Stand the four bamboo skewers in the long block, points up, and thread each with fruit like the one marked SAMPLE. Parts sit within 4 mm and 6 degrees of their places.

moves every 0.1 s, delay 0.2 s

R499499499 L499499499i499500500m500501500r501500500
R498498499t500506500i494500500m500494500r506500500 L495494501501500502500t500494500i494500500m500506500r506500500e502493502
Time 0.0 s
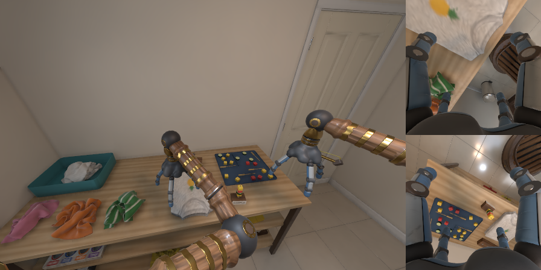C530 R614627368500600500401500510195t500390679i609500679m500609679r391500679e664570277 L468652373500600500599500489195t500610679i610500679m500390679r390500679e529623299

R498497499t500512500i489500500m500489500r511500500 L489486503502500505500t500488500i488500500m500512500r512500500e506484503
R499496498i489500500m500489500r511500500 L482475507503500509500t500488500i488500500m500511500r512500500e510470505
Rt500509500i489500500m500489500r511500500 L475465510504500513500t500491500i489500500m500511500r511500500e513459505
Rt500506500i489500500m500489500r511500500 L469457513505500516500t500494500i489500500m500511500r511500500e514454503
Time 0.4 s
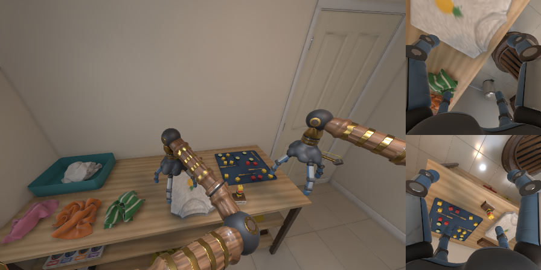C530 R614627368500600500401500510182t500399679i601500679m500601679r399500679e664570278 L465648374495600502599505489182t500601679i601500679m500399679r399500679e530619300

Rt500505500i489500500m500489500r511500500 L466452515506500518500t500495500i489500500m500511500r511500500e507469504
R498499499t500505500i489500500m500489500r511500500 L464450515507500520500t500495500i489500500m500511500r511500500e497490508
Rt500507500i489500500m500489500r511500500 L463450516507500520500t500493500i489500500m500511500r511500500e493502510
Rt500508500i489500500m500489500r511500500 L463450516506500520500t500492500i489500500m500511500r511500500e490507512
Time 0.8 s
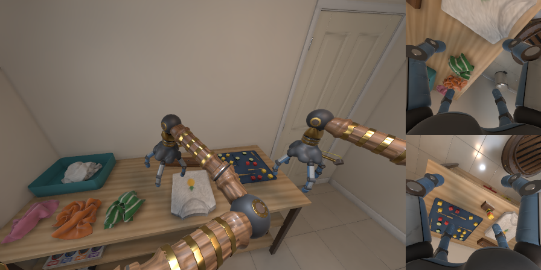C530 R614627368500600500401500510161t500407679i588500679m500588679r412500679e664570277 L450628381472596510595529491161t500592679i588500679m500412679r412500679e534602303

Rt500508500i489500500m500489500r511500500 L463451516506500520500t500491500i489500500m500511500r512500500e488507514
Rt500508500i489500500m500489500r511500500 L463451515507500520500t500491500i489500500m500511500r512500500e484514516
Rt500509500i489500500m500489500r511500500 L463451515507500520500t500491500i488500500m500512500r512500500e480519518
Rt500509500i488500500m500488500r512500500 L463452516507500520500t500491500i488500500m500512500r512500500e480515518
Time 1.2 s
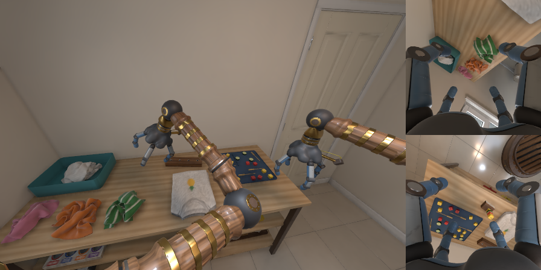C530 R614627368500600500401500510139t500417679i575500679m500575679r425500679e664570277 L434606389446582518583555495138t500583679i575500679m500425679r426500679e531601308

Rt500509500i488500500m500488500r512500500 L463452516507500520500t500491500i488500500m500512500r512500500e481511517
Rt500509500i488500500m500488500r512500500 L463451515506500520500t500491500i488500500m500512500r512500500
Rt500511500i487500500m500487500r513500500 L463452515506501520500t500489500i488500500m500512500r512500500
Rt500512500i487500500m500487500r513500500 L462452516507501520500t500488500i487500500m500513500r513500500
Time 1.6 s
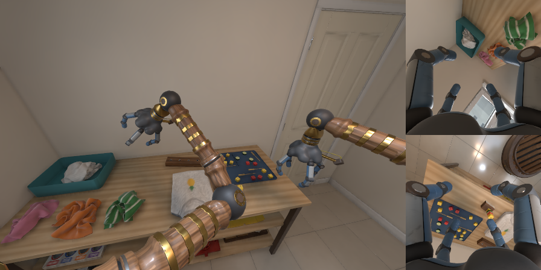C530 R614626368500600500401500510115t500428679i562500679m500562679r438500679e664570277 L417584396425562524564577501113t500572679i561500679m500439679r439500679e522606316

Rt500512500i487500500m500487500r513500500 L462452516507500520500t500488500i487500500m500513500r513500500e475508519
Rt500513500i487500500m500487500r513500500 L462452516507500520500t500487500i487500500m500513500r513500500
Rt500513500i487500500m500487500r513500500 L463452516507501520500t500487500i487500500m500513500r513500500
Rt500513499i487500499m500487499r513500499 L464455515506501519500t500487500i487500500m500513500r513500500
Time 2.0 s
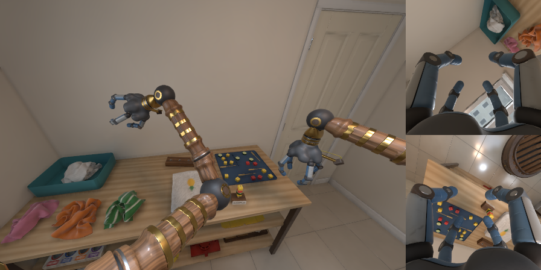C530 R614626368500600500401500510086t500442679i547500679m500547679r453500679e664570277 L401562404411536528540591509085t500557679i546500679m500453679r454500679e512608325

Rt500513499i487500499m500487499r513500499 L465458514506501518500t500487500i487500500m500513500r513500500e470508517
Rt500513500i494500500m500494500r506500500 L471465511505501515500t500487499i493500499m500506499r506500499e475506513
R499499499t500512500i495500500m500495500r505500500 L479474508504501511500t500487499i494500499m500506499r505500499e479506510
Rt500511500i497500500m500497500r503500500 L488484504503501508500t500499500r504500499e487506505
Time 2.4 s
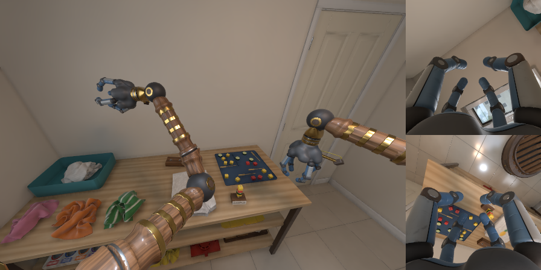C530 R614626368500600500401500510054t500458679i532500679m500532679r468500679e664570277 L386541410405509530515597517053t500541679i532500680m500468680r469500680e500610333

Rt500502499i493500498m500493498r507500498 L495494501t500495497i487500495m500513495r513500495e494505502
Rt500509495i482500492m500482492r518500492 Lt500498500i499500500m500501500r501500500
Rt500503500i499500500m500499500r501500500 Lm500499501
Rt500507498i493500497m500493497r507500497
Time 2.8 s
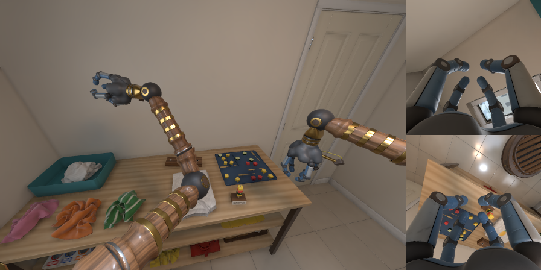C530 R614626368500600500401500510039t500468678i527500678m500527678r473500678e664570277 L382535413405500531507598519037t500533677i523500677m500476677r477500677e494611336

Rt500510496i489500494m500489494r511500494 Lt500497501
Rt500499502i506500503m500506503r494500503 L497500498t500494497i490500495m500510495r510500495
R497498498 L496500497t500486493i480500489m500521489r520500489
L496500497t500498499i498500499m500502499r502500499
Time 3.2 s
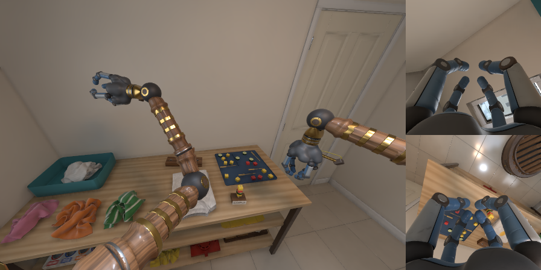C530 R614626368500600500401500510022t500476676i518500674m500518674r482500674e664570277 L382535413405500531506598520038t500531679i527500678m500473679r473500678e494611336

R498498498i506500502m500506502r494500502 Lt500503503i509500504m500491504r491500504
Li514500507r486500507
Lr492500504
hold
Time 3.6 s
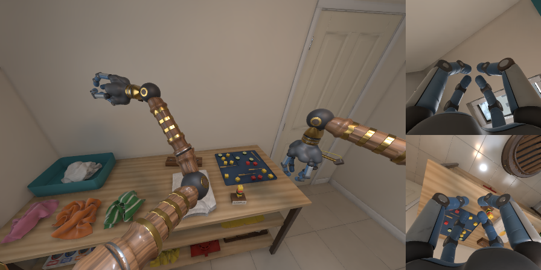C530 R614626367500600500401500510035t500472679i527500679m500527679r473500679e664570277 L381535412405500531506598520029t500526678i523500676m500477677r477500676e494611336

hold
L498499498
L497497498
L495495498501500499500e494500503
L494494497502501499500e491501504
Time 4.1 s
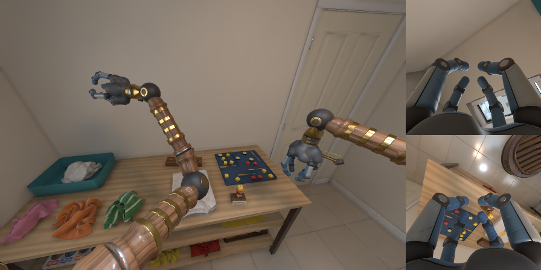C530 R614626367500600500401500510036t500472679i528500679m500528679r472500679e664570277 L381535412405500531506598520036t500528679i527500678m500472679r472500679e494611336

R498499499 L493492496502501500500e491501504
L494490496502501500500e490500505
L493489496503501500500e488499506
L492487496503501500500e488499506
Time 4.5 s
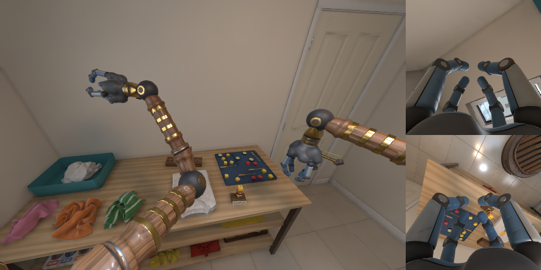C530 R614626368500600500401500510036t500472679i528500679m500528679r472500679e664570277 L379532411405500532507597522036t500528679i527500678m500472679r472500679e491611338

L491485496503502500500e485499507
L490484495503502500500e483499508
L491483495503502500500e482499508
L492481495503502500500e480499508
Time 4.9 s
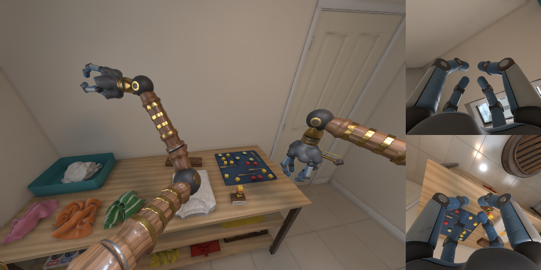C530 R614626367500600500401500510036t500472679i528500679m500528679r472500679e664570277 L376526410406498534508596526036t500528679i527500678m500472679r472500679e486610340

L492479495503503501500e479499508
L492479495503504501500e477499508
L492478496503504502500e476498508
L493477496503504503500e475499507
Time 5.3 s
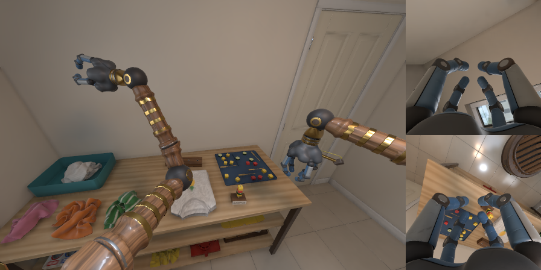C530 R614626367500600500401500510036t500472679i528500679m500528679r472500679e664570277 L373518409407496537508595530036t500528679i527500678m500472679r472500679e478609344

L495476496503505503500e473499507
L496476496502505503500e470498507
L498476497501506504500e470499506
L499476498501506505500e469499505
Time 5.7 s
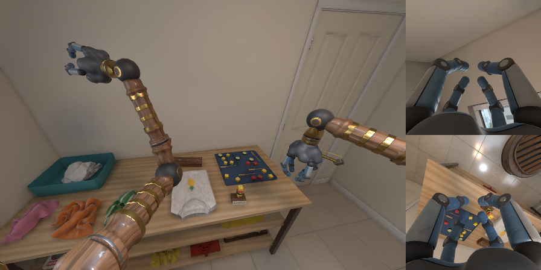C530 R614626367500600500401500510036t500472679i528500679m500528679r472500679e664570277 L372507408410491543507594533036t500528679i527500678m500472679r472500679e467608347

L501477499500506505500e468499504
L504478500499507506500e467499503
L506480501498508507500e465500502
L507482503497508508500e464500501
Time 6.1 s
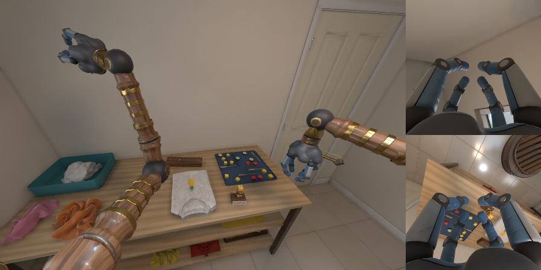C530 R614626367500600500401500510036t500472679i528500679m500528679r472500679e664570277 L373497408415485550503594533036t500528679i527500678m500472679r472500679e453607350

L508484504496508508500e465498500
L510487505494508509500e463499498
L513490507493508509500e460501496
L514495509492508510500e461499495
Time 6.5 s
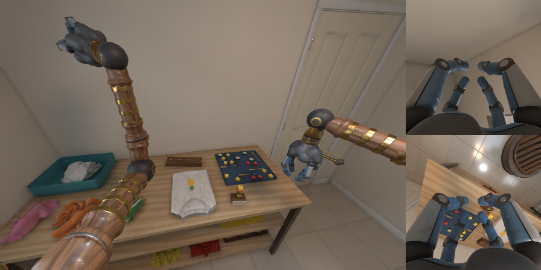C530 R614626367500600500401500510036t500472679i528500679m500528679r472500679e665570277 L378488411423478560495596528036t500528679i527500678m500472679r472500679e438606350

L514499510490508510500e461501493
L515504511489508510500e462500492
L516509513488508511500e461500490
L517514514487509511500e462499489
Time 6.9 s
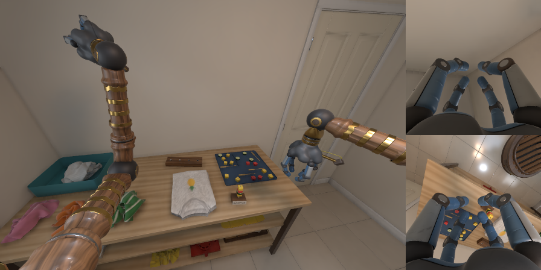C530 R614626368500600500401500510036t500472679i528500679m500528679r472500679e665570277 L386487416434477571483597516036t500528679i527500678m500472679r472500679e421605348

L517519515486510510500e461498487
L517524516485510510500e462497486
L517530516483511510500e464497485
L517536515482511510500e463495483
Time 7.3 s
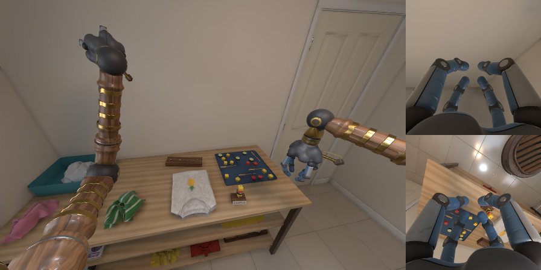C530 R614626368500600500401500510036t500472679i528500679m500528679r472500679e665570277 L395495424446482583468595499036t500528679i527500678m500472679r472500679e404604344

L515541513481511509500e464495482
L513546510480511508500e467495482
L511548507480511507500e468493481
L508551504480511506500e470494480
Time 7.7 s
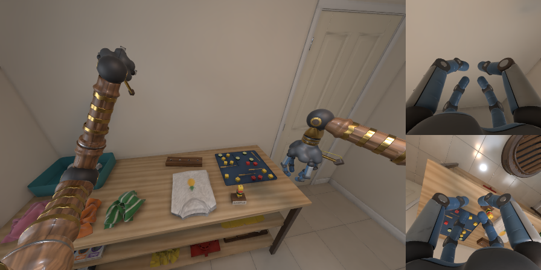C530 R614626368500600500401500510036t500472679i528500679m500528679r472500679e665570277 L403513431461499592452586481036t500528679i527500678m500472679r472500679e388602336

L505555500479510506500e472495480
L503557496479509505500e472494479
L500558492478509504500e474493479
L498559488478508504500e477493480
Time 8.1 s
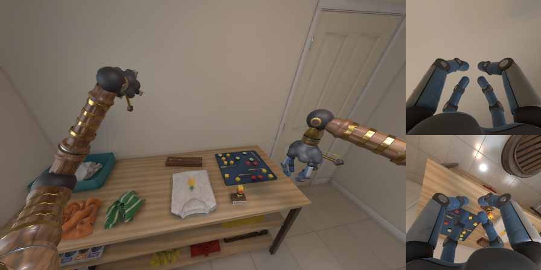C530 R614626368500600500401500510036t500472679i528500679m500528679r472500679e665570277 L407538433472524593440572464036t500528679i527500678m500472679r472500679e374600327

L495559484478507503500e477492479
L493558480478507502500e479493479
L491556476478506501500e481495479
L490555473478505500500e483495480
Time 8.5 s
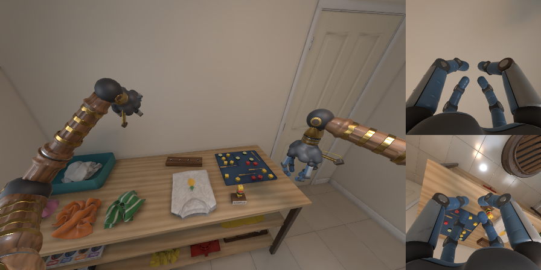C530 R614626368500600500401500510036t500472679i528500679m500528679r472500679e665570277 L406565427479551584432554451036t500528679i527500678m500472679r472500679e362598317

L489552470479505500500e483493480
L489549468479505500500e484494480
L489546466480504499500e487494482
L489542465481503498500e487494481
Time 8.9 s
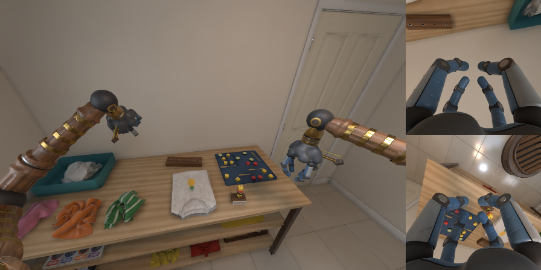C530 R614626368500600500401500510036t500472679i528500679m500528679r472500679e665570277 L402591415484574566427536442036t500528679i527500678m500472679r472500679e353596306

L489538464482503498500e489495483
L490534464483503498500e490494484
L491531465483502497500e491496485
L491527466484502497500e493497487
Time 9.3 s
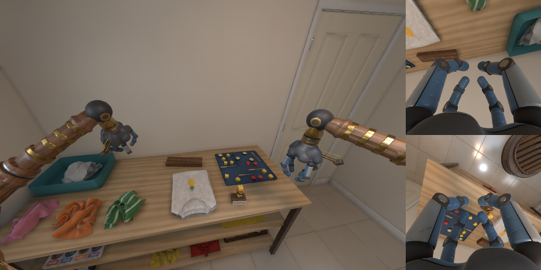C530 R614626368500600500401500510036t500472679i528500679m500528679r472500679e665570277 L397611398488589544424521438036t500528679i527500678m500472679r472500679e347594296

L492524467486502497500e494497488
L493521469487501497500e494497488
L495517471488501497500e495496490
L496514474489501497500e496496492
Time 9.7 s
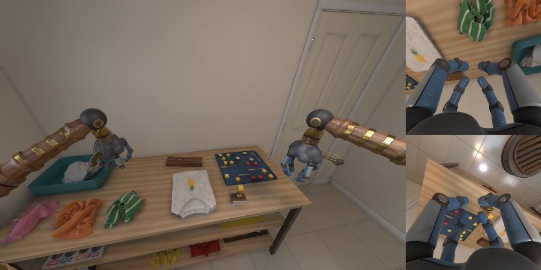C530 R614626368500600500401500510036t500472679i528500679m500528679r472500679e665570277 L394623385493596526423511437036t500528679i527500678m500472679r472500679e343593287

L496513476491500498500e497499493
L497511479492500498500e497497494
L498508482493501498500e498497496
L497506485494501498500e499500497
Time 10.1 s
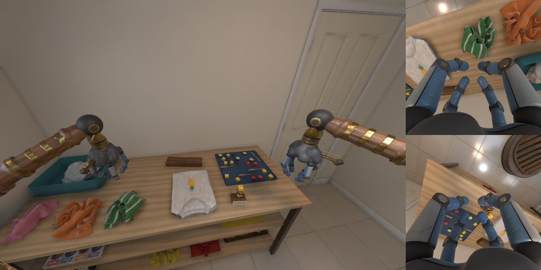C530 R614626368500600500401500510036t500472679i528500679m500528679r472500679e665570278 L392631371497600509423503436036t500528679i527500678m500472679r472500679e340593282

L498504488496500498500e499500497
L500503491497500499500
L500501494
hold
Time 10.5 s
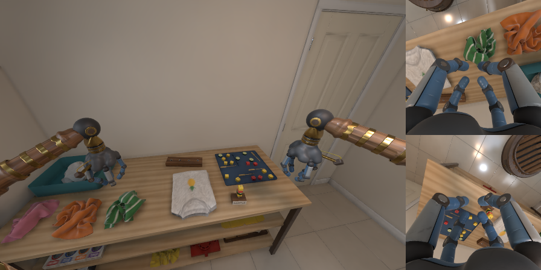C530 R614626368500600500401500510036t500472679i528500679m500528679r472500679e665570278 L391634365500600501422501437036t500528679i527500678m500472679r472500679e339592278

hold
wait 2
L501499499
L503498499
hold
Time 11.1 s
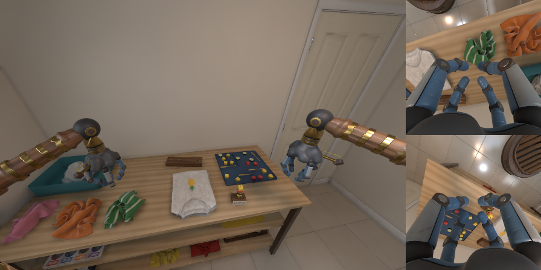C530 R614626368500600500401500510036t500472679i528500679m500528679r472500679e665570278 L391634364500600500422500437036t500528679i527500678m500472679r472500679e339592278

hold
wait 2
L500498499
R500498499e498503503 Le501501504
Re498505503 Le501503505
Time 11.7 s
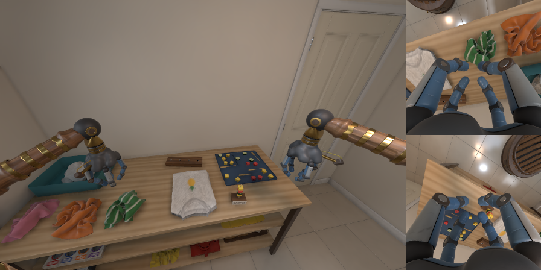C530 R614626368500600500401500510036t500472679i528500679m500528679r472500679e665570278 L391634364500600500422500437036t500528679i527500678m500472679r472500679e339592278

Re498507503 Le501505506
Re497507503 L501498499e501506506
Re497509504 Le501508506
Re497509504 Le501507506
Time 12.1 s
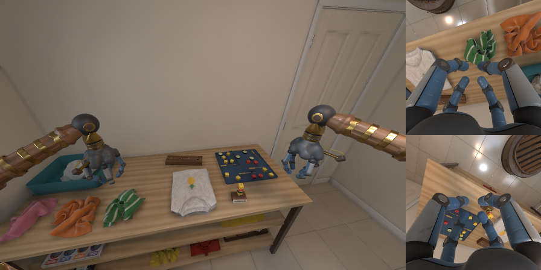C530 R614621368500600500401500510036t500472679i528500679m500528679r472500679e665566278 L391628365500600500422500437036t500528679i527500678m500472679r472500679e339588279

Re497509504 Le501507507
Re497510504 Le502508506
Re497508504 Le502507506
R501500499e497507503 Le502506505
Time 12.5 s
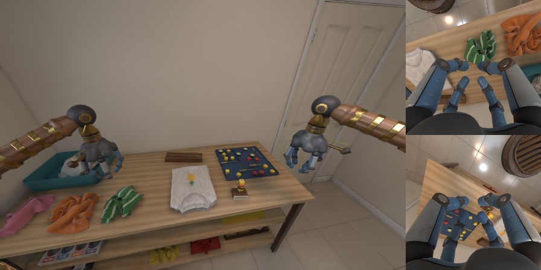C530 R614612368500600500401500510036t500472679i528500679m500528679r472500679e664562278 L392620365500600500422500437036t500528679i527500678m500472679r472500679e339583280

Re497508503 L500500498e502506505
R500500498e497506503 Le502505504
Re498504503
hold
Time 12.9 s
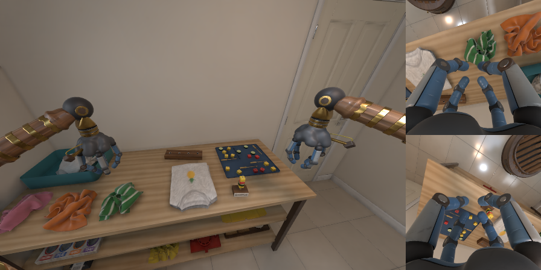C530 R614606368500600500401500510036t500472679i528500679m500528679r472500679e663558278 L392613364500600500422500437036t500528679i527500678m500472679r472500679e339579281

hold
hold
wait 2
B502499500
B506495500
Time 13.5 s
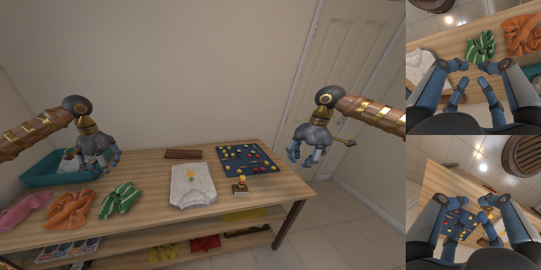C530 R614605368500600500401500510036t500472679i528500679m500528679r472500679e663558278 L392612364500600500422500437036t500528679i527500678m500472679r472500679e339579282

B511489501
B517484501
B523480501
B528475501
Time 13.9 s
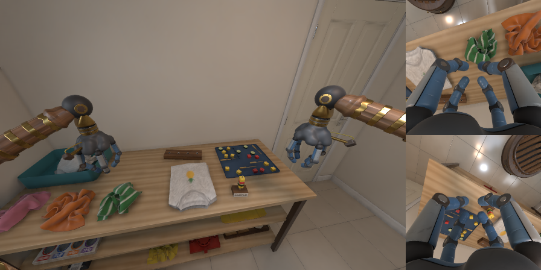C530 R614604368500600500401500510036t500472679i528500679m500528679r472500679e664558279 L392613365500600500422500437036t500528679i527500678m500472679r472500679e340579283

B533471502
B537467502
B540464502
B543461502
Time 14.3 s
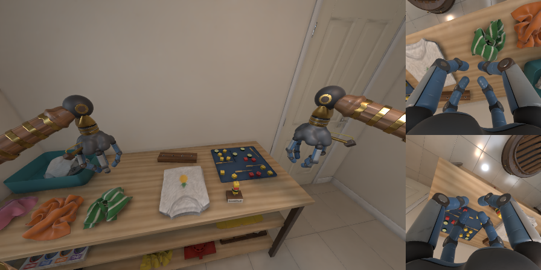C530 R614605368500600500401500510036t500472679i528500679m500528679r472500679e663558279 L392612365500600500422500437036t500528679i527500678m500472679r472500679e340579283

B545459502
B547458502
B549457502
B550456502
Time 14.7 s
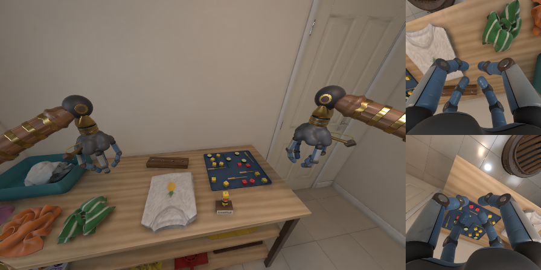C530 R614605368500600500401500510036t500472679i528500679m500528679r472500679e663558279 L392612365500600500422500437036t500528679i527500678m500472679r472500679e339579282

B549456502
B548457502
B546458502
B544460502
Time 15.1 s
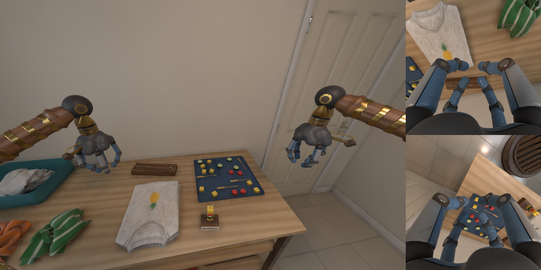C530 R614605368500600500401500510036t500472679i528500679m500528679r472500679e666558281 L392612365500600500422500437036t500528679i527500678m500472679r472500679e342579284

B542463502
B539466502
B534469502
B529473502
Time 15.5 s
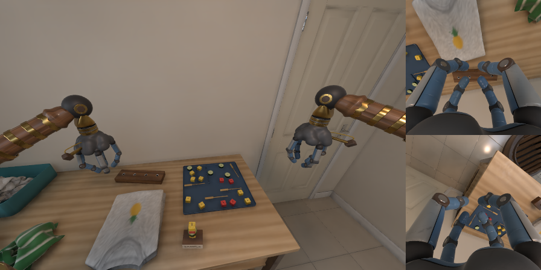C530 R614605368500600500401500510036t500472679i528500679m500528679r472500679e662558278 L391612364500600500422500437036t500528679i527500678m500472679r472500679e338579281

B525478501
B520483501
B514487501
B508492500
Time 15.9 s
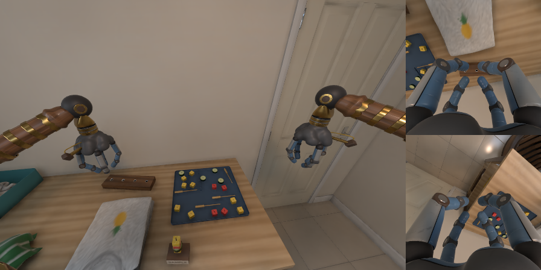C530 R614605367500600500401500510036t500472679i528500679m500528679r472500679e662558278 L391612364499600500422500437036t500528679i527500678m500472679r472500679e338579281

hold
hold
hold
hold
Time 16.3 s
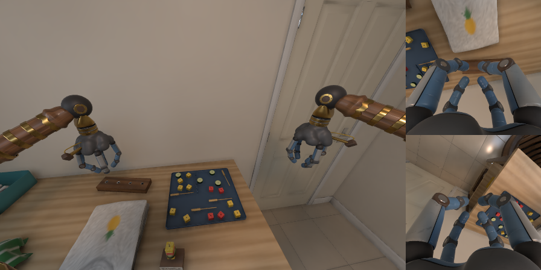C530 R614605367500600500401500510036t500472679i528500679m500528679r472500679e662558278 L391612364499600500422500437036t500528679i527500678m500472679r472500679e338579281

hold
hold
hold
hold
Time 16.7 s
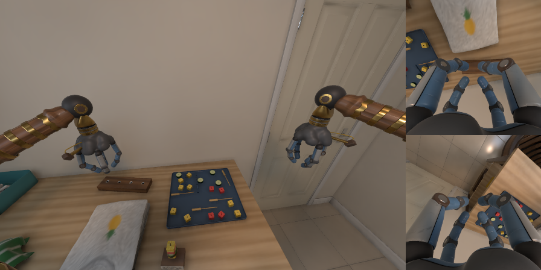C530 R614605368500600500401500510036t500472679i528500679m500528679r472500679e663558279 L392612365500600500422500437036t500528679i527500678m500472679r472500679e339579282

L500499498
hold
R498500499t500503500i497500500m500497500r503500500 L502499500500500499500
R490500498500498500500t500505497i494500497m500494497r506500497e496489503 L506496502499500493500e500495501
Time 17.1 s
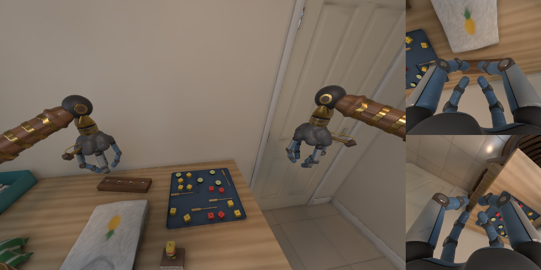C530 R614605368500600500401500510036t500472679i528500679m500528679r472500679e663558279 L392612364500600500422500437036t500528679i527500678m500472679r472500679e339579282

R478499497500495500500t500502500i498500500m500498500r502500500e493482506 L512493505499500486500e500488498
R461498496500492500500t500505498i494500497m500494497r506500497e489486515 L520490510498500476500e499485496
R447500496500489500500t500508497i489500495m500489495r511500495e486494523 L527487514497500467500e501499501
R439503496500487500500t500501500i499500500m500499500r501500500e482499530 L530486517496499463500e503526509
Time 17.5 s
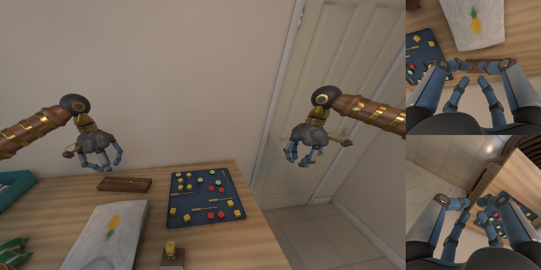C530 R609605367500600500400500507028t500476678i524500677m500524677r476500677e661554279 L395611366510599499423507437036t500528679i527500678m500472679r472500679e338576281

R437507496500487500500t500496502i504500503m500505503r496500503e480503533 L530487517497499464500e506543514
R437510495500486501500i508500504m500508504r492500504e478505534 L523490512498500472500e507539512
R438513494500486501500e476507535 L516493506499500482500
R440516494500486501500e473508536 L509496501500500491500
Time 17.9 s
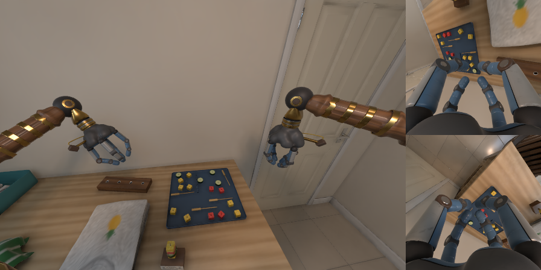C530 R584607366501600500401501488022t500478678i520500677m500521677r480500677e654552291 L409605373557582494435541435036t500528679i527500678m500472679r472500679e340583283

R441519494500486501500e470509536 L504498499500500497500
R442523494500486501500e468514536
R444527495500486501500e468517534
R446531496501486501500e465519533
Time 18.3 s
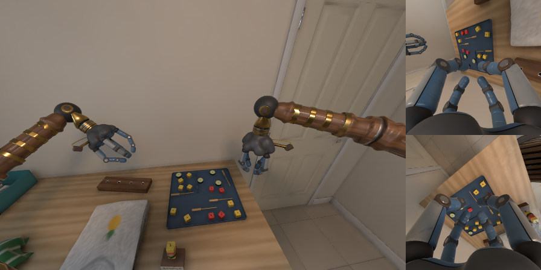C530 R556614364501600500406501467030t500475679i525500679m500525679r475500679e642554307 L414603375570571493443550435036t500528679i527500678m500472679r472500679e341590285

R447533495501486501500e464521531
R449536494500486501500e462522529
R451538495500487501500e463524526
R452540496501487501500e461525524
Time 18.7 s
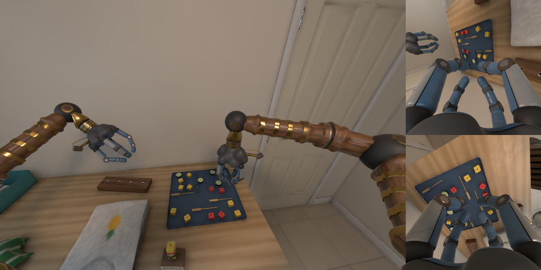C530 R531628362501600500415501447030t500475679i525500679m500525679r475500679e626562321 L414603375570571493443550435036t500528679i527500678m500472679r472500679e342590285

R454541497501487501500e461525521
R456540496501487501500e461524518
R461536496501489501500e465526515
R472527497501492501500e474528509
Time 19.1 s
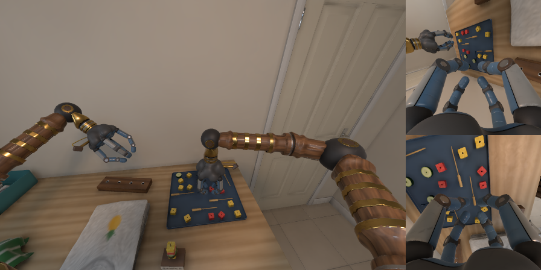C530 R509646361501600499428500430030t500475679i525500679m500525679r475500679e609572332 L414603375570571493443550435036t500528679i527500678m500472679r472500679e342591285

R483517498501495501500
R493507499
hold
R502499499
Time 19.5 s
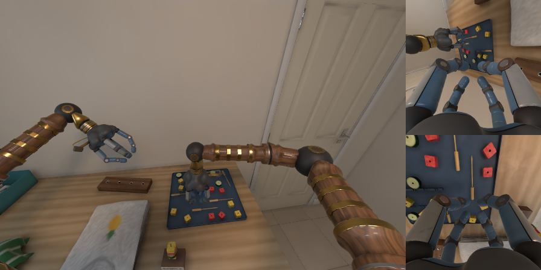C530 R495660359501600499438500421030t500475679i525500679m500525679r475500679e597582337 L414604375570571493443550435036t500528679i527500678m500472679r472500679e342591284

hold
hold
hold
R502499499
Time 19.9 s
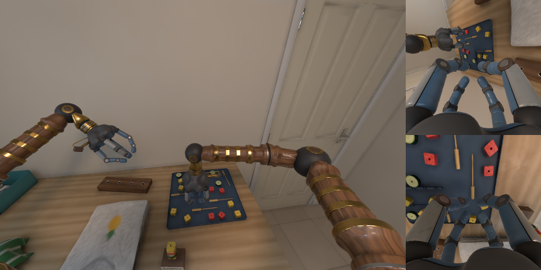C530 R495660360500600500438500421030t500475679i525500679m500525679r475500679e596582337 L414604375570571493443550435036t500528679i527500678m500472679r472500679e342591285

R503500500 L502499498
R503500500
R502499499
hold
hold
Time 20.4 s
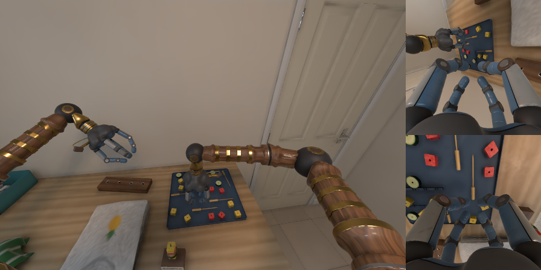C530 R495660360500600500438500421030t500475679i525500679m500525679r475500679e597583337 L415604375570571493443550435036t500528679i527500678m500472679r472500679e342591285

R500509499
R500521499
R500536499
R501545499e496525499
R501541499e496521499
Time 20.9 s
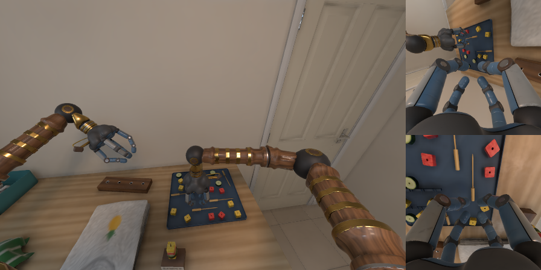C530 R495665360500600500438500421030t500475679i525500679m500525679r475500679e596586337 L414604375570571493443550435036t500528679i527500678m500472679r472500679e342591285

R501530499e496517499
R501520498e497512499
R501513498
R501505499
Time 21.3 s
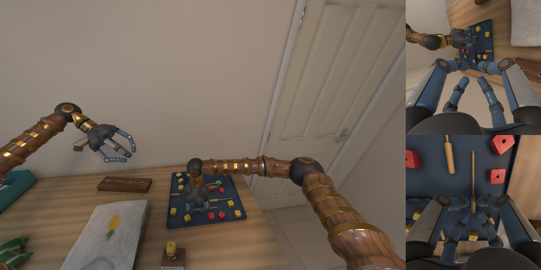C530 R495681360500600500438500421030t500475679i525500679m500525679r475500679e595594336 L415603375570571493443550435036t500528679i527500678m500472679r472500679e342590285

R501501499
Rt500505500i495500500m500496500r504500500
hold
Rm500496500r504500500
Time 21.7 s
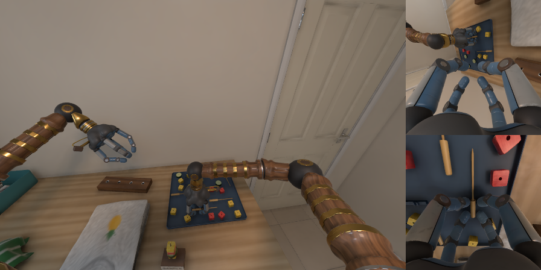C530 R495685360500600500438500421030t500476679i525500679m500525679r475500679e595596336 L414603375570571493443550435036t500528679i527500678m500472679r472500679e342591285

Rt500505500i495500500m500496500r505500500
Ri496500500m500496500
Rt500499500i501500500m500496500r504500500
Rt500501500i499500500m500499500r501500500
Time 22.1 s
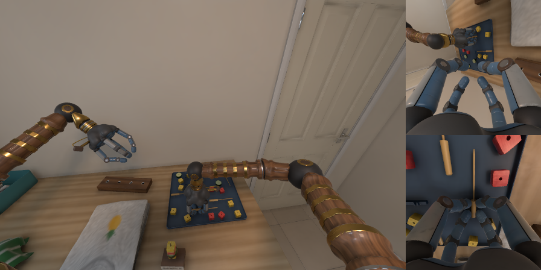C530 R495685360500600500438500421020t500481679i520500679m500521679r479500679e595596336 L414603375570571493443550435036t500528679i527500678m500472679r472500679e342591285

Rt500506497i492499496m500493496r507500496
hold
Ri492499496
R501500498m498496498r503501499
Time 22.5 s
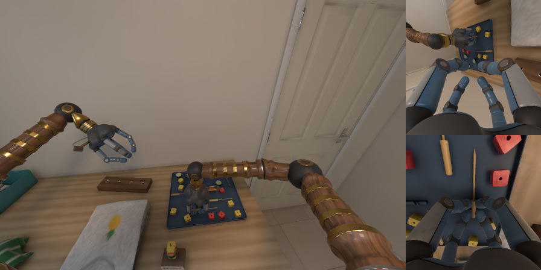C530 R495685360500600500438500421015t500483679i518501678m501518678r483499678e595596336 L414603375570571493443550435036t500528679i527500678m500472679r472500679e342591285

Ri494497497r502502499
R500499499
hold
R501499498
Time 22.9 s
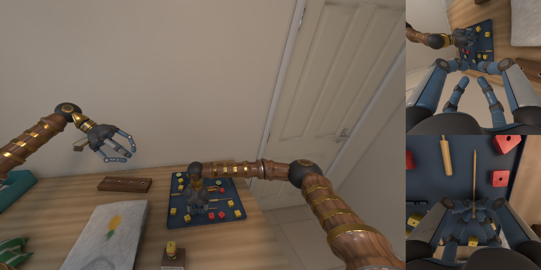C530 R495685360500600500438500421012t500484678i516502677m501516677r485499677e595596336 L414603375570571493443550435036t500528679i527500678m500472679r472500679e342591285

R501499498
R501499499t500504498i496496498m498497499r503502499
R501498499i494496497m498496498r504503498
Rt500505497i493495496m497495497r506503497
Rt500506497i492495496m497493497r507503497
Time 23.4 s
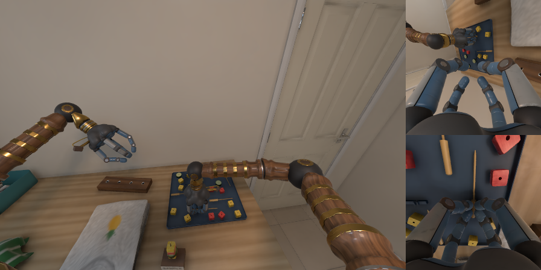C530 R495685360500600500438500421010t500485677i515502677m501515677r485499677e595596336 L414603375570571493443550435036t500528679i527500678m500472679r472500679e342591285

R501498499i491495495m497492496r508503496
Rt500506496i489495494m497491495r509503495
Rt500506496i488495493m497490494r510503494
Rt500507496i487495492m496489493r511503493
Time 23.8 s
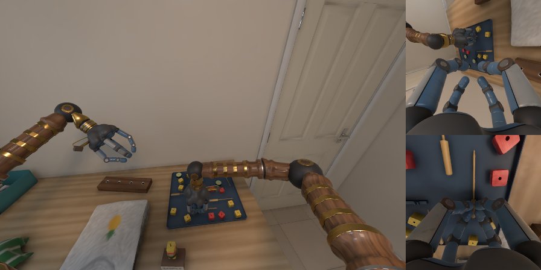C530 R495684360500600500438500421008t500487677i515501677m501515677r486499677e595596336 L415603375570571493443550435036t500528679i527500678m500472679r472500679e342591285

Rt500508496i486499492m499487492r513501492
Rt500509495i484499490m498486491r514501491
hold
R501493499t500509494i483497489m498485490r515502490
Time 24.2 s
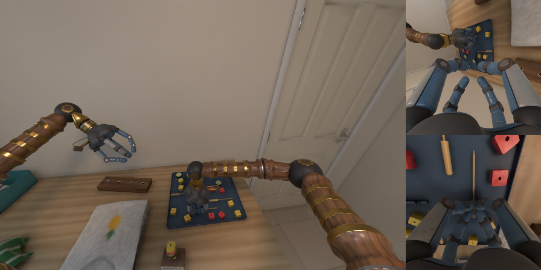C530 R495684360500600500438500421007t500487676i515501677m502514677r486499676e595596336 L415603375570571493443550435036t500528679i527500678m500472679r472500679e342591285

R501484499
R500470499500501501500
R499455499500504501500e503478502
R496448500500514503500e502476502
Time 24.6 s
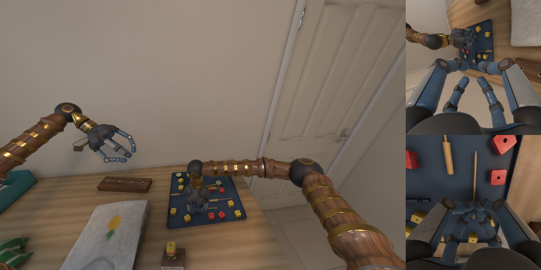C530 R495681360500600500438500421006t500488676i514503677m502514676r487498676e596594336 L415603375570571493443550435036t500528679i527500678m500472679r472500679e342591285

R490450500499528507500e504485500
R487458501498538510500e508493498
R486468502496541511500e506501498
R485476501494541512500e505505498
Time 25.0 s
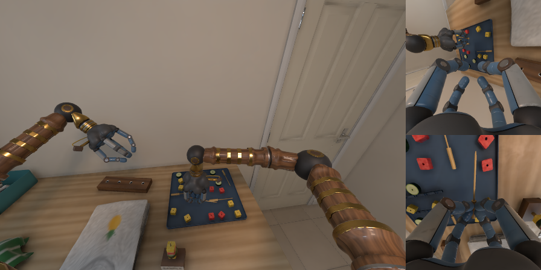C530 R492660360494600501422496438006t500488676i514503677m502514676r487498676e598585336 L415603375570571493443550435036t500528679i527500678m500472679r472500679e342591285

R485480501493541512500
R485482501492541512500
R485483501490540512500e505514497
R485484501488539513500e504513497
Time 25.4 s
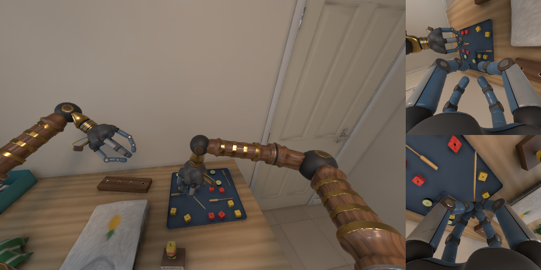C530 R485648361478598502402478497006t500488676i514503677m502514676r487498676e602586335 L414603375570571493443550435036t500528679i527500678m500472679r472500679e342590285

R484486501487539513500e503515497
R484488502485538512500e500516498
R483490502484537513500e499517498
R482490502482537513500
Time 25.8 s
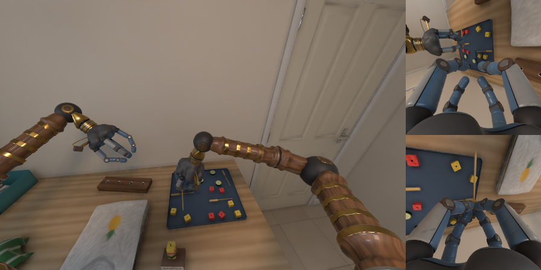C530 R477641363462593504425467558006t500488676i514503677m502514676r487498676e603592334 L414603375570571493443550435036t500528679i527500678m500472679r472500679e342591285

R482492501481536513500
R481493501480535514500
R480494501478534514500e495525496
R480495502476533514500e493523496
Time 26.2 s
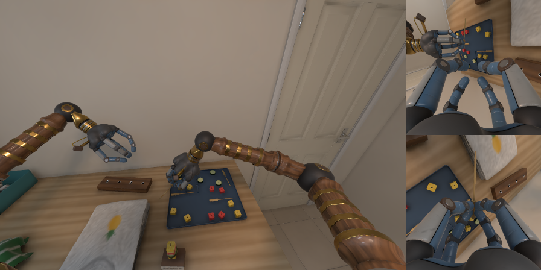C530 R468636364448585505476480595006t500488676i514503677m502514676r487498676e603599333 L414603375570571493443550435036t500528679i527500678m500472679r472500679e342590285

R480497502475532514500e491527495
R480498502475531513500e490530494
R480499502475528513500e488529494
R483500501479522511500
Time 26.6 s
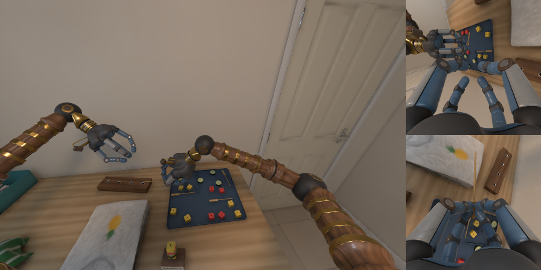C530 R459635365436576506522512597006t500488676i514503677m502514676r487498676e600610331 L414603375570571493443550435036t500528679i527500678m500472679r472500679e342591285

R489500500485516508500
R495499499492509505500
R499499499497503502500
hold
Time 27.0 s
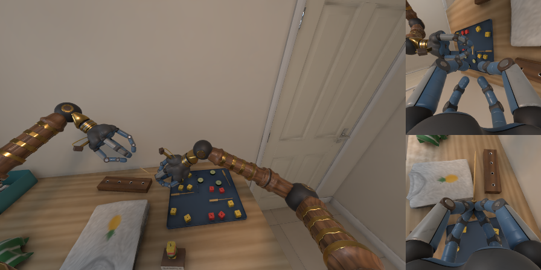C530 R450634367426567507552551569006t500488676i514503677m502514676r487498676e596620328 L415603375570571493443550435036t500528679i527500678m500472679r472500679e342590285

hold
R501499498501500501500 L507505496t500497500i498500500m500502500r503500500
L515513493t500498499i498500499m500503499r503500499
L524521490499501500500t500495498i493500497m500508497r508500497
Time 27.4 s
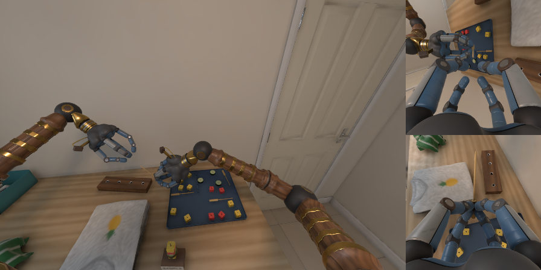C530 R449634367425565507553554566006t500488676i514503677m502514676r487498676e595622328 L415603375570571493443550435036t500528679i527500678m500472679r472500679e342590285

R501499499 L529526488t500496500i496500500m500504500r504500500e503518500
L528525490499501500500r503500501e503516500
L523522492t500498501i499500502m500501502r501500502e504514503
L519518495i499500500m500501500r501500500e504513503
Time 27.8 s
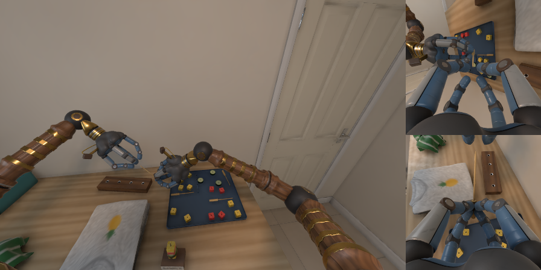C530 R449634367424565508553554566006t500488676i514503677m502514676r487498676e596622328 L424612371570571491442549435026t500523678i523500677m500478677r478500677e342597284

L515514497t500496498i494500497m500507497r507500496e504510504
L509506498t500499500i499500500m500501500r502500499
L504501498t500497499i495500498m500505498r506500498
Lt500494497i491500496m500508496r509500496
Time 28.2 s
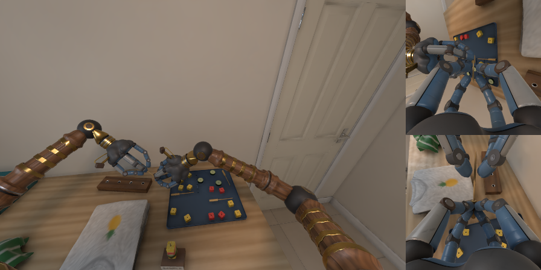C530 R449634367424565508553554566006t500488676i514503677m502514676r487498676e596622328 L432621369570571490442549435022t500521678i521500678m500479678r480500678e344602284

Lt500500501i501500501m500500501r499500502
Lt500498502i500500503m500500503r500500503
hold
Lt500496500i498500501m500503501r503500501
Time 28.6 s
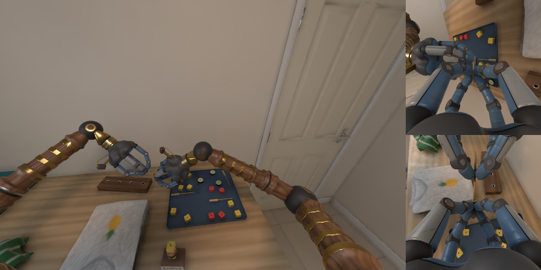C530 R449634367424565508553554566006t500488676i514503677m502514676r487498676e596622328 L433621369570571490442549435011t500516676i514500675m500486675r487500675e344603284

Lt500495500i495500500m500506500r506500500
Lt500495500i494500500m500506500r506500500
Lt500495500i495500500m500506500r506500500
Lt500494499i494500499m500506499r507500499
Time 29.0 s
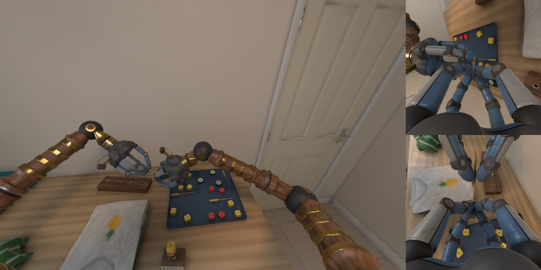C530 R449634367424565508553554566006t500488676i514503677m502514676r487498676e596622328 L433621369570571490442549435010t500514679i516500679m500485679r486500679e344603284

Lt500494499i493500499m500507499
Lt500496499i493500499
Lt500497498i494500497m500507496r506500496
Lt500494496i491500494m500511493r511500493
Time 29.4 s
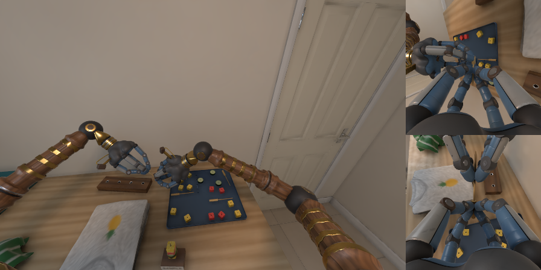C530 R449634367424565508553554566006t500488676i514503677m502514676r487498676e596622328 L433621369570571490442549435001t500510680i512500680m500489680r491500680e344603284

Lt500492494i489500492m500513491r513500491
Rt500509495m498485491r515502491 Lt500492495i490500493m500511493r512500493
Rt500504497i490497493m498491494r508502494
Rt500493501i503497499m497503500r496502500 Lt500493496
Rt500486503i512497502m498512503r487502503
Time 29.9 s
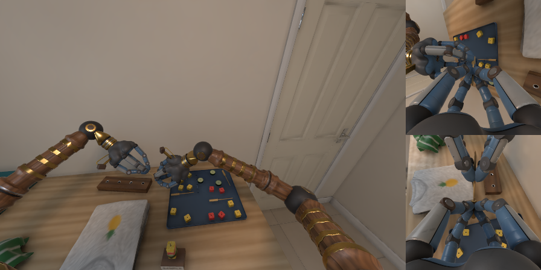C530 R449634367424565508552554566006t500488676i514503677m503514676r487498676e596622328 L433621369570571490442549435000t500509679i510500679m500491679r492500679e344603284

Rt500485504i513497503m497514504r485503504
Ri512499503m499512503r487502503
Rt500497500i505500501m500505501r495501501
Ri501500500m500501500r499500500
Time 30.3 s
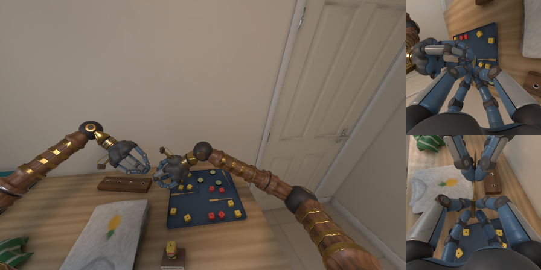C530 R449634367424565508553554566026t500476678i522500678m500522678r478500678e596622328 L433621369570571491442549435000t500509679i510500679m500491679r492500679e344603284

R502498499t500501500
R509492498
R519485497500500499500 L500498499
R536480499500499495500e521480501 L495493500
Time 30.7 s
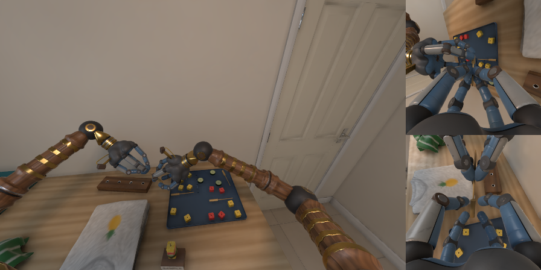C530 R450634367424565508553554566034t500473679i527500679m500527679r473500679e596622328 L433621369570571490442549435000t500509679i510500679m500491679r492500679e344603284

R551480501501498490500e527468502 L489489502501500502500
R560489504501497483500e528462502 L480493513501499510500
R563502506501495478500e522460503 L474501525502499519500i490499494r511501494
R561516509500494476500e516463503 L472510534502499527500t500492495i489499493m500513492r512501493
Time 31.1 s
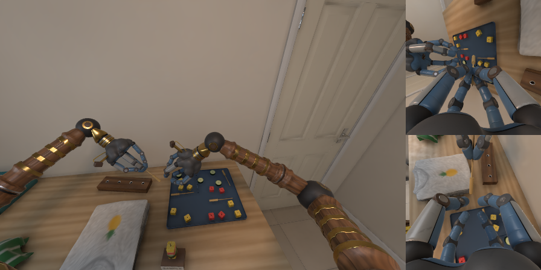C530 R468626367432573508557547567034t500473679i527500679m500527679r473500679e606615327 L429619371568573491441547435000t500509679i510500679m500491679r492500679e343601284

R557528509500495475500e509469503 L472518539503498532500t500491494i487499492m500514491r514501492
R553536508500495474500e503475504 L473521541504498533500t500490494i486499492m500516491r515501491
R550541506499494475500e498480505 L475524538505498532500
R546542505498494476500e495486505 L480531529504498526500m500515491
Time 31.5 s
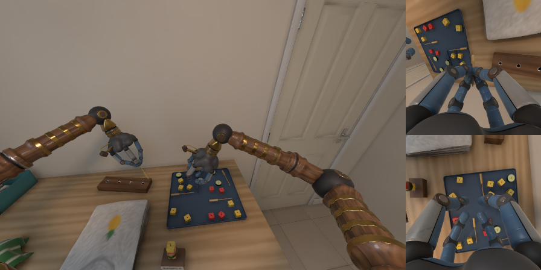C530 R495636371461592505564524573034t500473679i527500679m500527679r473500679e614600327 L415626387534594495428522435000t500509678i510500678m500491679r492501679e346582295

R541541505499495478500e491490506 L487535520504498518500
R530532503499496483500e492493505 L493530510503499510500
R520521501499498489500 L498521502
R511510500500499494500 L501510498
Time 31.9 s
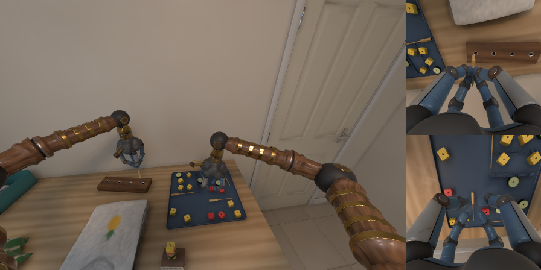C530 R514655373492600501563504578034t500473679i527500679m500527679r473500679e614594328 L405640399502600499425501433000t500509678i510500679m500491679r492501679e353573307

Lt500491495i488500493m500513492r512500493
Lt500493496i490500494m500511493r510500494
L501499499
R500502499 L501501500t500491495i489500493m500513492r512500493
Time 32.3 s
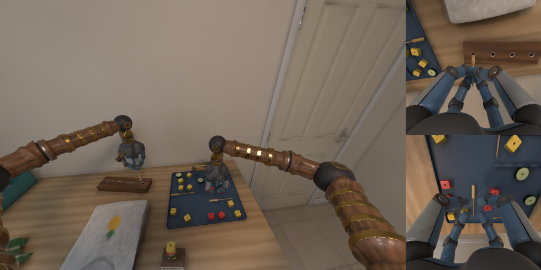C530 R519659374499600500562500579034t500473679i527500679m500527679r473500679e613593329 L405644399501600500426500433000t500509678i510500679m500491679r492501679e354575307

R500510499 L501507500501500500500t500489494i486500492m500515491r515500491
R501520499 L501513500503500499500m500516491
R502535499e498517498 L501515500m500516490r516501491
R502546499 L501513499502500500500
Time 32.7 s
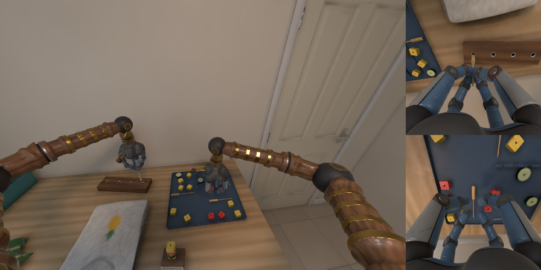C530 R518662374500600500562500579034t500473679i527500679m500527679r473500679e613594329 L405647399501600501425501433000t500509678i510500678m500491679r492501679e353576307

R502542499 L501510499
R501531498 L501509498
R501520498501500500500 L501510498e503505504
R501513499 L500512498e503505504
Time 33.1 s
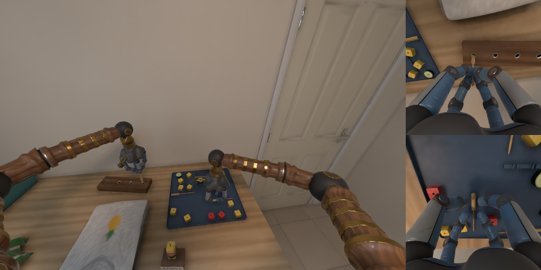C530 R519680374500600500562501579034t500473679i527500679m500527679r473500679e612603327 L405653400501600504426503433000t500509679i510500679m500491679r493501679e353581306

R501505499 L501513499e503507504
R501501499 L501513499
R501501499t500499500 L501507499
hold
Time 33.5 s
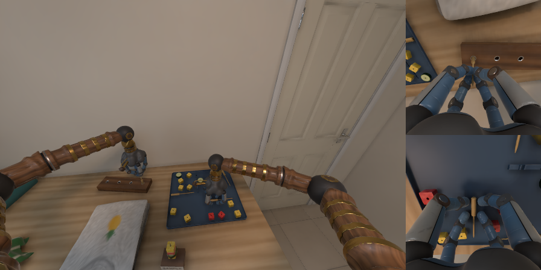C530 R519684374500600500562500579033t500474679i527500679m500527679r473500679e612606327 L405659400501600504426503433000t500509679i510500679m500491679r493501679e353583306

Rt500502500i498500500m500497500r502500500 Lt500488492i483500489m500518488r517500489
Rt500504500i496500500m500495500r504500500 Lt500486491i481500488m500520487r519500487
Ri496500500 Lt500485490i479500486m500522485r521500485
Rt500504500i495500500m500495500r504500500 Lr521500486
Rt500504500i495500500m500495500r504500500
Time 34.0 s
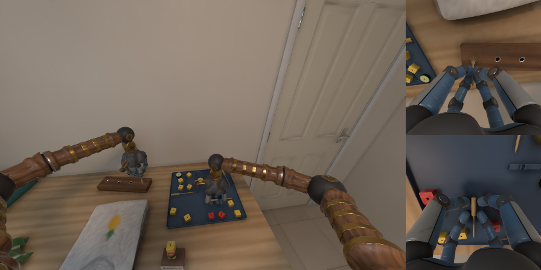C530 R519684374500600500562500579031t500475679i526500679m500526679r474500679e612607327 L405660400501600504426503433000t500509678i510500679m500491679r493501679e353584306

Rt500504500r504500500 Li479500487
Rt500504500i495500500m500495500r504500500
Rt500499500i495500500m500495500r504500500
Rt500502499i496500498m500497498r503500498
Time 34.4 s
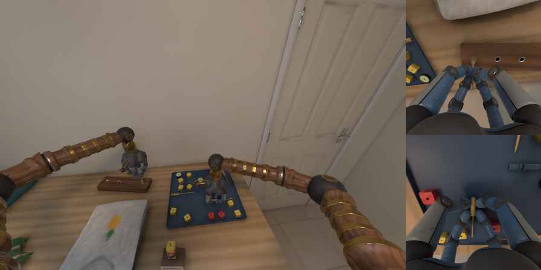C530 R519684374500600500562500579019t500481678i520500679m500519679r479500679e612607327 L405660400501600504426503433000t500508678i510500678m499491679r493501679e353584306

Rt500505497i494500496m500494496r506500496
Rr506501496
Ri496498498r504501498
R501499499m498496498
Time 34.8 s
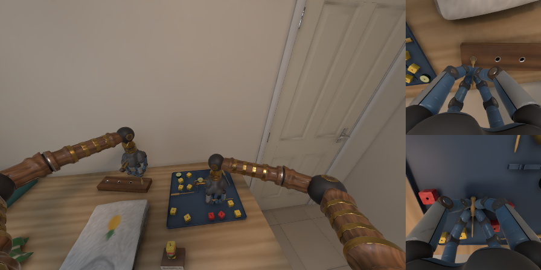C530 R519684374500600500562500579015t500482678i517501678m501517678r482499678e612607327 L405660400501600504426503433000t500508678i510500678m499491679r493501679e353584306

Ri498497499r502502499e497496502
hold
R501499499
Ri498497499m497498499r502502499 Lt500487492i481500488m501520487r518499489
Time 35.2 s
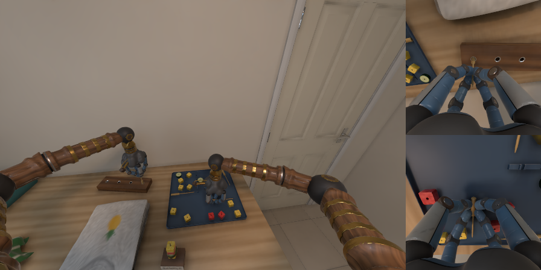C530 R519685374500600500562500579012t500483677i516501677m501515677r483499677e612606327 L405660400501600504426503433000t500508678i510500678m499491679r493501679e353584306

R501499499 Lt500485491i479500486m501522485r520499487
R500498499
hold
Ri497497498m497497499r504502499 Li479500487
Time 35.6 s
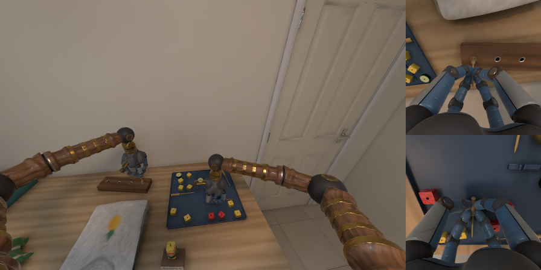C530 R519685374500600500562500579011t500484677i516501677m501514677r483499676e612606327 L405660400501600504426503433000t500508678i510500678m500491679r493501679e353584306

R501498499t500503499i495496498m497496498r505502498
Rt500504498i494496497m497495497r506502497
R501498499i493496496m497494496r507502496
Rt500505497i492497495m497493496r508502496
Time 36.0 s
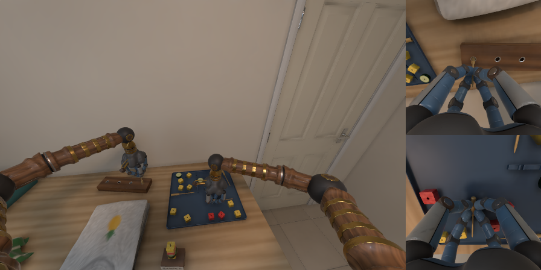C530 R519684374500600500562500579010t500485677i516500677m501514677r484499677e612606327 L405660400501600504426503433000t500508678i510500678m500491679r493501679e353584306

Ri490500494m499490494r509501494
Rt500506497i489500494m499489494r511501494
Ri488500492m499488493r511501493
Rt500506496i488499492m498488493r511502493
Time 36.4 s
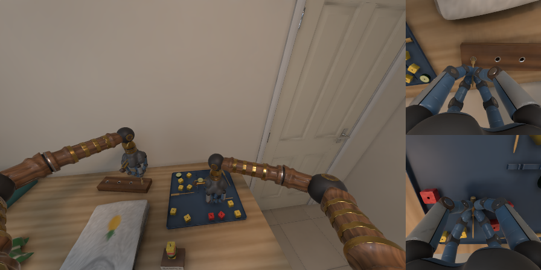C530 R519684374500600500562500579009t500486676i515500677m501514676r484499677e612606327 L405660400501600504426503433000t500508678i510500678m500491679r493501679e353584306

R501497499t500507496i487498492m498487493r512502493 Lt500489493i484500490m501517489r516500490
R501489499i486498491m498486491r513502492 Lt500496498i494500497m500506497r505500497
R501479499t500508495i485498491m498485491r514503492 Lt500501500i501500500m500499500r499500500
R499464498500498500500 Lt500501500i501500500m500499500r499500500
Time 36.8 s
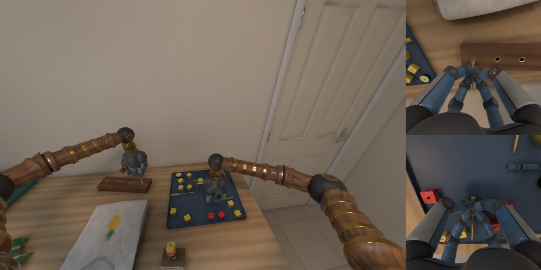C530 R519684374500600500562500579006t500487676i514502676m502513676r486497675e612605327 L405660400501600504426503433000t500508678i510500678m500491679r493501679e353584306

R496451498500495501500e500474506 Lt500502500i502500500m500498500r499500500
R488446497501483504500e497473507 Lt500502499i502500499m500498499r498500499
R480449497501471507500e495479506 Lt500506499i506500499m500495499r493500499
R474459496503464508500e494486505 Lt500512500i512500500m501489500r485499500
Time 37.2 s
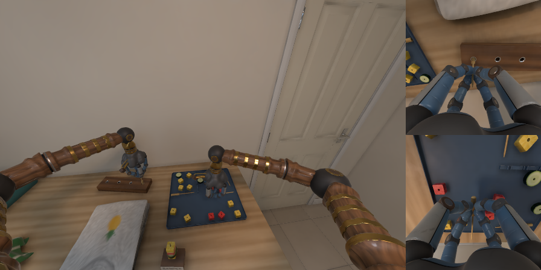C530 R518669374499600501559500581006t500487676i514502676m502513676r486497675e613598328 L405660400501600504426503433002t500510679i512500679m500489679r491501679e353584306

R471469496505460509500e491494505 L501497499i510500501
R471476495506459509500e491501504 L501488499i506500501r491499501
R471478495508460509500e493501503 L501477499500500499500
R470480495510460509500e493502503 L502461497500500498500m500499500r501500500
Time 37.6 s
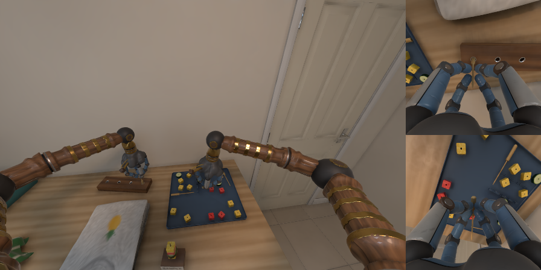C530 R506650373487599502510499600006t500487676i514502676m502513676r486497675e611591330 L405660400501600504426503433020t500521678i521500678m500481679r480500679e353584306

R470482495511460509500e492505503 L502447494499500496500t500503500i503500500m500497500r498500500
R469485495513461509500e491507503 L504441486498501489500t500505500i505500500m500495500r496500500
R468487495514462509500e490509503 L506441478497502481500
R467489494516462509500e489510503 L507445469496502474500
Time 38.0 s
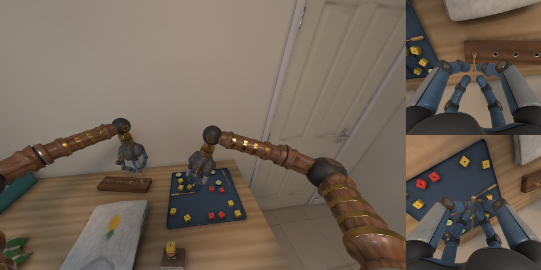C530 R494642371474596503457485589006t500487676i514502676m502513676r486497675e608591332 L406647399504600504426505433026t500523678i523500679m500478679r477500679e352576304

R467491495518462509500 L509449464495502469500
R466493495519463508500 L510452464496502467500r499500500
R466494495520464508500e486512503 L510456467496502469500e492531480
R466495495522465508500e487511502 L508467475496502476500e495524487
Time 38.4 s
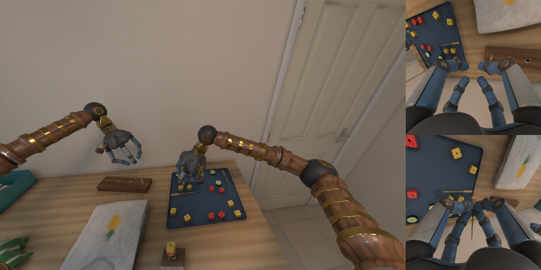C530 R477636370457590505417459537006t500487676i514502676m502513676r486497675e603594333 L410619386539592498430529435035t500528678i527500679m500473679r473500679e345579293

R467497495523466508500e486512502 L506478483497502484500e498517493
R468499495523469508500e486513502 L504489491e501510499
R470499496522472507500e488513501 L502497497499501497500
R478499496517479506500e489510501 L502499499
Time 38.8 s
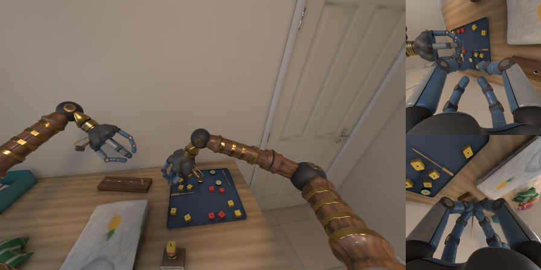C530 R461634368444583505419448474006t500487676i514502676m502513676r486497675e597599335 L414603375568573494442549435035t500528678i527500679m500473679r472500679e342589285

R486499497511487504500
R494499498506494502500
hold
hold
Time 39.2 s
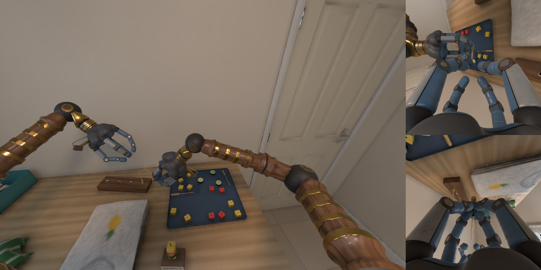C530 R449633367436577506439453436006t500487675i514502676m502513676r486497675e593602335 L415602375570571493443550435035t500528678i527500679m500473679r472500679e342590285

hold
hold
L507505496i499500499m500501499r501500499
L514512492500501501500t500497499i495500498m500506498r506500498
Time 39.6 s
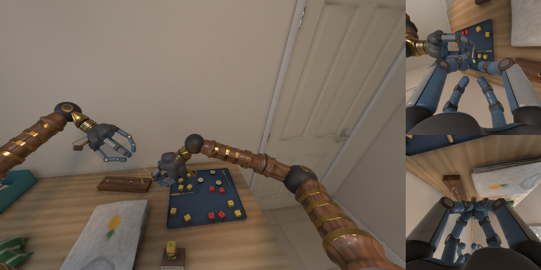C530 R449633367435576506440454435006t500487675i514502676m502513676r486497675e593602335 L415602375570571493443550435035t500528678i527500679m500473679r472500679e342590285

L522520489499501501500t500499500i498500500m500502500r502500500
L528524488498501501500i499500500m500502500r502500500e502513500
L527524490499501501500t500496499i495500498m500505498r505500498
L523521493t500497501i497500501m500504501r504500501
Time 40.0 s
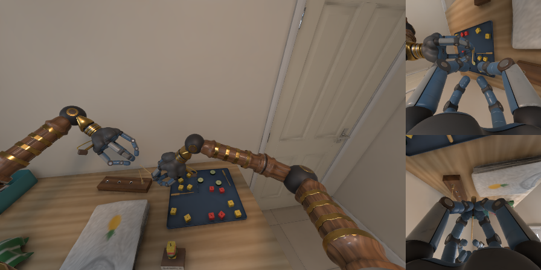C530 R449633367435576506440454435006t500487675i514502676m502513676r486497675e593602335 L420608372570571491442549435030t500526678i525500678m500476678r476500678e342594284

L519518495t500497501r503500501
L514513496t500497501i499500502
L508506498t500496499i496500498m500505498r505500498
L503501498t500498500i499500500m500500499r501500500
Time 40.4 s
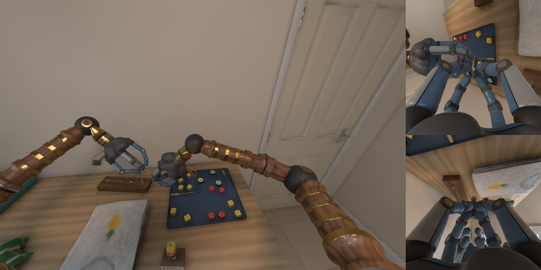C530 R449633367435576506439454435006t500487675i514502676m502513676r486497675e593602335 L430618369569572490441548435025t500523679i522500679m500479679r478500679e343599284

hold
L501499499t500498501i499500501m500501501r501500501
L501499499t500495500i496500500m500503501r504500500
Lt500495500i495500500r505500500
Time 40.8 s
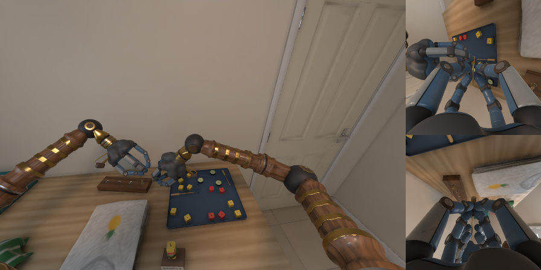C530 R449633367435576506439454435006t500487675i514502676m502513676r486497675e593602335 L432620369569572490441548435020t500521679i521500679m500481678r480500679e343601284

Lt500494500i495500500m500505500r506500500
Lt500495500i495500500m500506500r505500500
Lt500494500i495500500m500506500r506500500
Lt500494500i494500500m500506500r506500500
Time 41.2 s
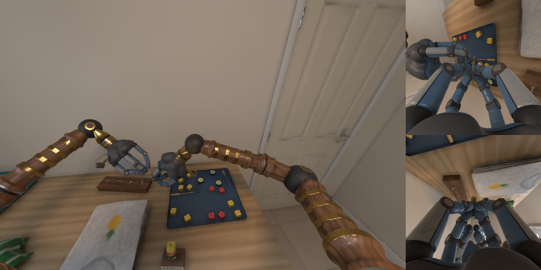C530 R449633367435576506439454435006t500487675i514502676m502513676r486497675e593602335 L432620369569572490441548435012t500515679i517500679m500483679r484500679e344601284

Lt500494499i494500499m500507499r506500499
Li493500499r507500499
Li495500497m500505497r506501497
Lt500493496i491500495m500509494r509500495
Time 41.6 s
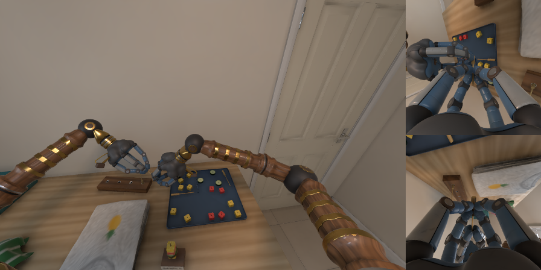C530 R449633367435576506439454435006t500487675i514502676m502513676r487497675e593602335 L432620369569572490441548435003t500510680i513500680m500488681r488499681e344601285

Lt500491495i489500493m500513492r512500492
hold
Rt500508495i484498490
Rt500503498i491498494m498492495r507503495 Li490500494m499512493
Rt500494501i503498499m498504500r496503500
Rt500487503i511498502m498513503r488503503
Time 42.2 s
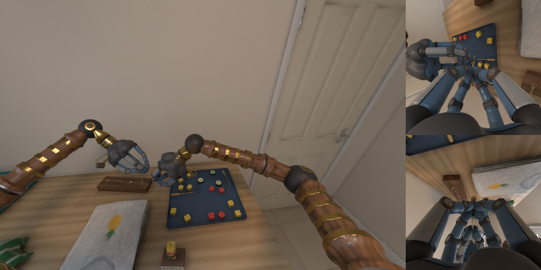C530 R449633367435576506440454435006t500487675i514502676m502513676r487497675e593602335 L432620369569572490441548435000t500508679i510500679m500490679r492499679e344601285

Rt500486504i513498503m498515504r486503504
Ri512499504m499513504r488502504
Rt500497501i505499502m499505501r495500502
Rm500501500
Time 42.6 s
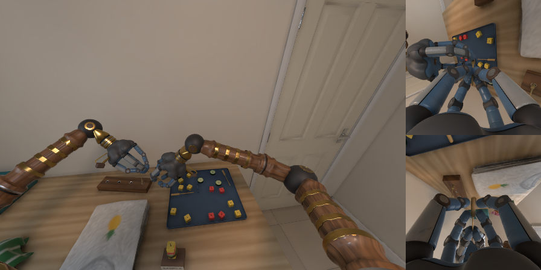C530 R449633367435576506439454435030t500474679i524500678m500524678r476500678e593603335 L432620369569572490441548435000t500508679i510500679m500490679r492499679e343601284

R502498498
R507491498
R516484499500501500500 L500498499
R530478505497503498500 L494492500500500501500
R543477514494507496500e521481497 L486485503500500502500e498484503
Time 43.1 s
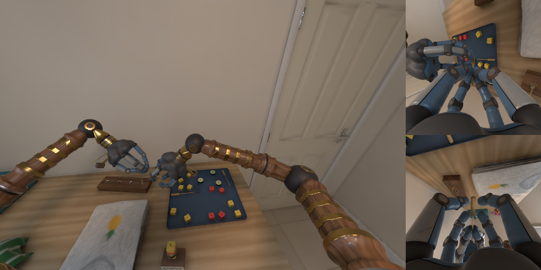C530 R450632367435576507439454435035t500473679i527500679m500527679r473500679e594602335 L432620369569572490441548435000t500508679i510500679m500490679r492499679e344601284

R550485526490511493500e519477498 L474479513501500509500e499466510
R552495535488515490500e512478499 L462478524502499516500e502453519
R552500539487517489500e507480500 L456483532502499522500t500491495e507447524
R552503539488517489500e504481501 L453491536503498526500t500490494i489500493m499514492r513500492e510448525
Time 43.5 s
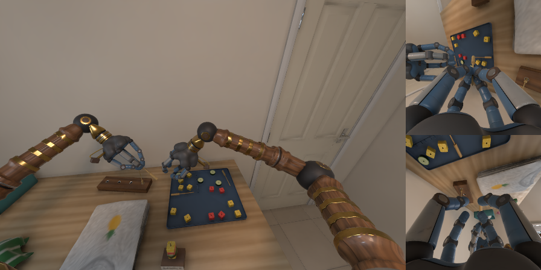C530 R467624373441580507430453446034t500473679i527500679m500527679r473500679e603595334 L425615372565576491438544435000t500508679i510500679m500490679r492499679e343593286

R552508539489518489500e502482501 L454504537504498528500t500489493i487500492m499516491r514500491e514457525
R551514537490519488500e499485502 L456518534504498528500m499516490r515500490e514471523
R549519536491520488500e495488503 L461531531504498526500r515500491e514483522
R548523536492520488500e492491504 L466541526504498523500e511494517
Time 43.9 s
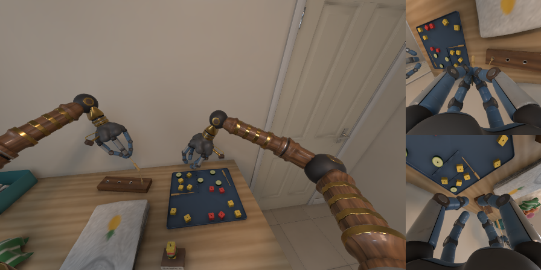C530 R490626391456590504413458475034t500473679i527500679m500527679r473500679e607586333 L403613388534594495428523435000t500508679i510499679m500490679r492499679e346572295

R547527535493520488500e489494505 L477549517503499516500e507511513
R546529534494520488500e485496507 L488552508502500509500e503521508
R545531533495520487500e483498507 L496543502502500505500e501519506
R545532532496520487500e479501507 L500528499e501514503
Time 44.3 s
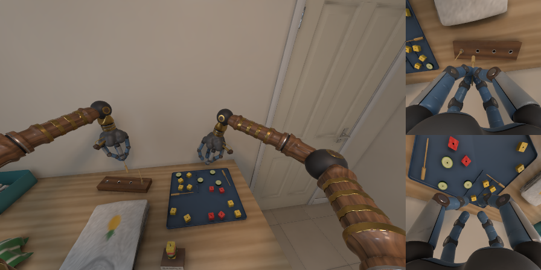C530 R511637407473596502404473508034t500473679i527500679m500527679r473500679e605583333 L387630400504600499425502434000t500508679i510499679m500490679r492499679e350570301

R543532530498520488500e477503508 L502512498
R539530527499518489500 L502503498t500491494i489500494m500514492r512500492
R530523521500513491500 Lt500492496i492500496m500511494r510500494
R519515513500509494500 L501499499
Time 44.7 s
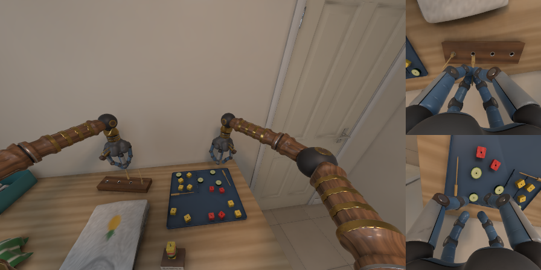C530 R532651422490600500408491538034t500473679i527500679m500527679r473500679e599582336 L385644400500600500425500434000t500508679i510499679m500490679r492499679e350575301

R510507506501505496500 Li491500495m500512493
hold
hold
hold
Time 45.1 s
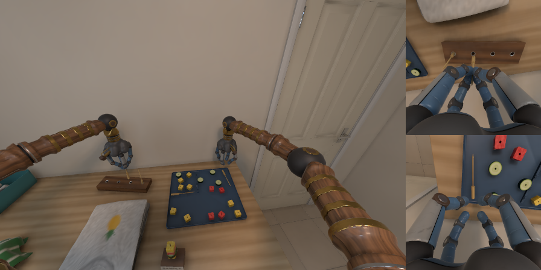C530 R541658429499600499414500552034t500473679i527500679m500527679r473500679e593584337 L385644400500600500425500434000t500508679i511499679m500490679r492499679e350575301

R501510499 L501507499500500499500t500490494i489500494m499514492r512500493
R500522499 L500514499500500498500t500488493i486500492m499517490r515500491
R500537499e488521501 L499515499500500498500
R500546499e487523500 L500513499500500498500
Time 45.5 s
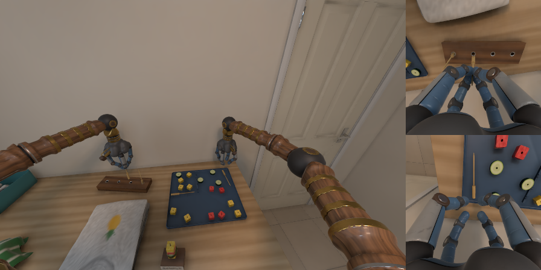C530 R541659429500600500414500552034t500473679i527500679m500527679r473500679e592585338 L385645401500600500425500434000t500508679i510499679m500490679r492499679e350576302

R501542498e487521501 L501510498m500518489
R501531498 L501509498
R501519498 L501509498
R501513498 L501512498
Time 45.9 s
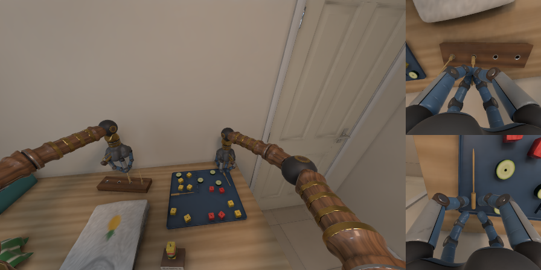C530 R541678429500600500414500552034t500473679i527500679m500527679r473500679e590594337 L385652400503600500425502433000t500507679i510499679m500490679r492499679e349581301

R501506498 L500513499
L500512499
L501507499
Ri500501500
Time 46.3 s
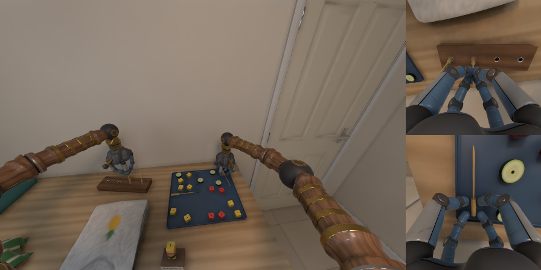C530 R541684429500600500414500552034t500473679i527500679m500527679r473500679e589598337 L385658400503600500425502434000t500507679i510499679m500490679r492499679e349584301

Rt500503500i497501500m500497500r503500500 Lt499487491i485499490m500520487r517500489
Rt500505500i495500500m500495500r506500500 Lt499485490i482499489m500522486r519500488
Rt500505500m500495500 Lt499484489i480499487m500524484r521500486
Rt500505500i495500500m500495500r506500500 L501500499t499484490i481500488
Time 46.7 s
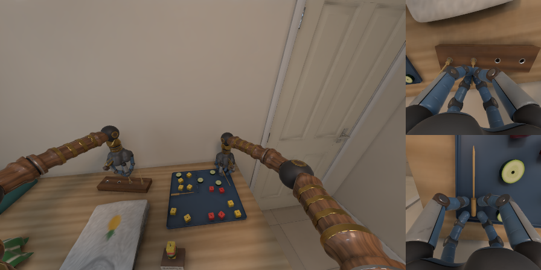C530 R541684430500600500414500552032t500474679i525500679m500526679r474500679e588598337 L385659401503600500425502434000t500507679i510499679m500490679r492499678e350585301

Rt500505500i495500500m500495500r506500500 Lt499484490m500523485
Rt500505500i495500500m500495500r505500500 Lt499485490
Rt500505500i495500500m500495500r506500500
Rt500503498i496500497m500495497r505500497
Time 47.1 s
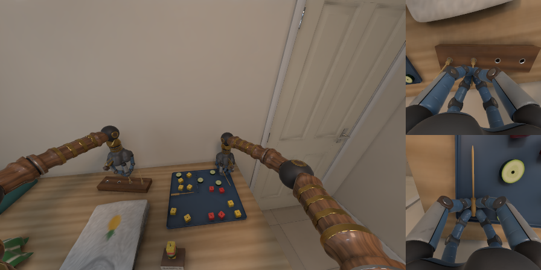C530 R541684430500600500414500552020t500481679i520500679m500520679r481500679e588598337 L385660401503600500425502433000t500507678i510499678m500490679r492499678e350586301

Rt500505496i492500495m499493495r508500495
Rr507501495
Ri495498497m498495497r504502497
R500499498i496497498 L501500499
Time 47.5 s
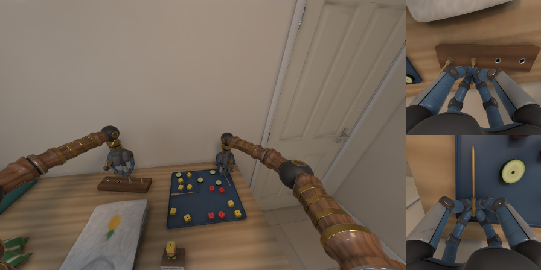C530 R541685429500600500414500552014t500483678i516501677m501517677r485498677e588598337 L385660401503600500425502433000t500507678i510499678m500490679r492499678e350586301

hold
R501499499
R501499499
Rt500502500i497496499m497497499r503504499
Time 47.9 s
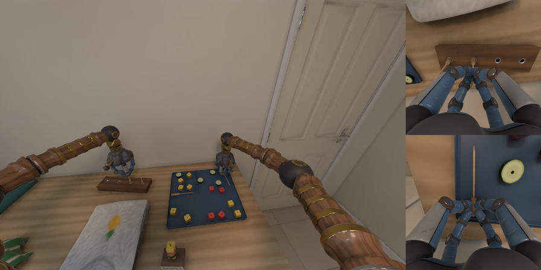C530 R541684429500600500414500552011t500485677i515501677m501515676r486498676e589598337 L385660401503600500425502433000t500507678i510499678m500490679r492499678e350586301

R501498499
hold
R501498498t500503498i495496497m497496498r504504498
R501498498i494495497m497495497r505504497 Lt499485490i481499488m500524484
Rt500504497i493495496m496494496r506504496
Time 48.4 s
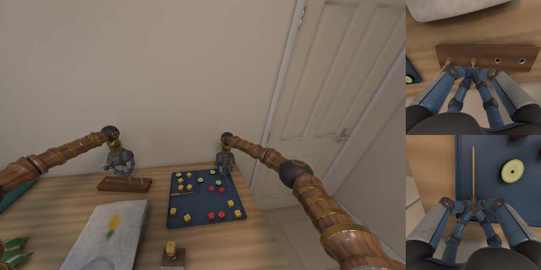C530 R541684429500600500414500552011t500485677i515501677m501515677r486499677e588597337 L385660401503600500425502433000t500507678i510499678m500490679r492499678e350586301

R501498499i492495496m496492496r508504496
Rt500505498i491495495
Rt500505498i490495494m496490495r510504495
Rt500506497i488499493m498488493r512501493
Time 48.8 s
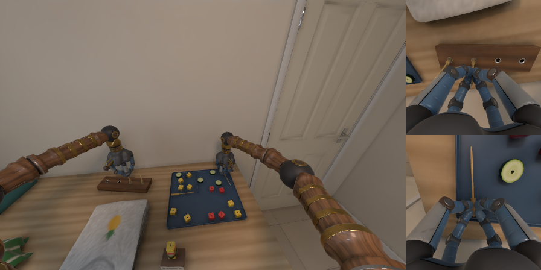C530 R541684429500600500414500552010t500486676i515501677m502515677r486499677e589597337 L385660401503600500425502433000t500507678i510499678m499490679r492499678e350586301

Rt500507496i487499492m498487492r513501492
hold
R501497498t500508495i485498491m498486491r514502491 Lt499488493i486499492m501519489r516500491
R501490498i484498490m498485491r515502490 Lt500496498i495500498m500507497r505500497
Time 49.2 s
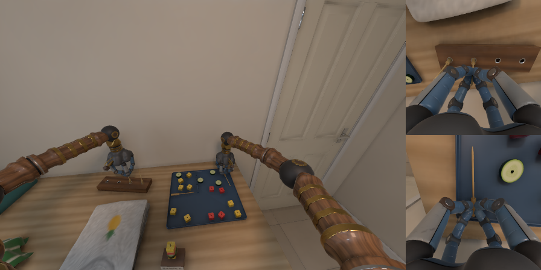C530 R541684429500600500414500552008t500487676i514502677m502514676r487498676e589597337 L385660401503600500425502433000t500507678i510499678m499490679r492499678e350586301

R501481498t500509494i483498489m498484490r516502490 Lt500501500i501500500m500499500r499500500
R500467498 Lt500501500i501500500r499500500
R497454497500502501500e501476503 Lt500502499i502500499m500498499r498500499
R490448492500507504500 Lt500502499i502500499m500498499r498500499
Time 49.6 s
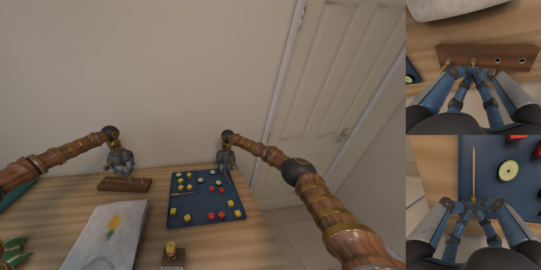C530 R541678429500600500414500552007t500487676i514502677m503514676r488498676e590595337 L385659401503600500425502434000t500508679i511499679m499489680r491499679e349585301

R481450484500513506500 Lt500506499i506500499m500495499r494500499
R471459476499520509500 Lt500512500i512500500m501489499r487501500
R463468472498525512500e513495496 L501496499t500512501i510501501m501490500r488502501
R458474469496526514500 L501489499i506501501e503492506
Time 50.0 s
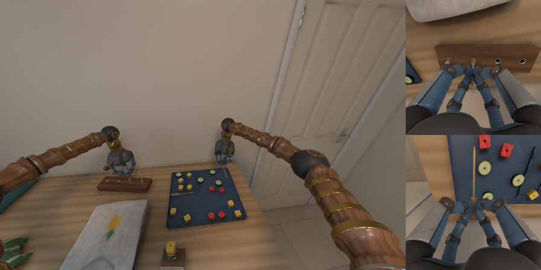C530 R534656425494600502423494564007t500487675i514502677m503514676r488497676e596586336 L385660400503600500425502433007t500513678i515499678m499485679r488499678e350586301

R457475468495527514500 L501478499t500503501m500497501r496501501
R456478467494528515500 L502462498500500499500
R455481467493527515500e503511499 L503448496500500497500e501477503
R455484466491526515500 L508441492499500493500e500476500
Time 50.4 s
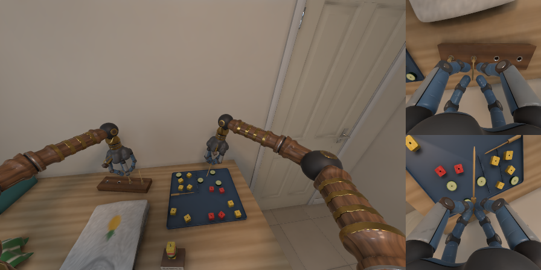C530 R515644411476597503458486590007t500487675i514502677m503514676r488497676e604585334 L385653400503600500425502433026t500523679i523500679m500477679r477500679e349583301

R454486465490527516500 L512439487498501488500e499483497
R454489465489526516500 L516442483498501482500e497494495
R453491466487525516500 L521445479498501477500t500503500i503500500m500498500r497500500e495504492
R452492466486524516500 L526450475498502475500t500505500i505500500m500495500r495500500e494511490
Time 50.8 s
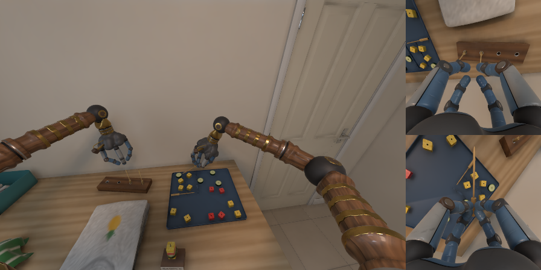C530 R494637397457590505500494600007t500487675i514502677m503514676r488497676e607589332 L389627397517599499426512434026t500523679i523500679m500477679r477500679e348572299

R452496464485523516500 L531458470497502474500e493520489
R452496465484523516500 L535468467497501474500m500497500e493526487
R452498465483522516500 L536481465497502475500e493536483
R455499467484520515500 L529491472498502481500e496535487
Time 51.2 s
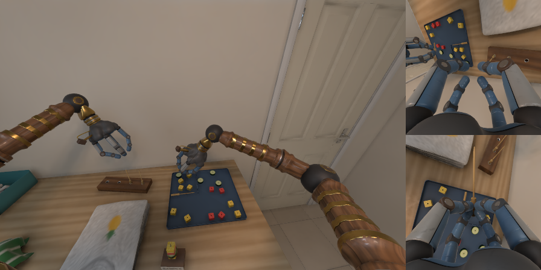C530 R475635384442581506531515594007t500487675i514502677m503514676r488497676e606598331 L401609387547588496432533435034t500527679i526500679m500473679r473500679e344576292

R460499470485517514500 L521497482499501488500e499523494
R471500477488512511500 L512500490499500493500
R482500485492507507500
R491500492496503504500 L502499498
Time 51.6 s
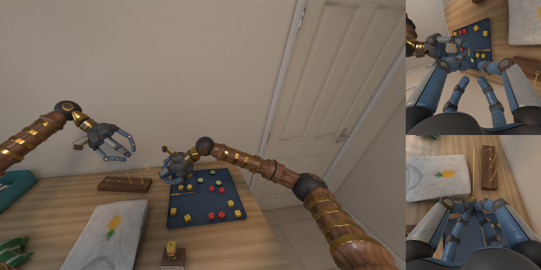C530 R453634369427568507552548571007t500487675i514502677m503513676r488497676e601608331 L414603375569572494443549435036t500528679i527500679m500472679r472500679e342588285

R497500496499501502500
hold
R501499499
L502500498t500497500i497500500m500503500r503500500
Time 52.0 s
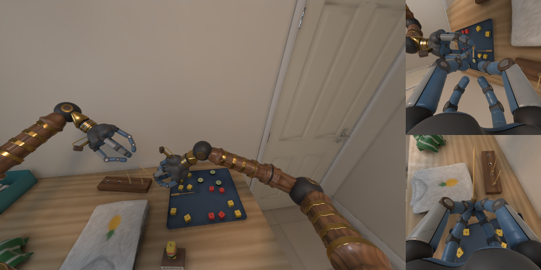C530 R449634367425565508553554566007t500487675i514502677m503513676r488497676e599613330 L415603375570571493444550434036t500528679i527500679m500472679r472500679e341589284

L507505496500501500500t500497499i496500499m500504499r503500499
L513512493t500494497i492500496m500509496r508500496
L521520489499501501500t500499499i499500499m500502499r501500499
L526525487t500497499i496500498m500504498r505500498e502516499
L526524490t500502502i503500502m500498502r497500502e502515499
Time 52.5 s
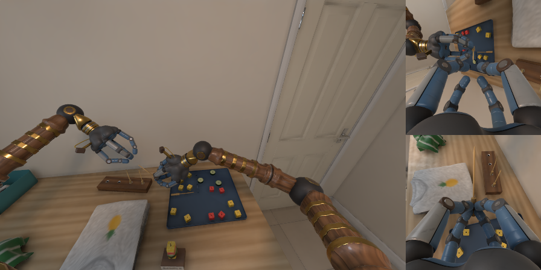C530 R449634367425565507553554566007t500487675i514502677m503513676r488497676e599613330 L417606373570571493443550435028t500524678i524500678m500476678r475500678e342592284

L523521493t500498502i499500502m500501502r501500502e503514501
L519517495
L515513496t500497500i498500501r503500501
L509507497t500496498i495500498m500505498r505500498
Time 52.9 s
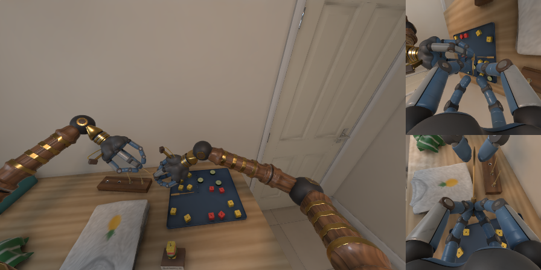C530 R449634367425565507553554566007t500487675i514502677m503513676r488497676e599613330 L428617370570571492442549435026t500524679i523500678m500478678r476500678e342598283

Lt500499500i499500500m500501500r502500500
hold
Lt500499501i499500501m500501501r501500501
Lt500495500i496500500m500504500r504500500
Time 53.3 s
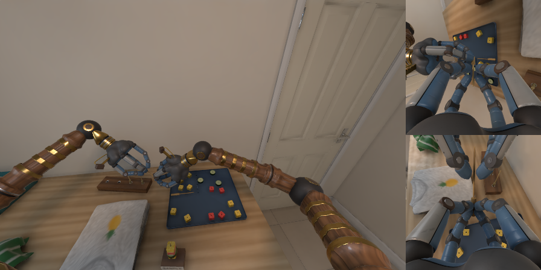C530 R449634367425565507553554566007t500487675i514502677m503513676r488497676e599613330 L432620369570571492442549435020t500520679i520500678m500480678r480500678e343601283

Li495500500m500505500r505500500
L501499499t500495500i495500500m500505500r505500500
Lt500495500i495500500m500505500r505500500
Lt500495500i495500500m500505500r505500500
Lt500495500i495500500m500506500r505500500
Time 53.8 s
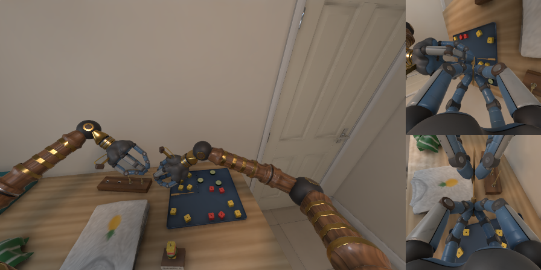C530 R449634367425565507553554566007t500487675i514502677m503513676r488497676e599613330 L432620369570571492442549435011t500515679i516500679m500484679r484500679e343601283

Lt500495500i494500500m500506500r506500500
Lt500494499i494500499m500507499r507500499
Lt500497498i496500498m500505498r504500498
Lt500492496i489500494m500511494r511500494
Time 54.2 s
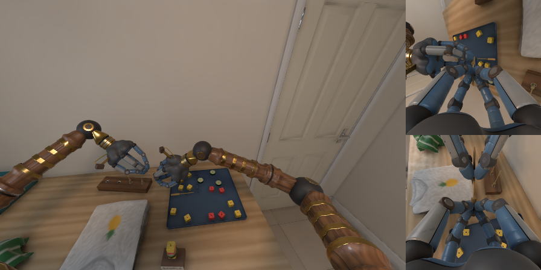C530 R449634367425565507553554566007t500487675i514502677m503513676r488497676e599613330 L432620369570571492442549435003t500511680i513500680m500488680r487500680e343601283

Lt500488493i484500490m500517490r516500490
Lt500486493i483500490m499519489r519500489
Rt500508495 Lt500488493m499518489r516500491
Rt500503498i490498493m497491494r509503494 Lr515500491
Rt500494501i503498499m497504500r496503500 Lt500490494i487500493m499515491r513500493
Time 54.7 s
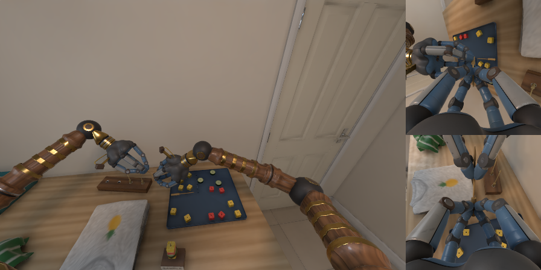C530 R449634367425565507553554566006t500487675i514502677m503513676r488497676e599613330 L432621369570571492442549435000t500508679i509500679m501491680r491500679e343601283

Rt500487503i511498502m497512503r487503503 Lt500492495i490500494m499513492r511500494
Rt500486504i513497503m497514504r485503504
Rt500490503i512498503m499512503r486502503 Lm500514492
Rt500497501i505499501m500505501r494500501 Lt500491495
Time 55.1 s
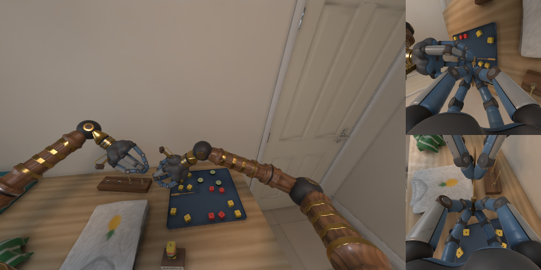C530 R449634367425565507553554566021t500479677i519501677m500519677r481499677e599613330 L432620369570571492442549435000t500509679i509500679m500491680r491500679e343601283

Ri501500500r499500500
R502498498
R508493498
R514490499500500498500 L500498499
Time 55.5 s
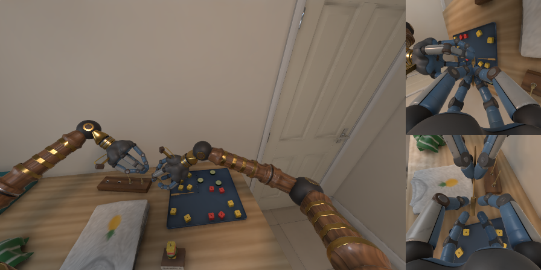C530 R449634367425565507553554566034t500473679i527500679m500527679r472500679e599613330 L432620369570571492442549435000t500509679i509500679m500491680r491500679e343601283

R521496505501498489500 L495493500
R523507513502496479500 L487486501500500501500
R514524520502493470500e463447523 L474481508500500505500e498476507
R503539525501491464500e437447525 L464479515501500510500e498464510
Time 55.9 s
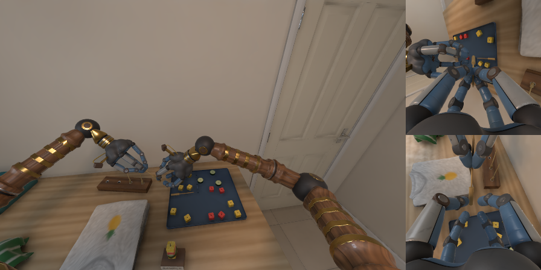C530 R455632368429570507556549567034t500473679i527500679m500527679r473500679e601608331 L431619369570571492442549435000t500509679i509500679m500491680r491500679e342600283

R499543526500491463500e422459520 L458479520501499514500i490500495e501458513
R499541523500492466500e418472512 L456481523501499517500t500489494i488500494m501516490r513500492e505456517
R501531518500494473500 L454485525502499519500t500488493i487500493m501518489r514500491e507458518
R502520512500496481500 L453491526502499520500i486500492m500519489r515500491e509462518
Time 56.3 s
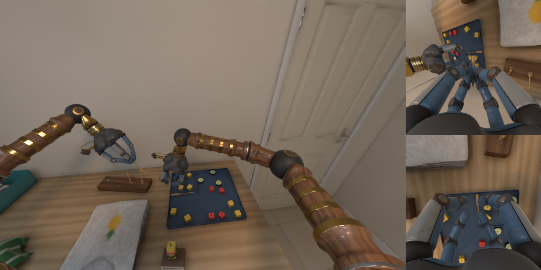C530 R460648378470595501563519575034t500473679i527500679m500527679r473500679e578588340 L415611375560580493437541435000t500509679i509500679m500491680r491500679e342587286

R502510505501497490500 L453499526502499521500e510469516
L452508526503499521500m500518489e510476515
R501500499501500499500 L453518525503499521500e510486516
L454524524503499520500e509491514
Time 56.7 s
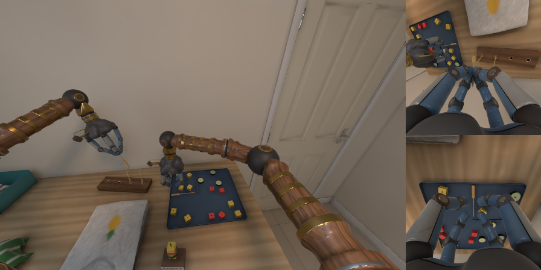C530 R461659384499600499560501580034t500473679i527500679m500527679r473500679e557583341 L390609389532595496428521435000t500509679i509500679m501491680r491500679e345570292

L460534521503499518500e507500512
L468544516502499515500e505511510
L481550509502499510500e502520507
L494551503e500527504
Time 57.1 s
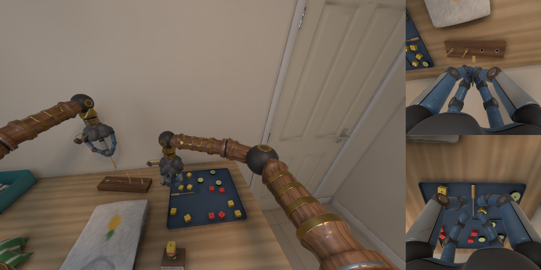C530 R461659384500600500560500580034t500473679i527500679m500527679r473500679e556583341 L370622400506600499425504434000t500509679i509500679m501491680r491500679e348566297

L500541499e500523503
L501527498
L501514498
Lt501490494i490500494m501515491r510500494
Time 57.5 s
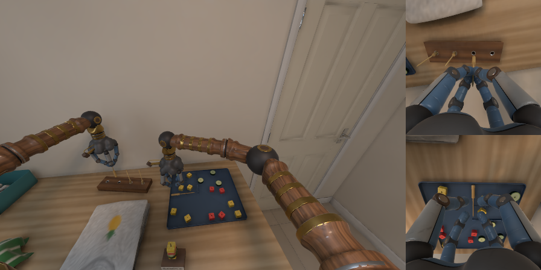C530 R461659384500600500560500580034t500473679i527500679m500527679r473500679e557583341 L366642401501600499425500433000t500509679i509500679m501491680r491500679e348574298

Lt501491495i491500495m501514492r509500495
Lt501491495
R501500499t500502500i499500500m500498500r502500500 Lt501491495m501515491
R504504503500495500500t500505500i495500500m500495500r505500500 L501505499
R508509509500488500500 L501513500501500498500
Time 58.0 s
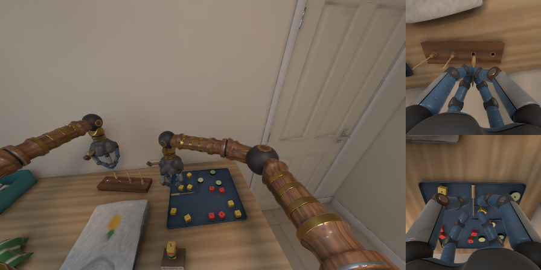C530 R461659384500600500560500580034t500473679i527500679m500527679r473500679e557583341 L366644402500600500425500433000t500509679i509500679m501491680r491500679e348577298

R513518518500478500500t500502499i498500499m500497499r503500499 L501516500
R518527526500469500500t500501500i499500500m500499500r501500500 L501514499
R516533521501474500500i499500500m500499500r501500500e494516499 L501511499500500499500
R509535510501486500500e492516498 L501510499
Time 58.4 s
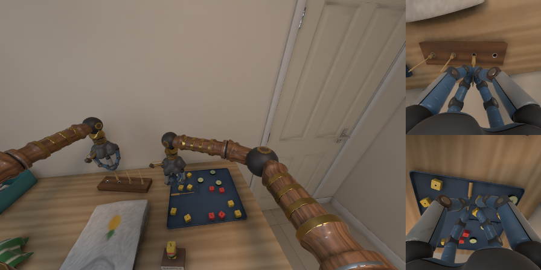C530 R464663389500600500544500590025t500478679i523500679m500523679r477500679e557586341 L366649402502600501425502434000t500509679i509500679m501491680r491500679e348580298

R503530502501495500500e492516497 L501509498
R501520499 L501510498
R502510502 L501512498
R503503506t500499500i501500500m500501500r499500500 L501514498t501490494e503506505
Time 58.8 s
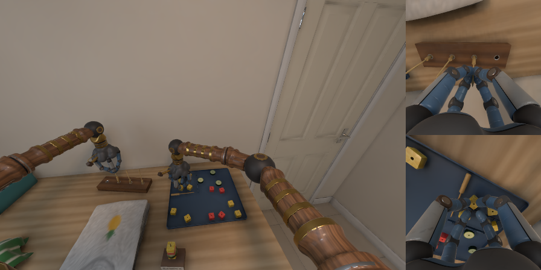C530 R468678395500600499519501598024t500478679i522500679m500522679r478500679e556593340 L366655402503600500425503434000t500509679i509500679m501491680r491500679e348583297

R502498506t500496500i504500500m500504500r496500500 L501510499e503504505
Rt500496500r495500500
R501498500r497500500 Lt501489494i490500494m500516490r510500494
R501498499 Lt501488493i488500493m501518489r512500493
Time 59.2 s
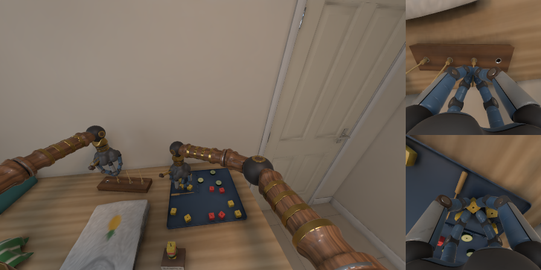C530 R468681398500600500519500598026t500477679i523500679m500523679r477500679e554595340 L366660402503600501425503433000t500509679i509500679m501491680r491500679e348585298

R500493499 Lt501487492i487500492m501519488r513500492
R500487498t500499500i501500500m500501500r499500500 Lt501487492
R498477492500506500500 Lt501487493
R493467484500514500500e501484501 Lt501487493
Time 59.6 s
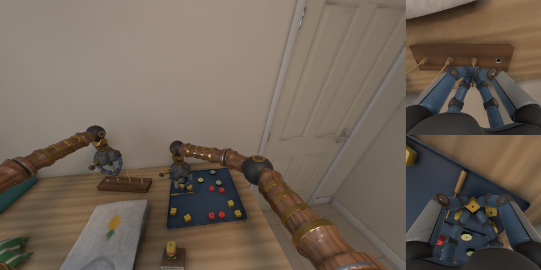C530 R468680398500600500519500598032t500474679i526500679m500526679r474500679e554594340 L366660402503600501425503433000t500508679i509500679m501491680r491500679e348585298

R488463476500521500500e500481501 Lt501487493
R486465472500526500500e497484501 Lt501487492
R488473475499522500500e496488500 Lt501487492
R492482483499515500500 Lt501487492
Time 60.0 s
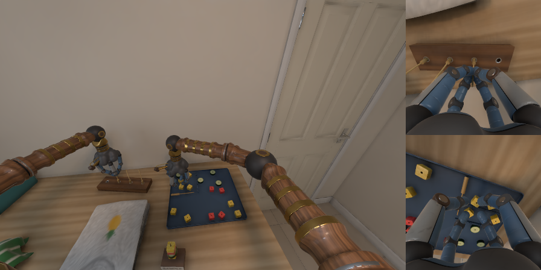C530 R465667392500600501538499592034t500473679i527500679m500527679r473500679e556588341 L366660402503600501425503433000t500508679i509500679m501491680r491500679e348586298

R496491491499508500500 Lt501487493
R499496496499503500500 Lt501487493i487500493
Lt501487492m500520487
Lt501487492
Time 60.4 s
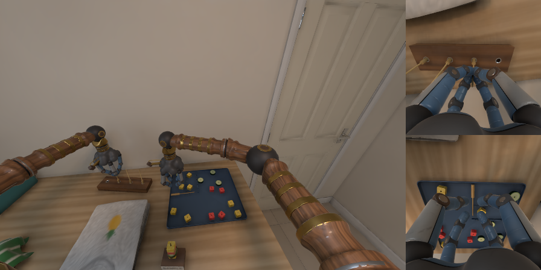C530 R461659384500600500560500580034t500473679i527500679m500527679r473500679e556583341 L366660402503600501425503433000t500508679i509500679m501491680r491500679e348585298

L501499499t501487492r512500493
Lt501487492
Lt502487492
L501499498t502487492
Lt502487492
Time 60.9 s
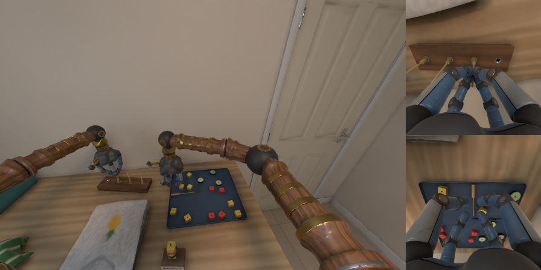C530 R461658384500600500560500580034t500473679i527500679m500527679r473500679e556583341 L366660402503600501425503433000t500508679i509499679m501491680r491499679e348585298

L501499499t502487492
Lt500488492
Li488501492m499519487r511500493
Lr510499493
R502501501501498500500t500505500i496500500m500495500r505500500 Lt500494495i494502496m498510493r505498496
R506506508501491500500i495500500 Lt500501499i501501500m498500499r499498500
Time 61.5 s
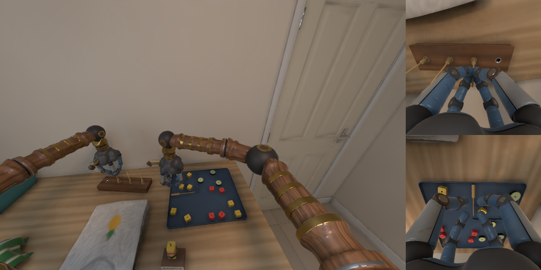C530 R461658384500600500560500580034t500473679i527500679m500527679r473500679e556583341 L366660402503600500425503433000t500508679i509500679m501491680r491500679e348585298

R511514516500483501500t500502499i498500499m500498499r502500499 Lt500503500i504501501m498496501r497498501
R516522525500475501500t500506497i491500496m500491496r509500496 L501498499t500504501i505500501m499495501r496499501
R518527529500471500500t500501500i499500500m500499500r501500500e493514498 Lt500504500i506500500m499495500r495500500
R513532521500479500500e489515498 Lt500506500i507499500m500494500r494501500
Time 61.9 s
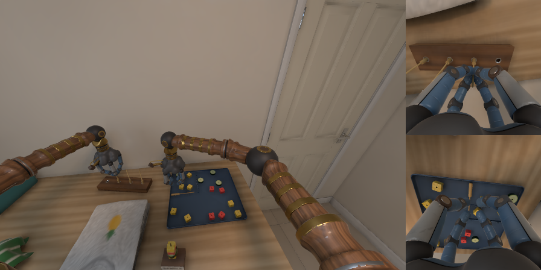C530 R463662388500600500549500587026t500477679i523500679m500523679r477500679e557585341 L366660402503600501425503433002t500510678i511500679m499489679r489498679e348585298

R506534509501490500500e490519497 Lt500510500i510500500m500490500r489501500
R502528501e493516497 Lt500511500i511500500m500489500r489501500
R502517500501499500500 L501497498i507500500m500492500r492501500
R502507501 L502490498t500503500m500496500
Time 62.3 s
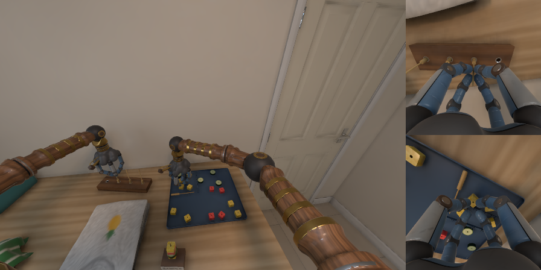C530 R468676397500600499519501598023t500478679i521500678m500521679r479500679e555592340 L366660402503600500425503433015t500517679i518500679m499482679r483499679e348585297

R502501502t500497500i503500500m500503500r497500500 L502480498m501500500r499501500
R501498502t500495500i505500500m500505500r495500500 L502464498i499500500r501500500
Ri504500500m500504500 L504449497500500498500t500499500r501500500e501476504
Rt500498500e494500499 L511442493500500494500e501474501
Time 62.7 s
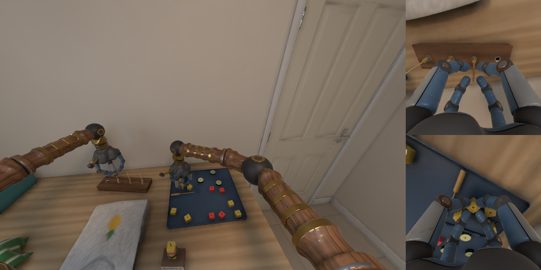C530 R468681399500600500518500598024t500478679i522500679m500522679r478500679e554595339 L366656402503600501425503434030t500524679i525500679m499475679r475500679e348584297

R501497498r499500500 L519441488499500490500m500501500r501500500e500481499
R501491498 L526445484498501486500e500490499
R500483497501502500500i501500500m500501500r499500500 L531449481497502482500t500499500i499500500m500501500r501500500e500496500
R496474489500509500500 L536455478497502480500e498502496
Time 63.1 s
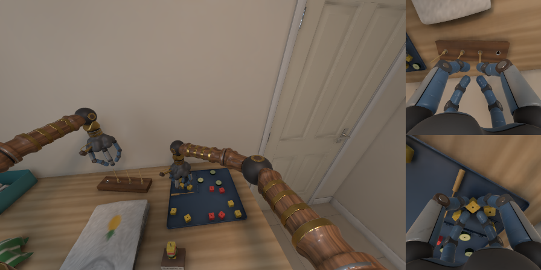C530 R468681399500600500518500598032t500474679i526500679m500526679r474500679e554594339 L371632399511599501426509433028t500524679i524500679m500476679r476500679e347573295

R491465479500517500500 L540459476498501479500t500503500i503500500m500497500r497500500e497507496
R488464472500523500500 L545467473498501478500t500505500i505500500m500496500r496500500e496517493
R487468469499525500500 L549475471497502477500e496526493
R488475476499521500500 L549483472497502478500e497530494
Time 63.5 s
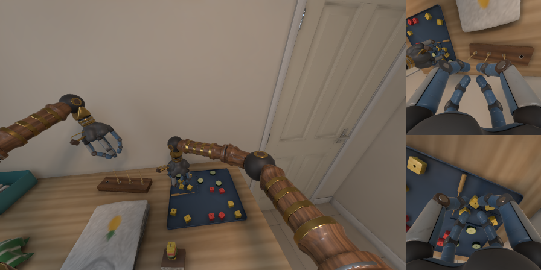C530 R466670395500600501532499595033t500474679i527500679m500526679r473500679e556589340 L387612390538593498430527434027t500523679i523500679m500476679r476500679e345573291

R493485484499513500500 L546491474498501481500i501500500e497534491
R497493492500506500500 L536497479498501485500e499530494
R500497497500502500500 L525499486499501490500e500522496
L513500492499501494500
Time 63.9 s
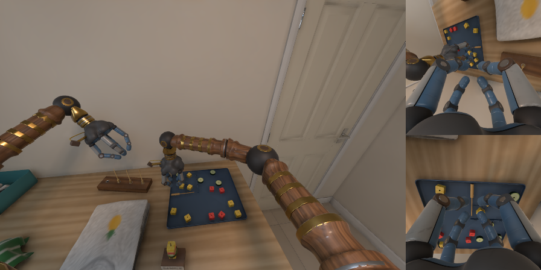C530 R461659385500600500559500581033t500474679i527500679m500526679r473500679e557583341 L408603378563577495439545435035t500528679i528500679m500473679r473500679e342583286

L505500497
L502499499500500499500
hold
hold
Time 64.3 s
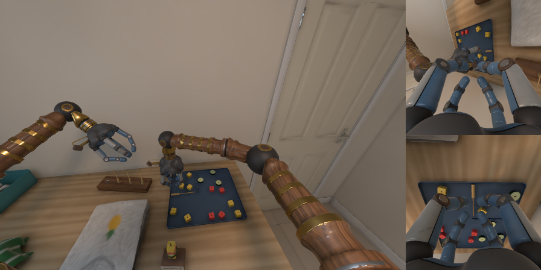C530 R461658384500600500561500580033t500474679i527500679m500526679r473500679e557583341 L415602375570571493443550435035t500528679i528500679m500473679r473500679e342588284

hold
hold
R501499498
hold
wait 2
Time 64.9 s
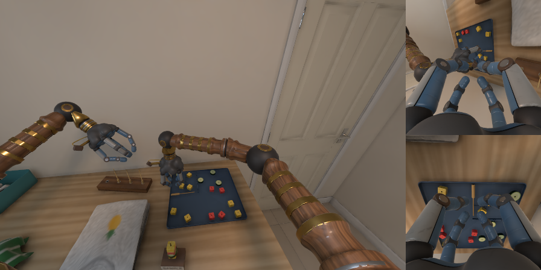C530 R461658384500600500560500580033t500474679i527500679m500526679r473500679e557583341 L415602375570571493443550435035t500528679i528500679m500473679r473500679e342589284

R501509499t500502499i499500499m500498499r502500499
R502521499t500505498i494500497m500493497r507500497
R503536499t500501500i499500500m500499500r501500500
R504545498t500504498i494500498m500494498r506500498e497525497
R503541498t500507497i490500496m500490496r510500496e495522497
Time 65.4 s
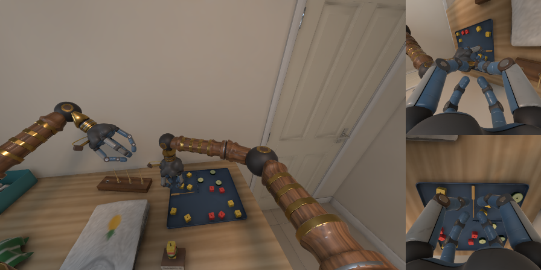C530 R461663384500600500560500580029t500475678i525500678m500525678r475500678e556586341 L415602375570571493443550435035t500528679i528500679m500473679r473500679e342589284

R501530499t500498501i501500501m500502501r498500501e494517497 L501499498
R501520498t500496502e496513497
R501512498i507500504e496508498
R501506499r497500502
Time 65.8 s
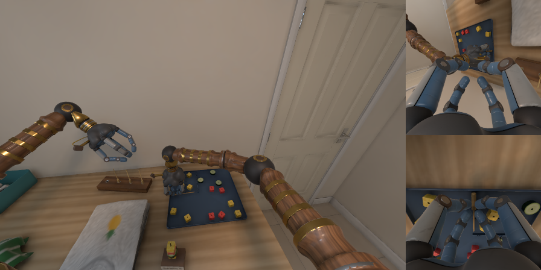C530 R462681384500600500561500580017t500481676i518500675m500517675r482500675e555595340 L415602375570571493443550435035t500528679i528500679m500473679r473500679e342589284

hold
hold
Rt500502500i498500500m500498500r502500500
Rt500504500i495500500m500496500r505500500
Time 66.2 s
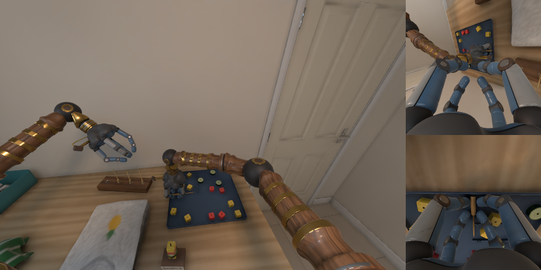C530 R462685384500600500560500580029t500476678i524500679m500525678r475500679e555597339 L415603375570571493443550435035t500528679i528500679m500473679r473500679e342589284

hold
Rt500504500i495500500m500496500r505500500
Rt500504500i495500500m500496500r505500500
Rt500504500i495500500m500496500r505500500
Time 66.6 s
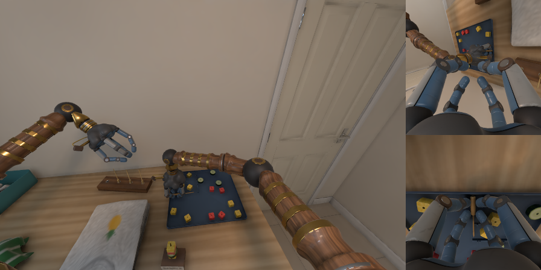C530 R462684384500600500560500580023t500479679i521500679m500522679r479500679e555597339 L415603375570571493443550435035t500528679i528500679m500473679r473500679e342589284

Rt500499500i501500500m500495500r500500499
Rt500504497i492500495m500493496r507500495
Rt500505497
R501500498m499496496r506501497
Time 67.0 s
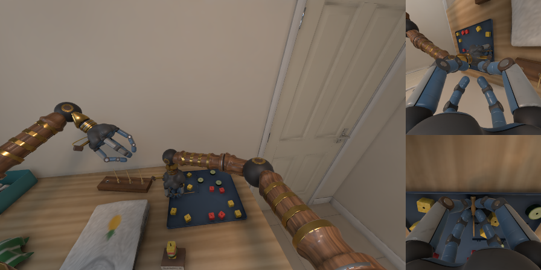C530 R462684384500600500560500580018t500481679i518500680m500519679r482500679e555597340 L415603375570571493443550435035t500528679i528500679m500473679r473500679e342589284

R501499498i496498498m498498498r504502499
Ri497497499
R501499499
R501498499i497496499
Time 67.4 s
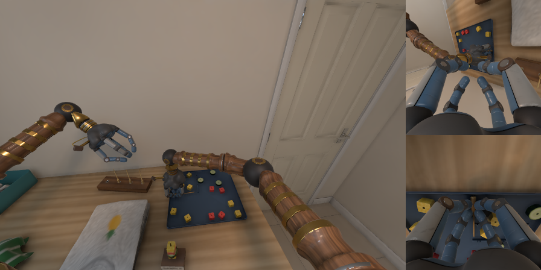C530 R462684384500600500560500580012t500483677i515501677m501516676r485499676e555597339 L415603375570571493443550435035t500528679i528500679m500473679r473500679e342589284

hold
Ri496496498m497497499
R501498498t500503498i495496497m497496498r504502497
Rt500504498i494496497m497495498r506503497
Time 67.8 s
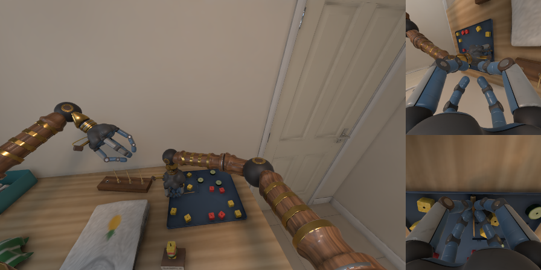C530 R462684384500600500560500580012t500484677i515501677m501516676r486499677e555597339 L415603375570571493443550435035t500528679i528500679m500473679r473500679e342589284

R501498499i492496496m496494497
R501498499t500504498i491496495m496492496r508503496
R501498499t500505497i490496494m496491495r509503495
R501498499t500506497i488500493m499489494r511501494
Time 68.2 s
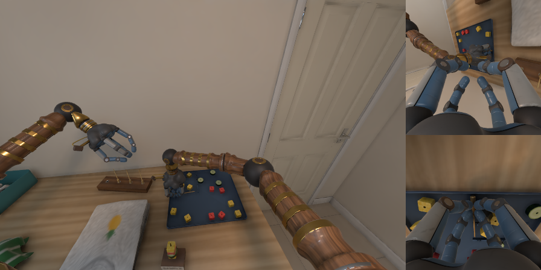C530 R462684384500600500561500580011t500485677i515500677m501516677r486499677e556597339 L415603375570571493443550435035t500528679i528500679m500473679r473500679e342589284

R501498499t500506496m499488493r512501493
Rt500507496i486499492m499488493r513501492
Rt500507496i486498491m498487492r513502492
Rt500507496i485498491m498487492r514502492
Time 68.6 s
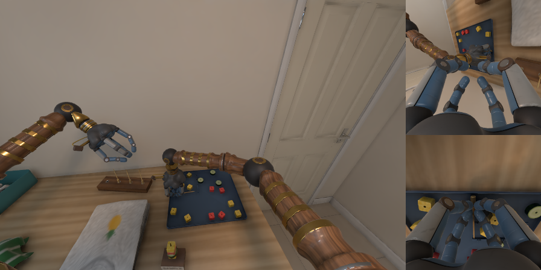C530 R462683384500600500561500580008t500486676i514502677m502514676r487498676e556597339 L415603375570571493443550435035t500528679i528500679m500473679r473500679e342589284

Rt500508495i484498490m498486491r515503491
R501497498t500509495i483498489m498485491r516503490
R501488498
R501476499500499501500
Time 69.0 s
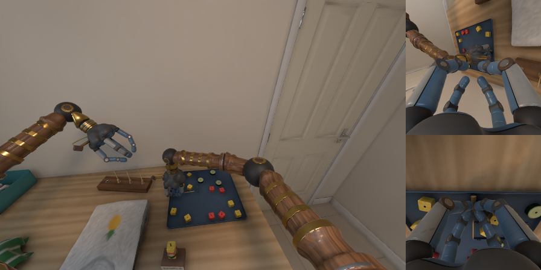C530 R462683384500600500560500580007t500487676i514502677m502514676r488497676e556597339 L415603375570571493443550435035t500528679i528500679m500473679r473500679e342589284

R500459498500494502500e503480503
R499447496500487503500e507473503
R498450494502474506500e512478503
R497461491503462508500
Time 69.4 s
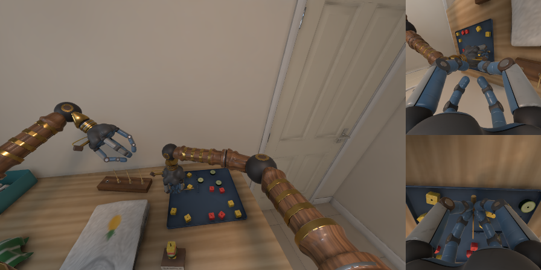C530 R462673383499600500557501582007t500487675i514503677m502514676r488497676e558591340 L415603374570571493443550435035t500528679i528500679m500473679r473500679e342589284

R496471490505458509500
R496477490507457510500e519500500
R496482490508457510500e520501499
R496484490510458510500e517506499
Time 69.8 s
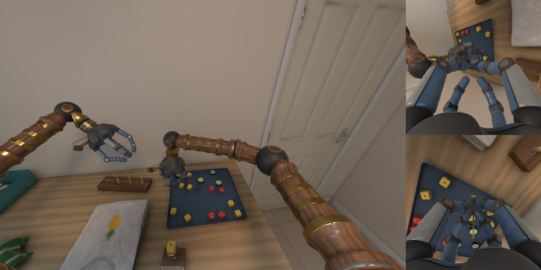C530 R459655381487599502509499600007t500487675i514503677m502514676r488497676e567585341 L415602375570571493443550435035t500528679i528500679m500473679r473500679e342589284

R495485490512458509500e517508498
R496486490514458509500e516507498
R496486490515459509500e517509497
R496486489517460509500e515511497
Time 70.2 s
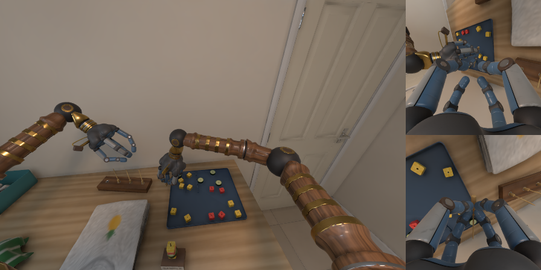C530 R456647377471595504447481583007t500487676i514503677m502514676r488497676e576586341 L415602375570571493443550435035t500528679i528500679m500473679r473500679e341589284

R496488489519461509500e517512496
R495487490520462509500e515512496
R495486490522462509500e514511496
R496487490524463508500e513510496
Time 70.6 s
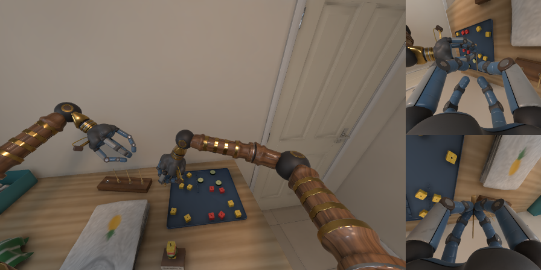C530 R454642372455589505415456529007t500487676i514503677m502514676r488497676e585589339 L415603375570571493443550435035t500528679i528500679m500473679r473500679e342589284

R496488490524466508500e514512495
R496488491523469507500e512513495
R497491492519477506500e507508497
R499494495512485504500e504506498
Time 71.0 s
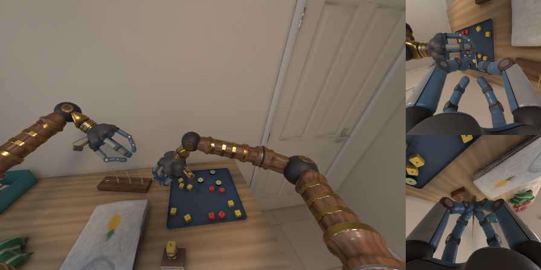C530 R451636369441581506423447463007t500487676i514503677m502514676r488497676e592593337 L415603375570571493443550435035t500528679i528500679m500473679r473500679e341589284

R500496497506493502500
hold
hold
hold
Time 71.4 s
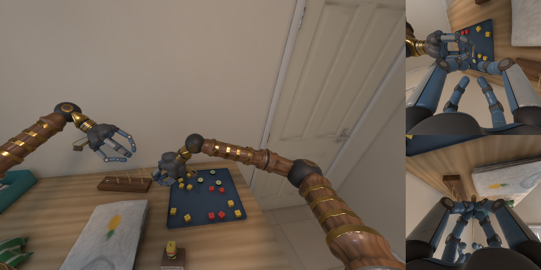C530 R449633367435576506440454435007t500487676i514503677m502514676r488497676e595596336 L415603375570571493443550435035t500528679i528500679m500473679r473500679e341589284

L508505496t500499500i499500500m500502499r501500500
L515513492500501501500t500496498i494500497m500507497r506500497
L522520488499501501500t500498500i498500500m500502500r502500500
L528525486499501501500t500499499i498500499m500503499r503500499e502514500
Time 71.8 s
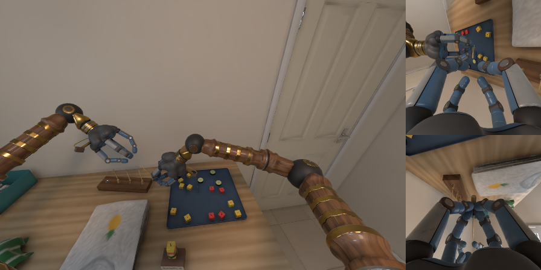C530 R449633367435576507440454435007t500487676i514503677m502514676r488497676e595596336 L417605374570571493443550435034t500527679i528500679m500473679r473500679e341590284

L528526489t500497499i495500498m500505498r505500498e502513500
L524521493t500497501i498500501m500503501r503500501
L519517495i498500501
L515514497t500498501i499500502r500500502
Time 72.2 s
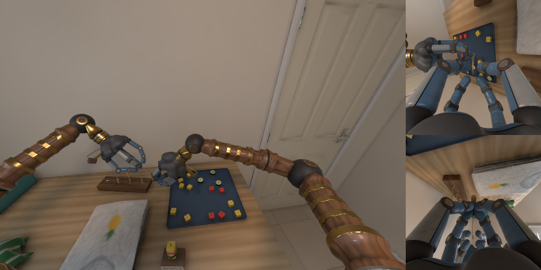C530 R449633367435576507439454435007t500487676i514503677m502514676r488497676e595596336 L428616369569572491441548435026t500524677i523500677m500479677r478500677e342596283

L509508498t500498499i498500499m500503499r503500499
Lt500494497i492500496m500509495r509500495
Lt500499500i499500500m500502499r502500499
Lt500497499i496500498m500505498r504500498
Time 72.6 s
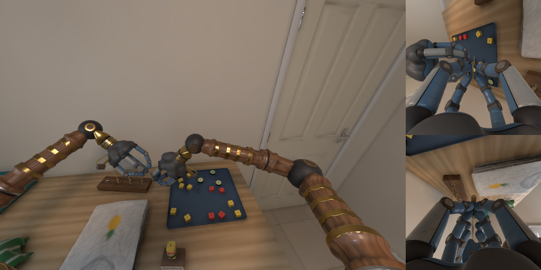C530 R449633367435576507439454435007t500487676i514503677m502514676r488497676e595596336 L433621369569572491441549435021t500521678i521500678m500480679r480500678e343600283

Lt500499502i501500503m500500503r499500503
Lt500497501i499500502r500500502
Li499500502m500501502r501500502
Lt500496500i496500500m500504500r504500500
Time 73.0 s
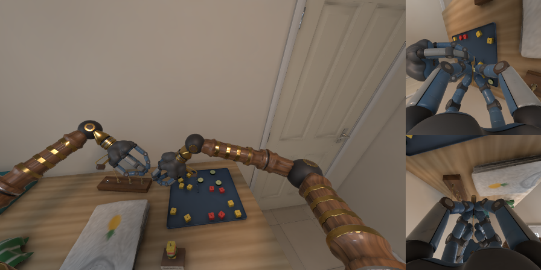C530 R449633367435576507439454435007t500487676i514503677m502514676r488497676e595596336 L433621369569572491442549435014t500518678i518500677m500485677r484500677e343600283

Lt500495500i495500500m500505500r505500500
Li495500500m500505500r505500500
Lt500495500i495500500m500505500r505500500
Lt500495500i494500500m500506499r506500500
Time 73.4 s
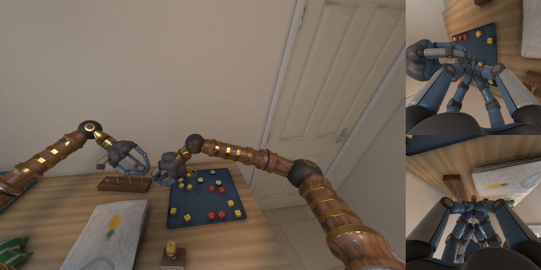C530 R449633367435576507439454435007t500487676i514503677m502514676r488497676e595596336 L433621369569572491442549435006t500513679i515500679m500487679r486500679e343600283

Lt500495500i494500499m500506499r507500499
Lt500494500i493500499m500503499
Lt500496497i493500495m500508495r507500495
Lt500492494i487500492m500514492r513500492
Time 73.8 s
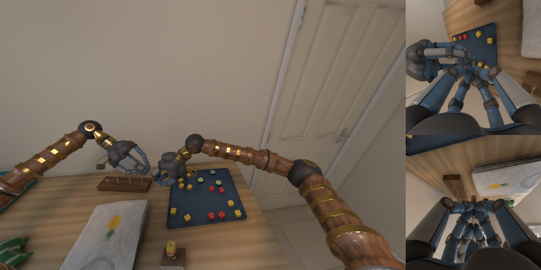C530 R449633367435576507439454435007t500487676i514503677m502514676r488497676e595596336 L433621369569572491442549435003t500511680i513500681m500489681r488500681e343600283

Lt500489492i483500489m500520488r518501488
Lt500491495i488500493m499515492r512500493
Rt500508495r515503490 Lt500493496i491499494m499512493r510500494
Rt500503498i490497493m498491494r508503494 Li491499495r509500495
Rt500493501i503497499m498503500r496503500
Rt500487503i512497502m498512503r487503503
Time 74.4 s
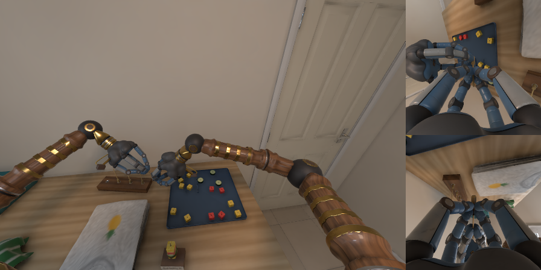C530 R449633367435576507440454435007t500487675i514503677m502514676r488497676e595596336 L433621369569572491442549435000t500509679i509500679m501491680r491500679e343600283

Rt500486504i514497503m498513504r485503504
Ri512499503m499512503r487502503
Ri505500501m499505501r494500501
Rr499500500
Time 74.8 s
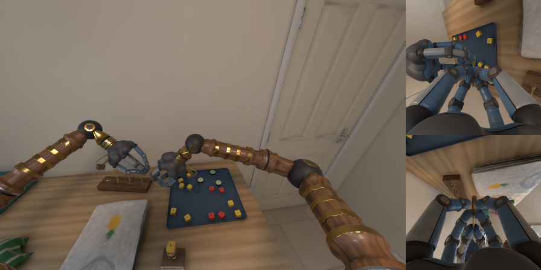C530 R449633367435576507439454435026t500476678i522500678m500522678r478500678e595596336 L433621369569572491442549435000t500509679i510500679m500491680r491500679e343600283

R502498498t500501500
R508491498
R517483497 L500498499
R533477497500499498500 L495492499
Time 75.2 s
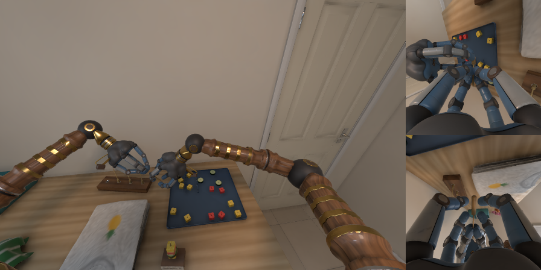C530 R450632366435576507439454435034t500473679i527500679m500527679r473500679e595596336 L433621369569572491442549435000t500509679i510500679m500491680r491500679e343600283

R548476497500499496500e532482491 L487485501500500501500
R559482498499500494500e539482487 L472481508500500505500e498477505
R565490499499500492500e539486484 L459480514501500509500e498467507
R567493500498499491500e538488482 L452480519501499513500m500513492r510500494e500462510
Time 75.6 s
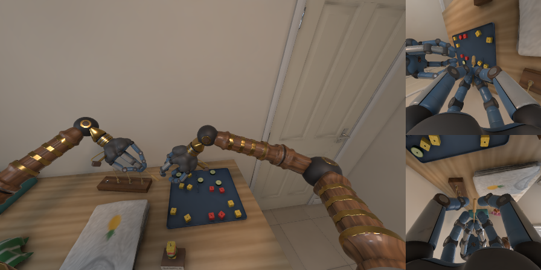C530 R466623366438578507438456435034t500474679i527500679m499527679r473500679e606591333 L428617370568573491441548435000t500509679i510500679m500491680r491500679e342598283

R566494500498499491500e536487480 L448482521501499515500t500491495i490499494m500515491r511500493e501460513
R566495500498500491500e535487479 L445485522502499516500t500490494i488499493m500516490r513500492e505462513
R567495499499500491500e533487478 L445489523502499517500e506465513
R568495499499499491500e531487477 L445495523502499517500m500517490e508469516
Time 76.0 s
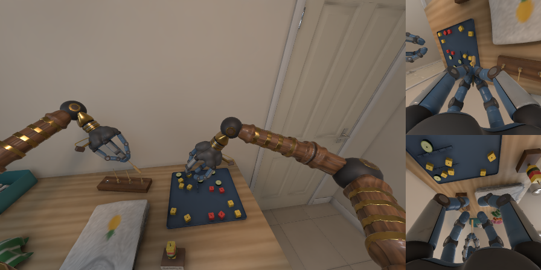C530 R495621366448585506433463436034t500474679i527500679m499527679r473500679e624585324 L404609379553584493434537435000t500509679i510500679m501491679r491500679e341582286

R568495500498499490500e529487477 L445500522502499517500e509474516
R567496500498500490500e526487477 L445507522502499517500e509480515
R567497499498500491500t500498500i501500500r499500500e526488476 L445513522502499518500e510486517
R567497499499500491500e524487475 L446517522502499518500e510491516
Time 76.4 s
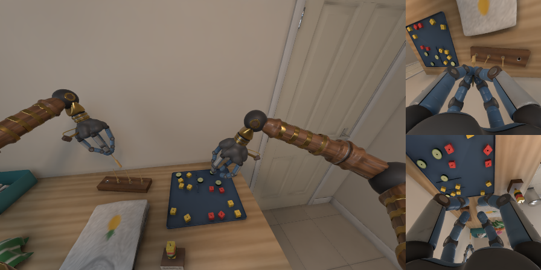C530 R525619367460591505428472436034t500474679i527500679m499527679r473500679e639579313 L379608389532595496427522435000t500509679i509500679m501491679r491500678e344569291

R567498500499500490500t500499500e521488476 L449521521503499517500e509494516
R567498500498499490500e520488476 L455531518503499515500e507502514
R568498499498499491500e517488476 L463541515502499513500
R568499500499500491500e516489476 L477549509502500509500
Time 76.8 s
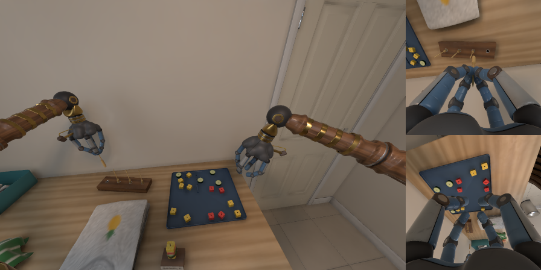C530 R555618367472596503425480436035t500472679i528500679m499527679r472500679e651575300 L354618400510599498425506434000t500509679i509500679m501491679r491500678e347565297

R567499500499500490500e514491478 L492551503
R567499499499500490500e512489479 L499540499
R568500499499500490500e511489479 L501527498
R566500499499500491500e509492482 L502512498i488500493m500518489
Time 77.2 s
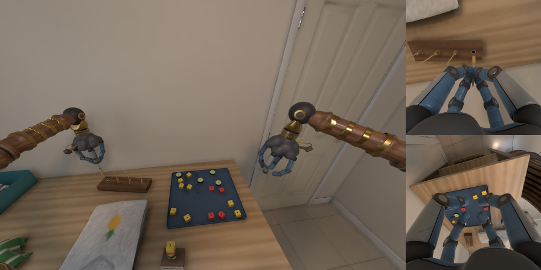C530 R585618367485599502424489436035t500472679i528500679m499527679r472500679e660570288 L345639403501600499425500434000t500509679i509500679m501491679r491500678e348572299

R561500500499501492500e507493485 Lt500493496i492500496m500513492r508500496
R546500499499500493500e504492490 L501499499
R530500499499500495500
R515500500500500497500
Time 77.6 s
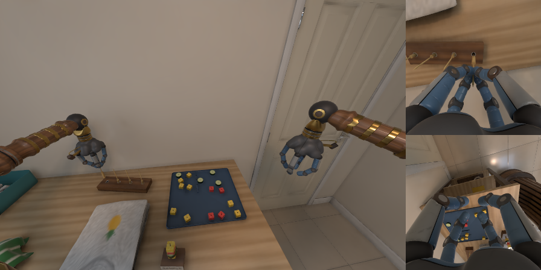C530 R612618367496600500422497437035t500472679i528500679m499527679r472500679e664567278 L345644403500600500425500434000t500509679i510501679m501491679r491500679e347576298

hold
hold
hold
R501499498
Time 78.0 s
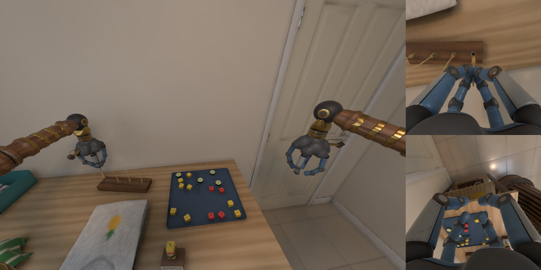C530 R617618368499600500423499436035t500472679i528500679m499527679r472500679e665565276 L345644403500600500425500434000t500509679i510501679m501491679r491500679e347577298

hold
L501503499
L500511499501500500500
L500516499501500499500
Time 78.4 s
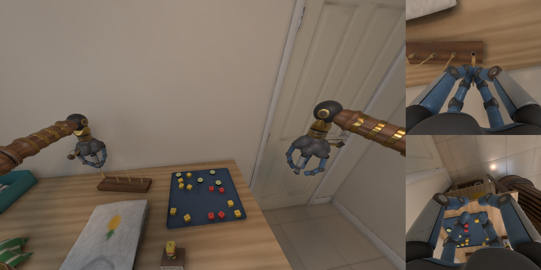C530 R617618367500600500423500437035t500472679i528500679m499527679r472500679e665565276 L345644403500600500425500434000t500509679i510501679m501491679r491500679e347577298

L500515498
L500512499
L501510499501500500500
L501510499
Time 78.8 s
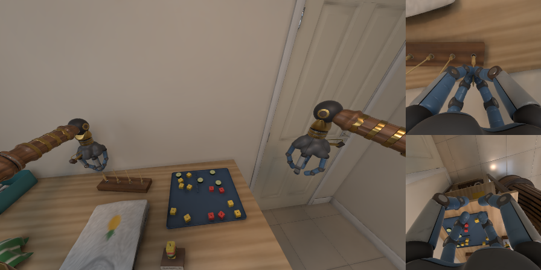C530 R617618367500600500423500437035t500472679i528500679m499527679r472500679e666565276 L345651403501600501425501434000t500509679i510501679m501491679r491500679e347581298

L501511498
L501512498
L500513499
L500510499
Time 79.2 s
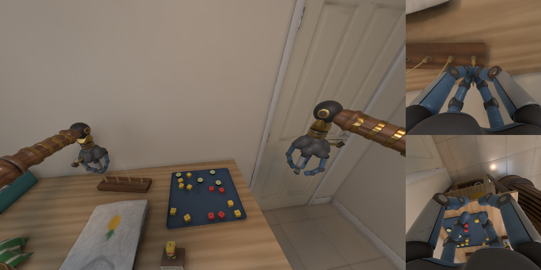C530 R617618367500600500423500437035t500472679i528500679m499527679r472500679e665565276 L345656403501600501425502434000t500509679i510501679m501491679r491500679e347584297

L501504499
hold
Lt501491495i491500495m501515491r510501495
Lt501490494i490500494m501517489r511501493
Lt500495497i495500497m500509495r506500497
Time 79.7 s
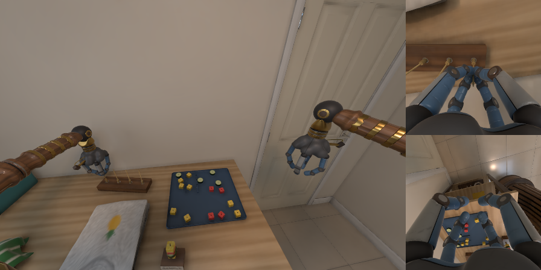C530 R617618368500600500423500437035t500472679i528500679m499527679r472500679e665565276 L345660403501600501425502434000t500509679i510501679m501491679r491500679e347587298

Lt500501500i500499500m499500500r500499500
Li501500500m500499500r499500500
Lt500502500i502500500m500498500r498500500
Lt500502500i502500500m500498500r498500500
Lt500503500i503500500m500497500r497500500
Lt500508500i508500500m500491500r492500500
Lt500510500i510499500m499488500r489500500
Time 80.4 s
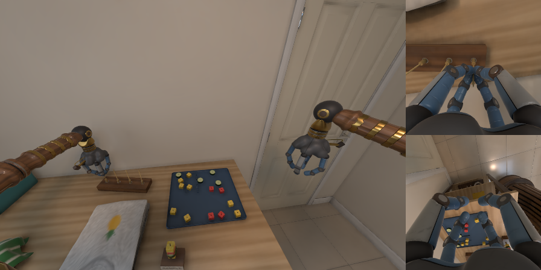C530 R617618368500600500423500437035t500472679i528500679m499527679r472500679e665565276 L345660403501600501425502434003t500512679i512501679m501489679r489500679e347587297

Lm499490500
hold
hold
hold
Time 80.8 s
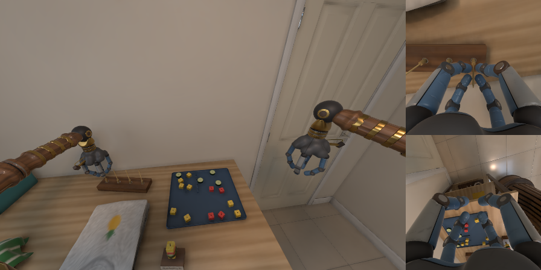C530 R617618367500600500423500437035t500472679i528500679m499527679r472500679e665565276 L345660403501600501425502434022t500521679i520500679m500480679r480500679e347587297

L501493499e502494505
L501483499e502490506
L503467497500501500500e501484504
L508452496500502500500e500476502
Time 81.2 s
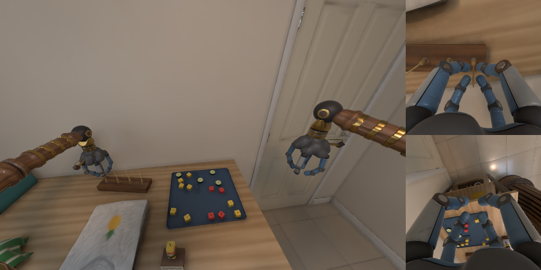C530 R617618367500600500423500437035t500472679i528500679m499527679r472500679e665565276 L345659403501600501425502434026t500523679i522500679m500477679r477500679e347585297

L521451490500507500500e498477497
L542465483500514500500e496483492
R501499499 L556480478500518500500e496492493
L562493474499520500500e497498494
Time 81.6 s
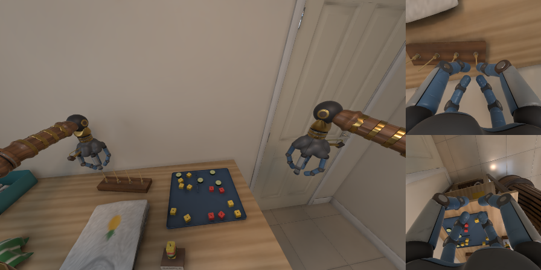C530 R617618367500600500423500437035t500472679i528500679m499527679r472500679e666565276 L349642401501600502421502438026t500523679i522500679m500477679r477500679e345577295

L564499474499521500500e499500498
L563501474499522499500e501502502
L564502474499522499500e503506507
L564504473499521499500e504506509
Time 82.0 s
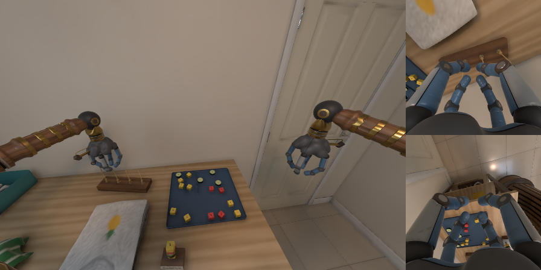C530 R617618368500600500423500437035t500472679i528500679m499527679r472500679e665565276 L375637391499600502407500464026t500523679i522500679m500477679r477500679e343573291

L564507474499522499500e507505514
L563511474499522499500e510509519
L563512475499522499500t500504500i504500500m500497500r496500500e512509522
L562515474499522499500e514510525
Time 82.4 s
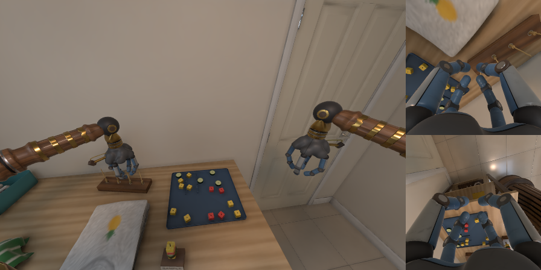C530 R617618368500600500423500437035t500472679i528500679m499527679r472500679e665565276 L403639380500600502400500496026t500523679i522500679m500477679r477500679e344575293

L561518474499522499500e517512528
L560519475499521499500m500498500e520513530
L560521475499521500500e523516533
L559522475500521500500e528515535
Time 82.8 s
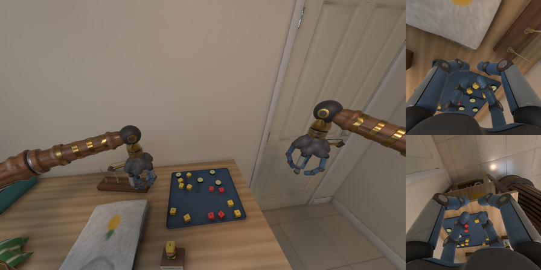C530 R617617368500600500423500437035t500472679i528500679m499527679r472500679e665565276 L430645369500600501405499530032t500526679i526500679m500475679r474500679e349578303

L559524475500521499500e531516535
L558524476499521499500e535516536
L556524476499521499500e538517535
L554523477500520499500e540516533
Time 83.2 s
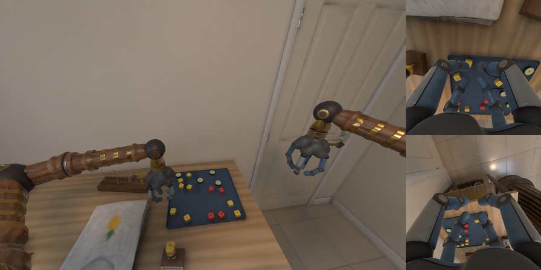C530 R617618368500600500423500437035t500472679i528500679m499527679r472500679e665565276 L457656359499600501419499559033t500527679i526500679m500474679r474500679e361585318

L544519481500516499500e537513527
L531513486500512499500
L517507491500507499500
L505503495
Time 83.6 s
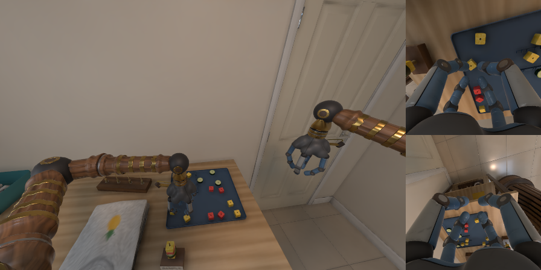C530 R617618367500600500423500437035t500472679i528500679m499527679r472500679e665565276 L480666349499600500440500580033t500527679i526500679m500474679r473500679e378590332

hold
hold
L499499500
hold
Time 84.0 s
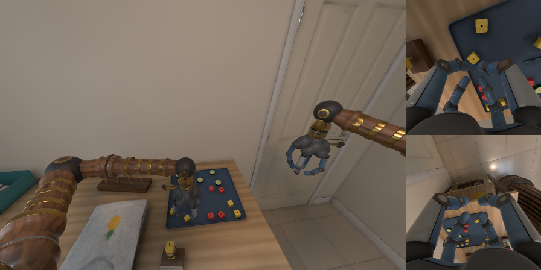C530 R617618367499600500423500437035t500472679i528500679m499527679r472500679e665565276 L485668347499600500445500584033t500527679i526500679m500474679r473500679e382592335

hold
L498499500
hold
hold
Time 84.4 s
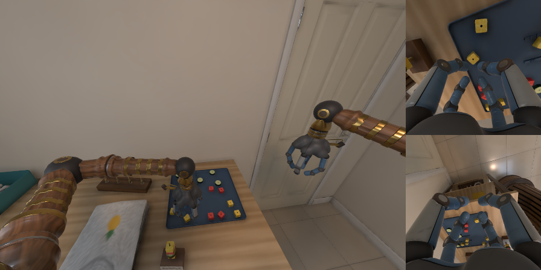C530 R617618367499600500423500437035t500472679i528500679m499527679r472500679e665565276 L485668347500600500445500584033t500527679i526500679m500474679r473500679e381592334

hold
L494508500
L491517500
L492524500
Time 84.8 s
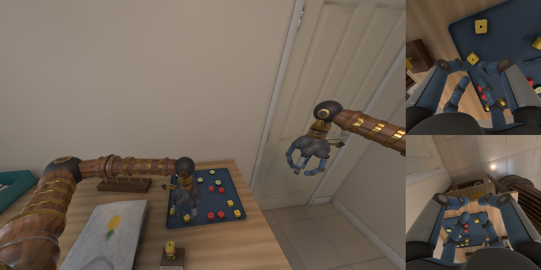C530 R617618367499600500423500437035t500472679i528500679m499527679r472500679e665565276 L484669348500600500445500584033t500527679i526500679m500474679r473500679e381592334

L494528500
L497523499501500500500
L499515498
L500507499
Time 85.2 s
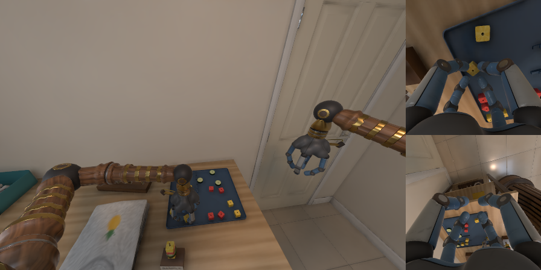C530 R617618367499600500423500437035t500472679i528500679m499527679r472500679e665565276 L481680348500600499445500584033t500527679i526500679m500474679r473500679e379598332

hold
L499499499
Lt500496500i497500500m500504500r504500500
Lt500494500i494500500m500506500r506500500
hold
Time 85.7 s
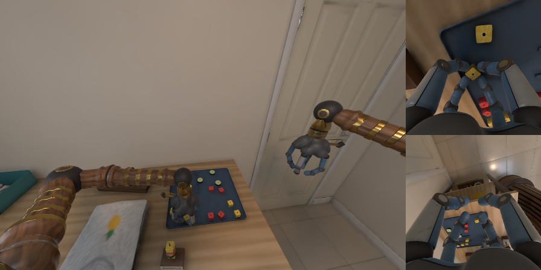C530 R617618367499600500423500437035t500472679i528500679m499527679r472500679e665565276 L481683348500600500445500584033t500527679i526500679m500474679r473500679e379600331

Lt500494499i494500499m500506499r506500499
Lt500497498i497500498m500504498r504500498
Lt500495497i492500496m500508496r508500496
Lt500492495i488500493m500513493r512500493
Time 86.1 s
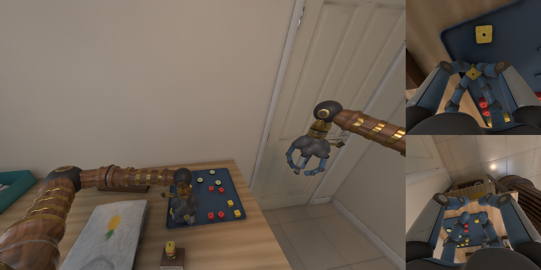C530 R617618367499600500423500437035t500472679i528500679m499527679r472500679e665565276 L481683348500600500445500584025t500522680i522500680m500477680r478500680e379600331

Li487500493m500513493r513500493
Lt500492496
hold
Li489500494
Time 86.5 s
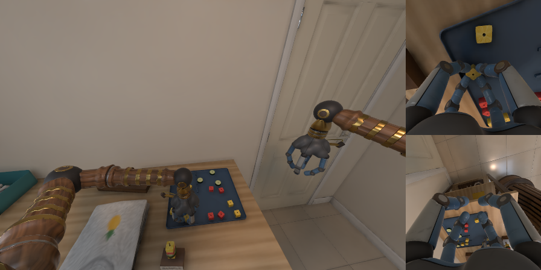C530 R617618367499600500423500437035t500472679i528500679m499527679r472500679e665565276 L481683348500600500445500584022t500521678i521500678m500479679r479500679e379600331

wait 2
L499489499
L498477500500499500500e499484503
L492463502500496500500
L483453506500491500500
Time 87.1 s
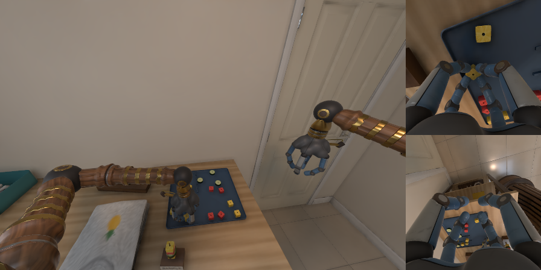C530 R617618367499600500423500437035t500472679i528500679m499527679r472500679e665565276 L481679348500600500445500583022t500521678i521500678m500479679r479500679e379599331

L467455512500483500500
L453463518499475499500
L445470521499471499500e464484468
L442473522500470500500e466482467
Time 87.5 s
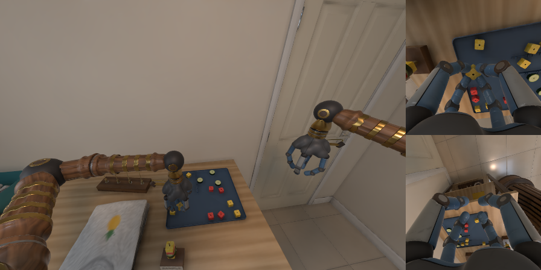C530 R617618367499600500423499437035t500472679i528500679m499527679r472500679e664565276 L471661352500600501430499571022t500521678i521500678m500479679r479500679e372589328

L443474522500469501500e471486469
Re499501502 L444475522499469501500e476487471
L443477523499470500500e479486473
L442479523500470500500e482488474
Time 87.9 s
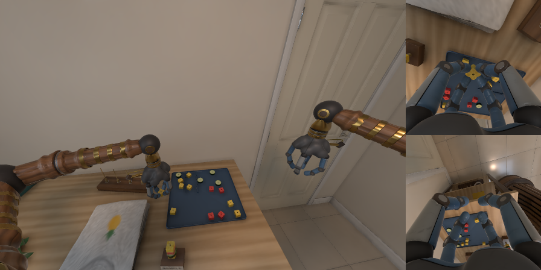C530 R617618368499600500423500437035t500472679i528500679m499527679r472500679e665565276 L446649362500600500405500531022t500521678i521500678m500479679r479500679e357582312

Re499499502 L441481523501469501500e486489478
L441484522500469501500e488491480
L441486522500470501500e491492484
L441487523500470501500e493492487
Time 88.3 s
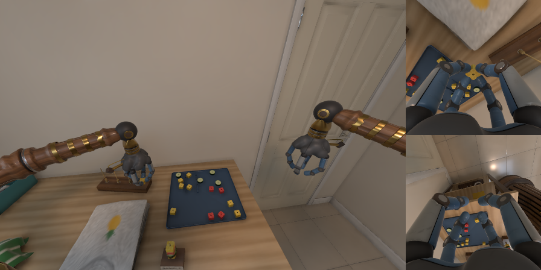C530 R617618368499600500423500437035t500472679i528500679m499527679r472500679e665564276 L420640373501600500401501484022t500521678i521500678m500479679r479500679e348576300

L441490523500469501500e496493492
L440492523501469501500e498497496
L440494524501470501500e500497500
L440496523501470501500e502496504
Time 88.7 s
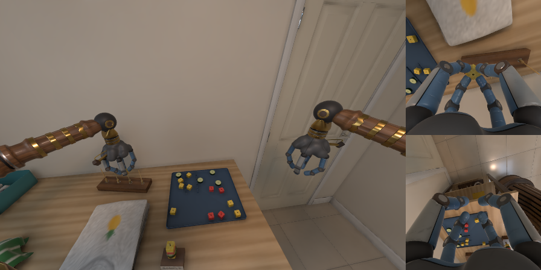C530 R617618368500600500423500437035t500472679i528500679m499527679r472500679e665565276 L394635384501600499420500440022t500521678i521500678m500479679r479500679e344573293

L441498523501470501500e504496508
L441498523501470502500e506498512
L443499523500471502500e509499517
L448499521501474501500e510499520
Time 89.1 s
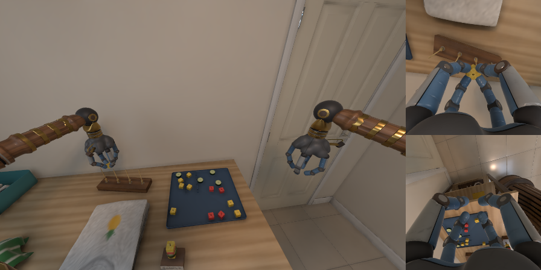C530 R617618368500600500423500437035t500472679i528500679m499527679r472500679e665565276 L367633395501600499456500410022t500521678i521500678m500479679r479500679e344571292

L461500515501480502500e509499516
L476499509501487502500
L489498504501494502500
hold
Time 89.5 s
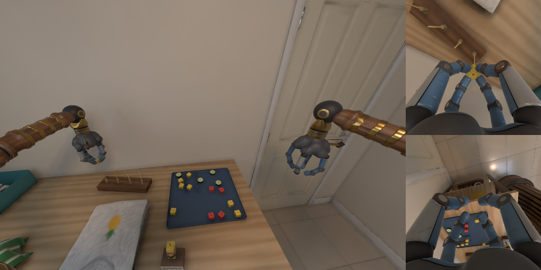C530 R617618367500600500423500437035t500472679i528500679m499527679r472500679e666565275 L346633403501600499491499400022t500521678i521500678m500479679r479500679e347571298

hold
hold
hold
hold
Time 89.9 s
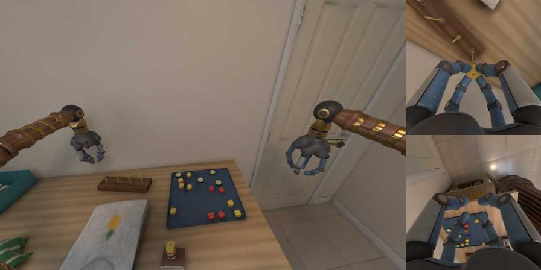C530 R617618367500600500423500437035t500472679i528500679m499527679r472500679e665565276 L344633404500600500494500400022t500521678i521500678m500479679r479500679e348571299

L502499499
hold
L502499499
hold
hold
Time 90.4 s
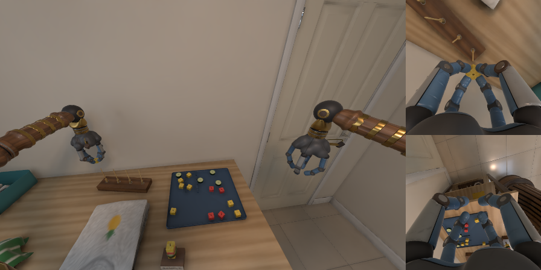C530 R617618367500600500423500437035t500472679i528500679m499527679r472500679e665565276 L345633404500600500494500400022t500521678i521500678m500479679r479500679e348571299

hold
L502509498
L502519497
L501522497
L501520498e501510502
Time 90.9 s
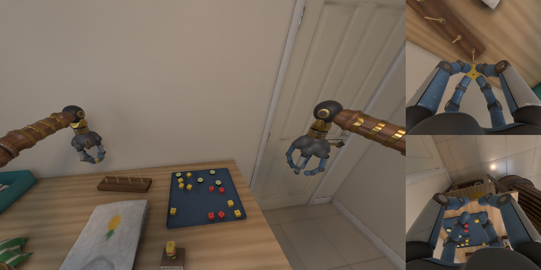C530 R617618367500600500423500437035t500472679i528500679m499527679r472500679e665565276 L345635404500600500494500400022t500521678i521500678m500479679r479500679e348572299

L502516498e501508501
L501512498e501508503
L501507499e502505504
hold
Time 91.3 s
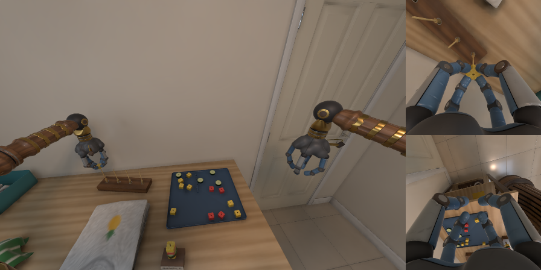C530 R617618367500600500423500437035t500472679i528500679m499527679r472500679e666565275 L345645403500600500494500400022t500521678i521500678m500479679r479500679e347577298

hold
hold
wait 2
L500498498
hold
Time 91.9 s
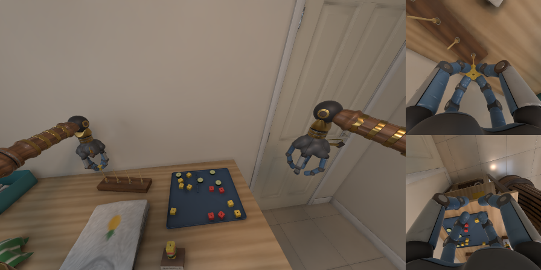C530 R617618367500600500423500437035t500472679i528500679m499527679r472500679e665565276 L345647403500600500494500400022t500521678i521500678m500479679r479500679e347578298

hold
Li490500495
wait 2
L500506499
L500515499
L501525499
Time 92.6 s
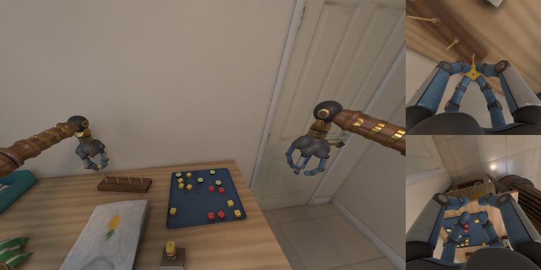C530 R617618367500600500423500437035t500472679i528500679m499527679r472500679e665565276 L345646403500600500494500400022t500521678i521500678m500479679r479500679e347578298

L501532499e503517504
L501534499e503516502
L501530498
L501522498
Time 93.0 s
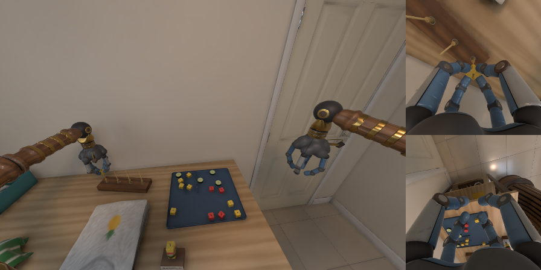C530 R617618368500600500423500437035t500472679i528500679m499527679r472500679e665565276 L345657403500600500494500400022t500521678i521500678m500479679r479500679e347584298

L501514499
L501506499
hold
hold
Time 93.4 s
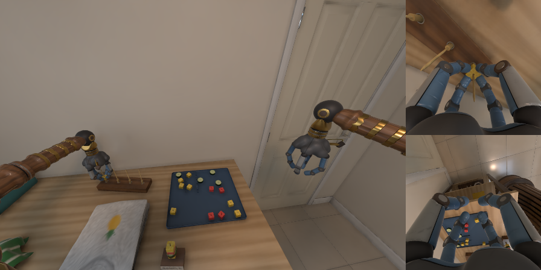C530 R617618367500600500423500437035t500472679i528500679m499527679r472500679e665564276 L345668403500600500494500400022t500521678i521500678m500479679r479500679e348589299

hold
Lt500494497i492500496m500509495r509500495
Lt500498499i497500499m500503498r503500498
Lt500501500i501500500m500499500r499500500
Lt500501500i501500500m500499500r499500500
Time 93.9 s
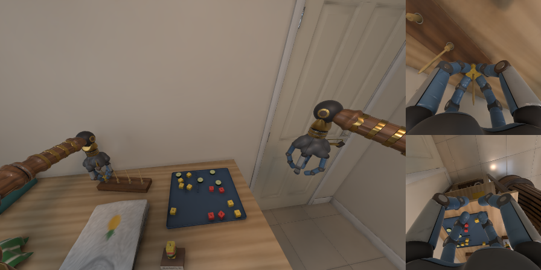C530 R617618367500600500423500437035t500472679i528500679m499527679r472500679e665564276 L345669403500600500494500400022t500521678i521500678m500479679r479500679e348590298

Lt500502500i502500500m500498500r498500500
Lt500502500i502500500m500498500r498500500
Lt500504500i504500500m500496500r496500500
hold
hold
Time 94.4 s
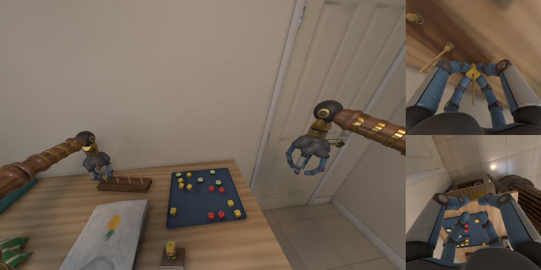C530 R617618367500600500423500437035t500472679i528500679m499527679r472500679e665564276 L345669403500600500494500400028t500523679i524500679m500476679r476500679e348590298

Lt500501500
L501497499
L501489499
L501477499
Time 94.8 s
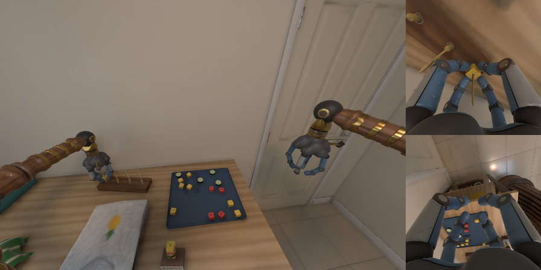C530 R617618367500600500423500437035t500472679i528500679m499527679r472500679e665564276 L345669403500600500494500400034t500527679i527500679m500473679r473500679e348590298

L500461499e500478502
L502447499
L512441500500501500500
L525447502500503500500e505474508
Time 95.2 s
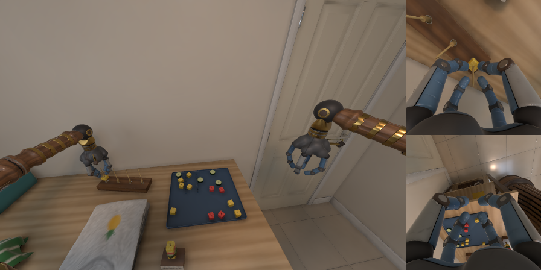C530 R617617367500600500423500437035t500472679i528500679m499527679r472500679e666564275 L345655403500600500494500400034t500527679i527500679m500473679r473500679e347584298

Re499501504 L543465506500506500500e510481516
L558484509499507499500e513493520
L564496510499508499500e515501523
L564498511500508500500e517499525
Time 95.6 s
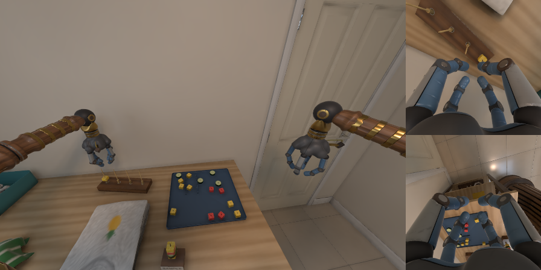C530 R617618368500600500423500437035t500472679i528500679m499527679r472500679e665565276 L359637406500600501487501401034t500527679i527500679m500473679r473500679e348573300

L564502509500508500500e519503527
L564503509500508499500e521505528
L564506509500508499500e523505528
L563511509500508499500e526506530
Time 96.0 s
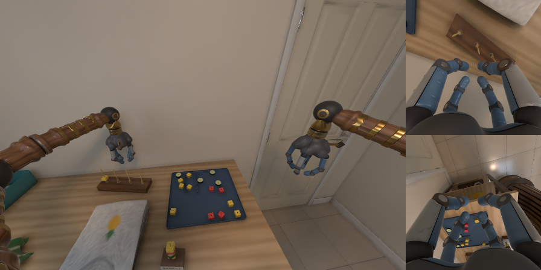C530 R617618367500600500423500437035t500472679i528500679m499527679r472500679e665565275 L388638410499600500475500403034t500527679i527500679m500473679r473500679e354574309

L562513509500508500500e528509530
L562514509500508500500e530509529
L561517509501508499500e532511530
L560519509501508499500e534512529
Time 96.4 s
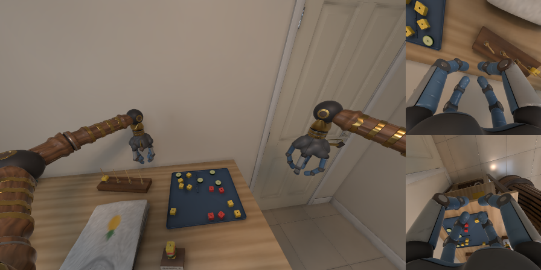C530 R617618367500600500423500437035t500472679i528500679m499527679r472500679e665565275 L416643415499600500464499407034t500527679i527500679m500473679r473500679e364575321

L559521508500508499500e537513528
L558524508500508500500e540517527
L558524509501508500500e542514526
L558526508501508499500e543514524
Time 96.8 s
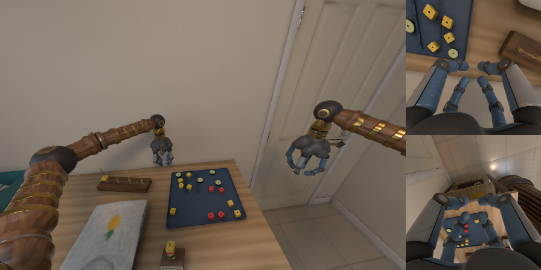C530 R617618367500600500423500437035t500472679i528500679m499527679r472500679e665565275 L443652419500600499452499412034t500527679i527500679m500473679r473500679e379580333

L554524508501507499500
L549521507501507500500
L536517505501505500500
L523511502501503500500
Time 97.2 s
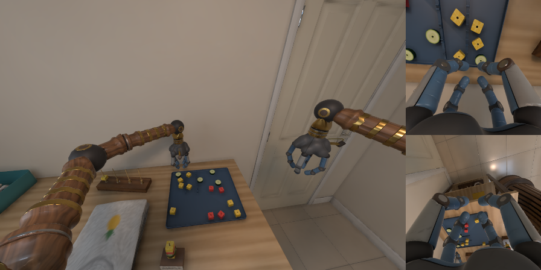C530 R617617367500600500423500437035t500472679i528500679m499527679r472500679e665564275 L468662423500600499442499418034t500527679i527500679m500473679r473500679e397585343

L509504501
L502501499501501499500
hold
hold
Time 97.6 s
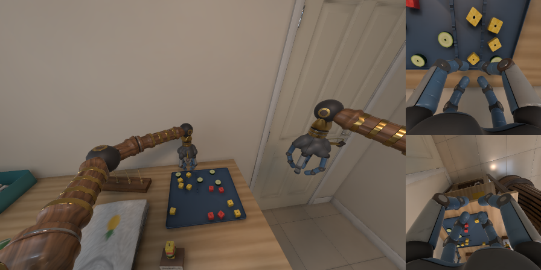C530 R617617367499600500423500437035t500472679i528500679m499527679r472500679e664564275 L477667425499600500439499421034t500527679i527500679m500473679r473500679e407588347

hold
hold
L498500499
hold
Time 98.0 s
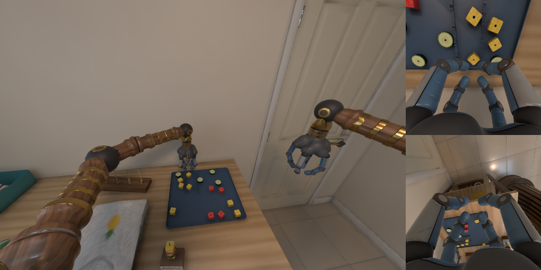C530 R617617367499600500423500437035t500472679i528500679m499527679r472500679e665564275 L477667425500600500439500421034t500527679i527500679m500473679r473500679e406589347

hold
hold
L499507495e502502500
L500516492
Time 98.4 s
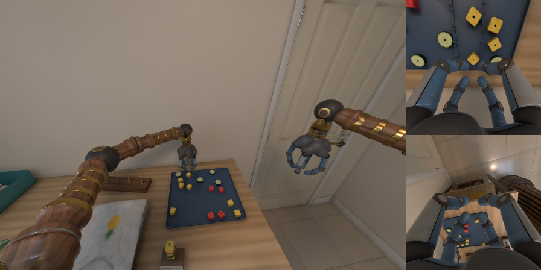C530 R617617367499600500423500437035t500472679i528500679m499527679r472500679e665564275 L477667425500600500439500421034t500527679i527500679m500473679r473500679e406589347

L500524493
L499528495
L499523497
L499515498
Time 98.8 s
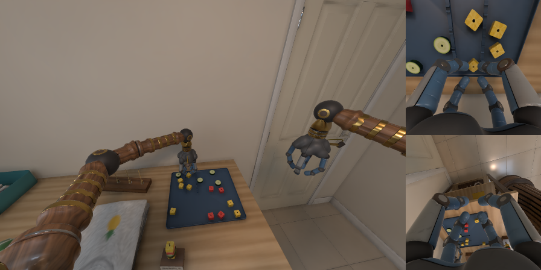C530 R617618367499600500423500437035t500472679i528500679m499527679r472500679e665565275 L477676423500600500439500421034t500527679i527500679m500473679r473500679e406593346

L499507499
Le505499502
hold
Lt500497500i497500500m500503500r503500500
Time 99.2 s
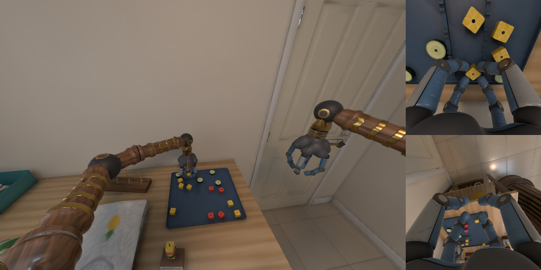C530 R617618367499600500423500437035t500472679i528500679m499527679r472500679e665565275 L477683422500600500439500421034t500527679i527500679m500473679r473500679e406597346

Lt500495500i495500500m500505500r505500500
Lt500495500i495500500m500505500r506500500
Lt500499500i495500500m500506500r506500500
Li494500500m500506500r506500500
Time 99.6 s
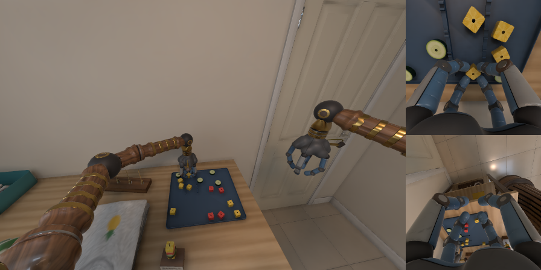C530 R617618367499600500423500437035t500472679i528500679m499527679r472500679e665565275 L477682422500600500439500421029t500524679i524500679m500476679r476500679e406596346

Lt500497499i497500499m500503499r503500499
Lt500493497i493500496m500506496r507499496
Lt500491496i490500494m500508494r510499494
Lt500493497i491500495r509499495
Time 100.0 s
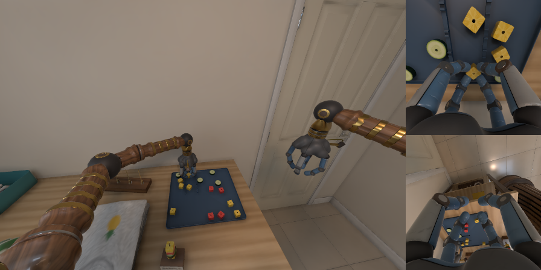C530 R617618367499600500423500437035t500472679i528500679m499527679r472500679e665565275 L477682422500600500439500421026t500524680i522500680m500479680r478501680e406596346

hold
Lm500507497
hold
hold
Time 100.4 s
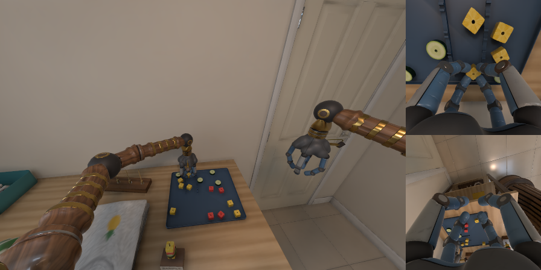C530 R617618367499600500423500437035t500472679i528500679m499527679r472500679e665565275 L477682422500600500439500421024t500522679i521500679m500479678r479500679e406596346

L499489499
L498477499
L492462498500499500500
L484452496500497500500e487475498
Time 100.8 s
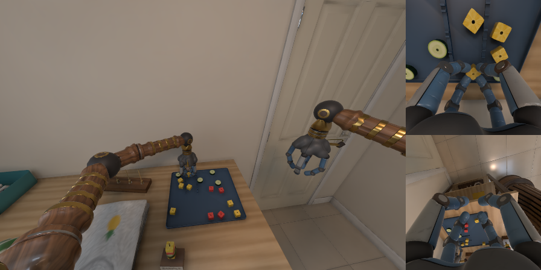C530 R617618367499600500423500437035t500472679i528500679m499527679r472500679e665565275 L477679422500600500439500421024t500522679i521500679m500479679r479500679e406596346

L469452494500495500500t500494497m500508496r509501495e477475493
L455458491499493500500t500493496i490500494m500510495r510501494e469481487
L446464490499491499500i489500494m500511495r511501494e464484483
L443468490499491499500t500492496i488500494r512500494e464484481
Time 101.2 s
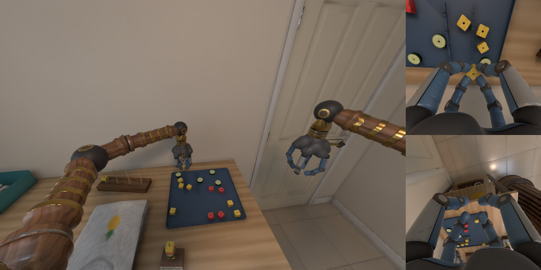C530 R617618367499600500423500437035t500472679i528500679m499527679r472500679e665565275 L467660421500600501443501418023t500522679i521500679m500479679r479500679e397586344

L442470489499491500500e465486479
L442471489499491500500e468486478
L440474489499491500500e469487476
L439479488499491500500e471492476
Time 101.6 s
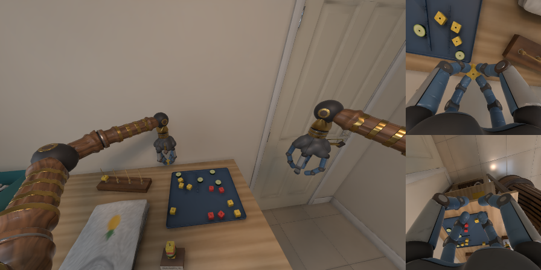C530 R617618367499600500423500437035t500472679i528500679m499527679r472500679e665565275 L443646416500600501455501411022t500521678i521500678m500479678r479500679e380578334

L438482489500491500500e473494476
L438486488500490501500e474494474
L437489487499490501500t500495498i492500496m500507496r508500496e477497475
L437490488499491500500e480497477
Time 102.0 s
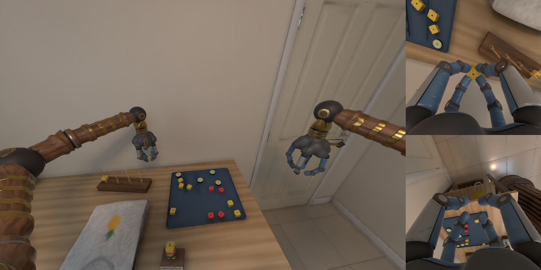C530 R617618367499600500423500437035t500472679i528500679m499527679r472500679e665565275 L416637412500600501468501405022t500521678i521500678m500479679r479500679e365573322

L437493488499491500500e482496477
L438494488500491501500e484498479
L441496489500492501500e487500482
L446498489500492500500e489498483
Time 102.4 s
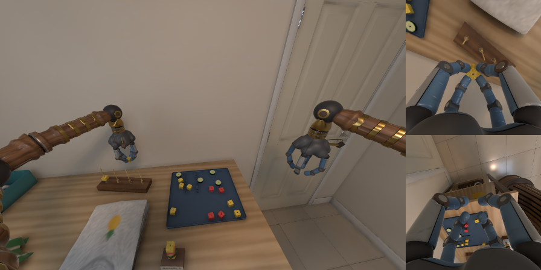C530 R617618367499600500423500437035t500472679i528500679m499527679r472500679e665565275 L388634407501600500482500402023t500522679i521500679m500479678r479500679e354571309

L459499491500494500500
L474498494500496501500
L488499497t500494497i490500495m500509496r510500495
Lt500495498i492500496m500507497r508500496
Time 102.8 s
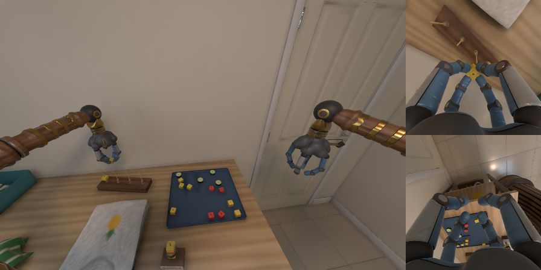C530 R617618368500600500423500437035t500472679i528500679m499527679r472500679e666565276 L367633403501600500493500400023t500522679i521500679m500479678r479500679e348571300

hold
hold
Lt500495497
hold
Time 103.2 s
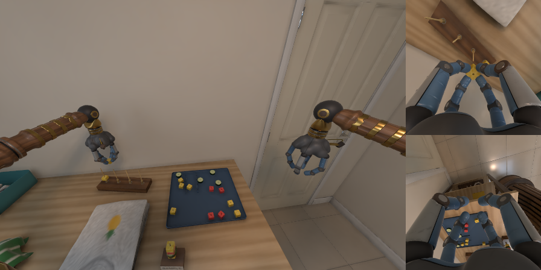C530 R617618367500600500423500437035t500472679i528500679m499527679r472500679e665565276 L364633403500600500494500400023t500522679i521500679m500479678r479500679e348571299

hold
L502498498
hold
hold
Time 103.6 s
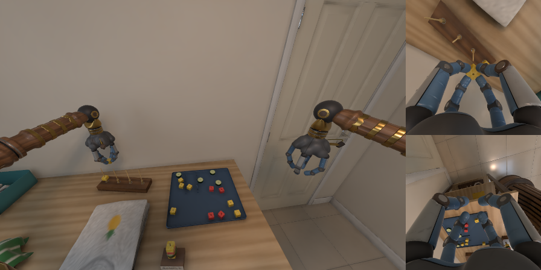C530 R617618367500600500423500437035t500472679i528500679m499527679r472500679e665565276 L365633403500600500494500400023t500522679i521500679m500479678r479500679e348571299

hold
L501509499
L501519498
L501523498
L501520498
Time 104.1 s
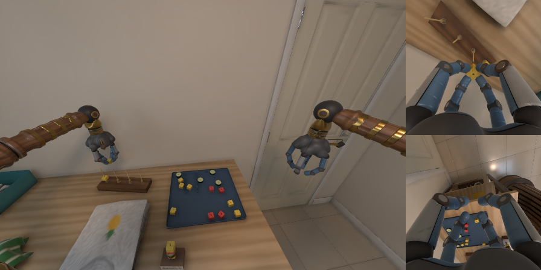C530 R617618368500600500423500437035t500472679i528500679m499527679r472500679e665565276 L365634403500600500494500400023t500522679i521500679m500479678r479500679e348572299

L501517498e501506501
L501513498e501505502
L500506498i491501495m500508496r509500495
Lt500495498i491501496m500508497r508500496
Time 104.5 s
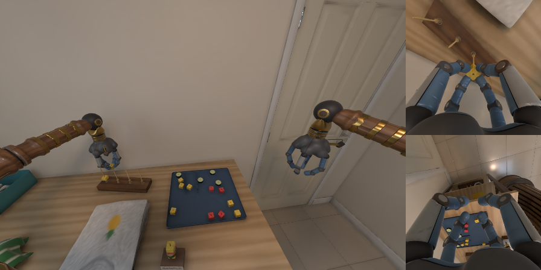C530 R617618367500600500423500437035t500472679i528500679m499527679r472500679e665565276 L365644402500600500494500400023t500522679i521500679m500479678r479500679e347577299

hold
hold
L501506499
L501515499
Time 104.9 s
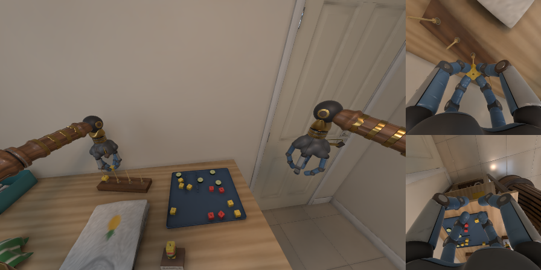C530 R617618367500600500423500437035t500472679i528500679m499527679r472500679e665565276 L365646402500600500494500400023t500522679i521500679m500479679r479500679e347578298

L500525499
L500532499e503517504
L501534499e503516503
L501530499
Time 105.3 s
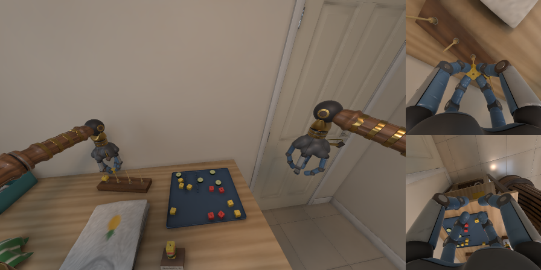C530 R617618368500600500423500437035t500472679i528500679m499527679r472500679e665565276 L365653402500600500494500400023t500522679i521500679m500479679r479500679e347582299

L501523499t500494497i489500494m500509495r510500495
L501514498i490500495m500508496r509500496
L501506498t500495497i491500495m500507496r508500496
hold
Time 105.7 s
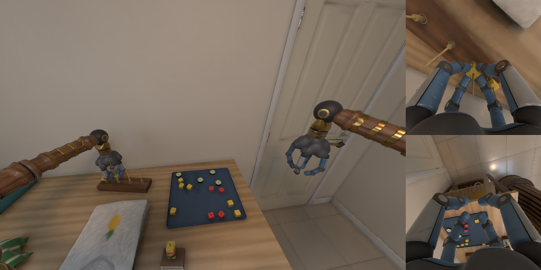C530 R617618367500600500423500437035t500472679i528500679m499527679r472500679e665565276 L365667402500600500494500400023t500522679i521500679m500479679r479500679e348589299

Lt500495498m500507497
hold
Lt500496499i493500497m500505498r506500497
Lt500499499i498500499m500502499r502500499
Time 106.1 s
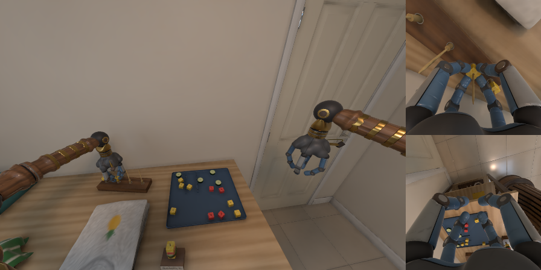C530 R617618367500600500423500437035t500472679i528500679m499527679r472500679e665565276 L365669402500600500494500400023t500522679i521500678m500479678r479500679e348590299

Lt500501500i501500500m500499500r499500500
Li501500500r499500500
Lt500502500i502500500m500498500r498500500
Lt500503499i502500499m500498499r498500499
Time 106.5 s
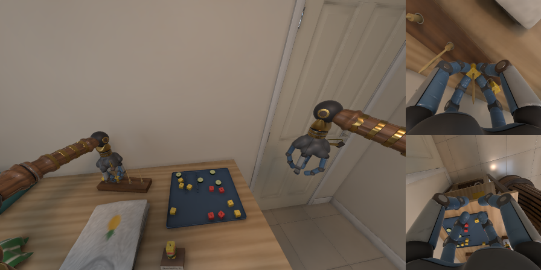C530 R617618367500600500423500437035t500472679i528500679m499527679r472500679e665565276 L365668402500600500494500400026t500523679i523500679m500478679r478500679e348590299

Lt500504499i503500499m500496499r497500499
Lt500502500i503500500r496500500
Lm500497501
Lt500501501i502500501
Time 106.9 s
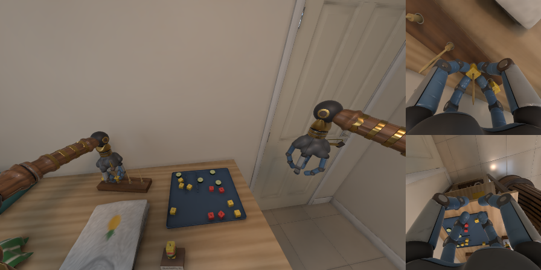C530 R617618367500600500423500437035t500472679i528500679m499527679r472500679e665565276 L365668402500600500494500400032t500526678i525500678m500475678r475500678e348590299

L501497499t500501500m500499501
L501489499
L500477499
L500460499e500480502
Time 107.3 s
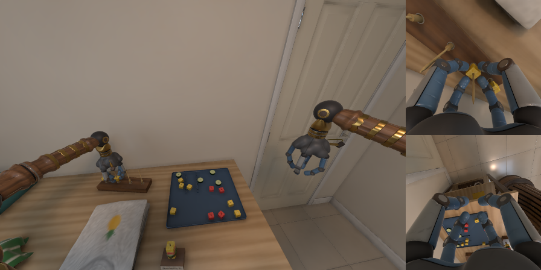C530 R617618367500600500423500437035t500472679i528500679m499527679r472500679e665565276 L365668402500600500494500400035t500527679i527500679m500473679r473500679e348590299

L503447498e501471505
L513443496500502500500e501470505
L527448494500506500500e503474505
L544467491499509500500e506483509
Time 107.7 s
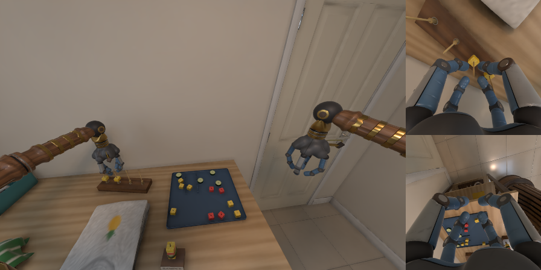C530 R617619367500600500423500437035t500472679i528500679m499527679r472500679e666566276 L366650402500600500493500400035t500528679i527500679m500473679r473500679e347583298

L558484490499511500500e508493513
L565496489499512500500e509499514
L566499488500513499500e512501519
L565501487499513499500e514503521
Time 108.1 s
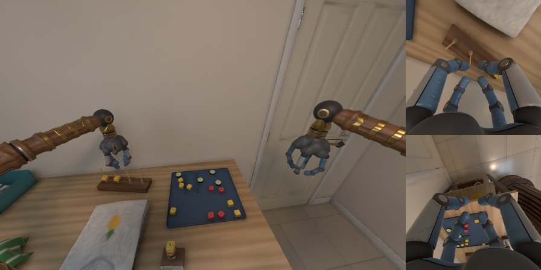C530 R617618368500600500423500437035t500472679i528500679m499527679r472500679e665565276 L387637398499600500479500402035t500528679i527500679m500473679r473500679e348574300

L566500488499513499500e516501523
L566501488500513499500e519502526
L565503488500513499500e520504526
L564505487500513499500e524506529
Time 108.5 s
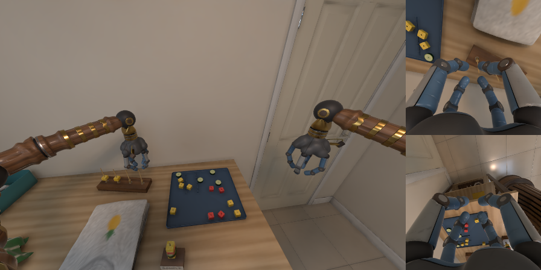C530 R617618367500600500423500437035t500472679i528500679m499527679r472500679e665565276 L412636394499600500462500407035t500528679i527500679m500473679r473500679e353572308

L564506487499513499500e528505531
L564507488499513499500e531506532
L563509488500513500500e534507532
Re499502503 L563511488500513499500e536507531
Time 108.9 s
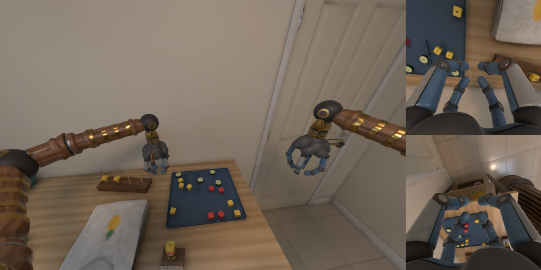C530 R617618367500600500423500437035t500472679i528500679m499527679r472500679e665564276 L445639388500600500443500418035t500528679i527500679m500473679r473500679e363573320

L562513487500513499500e538509530
L562514488500513499500e540511529
L561516488500512499500e545511528
L560517488500512499500e547512526
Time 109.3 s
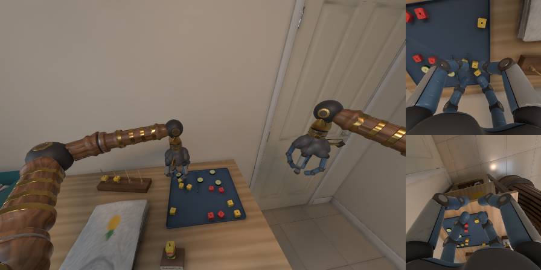C530 R617618367500600500423500437035t500472679i528500679m499527679r472500679e665565276 L473645383499600500427499431035t500528679i527500679m500473679r473500679e378576333

L560518488501513499500e547513523
L560519488501513499500e550512521
L560520488500513499500e554512519
L559520488500513499500e555513516
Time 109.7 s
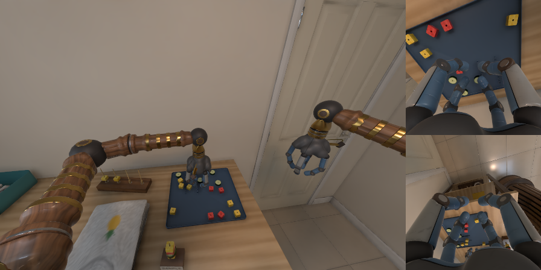C530 R617618367500600500423500437035t500472679i528500679m499527679r472500679e665565275 L500653378499600500415499447035t500528679i527500679m500473679r473500679e398580345

L558520488501512499500e553513512
L556519489501511499500e554513509
L551517490501511499500e549513505
L538514492501509499500e537512502
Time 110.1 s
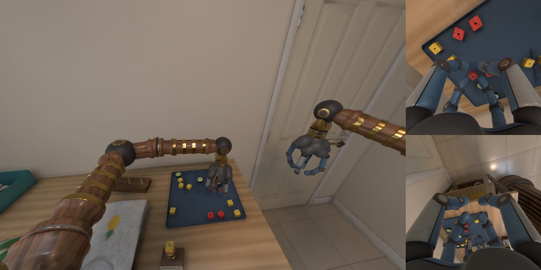C530 R617618367499600500423500437035t500472679i528500679m499527679r472500679e664565275 L527662373499600499407499464035t500528679i527500679m500473679r473500679e422585352

L524508495501505499500e526505501
L510504498501502499500e512505500
L502499499e504502500
hold
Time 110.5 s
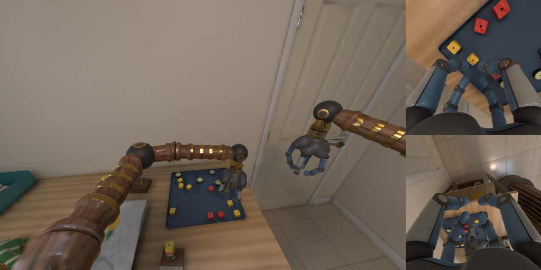C530 R617618367499600500423500437035t500472679i528500679m499527679r472500679e664565276 L542668371499600500403499475035t500528679i527500679m500473679r473500679e439589354

hold
hold
hold
L498500500
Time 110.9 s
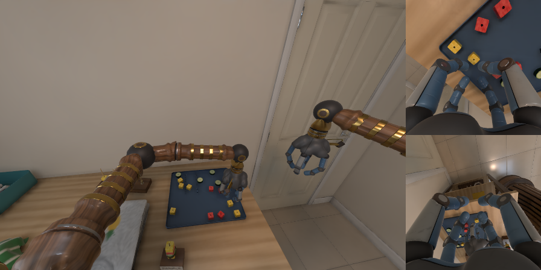C530 R617618367499600500423500436035t500472679i528500679m499527679r472500679e664565276 L543668371500600500403500475035t500528679i527500679m500473679r473500679e440589354

L497500500
hold
hold
hold
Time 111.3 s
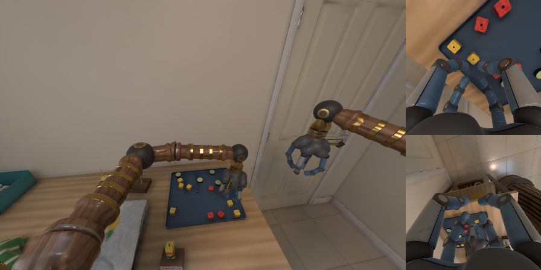C530 R617618367499600500423500437035t500472679i528500679m499527679r472500679e664565276 L543668371500600500403500475035t500528679i527500679m500473679r473500679e440589353

L497506495
L495515492500499500500
L495524493
L496528496500499500500
L498524498e502512498
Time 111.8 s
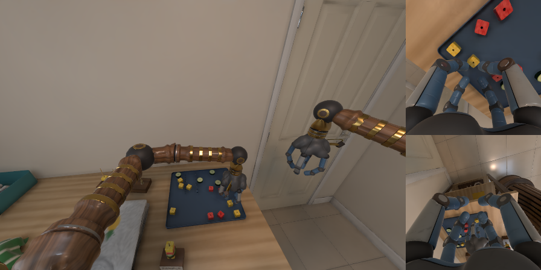C530 R617618367499600500423500437035t500472679i528500679m499527679r472500679e664565276 L542672369500600500403500475035t500528679i527500679m500473679r473500679e439591353

L499515499
L499506499
hold
L499499499
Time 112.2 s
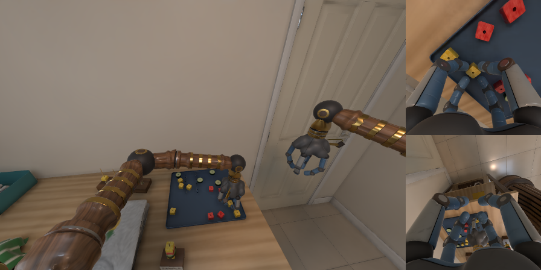C530 R617618367499600500423500437035t500472679i528500679m499527679r472500679e664565275 L541682368499600500404499474035t500528679i527500679m500473679r473500679e439597352

Lt500495500i495500500m500505500r505500500
hold
Lt500495500i495500500m500505500
Lt500495500i494500500m500506500r505500500
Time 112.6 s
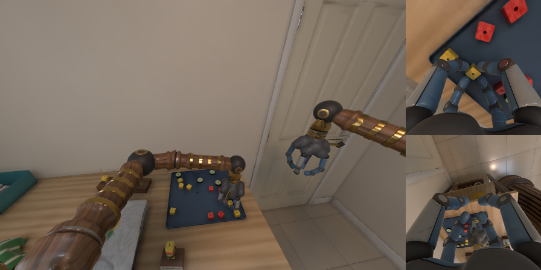C530 R617618367499600500423500437035t500472679i528500679m499527679r472500679e664565276 L541683368500600500403500474031t500525679i526500679m500474679r474500679e439597352

Lt500498500i494500500m500506500r505500500
Lt500499499i497500498m500503498r503499498
Lt500496497i493500495m500507495r507499496
Lt500492495i489500493m500511493r511499493
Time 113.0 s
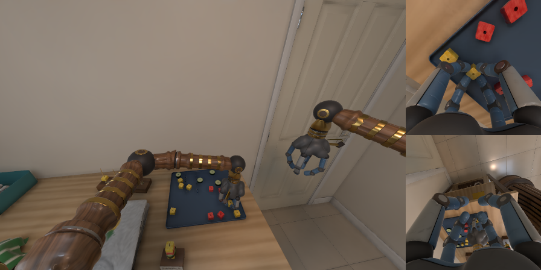C530 R617618367499600500423500437035t500472679i528500679m499527679r472500679e664565276 L541682369500600500403500474025t500522680i522500680m500478681r478501680e439597352

Lt500492496i488500494m500512494r512500494
Lr511500494
hold
hold
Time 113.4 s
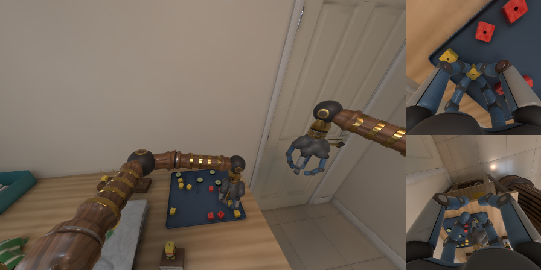C530 R617618367499600500423500437035t500472679i528500679m499527679r472500679e664565276 L541683368500600500403500474023t500521678i521500678m500479679r479500678e439597352

L499489499
L498477499
L491463501500498500500e491482502
L481453503500496500500e483475502
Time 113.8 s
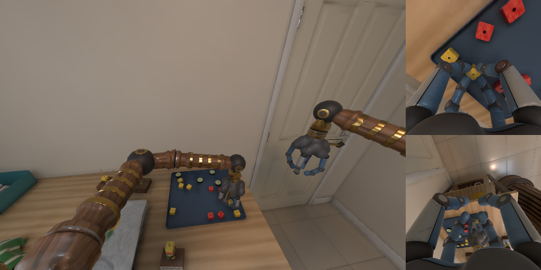C530 R617618367499600500423500437035t500472679i528500679m499527679r472500679e664565275 L541679368500600500403500474023t500521678i521500679m500479679r479501678e439596352

L465455506500492500500e470476500
L451464509499488500500e457482496
L442471512499487500500e451488492
L440474513499486500500e451490489
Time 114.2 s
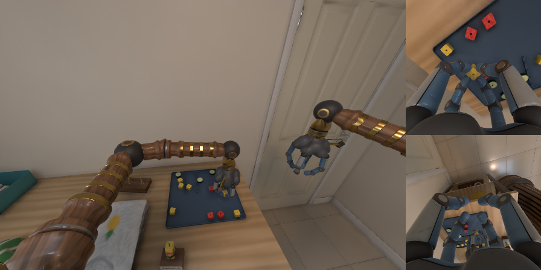C530 R617618367499600500423500437035t500472679i528500679m499527679r472500679e664565276 L530661371500600501406500465023t500521678i521500679m500479679r479501678e429586353

L439476511499486500500e451490486
L440476511500486501500e453488484
L440478512500486501500e455489482
L439479512499486500500e456489479
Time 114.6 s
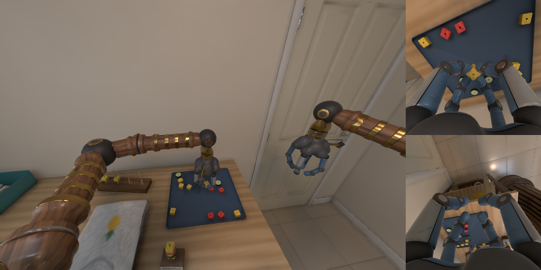C530 R617618367499600500423500437035t500472679i528500679m499527679r472500679e665565275 L504650376501600501416501446023t500521678i521500679m500479679r479501678e406581348

L437480512499486500500e458490477
L437483511499486501500e461491476
L438485512500486501500e465494476
L438486513500486501500e467493475
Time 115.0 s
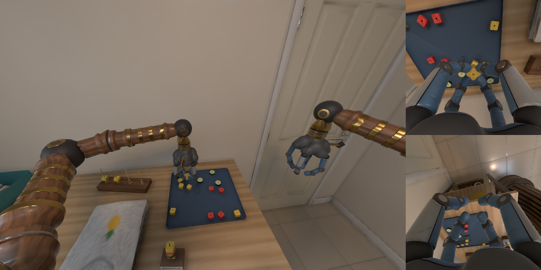C530 R617618367499600500423500437035t500472679i528500679m499527679r472500679e665565276 L477641382501600500429501429023t500521678i521500679m500479679r479501678e385575338

L437489512500486500500e470496475
L436490512500486500500e470498473
L436492512500486501500e476496476
L437495512500486501500e479499478
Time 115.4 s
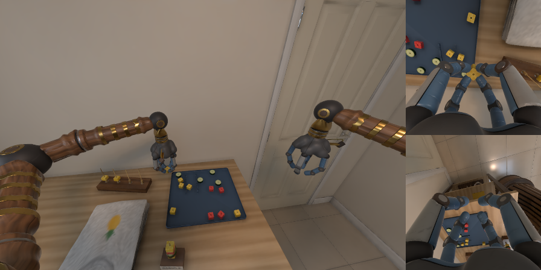C530 R617618367499600500423500437035t500472679i528500679m499527679r472500679e665565275 L450635388501600500446501416023t500521678i521500679m500479679r479501678e368573325

L437496512500486501500e482500480
L437497512500486501500e483498479
L437499511500486500500e486501482
L438498512500487500500e489499485
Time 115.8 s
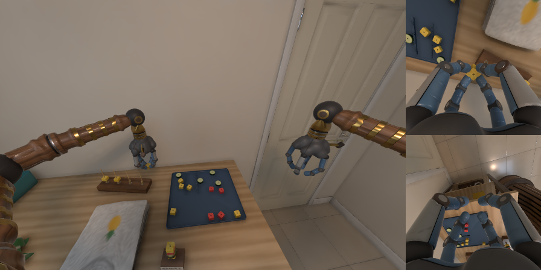C530 R617618367500600500423500437035t500472679i528500679m499527679r472500679e665565276 L421634394500600500466500406023t500521678i521500679m500479679r479501678e357572313

L440499511500487501500e492500489
L445500510501488501500e494502492
L459499508501491501500e497499495
L474499504501494501500
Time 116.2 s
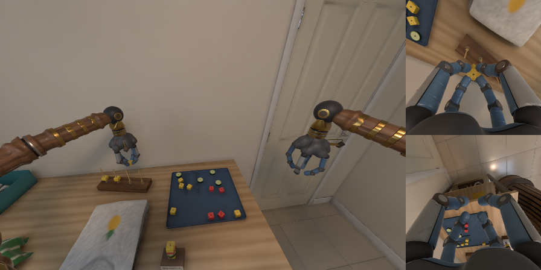C530 R617618367500600500423500437035t500472679i528500679m499527679r472500679e665566276 L394633399501600499486499401023t500521678i521500679m500479679r479501678e351572305

L488499502
hold
L501499499500500501500
hold
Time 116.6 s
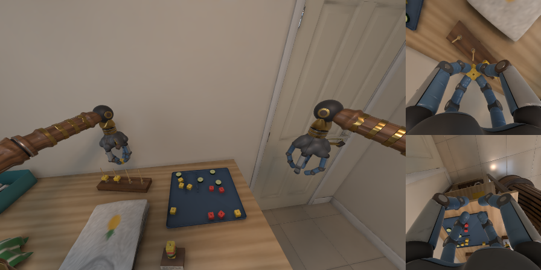C530 R617617367500600500423500437035t500472679i528500679m499527679r472500679e665565276 L384633401501600500493500400023t500521678i521500679m500479679r479501678e350571302

L501501498
L502509498
L502518498
L502522498
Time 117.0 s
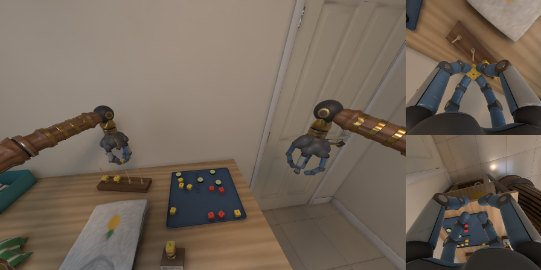C530 R617617367500600500423500437035t500472679i528500679m499527679r472500679e665565276 L384634401500600500493500400023t500521678i521500679m500479679r479501678e349571302

L502520498
L501516498e502507504
L501513498
L501507498
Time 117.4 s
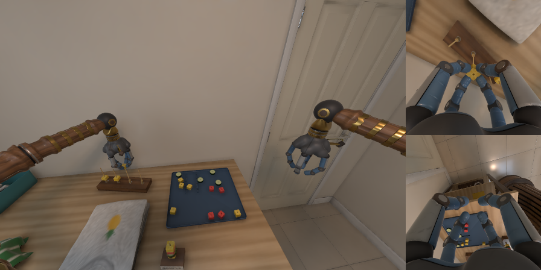C530 R617617367500600500423500437035t500472679i528500679m499527679r472500679e665565276 L385643401500600500493500400023t500521678i521500679m500479679r479501678e349577302

hold
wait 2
Li489501494m501511494r510501495
hold
hold
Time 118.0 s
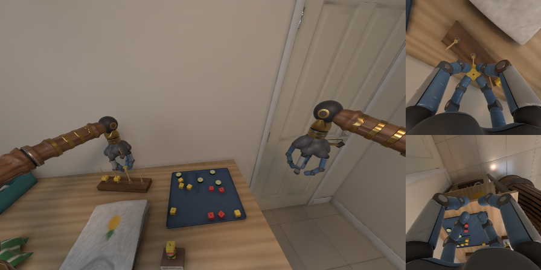C530 R617618367500600500423500437035t500472679i528500679m499527679r472500679e665565276 L385646401500600500493500400023t500521678i521500679m500479679r479501678e349579302

hold
L501506499
L501515499
L501525499
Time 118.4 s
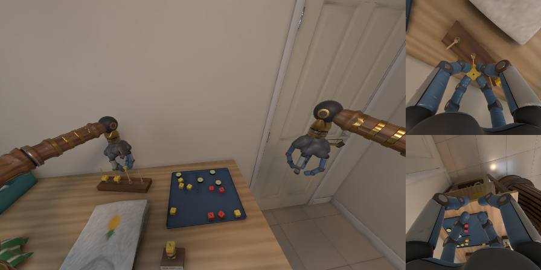C530 R617618367500600500423500437035t500472679i528500679m499527679r472500679e665565276 L385646401500600500493500400022t500522678i521501678m500480678r479501678e349579302

L500532498e503516504
L500534499e503518502
L500531499e504517504
L501523499
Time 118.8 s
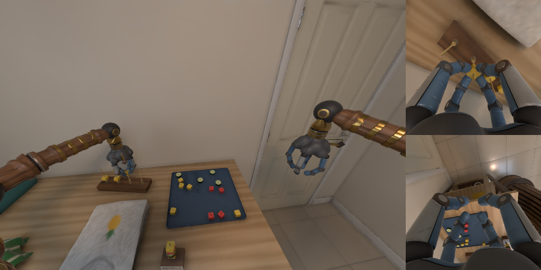C530 R617618367500600500423500437035t500472679i528500679m499527679r472500679e665565276 L385657401500600500493500400022t500522678i521501678m500480678r479501678e349584302

L500514498
L500506498
hold
hold
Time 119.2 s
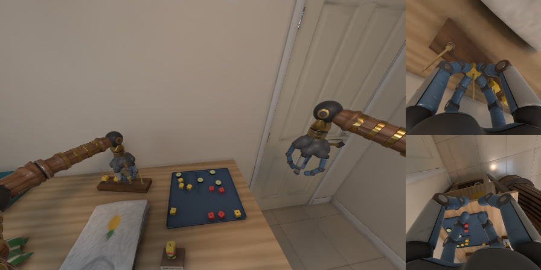C530 R617618367500600500423500437035t500472679i528500679m499527679r472500679e665565276 L385668401501600500493500400022t500522678i521501678m500480678r479501678e350591302

Lt500494497i492500496m500507497r507500497
Lt500498499i497500499m500503499r503500499
Lt500501500i501500500m500499500r499500500
Lt500502500i501500500r499500500
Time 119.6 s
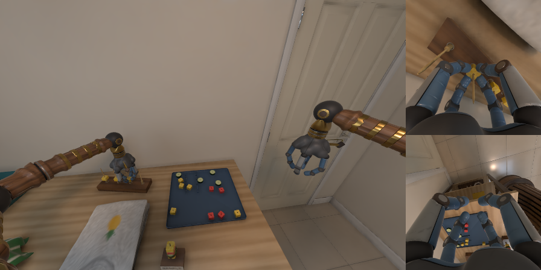C530 R617618367500600500423500437035t500472679i528500679m499527679r472500679e665565276 L385669401500600500493500400022t500522678i521501678m500480678r479501678e350591302

Lt500502500i502500500m500498500r498500500
Lt500502499i502500499m500498499r498500499
Lt500503499i503500499m500497499r497500499
Lt500502500
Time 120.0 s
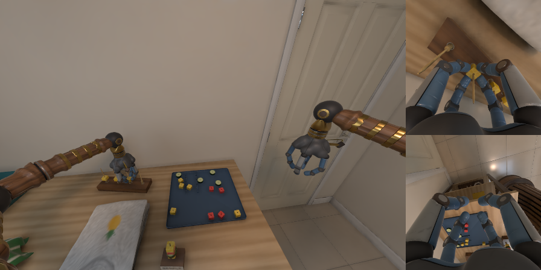C530 R617618367500600500423500437035t500472679i528500679m499527679r472500679e665565276 L385669401500600500493500400027t500524679i523500679m500478679r477501679e350591302

L501497499t500502501i503500501m500497501r497500501
L501488499i502500501m500497501r498499501
L500476499
L500459499e500479503
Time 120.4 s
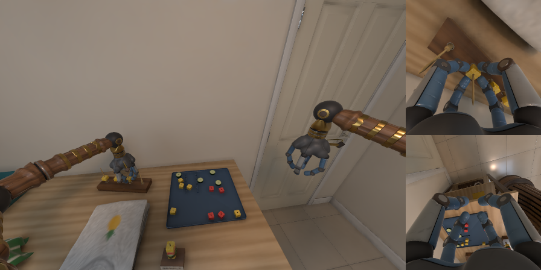C530 R617618367500600500423500437035t500472679i528500679m499527679r472500679e665565276 L385669401500600500493500400032t500527678i526500678m500475678r474501678e350591302

L503445498r499500500e501470505
L516441499500502500500e505469510
L532448499500504500500e510473515
L549469499499505500500e516484523
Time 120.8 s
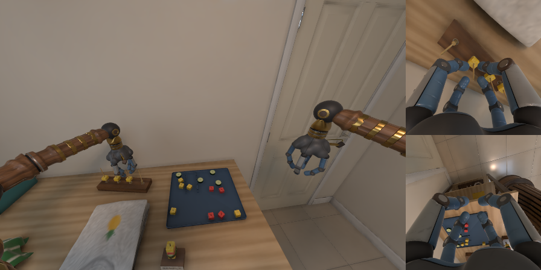C530 R617618367500600500423500437035t500472679i528500679m499527679r472500679e665565276 L386652401500600500493500400035t500527679i527500679m500473679r473500679e349582302

L562489498499507500500e520496528
L568501499500509500500e522501529
L567508498500509500500e526505532
L566513498500508500500e528510532
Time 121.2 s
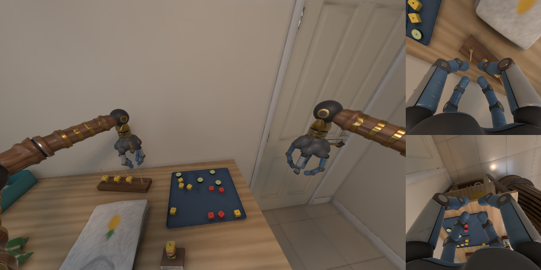C530 R617618368500600500423500437035t500472679i528500679m499527679r472500679e665566276 L405637401500600500485500401035t500527679i527500679m500473679r473500679e354574309

L564519497500508499500t500497500i497500500m500502500r502500500e530513532
L562524497500508499500t500495500i495500500m500505500r504500500e531513530
L561527498500509499500t500495500r504500500e533515529
L559531498500509499500t500499500i499500500m500502500r502500500e535519528
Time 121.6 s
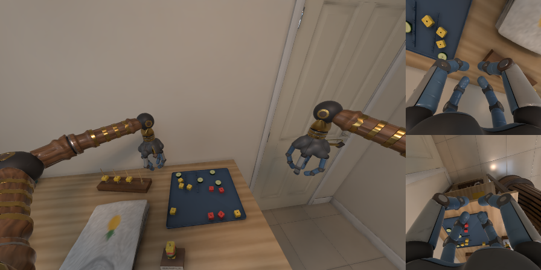C530 R617618367500600500423500437035t500472679i528500679m499527679r472500679e665565276 L435643400499600500473500404034t500527679i527500679m500473679r473500679e365577322

L557531498500508500500t500497499i495500498m500505498r505500498e538521527
L555532498500508500500t500499500i499500500m500501500r502500500e539519525
L550530498501507499500t500497499i497500499m500503499r503500499e535518520
L537523498501505499500t500496498i494500497m500506497r506500497e529516515
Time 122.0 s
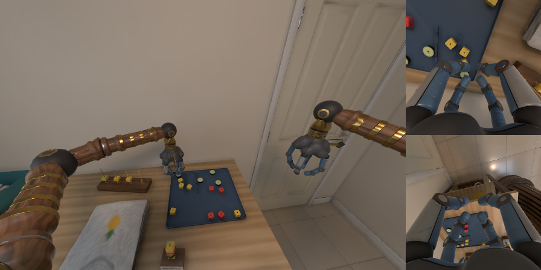C530 R617618367500600500423500437035t500472679i528500679m499527679r472500679e665565275 L462657400499600499460499408026t500523679i522500679m500477679r476500678e380584334

L523515498501504499500t500501501i501500501m500500501r500500501e519511509
L510507498t500502501
hold
hold
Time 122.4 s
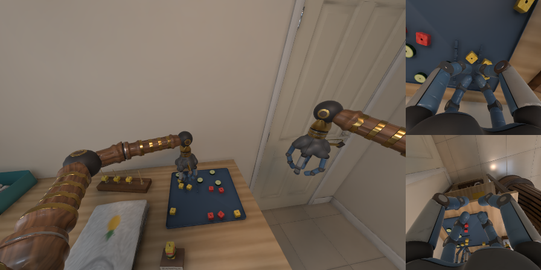C530 R617618367499600500423500437035t500472679i528500679m499527679r472500679e665565275 L479668399499600499452499412018t500519677i518500677m500482677r481500677e392590341

L499499500m500499500
L500501499
L500506496
L500513493500501500500
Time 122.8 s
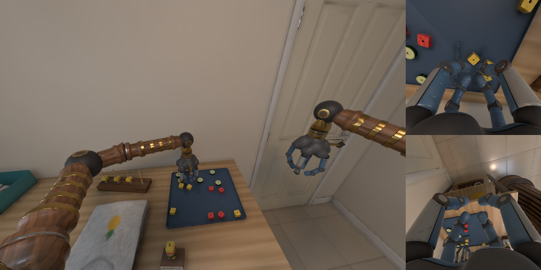C530 R617618367499600500423500437035t500472679i528500679m499527679r472500679e665565275 L480668399500600500452500412023t500522679i521500679m500479679r479500679e393590341

L500521493
L499525495500501500500
L499521497e503509500
L500514499e504505501
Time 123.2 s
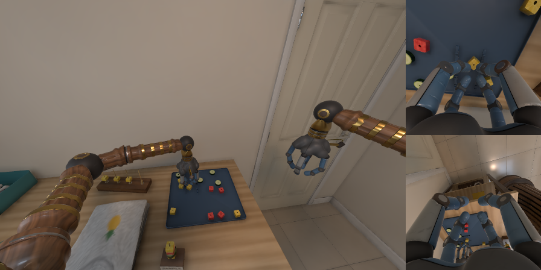C530 R617618367499600500423500437035t500472679i528500679m499527679r472500679e665565275 L480674397500600500451500413024t500522679i521500679m500478679r479500679e393594341

L504506501
L507501501t500503500i503500500m500497500r497500500
L505499501t500507500i507500500m500494500r493500500
L500498500r493500500
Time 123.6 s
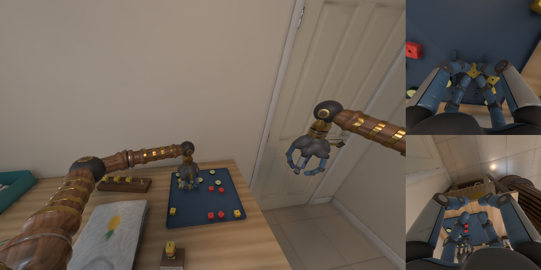C530 R617618367499600500423500437035t500472679i528500679m499527679r472500679e665565275 L481681397500600500451500413024t500522679i522500679m500478679r478500679e394597341

Lt500503500i504500500r496500500
L498499499
L499503499
L499506499t500497500i497500500m500503500r503500500
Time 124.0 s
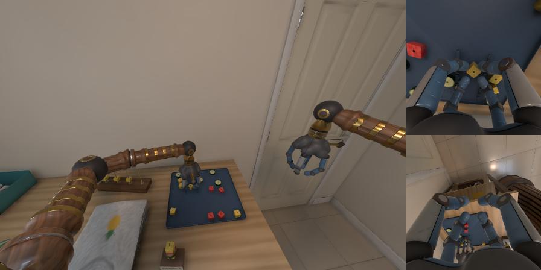C530 R617618367499600500423500437035t500472679i528500679m499527679r472500679e665565275 L482681398500600500451500413036t500528679i528500679m500473679r472500679e395597341

L499504499t500495500i494500500m500505500r505500500
Lt500495500m500505500r505500500
Lt500495500i494500500m500506500r505500500
L499499499t500495500i494500500m500506500r506500500
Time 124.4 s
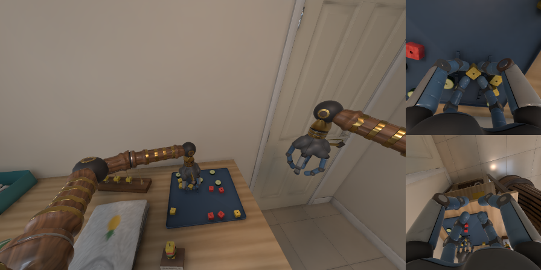C530 R617618367499600500423500437035t500472679i528500679m499527679r472500679e665565275 L483683398500600500451500413031t500525679i526500679m500474679r474500679e395598341

Lt500499500i499500500m500501500r503500500
Lt500497498i494500497m500505497r505500497
Lt500494496i490500494m500510494r509500494
Lt500493496i488500494m500511494r510500494
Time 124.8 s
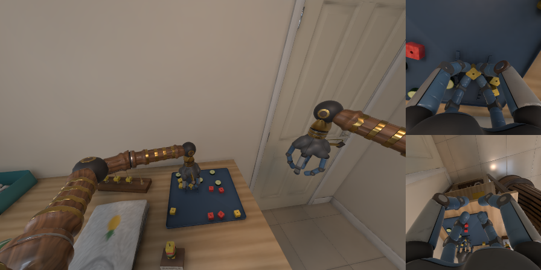C530 R617618367499600500423500437035t500472679i528500679m499527679r472500679e665565275 L483682398500600500451500413025t500522680i522500680m500478680r478500680e395598341

Lt500495497i491500495m500509496r508500496
Lm500508496
hold
hold
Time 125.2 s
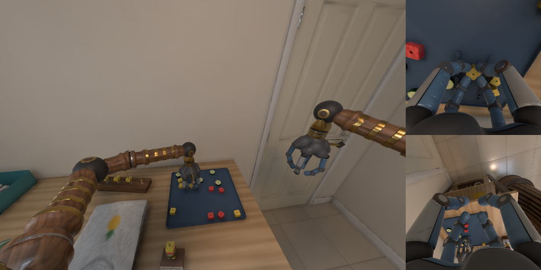C530 R617618367499600500423500437035t500472679i528500679m499527679r472500679e665565275 L483683398500600500451500413023t500521679i521500679m500479679r479500679e395598341

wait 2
L498500500t500494498m500509496
Lt500494497i491500495
Lm500509495r509499495
Li490500495
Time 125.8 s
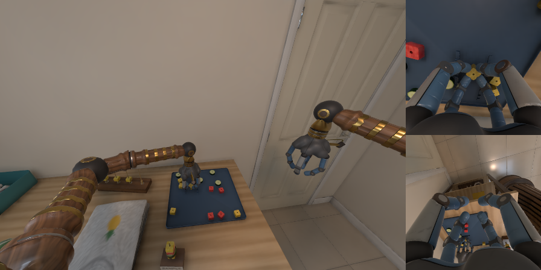C530 R617618367499600500423500437035t500472679i528500679m499527679r472500679e665565275 L482683398500600500451500413023t500521678i521501679m500479679r479500679e395598341

Lm500510495
L499498499
L499490499r509500496
L498479499
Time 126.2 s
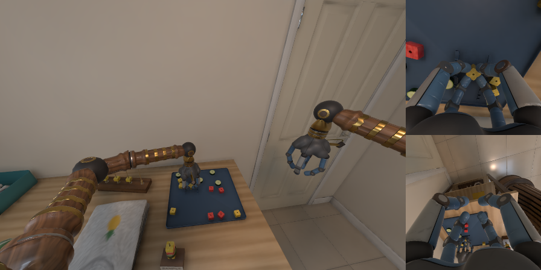C530 R617618367499600500423500437035t500472679i528500679m499527679r472500679e665565275 L482683398500600500451500413023t500521678i521501679m500479678r479500678e395598341

L494464499500499500500e494481500
L488453499500498500500e492474500
L476450499500496500500e483475494
L464452500500493499500t500493496i488500494m501511494r511500494e475478488
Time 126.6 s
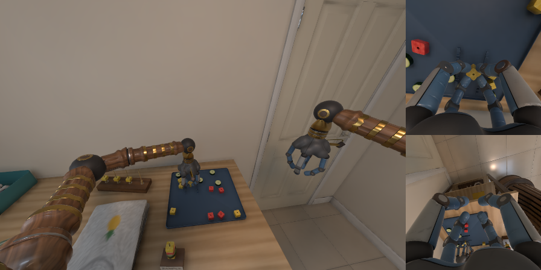C530 R617618367499600500423500437035t500472679i528500679m499527679r472500679e665565275 L481674398500600500451500413023t500521678i521501679m500479678r478500678e394593341

L454456501500492500500e471478484
L450460500499491500500e472479483
L448465500499491500500t500493497m500511495r511500495e472484481
L446468501499491500500e473485479
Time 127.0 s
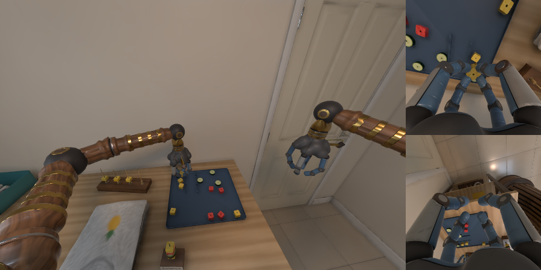C530 R617618367499600500423500437035t500472679i528500679m499527679r472500679e665565275 L467653398500600501459501409022t500521678i521501679m500479678r479500678e382582336

L443474501499490500500e474487478
L441480500499490500500e475490477
L440484500500491500500e475493475
L439489501500491501500e479497478
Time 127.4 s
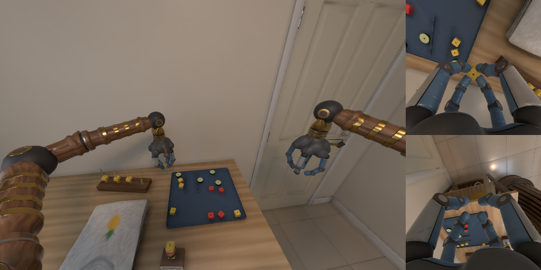C530 R617618367499600500423500437035t500472679i528500679m499527679r472500679e665565275 L447640399500600500471501404022t500521678i521501679m500479678r479500678e368575325

L442493501500491501500e482499480
L447496500500492501500e485499482
L460499499500494501500e490499487
L475499499500496500500
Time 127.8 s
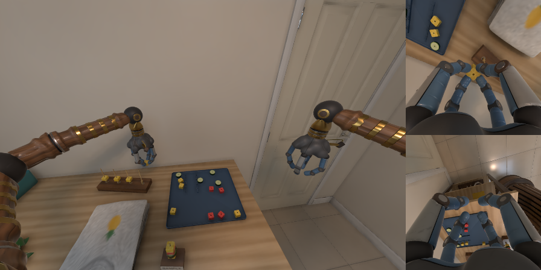C530 R617618367500600500423500437035t500472679i528500679m499527679r472500679e665566276 L417634400500600500487500401022t500521678i521501679m500479678r479500678e357573313

L488498500
hold
L501499499500500501500
hold
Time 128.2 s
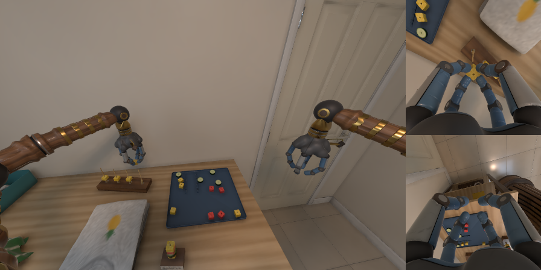C530 R617617367500600500423500437035t500472679i528500679m499527679r472500679e665565276 L404633400501600500494500400022t500521678i521501679m500479678r479500678e353572308

hold
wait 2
L501499498
hold
hold
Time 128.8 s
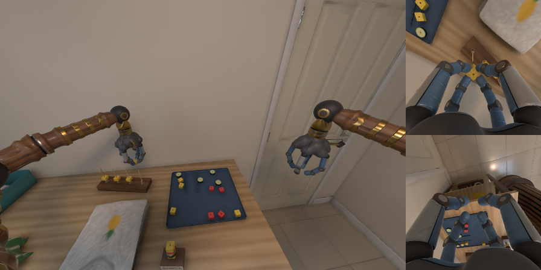C530 R617618367500600500423500437035t500472679i528500679m499527679r472500679e665565276 L404633400500600500494500400022t500521678i521501679m500479678r479500678e354572308

hold
L501510499
L502520499
L502523499
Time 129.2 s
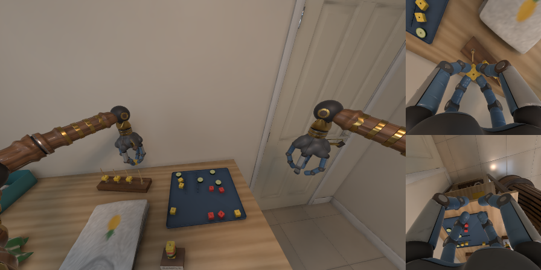C530 R617618367500600500423500437035t500472679i528500679m499527679r472500679e665565276 L404633400500600500494500400022t500521678i521501679m500479678r479500678e353572308

L501520499e502511504
L500517499e502507503
L500513498
L500507498
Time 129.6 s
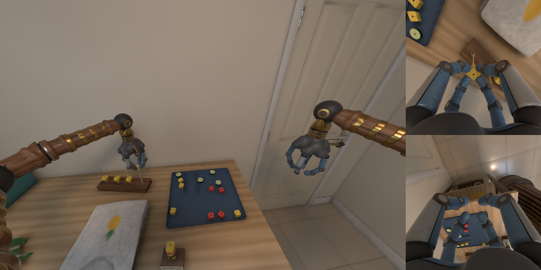C530 R617618367500600500423500437035t500472679i528500679m499527679r472500679e665565276 L405644400500600500494500400022t500521678i521501679m500479678r479500678e354578308

hold
hold
hold
L500506500
L500515500
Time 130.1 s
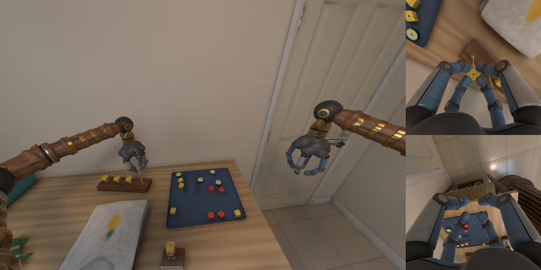C530 R617618367500600500423500437035t500472679i528500679m499527679r472500679e665565276 L405647400500600500494500400022t500521678i521501679m500479678r479500678e353579308

L500525499
L500533498e503516503
L500534499
L501531499
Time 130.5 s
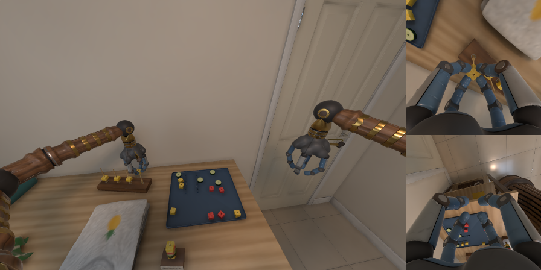C530 R617618367500600500423500437035t500472679i528500679m499527679r472500679e665565276 L405653400500600500494500400022t500521678i521501679m500479678r479500678e353583308

L500523498
L500514498
L500505499
L500501499
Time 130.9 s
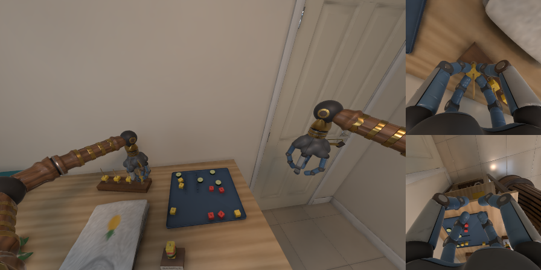C530 R617618367500600500423500437035t500472679i528500679m499527679r472500679e665565276 L405667400500600500494500400022t500521678i521501679m500479678r479500678e354590308

hold
hold
Lt500494497i491500496m500508496r508500496
Lt500498499i497500499m500503499r503500499
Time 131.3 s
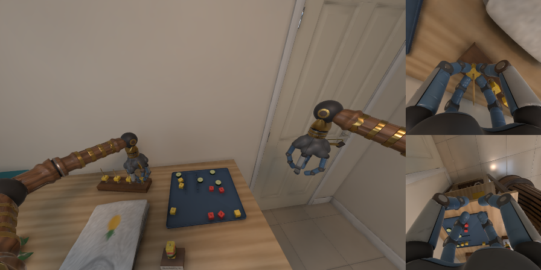C530 R617618367500600500423500437035t500472679i528500679m499527679r472500679e665565276 L405669400500600500494500400023t500521678i521501679m500479678r479500678e354591308

Lt500501500i501500500m500499500r499500500
Lt500502500i501500500m500499500r499500500
Lt500502500i502500500m500498500r498500500
Lt500502500i502500500m500498500r498500500
Lt500504500i504500500m500496500r496500500
Lt500503500
Li503500500m500497500
Lt500501500
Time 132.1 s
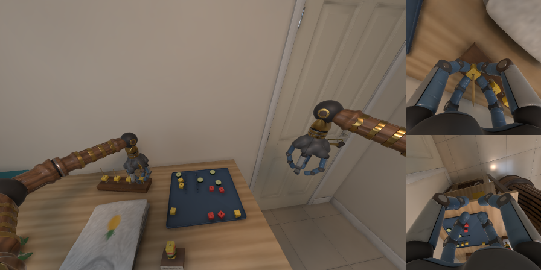C530 R617618367500600500423500437035t500472679i528500679m499527679r472500679e665565276 L405669400500600500494500400031t500526679i525501679m500475679r475500679e354592308

L500497499
L500488499
L500477499i501499500e500487502
L500460499e500477503
L503446499e501472504
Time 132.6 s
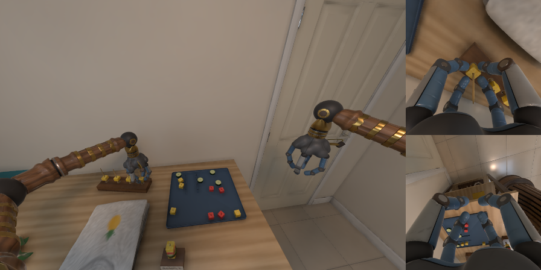C530 R617618367500600500423500437035t500472679i528500679m499527679r472500679e665565276 L405667400500600500494500400035t500527679i527501679m500473679r473500679e354591308

L514442500500501500500e506470510
L528448501500502500500e513473517
L546466503499503500500e523483528
L560487503499504500500e528494532
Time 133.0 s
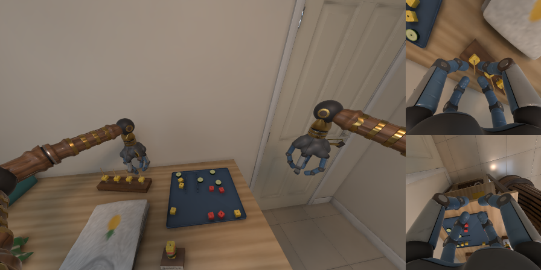C530 R617618367500600500423500437035t500472679i528500679m499527679r472500679e665565276 L408646400500600501493501400035t500527679i528500679m500473679r473500679e354579309

L566497504500505500500e532499534
L567500504500505500500e536500535
L566504503500505500500e538503534
L565508503500505499500t500503500i503500500m500497500r497500500e542506534
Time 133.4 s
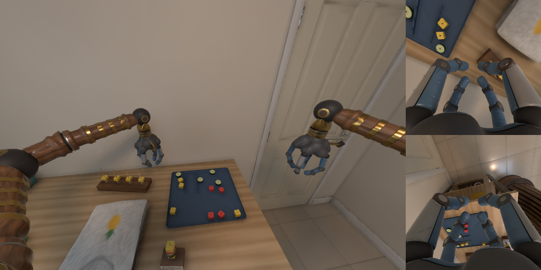C530 R617617368500600500423500437035t500472679i528500679m499527679r472500679e665565276 L431636402500600500487500401035t500527679i528500679m500473679r473500679e364573321

L564512503500505499500t500506500i506500500m500494500r493500500e542508531
L563516503500505500500m500494500e543511528
L562518503501506500500e546511527
L561523503501505499500e547514524
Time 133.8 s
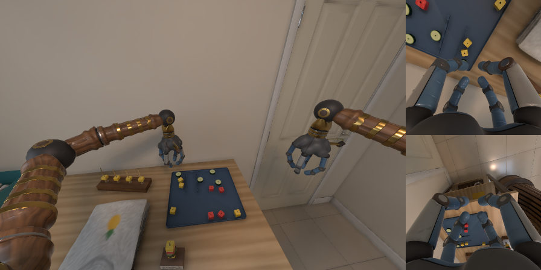C530 R617618367499600500423500437035t500472679i528500679m499527679r472500679e665565275 L461640404500600499480499402039t500530679i530500679m500471679r471500679e382575335

L560523503501505499500e550515522
L559525503501505499500e551517519
L558527503501505499500e554516517
L557529503501505499500e553516513
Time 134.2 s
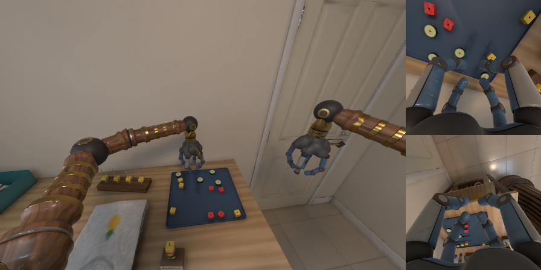C530 R617618367499600500423500437035t500472679i528500679m499527679r472500679e665565275 L489650405499600499472499404047t500533679i534500679m500467679r466500679e403580346

L554528503501505499500e553515510
L549526503501504500500
L536520502502503500500
L523512501502502499500
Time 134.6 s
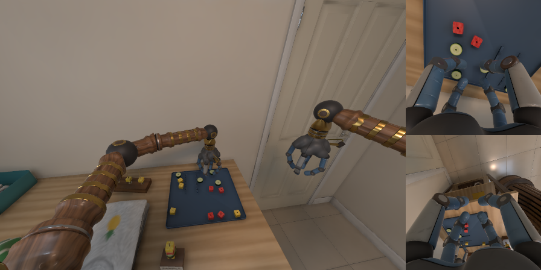C530 R617618367500600500423500437035t500472679i528500679m499527679r472500679e664565275 L515663407500600499465499406047t500533679i534500679m500467679r466500679e426586352

L509506500
hold
hold
hold
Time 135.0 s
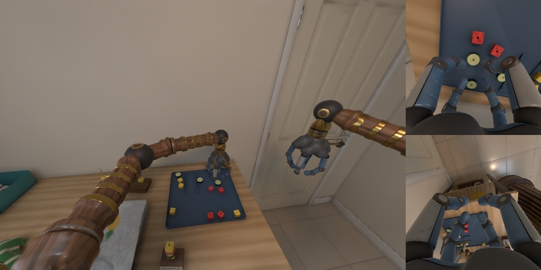C530 R617618367499600500423500437035t500472679i528500679m499527679r472500679e664565275 L527669408499600500462499408047t500533679i534500679m500467679r466500679e438590353

hold
hold
hold
hold
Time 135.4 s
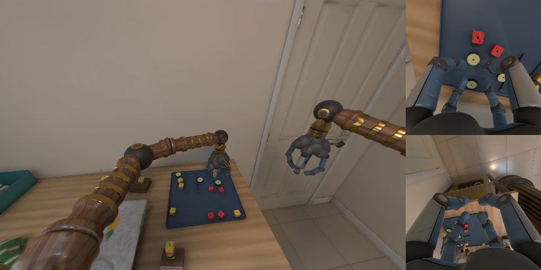C530 R617618367499600500423500437035t500472679i528500679m499527679r472500679e664565275 L527669408500600500462500408047t500533679i534500679m500467679r466500679e437590353

L498499500
hold
hold
hold
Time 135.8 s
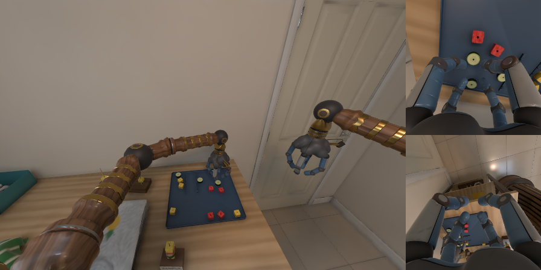C530 R617618367499600500423500437035t500472679i528500679m499527679r472500679e664565275 L526669409500600500462500408047t500533679i534500679m500467679r466500679e437590353

L500506494
L502515491
L501524493e507513499
L500528496e506513498
L500524497
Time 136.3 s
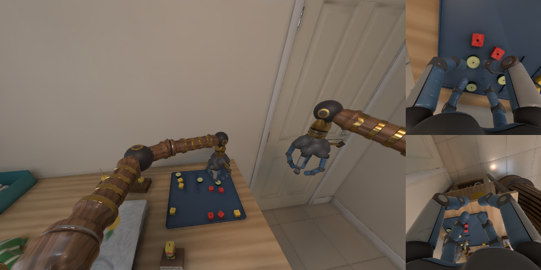C530 R617618367499600500423500437035t500472679i528500679m499527679r472500679e664565275 L527673407500600500462500408047t500533679i534500679m500467679r466500679e437592353

L499515498
L499506499
L499501499
hold
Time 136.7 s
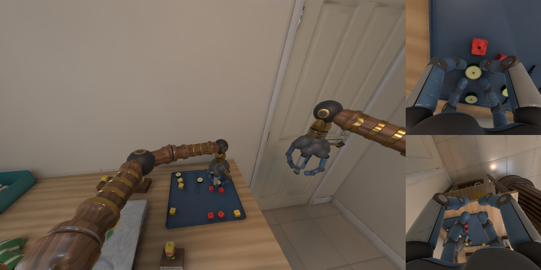C530 R617618367499600500423500437035t500472679i528500679m499527679r472500679e664565275 L527683406500600500462500408047t500533679i534500679m500467679r466500679e438597352

L499499499500501500500t500498500i497500500m500503500r503500500
Lt500496500i494500500m500505500r505500500
Lt500496500m500505500
Lt500496500i494500500m500505500r505500500
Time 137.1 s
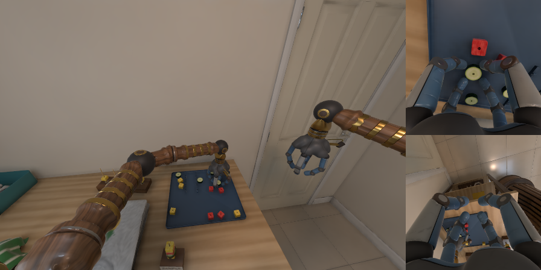C530 R617618367499600500423500437035t500472679i528500679m499527679r472500679e664565275 L528684406500600500461500408045t500532679i533500679m500468679r467500679e439598352

Lt500496500i494500500m500505500r505500500
Lt500501500i499500499m500501500r502500500
Lt500498498i494500497m500505497r505500497
Lt500494497i490500495m500509495r509500495
Lt500491496i487500494m500512494r512499494
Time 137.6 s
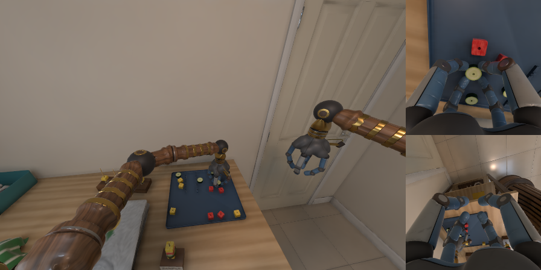C530 R617618367499600500423500437035t500472679i528500679m499527679r472500679e664565275 L528684406500600500461500408037t500529679i528500680m500472680r471500680e439598352

Lt500495498i491500496m500507497r508499497
hold
Lr507500497
hold
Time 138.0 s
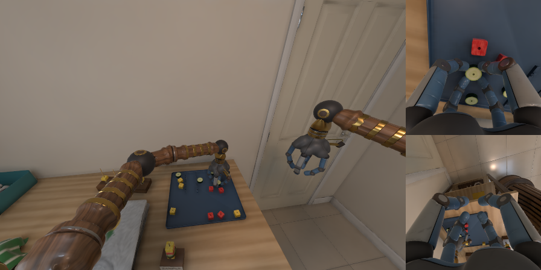C530 R617618367499600500423500437035t500472679i528500679m499527679r472500679e664565275 L528684406500600500461500408035t500528678i527500679m500473678r472500678e439598352

L498497499
L498488499
L498477499
L490462499500498500500t500495498i491499496m500508497r508501496e492481502
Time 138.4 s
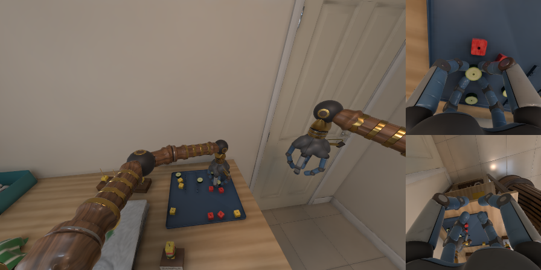C530 R617618367499600500423500437035t500472679i528500679m499527679r472500679e664565275 L527683406500600500461500408036t500528678i527500679m500473678r472500679e438597352

L478452498500497500500m500508496r509501496e481475502
L461455498500496499500i490499495m500509496e465478499
L445467499499493500500t500494497i488499494m500510495r510500495e454486494
L436474499499492500500t500493497m500511495r511500495e449490490
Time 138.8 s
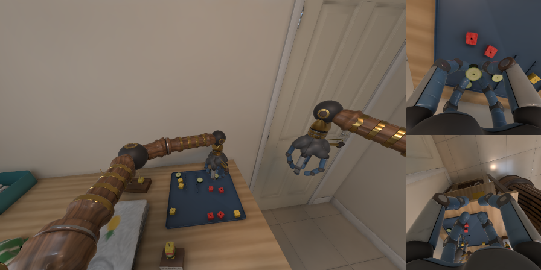C530 R617618367499600500423500437035t500472679i528500679m499527679r472500679e664565275 L521666406500600501464501407035t500528678i527500679m500473678r472500678e432589353

L435477499499492500500e450491487
L435477499499492500500e454490486
L436478498499492500500e456490484
L435479498499492500500e455491480
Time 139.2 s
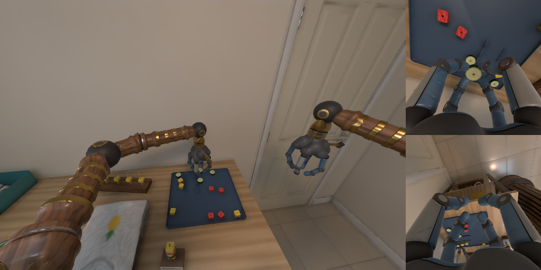C530 R617619367499600500423500436035t500472679i528500679m499527679r472500679e665566275 L494655405500600501475501403035t500528678i527500679m500473678r472500678e409584348

L434479498499492500500e458490479
L434480498499492501500e462492478
L434483498499492501500e465492477
L434485499499492500500e465493475
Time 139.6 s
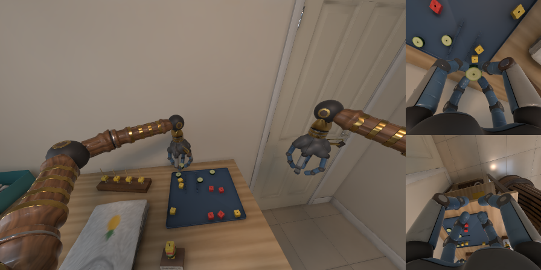C530 R617618367499600500423500437035t500472679i528500679m499527679r472500679e665565275 L465645405501600501487501401035t500528678i527500679m500473678r472500678e387578339

L433486499499492500500e468495474
L433487498500492501500e472495476
L433490497499492501500e473498474
L434490499500492500500e476495475
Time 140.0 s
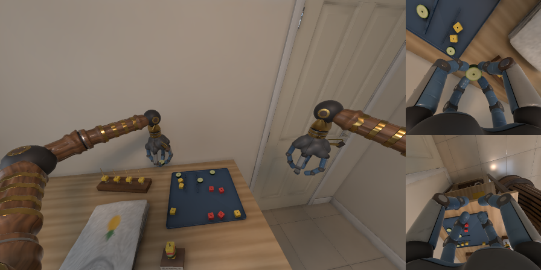C530 R617618367499600500423500437035t500472679i528500679m499527679r472500679e665564276 L436638405500600500500500400035t500528678i527500679m500473678r472500678e370574326

L434494498500492500500e480498478
L434494498500492501500e483498480
L433496498500492501500e485498481
L433497498500492501500e487500483
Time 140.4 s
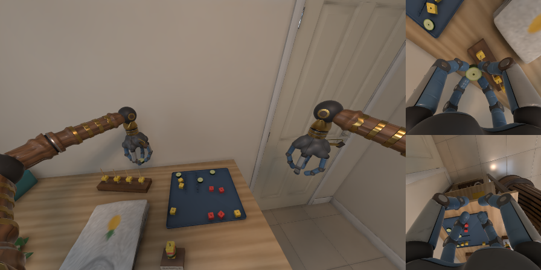C530 R617618367499600500423500437035t500472679i528500679m499527679r472500679e665565276 L410636405501600500510500401035t500528678i527500679m500473678r472500678e358573313

L433498498500492501500e489499484
L434499498500492501500e492498488
L435500498500493501500e494500490
L437499498500493501500e496502493
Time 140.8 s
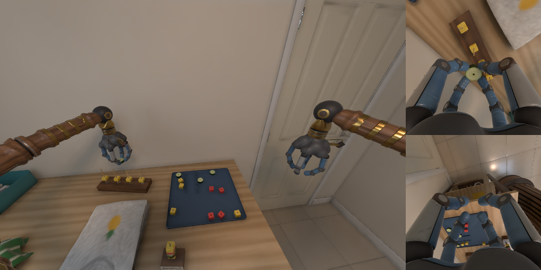C530 R617618367500600500423500437035t500472679i528500679m499527679r472500679e665565276 L380635404501600500523500403035t500528678i527500679m500473678r472500678e350573304

L442499498500493501500e499501498
L456499498501494501500m499510496r511501495e500501501
L472499499501496501500e502499504
L488498500e503497505
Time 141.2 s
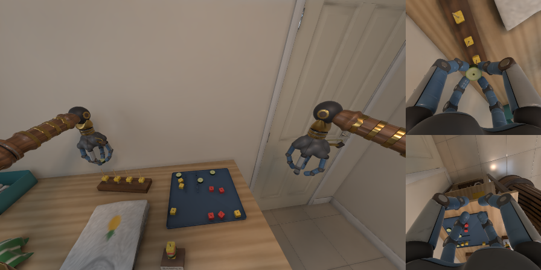C530 R617618367500600500423500437035t500472679i528500679m499527679r472500679e666565276 L350635404501600499534499406035t500528678i527500679m500473678r472500678e348573300

L498498499e502500503
Lt500494498i490500496m500508497r509501496e502501505
L501499498500500501500t500496498i492500496m500507497r508501497
L502501499
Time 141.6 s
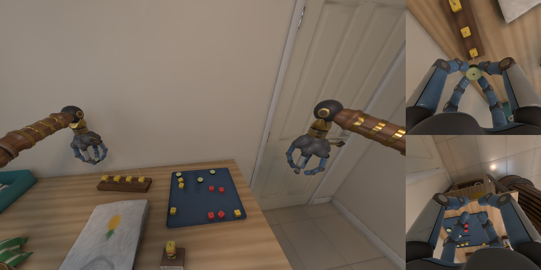C530 R617618367500600500423500437035t500472679i528500679m499527679r472500679e665565276 L344634404501600500536500407035t500528678i527500679m499473678r472501678e348572299

L502509499
L503518498t500495498
L503521497
L503520498
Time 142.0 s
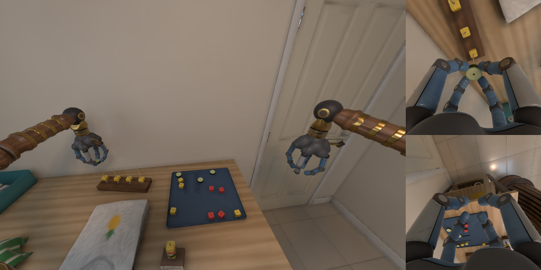C530 R617617367500600500423500437035t500472679i528500679m499527679r472500679e665565276 L344637404500600500537500407036t500528678i527500679m500473679r472501679e348573299

L502517498
L501513498e502506504
L500506499e502500502
L501500499e502499503
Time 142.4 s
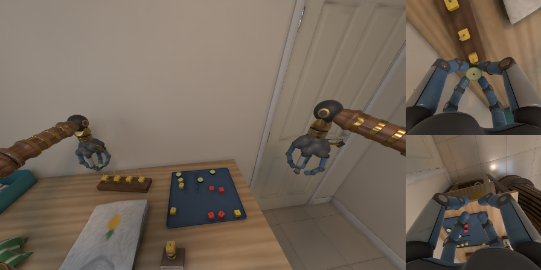C530 R617618367500600500423500437035t500472679i528500679m499527679r472500679e665565276 L345647403500600500536500407036t500528678i527500679m500473679r472501679e347579298

Le502501503
hold
L500500499
L500508499
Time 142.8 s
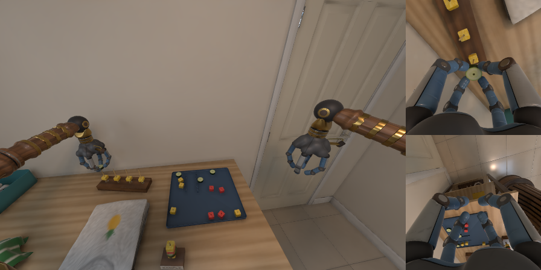C530 R617617367500600500423500437035t500472679i528500679m499527679r472500679e665565276 L345647403500600500536500407036t500528678i527500679m500473679r472501679e347578298

L501518498
L501528498
L501534499e503517503
L501529499
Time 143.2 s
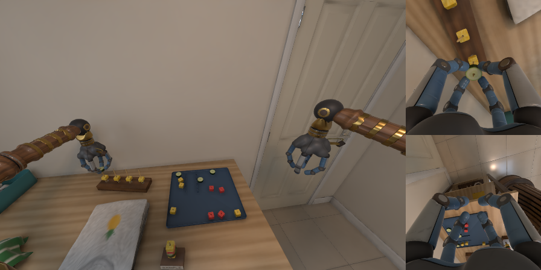C530 R617617368500600500423500437035t500472679i528500679m499527679r472500679e665565276 L345653403500600500536500407036t500528678i527500679m500473679r472501679e347581298

L501517499t500494497i491501496r510500495
L501507499m501508496
hold
Li490500496
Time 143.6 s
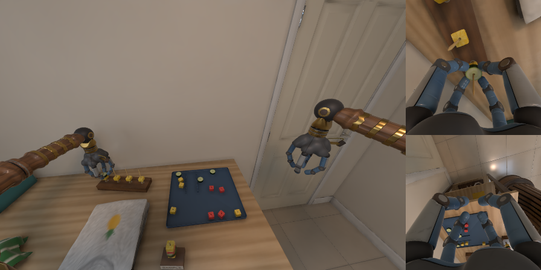C530 R617616367500600500423500437035t500472679i528500679m499527679r472500679e665565276 L345664403500600500537500407035t500528678i527500679m500473679r472501678e348587298

hold
hold
hold
hold
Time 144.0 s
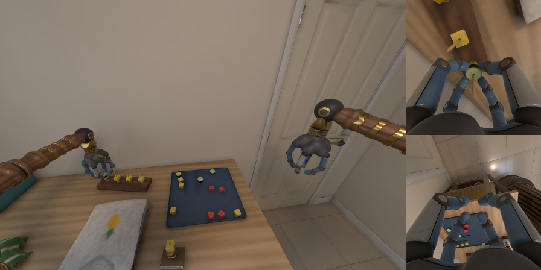C530 R617616367500600500423500437035t500472679i528500679m499527679r472500679e665565276 L345664403500600500537500407035t500528678i527501679m501473678r473500678e348587298

L502498498
Lm499508497r509501496
hold
hold
Lt500497499i495500498m500504498r505501498
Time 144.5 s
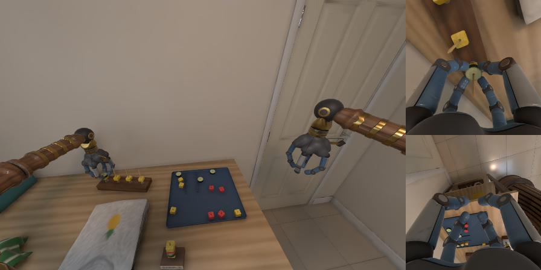C530 R617616367500600500423500437035t500472679i528500679m499527679r472500679e665565276 L346664403500600500536500407035t500528678i527500679m500473678r473501678e347587298

Lt500501500i500501500m501500500r501500500
Li501500500m500499500r499500500
Lt500502500i502500500m500498500r498500500
Lt500502500i502500500m500498500r498500500
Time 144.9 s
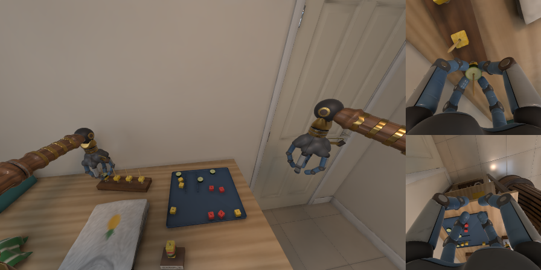C530 R617616367500600500423500437035t500472679i528500679m499527679r472500679e665565276 L346664403500600500537500407037t500529678i528501679m501472679r472501679e347587298

Lt500503500i503500500m500497500r497500500
Lt500502500i503500500m500497500
Li503500500m500497500r497500500
Lt500501500
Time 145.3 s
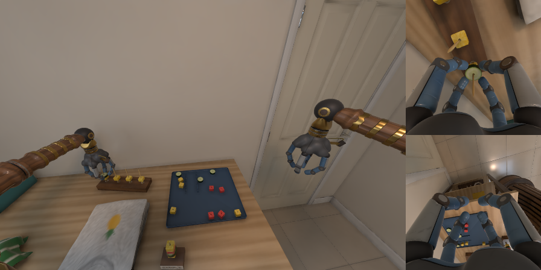C530 R617616367500600500423500437035t500472679i528500679m499527679r472500679e665565276 L346664403500600500537500407041t500531678i530501679m501470679r470501679e347587298

Lm500498500
L501493499
L501483499
L500467499
Re499501503 L500451499e501474504
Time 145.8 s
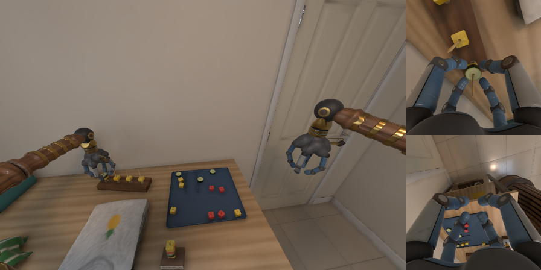C530 R617616367500600500423500437035t500472679i528500679m499527679r472500679e665565276 L346663403500600500536500407046t500533678i533501679m501467679r467501679e347587298

L508442499500501500500e503468507
L522441500500504500500e505472509
L539455502500507500500e507479510
L555475504499510500500e510487514
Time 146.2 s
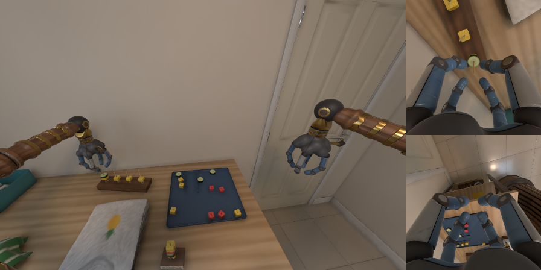C530 R617616367500600500423500437035t500472679i528500679m499527679r472500679e665565276 L347643403500600501536501407047t500533678i533501679m501467679r467501679e347576298

L565490504499512500500e512497519
L569495504499512499500e514498521
L568497504500512499500e516500524
L567499504500512499500e518501525
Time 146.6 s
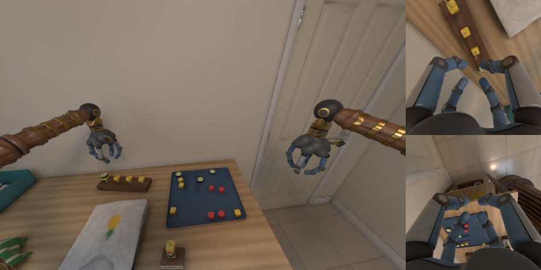C530 R617617368500600500423500437035t500472679i528500679m499527679r472500679e665565276 L369631405499600500522501403047t500533678i533501679m501467679r467501679e350570302

L567501504500513499500e521501528
L567505503500513499500e523504529
L566508504500513499500t500496500i494499499m499505500r505499500e526507531
L565512504500512499500e527510530
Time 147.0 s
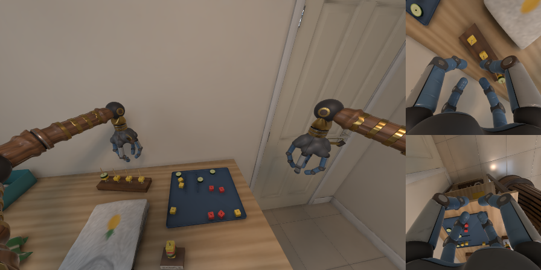C530 R617617367500600500423500437035t500472679i528500679m499527679r472500679e665565276 L399630407499600500503500400047t500533678i533501679m501467679r467501679e356569312

L565515503500512500500t500496500e530509530
L564518503500513500500t500496500i495500500m500505500r505500500e534512532
L563520504500513499500t500496500m500505500r504500500e535514530
L562523504500512499500t500498500i500501500m500501500r501500500e536515528
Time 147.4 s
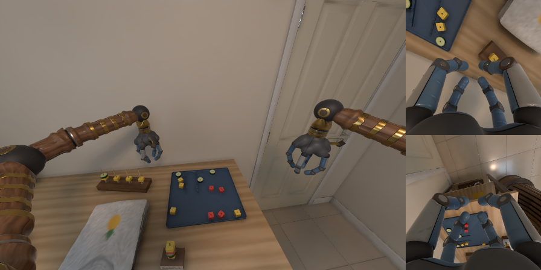C530 R617617367500600500423500437035t500472679i528500679m499527679r472500679e665565276 L428636409499600500484500401039t500529678i528500678m500471679r471500679e368571324

L560527503501512499500t500497499i495500498m500505498r505500498e538517527
L559527503501512499500t500499500i499500500m500501500r501500500e541515526
L558529502501512500500i497500499m500503499r503500499e543519524
L558529503501513500500t500497498i494500497m500506497r506500497e545516522
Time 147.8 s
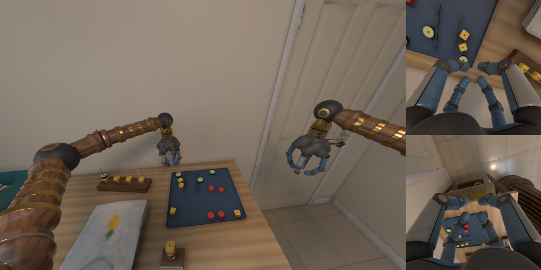C530 R617618367500600500423500437035t500472679i528500679m499527679r472500679e665565275 L452646411500600499467499405032t500526678i526500679m500474679r474500679e383578336

L557530503501512499500t500493497i489500495m500511495r511500495e548517521
L554528503501511499500t500500501i501500500m500500501r499500500e548518518
L545523502501509499500t500499500i500500501m500501500r501500500e541514513
L531517501501507499500t500504503i508500504m500492504r492500504
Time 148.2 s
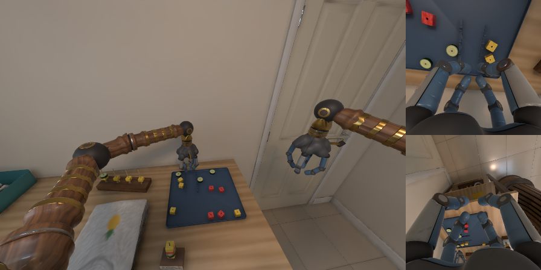C530 R617617367500600500423500437035t500472679i528500679m499527679r472500679e665565275 L482660413499600499448499415022t500522677i519500676m500481676r481500676e402584346

L516509501501504499500t500502501r495500503
L505503499
hold
hold
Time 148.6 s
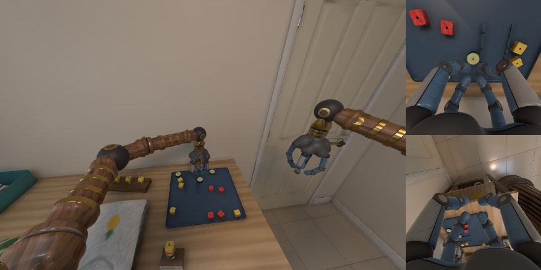C530 R617617367499600500423500437035t500472679i528500679m499527679r472500679e664565275 L497668414500600499439499421027t500524679i523500678m500477678r477500678e415589350

hold
hold
hold
L497500499
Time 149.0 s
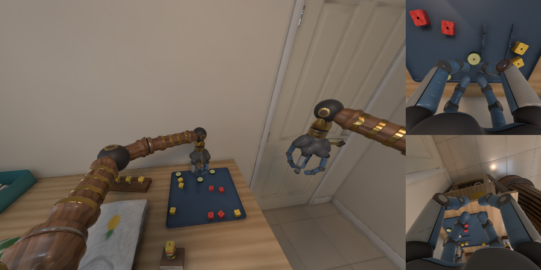C530 R617617367499600500423500436035t500472679i528500679m499527679r472500679e665565275 L498669414500600500439500421029t500524679i524500679m500475679r476500679e415589350

hold
hold
hold
hold
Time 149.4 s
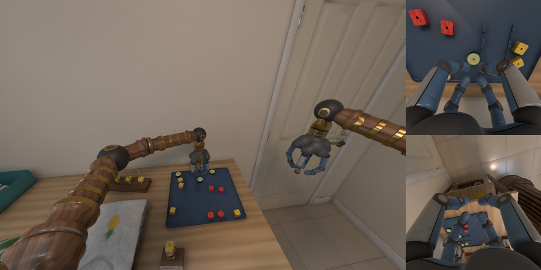C530 R617617367499600500423500437035t500472679i528500679m499527679r472500679e665565275 L497669414500600500439500421029t500524679i524500679m500475679r476500679e415589350

L500505495500497500500
L500513491500494500500
L499520492500494500500
L499523495500496500500
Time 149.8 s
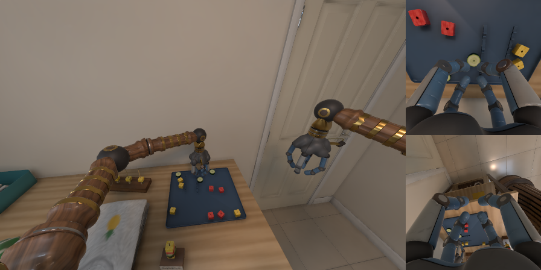C530 R617617367499600500423500437035t500472679i528500679m499527679r472500679e665565275 L497670414500600500440500420029t500524679i524500679m500475679r476500679e414590350

L499520496500498500500e505510500
L500513498e506505501
L504506500
L508501500
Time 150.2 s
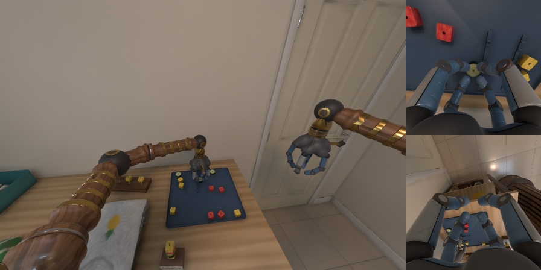C530 R617617367499600500423500437035t500472679i528500679m499527679r472500679e665565275 L498680411500600500446499416029t500524679i524500679m500475679r476500679e414595349

L510500500
L510500500t500503500i503500500m500497500r497500500
L505499500t500510500i509500500m500492500r490500500
L501499499t500512500i509500500m500492500r488500500
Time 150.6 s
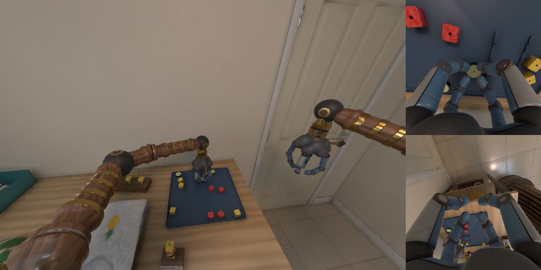C530 R617617367499600500423500437035t500472679i528500679m499527679r472500679e665565275 L501681412500600500446499416030t500524679i524500679m500475679r475500679e418596350

Lt500509500r491500500
L499499499t500502500r497500500
L499503499t500498500r501500500
L499507499i498500500m500503500r502500500
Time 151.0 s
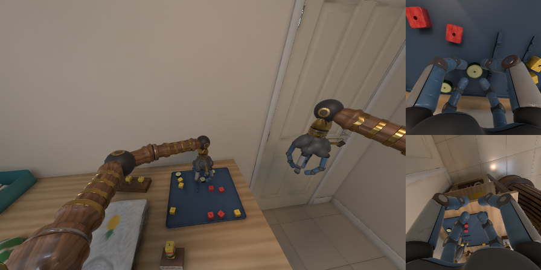C530 R617617367499600500423500437035t500472679i528500679m499527679r472500679e664565275 L502681412500600500446500416049t500536679i533500679m500468679r465500679e419596350

L499506499t500495500i495500500m500505500r504500500
Lm500505500r505500500
Lt500496500i495500500m500506500
Lt500495500i495500500m500506500r505500500
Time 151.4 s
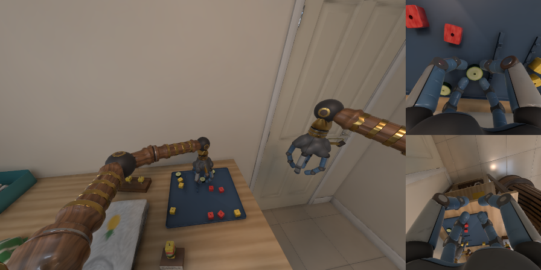C530 R617617367499600500423500437035t500472679i528500679m499527679r472500679e664565275 L502683412500600500446500416042t500532679i531500679m500470679r467500679e419598350

Lt500498500i495500500m500503500r505500500
Lt500499500i499500500r501500500
Lt500497498i495500497m500507496r505500497
Lt500493496i491500495m500512494r510500495
Lt500491496i488500494m500514493r513500494
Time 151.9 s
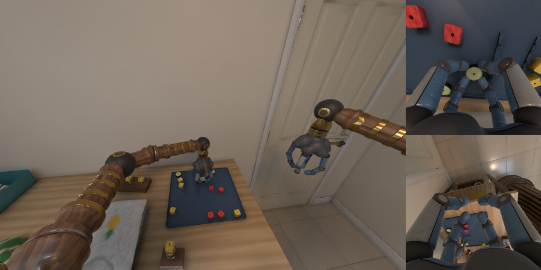C530 R617617367499600500423500437035t500472679i528500679m499527679r472500679e664565275 L502683412500600500446500416037t500530679i527500680m500473680r470500680e419597350

hold
hold
L499488499
L498475499e500486502
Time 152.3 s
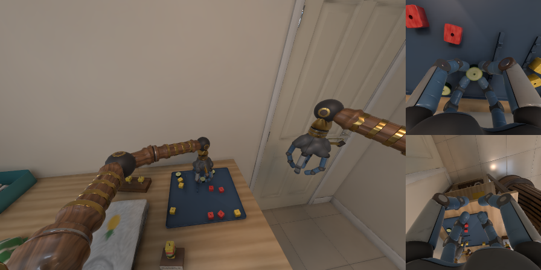C530 R617617367499600500423500437035t500472679i528500679m499527679r472500679e664565275 L502683412500600500446500416035t500529679i526500678m500474679r471500679e419598350

L490460499500498500500e492478501
L479450498500496500500e483475499
L462453496500492500500e470478494
L447462495500489500500e459482488
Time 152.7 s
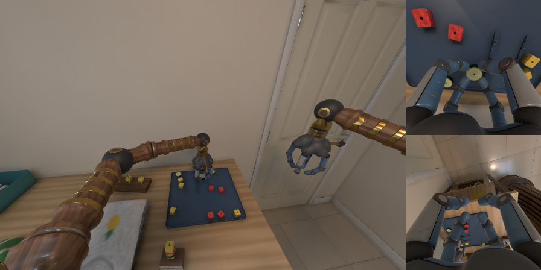C530 R617617367499600500423500437035t500472679i528500679m499527679r472500679e664565275 L501673412500600500447500415035t500529679i526500678m500474679r471500679e416592350

L438468496499488500500e456485484
L436470495499488500500e456487481
L437472495499487500500e458488479
L437474495499487500500e461490478
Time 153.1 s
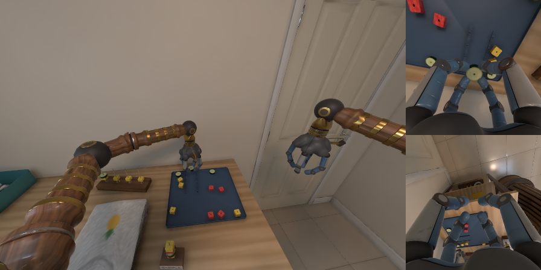C530 R617617367499600500423500437035t500472679i528500679m499527679r472500679e665565275 L480655410500600501460501408035t500529679i526500678m500474679r471500679e398582344

L436475495499487500500e464488477
L434479494499487500500e465490475
L433482494499487500500e466493473
L433484495499487500500e470493474
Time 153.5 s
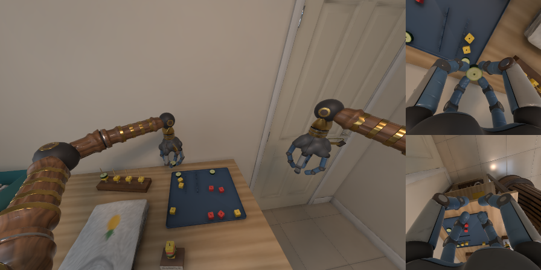C530 R617617367499600500423500437035t500472679i528500679m499527679r472500679e665565275 L453643409500600501479501402035t500529679i526500678m500474679r471500679e379576333

L434488494499487501500e473494474
L434490494500487501500e475497474
L433491495500488500500e478497476
L433493495500488500500e481499478
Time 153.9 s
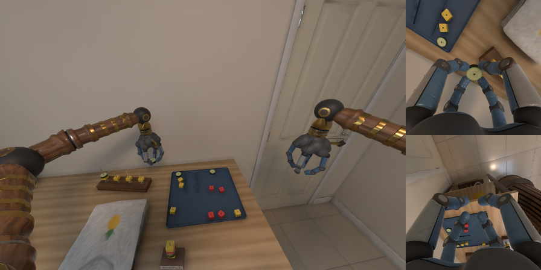C530 R617617367499600500423500437035t500472679i528500679m499527679r472500679e665565276 L423636406500600500499500400035t500529679i526500678m500474679r471500679e364573320

L433495495500487501500e484499480
L433497494500487501500e485499479
L436498494500488501500e488498482
L441499494500489501500e491499486
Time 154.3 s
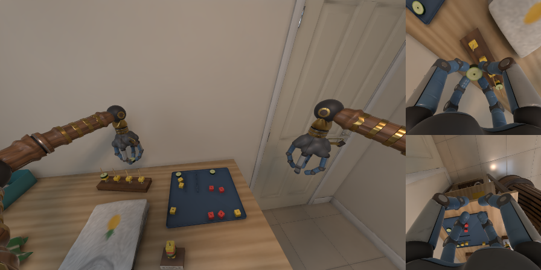C530 R617617367499600500423500437035t500472679i528500679m499527679r472500679e665565276 L393634405501600500518500402035t500529679i526500678m500474679r471500679e353572308

L455499496500492501500
L471499497500494501500
L487499498t500491496m500512495
hold
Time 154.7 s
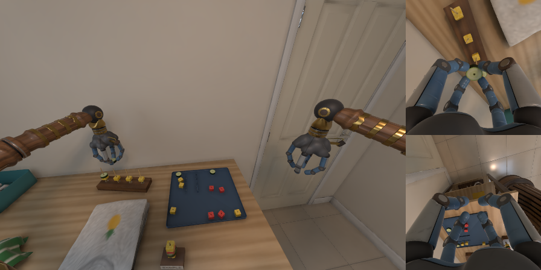C530 R617617368500600500423500437035t500472679i528500679m499527679r472500679e665565276 L368633403501600500534500406035t500529679i526500678m500474679r471500679e348572300

hold
hold
hold
L502499498
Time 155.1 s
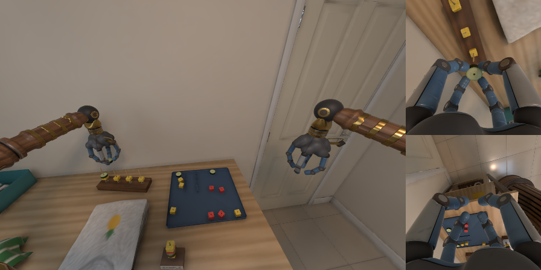C530 R617617367500600500423500437035t500472679i528500679m499527679r472500679e665565276 L364633403500600500536500407035t500529679i526500678m500474679r471500679e348572299

hold
L502498499
hold
hold
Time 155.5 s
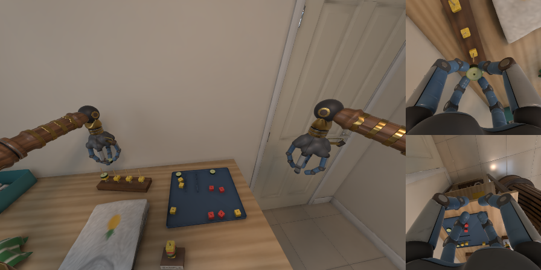C530 R617617367500600500423500437035t500472679i528500679m499527679r472500679e665565276 L365634402500600500536500407035t500529679i526500678m500474679r471500679e348572299

hold
L501509499i490501495m499512494
L502520499
L502523498
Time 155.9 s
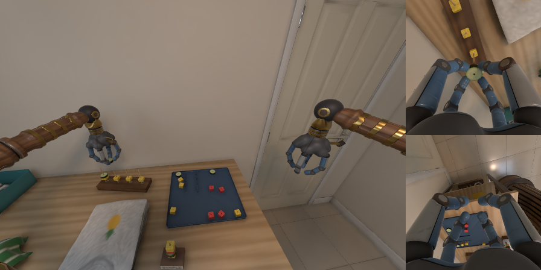C530 R617617367500600500423500437035t500472679i528500679m499527679r472500679e665565276 L365634403500600500536500407035t500529679i526500678m500474679r471500679e348572299

L501520498e501510502
L500517499e501507503
L501513499e502506503
L501507499e502504503
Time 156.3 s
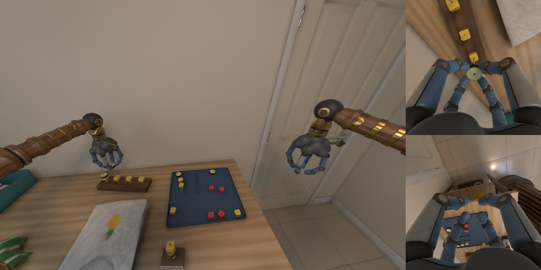C530 R617617367500600500423500437035t500472679i528500679m499527679r472500679e665565276 L365644402500600500536500407035t500529679i526500678m500474679r471500679e348577299

Le502502503
hold
hold
L500508498
L500518498
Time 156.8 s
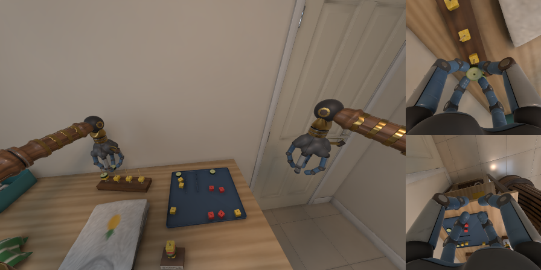C530 R617617367500600500423500437035t500472679i528500679m499527679r472500679e665565276 L365647403500600500536500407035t500529679i526500678m500474679r471500679e347578299

L501529499
L501534499
L501528499e503515503
L501518499e503509503
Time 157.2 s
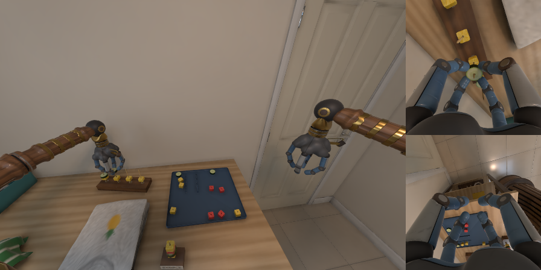C530 R617617368500600500423500437035t500472679i528500679m499527679r472500679e665565276 L365655402500600500536500407035t500529679i526500678m500474679r471500679e347583299

L500507499e502503502
Le502501503
hold
L501499499
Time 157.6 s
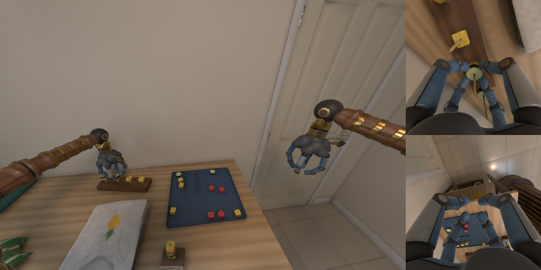C530 R617617367500600500423500437035t500472679i528500679m499527679r472500679e665565276 L365664403500600500536500407035t500529679i526500678m500474679r471500679e348588299

Lt500493497i493501497m500509496r509501496
Lt500498499i498500499m500503499r503500499
Lt500501500i501500500m500499500r499500500
Lt500501500i501500500m500499500r499500500
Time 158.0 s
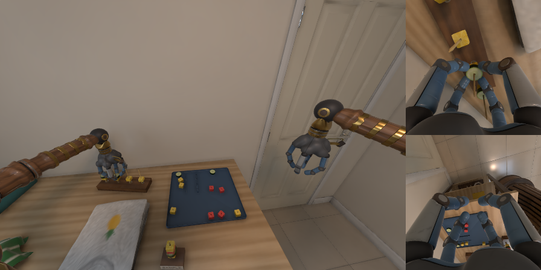C530 R617617367500600500423500437035t500472679i528500679m499527679r472500679e665565276 L365664403500600500536500407035t500529679i526500678m500474679r471500679e348588299

Lt500502500i502500500m500498500r498500500
Lt500502500i502500500m500498500r498500500
Lt500504500i504500500m500496500r496500500
Li504500500m500495500
Lt500502500i504500500m500495500r498500500
Li503500500
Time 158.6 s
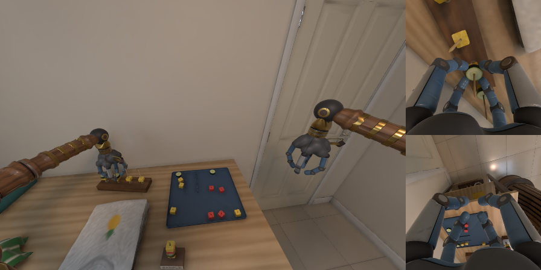C530 R617617367500600500423500437035t500472679i528500679m499527679r472500679e665565276 L365664403500600500536500407041t500532679i529500679m500472679r468500679e348588299

L501497499
L501489499
L500478499
L500462499
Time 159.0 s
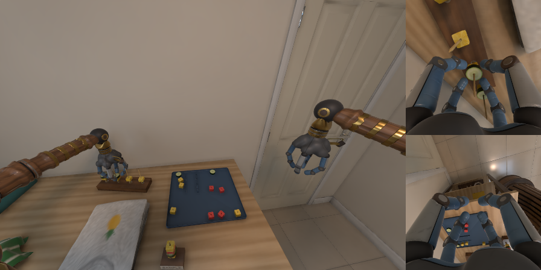C530 R617617367500600500423500437035t500472679i528500679m499527679r472500679e665565276 L365664403500600500536500407049t500535679i533500679m500466679r466500679e348588299

L502448499e501472504
L511443500500502500500e504467507
L522445503500504500500e508473512
L540462507500507500500e514483522
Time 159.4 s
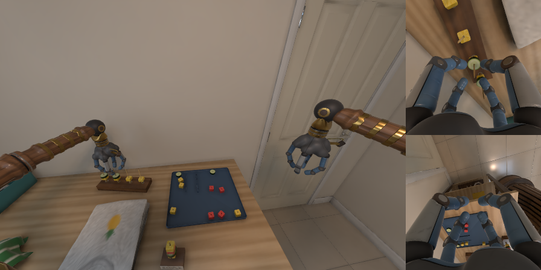C530 R617617367500600500423500437035t500472679i528500679m499527679r472500679e665565276 L366648403500600500536501407049t500535679i534500679m500466679r466500679e347579299

L555481510499510500500e519492528
L562492512499511500500e522496530
L563495512500511500500e524495531
L563497510500511499500e526499532
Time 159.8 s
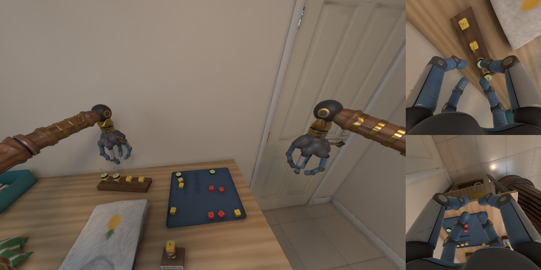C530 R617617368500600500423500437035t500472679i528500679m499527679r472500679e665565276 L382632406500600500526501404049t500535679i534500679m500466679r466500679e352571306

L562497510500511499500e528501532
L562500510500512500500e531502533
L562503511500512500500e534502533
L562507511500512499500e535505531
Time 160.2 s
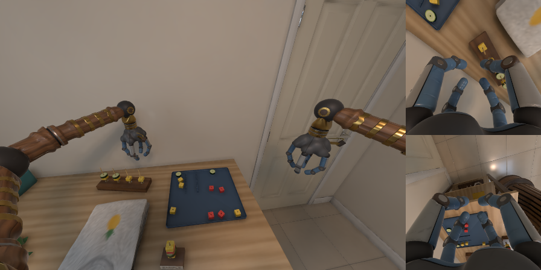C530 R617617367500600500423500437035t500472679i528500679m499527679r472500679e665565276 L410630411500600500509500400049t500535679i534500679m500466679r466500679e362569318

L562509511501511499500t500497500i498500501m500504500r503500500e536508529
L561512510501511499500t500494500i496500501m500506500r506500500e539508529
L560515510500512500500i495500500m500506499e542511528
L558517510500512500500t500494500i494500500m500507500r506500500e543512526
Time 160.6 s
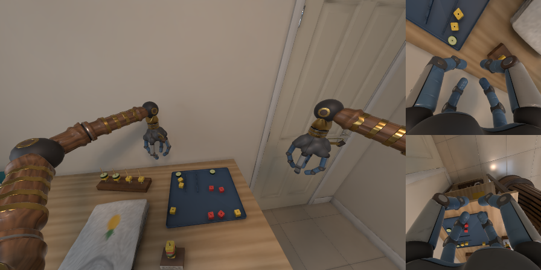C530 R617617367500600500423500437035t500472679i528500679m499527679r472500679e665565276 L438633417500600500491500400048t500534679i534500679m500466679r466500679e377570331

L558520510501512499500t500499499i498500499m500502499r502500499e545512524
L557523510501511499500t500496498i493500497m500506497r506500497e548514523
L556524510501511500500t500497500i497500500m500502500r503500500e549514520
L556524510501511500500t500498500i497500499m500503499r503500499e553513518
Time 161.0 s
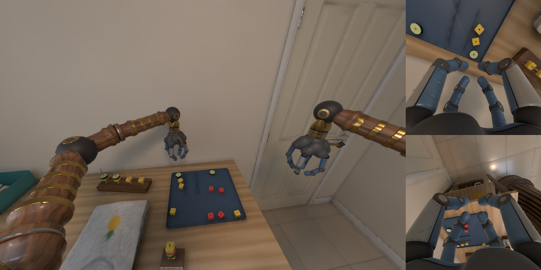C530 R617617367500600500423500437035t500472679i528500679m499527679r472500679e665565275 L464642422500600499473499404034t500527679i528500679m500474679r473500679e395575343

L555528509501511500500t500497499i495500498m500506498r505500498e553517514
L554528510502511499500t500500501i500500501m500499501r500500501e556518513
L553527510502511499500t500498499i498500499m500502499r502500499e559517510
L551527508501511500500t500496498i495500498m500505498r505500498e561516505
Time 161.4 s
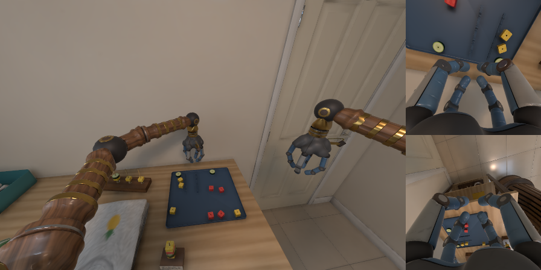C530 R617617367500600500423500437035t500472679i528500679m499527679r472500679e665565275 L490652426499600499457499410028t500524678i524500678m500477678r477500677e418580351

L546525508501510500500t500501500i501500501m500498501r498500501e561513502
L534518506502507500500r497500502
L521510504502505499500t500503502
L508505501
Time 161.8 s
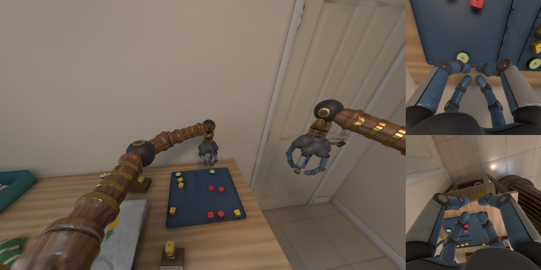C530 R617617367500600500423500437035t500472679i528500679m499527679r472500679e664565275 L513665431500600498442498418021t500522677i520500676m500481676r480500676e443587354

L500501499
L498499499
hold
L500500498
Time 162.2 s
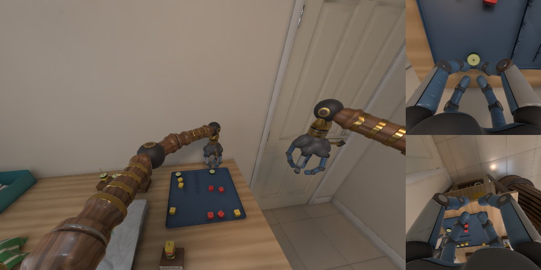C530 R617617367499600500423500437035t500472679i528500679m499527679r472500679e664565275 L519668432500600500439500421029t500525679i524500679m500476679r476500679e450588353

L500506495
L499513492
L499520493
L498522496
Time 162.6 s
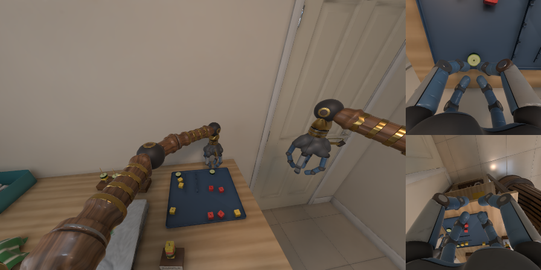C530 R617617367499600500423500437035t500472679i528500679m499527679r472500679e664565275 L519669432500600500439500421029t500525679i524500679m500476679r476500679e449589353

L499519497
L499513497
L497506495
L495501492
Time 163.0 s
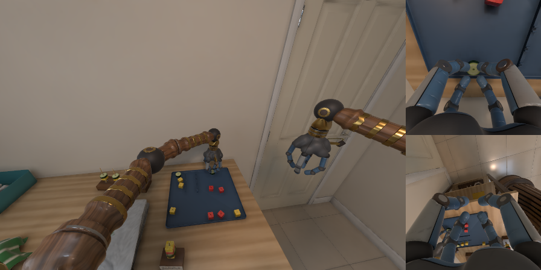C530 R617617367499600500423500437035t500472679i528500679m499527679r472500679e664565275 L520679430500600500439500421029t500525679i524500679m500476679r476500679e449595352

L495500491e495499500
L496500491500500500500t500503500i503500500m500497500r496500500
L497499494t500508500i509500500m500490500r490500500
L498498498t500509500m500488500r489500500
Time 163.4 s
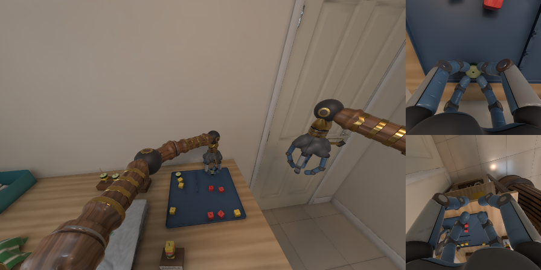C530 R617617367499600500423500437035t500472679i528500679m499527679r472500679e664565275 L519681428500600500439501421029t500525679i524500679m500476679r476500679e445595353

L499498499t500506500r493500500
Lm500497500
L499503498
L499507499t500497500i497500500m500502500r502500500
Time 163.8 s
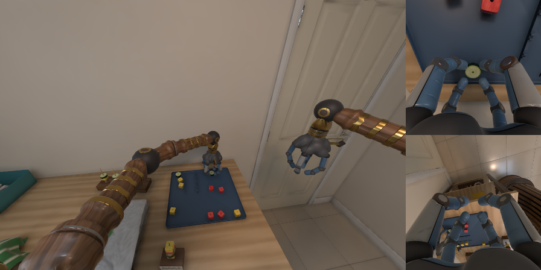C530 R617617367499600500423500437035t500472679i528500679m499527679r472500679e664565275 L518681426500600500439500421048t500533679i532500679m500466679r466500679e444595353

L499506499t500495500i495500500m500504500r504500500
Lm500504500
Lt500495500i495500500m500505500r504500500
Lt500495500i495500500m500505500r504500500
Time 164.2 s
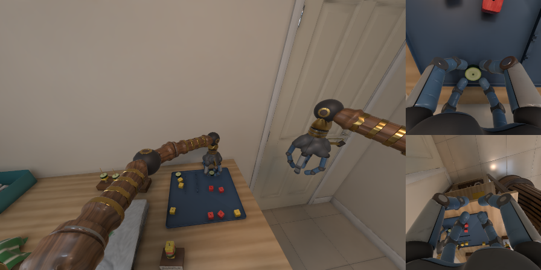C530 R617617367499600500423500437035t500472679i528500679m499527679r472500679e664565275 L518683426500600500439500421045t500531679i531500679m500466679r467500679e445596352

Lt500495500i495500500m500505500r504500500
Lt500499499i498500499m500501499r501500499
Lt500497498i494500497m500505497r505500497
Lt500494496i490500494m500510495r510500495
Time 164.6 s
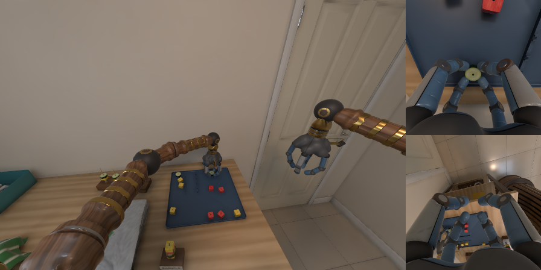C530 R617617367499600500423500437035t500472679i528500679m499527679r472500679e664565275 L518683426500600500439500421036t500526680i527500680m500470680r471500679e444596352

Lt500492496i487500494m500512495r512500495
Li488500494
hold
Lm501511495
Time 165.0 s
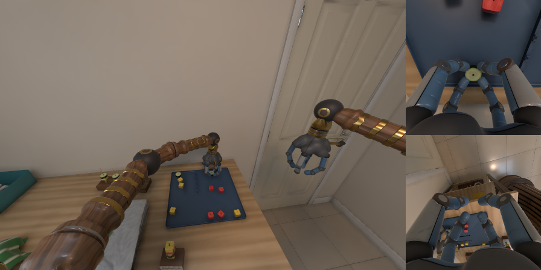C530 R617617367499600500423500437035t500472679i528500679m499527679r472500679e664565275 L518683426500600500439500421035t500526678i526500679m499471678r471500678e445596352

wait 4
L497499499
hold
hold
hold
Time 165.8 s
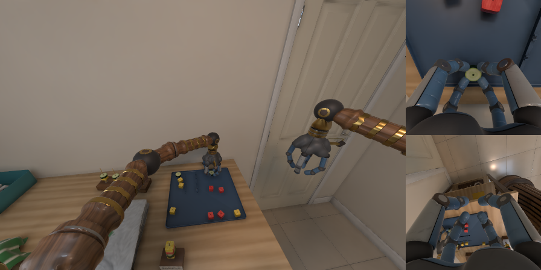C530 R617617367499600500423500437035t500472679i528500679m499527679r472500679e664565275 L518683426500600500439500421035t500526678i526500678m499471678r472500678e444596352

L499488498
L497476498
L490460497e491480503
L481450495500499500500e480475502
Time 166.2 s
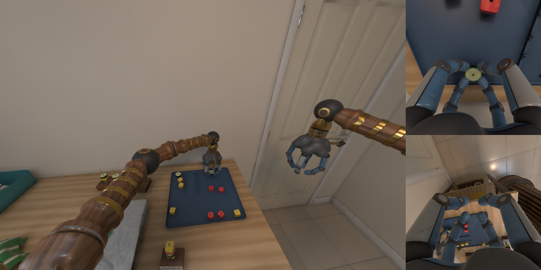C530 R617617367499600500423500437035t500472679i528500679m499527679r472500679e664565275 L517680426500600500439500421035t500526678i526500678m499471678r472500678e443596352

L464453493e466478500
L449462490499498500500e452482495
L441467488e449485493
L439470488499498500500e448487488
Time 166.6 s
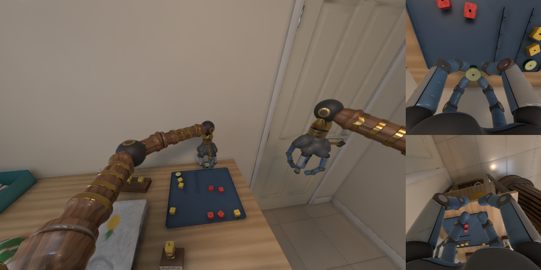C530 R617617367499600500423500437035t500472679i528500679m499527679r472500679e664565275 L506661424500600501440501420034t500526678i526500678m500472678r472500678e431586353

L439471488499497500500e451488486
L438473487e453488483
L438476487498498500500e454490480
L437478487498497500500e456491478
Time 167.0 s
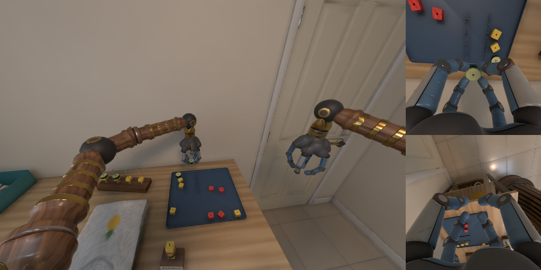C530 R617617367499600500423500436035t500472679i528500679m499527679r472500679e665565275 L480648419500600502443501418034t500526678i526500678m500472678r472500678e406578347

L435481487499497500500e457493476
L434484487499498500500e460495475
L434487487499498500500e464495475
L434490487499498500500e464497471
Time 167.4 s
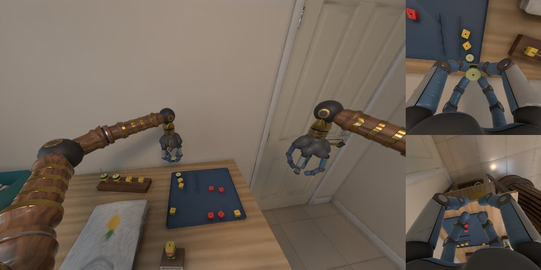C530 R617618367499600500423500437035t500472679i528500679m499527679r472500679e665565275 L456640414500600501445501416034t500526678i526500678m500472678r472500678e384575337

L434491486499498500500e467496471
L434493486499497501500
L435495487
L435498487500498500500e475501472
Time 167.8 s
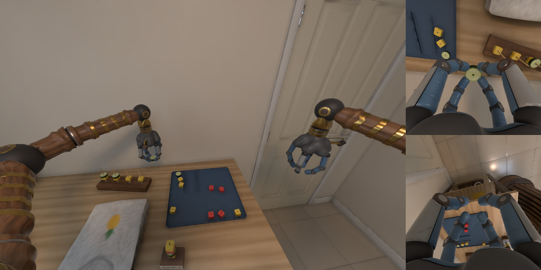C530 R617616367499600500423500437035t500472679i528500679m499527679r472500679e665565275 L423633408501600501448501415034t500526678i526500678m500472678r472500678e366571322

L437499487500498500500e478498473
L442498487499498501500
L457499490499498501500
L473499494
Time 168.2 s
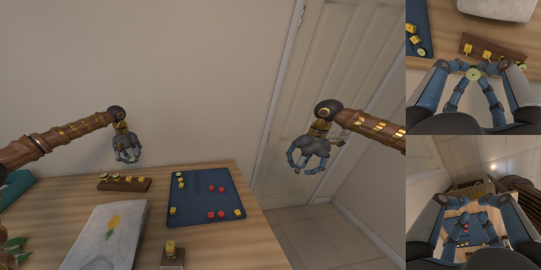C530 R617617367499600500423500437035t500472679i528500679m499527679r472500679e665565276 L395633403501600500451501413034t500526678i526500678m500472678r472500678e353572308

L487499497
L497499498
hold
hold
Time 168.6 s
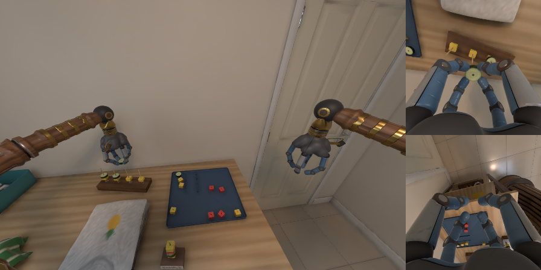C530 R617617368500600500423500437035t500472679i528500679m499527679r472500679e665565276 L384633401501600500452500412034t500526678i526500678m500472678r472500678e349573302

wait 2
L501499499i489501495r511499495
L502499499
L502499499
hold
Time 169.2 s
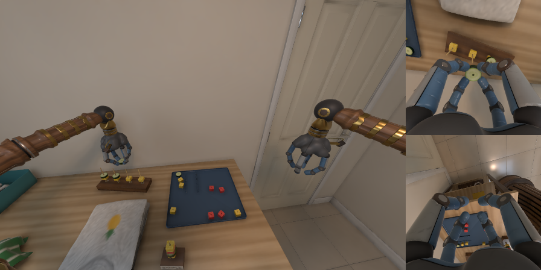C530 R617617367500600500423500437035t500472679i528500679m499527679r472500679e665565276 L384633400500600500452500412034t500526678i526500678m500472678r472500678e349572302

hold
L501510499e501503501
L501520499
L500522498
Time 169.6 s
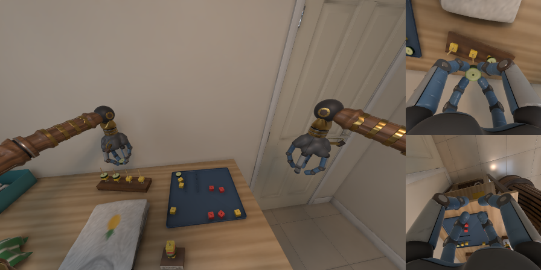C530 R617617367500600500423500437035t500472679i528500679m499527679r472500679e665565276 L385633401500600500452500412034t500526678i526501679m500472678r472500678e349572302

L501520499
L500517499
L501513498
L501507498
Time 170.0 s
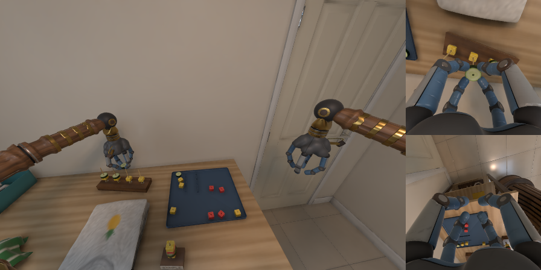C530 R617617367500600500423500437035t500472679i528500679m499527679r472500679e665565276 L385643401500600500452500412034t500526678i526501679m500472678r472500678e349577302

hold
hold
L500507499
L500518499e502509502
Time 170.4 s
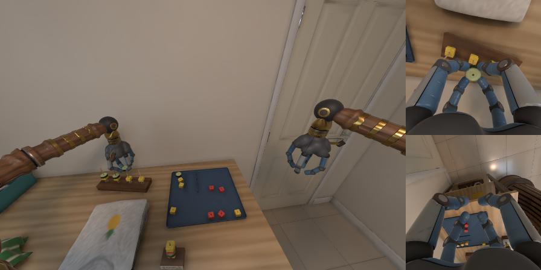C530 R617617367500600500423500437035t500472679i528500679m499527679r472500679e665565276 L385647400500600500452500412034t500526678i526501679m500472678r472500678e349580302

L500529499e503514504
L500535499e503518503
L500529499501500500500e502517501
L500517499
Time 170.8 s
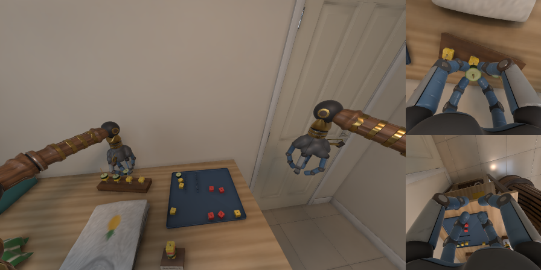C530 R617617368500600500423500437035t500472679i528500679m499527679r472500679e665565276 L385655401500600500452500412034t500526678i526501679m500472678r472500678e349584302

L500507499
L501501498
L501499498
hold
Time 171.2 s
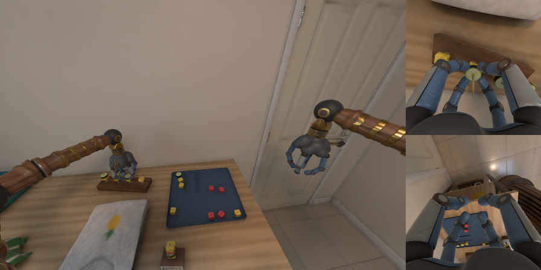C530 R617617367500600500423500437035t500472679i528500679m499527679r472500679e665565276 L385664401500600500452500412034t500526678i526501679m500472678r472500678e350589302

Lt500495498i492500497m500508497r508500497
Lt500498499i497500499m500503499r503500499
Lt500501500i501500500m500499500r499500500
Lt500501500m500499500r499500500
Lt500502500i502500500m500498500r498500500
Lt500502500i502500500m500498500r498500500
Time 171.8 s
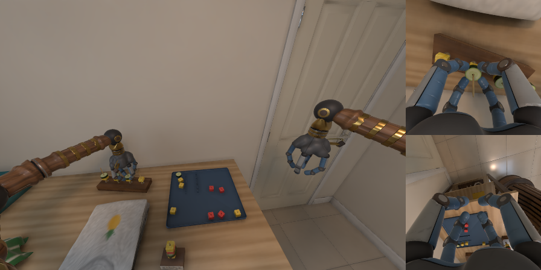C530 R617617367500600500423500437035t500472679i528500679m499527679r472500679e665565276 L385664401500600500452500412038t500527679i527501679m500470679r470500679e349589302

Lt500504500i504500500m500496500r496500500
Lt500504500i505500500m500497500
Lt500504500m500499500r499500500
hold
L500498499r500500501
L500490499
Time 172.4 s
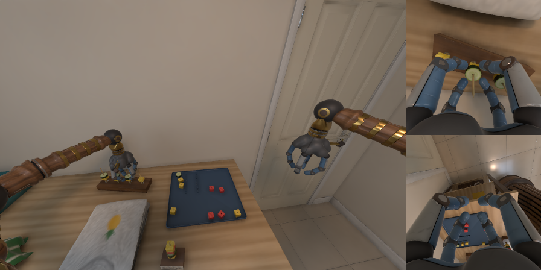C530 R617617367500600500423500437035t500472679i528500679m499527679r472500679e665565276 L385664401500600500452500412046t500532679i532501679m500467679r467500679e349589302

L500478499r499500500
L501462499m500499500e501481504
L502449500e502472506
L509444502e506470510
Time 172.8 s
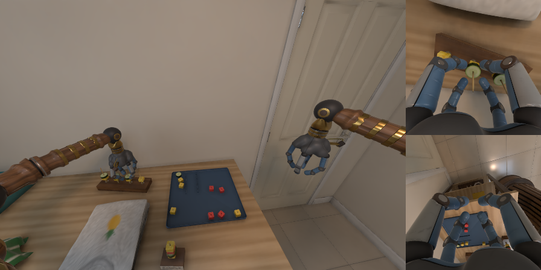C530 R617617367500600500423500437035t500472679i528500679m499527679r472500679e665565276 L385660400500600500452500412046t500533679i533501679m500467679r466500679e349587301

L519445505e511472516
L536459512499502500500e519478525
L550478517499503500500e527488535
L558494520500503500500e530497537
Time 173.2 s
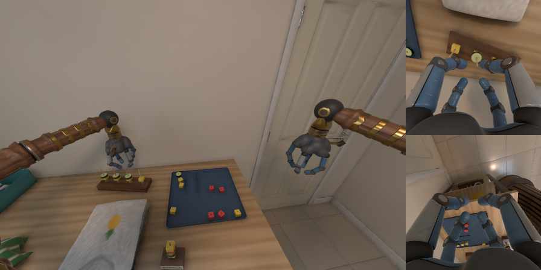C530 R617617368500600500423500437035t500472679i528500679m499527679r472500679e665565276 L389636402500600501452501412047t500533679i533501679m500466679r466500679e351574304

L558505519500503500500t500498500i497499500m500502500r503500500e532503537
L556517517500503500500t500496500i494499500m500504500r505500500e532510534
L553525517501503500500t500496500e534515534
L549531516501504500500t500496500i494500500m500505500r505500500e534520531
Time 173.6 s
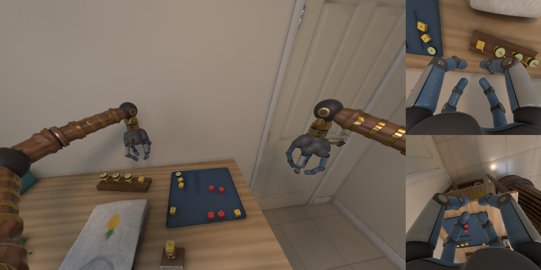C530 R617617367500600500423500437035t500472679i528500679m499527679r472500679e665565276 L413632410500600500448500415047t500533679i533500679m500466679r466500679e362570319

L548536515501504499500t500496500m500505500r505500500e534520528
L546539515501503499500t500496500m500505500
L544539514501503500500t500499500i496500499m500502499r503500499
L540539513501503500500t500496498i492500496m500507497r507500497
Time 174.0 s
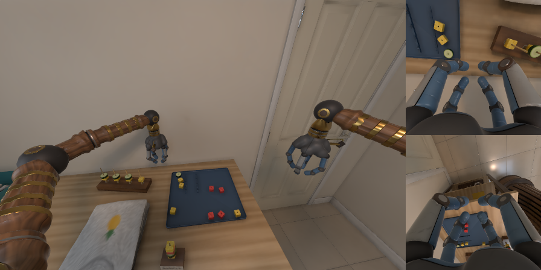C530 R617617367500600500423500437035t500472679i528500679m499527679r472500679e665565276 L436646418500600499443499418037t500528679i526500679m500471679r472500679e377578332

L535537511501503500500t500499500i498500499m500502499r502500499e533519517
L525529508t500496499i496500498m500505498r505500498
L516518505t500495498i494500497m500507497r507500497
L507508501501501499500t500494497i492500496m500509496r509500496
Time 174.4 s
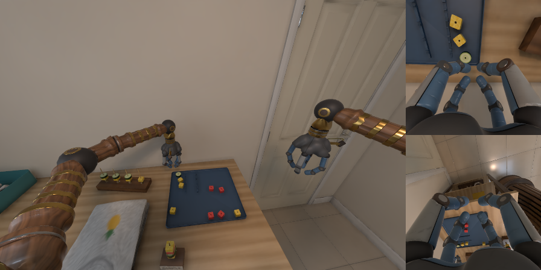C530 R617617367500600500423500437035t500472679i528500679m499527679r472500679e665565275 L454663424499600499440499420027t500524678i520500677m500477677r478500677e391586341

Lt500503502i505500503m500496503r496500503
Lt500505503i508500504
L498499500501500500500i509500504
Lr496500501
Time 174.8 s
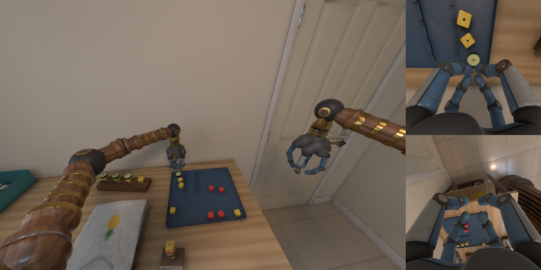C530 R617617367499600500423500437035t500472679i528500679m499527679r472500679e665565275 L458668426500600499439499421017t500520676i516500675m500483675r484500675e395589342

L500501498
L500506495
L500513493
L499520493
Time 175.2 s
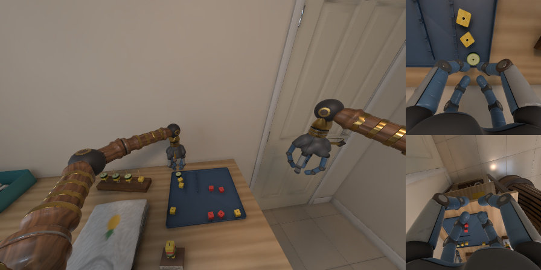C530 R617617367499600500423500437035t500472679i528500679m499527679r472500679e665565275 L458668426500600500439500421030t500525679i524500679m500475679r476500679e395589342

L499523495
L499520497e505509501
L500513498
L503505496
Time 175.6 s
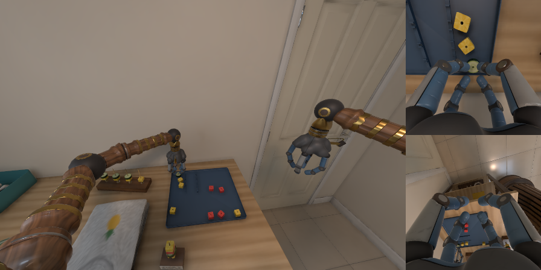C530 R617617367499600500423500437035t500472679i528500679m499527679r472500679e665565275 L459677424500600500439500421030t500525679i525500679m500475679r475500679e394594341

L507501493
L508500492
L508500493t500503500i503500500m500497500r497500500
L505499495t500509500i508500500m500492500r491500500
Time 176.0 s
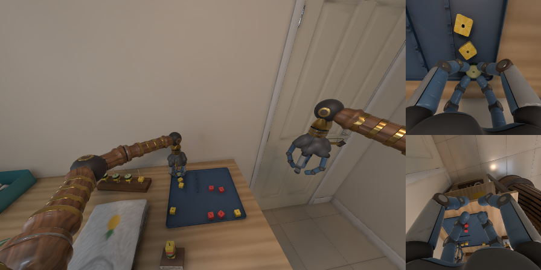C530 R617617367499600500423500437035t500472679i528500679m499527679r472500679e665565275 L460680422500600500439500421030t500525679i525500679m500475679r475500679e395596341

L501498498t500511500i509500500m500491500r489500500
Lt500507500
L499500499t500502500m500497500r497500500
L499504499t500499500
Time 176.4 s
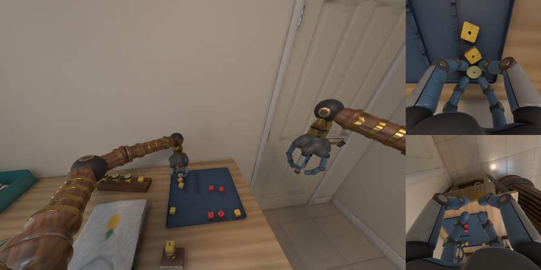C530 R617617367499600500423500437035t500472679i528500679m499527679r472500679e665565275 L463680421500600500439500421043t500532679i530500679m500470679r469500679e395596341

L499508499
L499506499r501500500
hold
hold
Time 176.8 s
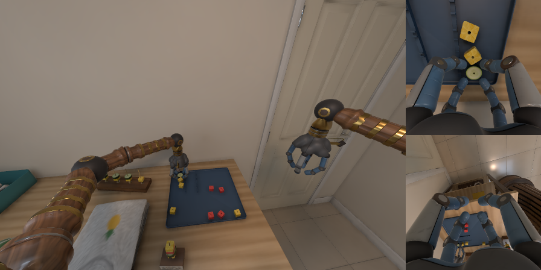C530 R617617367499600500423500437035t500472679i528500679m499527679r472500679e665565275 L463682421500600500439500421048t500534679i534500679m500467679r466500678e395597341

Lt500495500i495500500m500505500r504500500
hold
Lt500495500m500505500r504500500
Lt500495500i495500500m500506500r504500500
Lt500495500i495500500m500505500r504500500
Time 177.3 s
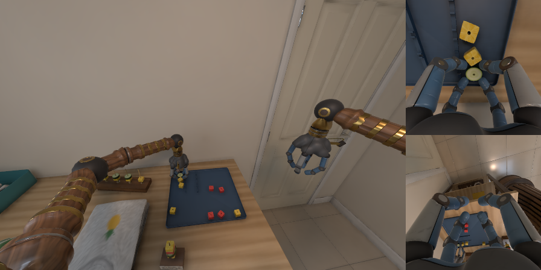C530 R617617367499600500423500437035t500472679i528500679m499527679r472500679e665565275 L463683421500600500439500421041t500530679i531500679m500470679r468500679e395597341

Lt500500499i495500500m500501500r499500500
Lt500498499i499500500m500503499r501500500
Lt500494497i495500497m500508496r506500497
Lt500491496i491500495m500512494r511500495
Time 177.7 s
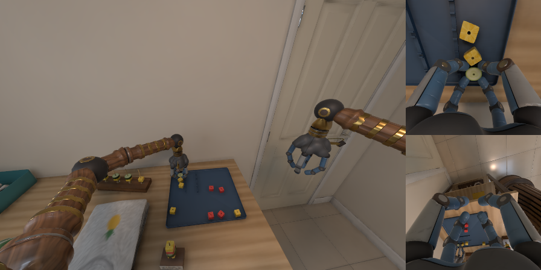C530 R617617367499600500423500437035t500472679i528500679m499527679r472500679e665565275 L463683421500600500439500421037t500528679i527500680m500472680r470500679e395597341

Lt500492497i492500496m500511495r510500496
hold
hold
hold
hold
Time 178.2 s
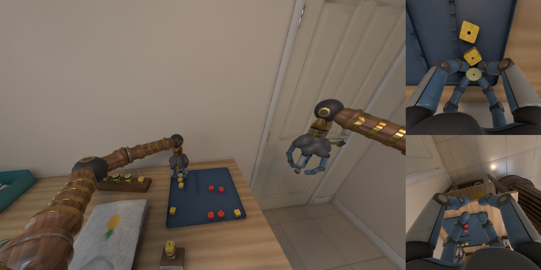C530 R617617367499600500423500437035t500472679i528500679m499527679r472500679e665565275 L463683421500600500439500421034t500527679i526500678m500473679r471500679e395597341

L498499499t500492496i492500496m500511495r510500496
hold
Lm500512495
Li491500496
Lr511500495
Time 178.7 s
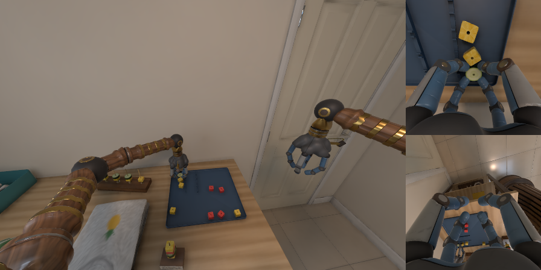C530 R617617367499600500423500437035t500472679i528500679m499527679r472500679e665565275 L462683421500600500439500421034t500527679i526500678m500473679r471500679e395597341

L499498499t500491496m500513494
L499490499
L499479499i490501496
L496464498m500514494r512501495e497482501
L490453495500499500500e491473499
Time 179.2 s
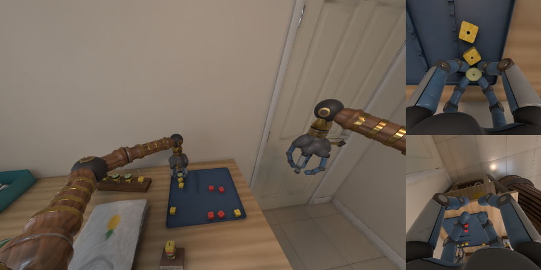C530 R617617367499600500423500437035t500472679i528500679m499527679r472500679e665565275 L462681421500600500439500421034t500527679i526500678m500473679r471500679e395597341

L480448492500498500500i489500495e484472495
L470449489499497500500e478477489
L463452486499497499500e474477486
L458456484499496499500
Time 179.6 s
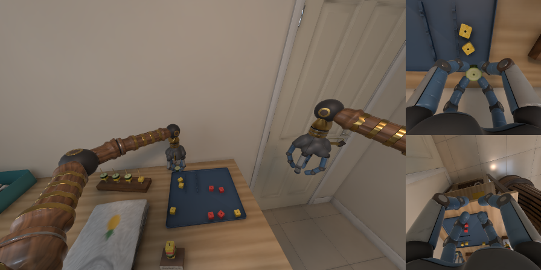C530 R617617367499600500423500437035t500472679i528500679m499527679r472500679e665565275 L459665419500600501440500420034t500527679i526500679m500473679r472500679e389586339

L453461483499496500500
L450465482499496500500
L447474480499496500500e469489473
L445481479499496500500e469490470
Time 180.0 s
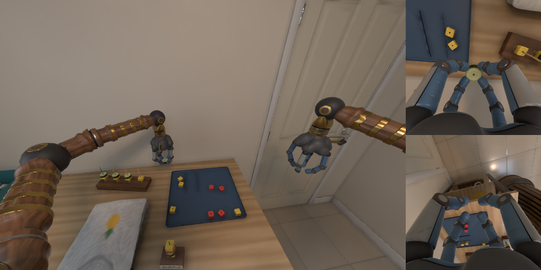C530 R617615367499600500423500437035t500472679i528500679m499527679r472500679e665564275 L440641413500600501445501417034t500527679i526500679m500473679r471500679e374575330

L446488480499496500500e473494472
L450494481499497500500e477498474
L463497486499498500500
L476499491499498501500
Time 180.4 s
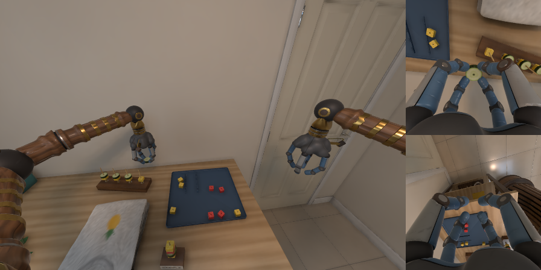C530 R617617367499600500423500437035t500472679i528500679m499527679r472500679e665565276 L419634405500600501449501414034t500527679i526500679m500473679r471500679e359572316

L489499495500499501500
hold
hold
hold
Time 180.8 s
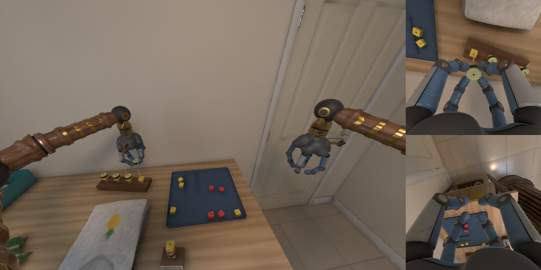C530 R617617368500600500423500437035t500472679i528500679m499527679r472500679e665565276 L405633400500600501452501412034t500527679i526500679m500473679r471500679e354572308

L500499499
hold
L500505498
L501514498
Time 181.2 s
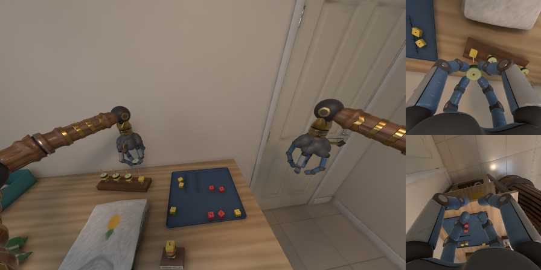C530 R617617367500600500423500437035t500472679i528500679m499527679r472500679e665565276 L405633400500600500452500412034t500527679i526500679m500473679r471500679e354572308

L501521498
L501522498e501512502
L500518498e501509502
L500515498e502507503
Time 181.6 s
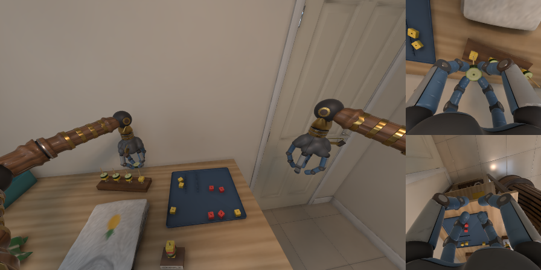C530 R617617367500600500423500437035t500472679i528500679m499527679r472500679e665565276 L405641400500600500452500412034t500527679i526500679m500473679r471500679e353576308

L500510499
L500503499
hold
Li489501495r512500494
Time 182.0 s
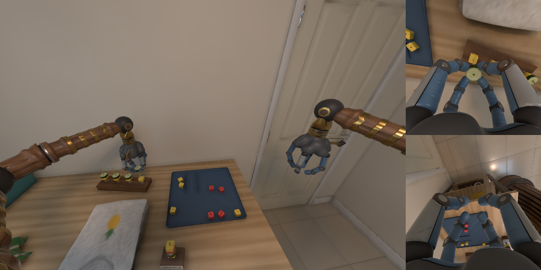C530 R617617367500600500423500437035t500472679i528500679m499527679r472500679e665565276 L405646400500600500452500412034t500527679i526500679m500473679r471500679e353578308

hold
L500504499
L500513499
L500523499
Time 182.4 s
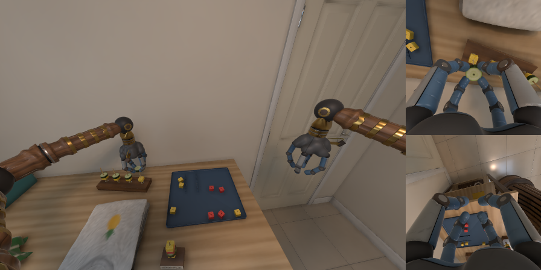C530 R617617367500600500423500437035t500472679i528500679m499527679r472500679e665565276 L405647400500600500452500412034t500527679i526500679m500473679r472500678e353579308

L501532499
L501532499e504516504
L500524499
L500513499
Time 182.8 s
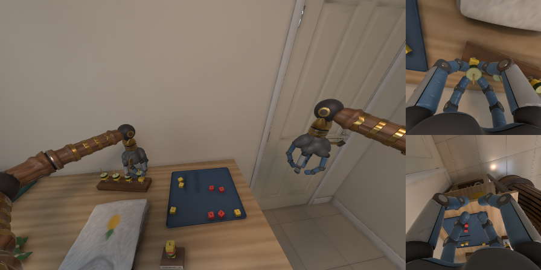C530 R617617367500600500423500437035t500472679i528500679m499527679r472500679e665565276 L405659400500600500452500412034t500527679i526500679m500473679r472500678e353585308

hold
hold
hold
hold
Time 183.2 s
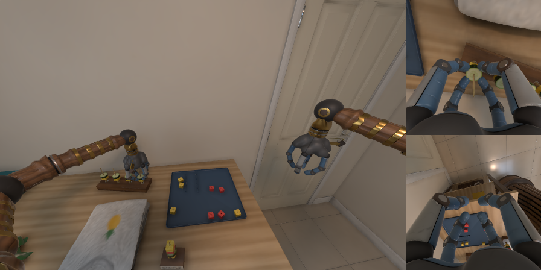C530 R617617367500600500423500437035t500472679i528500679m499527679r472500679e665565276 L405664400500600500452500412034t500527679i526500679m500473679r472500678e354588308

hold
Lt500495498i494500497m499507497r506500497
Lt500499500i499500500m500501500r501500500
Lt500501500i501500500m500499500r499500500
Lt500502500i502500500m500498500r499500500
Lt500502499i502500499m500498499r498500499
Lt500503500i503500500m500497500r497500500
Lt500505500i506500500m500494500r494500500
Lm500495500r496500501
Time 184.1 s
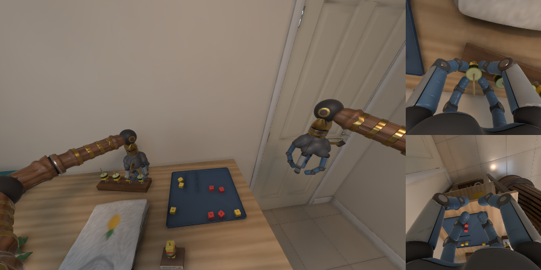C530 R617617367500600500423500437035t500472679i528500679m499527679r472500679e665565276 L405664400500600500452500412039t500529679i528500679m500471680r469500679e354588308

Lr499500500
Li502500500
L500494499
L500485499
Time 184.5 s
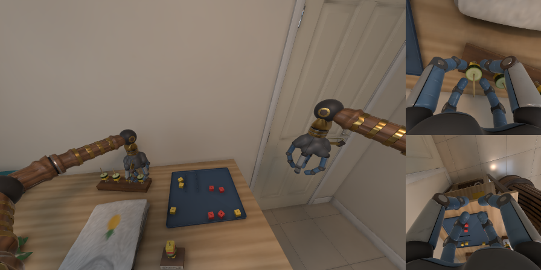C530 R617617367500600500423500437035t500472679i528500679m499527679r472500679e665565276 L405664400500600500452500412048t500534679i533500679m500466679r465500679e354588308

L500470499
L500454499e502476505
L505445498500501500500e503470507
L515443498500502500500e507470509
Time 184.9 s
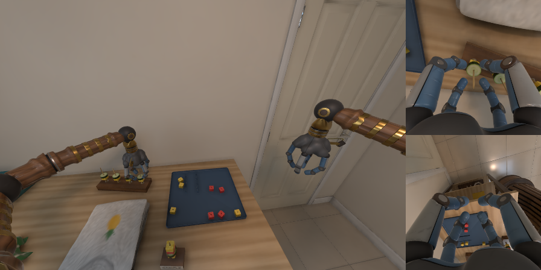C530 R617617367500600500423500437035t500472679i528500679m499527679r472500679e665565276 L405657400500600501452501412049t500534679i534500679m500465679r466500679e353585308

L531453498499505500500e514476517
L549471497499508500500e521485525
L561486497499510500500e526492530
L564494496500511500500e529496531
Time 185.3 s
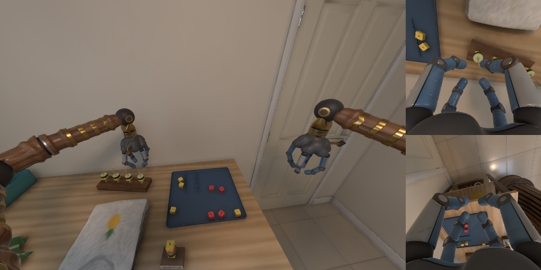C530 R617616368500600500423500437035t500472679i528500679m499527679r472500679e665565276 L412634399500600501449501414049t500534679i534500679m500465679r466500679e356572311

L564497495500511500500e531499531
L563500495500511499500e533503531
L563504496500511499500e536504531
L562510495500511499500e538507530
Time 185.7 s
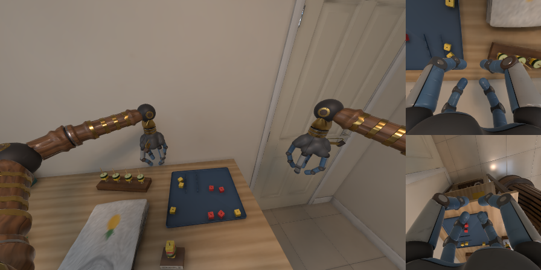C530 R617617367500600500423500437035t500472679i528500679m499527679r472500679e665565276 L436630398499600500437500422049t500534679i534500679m500465679r466500679e367569323

L561513495500511499500t500494499i495500500m500506499r505500500e540510529
L560517495500511500500e543510528
L559521496500511500500t500494500m500506500r505500500e543512525
L558523496501511499500t500499499i498500499m500502499r502500499e544515523
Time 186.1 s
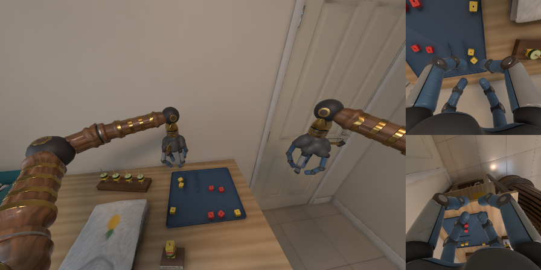C530 R617617367500600500423500437035t500472679i528500679m499527679r472500679e665565276 L468634396500600500423500436047t500533679i533500679m500466679r466500679e383572336

L557525495501511499500t500496498i493500497m500506497r507500497e544517520
L555527496501511499500t500499500i499500500m500502500r502500500e546515518
L554530496500510499500t500496499i495500498m500505498r505500498e546517515
L553530496501510499500t500495498i493500497m500507497r507500497e548520513
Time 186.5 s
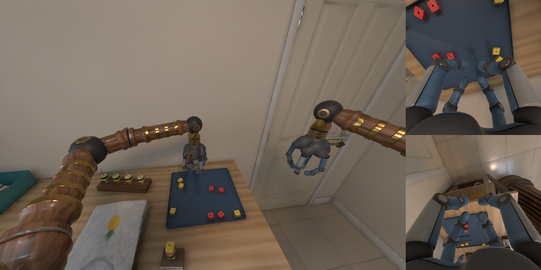C530 R617618367500600500423500437035t500472679i528500679m499527679r472500679e665565275 L494646395499600500413499450036t500528678i528500678m500472678r472500678e402578346

L551531496501510499500t500502501i501500501m500498501r499500501e547518510
L549531496501510499500
L540524498501508499500
L527517498501506499500
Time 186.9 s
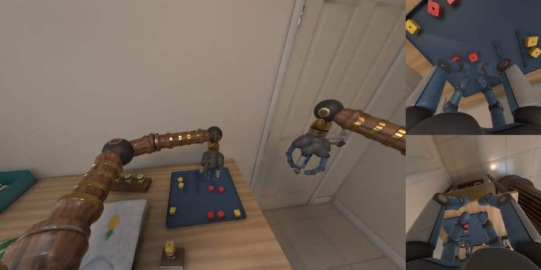C530 R617617367499600500423500437035t500472679i528500679m499527679r472500679e664565275 L519659393499600499407499464026t500523676i522500676m500478676r478500676e423584352

L514509499
L504503498501501499500
hold
hold
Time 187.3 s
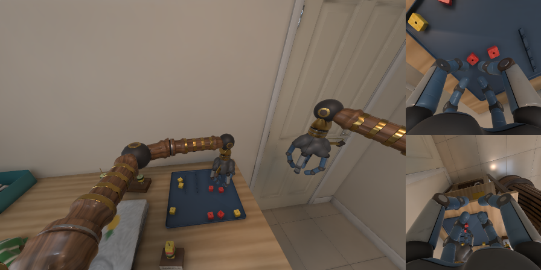C530 R617617367499600500423500437035t500472679i528500679m499527679r472500679e664565275 L532667393499600499404499473035t500528679i527500678m500473678r473500678e435589353

hold
L497507496
L495516493500499500500e498507499
L495524494
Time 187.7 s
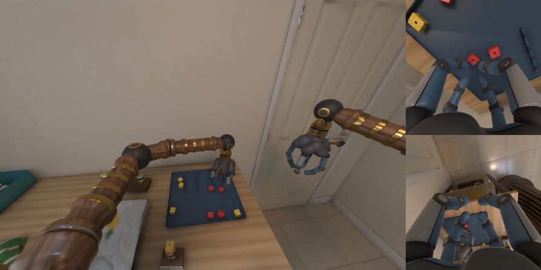C530 R617617367499600500423500436035t500472679i528500679m499527679r472500679e664565276 L532668393500600500404500474036t500528679i527500678m500473678r473500678e436589353

L496527497500499500500
L498523498
L499515498
L499507499
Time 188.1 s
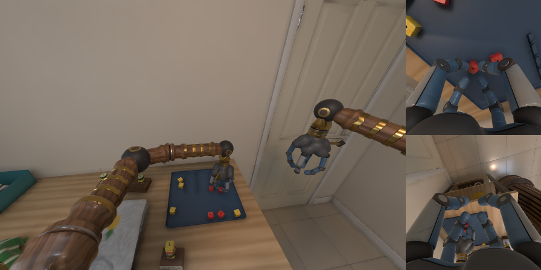C530 R617617367499600500423500437035t500472679i528500679m499527679r472500679e664565276 L531677391500600500404500472036t500528679i527500678m500472678r473500678e434594353

hold
hold
Lt500497500i498500500m500502500r502500500
Lt500495500i496500500m500504500r504500500
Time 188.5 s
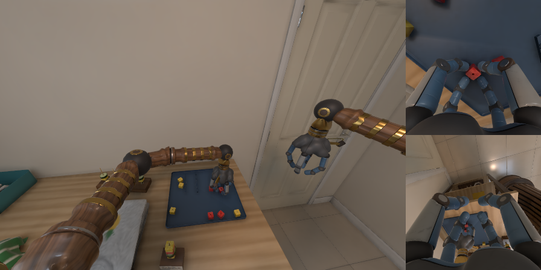C530 R617617367499600500423500437035t500472679i528500679m499527679r472500679e664565276 L531682391500600500404500472036t500528679i527500678m500472678r473500678e435597352

Lt500495500
Lt500495500i496500500m500504500r505500500
Lt500495500i496500500m500505500r505500500
Lt500495500i496500500
Lt500498499i497500499m500502499r503500499
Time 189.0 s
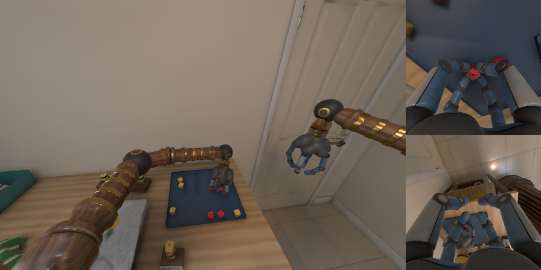C530 R617617367499600500423500437035t500472679i528500679m499527679r472500679e664565276 L531682391500600500404500472027t500523679i523500679m500476679r477500679e435597352

Lt500495497i493500496m500507496r507500496
Lt500493495i489500493m500511493r511500493
Lt500492495r512500493
Lr511500494
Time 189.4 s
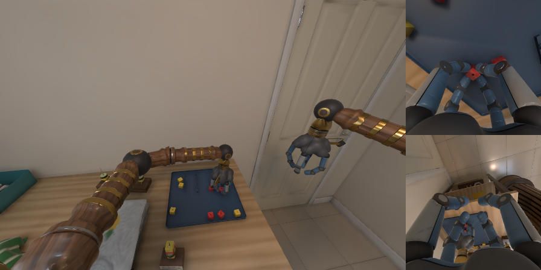C530 R617617367499600500423500437035t500472679i528500679m499527679r472500679e664565276 L531682391500600500404500472024t500521679i522500679m500478679r479500679e435597352

Li490500495
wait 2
L499489499
L498478499e500486502
L491463499500498500500
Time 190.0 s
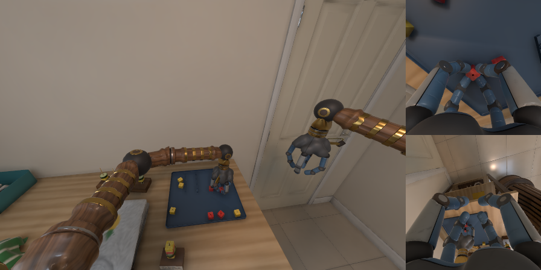C530 R617617367499600500423500437035t500472679i528500679m499527679r472500679e664565276 L531682391500600500404500472022t500520678i521500678m500478678r479500678e435597352

L481453500500496500500
L465457501500494499500e469480498
L449467503500491500500e457482494
L441474504499489500500e452487490
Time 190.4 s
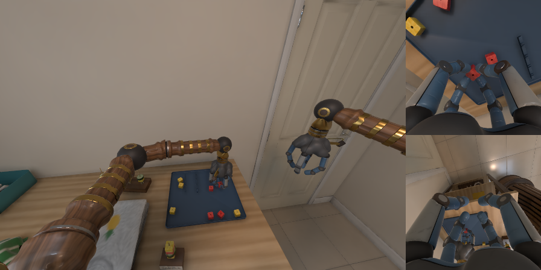C530 R617617367499600500423500437035t500472679i528500679m499527679r472500679e664565275 L527667391500600500405500469022t500520678i521500678m500478678r479500678e429589353

L438478504499488500500e452493487
L438479504499488500500e454492485
L439479504499488500500e456490483
L438479503499488501500e457489481
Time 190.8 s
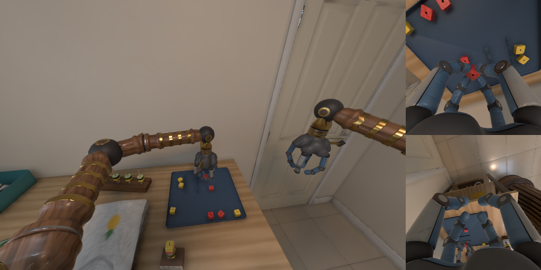C530 R617617367499600500423500437035t500472679i528500679m499527679r472500679e665565276 L503655392501600501411501455022t500520678i521500678m500478678r479500678e408582348

L437480503499488501500e461491480
L437481504499489500500e462494478
Re498499504 L437482504499489500500e464493476
L437484503500488501500e468492477
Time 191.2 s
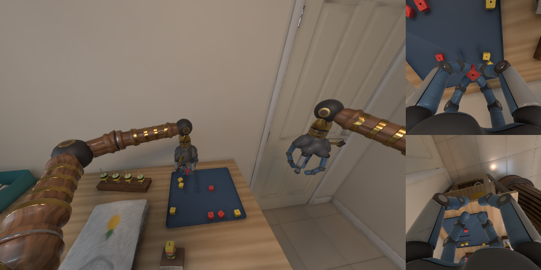C530 R617617367499600500423500437035t500472679i528500679m499527679r472500679e665565275 L476646394500600501421501439022t500520678i521500678m500478678r479500678e387577339

L437485504500488501500e470493476
L437486504500488500500e471495475
L437489503500488500500e474496475
L437490503500488501500e476495475
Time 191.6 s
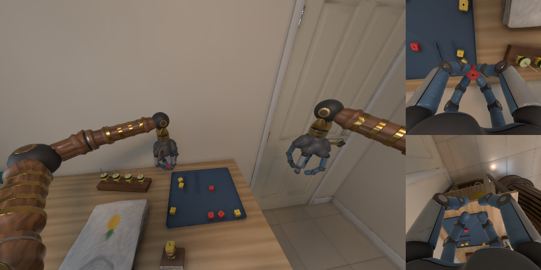C530 R617617367499600500423500437035t500472679i528500679m499527679r472500679e665564275 L449638396500600500433501426022t500520678i521500678m500478678r479500678e370574327

L437492503499488501500e480499478
L437492504500489500500e482496479
L437496503500489501500e483498478
L437495503500488501500e487497482
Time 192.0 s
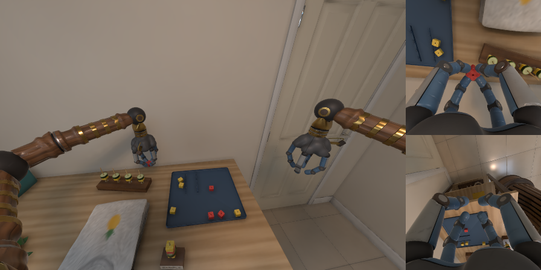C530 R617616367499600500423500437035t500472679i528500679m499527679r472500679e665564275 L424634398501600500446501416022t500520678i521500678m500478678r479500678e358572314

L437497503500488501500e489498484
L437498503500488501500e491500487
L437499503500489501500e493502490
L437499503501489501500e494501491
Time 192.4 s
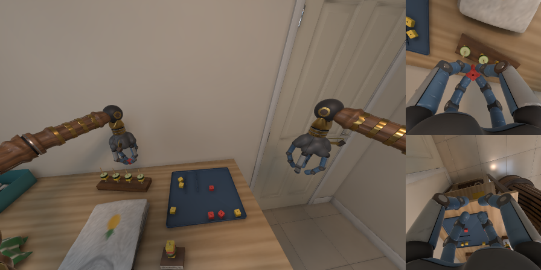C530 R617616367500600500423500437035t500472679i528500679m499527679r472500679e665564276 L392632400501600500464500407022t500520678i521500678m500478678r479500678e351570304

L437500504501488501500e497500495
L440499503500489501500e500500499
L447499503500490501500e502499502
L460498502501492501500
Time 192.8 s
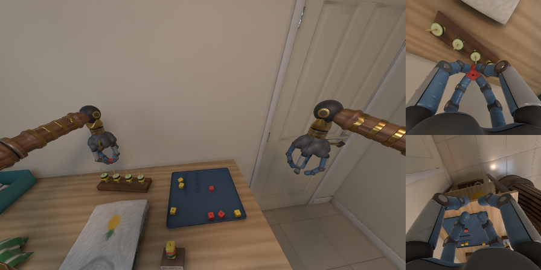C530 R617617367500600500423500437035t500472679i528500679m499527679r472500679e665565276 L364633402501600500481500402022t500520678i521500678m500478678r479500678e348572299

L475498501501495502500
L489498500
hold
hold
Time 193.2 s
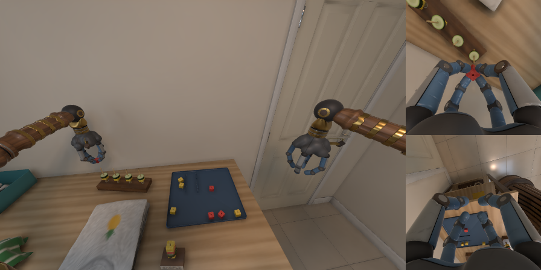C530 R617617367500600500423500437035t500472679i528500679m499527679r472500679e665564276 L345633403501600500493500400022t500520678i521500678m500478678r479500678e348571299

hold
L501499499
hold
L502499499
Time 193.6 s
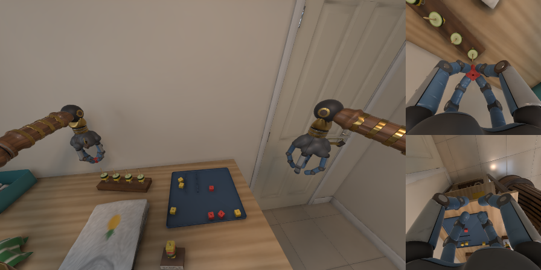C530 R617617367500600500423500437035t500472679i528500679m499527679r472500679e665564276 L344633404500600500494500400022t500520678i521500678m500478678r479500678e348571299

hold
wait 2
L502509498
L503519497
L503522497
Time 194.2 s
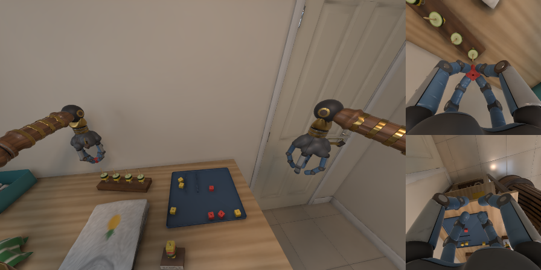C530 R617617367500600500423500437035t500472679i528500679m499527679r472500679e665564276 L345633404500600500493500400022t500520678i521500678m500478678r479500678e348571299

L502520498e501511502
L501516498i491501496e501508503
L501512498e501507503
L501507498e502505505
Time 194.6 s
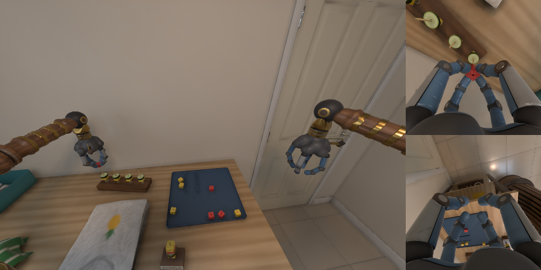C530 R617617367500600500423500437035t500472679i528500679m499527679r472500679e665564276 L346642403500600500493500400022t500520678i521500678m500478678r479500678e347577298

Le502502504
hold
hold
hold
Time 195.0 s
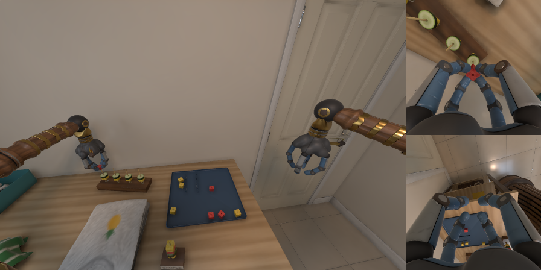C530 R617617367500600500423500437035t500472679i528500679m499527679r472500679e665564276 L346646403500600500493500400022t500520678i522500678m500478678r479500678e347578298

hold
L501506499
L501514499
L500523499
L500526499
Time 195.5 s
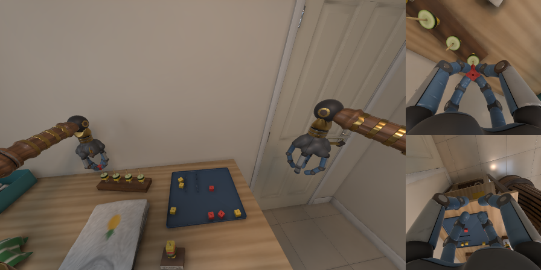C530 R617617368500600500423500437035t500472679i528500679m499527679r472500679e665564276 L345647403500600500493500400022t500520678i522500678m500478678r479500678e347579298

L501522499e503512504
L501514499e503506505
L501506498e502502503
hold
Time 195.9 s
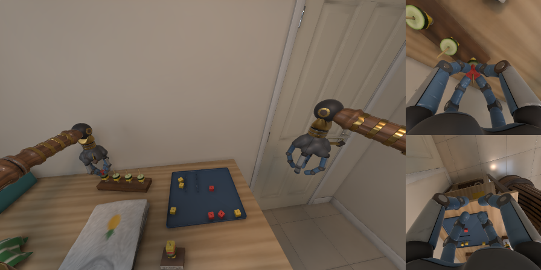C530 R617617367500600500423500437035t500472679i528500679m499527679r472500679e665564276 L345657403500600500493500400022t500520678i522500678m500478678r479500678e347585298

hold
hold
hold
hold
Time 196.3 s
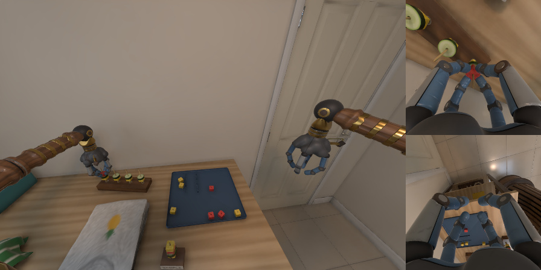C530 R617617367500600500423500437035t500472679i528500679m499527679r472500679e665564276 L345660403500600500493500400022t500520678i522500678m500478678r479500678e347585298

Lt500495497i492500496m500507497r508500496
Lt500498499i497500499m500502499r503500499
Lt500501500i501500500m500499500r499500500
Lt500501500m500499500r499500500
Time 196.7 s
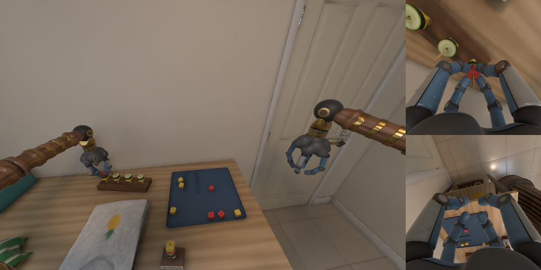C530 R617617367500600500423500437035t500472679i528500679m499527679r472500679e665564276 L345660403500600500493500400023t500520678i522500678m500478678r479500678e347585298

Lt500502500i502500500m500498500r498500500
Lt500502500i502500500m500498500r498500500
Lt500503500i504500500m500497500r497500500
Li503500500
Lt500503500m500499500r497500500
Lm500499500
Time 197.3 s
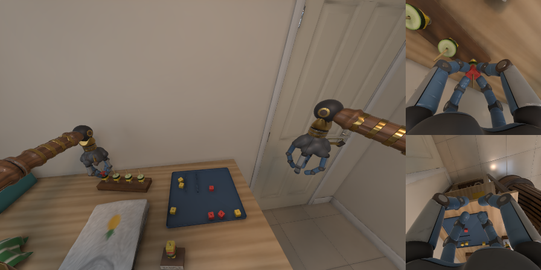C530 R617617367500600500423500437035t500472679i528500679m499527679r472500679e665564276 L345660403500600500493500400029t500524678i525500678m500475678r476500678e347585298

L501497499t500502500
L501489499r499500500
L501477499
L503461498
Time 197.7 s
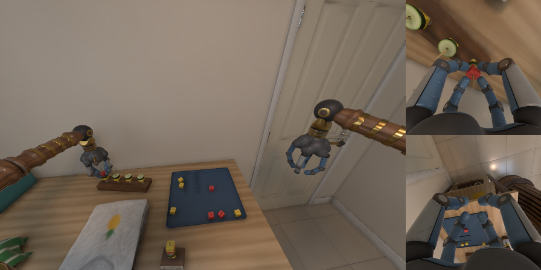C530 R617617367500600500423500437035t500472679i528500679m499527679r472500679e665564276 L346659403500600500493500400034t500527678i527500678m500473678r473500678e347585298

Re499502503 L510449498500502500500i501500500e502475505
L529455498500507500500e503477505
L549468497500512499500e504484506
L560484497499515500500m500499501e507493511
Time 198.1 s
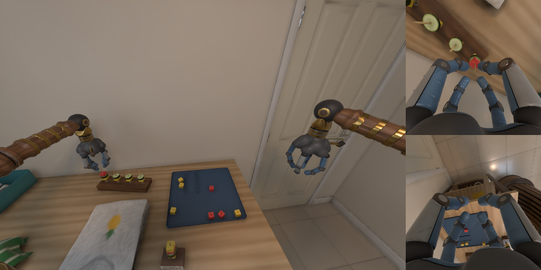C530 R617617367500600500423500437035t500472679i528500679m499527679r472500679e666565276 L349642403500600501491501400035t500527678i527500678m500473678r473500678e347578298

L565495497499516500500e509500515
L566499497500516499500e509501515
L566500496500516499500e511500517
L566501495499517499500e514502521
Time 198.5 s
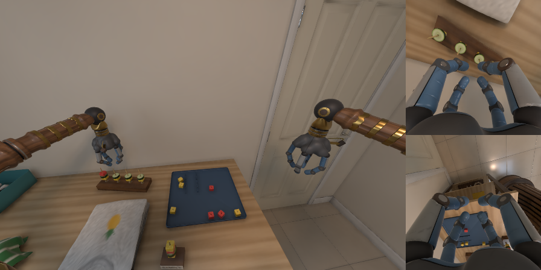C530 R617617368500600500423500437035t500472679i528500679m499527679r472500679e665565276 L375635402499600500469500405036t500527678i528500678m500472679r473500678e348573300

L567501496499517499500e517505525
L566503497500516499500e518504525
L566506496500516499500e521505527
L565507496500516499500e524506529
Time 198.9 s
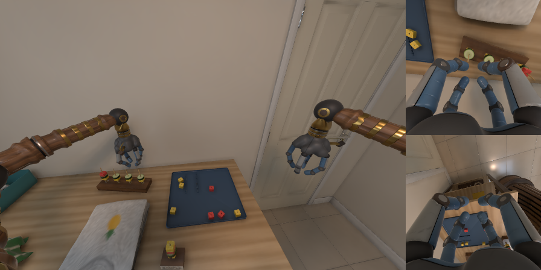C530 R617617367500600500423500437035t500472679i528500679m499527679r472500679e665565276 L404637401500600500446500416036t500527678i528500678m500472679r473500678e353573308

L564509496500516499500e526507529
L563511495500516499500e528508530
L563512495500517500500e532510531
L563514496500517500500e535509531
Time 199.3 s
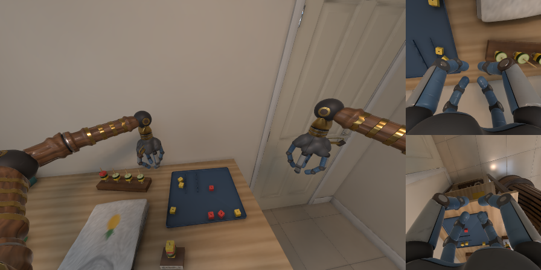C530 R617616367500600500423500437035t500472679i528500679m499527679r472500679e665564276 L433640399500600500427500432036t500527678i528500678m500472679r473500678e362573319

L563517496500516499500e537512529
L562516497500516499500e540511529
L561519496500516499500e540513526
L560520496501516499500e543513525
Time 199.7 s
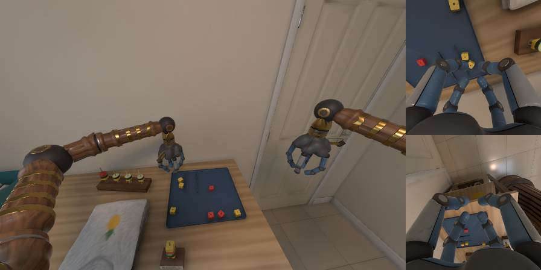C530 R617617367500600500423500437035t500472679i528500679m499527679r472500679e665564276 L461647398500600500412500453036t500527678i528500678m500472679r473500678e377578332

L559521496501516500500e545513523
L560522495500515500500e549513522
L559521496501515499500e549513519
L556520496501515499500e547513515
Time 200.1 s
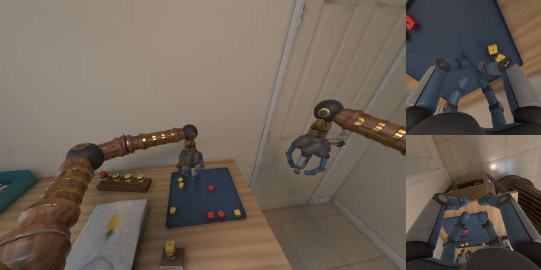C530 R617617367500600500423500437035t500472679i528500679m499527679r472500679e665565275 L489657397499600499403499477036t500527678i528500678m500472679r473500678e396583343

L552519496501514499500e548512513
L539514497501511499500e536510508
L524508498501507499500e523508504
L510503499e512504502
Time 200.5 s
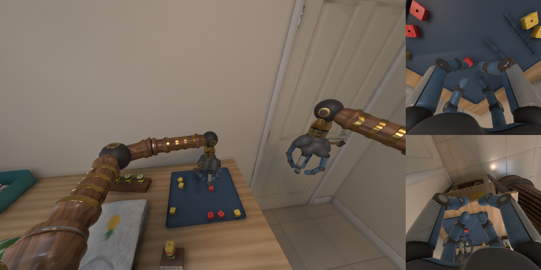C530 R617617367499600500423500437035t500472679i528500679m499527679r472500679e664564275 L513666395499600499400499499036t500527678i528500678m500472679r473500678e417588350

hold
hold
hold
hold
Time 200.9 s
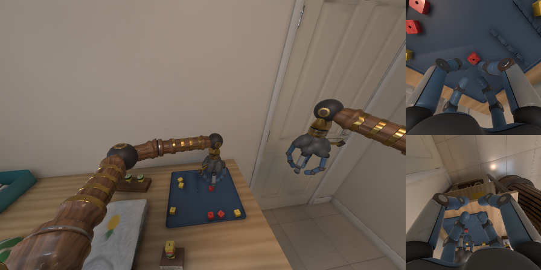C530 R617617367499600500423500437035t500472679i528500679m499527679r472500679e664564275 L518668395500600500400500503036t500527678i528500678m500472679r473500678e423589352

hold
L498499499
L497499499
hold
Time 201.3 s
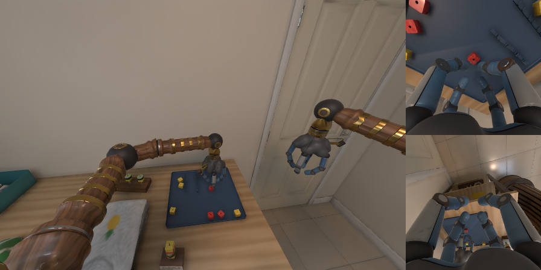C530 R617617367499600500423500437035t500472679i528500679m499527679r472500679e664565275 L518668395500600500400500503036t500527678i528500678m500472679r473500678e422589352

hold
hold
L496507496
L493517494
L493525495
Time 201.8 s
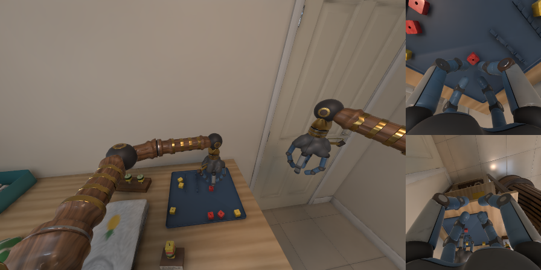C530 R617617367499600500423500437035t500472679i528500679m499527679r472500679e664565275 L517667395500600500400500503036t500527678i528500678m500472679r473500678e422589351

L496528497500501500500
L498524498e504511499
L499515498
L499506498
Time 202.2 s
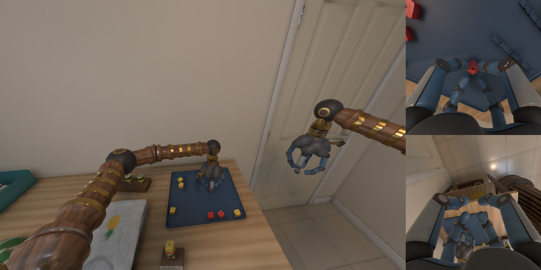C530 R617617367499600500423500437035t500472679i528500679m499527679r472500679e665565276 L515678393500600500400500503036t500527678i528500678m500472679r473500678e421595350

L499501499
hold
Lt500496500i496500500m500506499r504500500
hold
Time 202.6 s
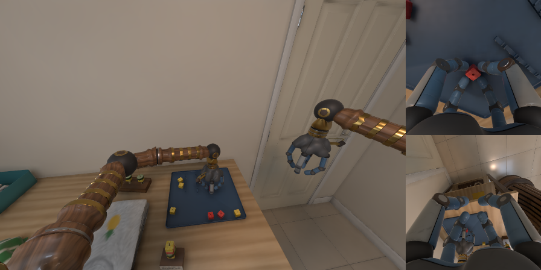C530 R617617367499600500423500437035t500472679i528500679m499527679r472500679e664565275 L515682393500600500400500503036t500527678i528500678m500472679r473500678e421597350

Lt500496500
Lt500496500i496500500m500505500r504500500
Lt500496500i496500500r504500500
Lt500501500i495500500m500499500r504500500
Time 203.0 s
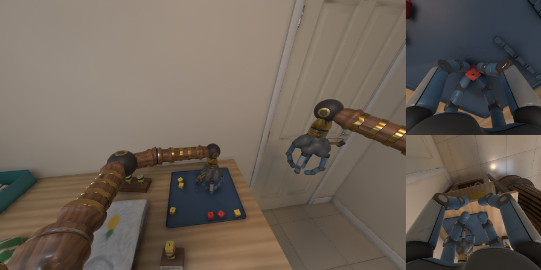C530 R617617367499600500423500437035t500472679i528500679m499527679r472500679e664565275 L515682393500600500400500503027t500523679i524500679m500477678r477500678e421597350

Lt500499499i499500499m500502499r501500499
L499500499t500496498i495500497m500507497r505500497
Lt500492497i490500495m500511495r509500495
Lt500491496i488500494m500513494r512500494
hold
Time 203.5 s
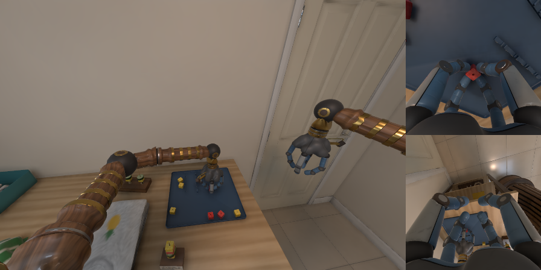C530 R617617367499600500423500437035t500472679i528500679m499527679r472500679e664565275 L515682393500600500400500503025t500523679i523500679m500478679r478500679e421597350

hold
L499489499
L498476499500499500500
L490460500500497500500
L479451500500494500500e483476499
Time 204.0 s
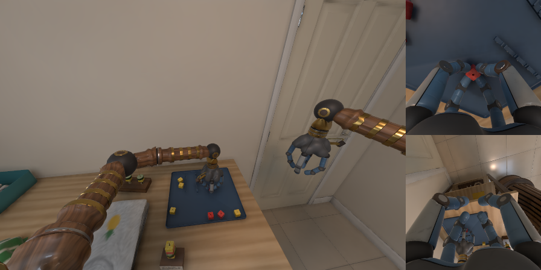C530 R617617367499600500423500437035t500472679i528500679m499527679r472500679e664565275 L515681393500600500400500503022t500521678i522500678m500480678r479500678e421596350

L462454501500489500500e471476495
L447463502499485500500e459481489
L439470503499482500500e455485485
L437473503499481500500e457488483
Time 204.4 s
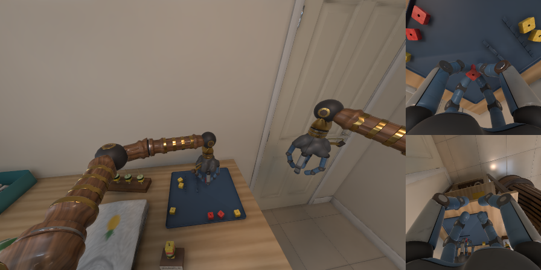C530 R617617367499600500423500437035t500472679i528500679m499527679r472500679e664565275 L506662394500600501400500493022t500521678i522500678m500480678r479500678e411587349

L438474503499482500500e456489479
L437475503499482500500e459488478
L436476503499481500500e463488477
L435479503499481501500e465490476
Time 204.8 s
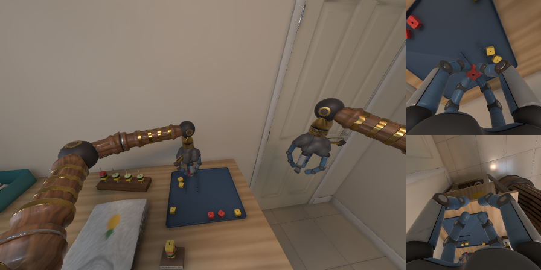C530 R617616367499600500423500437035t500472679i528500679m499527679r472500679e665564275 L480649395501600500406501466022t500521678i522500678m500480678r479500678e390580340

L435481503500481501500e467491475
L435483503500481500500e469492474
L434485503499481500500e471493474
L434488503499481501500e474496474
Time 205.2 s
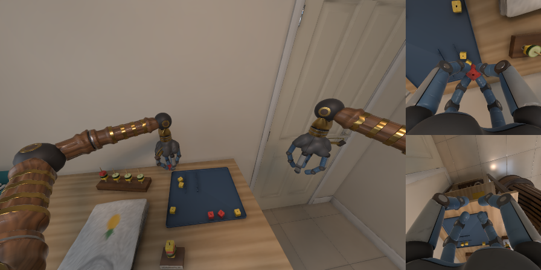C530 R617616367499600500423500437035t500472679i528500679m499527679r472500679e665564276 L455640397500600500418500443022t500521678i522500678m500480678r479500678e372574328

L434490503500481501500e477496475
L434493503500481501500e480499477
L434493503500482501500e483497479
L434496502500482501500e485498480
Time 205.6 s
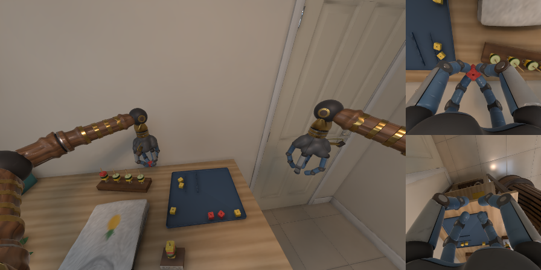C530 R617617367499600500423500437035t500472679i528500679m499527679r472500679e665565276 L422635399501600500441500419022t500521678i522500678m500480678r479500678e359572315

L434497502500481501500e487498481
L435498503500481501500e490500485
L437499503500483501500e493499489
L442499502500484501500e495498491
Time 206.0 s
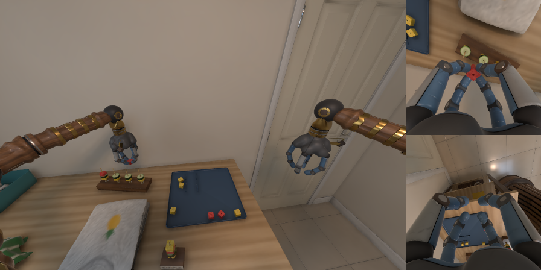C530 R617616367500600500423500437035t500472679i528500679m499527679r472500679e665564276 L393632401501600500467500406022t500521678i522500678m500480678r479500678e351571305

L456499501501487501500
L472499501501492501500
L488499500t500492496m501512494r510500495
L498499499500499501500
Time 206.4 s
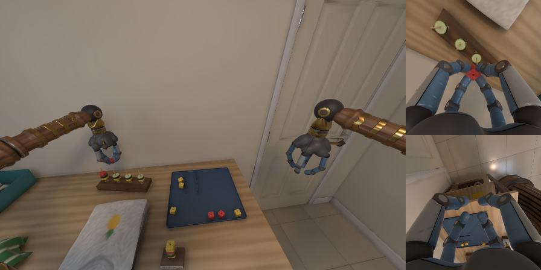C530 R617617367500600500423500437035t500472679i528500679m499527679r472500679e665565276 L368633402501600500491500400022t500521678i522500678m500480678r479500678e348571299

hold
hold
hold
hold
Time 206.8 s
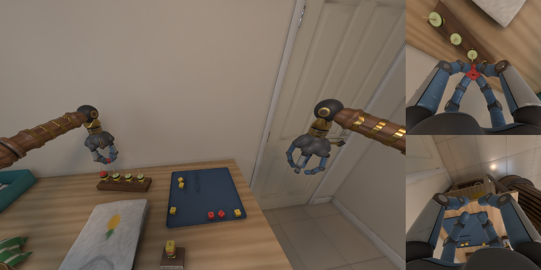C530 R617617367500600500423500437035t500472679i528500679m499527679r472500679e665565276 L364633402500600500494500400022t500521678i522500678m500480678r479500678e348571299

L502498499
hold
hold
hold
L502509499
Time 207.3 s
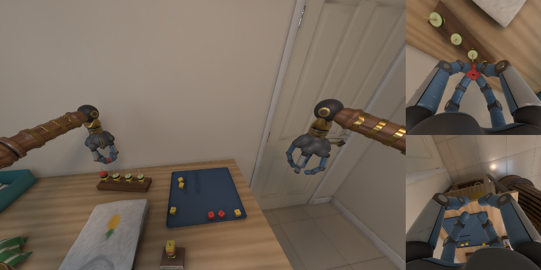C530 R617617367500600500423500437035t500472679i528500679m499527679r472500679e665565276 L364633402500600500494500400022t500521678i522500678m500480678r479500678e348571299

L502520499
L502523499i490500495e501513502
L501520498e501509502
L501517498e501508501
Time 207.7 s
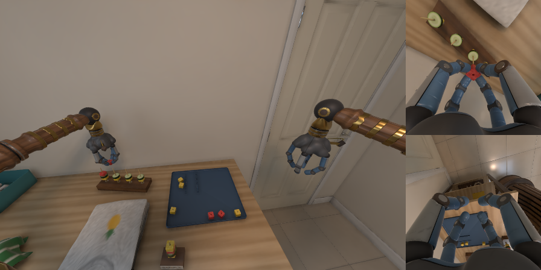C530 R617617368500600500423500437035t500472679i528500679m499527679r472500679e665565276 L365637402500600500494500400022t500521678i522500678m500480678r479500678e348574299

L501513498
L501506499
hold
hold
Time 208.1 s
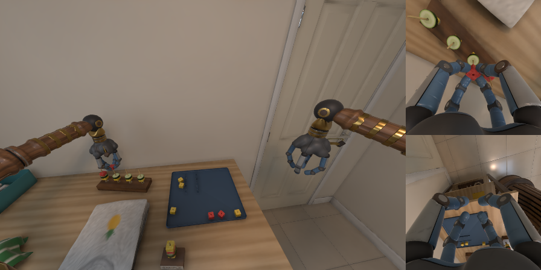C530 R617617367500600500423500437035t500472679i528500679m499527679r472500679e665565276 L365646402500600500494500400022t500521678i522500678m500480678r479500678e347578299

hold
L500506499
L500514499
L500523499
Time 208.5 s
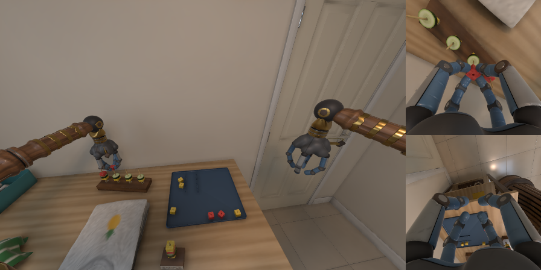C530 R617617367500600500423500437035t500472679i528500679m499527679r472500679e665565276 L365647402500600500494500400022t500521678i522500678m500480678r479500678e347578299

L501527499
L501522499e503511504
L501513499e502505502
L501506498
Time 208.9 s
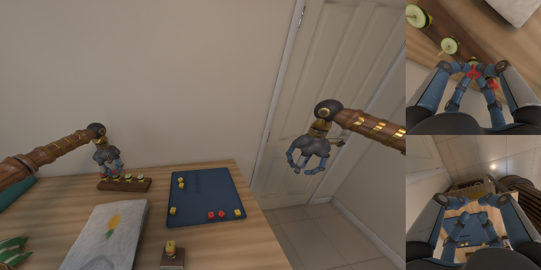C530 R617617367500600500423500437035t500472679i528500679m499527679r472500679e665565276 L365657402500600499494499400022t500521678i522500678m500480678r479500678e348584299

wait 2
Lm500512494r509500496
Lt500493497i493500497m500509495r507500497
Lt500498499i498500499m500503499r502500499
Lt500501500i501500500m500499500r499500500
Lt500501500i501500500m500499500
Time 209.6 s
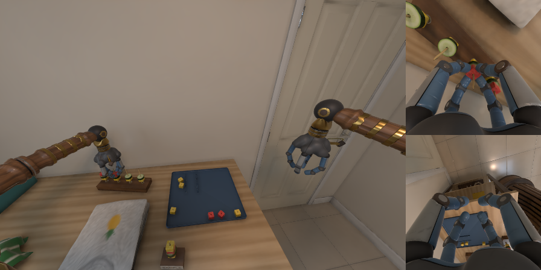C530 R617617368500600500423500437035t500472679i528500679m499527679r472500679e665565276 L365660402500600500494500400023t500522679i523500679m500479679r479500678e348585299

Lt500502500i502500500m500498500r498500500
Lt500502500i502500500m500498500r498500500
Lt500504500i504500500m500496500r496500500
Li503500500
Li502500500m500497500
Lm500498500r498500500
L500497499
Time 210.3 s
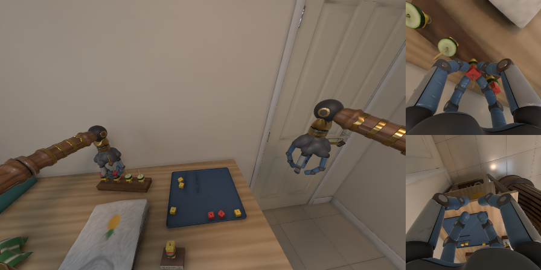C530 R617617367500600500423500437035t500472679i528500679m499527679r472500679e665565276 L365660402500600500494500400032t500526679i527500679m500475679r475500678e348586299

L500489499
L501478499
L503462498e501481502
Re499500502 L508451496500501500500e501474503
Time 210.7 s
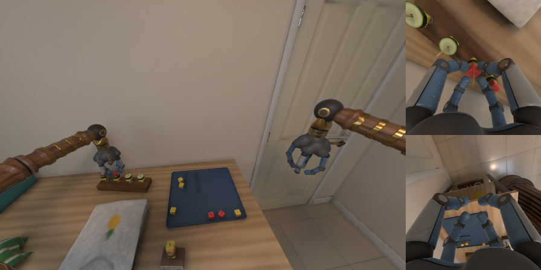C530 R617617367500600500423500437035t500472679i528500679m499527679r472500679e665565276 L365657402500600500494500400034t500527679i527500679m500473679r473500678e348585299

L525454491500503500500e502478504
L544467486500506500500e502486503
L555482483500507500500e503490504
L560494482499507500500e505499508
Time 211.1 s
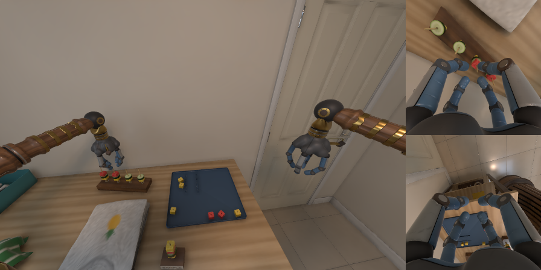C530 R617617367500600500423500437035t500472679i528500679m499527679r472500679e665565276 L373639400500600500491500400034t500527679i527500679m500473679r473500678e347576298

L562499481499508499500e507503512
L563500481500508499500e510500516
L563502480499508499500e511501517
L562501481499508499500e513503520
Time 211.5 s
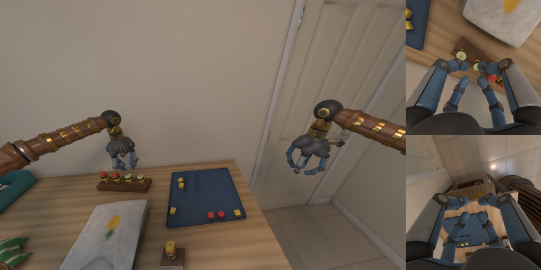C530 R617617368500600500423500437035t500472679i528500679m499527679r472500679e665564276 L399636392499600501479501402034t500527679i527500679m500473679r473500678e348573300

L562503481500508499500e516503523
L562506481499508499500e519504526
L561507481499507499500e521507528
Re499500504 L561509481500507499500e525507529
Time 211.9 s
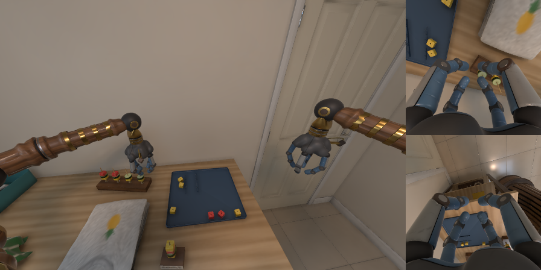C530 R617616368500600500423500437035t500472679i528500679m499527679r472500679e665564276 L426636384499600501468500405034t500527679i527500679m500473679r473500678e353571308

L561512481500508499500t500499500i499500500m500501500r501500500e527507530
L560513481499508499500e530509531
L559513481500508499500e533509531
L559516481500508499500e536511531
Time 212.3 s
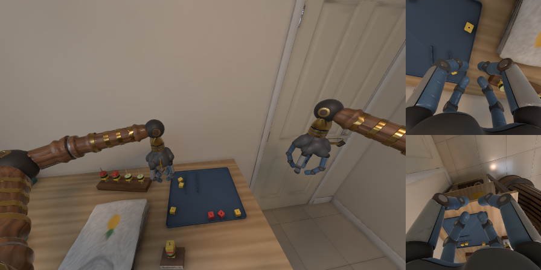C530 R617616367500600500423500437035t500472679i528500679m499527679r472500679e665564276 L454641376499600500457500410034t500527679i527500679m500473679r473500678e363574320

Re499501503 L558517481500508499500e540513531
L557518482500508499500e542512529
L557520482500508499500e544515527
L556521482500507499500e546514525
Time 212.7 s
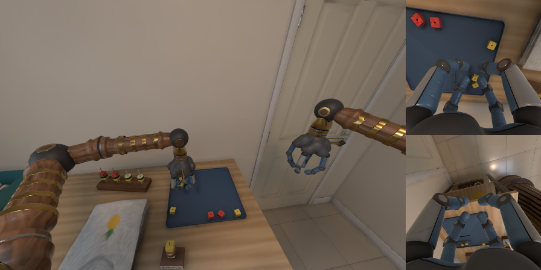C530 R617616367500600500423500437035t500472679i528500679m499527679r472500679e665564276 L477648369499600500447500415033t500526679i526500679m500474679r474500678e379578334

L556521482500507499500
L556521482500508499500
L553519483501508499500e551513517
L548518484501506499500e548510513
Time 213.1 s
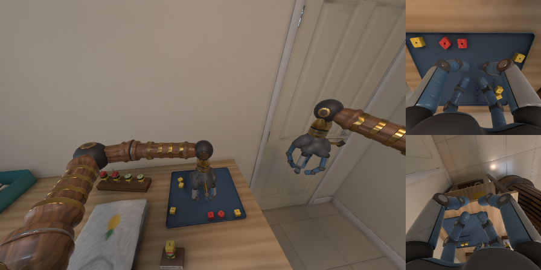C530 R617617367500600500423500437035t500472679i528500679m499527679r472500679e665565276 L506659361499600500437499423033t500526679i526500679m500474679r474500678e400584345

L536513487500504499500
L522508492500503499500
L509504496501502499500
hold
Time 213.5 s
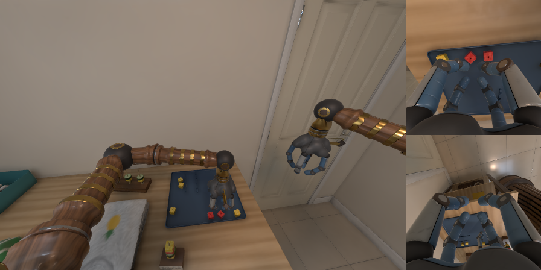C530 R617617367499600500423500437035t500472679i528500679m499527679r472500679e664565276 L525666355499600500430499428033t500526679i526500679m500474679r474500678e420589351

hold
hold
hold
hold
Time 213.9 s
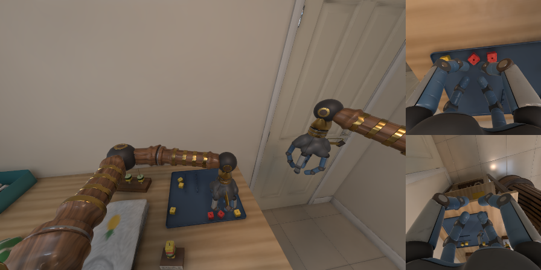C530 R617617367500600500423500436035t500472679i528500679m499527679r472500679e664565276 L526667354500600500430500429033t500526679i526500679m500474679r474500678e422590352

hold
L497500500
hold
L499499499
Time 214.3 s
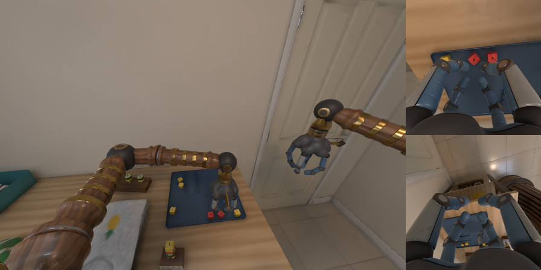C530 R617617367499600500423500437035t500472679i528500679m499527679r472500679e664565276 L526667354500600500430500429033t500526679i526500679m500474679r474500678e422590352

hold
L499499499
L498504497
L498511493500499500500
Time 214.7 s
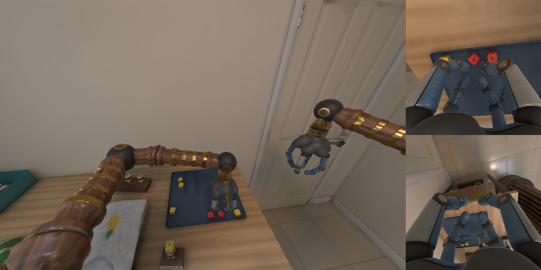C530 R617617367499600500423500437035t500472679i528500679m499527679r472500679e664565276 L526667354500600500430500429033t500526679i526500679m500474679r474500678e422590352

L499519492
L499527494500499500500e501516498
L499526496e501515498
L499519498e501509499
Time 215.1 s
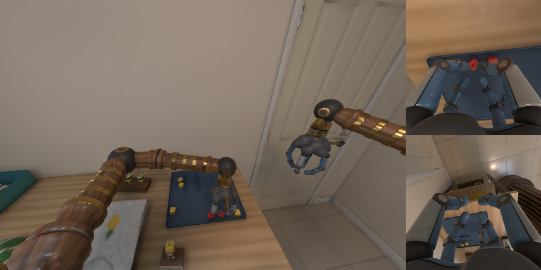C530 R617617367499600500423500437035t500472679i528500679m499527679r472500679e664565276 L526674352500600500430500428033t500526679i526500679m500474679r474500678e422593351

L499511499
hold
L499500498500500499500
Lt500497500i497500500m500503500r502500500
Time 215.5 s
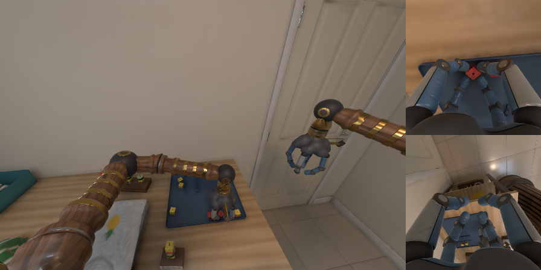C530 R617617367499600500423500437035t500472679i528500679m499527679r472500679e664565276 L526682352499600500431500428033t500526679i526500679m500474679r474500678e423597351

Lt500495500i495500500m500505500r504500500
Lt500495500m500505500
Lt500495500i495500500m500505500r504500500
Lt500500499i495500500m500501500r505500500
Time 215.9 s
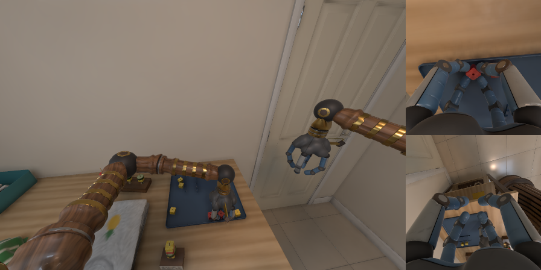C530 R617617367499600500423500437035t500472679i528500679m499527679r472500679e664565276 L526682352500600500431500428027t500523679i523500679m500476679r476500679e422598350

Lt500497499i497500499m500504498r502500499
Lt500494497i493500496m500508495r507500496
Lt500491496i489500493m500513493r510500494
Li488500493r511500494
Li489500494
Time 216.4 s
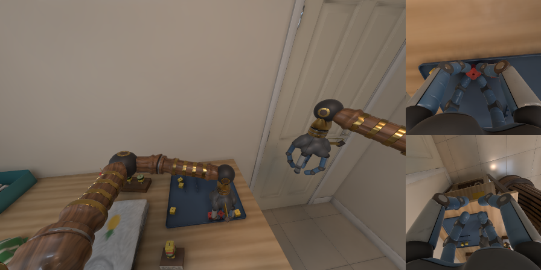C530 R617617367499600500423500437035t500472679i528500679m499527679r472500679e664565276 L526681352500600500431500428023t500521679i521500679m500478679r478500679e422598350

hold
hold
L499489499
L498476500
L491461502500499500500e494478502
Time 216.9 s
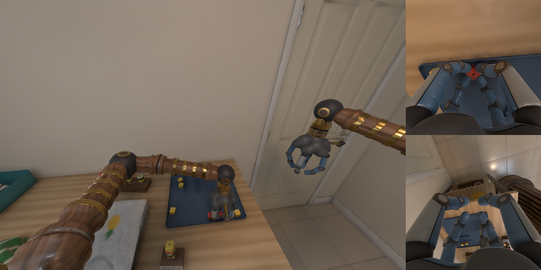C530 R617617367499600500423500437035t500472679i528500679m499527679r472500679e664565276 L526682352500600500431500428022t500520679i520500678m500479678r478500678e422598350

L481452506500497500500e484472500
L465455511500495500500e467478494
L451463516500493500500e454483488
L443470519499492500500e450482484
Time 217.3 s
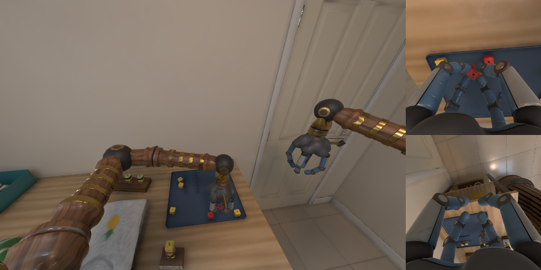C530 R617617367499600500423500437035t500472679i528500679m499527679r472500679e664565276 L522666353500600501432501426022t500520679i520500678m500479678r478500678e417588351

L441473520499491501500
L441474520500491501500
L441474519500491500500e454488476
L440477519499491501500e457486474
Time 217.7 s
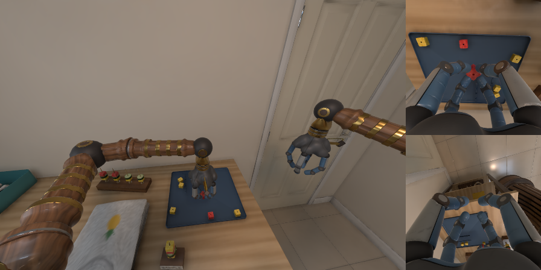C530 R617617367499600500423500436035t500472679i528500679m499527679r472500679e665565276 L499651361500600500441501419022t500520679i520500678m500479678r478500678e396581344

L439479520499492501500e462489474
L439481521500492501500e463492472
L438483521500491501500e468492473
L438486521500491501500e472494474
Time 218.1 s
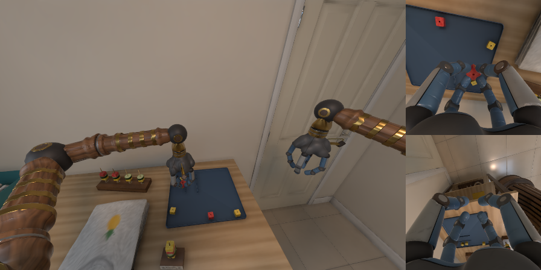C530 R617617367499600500423500437035t500472679i528500679m499527679r472500679e665565276 L473642370501600500452500412022t500520679i520500678m500479678r478500678e376576331

L438488520500491500500e473495473
L438491520500491501500e477496475
L438492520500491501500e482497479
L438493521501492501500e484498480
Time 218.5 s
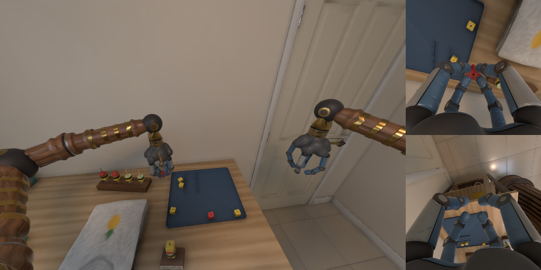C530 R617617367499600500423500437035t500472679i528500679m499527679r472500679e665565276 L446635380501600500465500406022t500520679i520500678m500479678r478500678e361573318

L438495521501492501500e487497483
L438498520500491501500e491501488
L438498521501491501500e492501489
L441499520501492501500e495501493
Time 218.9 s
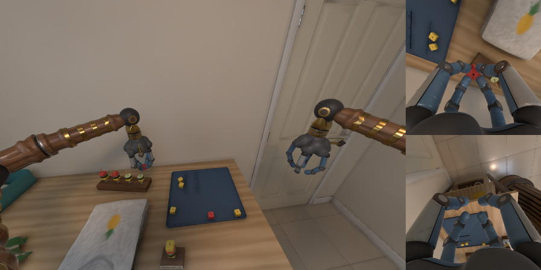C530 R617617367499600500423500437035t500472679i528500679m499527679r472500679e665565276 L418632389501600500477500403022t500520679i520500678m500479678r478500678e353571308

L446499518501493501500e498499497
L459500513501494501500
L474499508501496501500
L489499504
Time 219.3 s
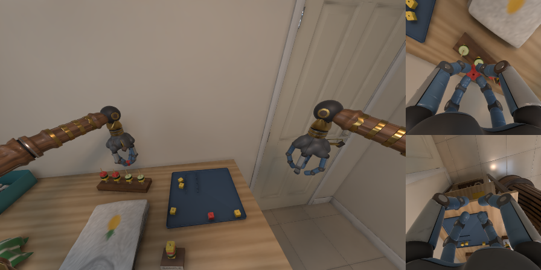C530 R617617367500600500423500437035t500472679i528500679m499527679r472500679e665565276 L392632399501600500490500401022t500520679i520500678m500479678r478500678e350572303

L498499501
hold
L501499499500500501500m500510495
L501501499
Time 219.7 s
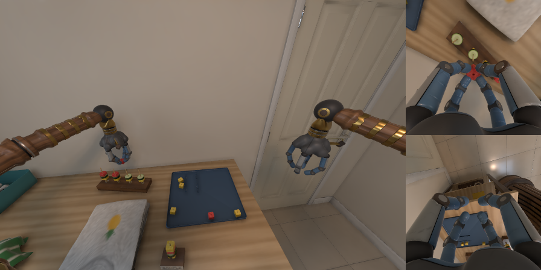C530 R617617367500600500423500437035t500472679i528500679m499527679r472500679e665565276 L384632401501600500493500400022t500520679i520500678m500479678r478500678e350573302

L501510498
L502519498
L501522499e502511504
L501520499e500509503
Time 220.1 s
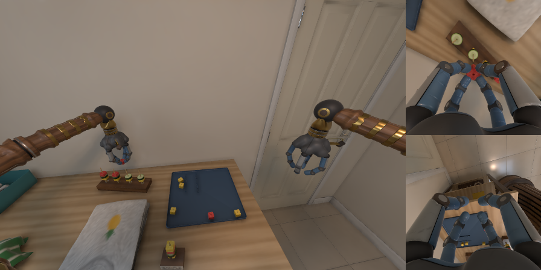C530 R617617367500600500423500437035t500472679i528500679m499527679r472500679e665565276 L384633401500600500493500400022t500520679i520500678m500479678r478500678e350574303

L501516498e501509502
L501513498e501507501
L500507498e502506503
L500501499e502503503
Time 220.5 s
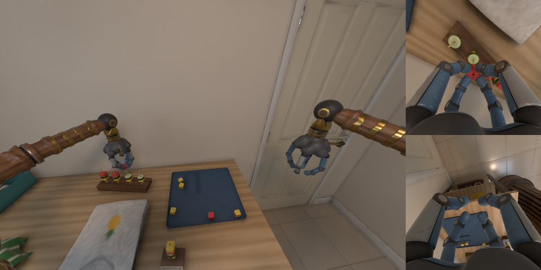C530 R617617367500600500423500437035t500472679i528500679m499527679r472500679e665565276 L385644401500600500493500400022t500520679i520500678m500479678r478500678e349578302

hold
hold
hold
hold
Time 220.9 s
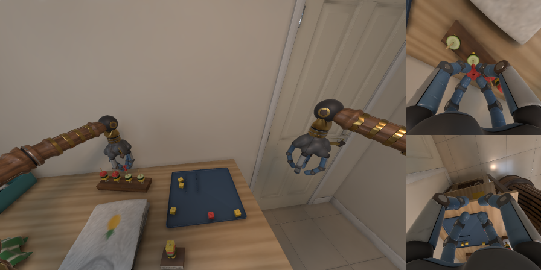C530 R617617367500600500423500437035t500472679i528500679m499527679r472500679e665565276 L385645401500600500493500400022t500520679i520500678m500479678r478500678e349579302

hold
L501498498
hold
L501499499
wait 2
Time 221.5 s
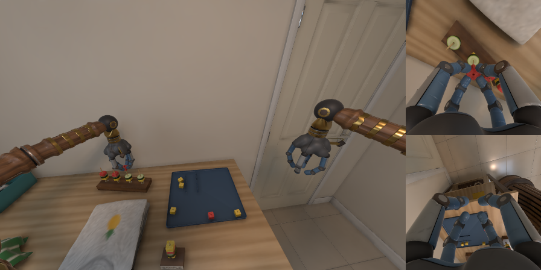C530 R617617367500600500423500437035t500472679i528500679m499527679r472500679e665565276 L385645401500600500493500400022t500520679i520500678m500479678r478500678e349578302

L500506499
L500515499
L500523499
L501527499
L500523498e502510502
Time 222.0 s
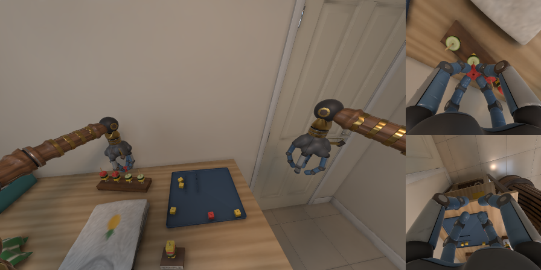C530 R617617367500600500423500437035t500472679i528500679m499527679r472500679e665565276 L385648401500600500493500400022t500520679i520500678m500479678r478500678e349581302

L500514498e502507502
L501506498e502506502
Le502501503
L500499499
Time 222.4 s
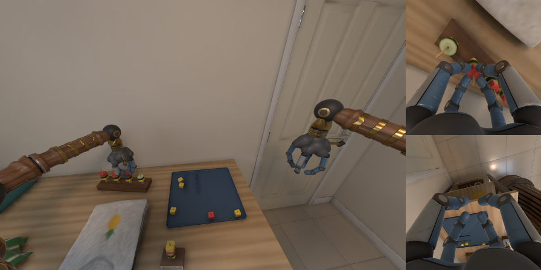C530 R617617367500600500423500437035t500472679i528500679m499527679r472500679e665565276 L385658401500600500493500400022t500520679i520500678m500479678r478500678e350586302

hold
Lt500494497i492501496m500507497r508500496
Lt500498499i497500499m500503499r503500499
Lt500501500i501500500m500499500r499500500
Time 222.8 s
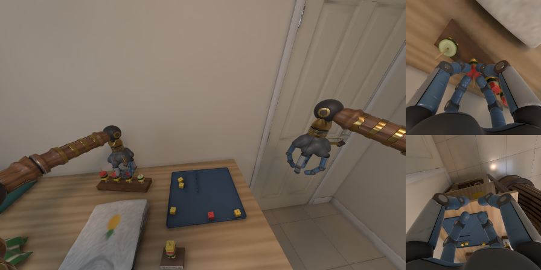C530 R617617367500600500423500437035t500472679i528500679m499527679r472500679e665565276 L385659401500600500493500400022t500520679i520500678m500479678r478500678e350586302

Lt500502500i501500500m500499500r499500500
Lt500502500i502500500m500498500r498500500
Lt500502500i502500500m500498500r498500500
Lt500504500i504500500m500496500r496500500
hold
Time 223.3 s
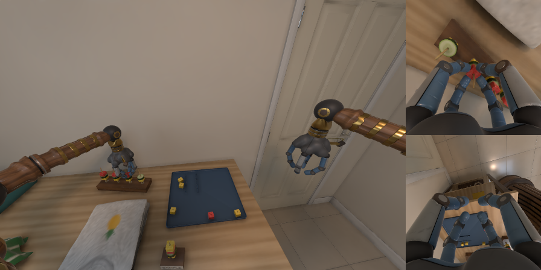C530 R617617367500600500423500437035t500472679i528500679m499527679r472500679e665565276 L385659401500600500493500400027t500523679i523500679m500476679r476500679e350586302

Li503500500m500498500r499500500
Lm500499500
L500497499t500501500r500500501
L500489499i501500500
L501478499r499500500
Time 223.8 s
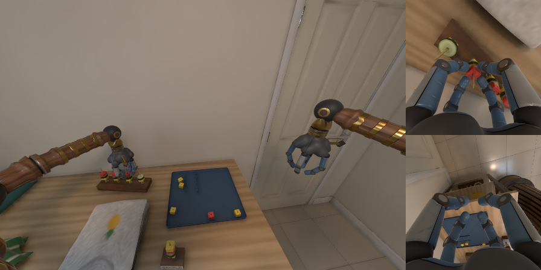C530 R617617367500600500423500437035t500472679i528500679m499527679r472500679e665565276 L385659401500600500493500400034t500527679i526500679m500473679r473500678e350586302

L503463498
L509452496500502500500e502476505
Re499500502 L526456489500507500500e503476505
L543469483500512500500e505484507
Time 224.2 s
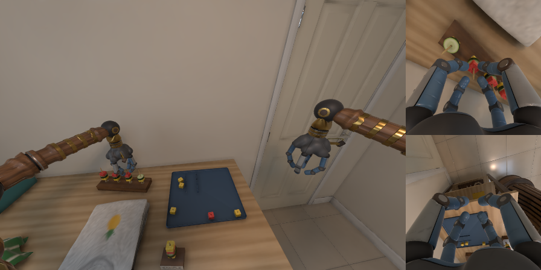C530 R617617367500600500423500437035t500472679i528500679m499527679r472500679e665565276 L386650401500600500493500400035t500527679i527500679m500473679r473500679e349582302

L554484479499515500500e507492510
L559494478499516500500e510499515
L560500477499517499500e511502516
L560503477499517499500e513502518
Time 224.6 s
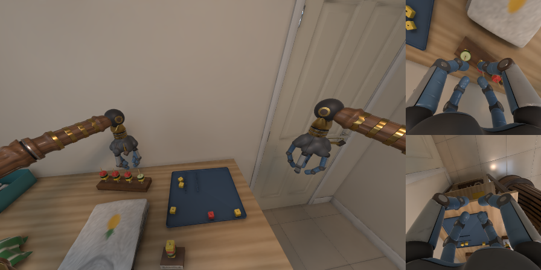C530 R617616368500600500423500437035t500472679i528500679m499527679r472500679e665564276 L402635395499600501477501403035t500527679i527500679m500473679r473500679e350573304

L560504477500517499500
L560505477500517499500
L559509477499517500500e523507528
L558513477499517500500t500497500i497500500m500503500r502500500e524507528
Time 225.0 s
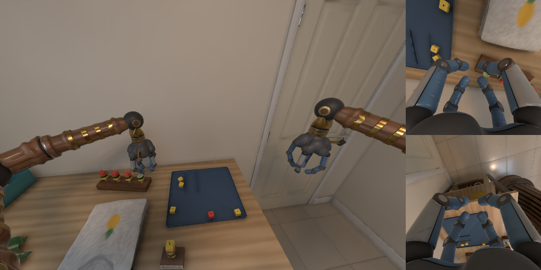C530 R617616367500600500423500437035t500472679i528500679m499527679r472500679e665564276 L429635385499600501453501412035t500527679i527500679m500473679r473500679e355573310

L558515477499517499500t500495500i495500500m500505500r505500500e527507528
L557516478500517499500t500495500
L556517478500517499500t500499499i498500499m500502499r501500499
L555519478499517499500t500496498i494500497m500506497r506500497e534512528
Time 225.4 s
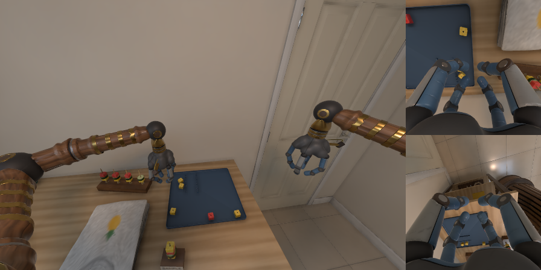C530 R617618367500600500423500437035t500472679i528500679m499527679r472500679e665565276 L455643375499600500431500427030t500525679i525500679m500475679r474500679e365577322

L555521478500517499500t500499500i499500500m500501500r502500500e539513528
L554522479500516499500e542514527
L554524479500516499500e543514525
L552525479500516499500
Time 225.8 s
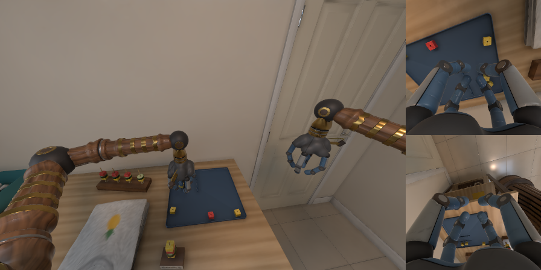C530 R617617367500600500423500437035t500472679i528500679m499527679r472500679e665564276 L480650366499600500415499448021t500521678i520500677m500480677r479500677e381581335

L550523480500516499500
L545522481500515499500
L533516485501511499500e534509511
L521510490501506499500e522503507
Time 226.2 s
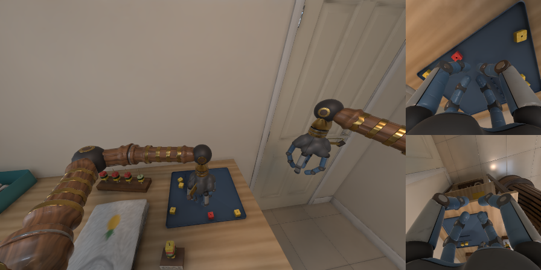C530 R617617367499600500423500437035t500472679i528500679m499527679r472500679e664564276 L504662357499600500404499471024t500522679i522500679m500478679r478500679e400588345

L509503496500503499500e511502503
L501500498e502504500
hold
hold
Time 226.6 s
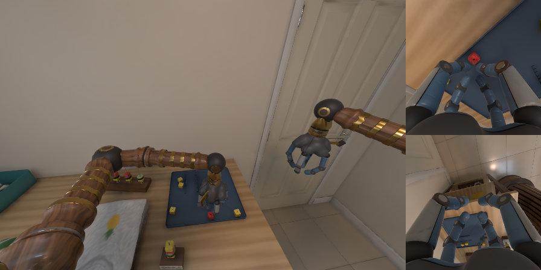C530 R617617367499600500423500437035t500472679i528500679m499527679r472500679e664564276 L514667353499600500402499482024t500522679i522500679m500478679r478500679e411590349

hold
hold
L498499500
hold
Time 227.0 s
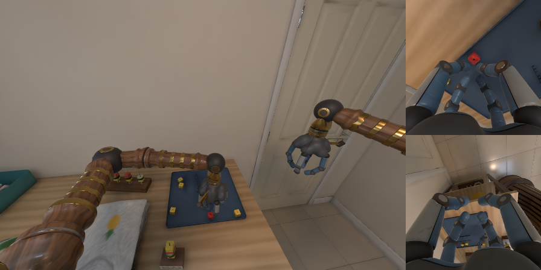C530 R617617367499600500423500436035t500472679i528500679m499527679r472500679e664564276 L515667353500600500402500482024t500522679i522500679m500478679r478500679e411591349

hold
hold
L496507496500499500500
L494515493
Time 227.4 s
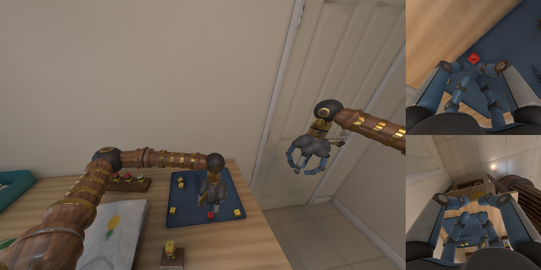C530 R617617367499600500423500437035t500472679i528500679m499527679r472500679e664564276 L514667353500600500402500482024t500522679i522500679m500478679r478500679e410591348

L494521494500499500500
L496524496
L498521497e499512498
L499514499e500507499
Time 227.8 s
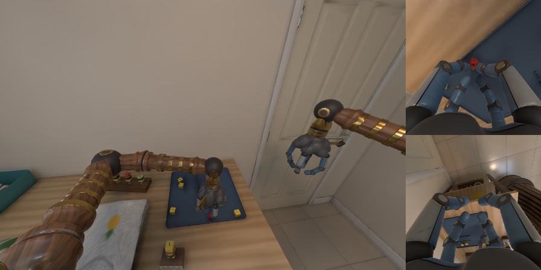C530 R617617367499600500423500437035t500472679i528500679m499527679r472500679e664564276 L513673351500600500402500481024t500522679i522500679m500478679r478500679e409595348

L497507501e498503499
L495501504e497501499
L493499506e496499499
L494500506t500503500i503500500m500497500r497500500
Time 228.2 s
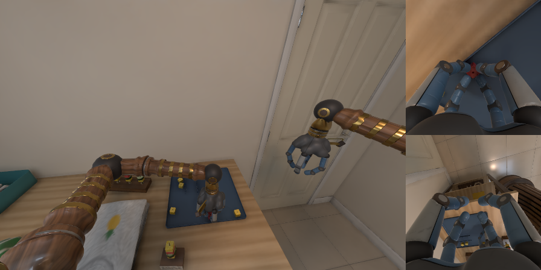C530 R617617367499600500423500437035t500472679i528500679m499527679r472500679e664564276 L512680351500600500402500481024t500522679i522500679m500478679r478500679e409598347

L496499503t500507500i507500500m500493500r494500500
L498498500t500506500i507500500
Li504500500m500496500
L499500499i501500500
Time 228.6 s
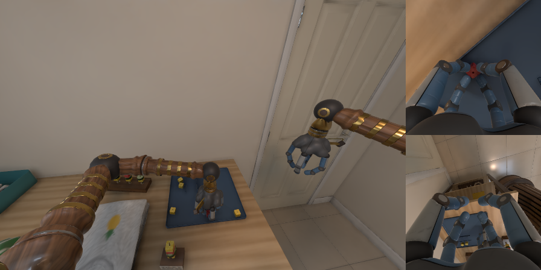C530 R617617367499600500423500437035t500472679i528500679m499527679r472500679e665564276 L510680353500600500402500481029t500524679i524500679m500476679r476500678e407598346

L499504499
L499507499
L499505499
hold
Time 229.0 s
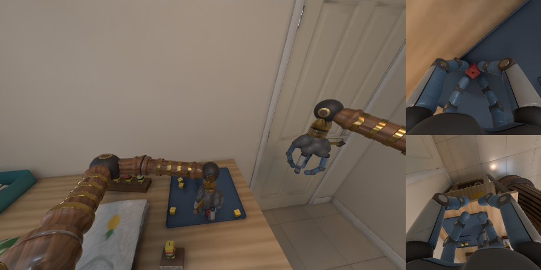C530 R617617367499600500423500437035t500472679i528500679m499527679r472500679e664564276 L510681354500600500402500481036t500528679i528500679m500472679r473500679e407598346

hold
Lt500497500i498500500m500503500r502500500
Lt500495500i495500500m500505500r505500500
Lt500495500
Lt500495500i495500500m500505500r505500500
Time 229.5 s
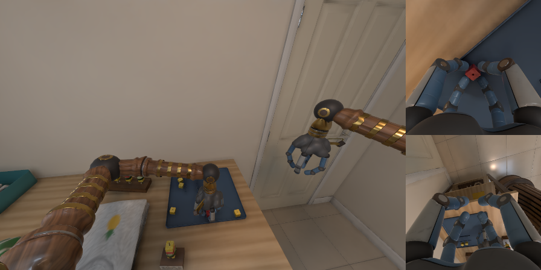C530 R617617367499600500423500437035t500472679i528500679m499527679r472500679e664564276 L510682353500600500402500481034t500527679i527500679m500473679r473500679e407599346

Lt500495500i495500500m500505500r505500500
Lt500497500i495500500m500505500r505500500
Lt500498499i497500499m500503499r502500499
Lt500495497i493500496m500507496r507500496
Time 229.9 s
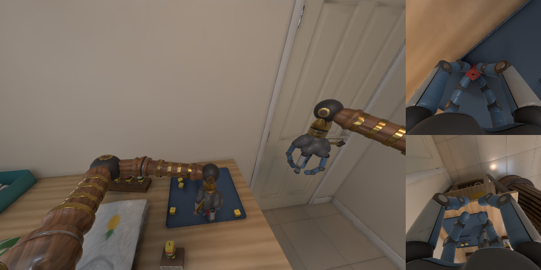C530 R617617367499600500423500437035t500472679i528500679m499527679r472500679e664564276 L510682353500600500402500481025t500522680i523500680m500477680r478500679e407599346

Lt500492495i489500493m500512493r511500493
Li488500493m500512493r512500493
hold
hold
L499490499r510500495
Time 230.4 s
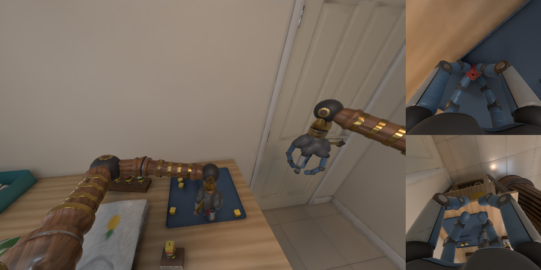C530 R617617367499600500423500437035t500472679i528500679m499527679r472500679e664564276 L510682353500600500402500481022t500521678i522500678m500479679r479500678e407599346

L498477500501499500500
L493462502501497500500e492480501
L485452505500494500500e486473499
L470452512499489500500e474474493
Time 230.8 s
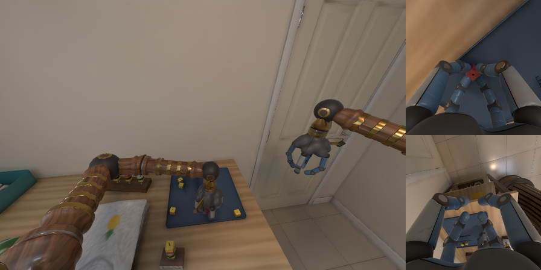C530 R617617367499600500423500437035t500472679i528500679m499527679r472500679e664564276 L510679354500600500402500481022t500521678i521500678m500479678r479500678e406597346

L456458518499485500500e463477486
L449464521500482500500e458482481
L446468522500480500500e458484478
L446471522499480500500e461486477
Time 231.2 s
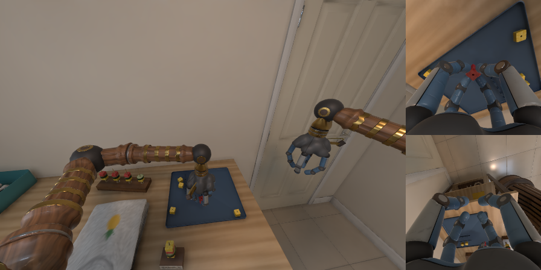C530 R617617367499600500423500437035t500472679i528500679m499527679r472500679e664564276 L498657359500600501406500465022t500521678i521500678m500479678r479500678e394585343

L445472523499480500500e465486477
Re498501504 L444475524500480501500e468487476
L443478524500480501500e472489477
L442483524500480500500e473493476
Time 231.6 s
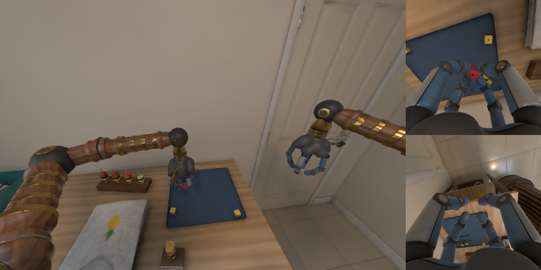C530 R617617367499600500423500437035t500472679i528500679m499527679r472500679e665565276 L474644369501600500421501438022t500521678i521500678m500479678r479500678e376579332

L442486524500480500500e476494477
L441489524500480501500e481493480
L441491525500480501500e484493482
L441492525501480501500e487496485
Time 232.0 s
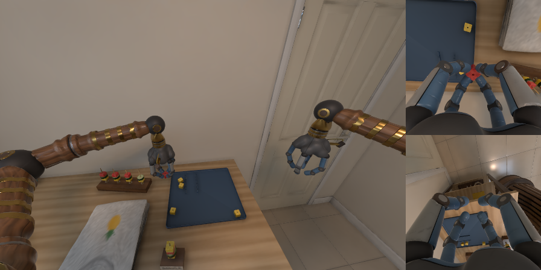C530 R617617367499600500423500437035t500472679i528500679m499527679r472500679e665564276 L449636381501600500444500417022t500521678i521500678m500479678r479500678e363575320

L441495524501480501500e489500487
L443497523501481501500e492499490
L448499521501483501500e494499492
L462499516501487500500e497499496
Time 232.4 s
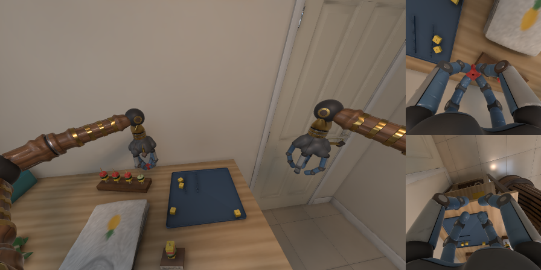C530 R617617367499600500423500437035t500472679i528500679m499527679r472500679e665564276 L422633392501600500473500404022t500521678i521500678m500479678r479500678e356573311

L476499510500492501500
L489499504500496501500
L498500501501499501500
hold
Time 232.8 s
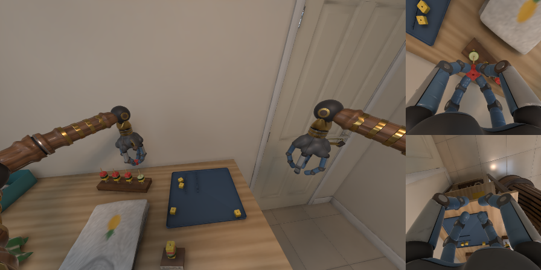C530 R617617367500600500423500437035t500472679i528500679m499527679r472500679e665564276 L406633399501600500492500400022t500521678i521500678m500479678r479500678e354572308

hold
hold
hold
L501499498
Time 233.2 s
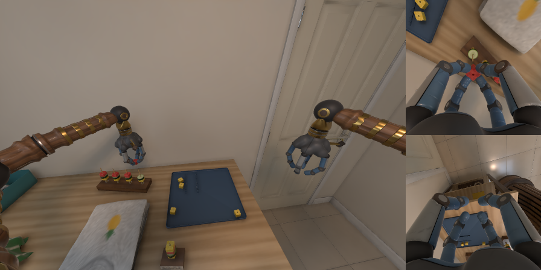C530 R617617367500600500423500437035t500472679i528500679m499527679r472500679e665564276 L404633400500600500494500400022t500521678i521500678m500479678r479500678e354572308

hold
hold
Li489501495
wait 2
L501509499
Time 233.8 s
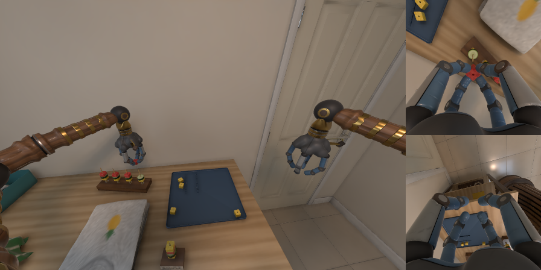C530 R617617367500600500423500437035t500472679i528500679m499527679r472500679e665564276 L404633400500600500494500400022t500521678i521500678m500479678r479500678e354572308

L502520498
L502523497
L501520498
L501516499e502508503
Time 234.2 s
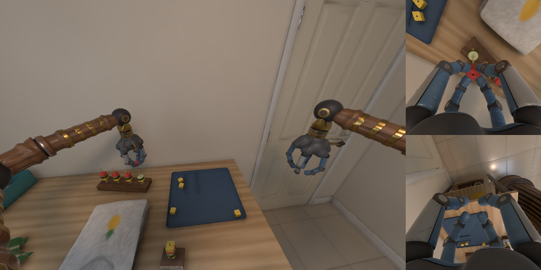C530 R617617367500600500423500437035t500472679i528500679m499527679r472500679e665564276 L404638400500600500494500400022t500521678i522500678m500479678r479500678e353575309

L501513499e501505501
L500507498
hold
hold
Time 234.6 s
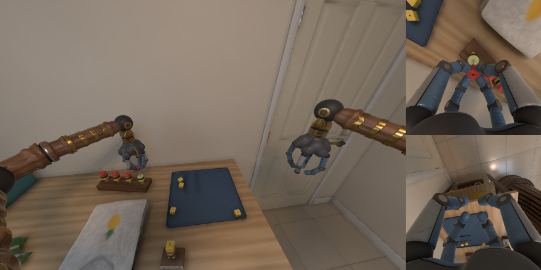C530 R617617367500600500423500437035t500472679i528500679m499527679r472500679e665564276 L405645400500600500494500400022t500521678i522500678m500479678r479500678e353578308

hold
L500506499
L500515499
L500523500
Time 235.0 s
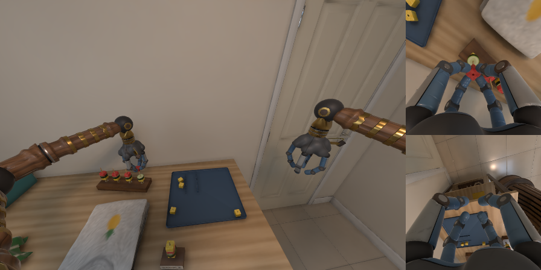C530 R617617367500600500423500437035t500472679i528500679m499527679r472500679e665564276 L405646400500600500494500400022t500521678i522500678m500479678r479500678e353579308

L500527499
L500522499e503511503
L500514499
L501506498
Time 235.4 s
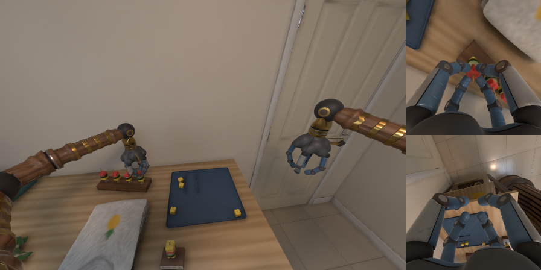C530 R617617367500600500423500437035t500472679i528500679m499527679r472500679e665564276 L405657400500600500494500400022t500521678i522500678m500479678r479500678e354585308

hold
L500499499
hold
Lt500494497i492500495m500508496r508500496
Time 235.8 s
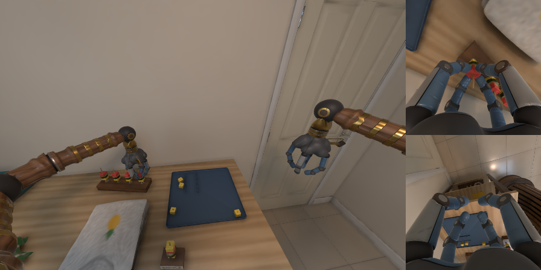C530 R617617367500600500423500437035t500472679i528500679m499527679r472500679e665564276 L405660400500600500494500400022t500521678i522500678m500479678r479500678e354586308

Lt500498499i497500499m500503499r503500499
Lt500501500i501500500m500499500r499500500
Lt500502500i501500500m500499500r499500500
Lt500502500i502500500m500498500r498500500
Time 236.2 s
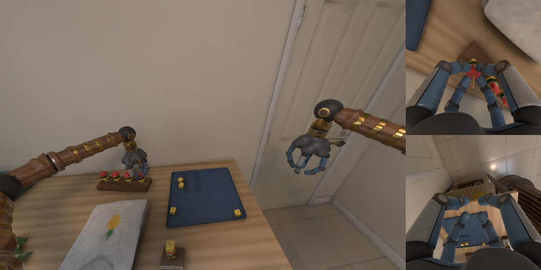C530 R617617367500600500423500437035t500472679i528500679m499527679r472500679e665564276 L405660400500600500494500400023t500521679i522500679m500478679r479500678e354586308

Lt500502500i502500500m500498500r498500500
Lt500503500i504500500m500496500r496500500
Lt500503500i503500500
Lr497500500
Lt500502500
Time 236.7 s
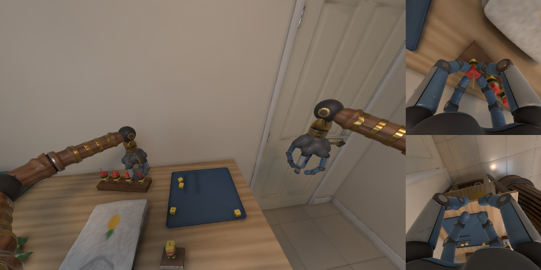C530 R617617367500600500423500437035t500472679i528500679m499527679r472500679e665564276 L405660400500600500494500400031t500525679i526500679m500475679r475500679e354586308

L500498499m500499500
L500490499r499500500
L500478499
L502463499e502481504
L508453499e504475508
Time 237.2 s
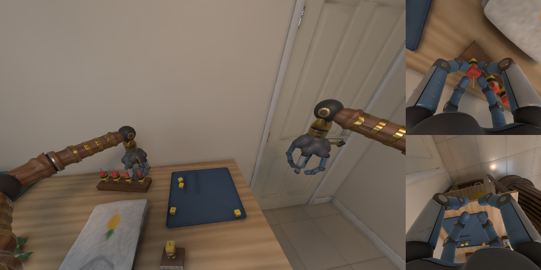C530 R617617367500600500423500437035t500472679i528500679m499527679r472500679e665564275 L405658400500600500494500400035t500528679i527500679m500473679r473500679e354586308

L525455499500502500500e512477516
L544468500500503500500e518483522
L555488501499504500500e524492528
L559505502499504500500t500498500i497500500m500503500r502500500e527504530
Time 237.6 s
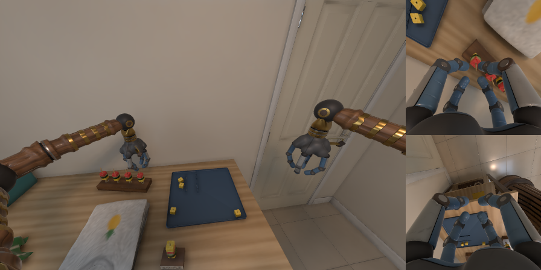C530 R617617367500600500423500437035t500472679i528500679m499527679r472500679e665564276 L410640400500600501493501400035t500528679i527500679m500473679r473500679e355576310

Re499500503 L558520501500504500500t500495500i495500500m500505500r504500500e528513530
L554530500500504500500r504500500e527517527
Re499502503 L550535500500504499500t500499500i499500500m500501500r501500500e529520525
L548538500500504499500t500497499i494500498m500506498r506500498e530523524
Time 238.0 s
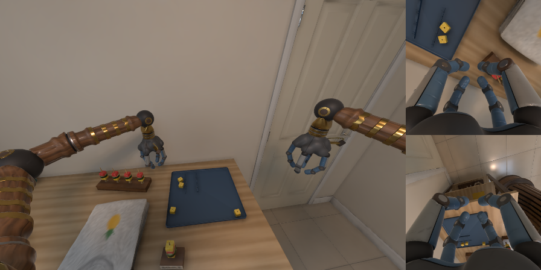C530 R617617367499600500423500437035t500472679i528500679m499527679r472500679e665564276 L435641401499600500487500401032t500526679i525500679m500475679r474500679e365576322

L544538500501504499500t500499500i499500500m500501500r502500500e529524521
L538536499501504499500t500498499i497500499m500503499r503500499e526522517
L528527499t500496498i494500497m500506497r505500497
L517517500501501500500t500500501i501500501m500499501r500500501
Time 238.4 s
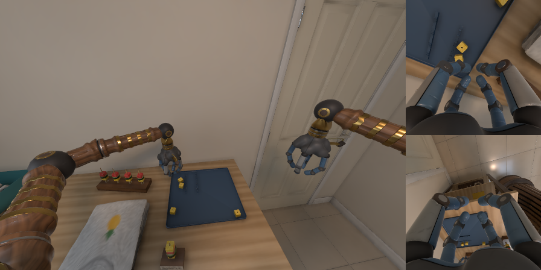C530 R617617367500600500423500437035t500472679i528500679m499527679r472500679e665565275 L457658401500600499481499402023t500522678i520500678m500479678r479500678e378585333

L507508499t500501501m500498501
L501502499
hold
hold
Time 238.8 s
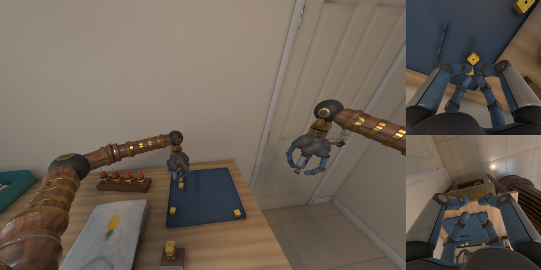C530 R617617367499600500423500437035t500472679i528500679m499527679r472500679e665565275 L466667401499600500479500402022t500521679i520500678m500480678r479500678e384590336

hold
hold
L499499499
L498499499
hold
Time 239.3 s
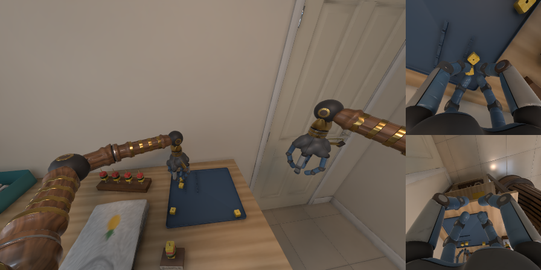C530 R617617367499600500423500437035t500472679i528500679m499527679r472500679e665565275 L466667401500600500478500402024t500522679i521500679m500478679r478500679e384590336

hold
hold
L502506496500501500500
L503514493500502500500
L503521493
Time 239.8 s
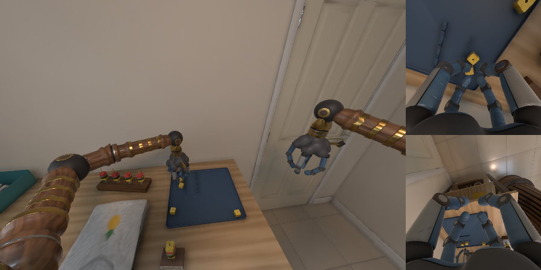C530 R617617367499600500423500437035t500472679i528500679m499527679r472500679e665565275 L465667402500600500478500402024t500522679i521500679m500478679r478500679e384590336

L501525495e503512500
L500521497
L500513498
L502506495
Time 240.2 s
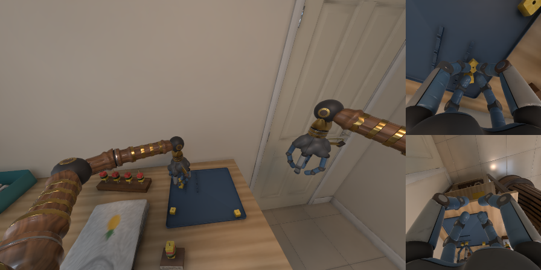C530 R617617367499600500423500437035t500472679i528500679m499527679r472500679e665565275 L467675399500600500477500403024t500522679i521500679m500478679r478500679e384595336

L503502491t500503500i503500500m500497500r497500500
L501499493t500506500i506500500m500494500r494500500
L500498497500501500500t500505500m500493500r493500500
Lm500496500r496500500
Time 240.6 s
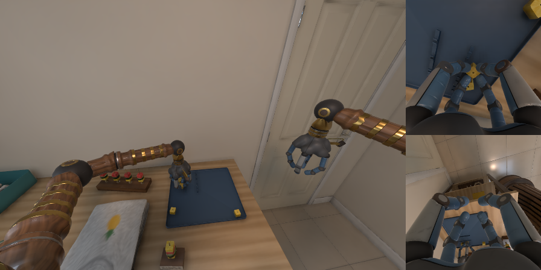C530 R617617367499600500423500437035t500472679i528500679m499527679r472500679e665565275 L468680397500600500477500403025t500523679i522500679m500478679r478500679e384597335

L499500499
L499503499
L499506499t500497500i497500500m500502500r503500500
Lt500495500i495500500m500504500r505500500
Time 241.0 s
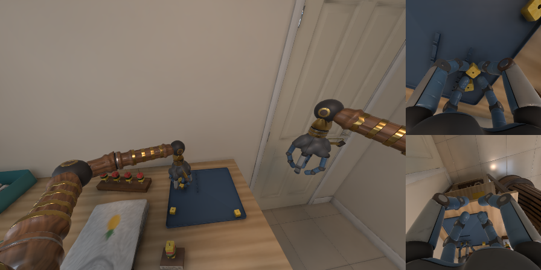C530 R617617367499600500423500437035t500472679i528500679m499527679r472500679e665565275 L468680397500600500476500403036t500527679i527500679m500472679r472500679e384597335

Li494500500m500504500r505500500
Lt500495500i494500500m500505500r506500500
Lt500495500i494500500m500505500r506500500
Lt500495500i499500499m500502500r501500499
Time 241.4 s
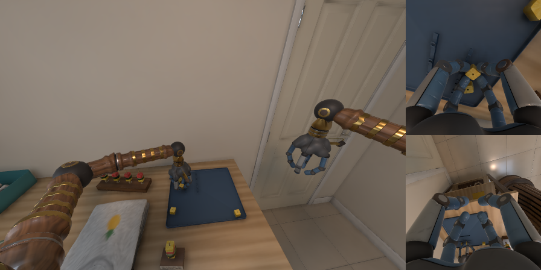C530 R617617367499600500423500437035t500472679i528500679m499527679r472500679e665565275 L468681397500600500476500403029t500523679i523500679m500475679r476500679e384598335

Lt500498499i495500497m500504498r505500497
Lt500496497i490500495m500508496r509500495
Lt500493495i486500493m500513493r514500493
hold
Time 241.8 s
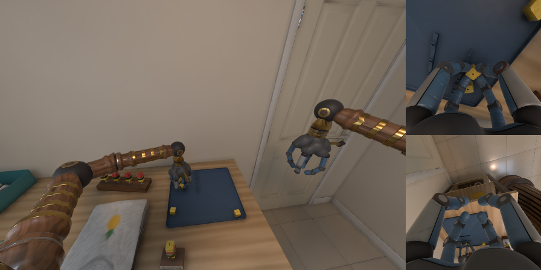C530 R617617367499600500423500437035t500472679i528500679m499527679r472500679e665565276 L468681397500600500476500403024t500521679i522500679m500477679r478500679e384598335

hold
Lr512500494
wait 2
L500489499
L498476499
L490460500500499499500e493480499
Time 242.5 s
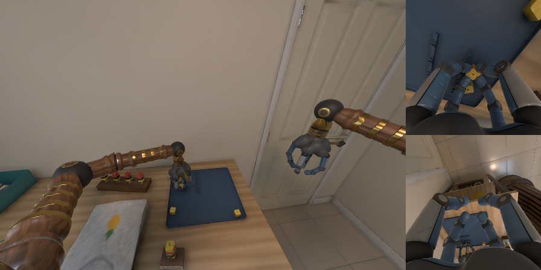C530 R617617367499600500423500437035t500472679i528500679m499527679r472500679e665565275 L468681397500600500476500403023t500520678i520500679m500478679r479500679e384598335

L480449500e486471495
L463451501500498500500e478472488
L448460502500498500500e471480480
L440465502499498500500e469484476
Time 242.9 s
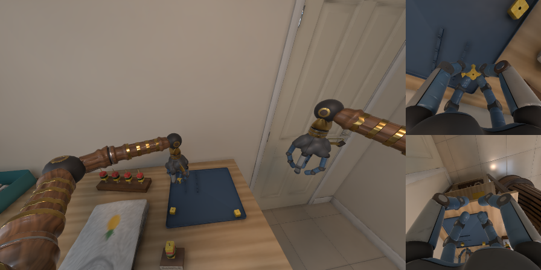C530 R617617367499600500423500437035t500472679i528500679m499527679r472500679e665565275 L465668397500600500477500403023t500520678i520500679m500478678r479500679e380589333

L438468502499497500500e473483477
L438471503500497500500e474485476
L438472503500497500500e477486476
L437477502499497501500e481490479
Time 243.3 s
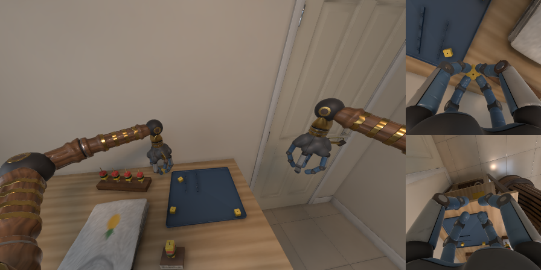C530 R617616367499600500423500437035t500472679i528500679m499527679r472500679e665564276 L443650398500600500480501402023t500520678i520500679m500478678r479500679e366579323

L436479503500497501500e482490478
L434483503500497501500e484492479
L433486503e487495482
L434488503500498500500e490496486
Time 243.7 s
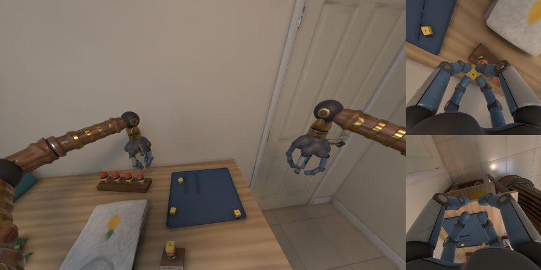C530 R617617367499600500423500437035t500472679i528500679m499527679r472500679e665565276 L411639400501600500485501401023t500520678i520500679m500478678r479500679e355575311

L433491502500497501500e492494488
L433494502500497501500e494497491
L434495502500497501500e496498493
L436498502500497501500e499498498
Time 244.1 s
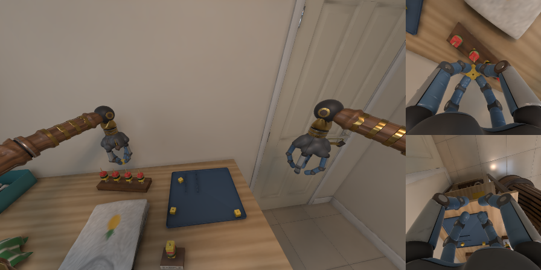C530 R617617367500600500423500437035t500472679i528500679m499527679r472500679e665565276 L381633402501600500488500401023t500520678i520500679m500478678r479500679e349572302

L441499502501497501500e500500501
L455498502501498502500e502498504
L471499501
L488499500
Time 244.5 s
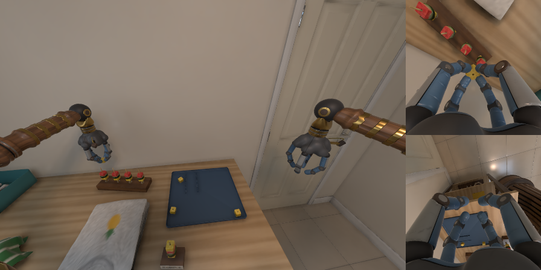C530 R617617367500600500423500437035t500472679i528500679m499527679r472500679e665565276 L353632403502600500492500400023t500520678i520500679m500478678r479500679e348571299

L499498500
hold
hold
hold
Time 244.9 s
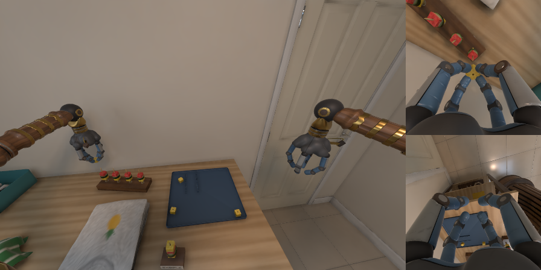C530 R617617367500600500423500437035t500472679i528500679m499527679r472500679e665565276 L344632404501600500493500400023t500520678i520500679m500478678r479500679e348571299

hold
hold
L502499499i488499494
hold
hold
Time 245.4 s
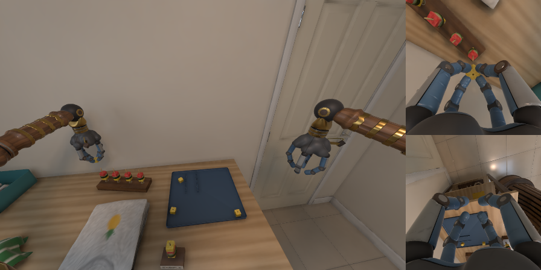C530 R617617367500600500423500437035t500472679i528500679m499527679r472500679e665565276 L345632404500600500493500400023t500520678i520500679m500478678r479500679e348571299

hold
L502509498
L503519497
L502522497
L502519497
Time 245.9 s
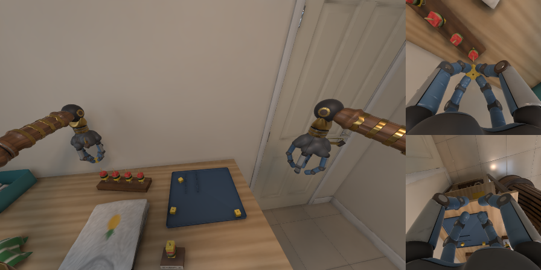C530 R617617367500600500423500437035t500472679i528500679m499527679r472500679e665565276 L345634404500600500493500400023t500520678i520500679m500478678r479500679e347572299

L501516498e501509501
L501513498e501505503
L501507498
hold
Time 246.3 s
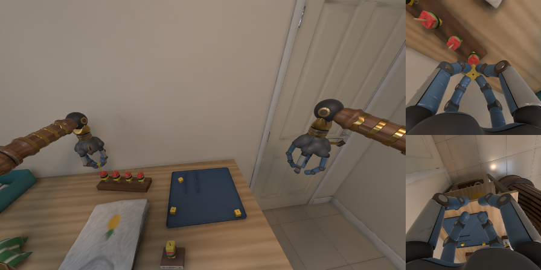C530 R617617367500600500423500437035t500472679i528500679m499527679r472500679e665565276 L346643403500600500493500400023t500520678i520500679m500478678r479500679e347577298

hold
hold
L501508499
L501517499
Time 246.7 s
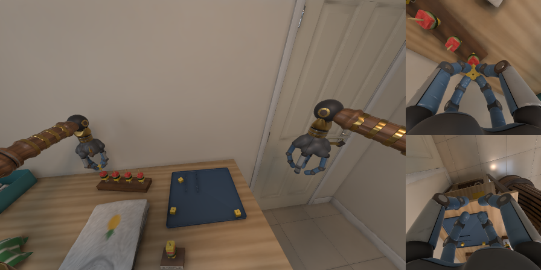C530 R617617367500600500423500437035t500472679i528500679m499527679r472500679e665565276 L346645403500600500493500400023t500520678i520500679m500478678r479500679e347578298

L500520499
L500516499
L501509498
hold
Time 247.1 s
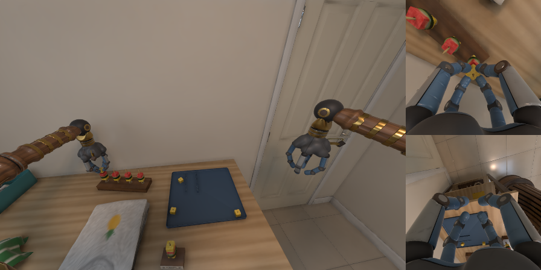C530 R617617367500600500423500437035t500472679i528500679m499527679r472500679e665565276 L346653403500600500493500400023t500520678i520500679m500478678r479500679e347582298

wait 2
Lt500496498i494499497m500506497r506500497
Lt500501500i499500500m500501500r501500500
Li501500500m500499500r499500500
Lt500502500i502500500m500498500r498500500
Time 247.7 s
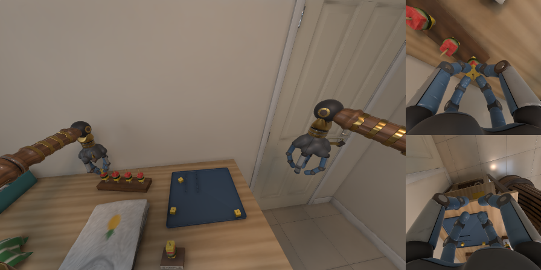C530 R617617368500600500423500437035t500472679i528500679m499527679r472500679e665565276 L346654403500600500493500400023t500520678i521500679m500477679r479500679e347583298

Lt500502500i502500500m500498500r498500500
Lt500503500i503500500m500497500r497500500
Lt500504500i505500500m500496500r496500500
Lm500498500
Lt500503500
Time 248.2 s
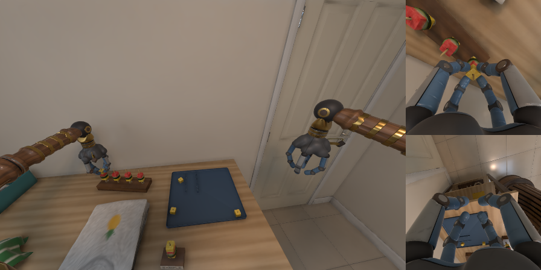C530 R617617367500600500423500437035t500472679i528500679m499527679r472500679e665565276 L346654403500600500493500400030t500524679i524500679m500474679r475500679e347583298

hold
L500493499
L500485499
L503471499e502484504
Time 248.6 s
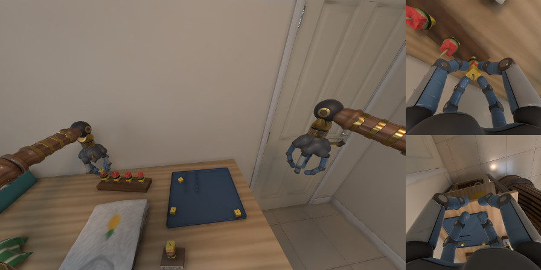C530 R617617367500600500423500437035t500472679i528500679m499527679r472500679e665565276 L346654403500600500493500400035t500527679i527500679m500473679r473500679e347583298

L507456499e503476506
L519453500500503500500e505475508
L538462502500507500500e507482511
L553476504500509500500e509489514
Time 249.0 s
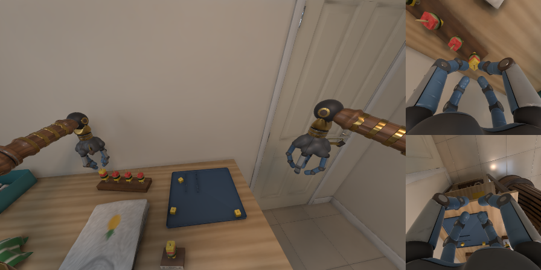C530 R617617367500600500423500437035t500472679i528500679m499527679r472500679e665565276 L348639403500600501493501400035t500528679i528500679m500473679r472500679e347577298

L560487505500510500500e511495518
L562496504499510499500e513500520
L563498504499510499500e515500522
L563502504500511499500e516503523
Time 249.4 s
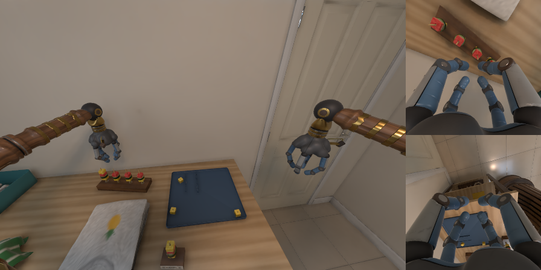C530 R617617368500600500423500437035t500472679i528500679m499527679r472500679e665565276 L371631405499600501479501402035t500528679i528500679m500473679r472500679e349571302

L562507504500511499500e518507525
L560512504500511499500e520508526
L560516504500511499500e522511527
L558520503500511500500e524513528
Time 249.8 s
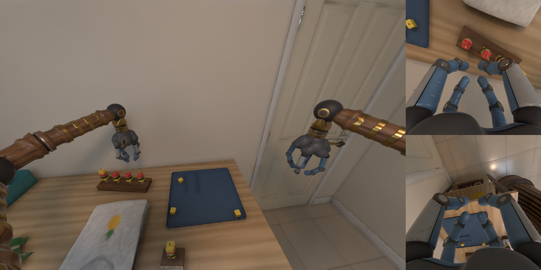C530 R617617367500600500423500437035t500472679i528500679m499527679r472500679e665565276 L399633408500600500463500407035t500528679i528500679m500473679r472500679e355572311

L557523504500511500500e526513528
L556526503500511499500e526515526
L555527503501511499500e528516526
L553529503501510499500e530518525
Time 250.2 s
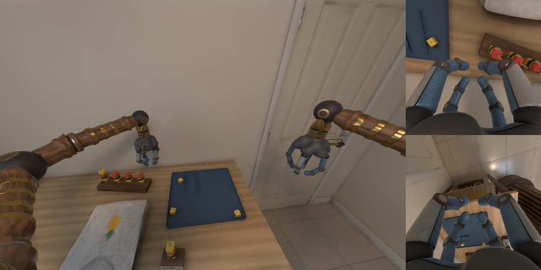C530 R617618367500600500423500437035t500472679i528500679m499527679r472500679e665565276 L425644410500600500447499415035t500528679i528500679m500473679r472500679e365577322

L553530503500510500500e533518525
L551531503501510500500e533517523
L547531503501510499500e533520521
L538523503501508499500e528515516
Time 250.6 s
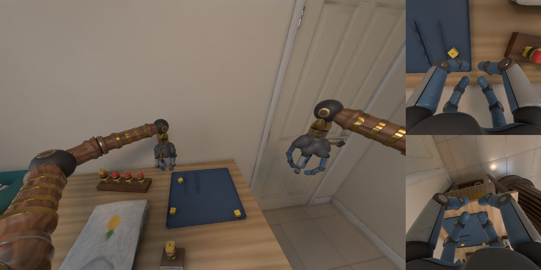C530 R617617367500600500423500437035t500472679i528500679m499527679r472500679e665564276 L449656412500600499434499425035t500528679i528500679m500473679r472500679e377582332

L527517501501505499500
L514509499501503500500
L504503499
L500500499
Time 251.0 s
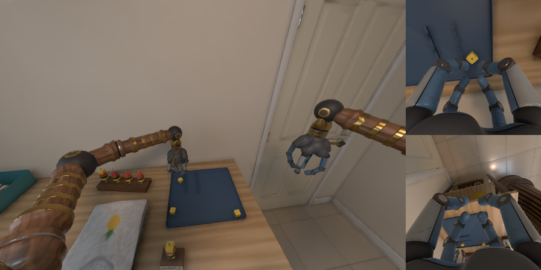C530 R617617367499600500423500437035t500472679i528500679m499527679r472500679e665565275 L464666413500600500427500432035t500528679i528500679m500473679r472500679e389589339

L499499499500500499500
hold
hold
hold
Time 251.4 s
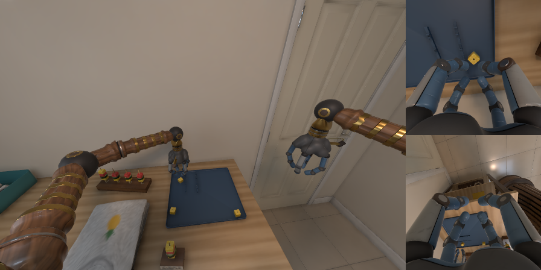C530 R617617367499600500423500437035t500472679i528500679m499527679r472500679e665565275 L465667413500600500426500433035t500528679i528500679m500473679r472500679e390589340

hold
L497499499
hold
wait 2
L499508495
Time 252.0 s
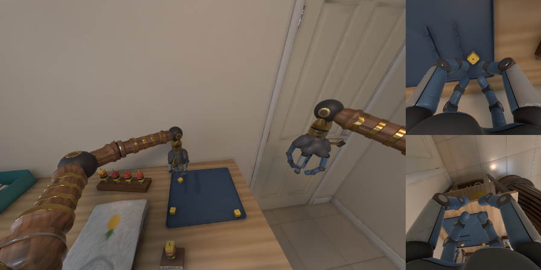C530 R617617367499600500423500437035t500472679i528500679m499527679r472500679e665565275 L464667413500600500426500433035t500528679i528500679m500473679r472500679e389590339

L499517491
L499524492
L499527495e504515500
L499524497e505511501
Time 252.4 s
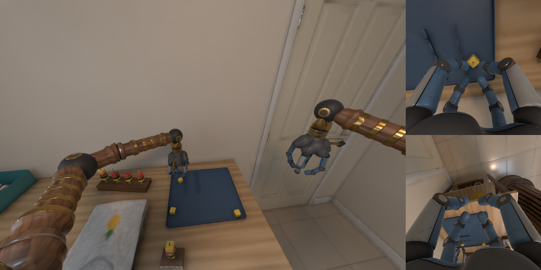C530 R617617367499600500423500437035t500472679i528500679m499527679r472500679e665565275 L464671411500600500426500433035t500528679i528500679m500473679r472500679e388592339

L499516499
L499507499
hold
L499499499
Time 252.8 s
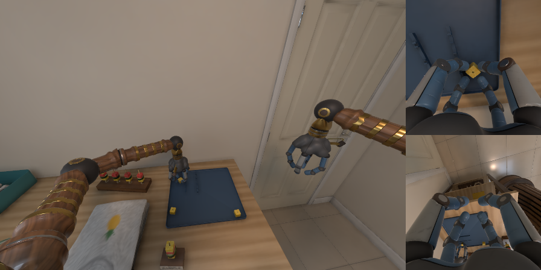C530 R617617367499600500423500437035t500472679i528500679m499527679r472500679e665565275 L464681410500600500426500433035t500528679i528500679m500473679r472500679e389597338

Lt500496500i494500499m500505500r506500499
hold
Lt500496501m500505500r505500500
Lt500496500i495500500m500505500r505500500
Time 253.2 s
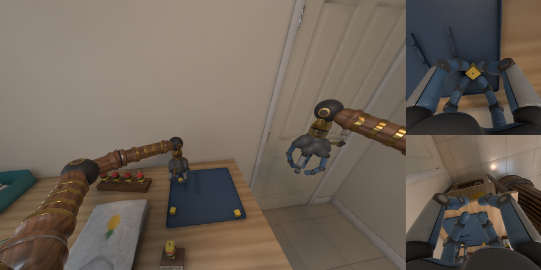C530 R617617367499600500423500437035t500472679i528500679m499527679r472500679e665565275 L464681410500600500426500433032t500526679i525500679m500474679r475500679e389597338

Lt500495500i500499500m500505500r499500500
Lt500499499i499499499m500502499r502500499
Lt500496498i494500497m500506497r506500497
Lt500494496i489500495m500510494r511500495
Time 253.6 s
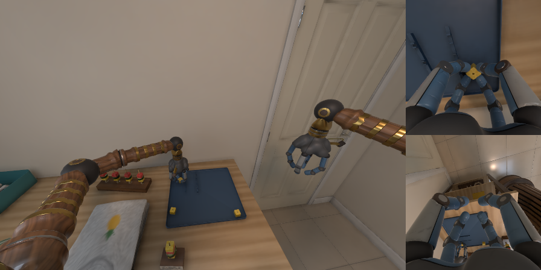C530 R617617367499600500423500437035t500472679i528500679m499527679r472500679e665565275 L464681410500600500426500433025t500522680i523500679m500478680r477500679e389597338

Lt500492496i487500494m500512493r513500494
Lt500492496
Li489500494
hold
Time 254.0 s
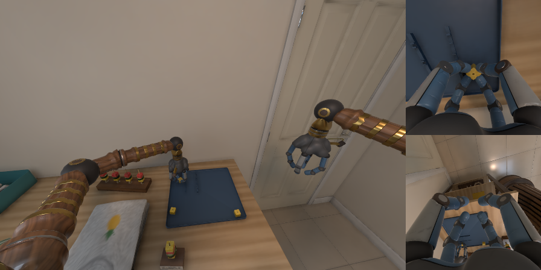C530 R617617367499600500423500437035t500472679i528500679m499527679r472500679e665565275 L464681410500600500426500433023t500522679i521500678m500479678r479500678e389597338

hold
L499489499i490500495r511500495
L498477499
L493462498500499500500e496480501
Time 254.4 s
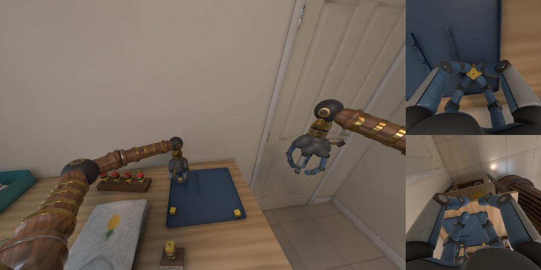C530 R617617367499600500423500437035t500472679i528500679m499527679r472500679e665565275 L464681410500600500426500433023t500522679i521500678m500479678r479500678e389597338

L485451497500496500500e490474498
L469450497500493500500e482475492
L456456496499490500500e475480485
L448460495499488500500e472481481
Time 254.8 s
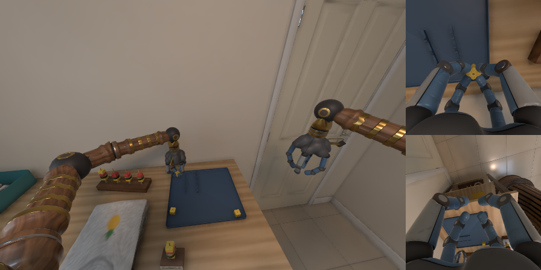C530 R617617367499600500423500437035t500472679i528500679m499527679r472500679e665565275 L459663410500600501429501429023t500522679i521500678m500479678r479500678e385589337

L445464495499487500500e473482480
L442468495500486500500e473485479
L441471495499486500500e475486477
L440475495499487500500e477488477
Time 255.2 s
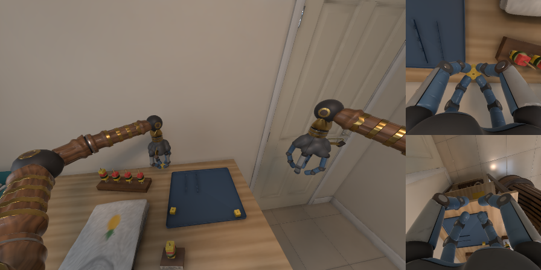C530 R617617367499600500423500437035t500472679i528500679m499527679r472500679e665565275 L436646408500600501444501417023t500522679i521500678m500479678r479500678e372580328

L439479494500487500500e479490478
L437483494500486500500e480491477
L437487494500486500500e482495478
L436490494500487501500e485498481
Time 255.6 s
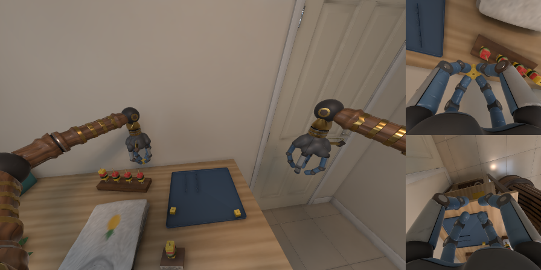C530 R617617367499600500423500437035t500472679i528500679m499527679r472500679e665565276 L409636406501600501462501407023t500522679i521500678m500479678r479500678e359574316

L437493494499487501500e488498483
L440496494499488500500e490499485
L445497494500489501500e492499488
L458498495501491501500e495497493
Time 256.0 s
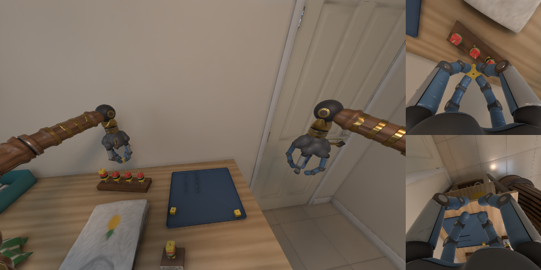C530 R617617367500600500423500437035t500472679i528500679m499527679r472500679e665565276 L381632404501600500482500402023t500522679i521500678m500479678r479500678e351572305

L473499497500494501500
L487498498
hold
hold
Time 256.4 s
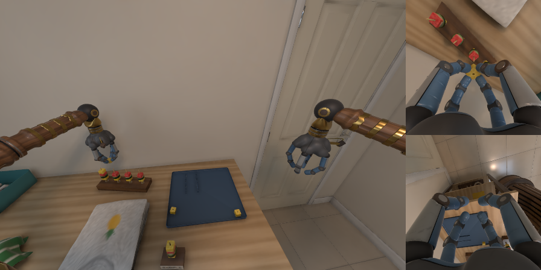C530 R617617368500600500423500437035t500472679i528500679m499527679r472500679e665565276 L365632403501600500494500400023t500522679i521500678m500479678r479500678e348571300

hold
hold
hold
L502499499
hold
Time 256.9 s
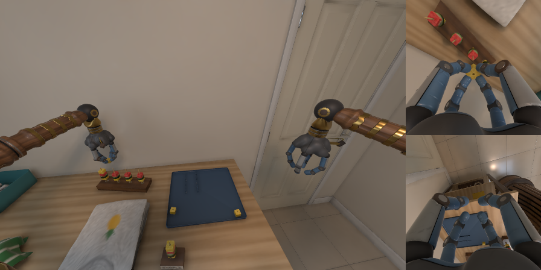C530 R617617367500600500423500437035t500472679i528500679m499527679r472500679e665565276 L364632403500600500494500400023t500522679i521500678m500479678r479500678e348571299

hold
hold
L501509498i490501495m500510495r511499494
L502519497
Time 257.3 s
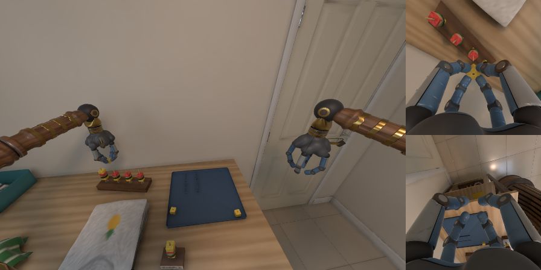C530 R617617367500600500423500437035t500472679i528500679m499527679r472500679e665565276 L365632403500600500494500400023t500522679i521500678m500479678r479500678e348571300

L502522498
L501520498
L501517498
L501513499501500500500e501506502
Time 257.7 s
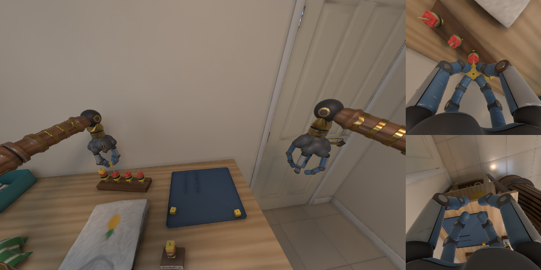C530 R617617367500600500423500437035t500472679i528500679m499527679r472500679e665565276 L365640402500600499494499400023t500522679i521501678m500479678r479500678e348575299

L501507499
hold
hold
hold
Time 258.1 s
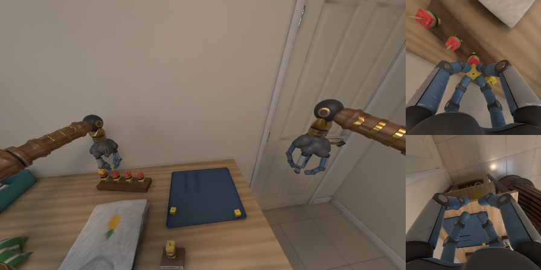C530 R617617367500600500423500437035t500472679i528500679m499527679r472500679e665565276 L365645402500600500493500400023t500522679i521501678m500479678r479500678e347578299

L500508499
L500518499
L501520499
L501516499
L500509498
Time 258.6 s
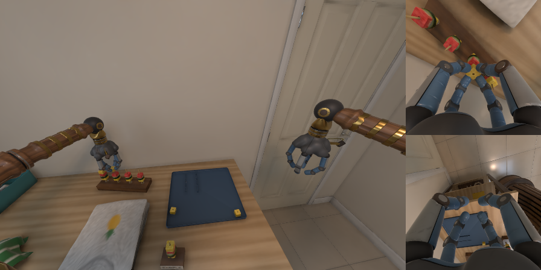C530 R617617368500600500423500437035t500472679i528500679m499527679r472500679e665565276 L365649402500600500494500400023t500522679i521501678m500479678r479500678e347581299

hold
hold
hold
hold
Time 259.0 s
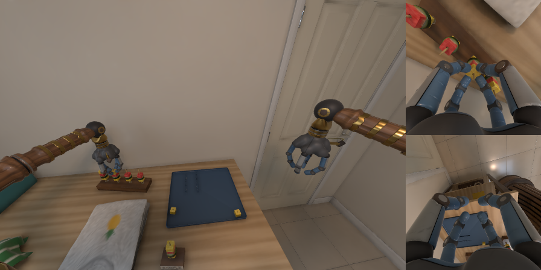C530 R617617367500600500423500437035t500472679i528500679m499527679r472500679e665565276 L365654402500600500494500400023t500522679i521501678m500479678r479500678e347584298

Lt500494497i492500496m500508496r508500496
Lt500498499i497500499m500503499r503500499
Lt500501500i501500500m500499500r499500500
Lt500502500i501500500m500499500r499500500
Lt500502500i502500500m500498500r498500500
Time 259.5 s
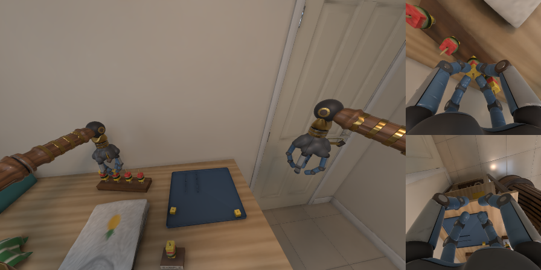C530 R617617367500600500423500437035t500472679i528500679m499527679r472500679e665565276 L365654402500600500494500400025t500523679i522501679m500478679r479500679e347584299

Lt500502500i502500500m500498500r498500500
Lt500503500i503500500m500497500r496500500
hold
Li502500500m500497500
Lt500501500i502500500r498500500
L501497499m500498500
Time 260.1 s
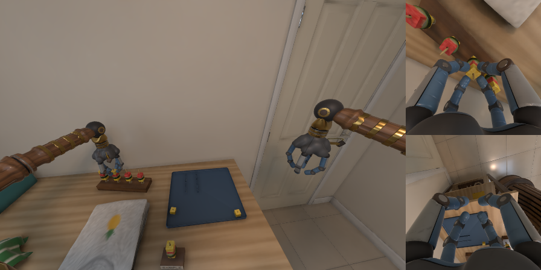C530 R617617367500600500423500437035t500472679i528500679m499527679r472500679e665565276 L365654402500600500494500400032t500526679i525501679m500475679r475500679e347584298

L501488499e502493504
L502476498e502486505
Re499500502 L511462494500504500500e501480502
L523456489500510500500e501478502
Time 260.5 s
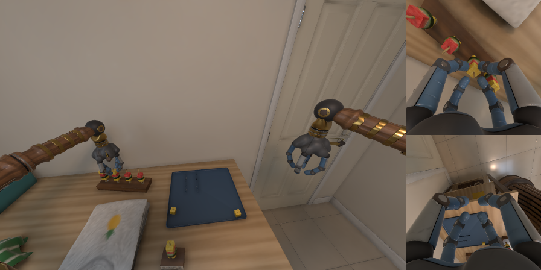C530 R617617367500600500423500437035t500472679i528500679m499527679r472500679e665565276 L365651402500600500494500400035t500527679i527501679m500473679r473500679e347583298

L541467481500517500500e500486500
L555485475500524500500e499495498
L561497473499527500500e501501502
L563503472499527500500e504504507
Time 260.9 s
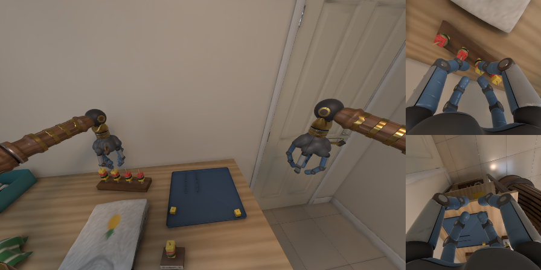C530 R617617368500600500423500437035t500472679i528500679m499527679r472500679e665564276 L379636396500600501474501403035t500527679i527501679m500473679r473500679e346574297

L563508472499527499500e505506509
L561513472499528499500t500497500i498499500m500503500r502500500e508510514
L560516473499528499500t500495500i496499500m500505500r504500500e510513518
L560521473499528499500t500495500i496500500r504500500e512514520
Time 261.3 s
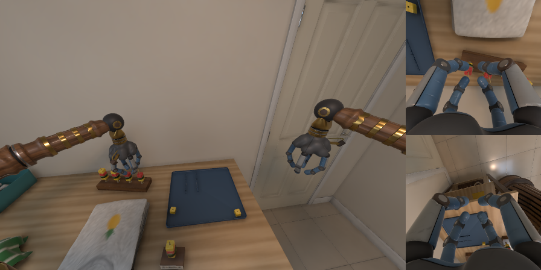C530 R617617368500600500423500437035t500472679i528500679m499527679r472500679e665564276 L406638384499600501437500422035t500527679i527501679m500473679r473500679e346574297

Re499503503 L559524474499527499500t500499500i499500500m500501500r501500500e515515522
L557527474499527499500t500496499i495500498m500506498r505500498e517517524
L555529475500527499500t500499500i498500500m500501500r502500500e519517525
L554530475500527499500t500498499i497500499m500503499r503500499
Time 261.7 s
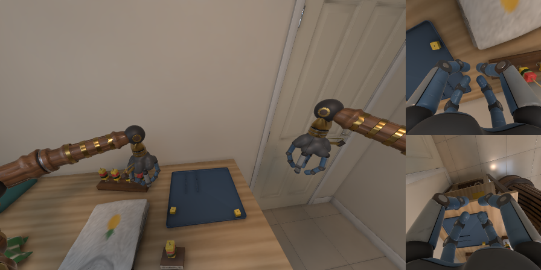C530 R617617368500600500423500437035t500472679i528500679m499527679r472500679e665565276 L432648373499600500410499455027t500523679i524500679m500477679r476500679e351580305

L552529476500526499500t500496498i494500497m500506497r506500497
L548528478500523499500t500501501i500500501m500499501r500500501
L535522483500517500500t500502501m500498501e522511521
L522514488500511500500
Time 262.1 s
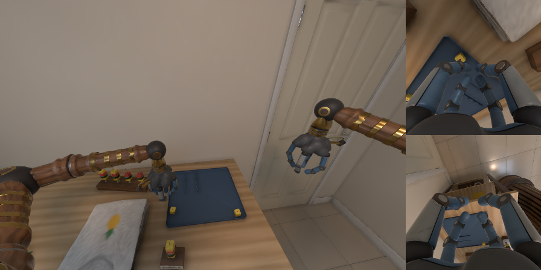C530 R617616368500600500423500437035t500472679i528500679m499527679r472500679e665564276 L456661363500600500400500495018t500519677i519500677m500482677r481500677e360587316

L510506494500506499500
L502501497
L499499499
hold
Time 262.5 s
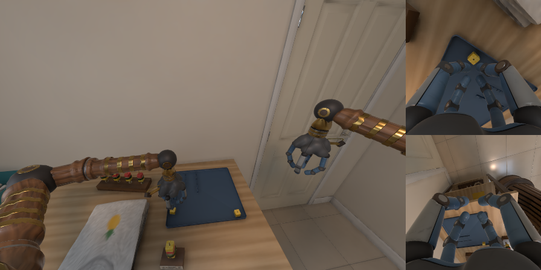C530 R617617367499600500423500437035t500472679i528500679m499527679r472500679e665565276 L464667359500600500401500510024t500522679i521500679m500478679r478500679e367591323

hold
hold
L499499500
L498499500
hold
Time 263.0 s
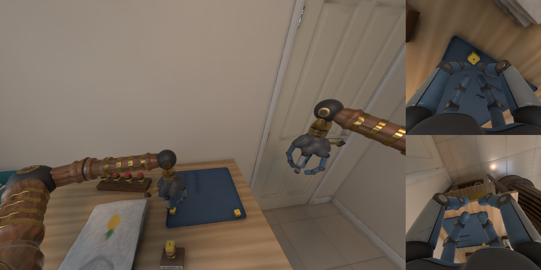C530 R617617367499600500423500437035t500472679i528500679m499527679r472500679e665565276 L464667359500600500400500510024t500522679i521500679m500478679r478500679e366592322

hold
hold
L496507496500501500500
L493514494500503500500
L494520495
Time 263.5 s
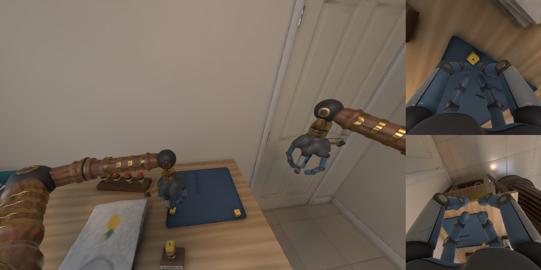C530 R617617367499600500423500437035t500472679i528500679m499527679r472500679e665565276 L464667359500600500400500510024t500522679i521500679m500478679r478500679e366591322

L496524496500502500500
L498521498500501500500
L500514499
L503506499
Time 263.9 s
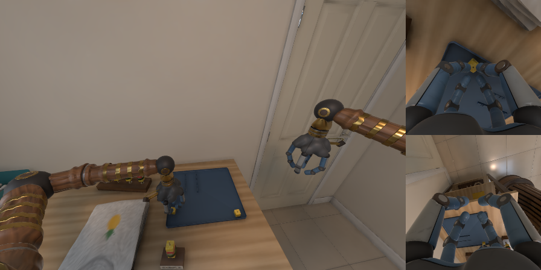C530 R617617368499600500423500437035t500472679i528500679m499527679r472500679e665565276 L462676357500600500401500513024t500522679i521500679m500478679r478500679e365597320

L506501500
L508500500
L507499500t500502500i503500500m500497500r497500500
L504499500t500506500i507500500m500494500r493500500
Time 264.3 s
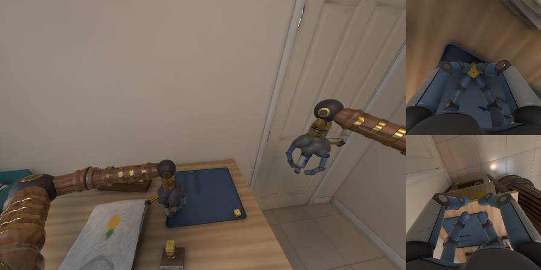C530 R617617368499600500423500437035t500472679i528500679m499527679r472500679e665565276 L463680357500600500401500513024t500522679i522500679m500478679r478500679e366599320

L501498499i507500499e503497503
Li504500500r496500500
L499500499t500501500
L499505499
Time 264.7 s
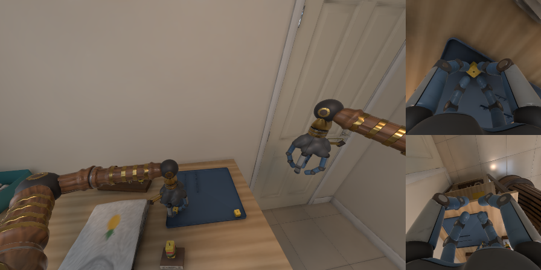C530 R617617367499600500423500437035t500472679i528500679m499527679r472500679e665565276 L465680358500600500401500513031t500526679i525500679m500475679r475500679e368599322

L499507499
L499505499
hold
hold
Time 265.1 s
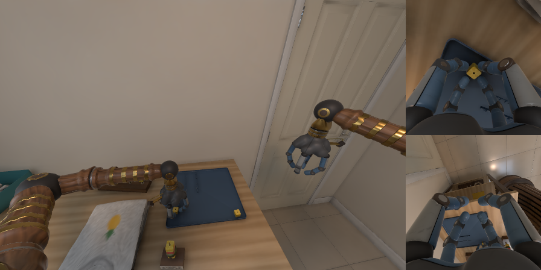C530 R617617367499600500423500437035t500472679i528500679m499527679r472500679e665565276 L465681358500600500401500513036t500528679i528500679m500472679r472500679e368600322

L500499499t500497500i497500500m500502500r503500500
Lt500495500i495500500m500505500r505500500
Lt500495500i495500500r505500500
Lt500495500i495500500m500505500r506500500
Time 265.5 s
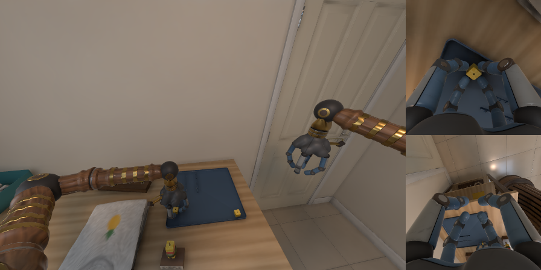C530 R617617367499600500423500437035t500472679i528500679m499527679r472500679e665565276 L465682358500600500401500513034t500527679i527500679m500473679r473500679e368600322

Lt500495500i494500500m500505500r506500500
Lt500499500i497500500m500505500r506500500
Lt500497498i495500497m500504497r505500497
Lt500494496i491500494m500509494r509500494
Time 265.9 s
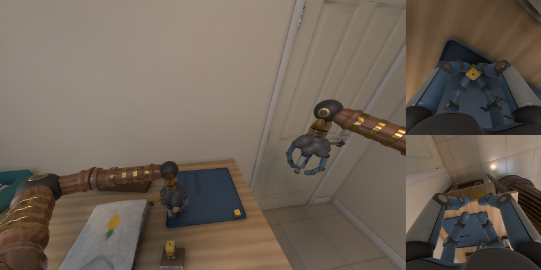C530 R617617367499600500423500437035t500472679i528500679m499527679r472500679e665565276 L465682358500600500401500513025t500522680i522500680m500477680r478500680e368600322

Lt500491495i487500492m500512493r512500492
Li488500494
Lm500511495
hold
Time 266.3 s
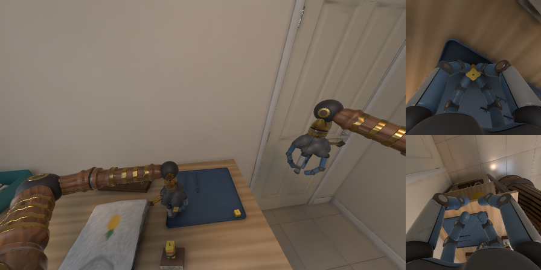C530 R617617367499600500423500437035t500472679i528500679m499527679r472500679e665565276 L465682358500600500401500513023t500521678i521500678m500479678r479500679e368600322

hold
L499491499
L499479500
L495464502500497500500
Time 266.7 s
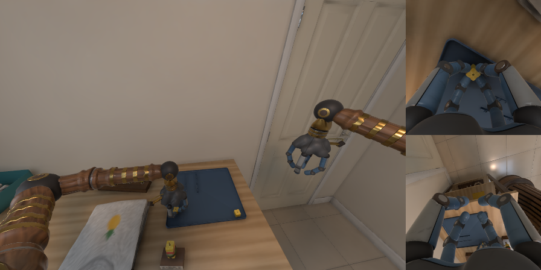C530 R617617367499600500423500437035t500472679i528500679m499527679r472500679e665565276 L465682358500600500401500513023t500521678i521500678m500479678r479500678e368600322

L489454504500493500500e493473499
L477453511500486500500
L466456517499479500500
L459460521499475500500
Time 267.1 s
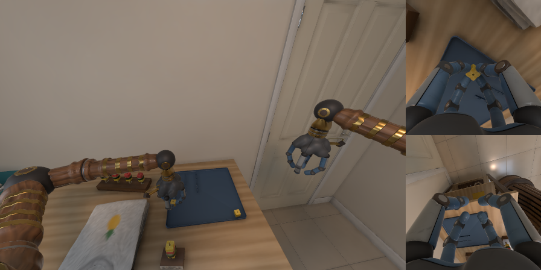C530 R617617367499600500423500437035t500472679i528500679m499527679r472500679e665565276 L462665359500600501400500506023t500521678i521500678m500479678r479500678e365592321

L455463523500472500500e483481482
L453467524500471500500e484480482
L452470525500471500500e486482484
L450474526500470500500e489486485
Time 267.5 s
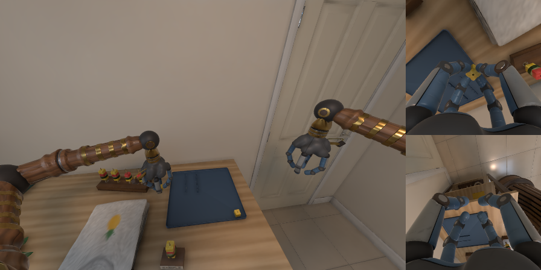C530 R617617367499600500423500437035t500472679i528500679m499527679r472500679e665565276 L444648369500600500406500466023t500521678i521500678m500479678r479500678e357583313

L448478526500470501500e490488486
L448482526500471501500e494490491
L447486527500471501500e495491492
L447490528501471501500e497493495
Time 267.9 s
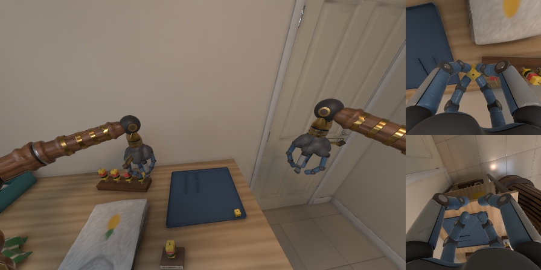C530 R617616368499600500423500437035t500472679i528500679m499527679r472500679e665564276 L422636381500600500431500428023t500521678i521500679m500479678r479500678e351575305

L447493527501471501500e499496498
L450495526501473501500e501495501
L455498523501476501500e503499505
L466498518501482501500e504499506
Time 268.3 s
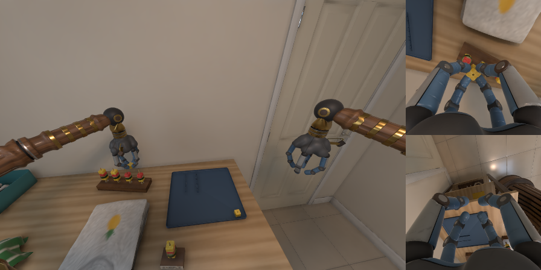C530 R617617368500600500423500437035t500472679i528500679m499527679r472500679e665565276 L398633394500600499469499405023t500521678i521500679m500479678r479500678e349572302

L478499511501489501500
L491500505501495501500
L499498501
hold
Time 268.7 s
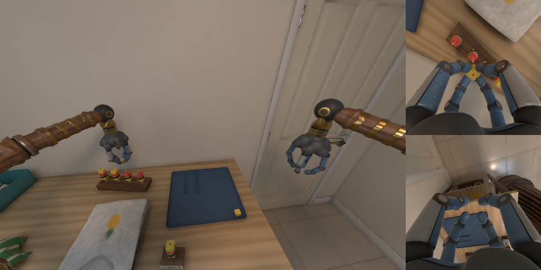C530 R617616367500600500423500437035t500472679i528500679m499527679r472500679e665565276 L385632401501600499492499400023t500521678i521500679m500479678r479500678e350571302

hold
hold
hold
hold
L501499498
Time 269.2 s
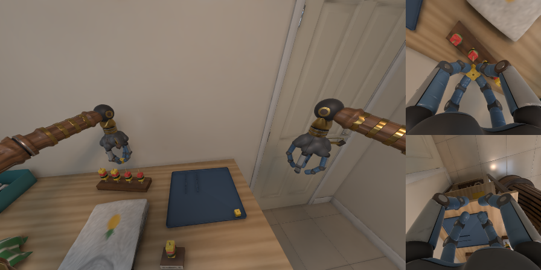C530 R617616367500600500423500437035t500472679i528500679m499527679r472500679e665564276 L384632401500600500494500400023t500521678i521500679m500479678r479500678e350571303

hold
hold
hold
L501510499
L501520498
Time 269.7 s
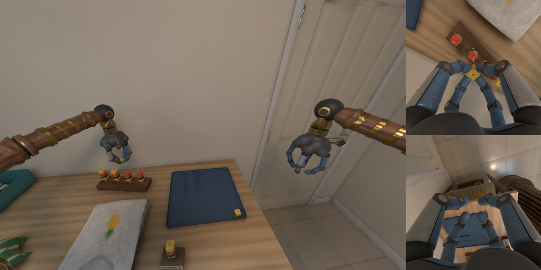C530 R617616367500600500423500437035t500472679i528500679m499527679r472500679e665564276 L385632401500600500493500400023t500521678i521500679m500479678r479500678e350571302

L501523498
L501520498e500510504
L501516498r510500495e501507503
L501513498e502506504
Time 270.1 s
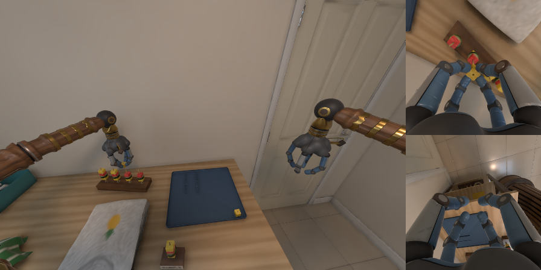C530 R617616367500600500423500437035t500472679i528500679m499527679r472500679e665565276 L385640401500600500493500400023t500521678i521500679m500479678r479500678e349576302

L501507499e502505503
L500501499
L500499499
hold
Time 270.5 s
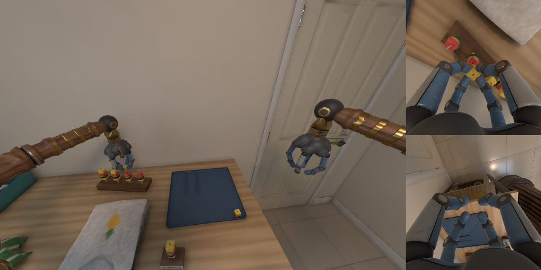C530 R617616367500600500423500437035t500472679i528500679m499527679r472500679e665565276 L385645401500600500493500400023t500521678i521500678m500479678r479500678e349578302

L501500499
L500508499
L500517499
L500519499
L501516499
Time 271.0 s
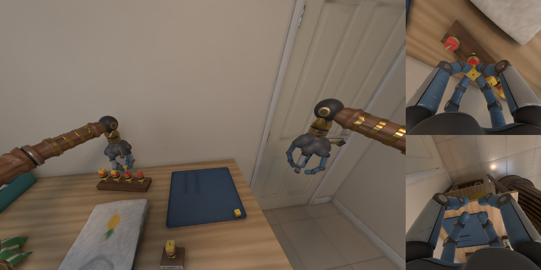C530 R617616367500600500423500437035t500472679i528500679m499527679r472500679e665565276 L385647401500600500493500400023t500521678i521500678m500479678r479500678e349579302

L501509498
hold
hold
L500499499
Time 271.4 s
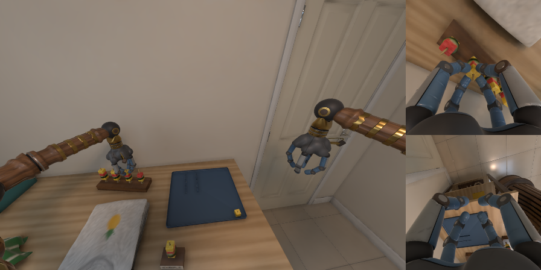C530 R617616367500600500423500437035t500472679i528500679m499527679r472500679e665564276 L385654401500600500493500400022t500521678i521500678m500479678r479500678e349584302

Lt500496498i494500497m500505497r505500497
Lt500501500i499500500m500501500r501500500
Li501500500m500499500r499500500
Lt500502500i502500500m500498500r499500500
Lt500502500i502500500m500498500r498500500
Lt500503500i503500500m500497500r497500500
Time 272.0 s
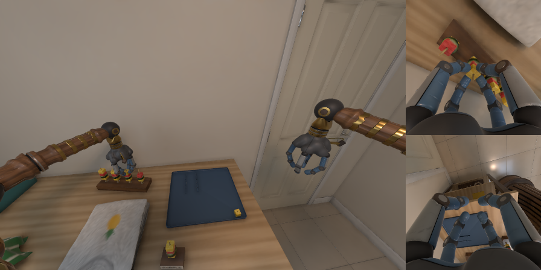C530 R617616367500600500423500437035t500472679i528500679m499527679r472500679e665565276 L385654401500600500493500400026t500523679i523500679m500478679r478500679e349584302

Lt500503500i504500500m500497500r496500500
hold
Lt500502500m500498500
hold
L500493499r499500500
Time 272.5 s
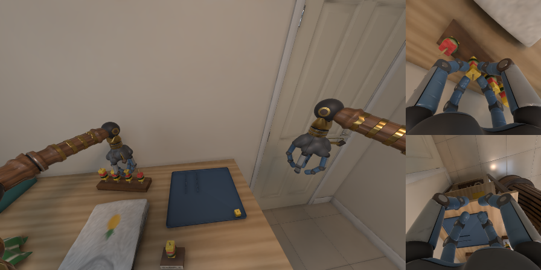C530 R617616367500600500423500437035t500472679i528500679m499527679r472500679e665565276 L385654401500600500493500400032t500526679i526500679m500474678r474500679e349584302

L500483499m500499500e502488504
L506469497500501500500
L517456494500503500500
L533459490500507500500
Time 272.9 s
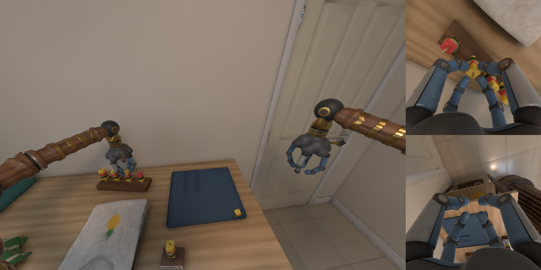C530 R617616367500600500423500437035t500472679i528500679m499527679r472500679e665565276 L385651401500600500493500400035t500527679i527500679m500473679r473500679e349581302

L551476486500511500500e509487513
L562491483500513500500e511493516
L566497482499514500500e514500520
L566500482499514499500e517502523
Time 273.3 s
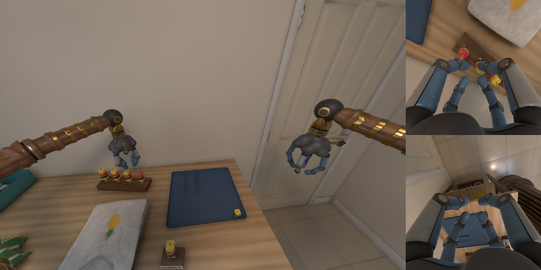C530 R617616368500600500423500437035t500472679i528500679m499527679r472500679e665565276 L399636397500600501483501401035t500527679i527500679m500473679r473500679e351574304

L566501481499514499500e520501525
L566501481499514499500e523503528
L565502481500514499500e527503530
L565505481500514499500e530504531
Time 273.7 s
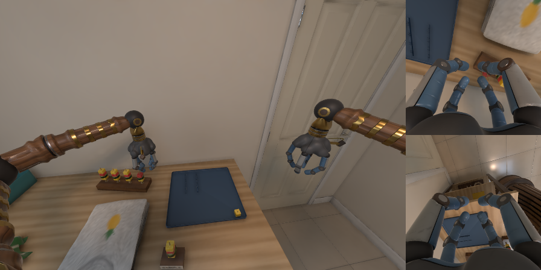C530 R617617367500600500423500437035t500472679i528500679m499527679r472500679e665565276 L424635390499600500465500406035t500527679i527500679m500473679r473500679e357572313

L565508481499514499500e533507532
L564508482500514499500t500495500i495500500m500504500r505500500e535505531
L563512481500514499500e539509531
L563513482500514500500t500495500i495500500m500504500r505500500e542511531
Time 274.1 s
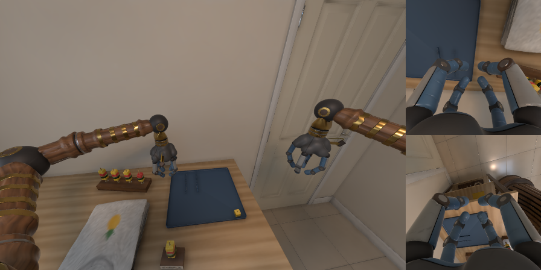C530 R617617367500600500423500437035t500472679i528500679m499527679r472500679e665565276 L457638381499600500443500418035t500527679i527500679m500473679r473500679e369574326

L563515482500514499500t500499500i497500499r503500499e546511530
L562517482500514499500t500496498i493500497m500507497r507500497e549511527
L561517482500514499500t500499500i498500500m500501500r502500500e551510525
L561519482500514499500i501500501m500501501r499500501e553512522
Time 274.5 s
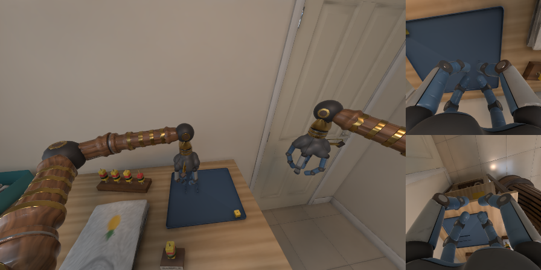C530 R617618367500600500423500437035t500472679i528500679m499527679r472500679e665565276 L486645374499600500427499432026t500522679i522500679m500476679r478500679e388578339

L560521482500514499500e555515519
L559521482501514499500e554515515
L559523482501514499500t500501500e555515512
L558522484500514499500e557513509
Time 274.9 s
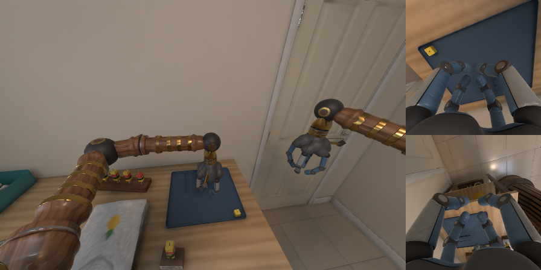C530 R617617367500600500423500437035t500472679i528500679m499527679r472500679e664565276 L514653366499600499414499450023t500521679i521500679m500478679r479500679e411582349

L556521484500513499500e554515505
L547517487501511498500e546510502
L532512490501508499500
L517506494501504499500
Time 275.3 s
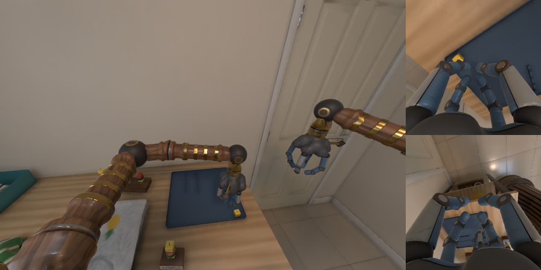C530 R617617367499600500423500437035t500472679i528500679m499527679r472500679e664565276 L540663359499600499405499469024t500522679i522500679m500478679r478500679e436587353

hold
L499499500
L499499500500500499500
hold
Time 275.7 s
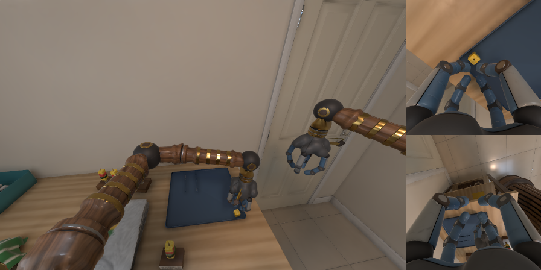C530 R616617367499600500423500437035t500472679i528500679m499527679r472500679e664565276 L550667356499600500403499477024t500522679i522500679m500478679r478500679e446589354

hold
hold
L498499499
L497499499
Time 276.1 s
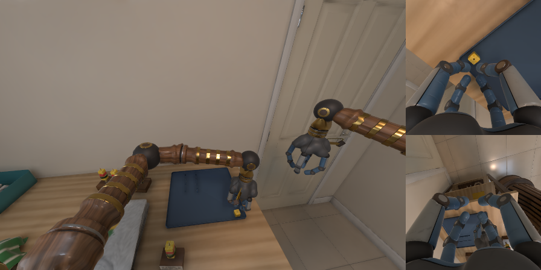C530 R617617367499600500423500437035t500472679i528500679m499527679r472500679e664565276 L550667356500600500403500477024t500522679i522500679m500478679r478500679e446589354

L497499500
hold
hold
hold
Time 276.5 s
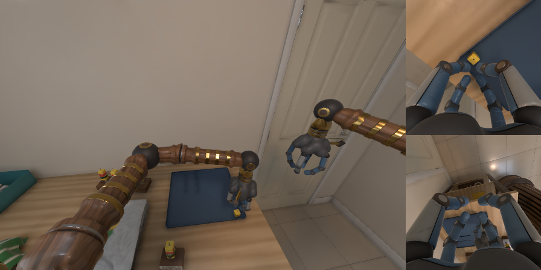C530 R617617367499600500423500437035t500472679i528500679m499527679r472500679e664565276 L549667356500600500403500477024t500522679i522500679m500478679r478500679e445589354

L497506495500501500500
L495514492500502500500
L495521493
L496524496
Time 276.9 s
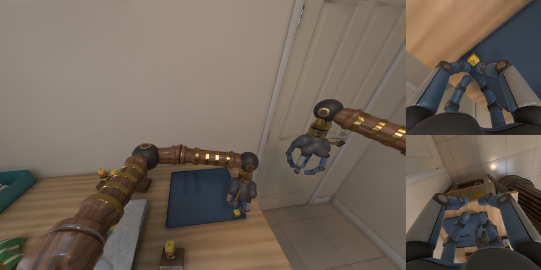C530 R617617367499600500423500437035t500472679i528500679m499527679r472500679e664565276 L549669355500600500403500478024t500522679i522500679m500478679r478500679e445590354

L497521498e501511498
L498514499e502506499
L498506503
L495501507
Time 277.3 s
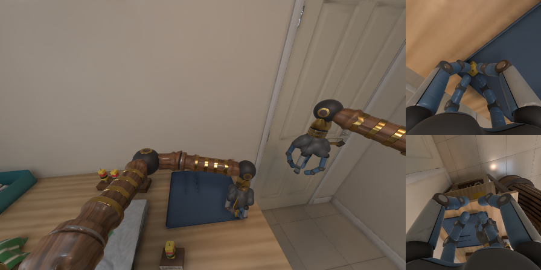C530 R617617367499600500423500437035t500472679i528500679m499527679r472500679e664565276 L548679354500600500402500478024t500522679i522500679m500478679r478500679e444596353

L494499510
L495500509t500502500i502500500m500497500r497500500
L497499505t500505500i505500500m500494500r494500500
L498498501t500505500i506500500
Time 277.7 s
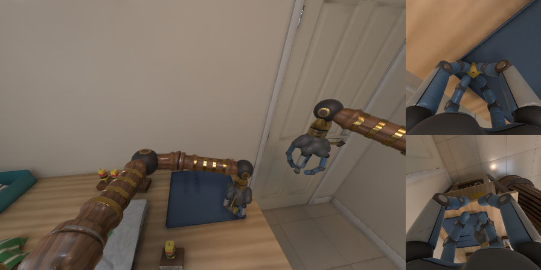C530 R617617367499600500423500437035t500472679i528500679m499527679r472500679e664565276 L546680358500600500402500478024t500522679i522500679m500478679r478500679e443596353

L499498499i504500500m500496500
hold
L499505499
L499510499t500497500i497500500m500503500r503500500
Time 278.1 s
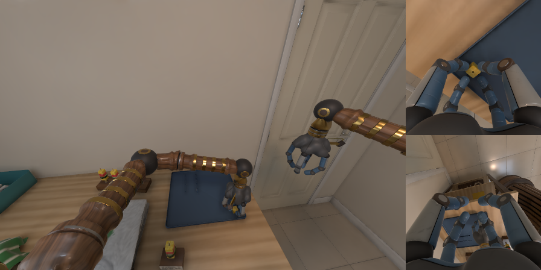C530 R617617367499600500423500437035t500472679i528500679m499527679r472500679e664565276 L546680359500600500402500478035t500527679i527500679m500473679r472500679e442596353

L499507499t500495500i494500500m500506500r506500500
hold
Lt500495500i494500499m500506499r506500499
Lt500495500i494500499m500506499r506500499
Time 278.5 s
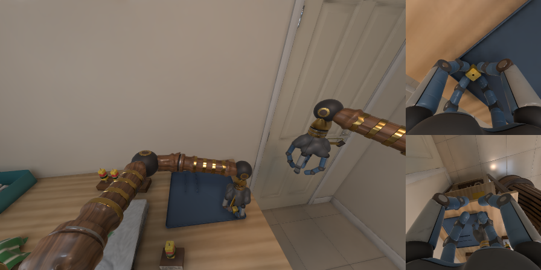C530 R617617367499600500423500437035t500472679i528500679m499527679r472500679e664565276 L546683359500600500402500478029t500524679i524500679m500476679r475500679e443598352

Lt500499499i497500498m500503498r503500498
Lt500496497i492500496m500508496r507500496
Lt500493495i488500493m500512493r512500493
Li488500494m500512494
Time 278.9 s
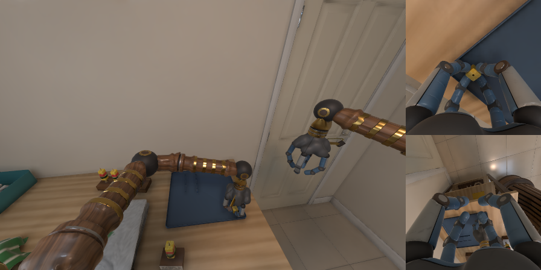C530 R617617367499600500423500437035t500472679i528500679m499527679r472500679e664565276 L546683359500600500402500478025t500522679i522500679m500478679r478500679e443598352

hold
hold
L499489499
L497477499e498487502
L491462501500498500500e493479503
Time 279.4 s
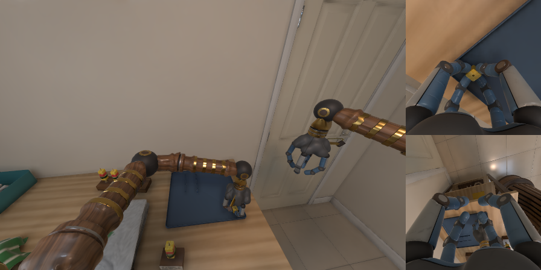C530 R617617367499600500423500437035t500472679i528500679m499527679r472500679e664565276 L546683359500600500402500478022t500521678i521500678m500479678r479500678e443598352

L482452504500496500500e485474503
L466454509500491500500e470476501
L451462513500487500500e455483497
L443469516499485500500e448487493
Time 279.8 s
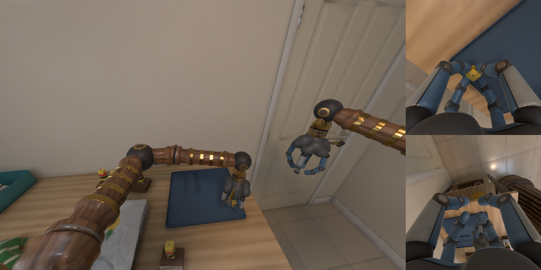C530 R617617367499600500423500437035t500472679i528500679m499527679r472500679e664565276 L542667360500600500403500475022t500521678i521500678m500479678r479500678e438589353

L441473517499484500500e448488490
L441475516499484501500e450486488
L441475516499484501500e454487486
L441475516500484501500e454490483
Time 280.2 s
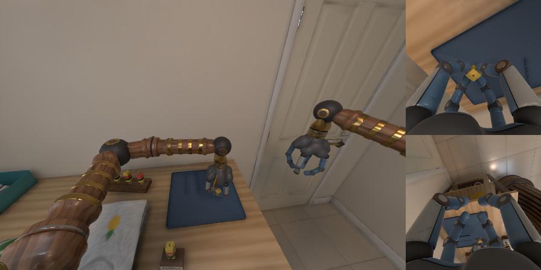C530 R617618367499600500423500437035t500472679i528500679m499527679r472500679e665565276 L519654367501600501411501455022t500521678i521500678m500479678r479500678e415583350

L439477517500484500500e455489480
L438482517499484500500e456492478
L438483517499484501500e460492477
L438485517500484501500e463492476
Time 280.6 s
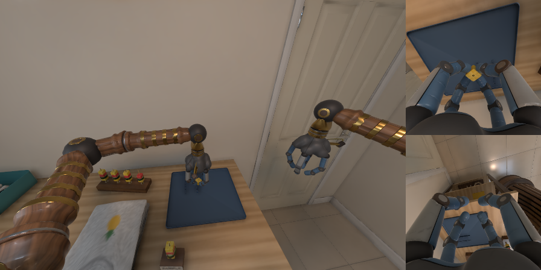C530 R617618367499600500423500437035t500472679i528500679m499527679r472500679e665565276 L493643374501600501425501434022t500521678i521500678m500479678r479500678e393577342

L437487517500484501500e465494475
L437489517500484501500e469496476
L437493517500485500500e472497476
L437495517500485500500
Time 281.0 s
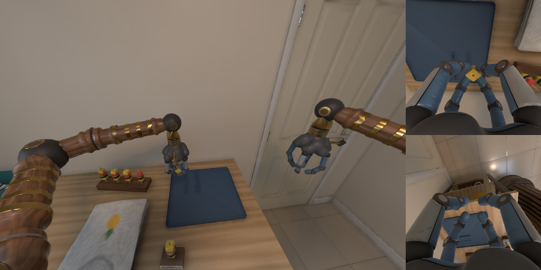C530 R617616367499600500423500437035t500472679i528500679m499527679r472500679e665564276 L466635382500600500443500418022t500521678i521500678m500479678r479500678e375572330

L437495517500484501500
L437496518500484501500e482499481
L438498517500484501500e484498482
L440499516501485501500e486499483
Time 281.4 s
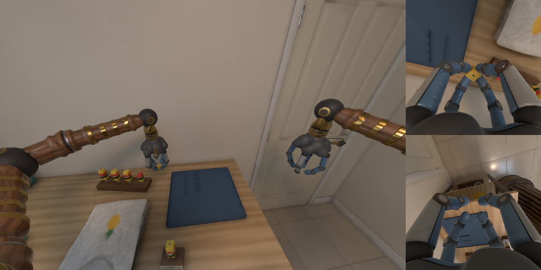C530 R617616367499600500423500437035t500472679i528500679m499527679r472500679e665565276 L438633390501600500465500406022t500521678i521500678m500479678r479500678e362572318

L445500515501487501500e491500489
L458499511500490501500e494500492
L474499507501493501500e499500499
L488500503e500501500
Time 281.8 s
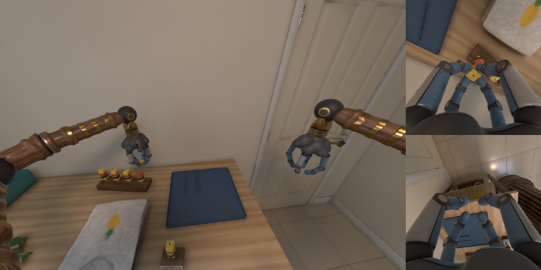C530 R617617367499600500423500437035t500472679i528500679m499527679r472500679e665565276 L411633398501600500487500401022t500521678i521500678m500479678r479500678e355572310

hold
hold
hold
hold
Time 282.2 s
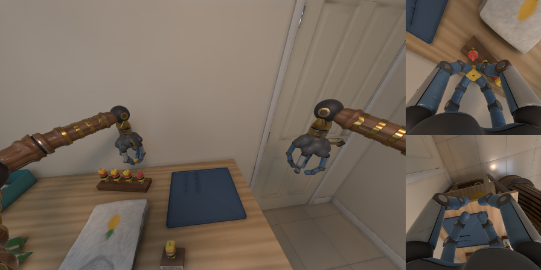C530 R617617367500600500423500437035t500472679i528500679m499527679r472500679e665565276 L404633400500600500493500400022t500521678i521500678m500479678r479500678e354572308

hold
L501499498
L502499498
hold
hold
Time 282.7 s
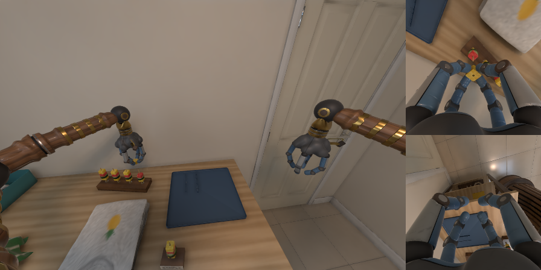C530 R617617367500600500423500437035t500472679i528500679m499527679r472500679e665565276 L404633400500600500493500400022t500521678i521500678m500479678r479500678e354572308

hold
L500510499
L501520498
L502523498
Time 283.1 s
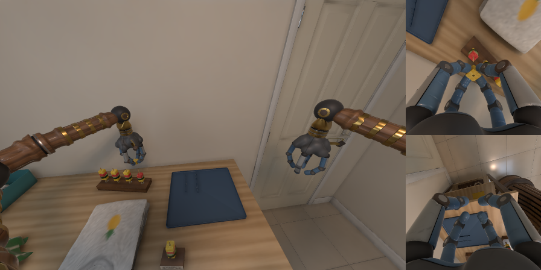C530 R617617367500600500423500437035t500472679i528500679m499527679r472500679e665565276 L405633400500600501493501400022t500521678i521500678m500479678r479500678e354572308

L501520499e502510503
L501517499e501507503
L500513498
L500507498
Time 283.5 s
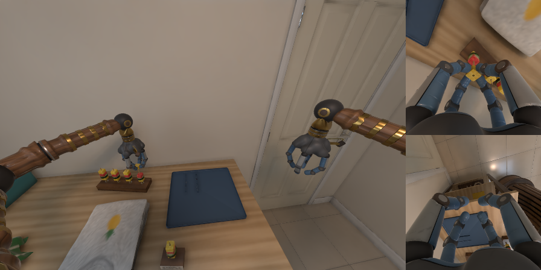C530 R617617367500600500423500437035t500472679i528500679m499527679r472500679e665565276 L405643400500600500493500400022t500521678i521500678m500479678r479500678e354577308

hold
hold
hold
L500508499
L500517499
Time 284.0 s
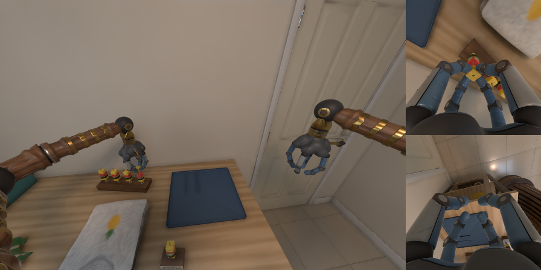C530 R617617367500600500423500437035t500472679i528500679m499527679r472500679e665565276 L405647400500600500493500400022t500521678i521500678m500479678r479500678e353579308

L500520499
L500517499
L500509499
hold
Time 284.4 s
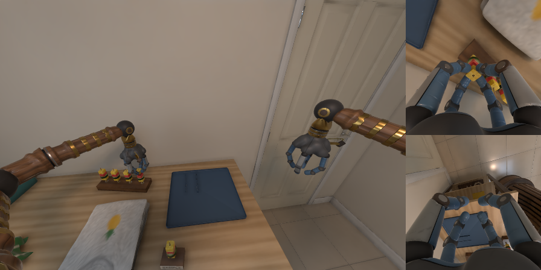C530 R617617367500600500423500437035t500472679i528500679m499527679r472500679e665565276 L405653400500600500493500400022t500521678i521500678m500479678r479500678e353583308

Lt500493496i489499494r510500495
hold
Lt500495497i491499496m500508496r508500497
Lt500498499i497500499m500503499r503500499
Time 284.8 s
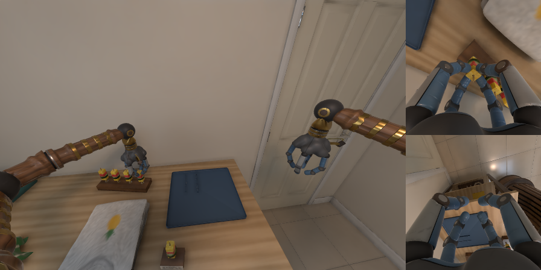C530 R617617367500600500423500437035t500472679i528500679m499527679r472500679e665565276 L405655400500600500493500400022t500521678i521500678m500479678r479500678e353584308

Lt500501500i501500500m500499500r499500500
Lt500501500i501500500m500499500
Lt500502500i502500500m500498500r498500500
Lt500502500i502500500m500498500r498500500
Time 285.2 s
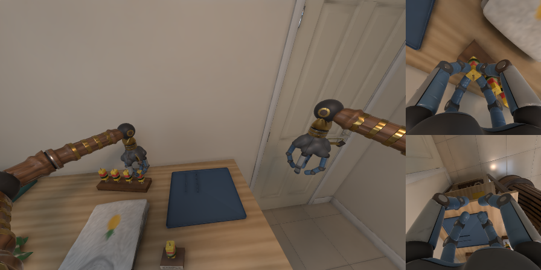C530 R617617367500600500423500437035t500472679i528500679m499527679r472500679e665565276 L405655400500600500493500400024t500522678i522500679m500478679r478500679e354584308

Lt500503500i503500500m500497500r497500500
Lt500502500i503500500
Li503500500m500497500r497500500
Lt500501501
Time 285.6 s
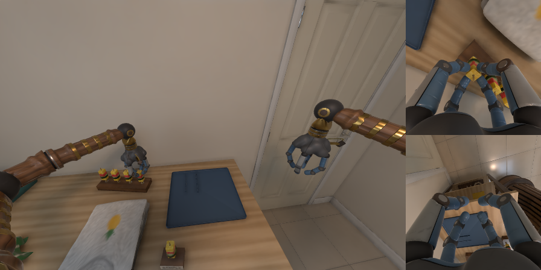C530 R617617367500600500423500437035t500472679i528500679m499527679r472500679e665565276 L405655400500600500493500400029t500525678i524500679m500476679r476500679e353584308

L500498499t500501501
L500490499i501500500m500499500
L500480498t500501500e501488502
L499466495e500481501
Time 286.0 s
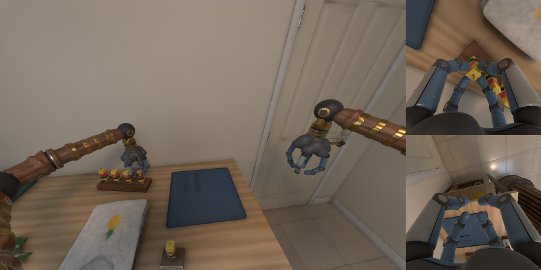C530 R617617367500600500423500437035t500472679i528500679m499527679r472500679e665565276 L405655400500600500493500400034t500527679i527500679m500473679r473500679e354584308

Re499500502 L497455490e498476498
L493453479e492475488
L488456466e486478477
L484464456e481484467
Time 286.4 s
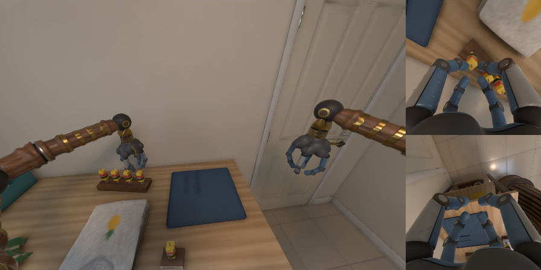C530 R617617367500600500423500437035t500472679i528500679m499527679r472500679e665565275 L404639397500600501493501400035t500527679i527500679m500473679r473500679e352576306

L481473450t500503500i503500500m500497500r497500500e480489462
L480481447t500508500i508500500m500492500r491500500e480494458
L480488445t500512500i512500500m500488500r488500500e481497454
L481492447
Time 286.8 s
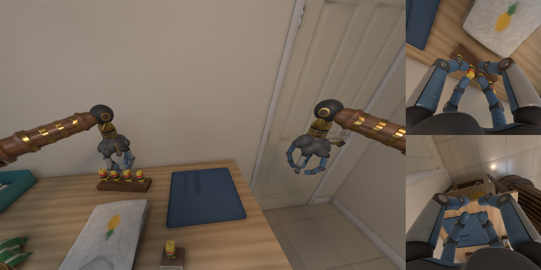C530 R617617367499600500423500437035t500472679i528500679m499527679r472500679e665564276 L397624378499600502493502400038t500529679i528500679m500472679r472500679e343568291

L483495452
L488498464
L492500476
L496501488e499500494
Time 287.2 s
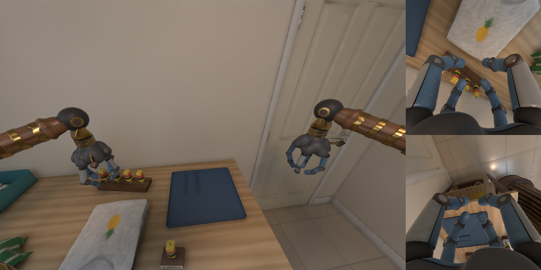C530 R617617368500600500423500437035t500472679i528500679m499527679r472500679e665564276 L389621356499600502493502400059t500540679i539500679m500461679r461500679e336568269

L499500496e500498500
Le501498504
hold
hold
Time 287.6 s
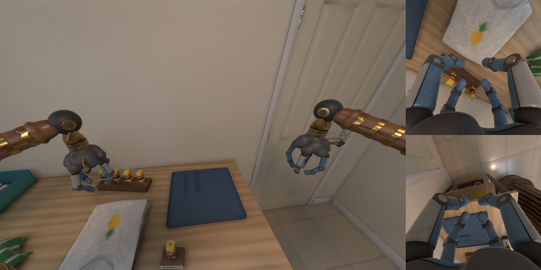C530 R617617368500600500423500436035t500472679i528500679m499527679r472500679e665565276 L388621352500600501493501400060t500540679i540500679m500460679r461500679e334569263

hold
hold
hold
hold
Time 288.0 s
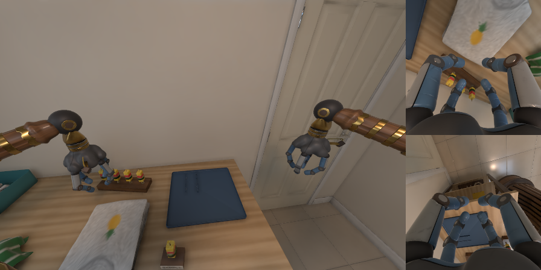C530 R617617368500600500423500437035t500472679i528500679m499527679r472500679e665565276 L388622352500600500493500400060t500540679i540500679m500460679r461500679e334568263

hold
hold
hold
hold
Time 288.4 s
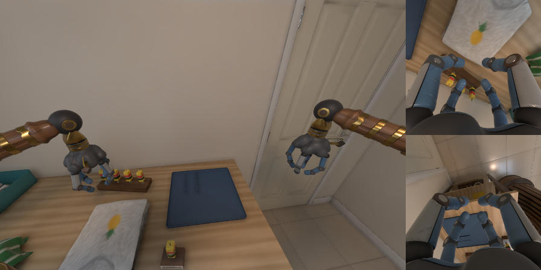C530 R617617368500600500423500437035t500472679i528500679m499527679r472500679e665565276 L388622352500600500493500400060t500540679i540500679m500460679r461500679e334568263

done
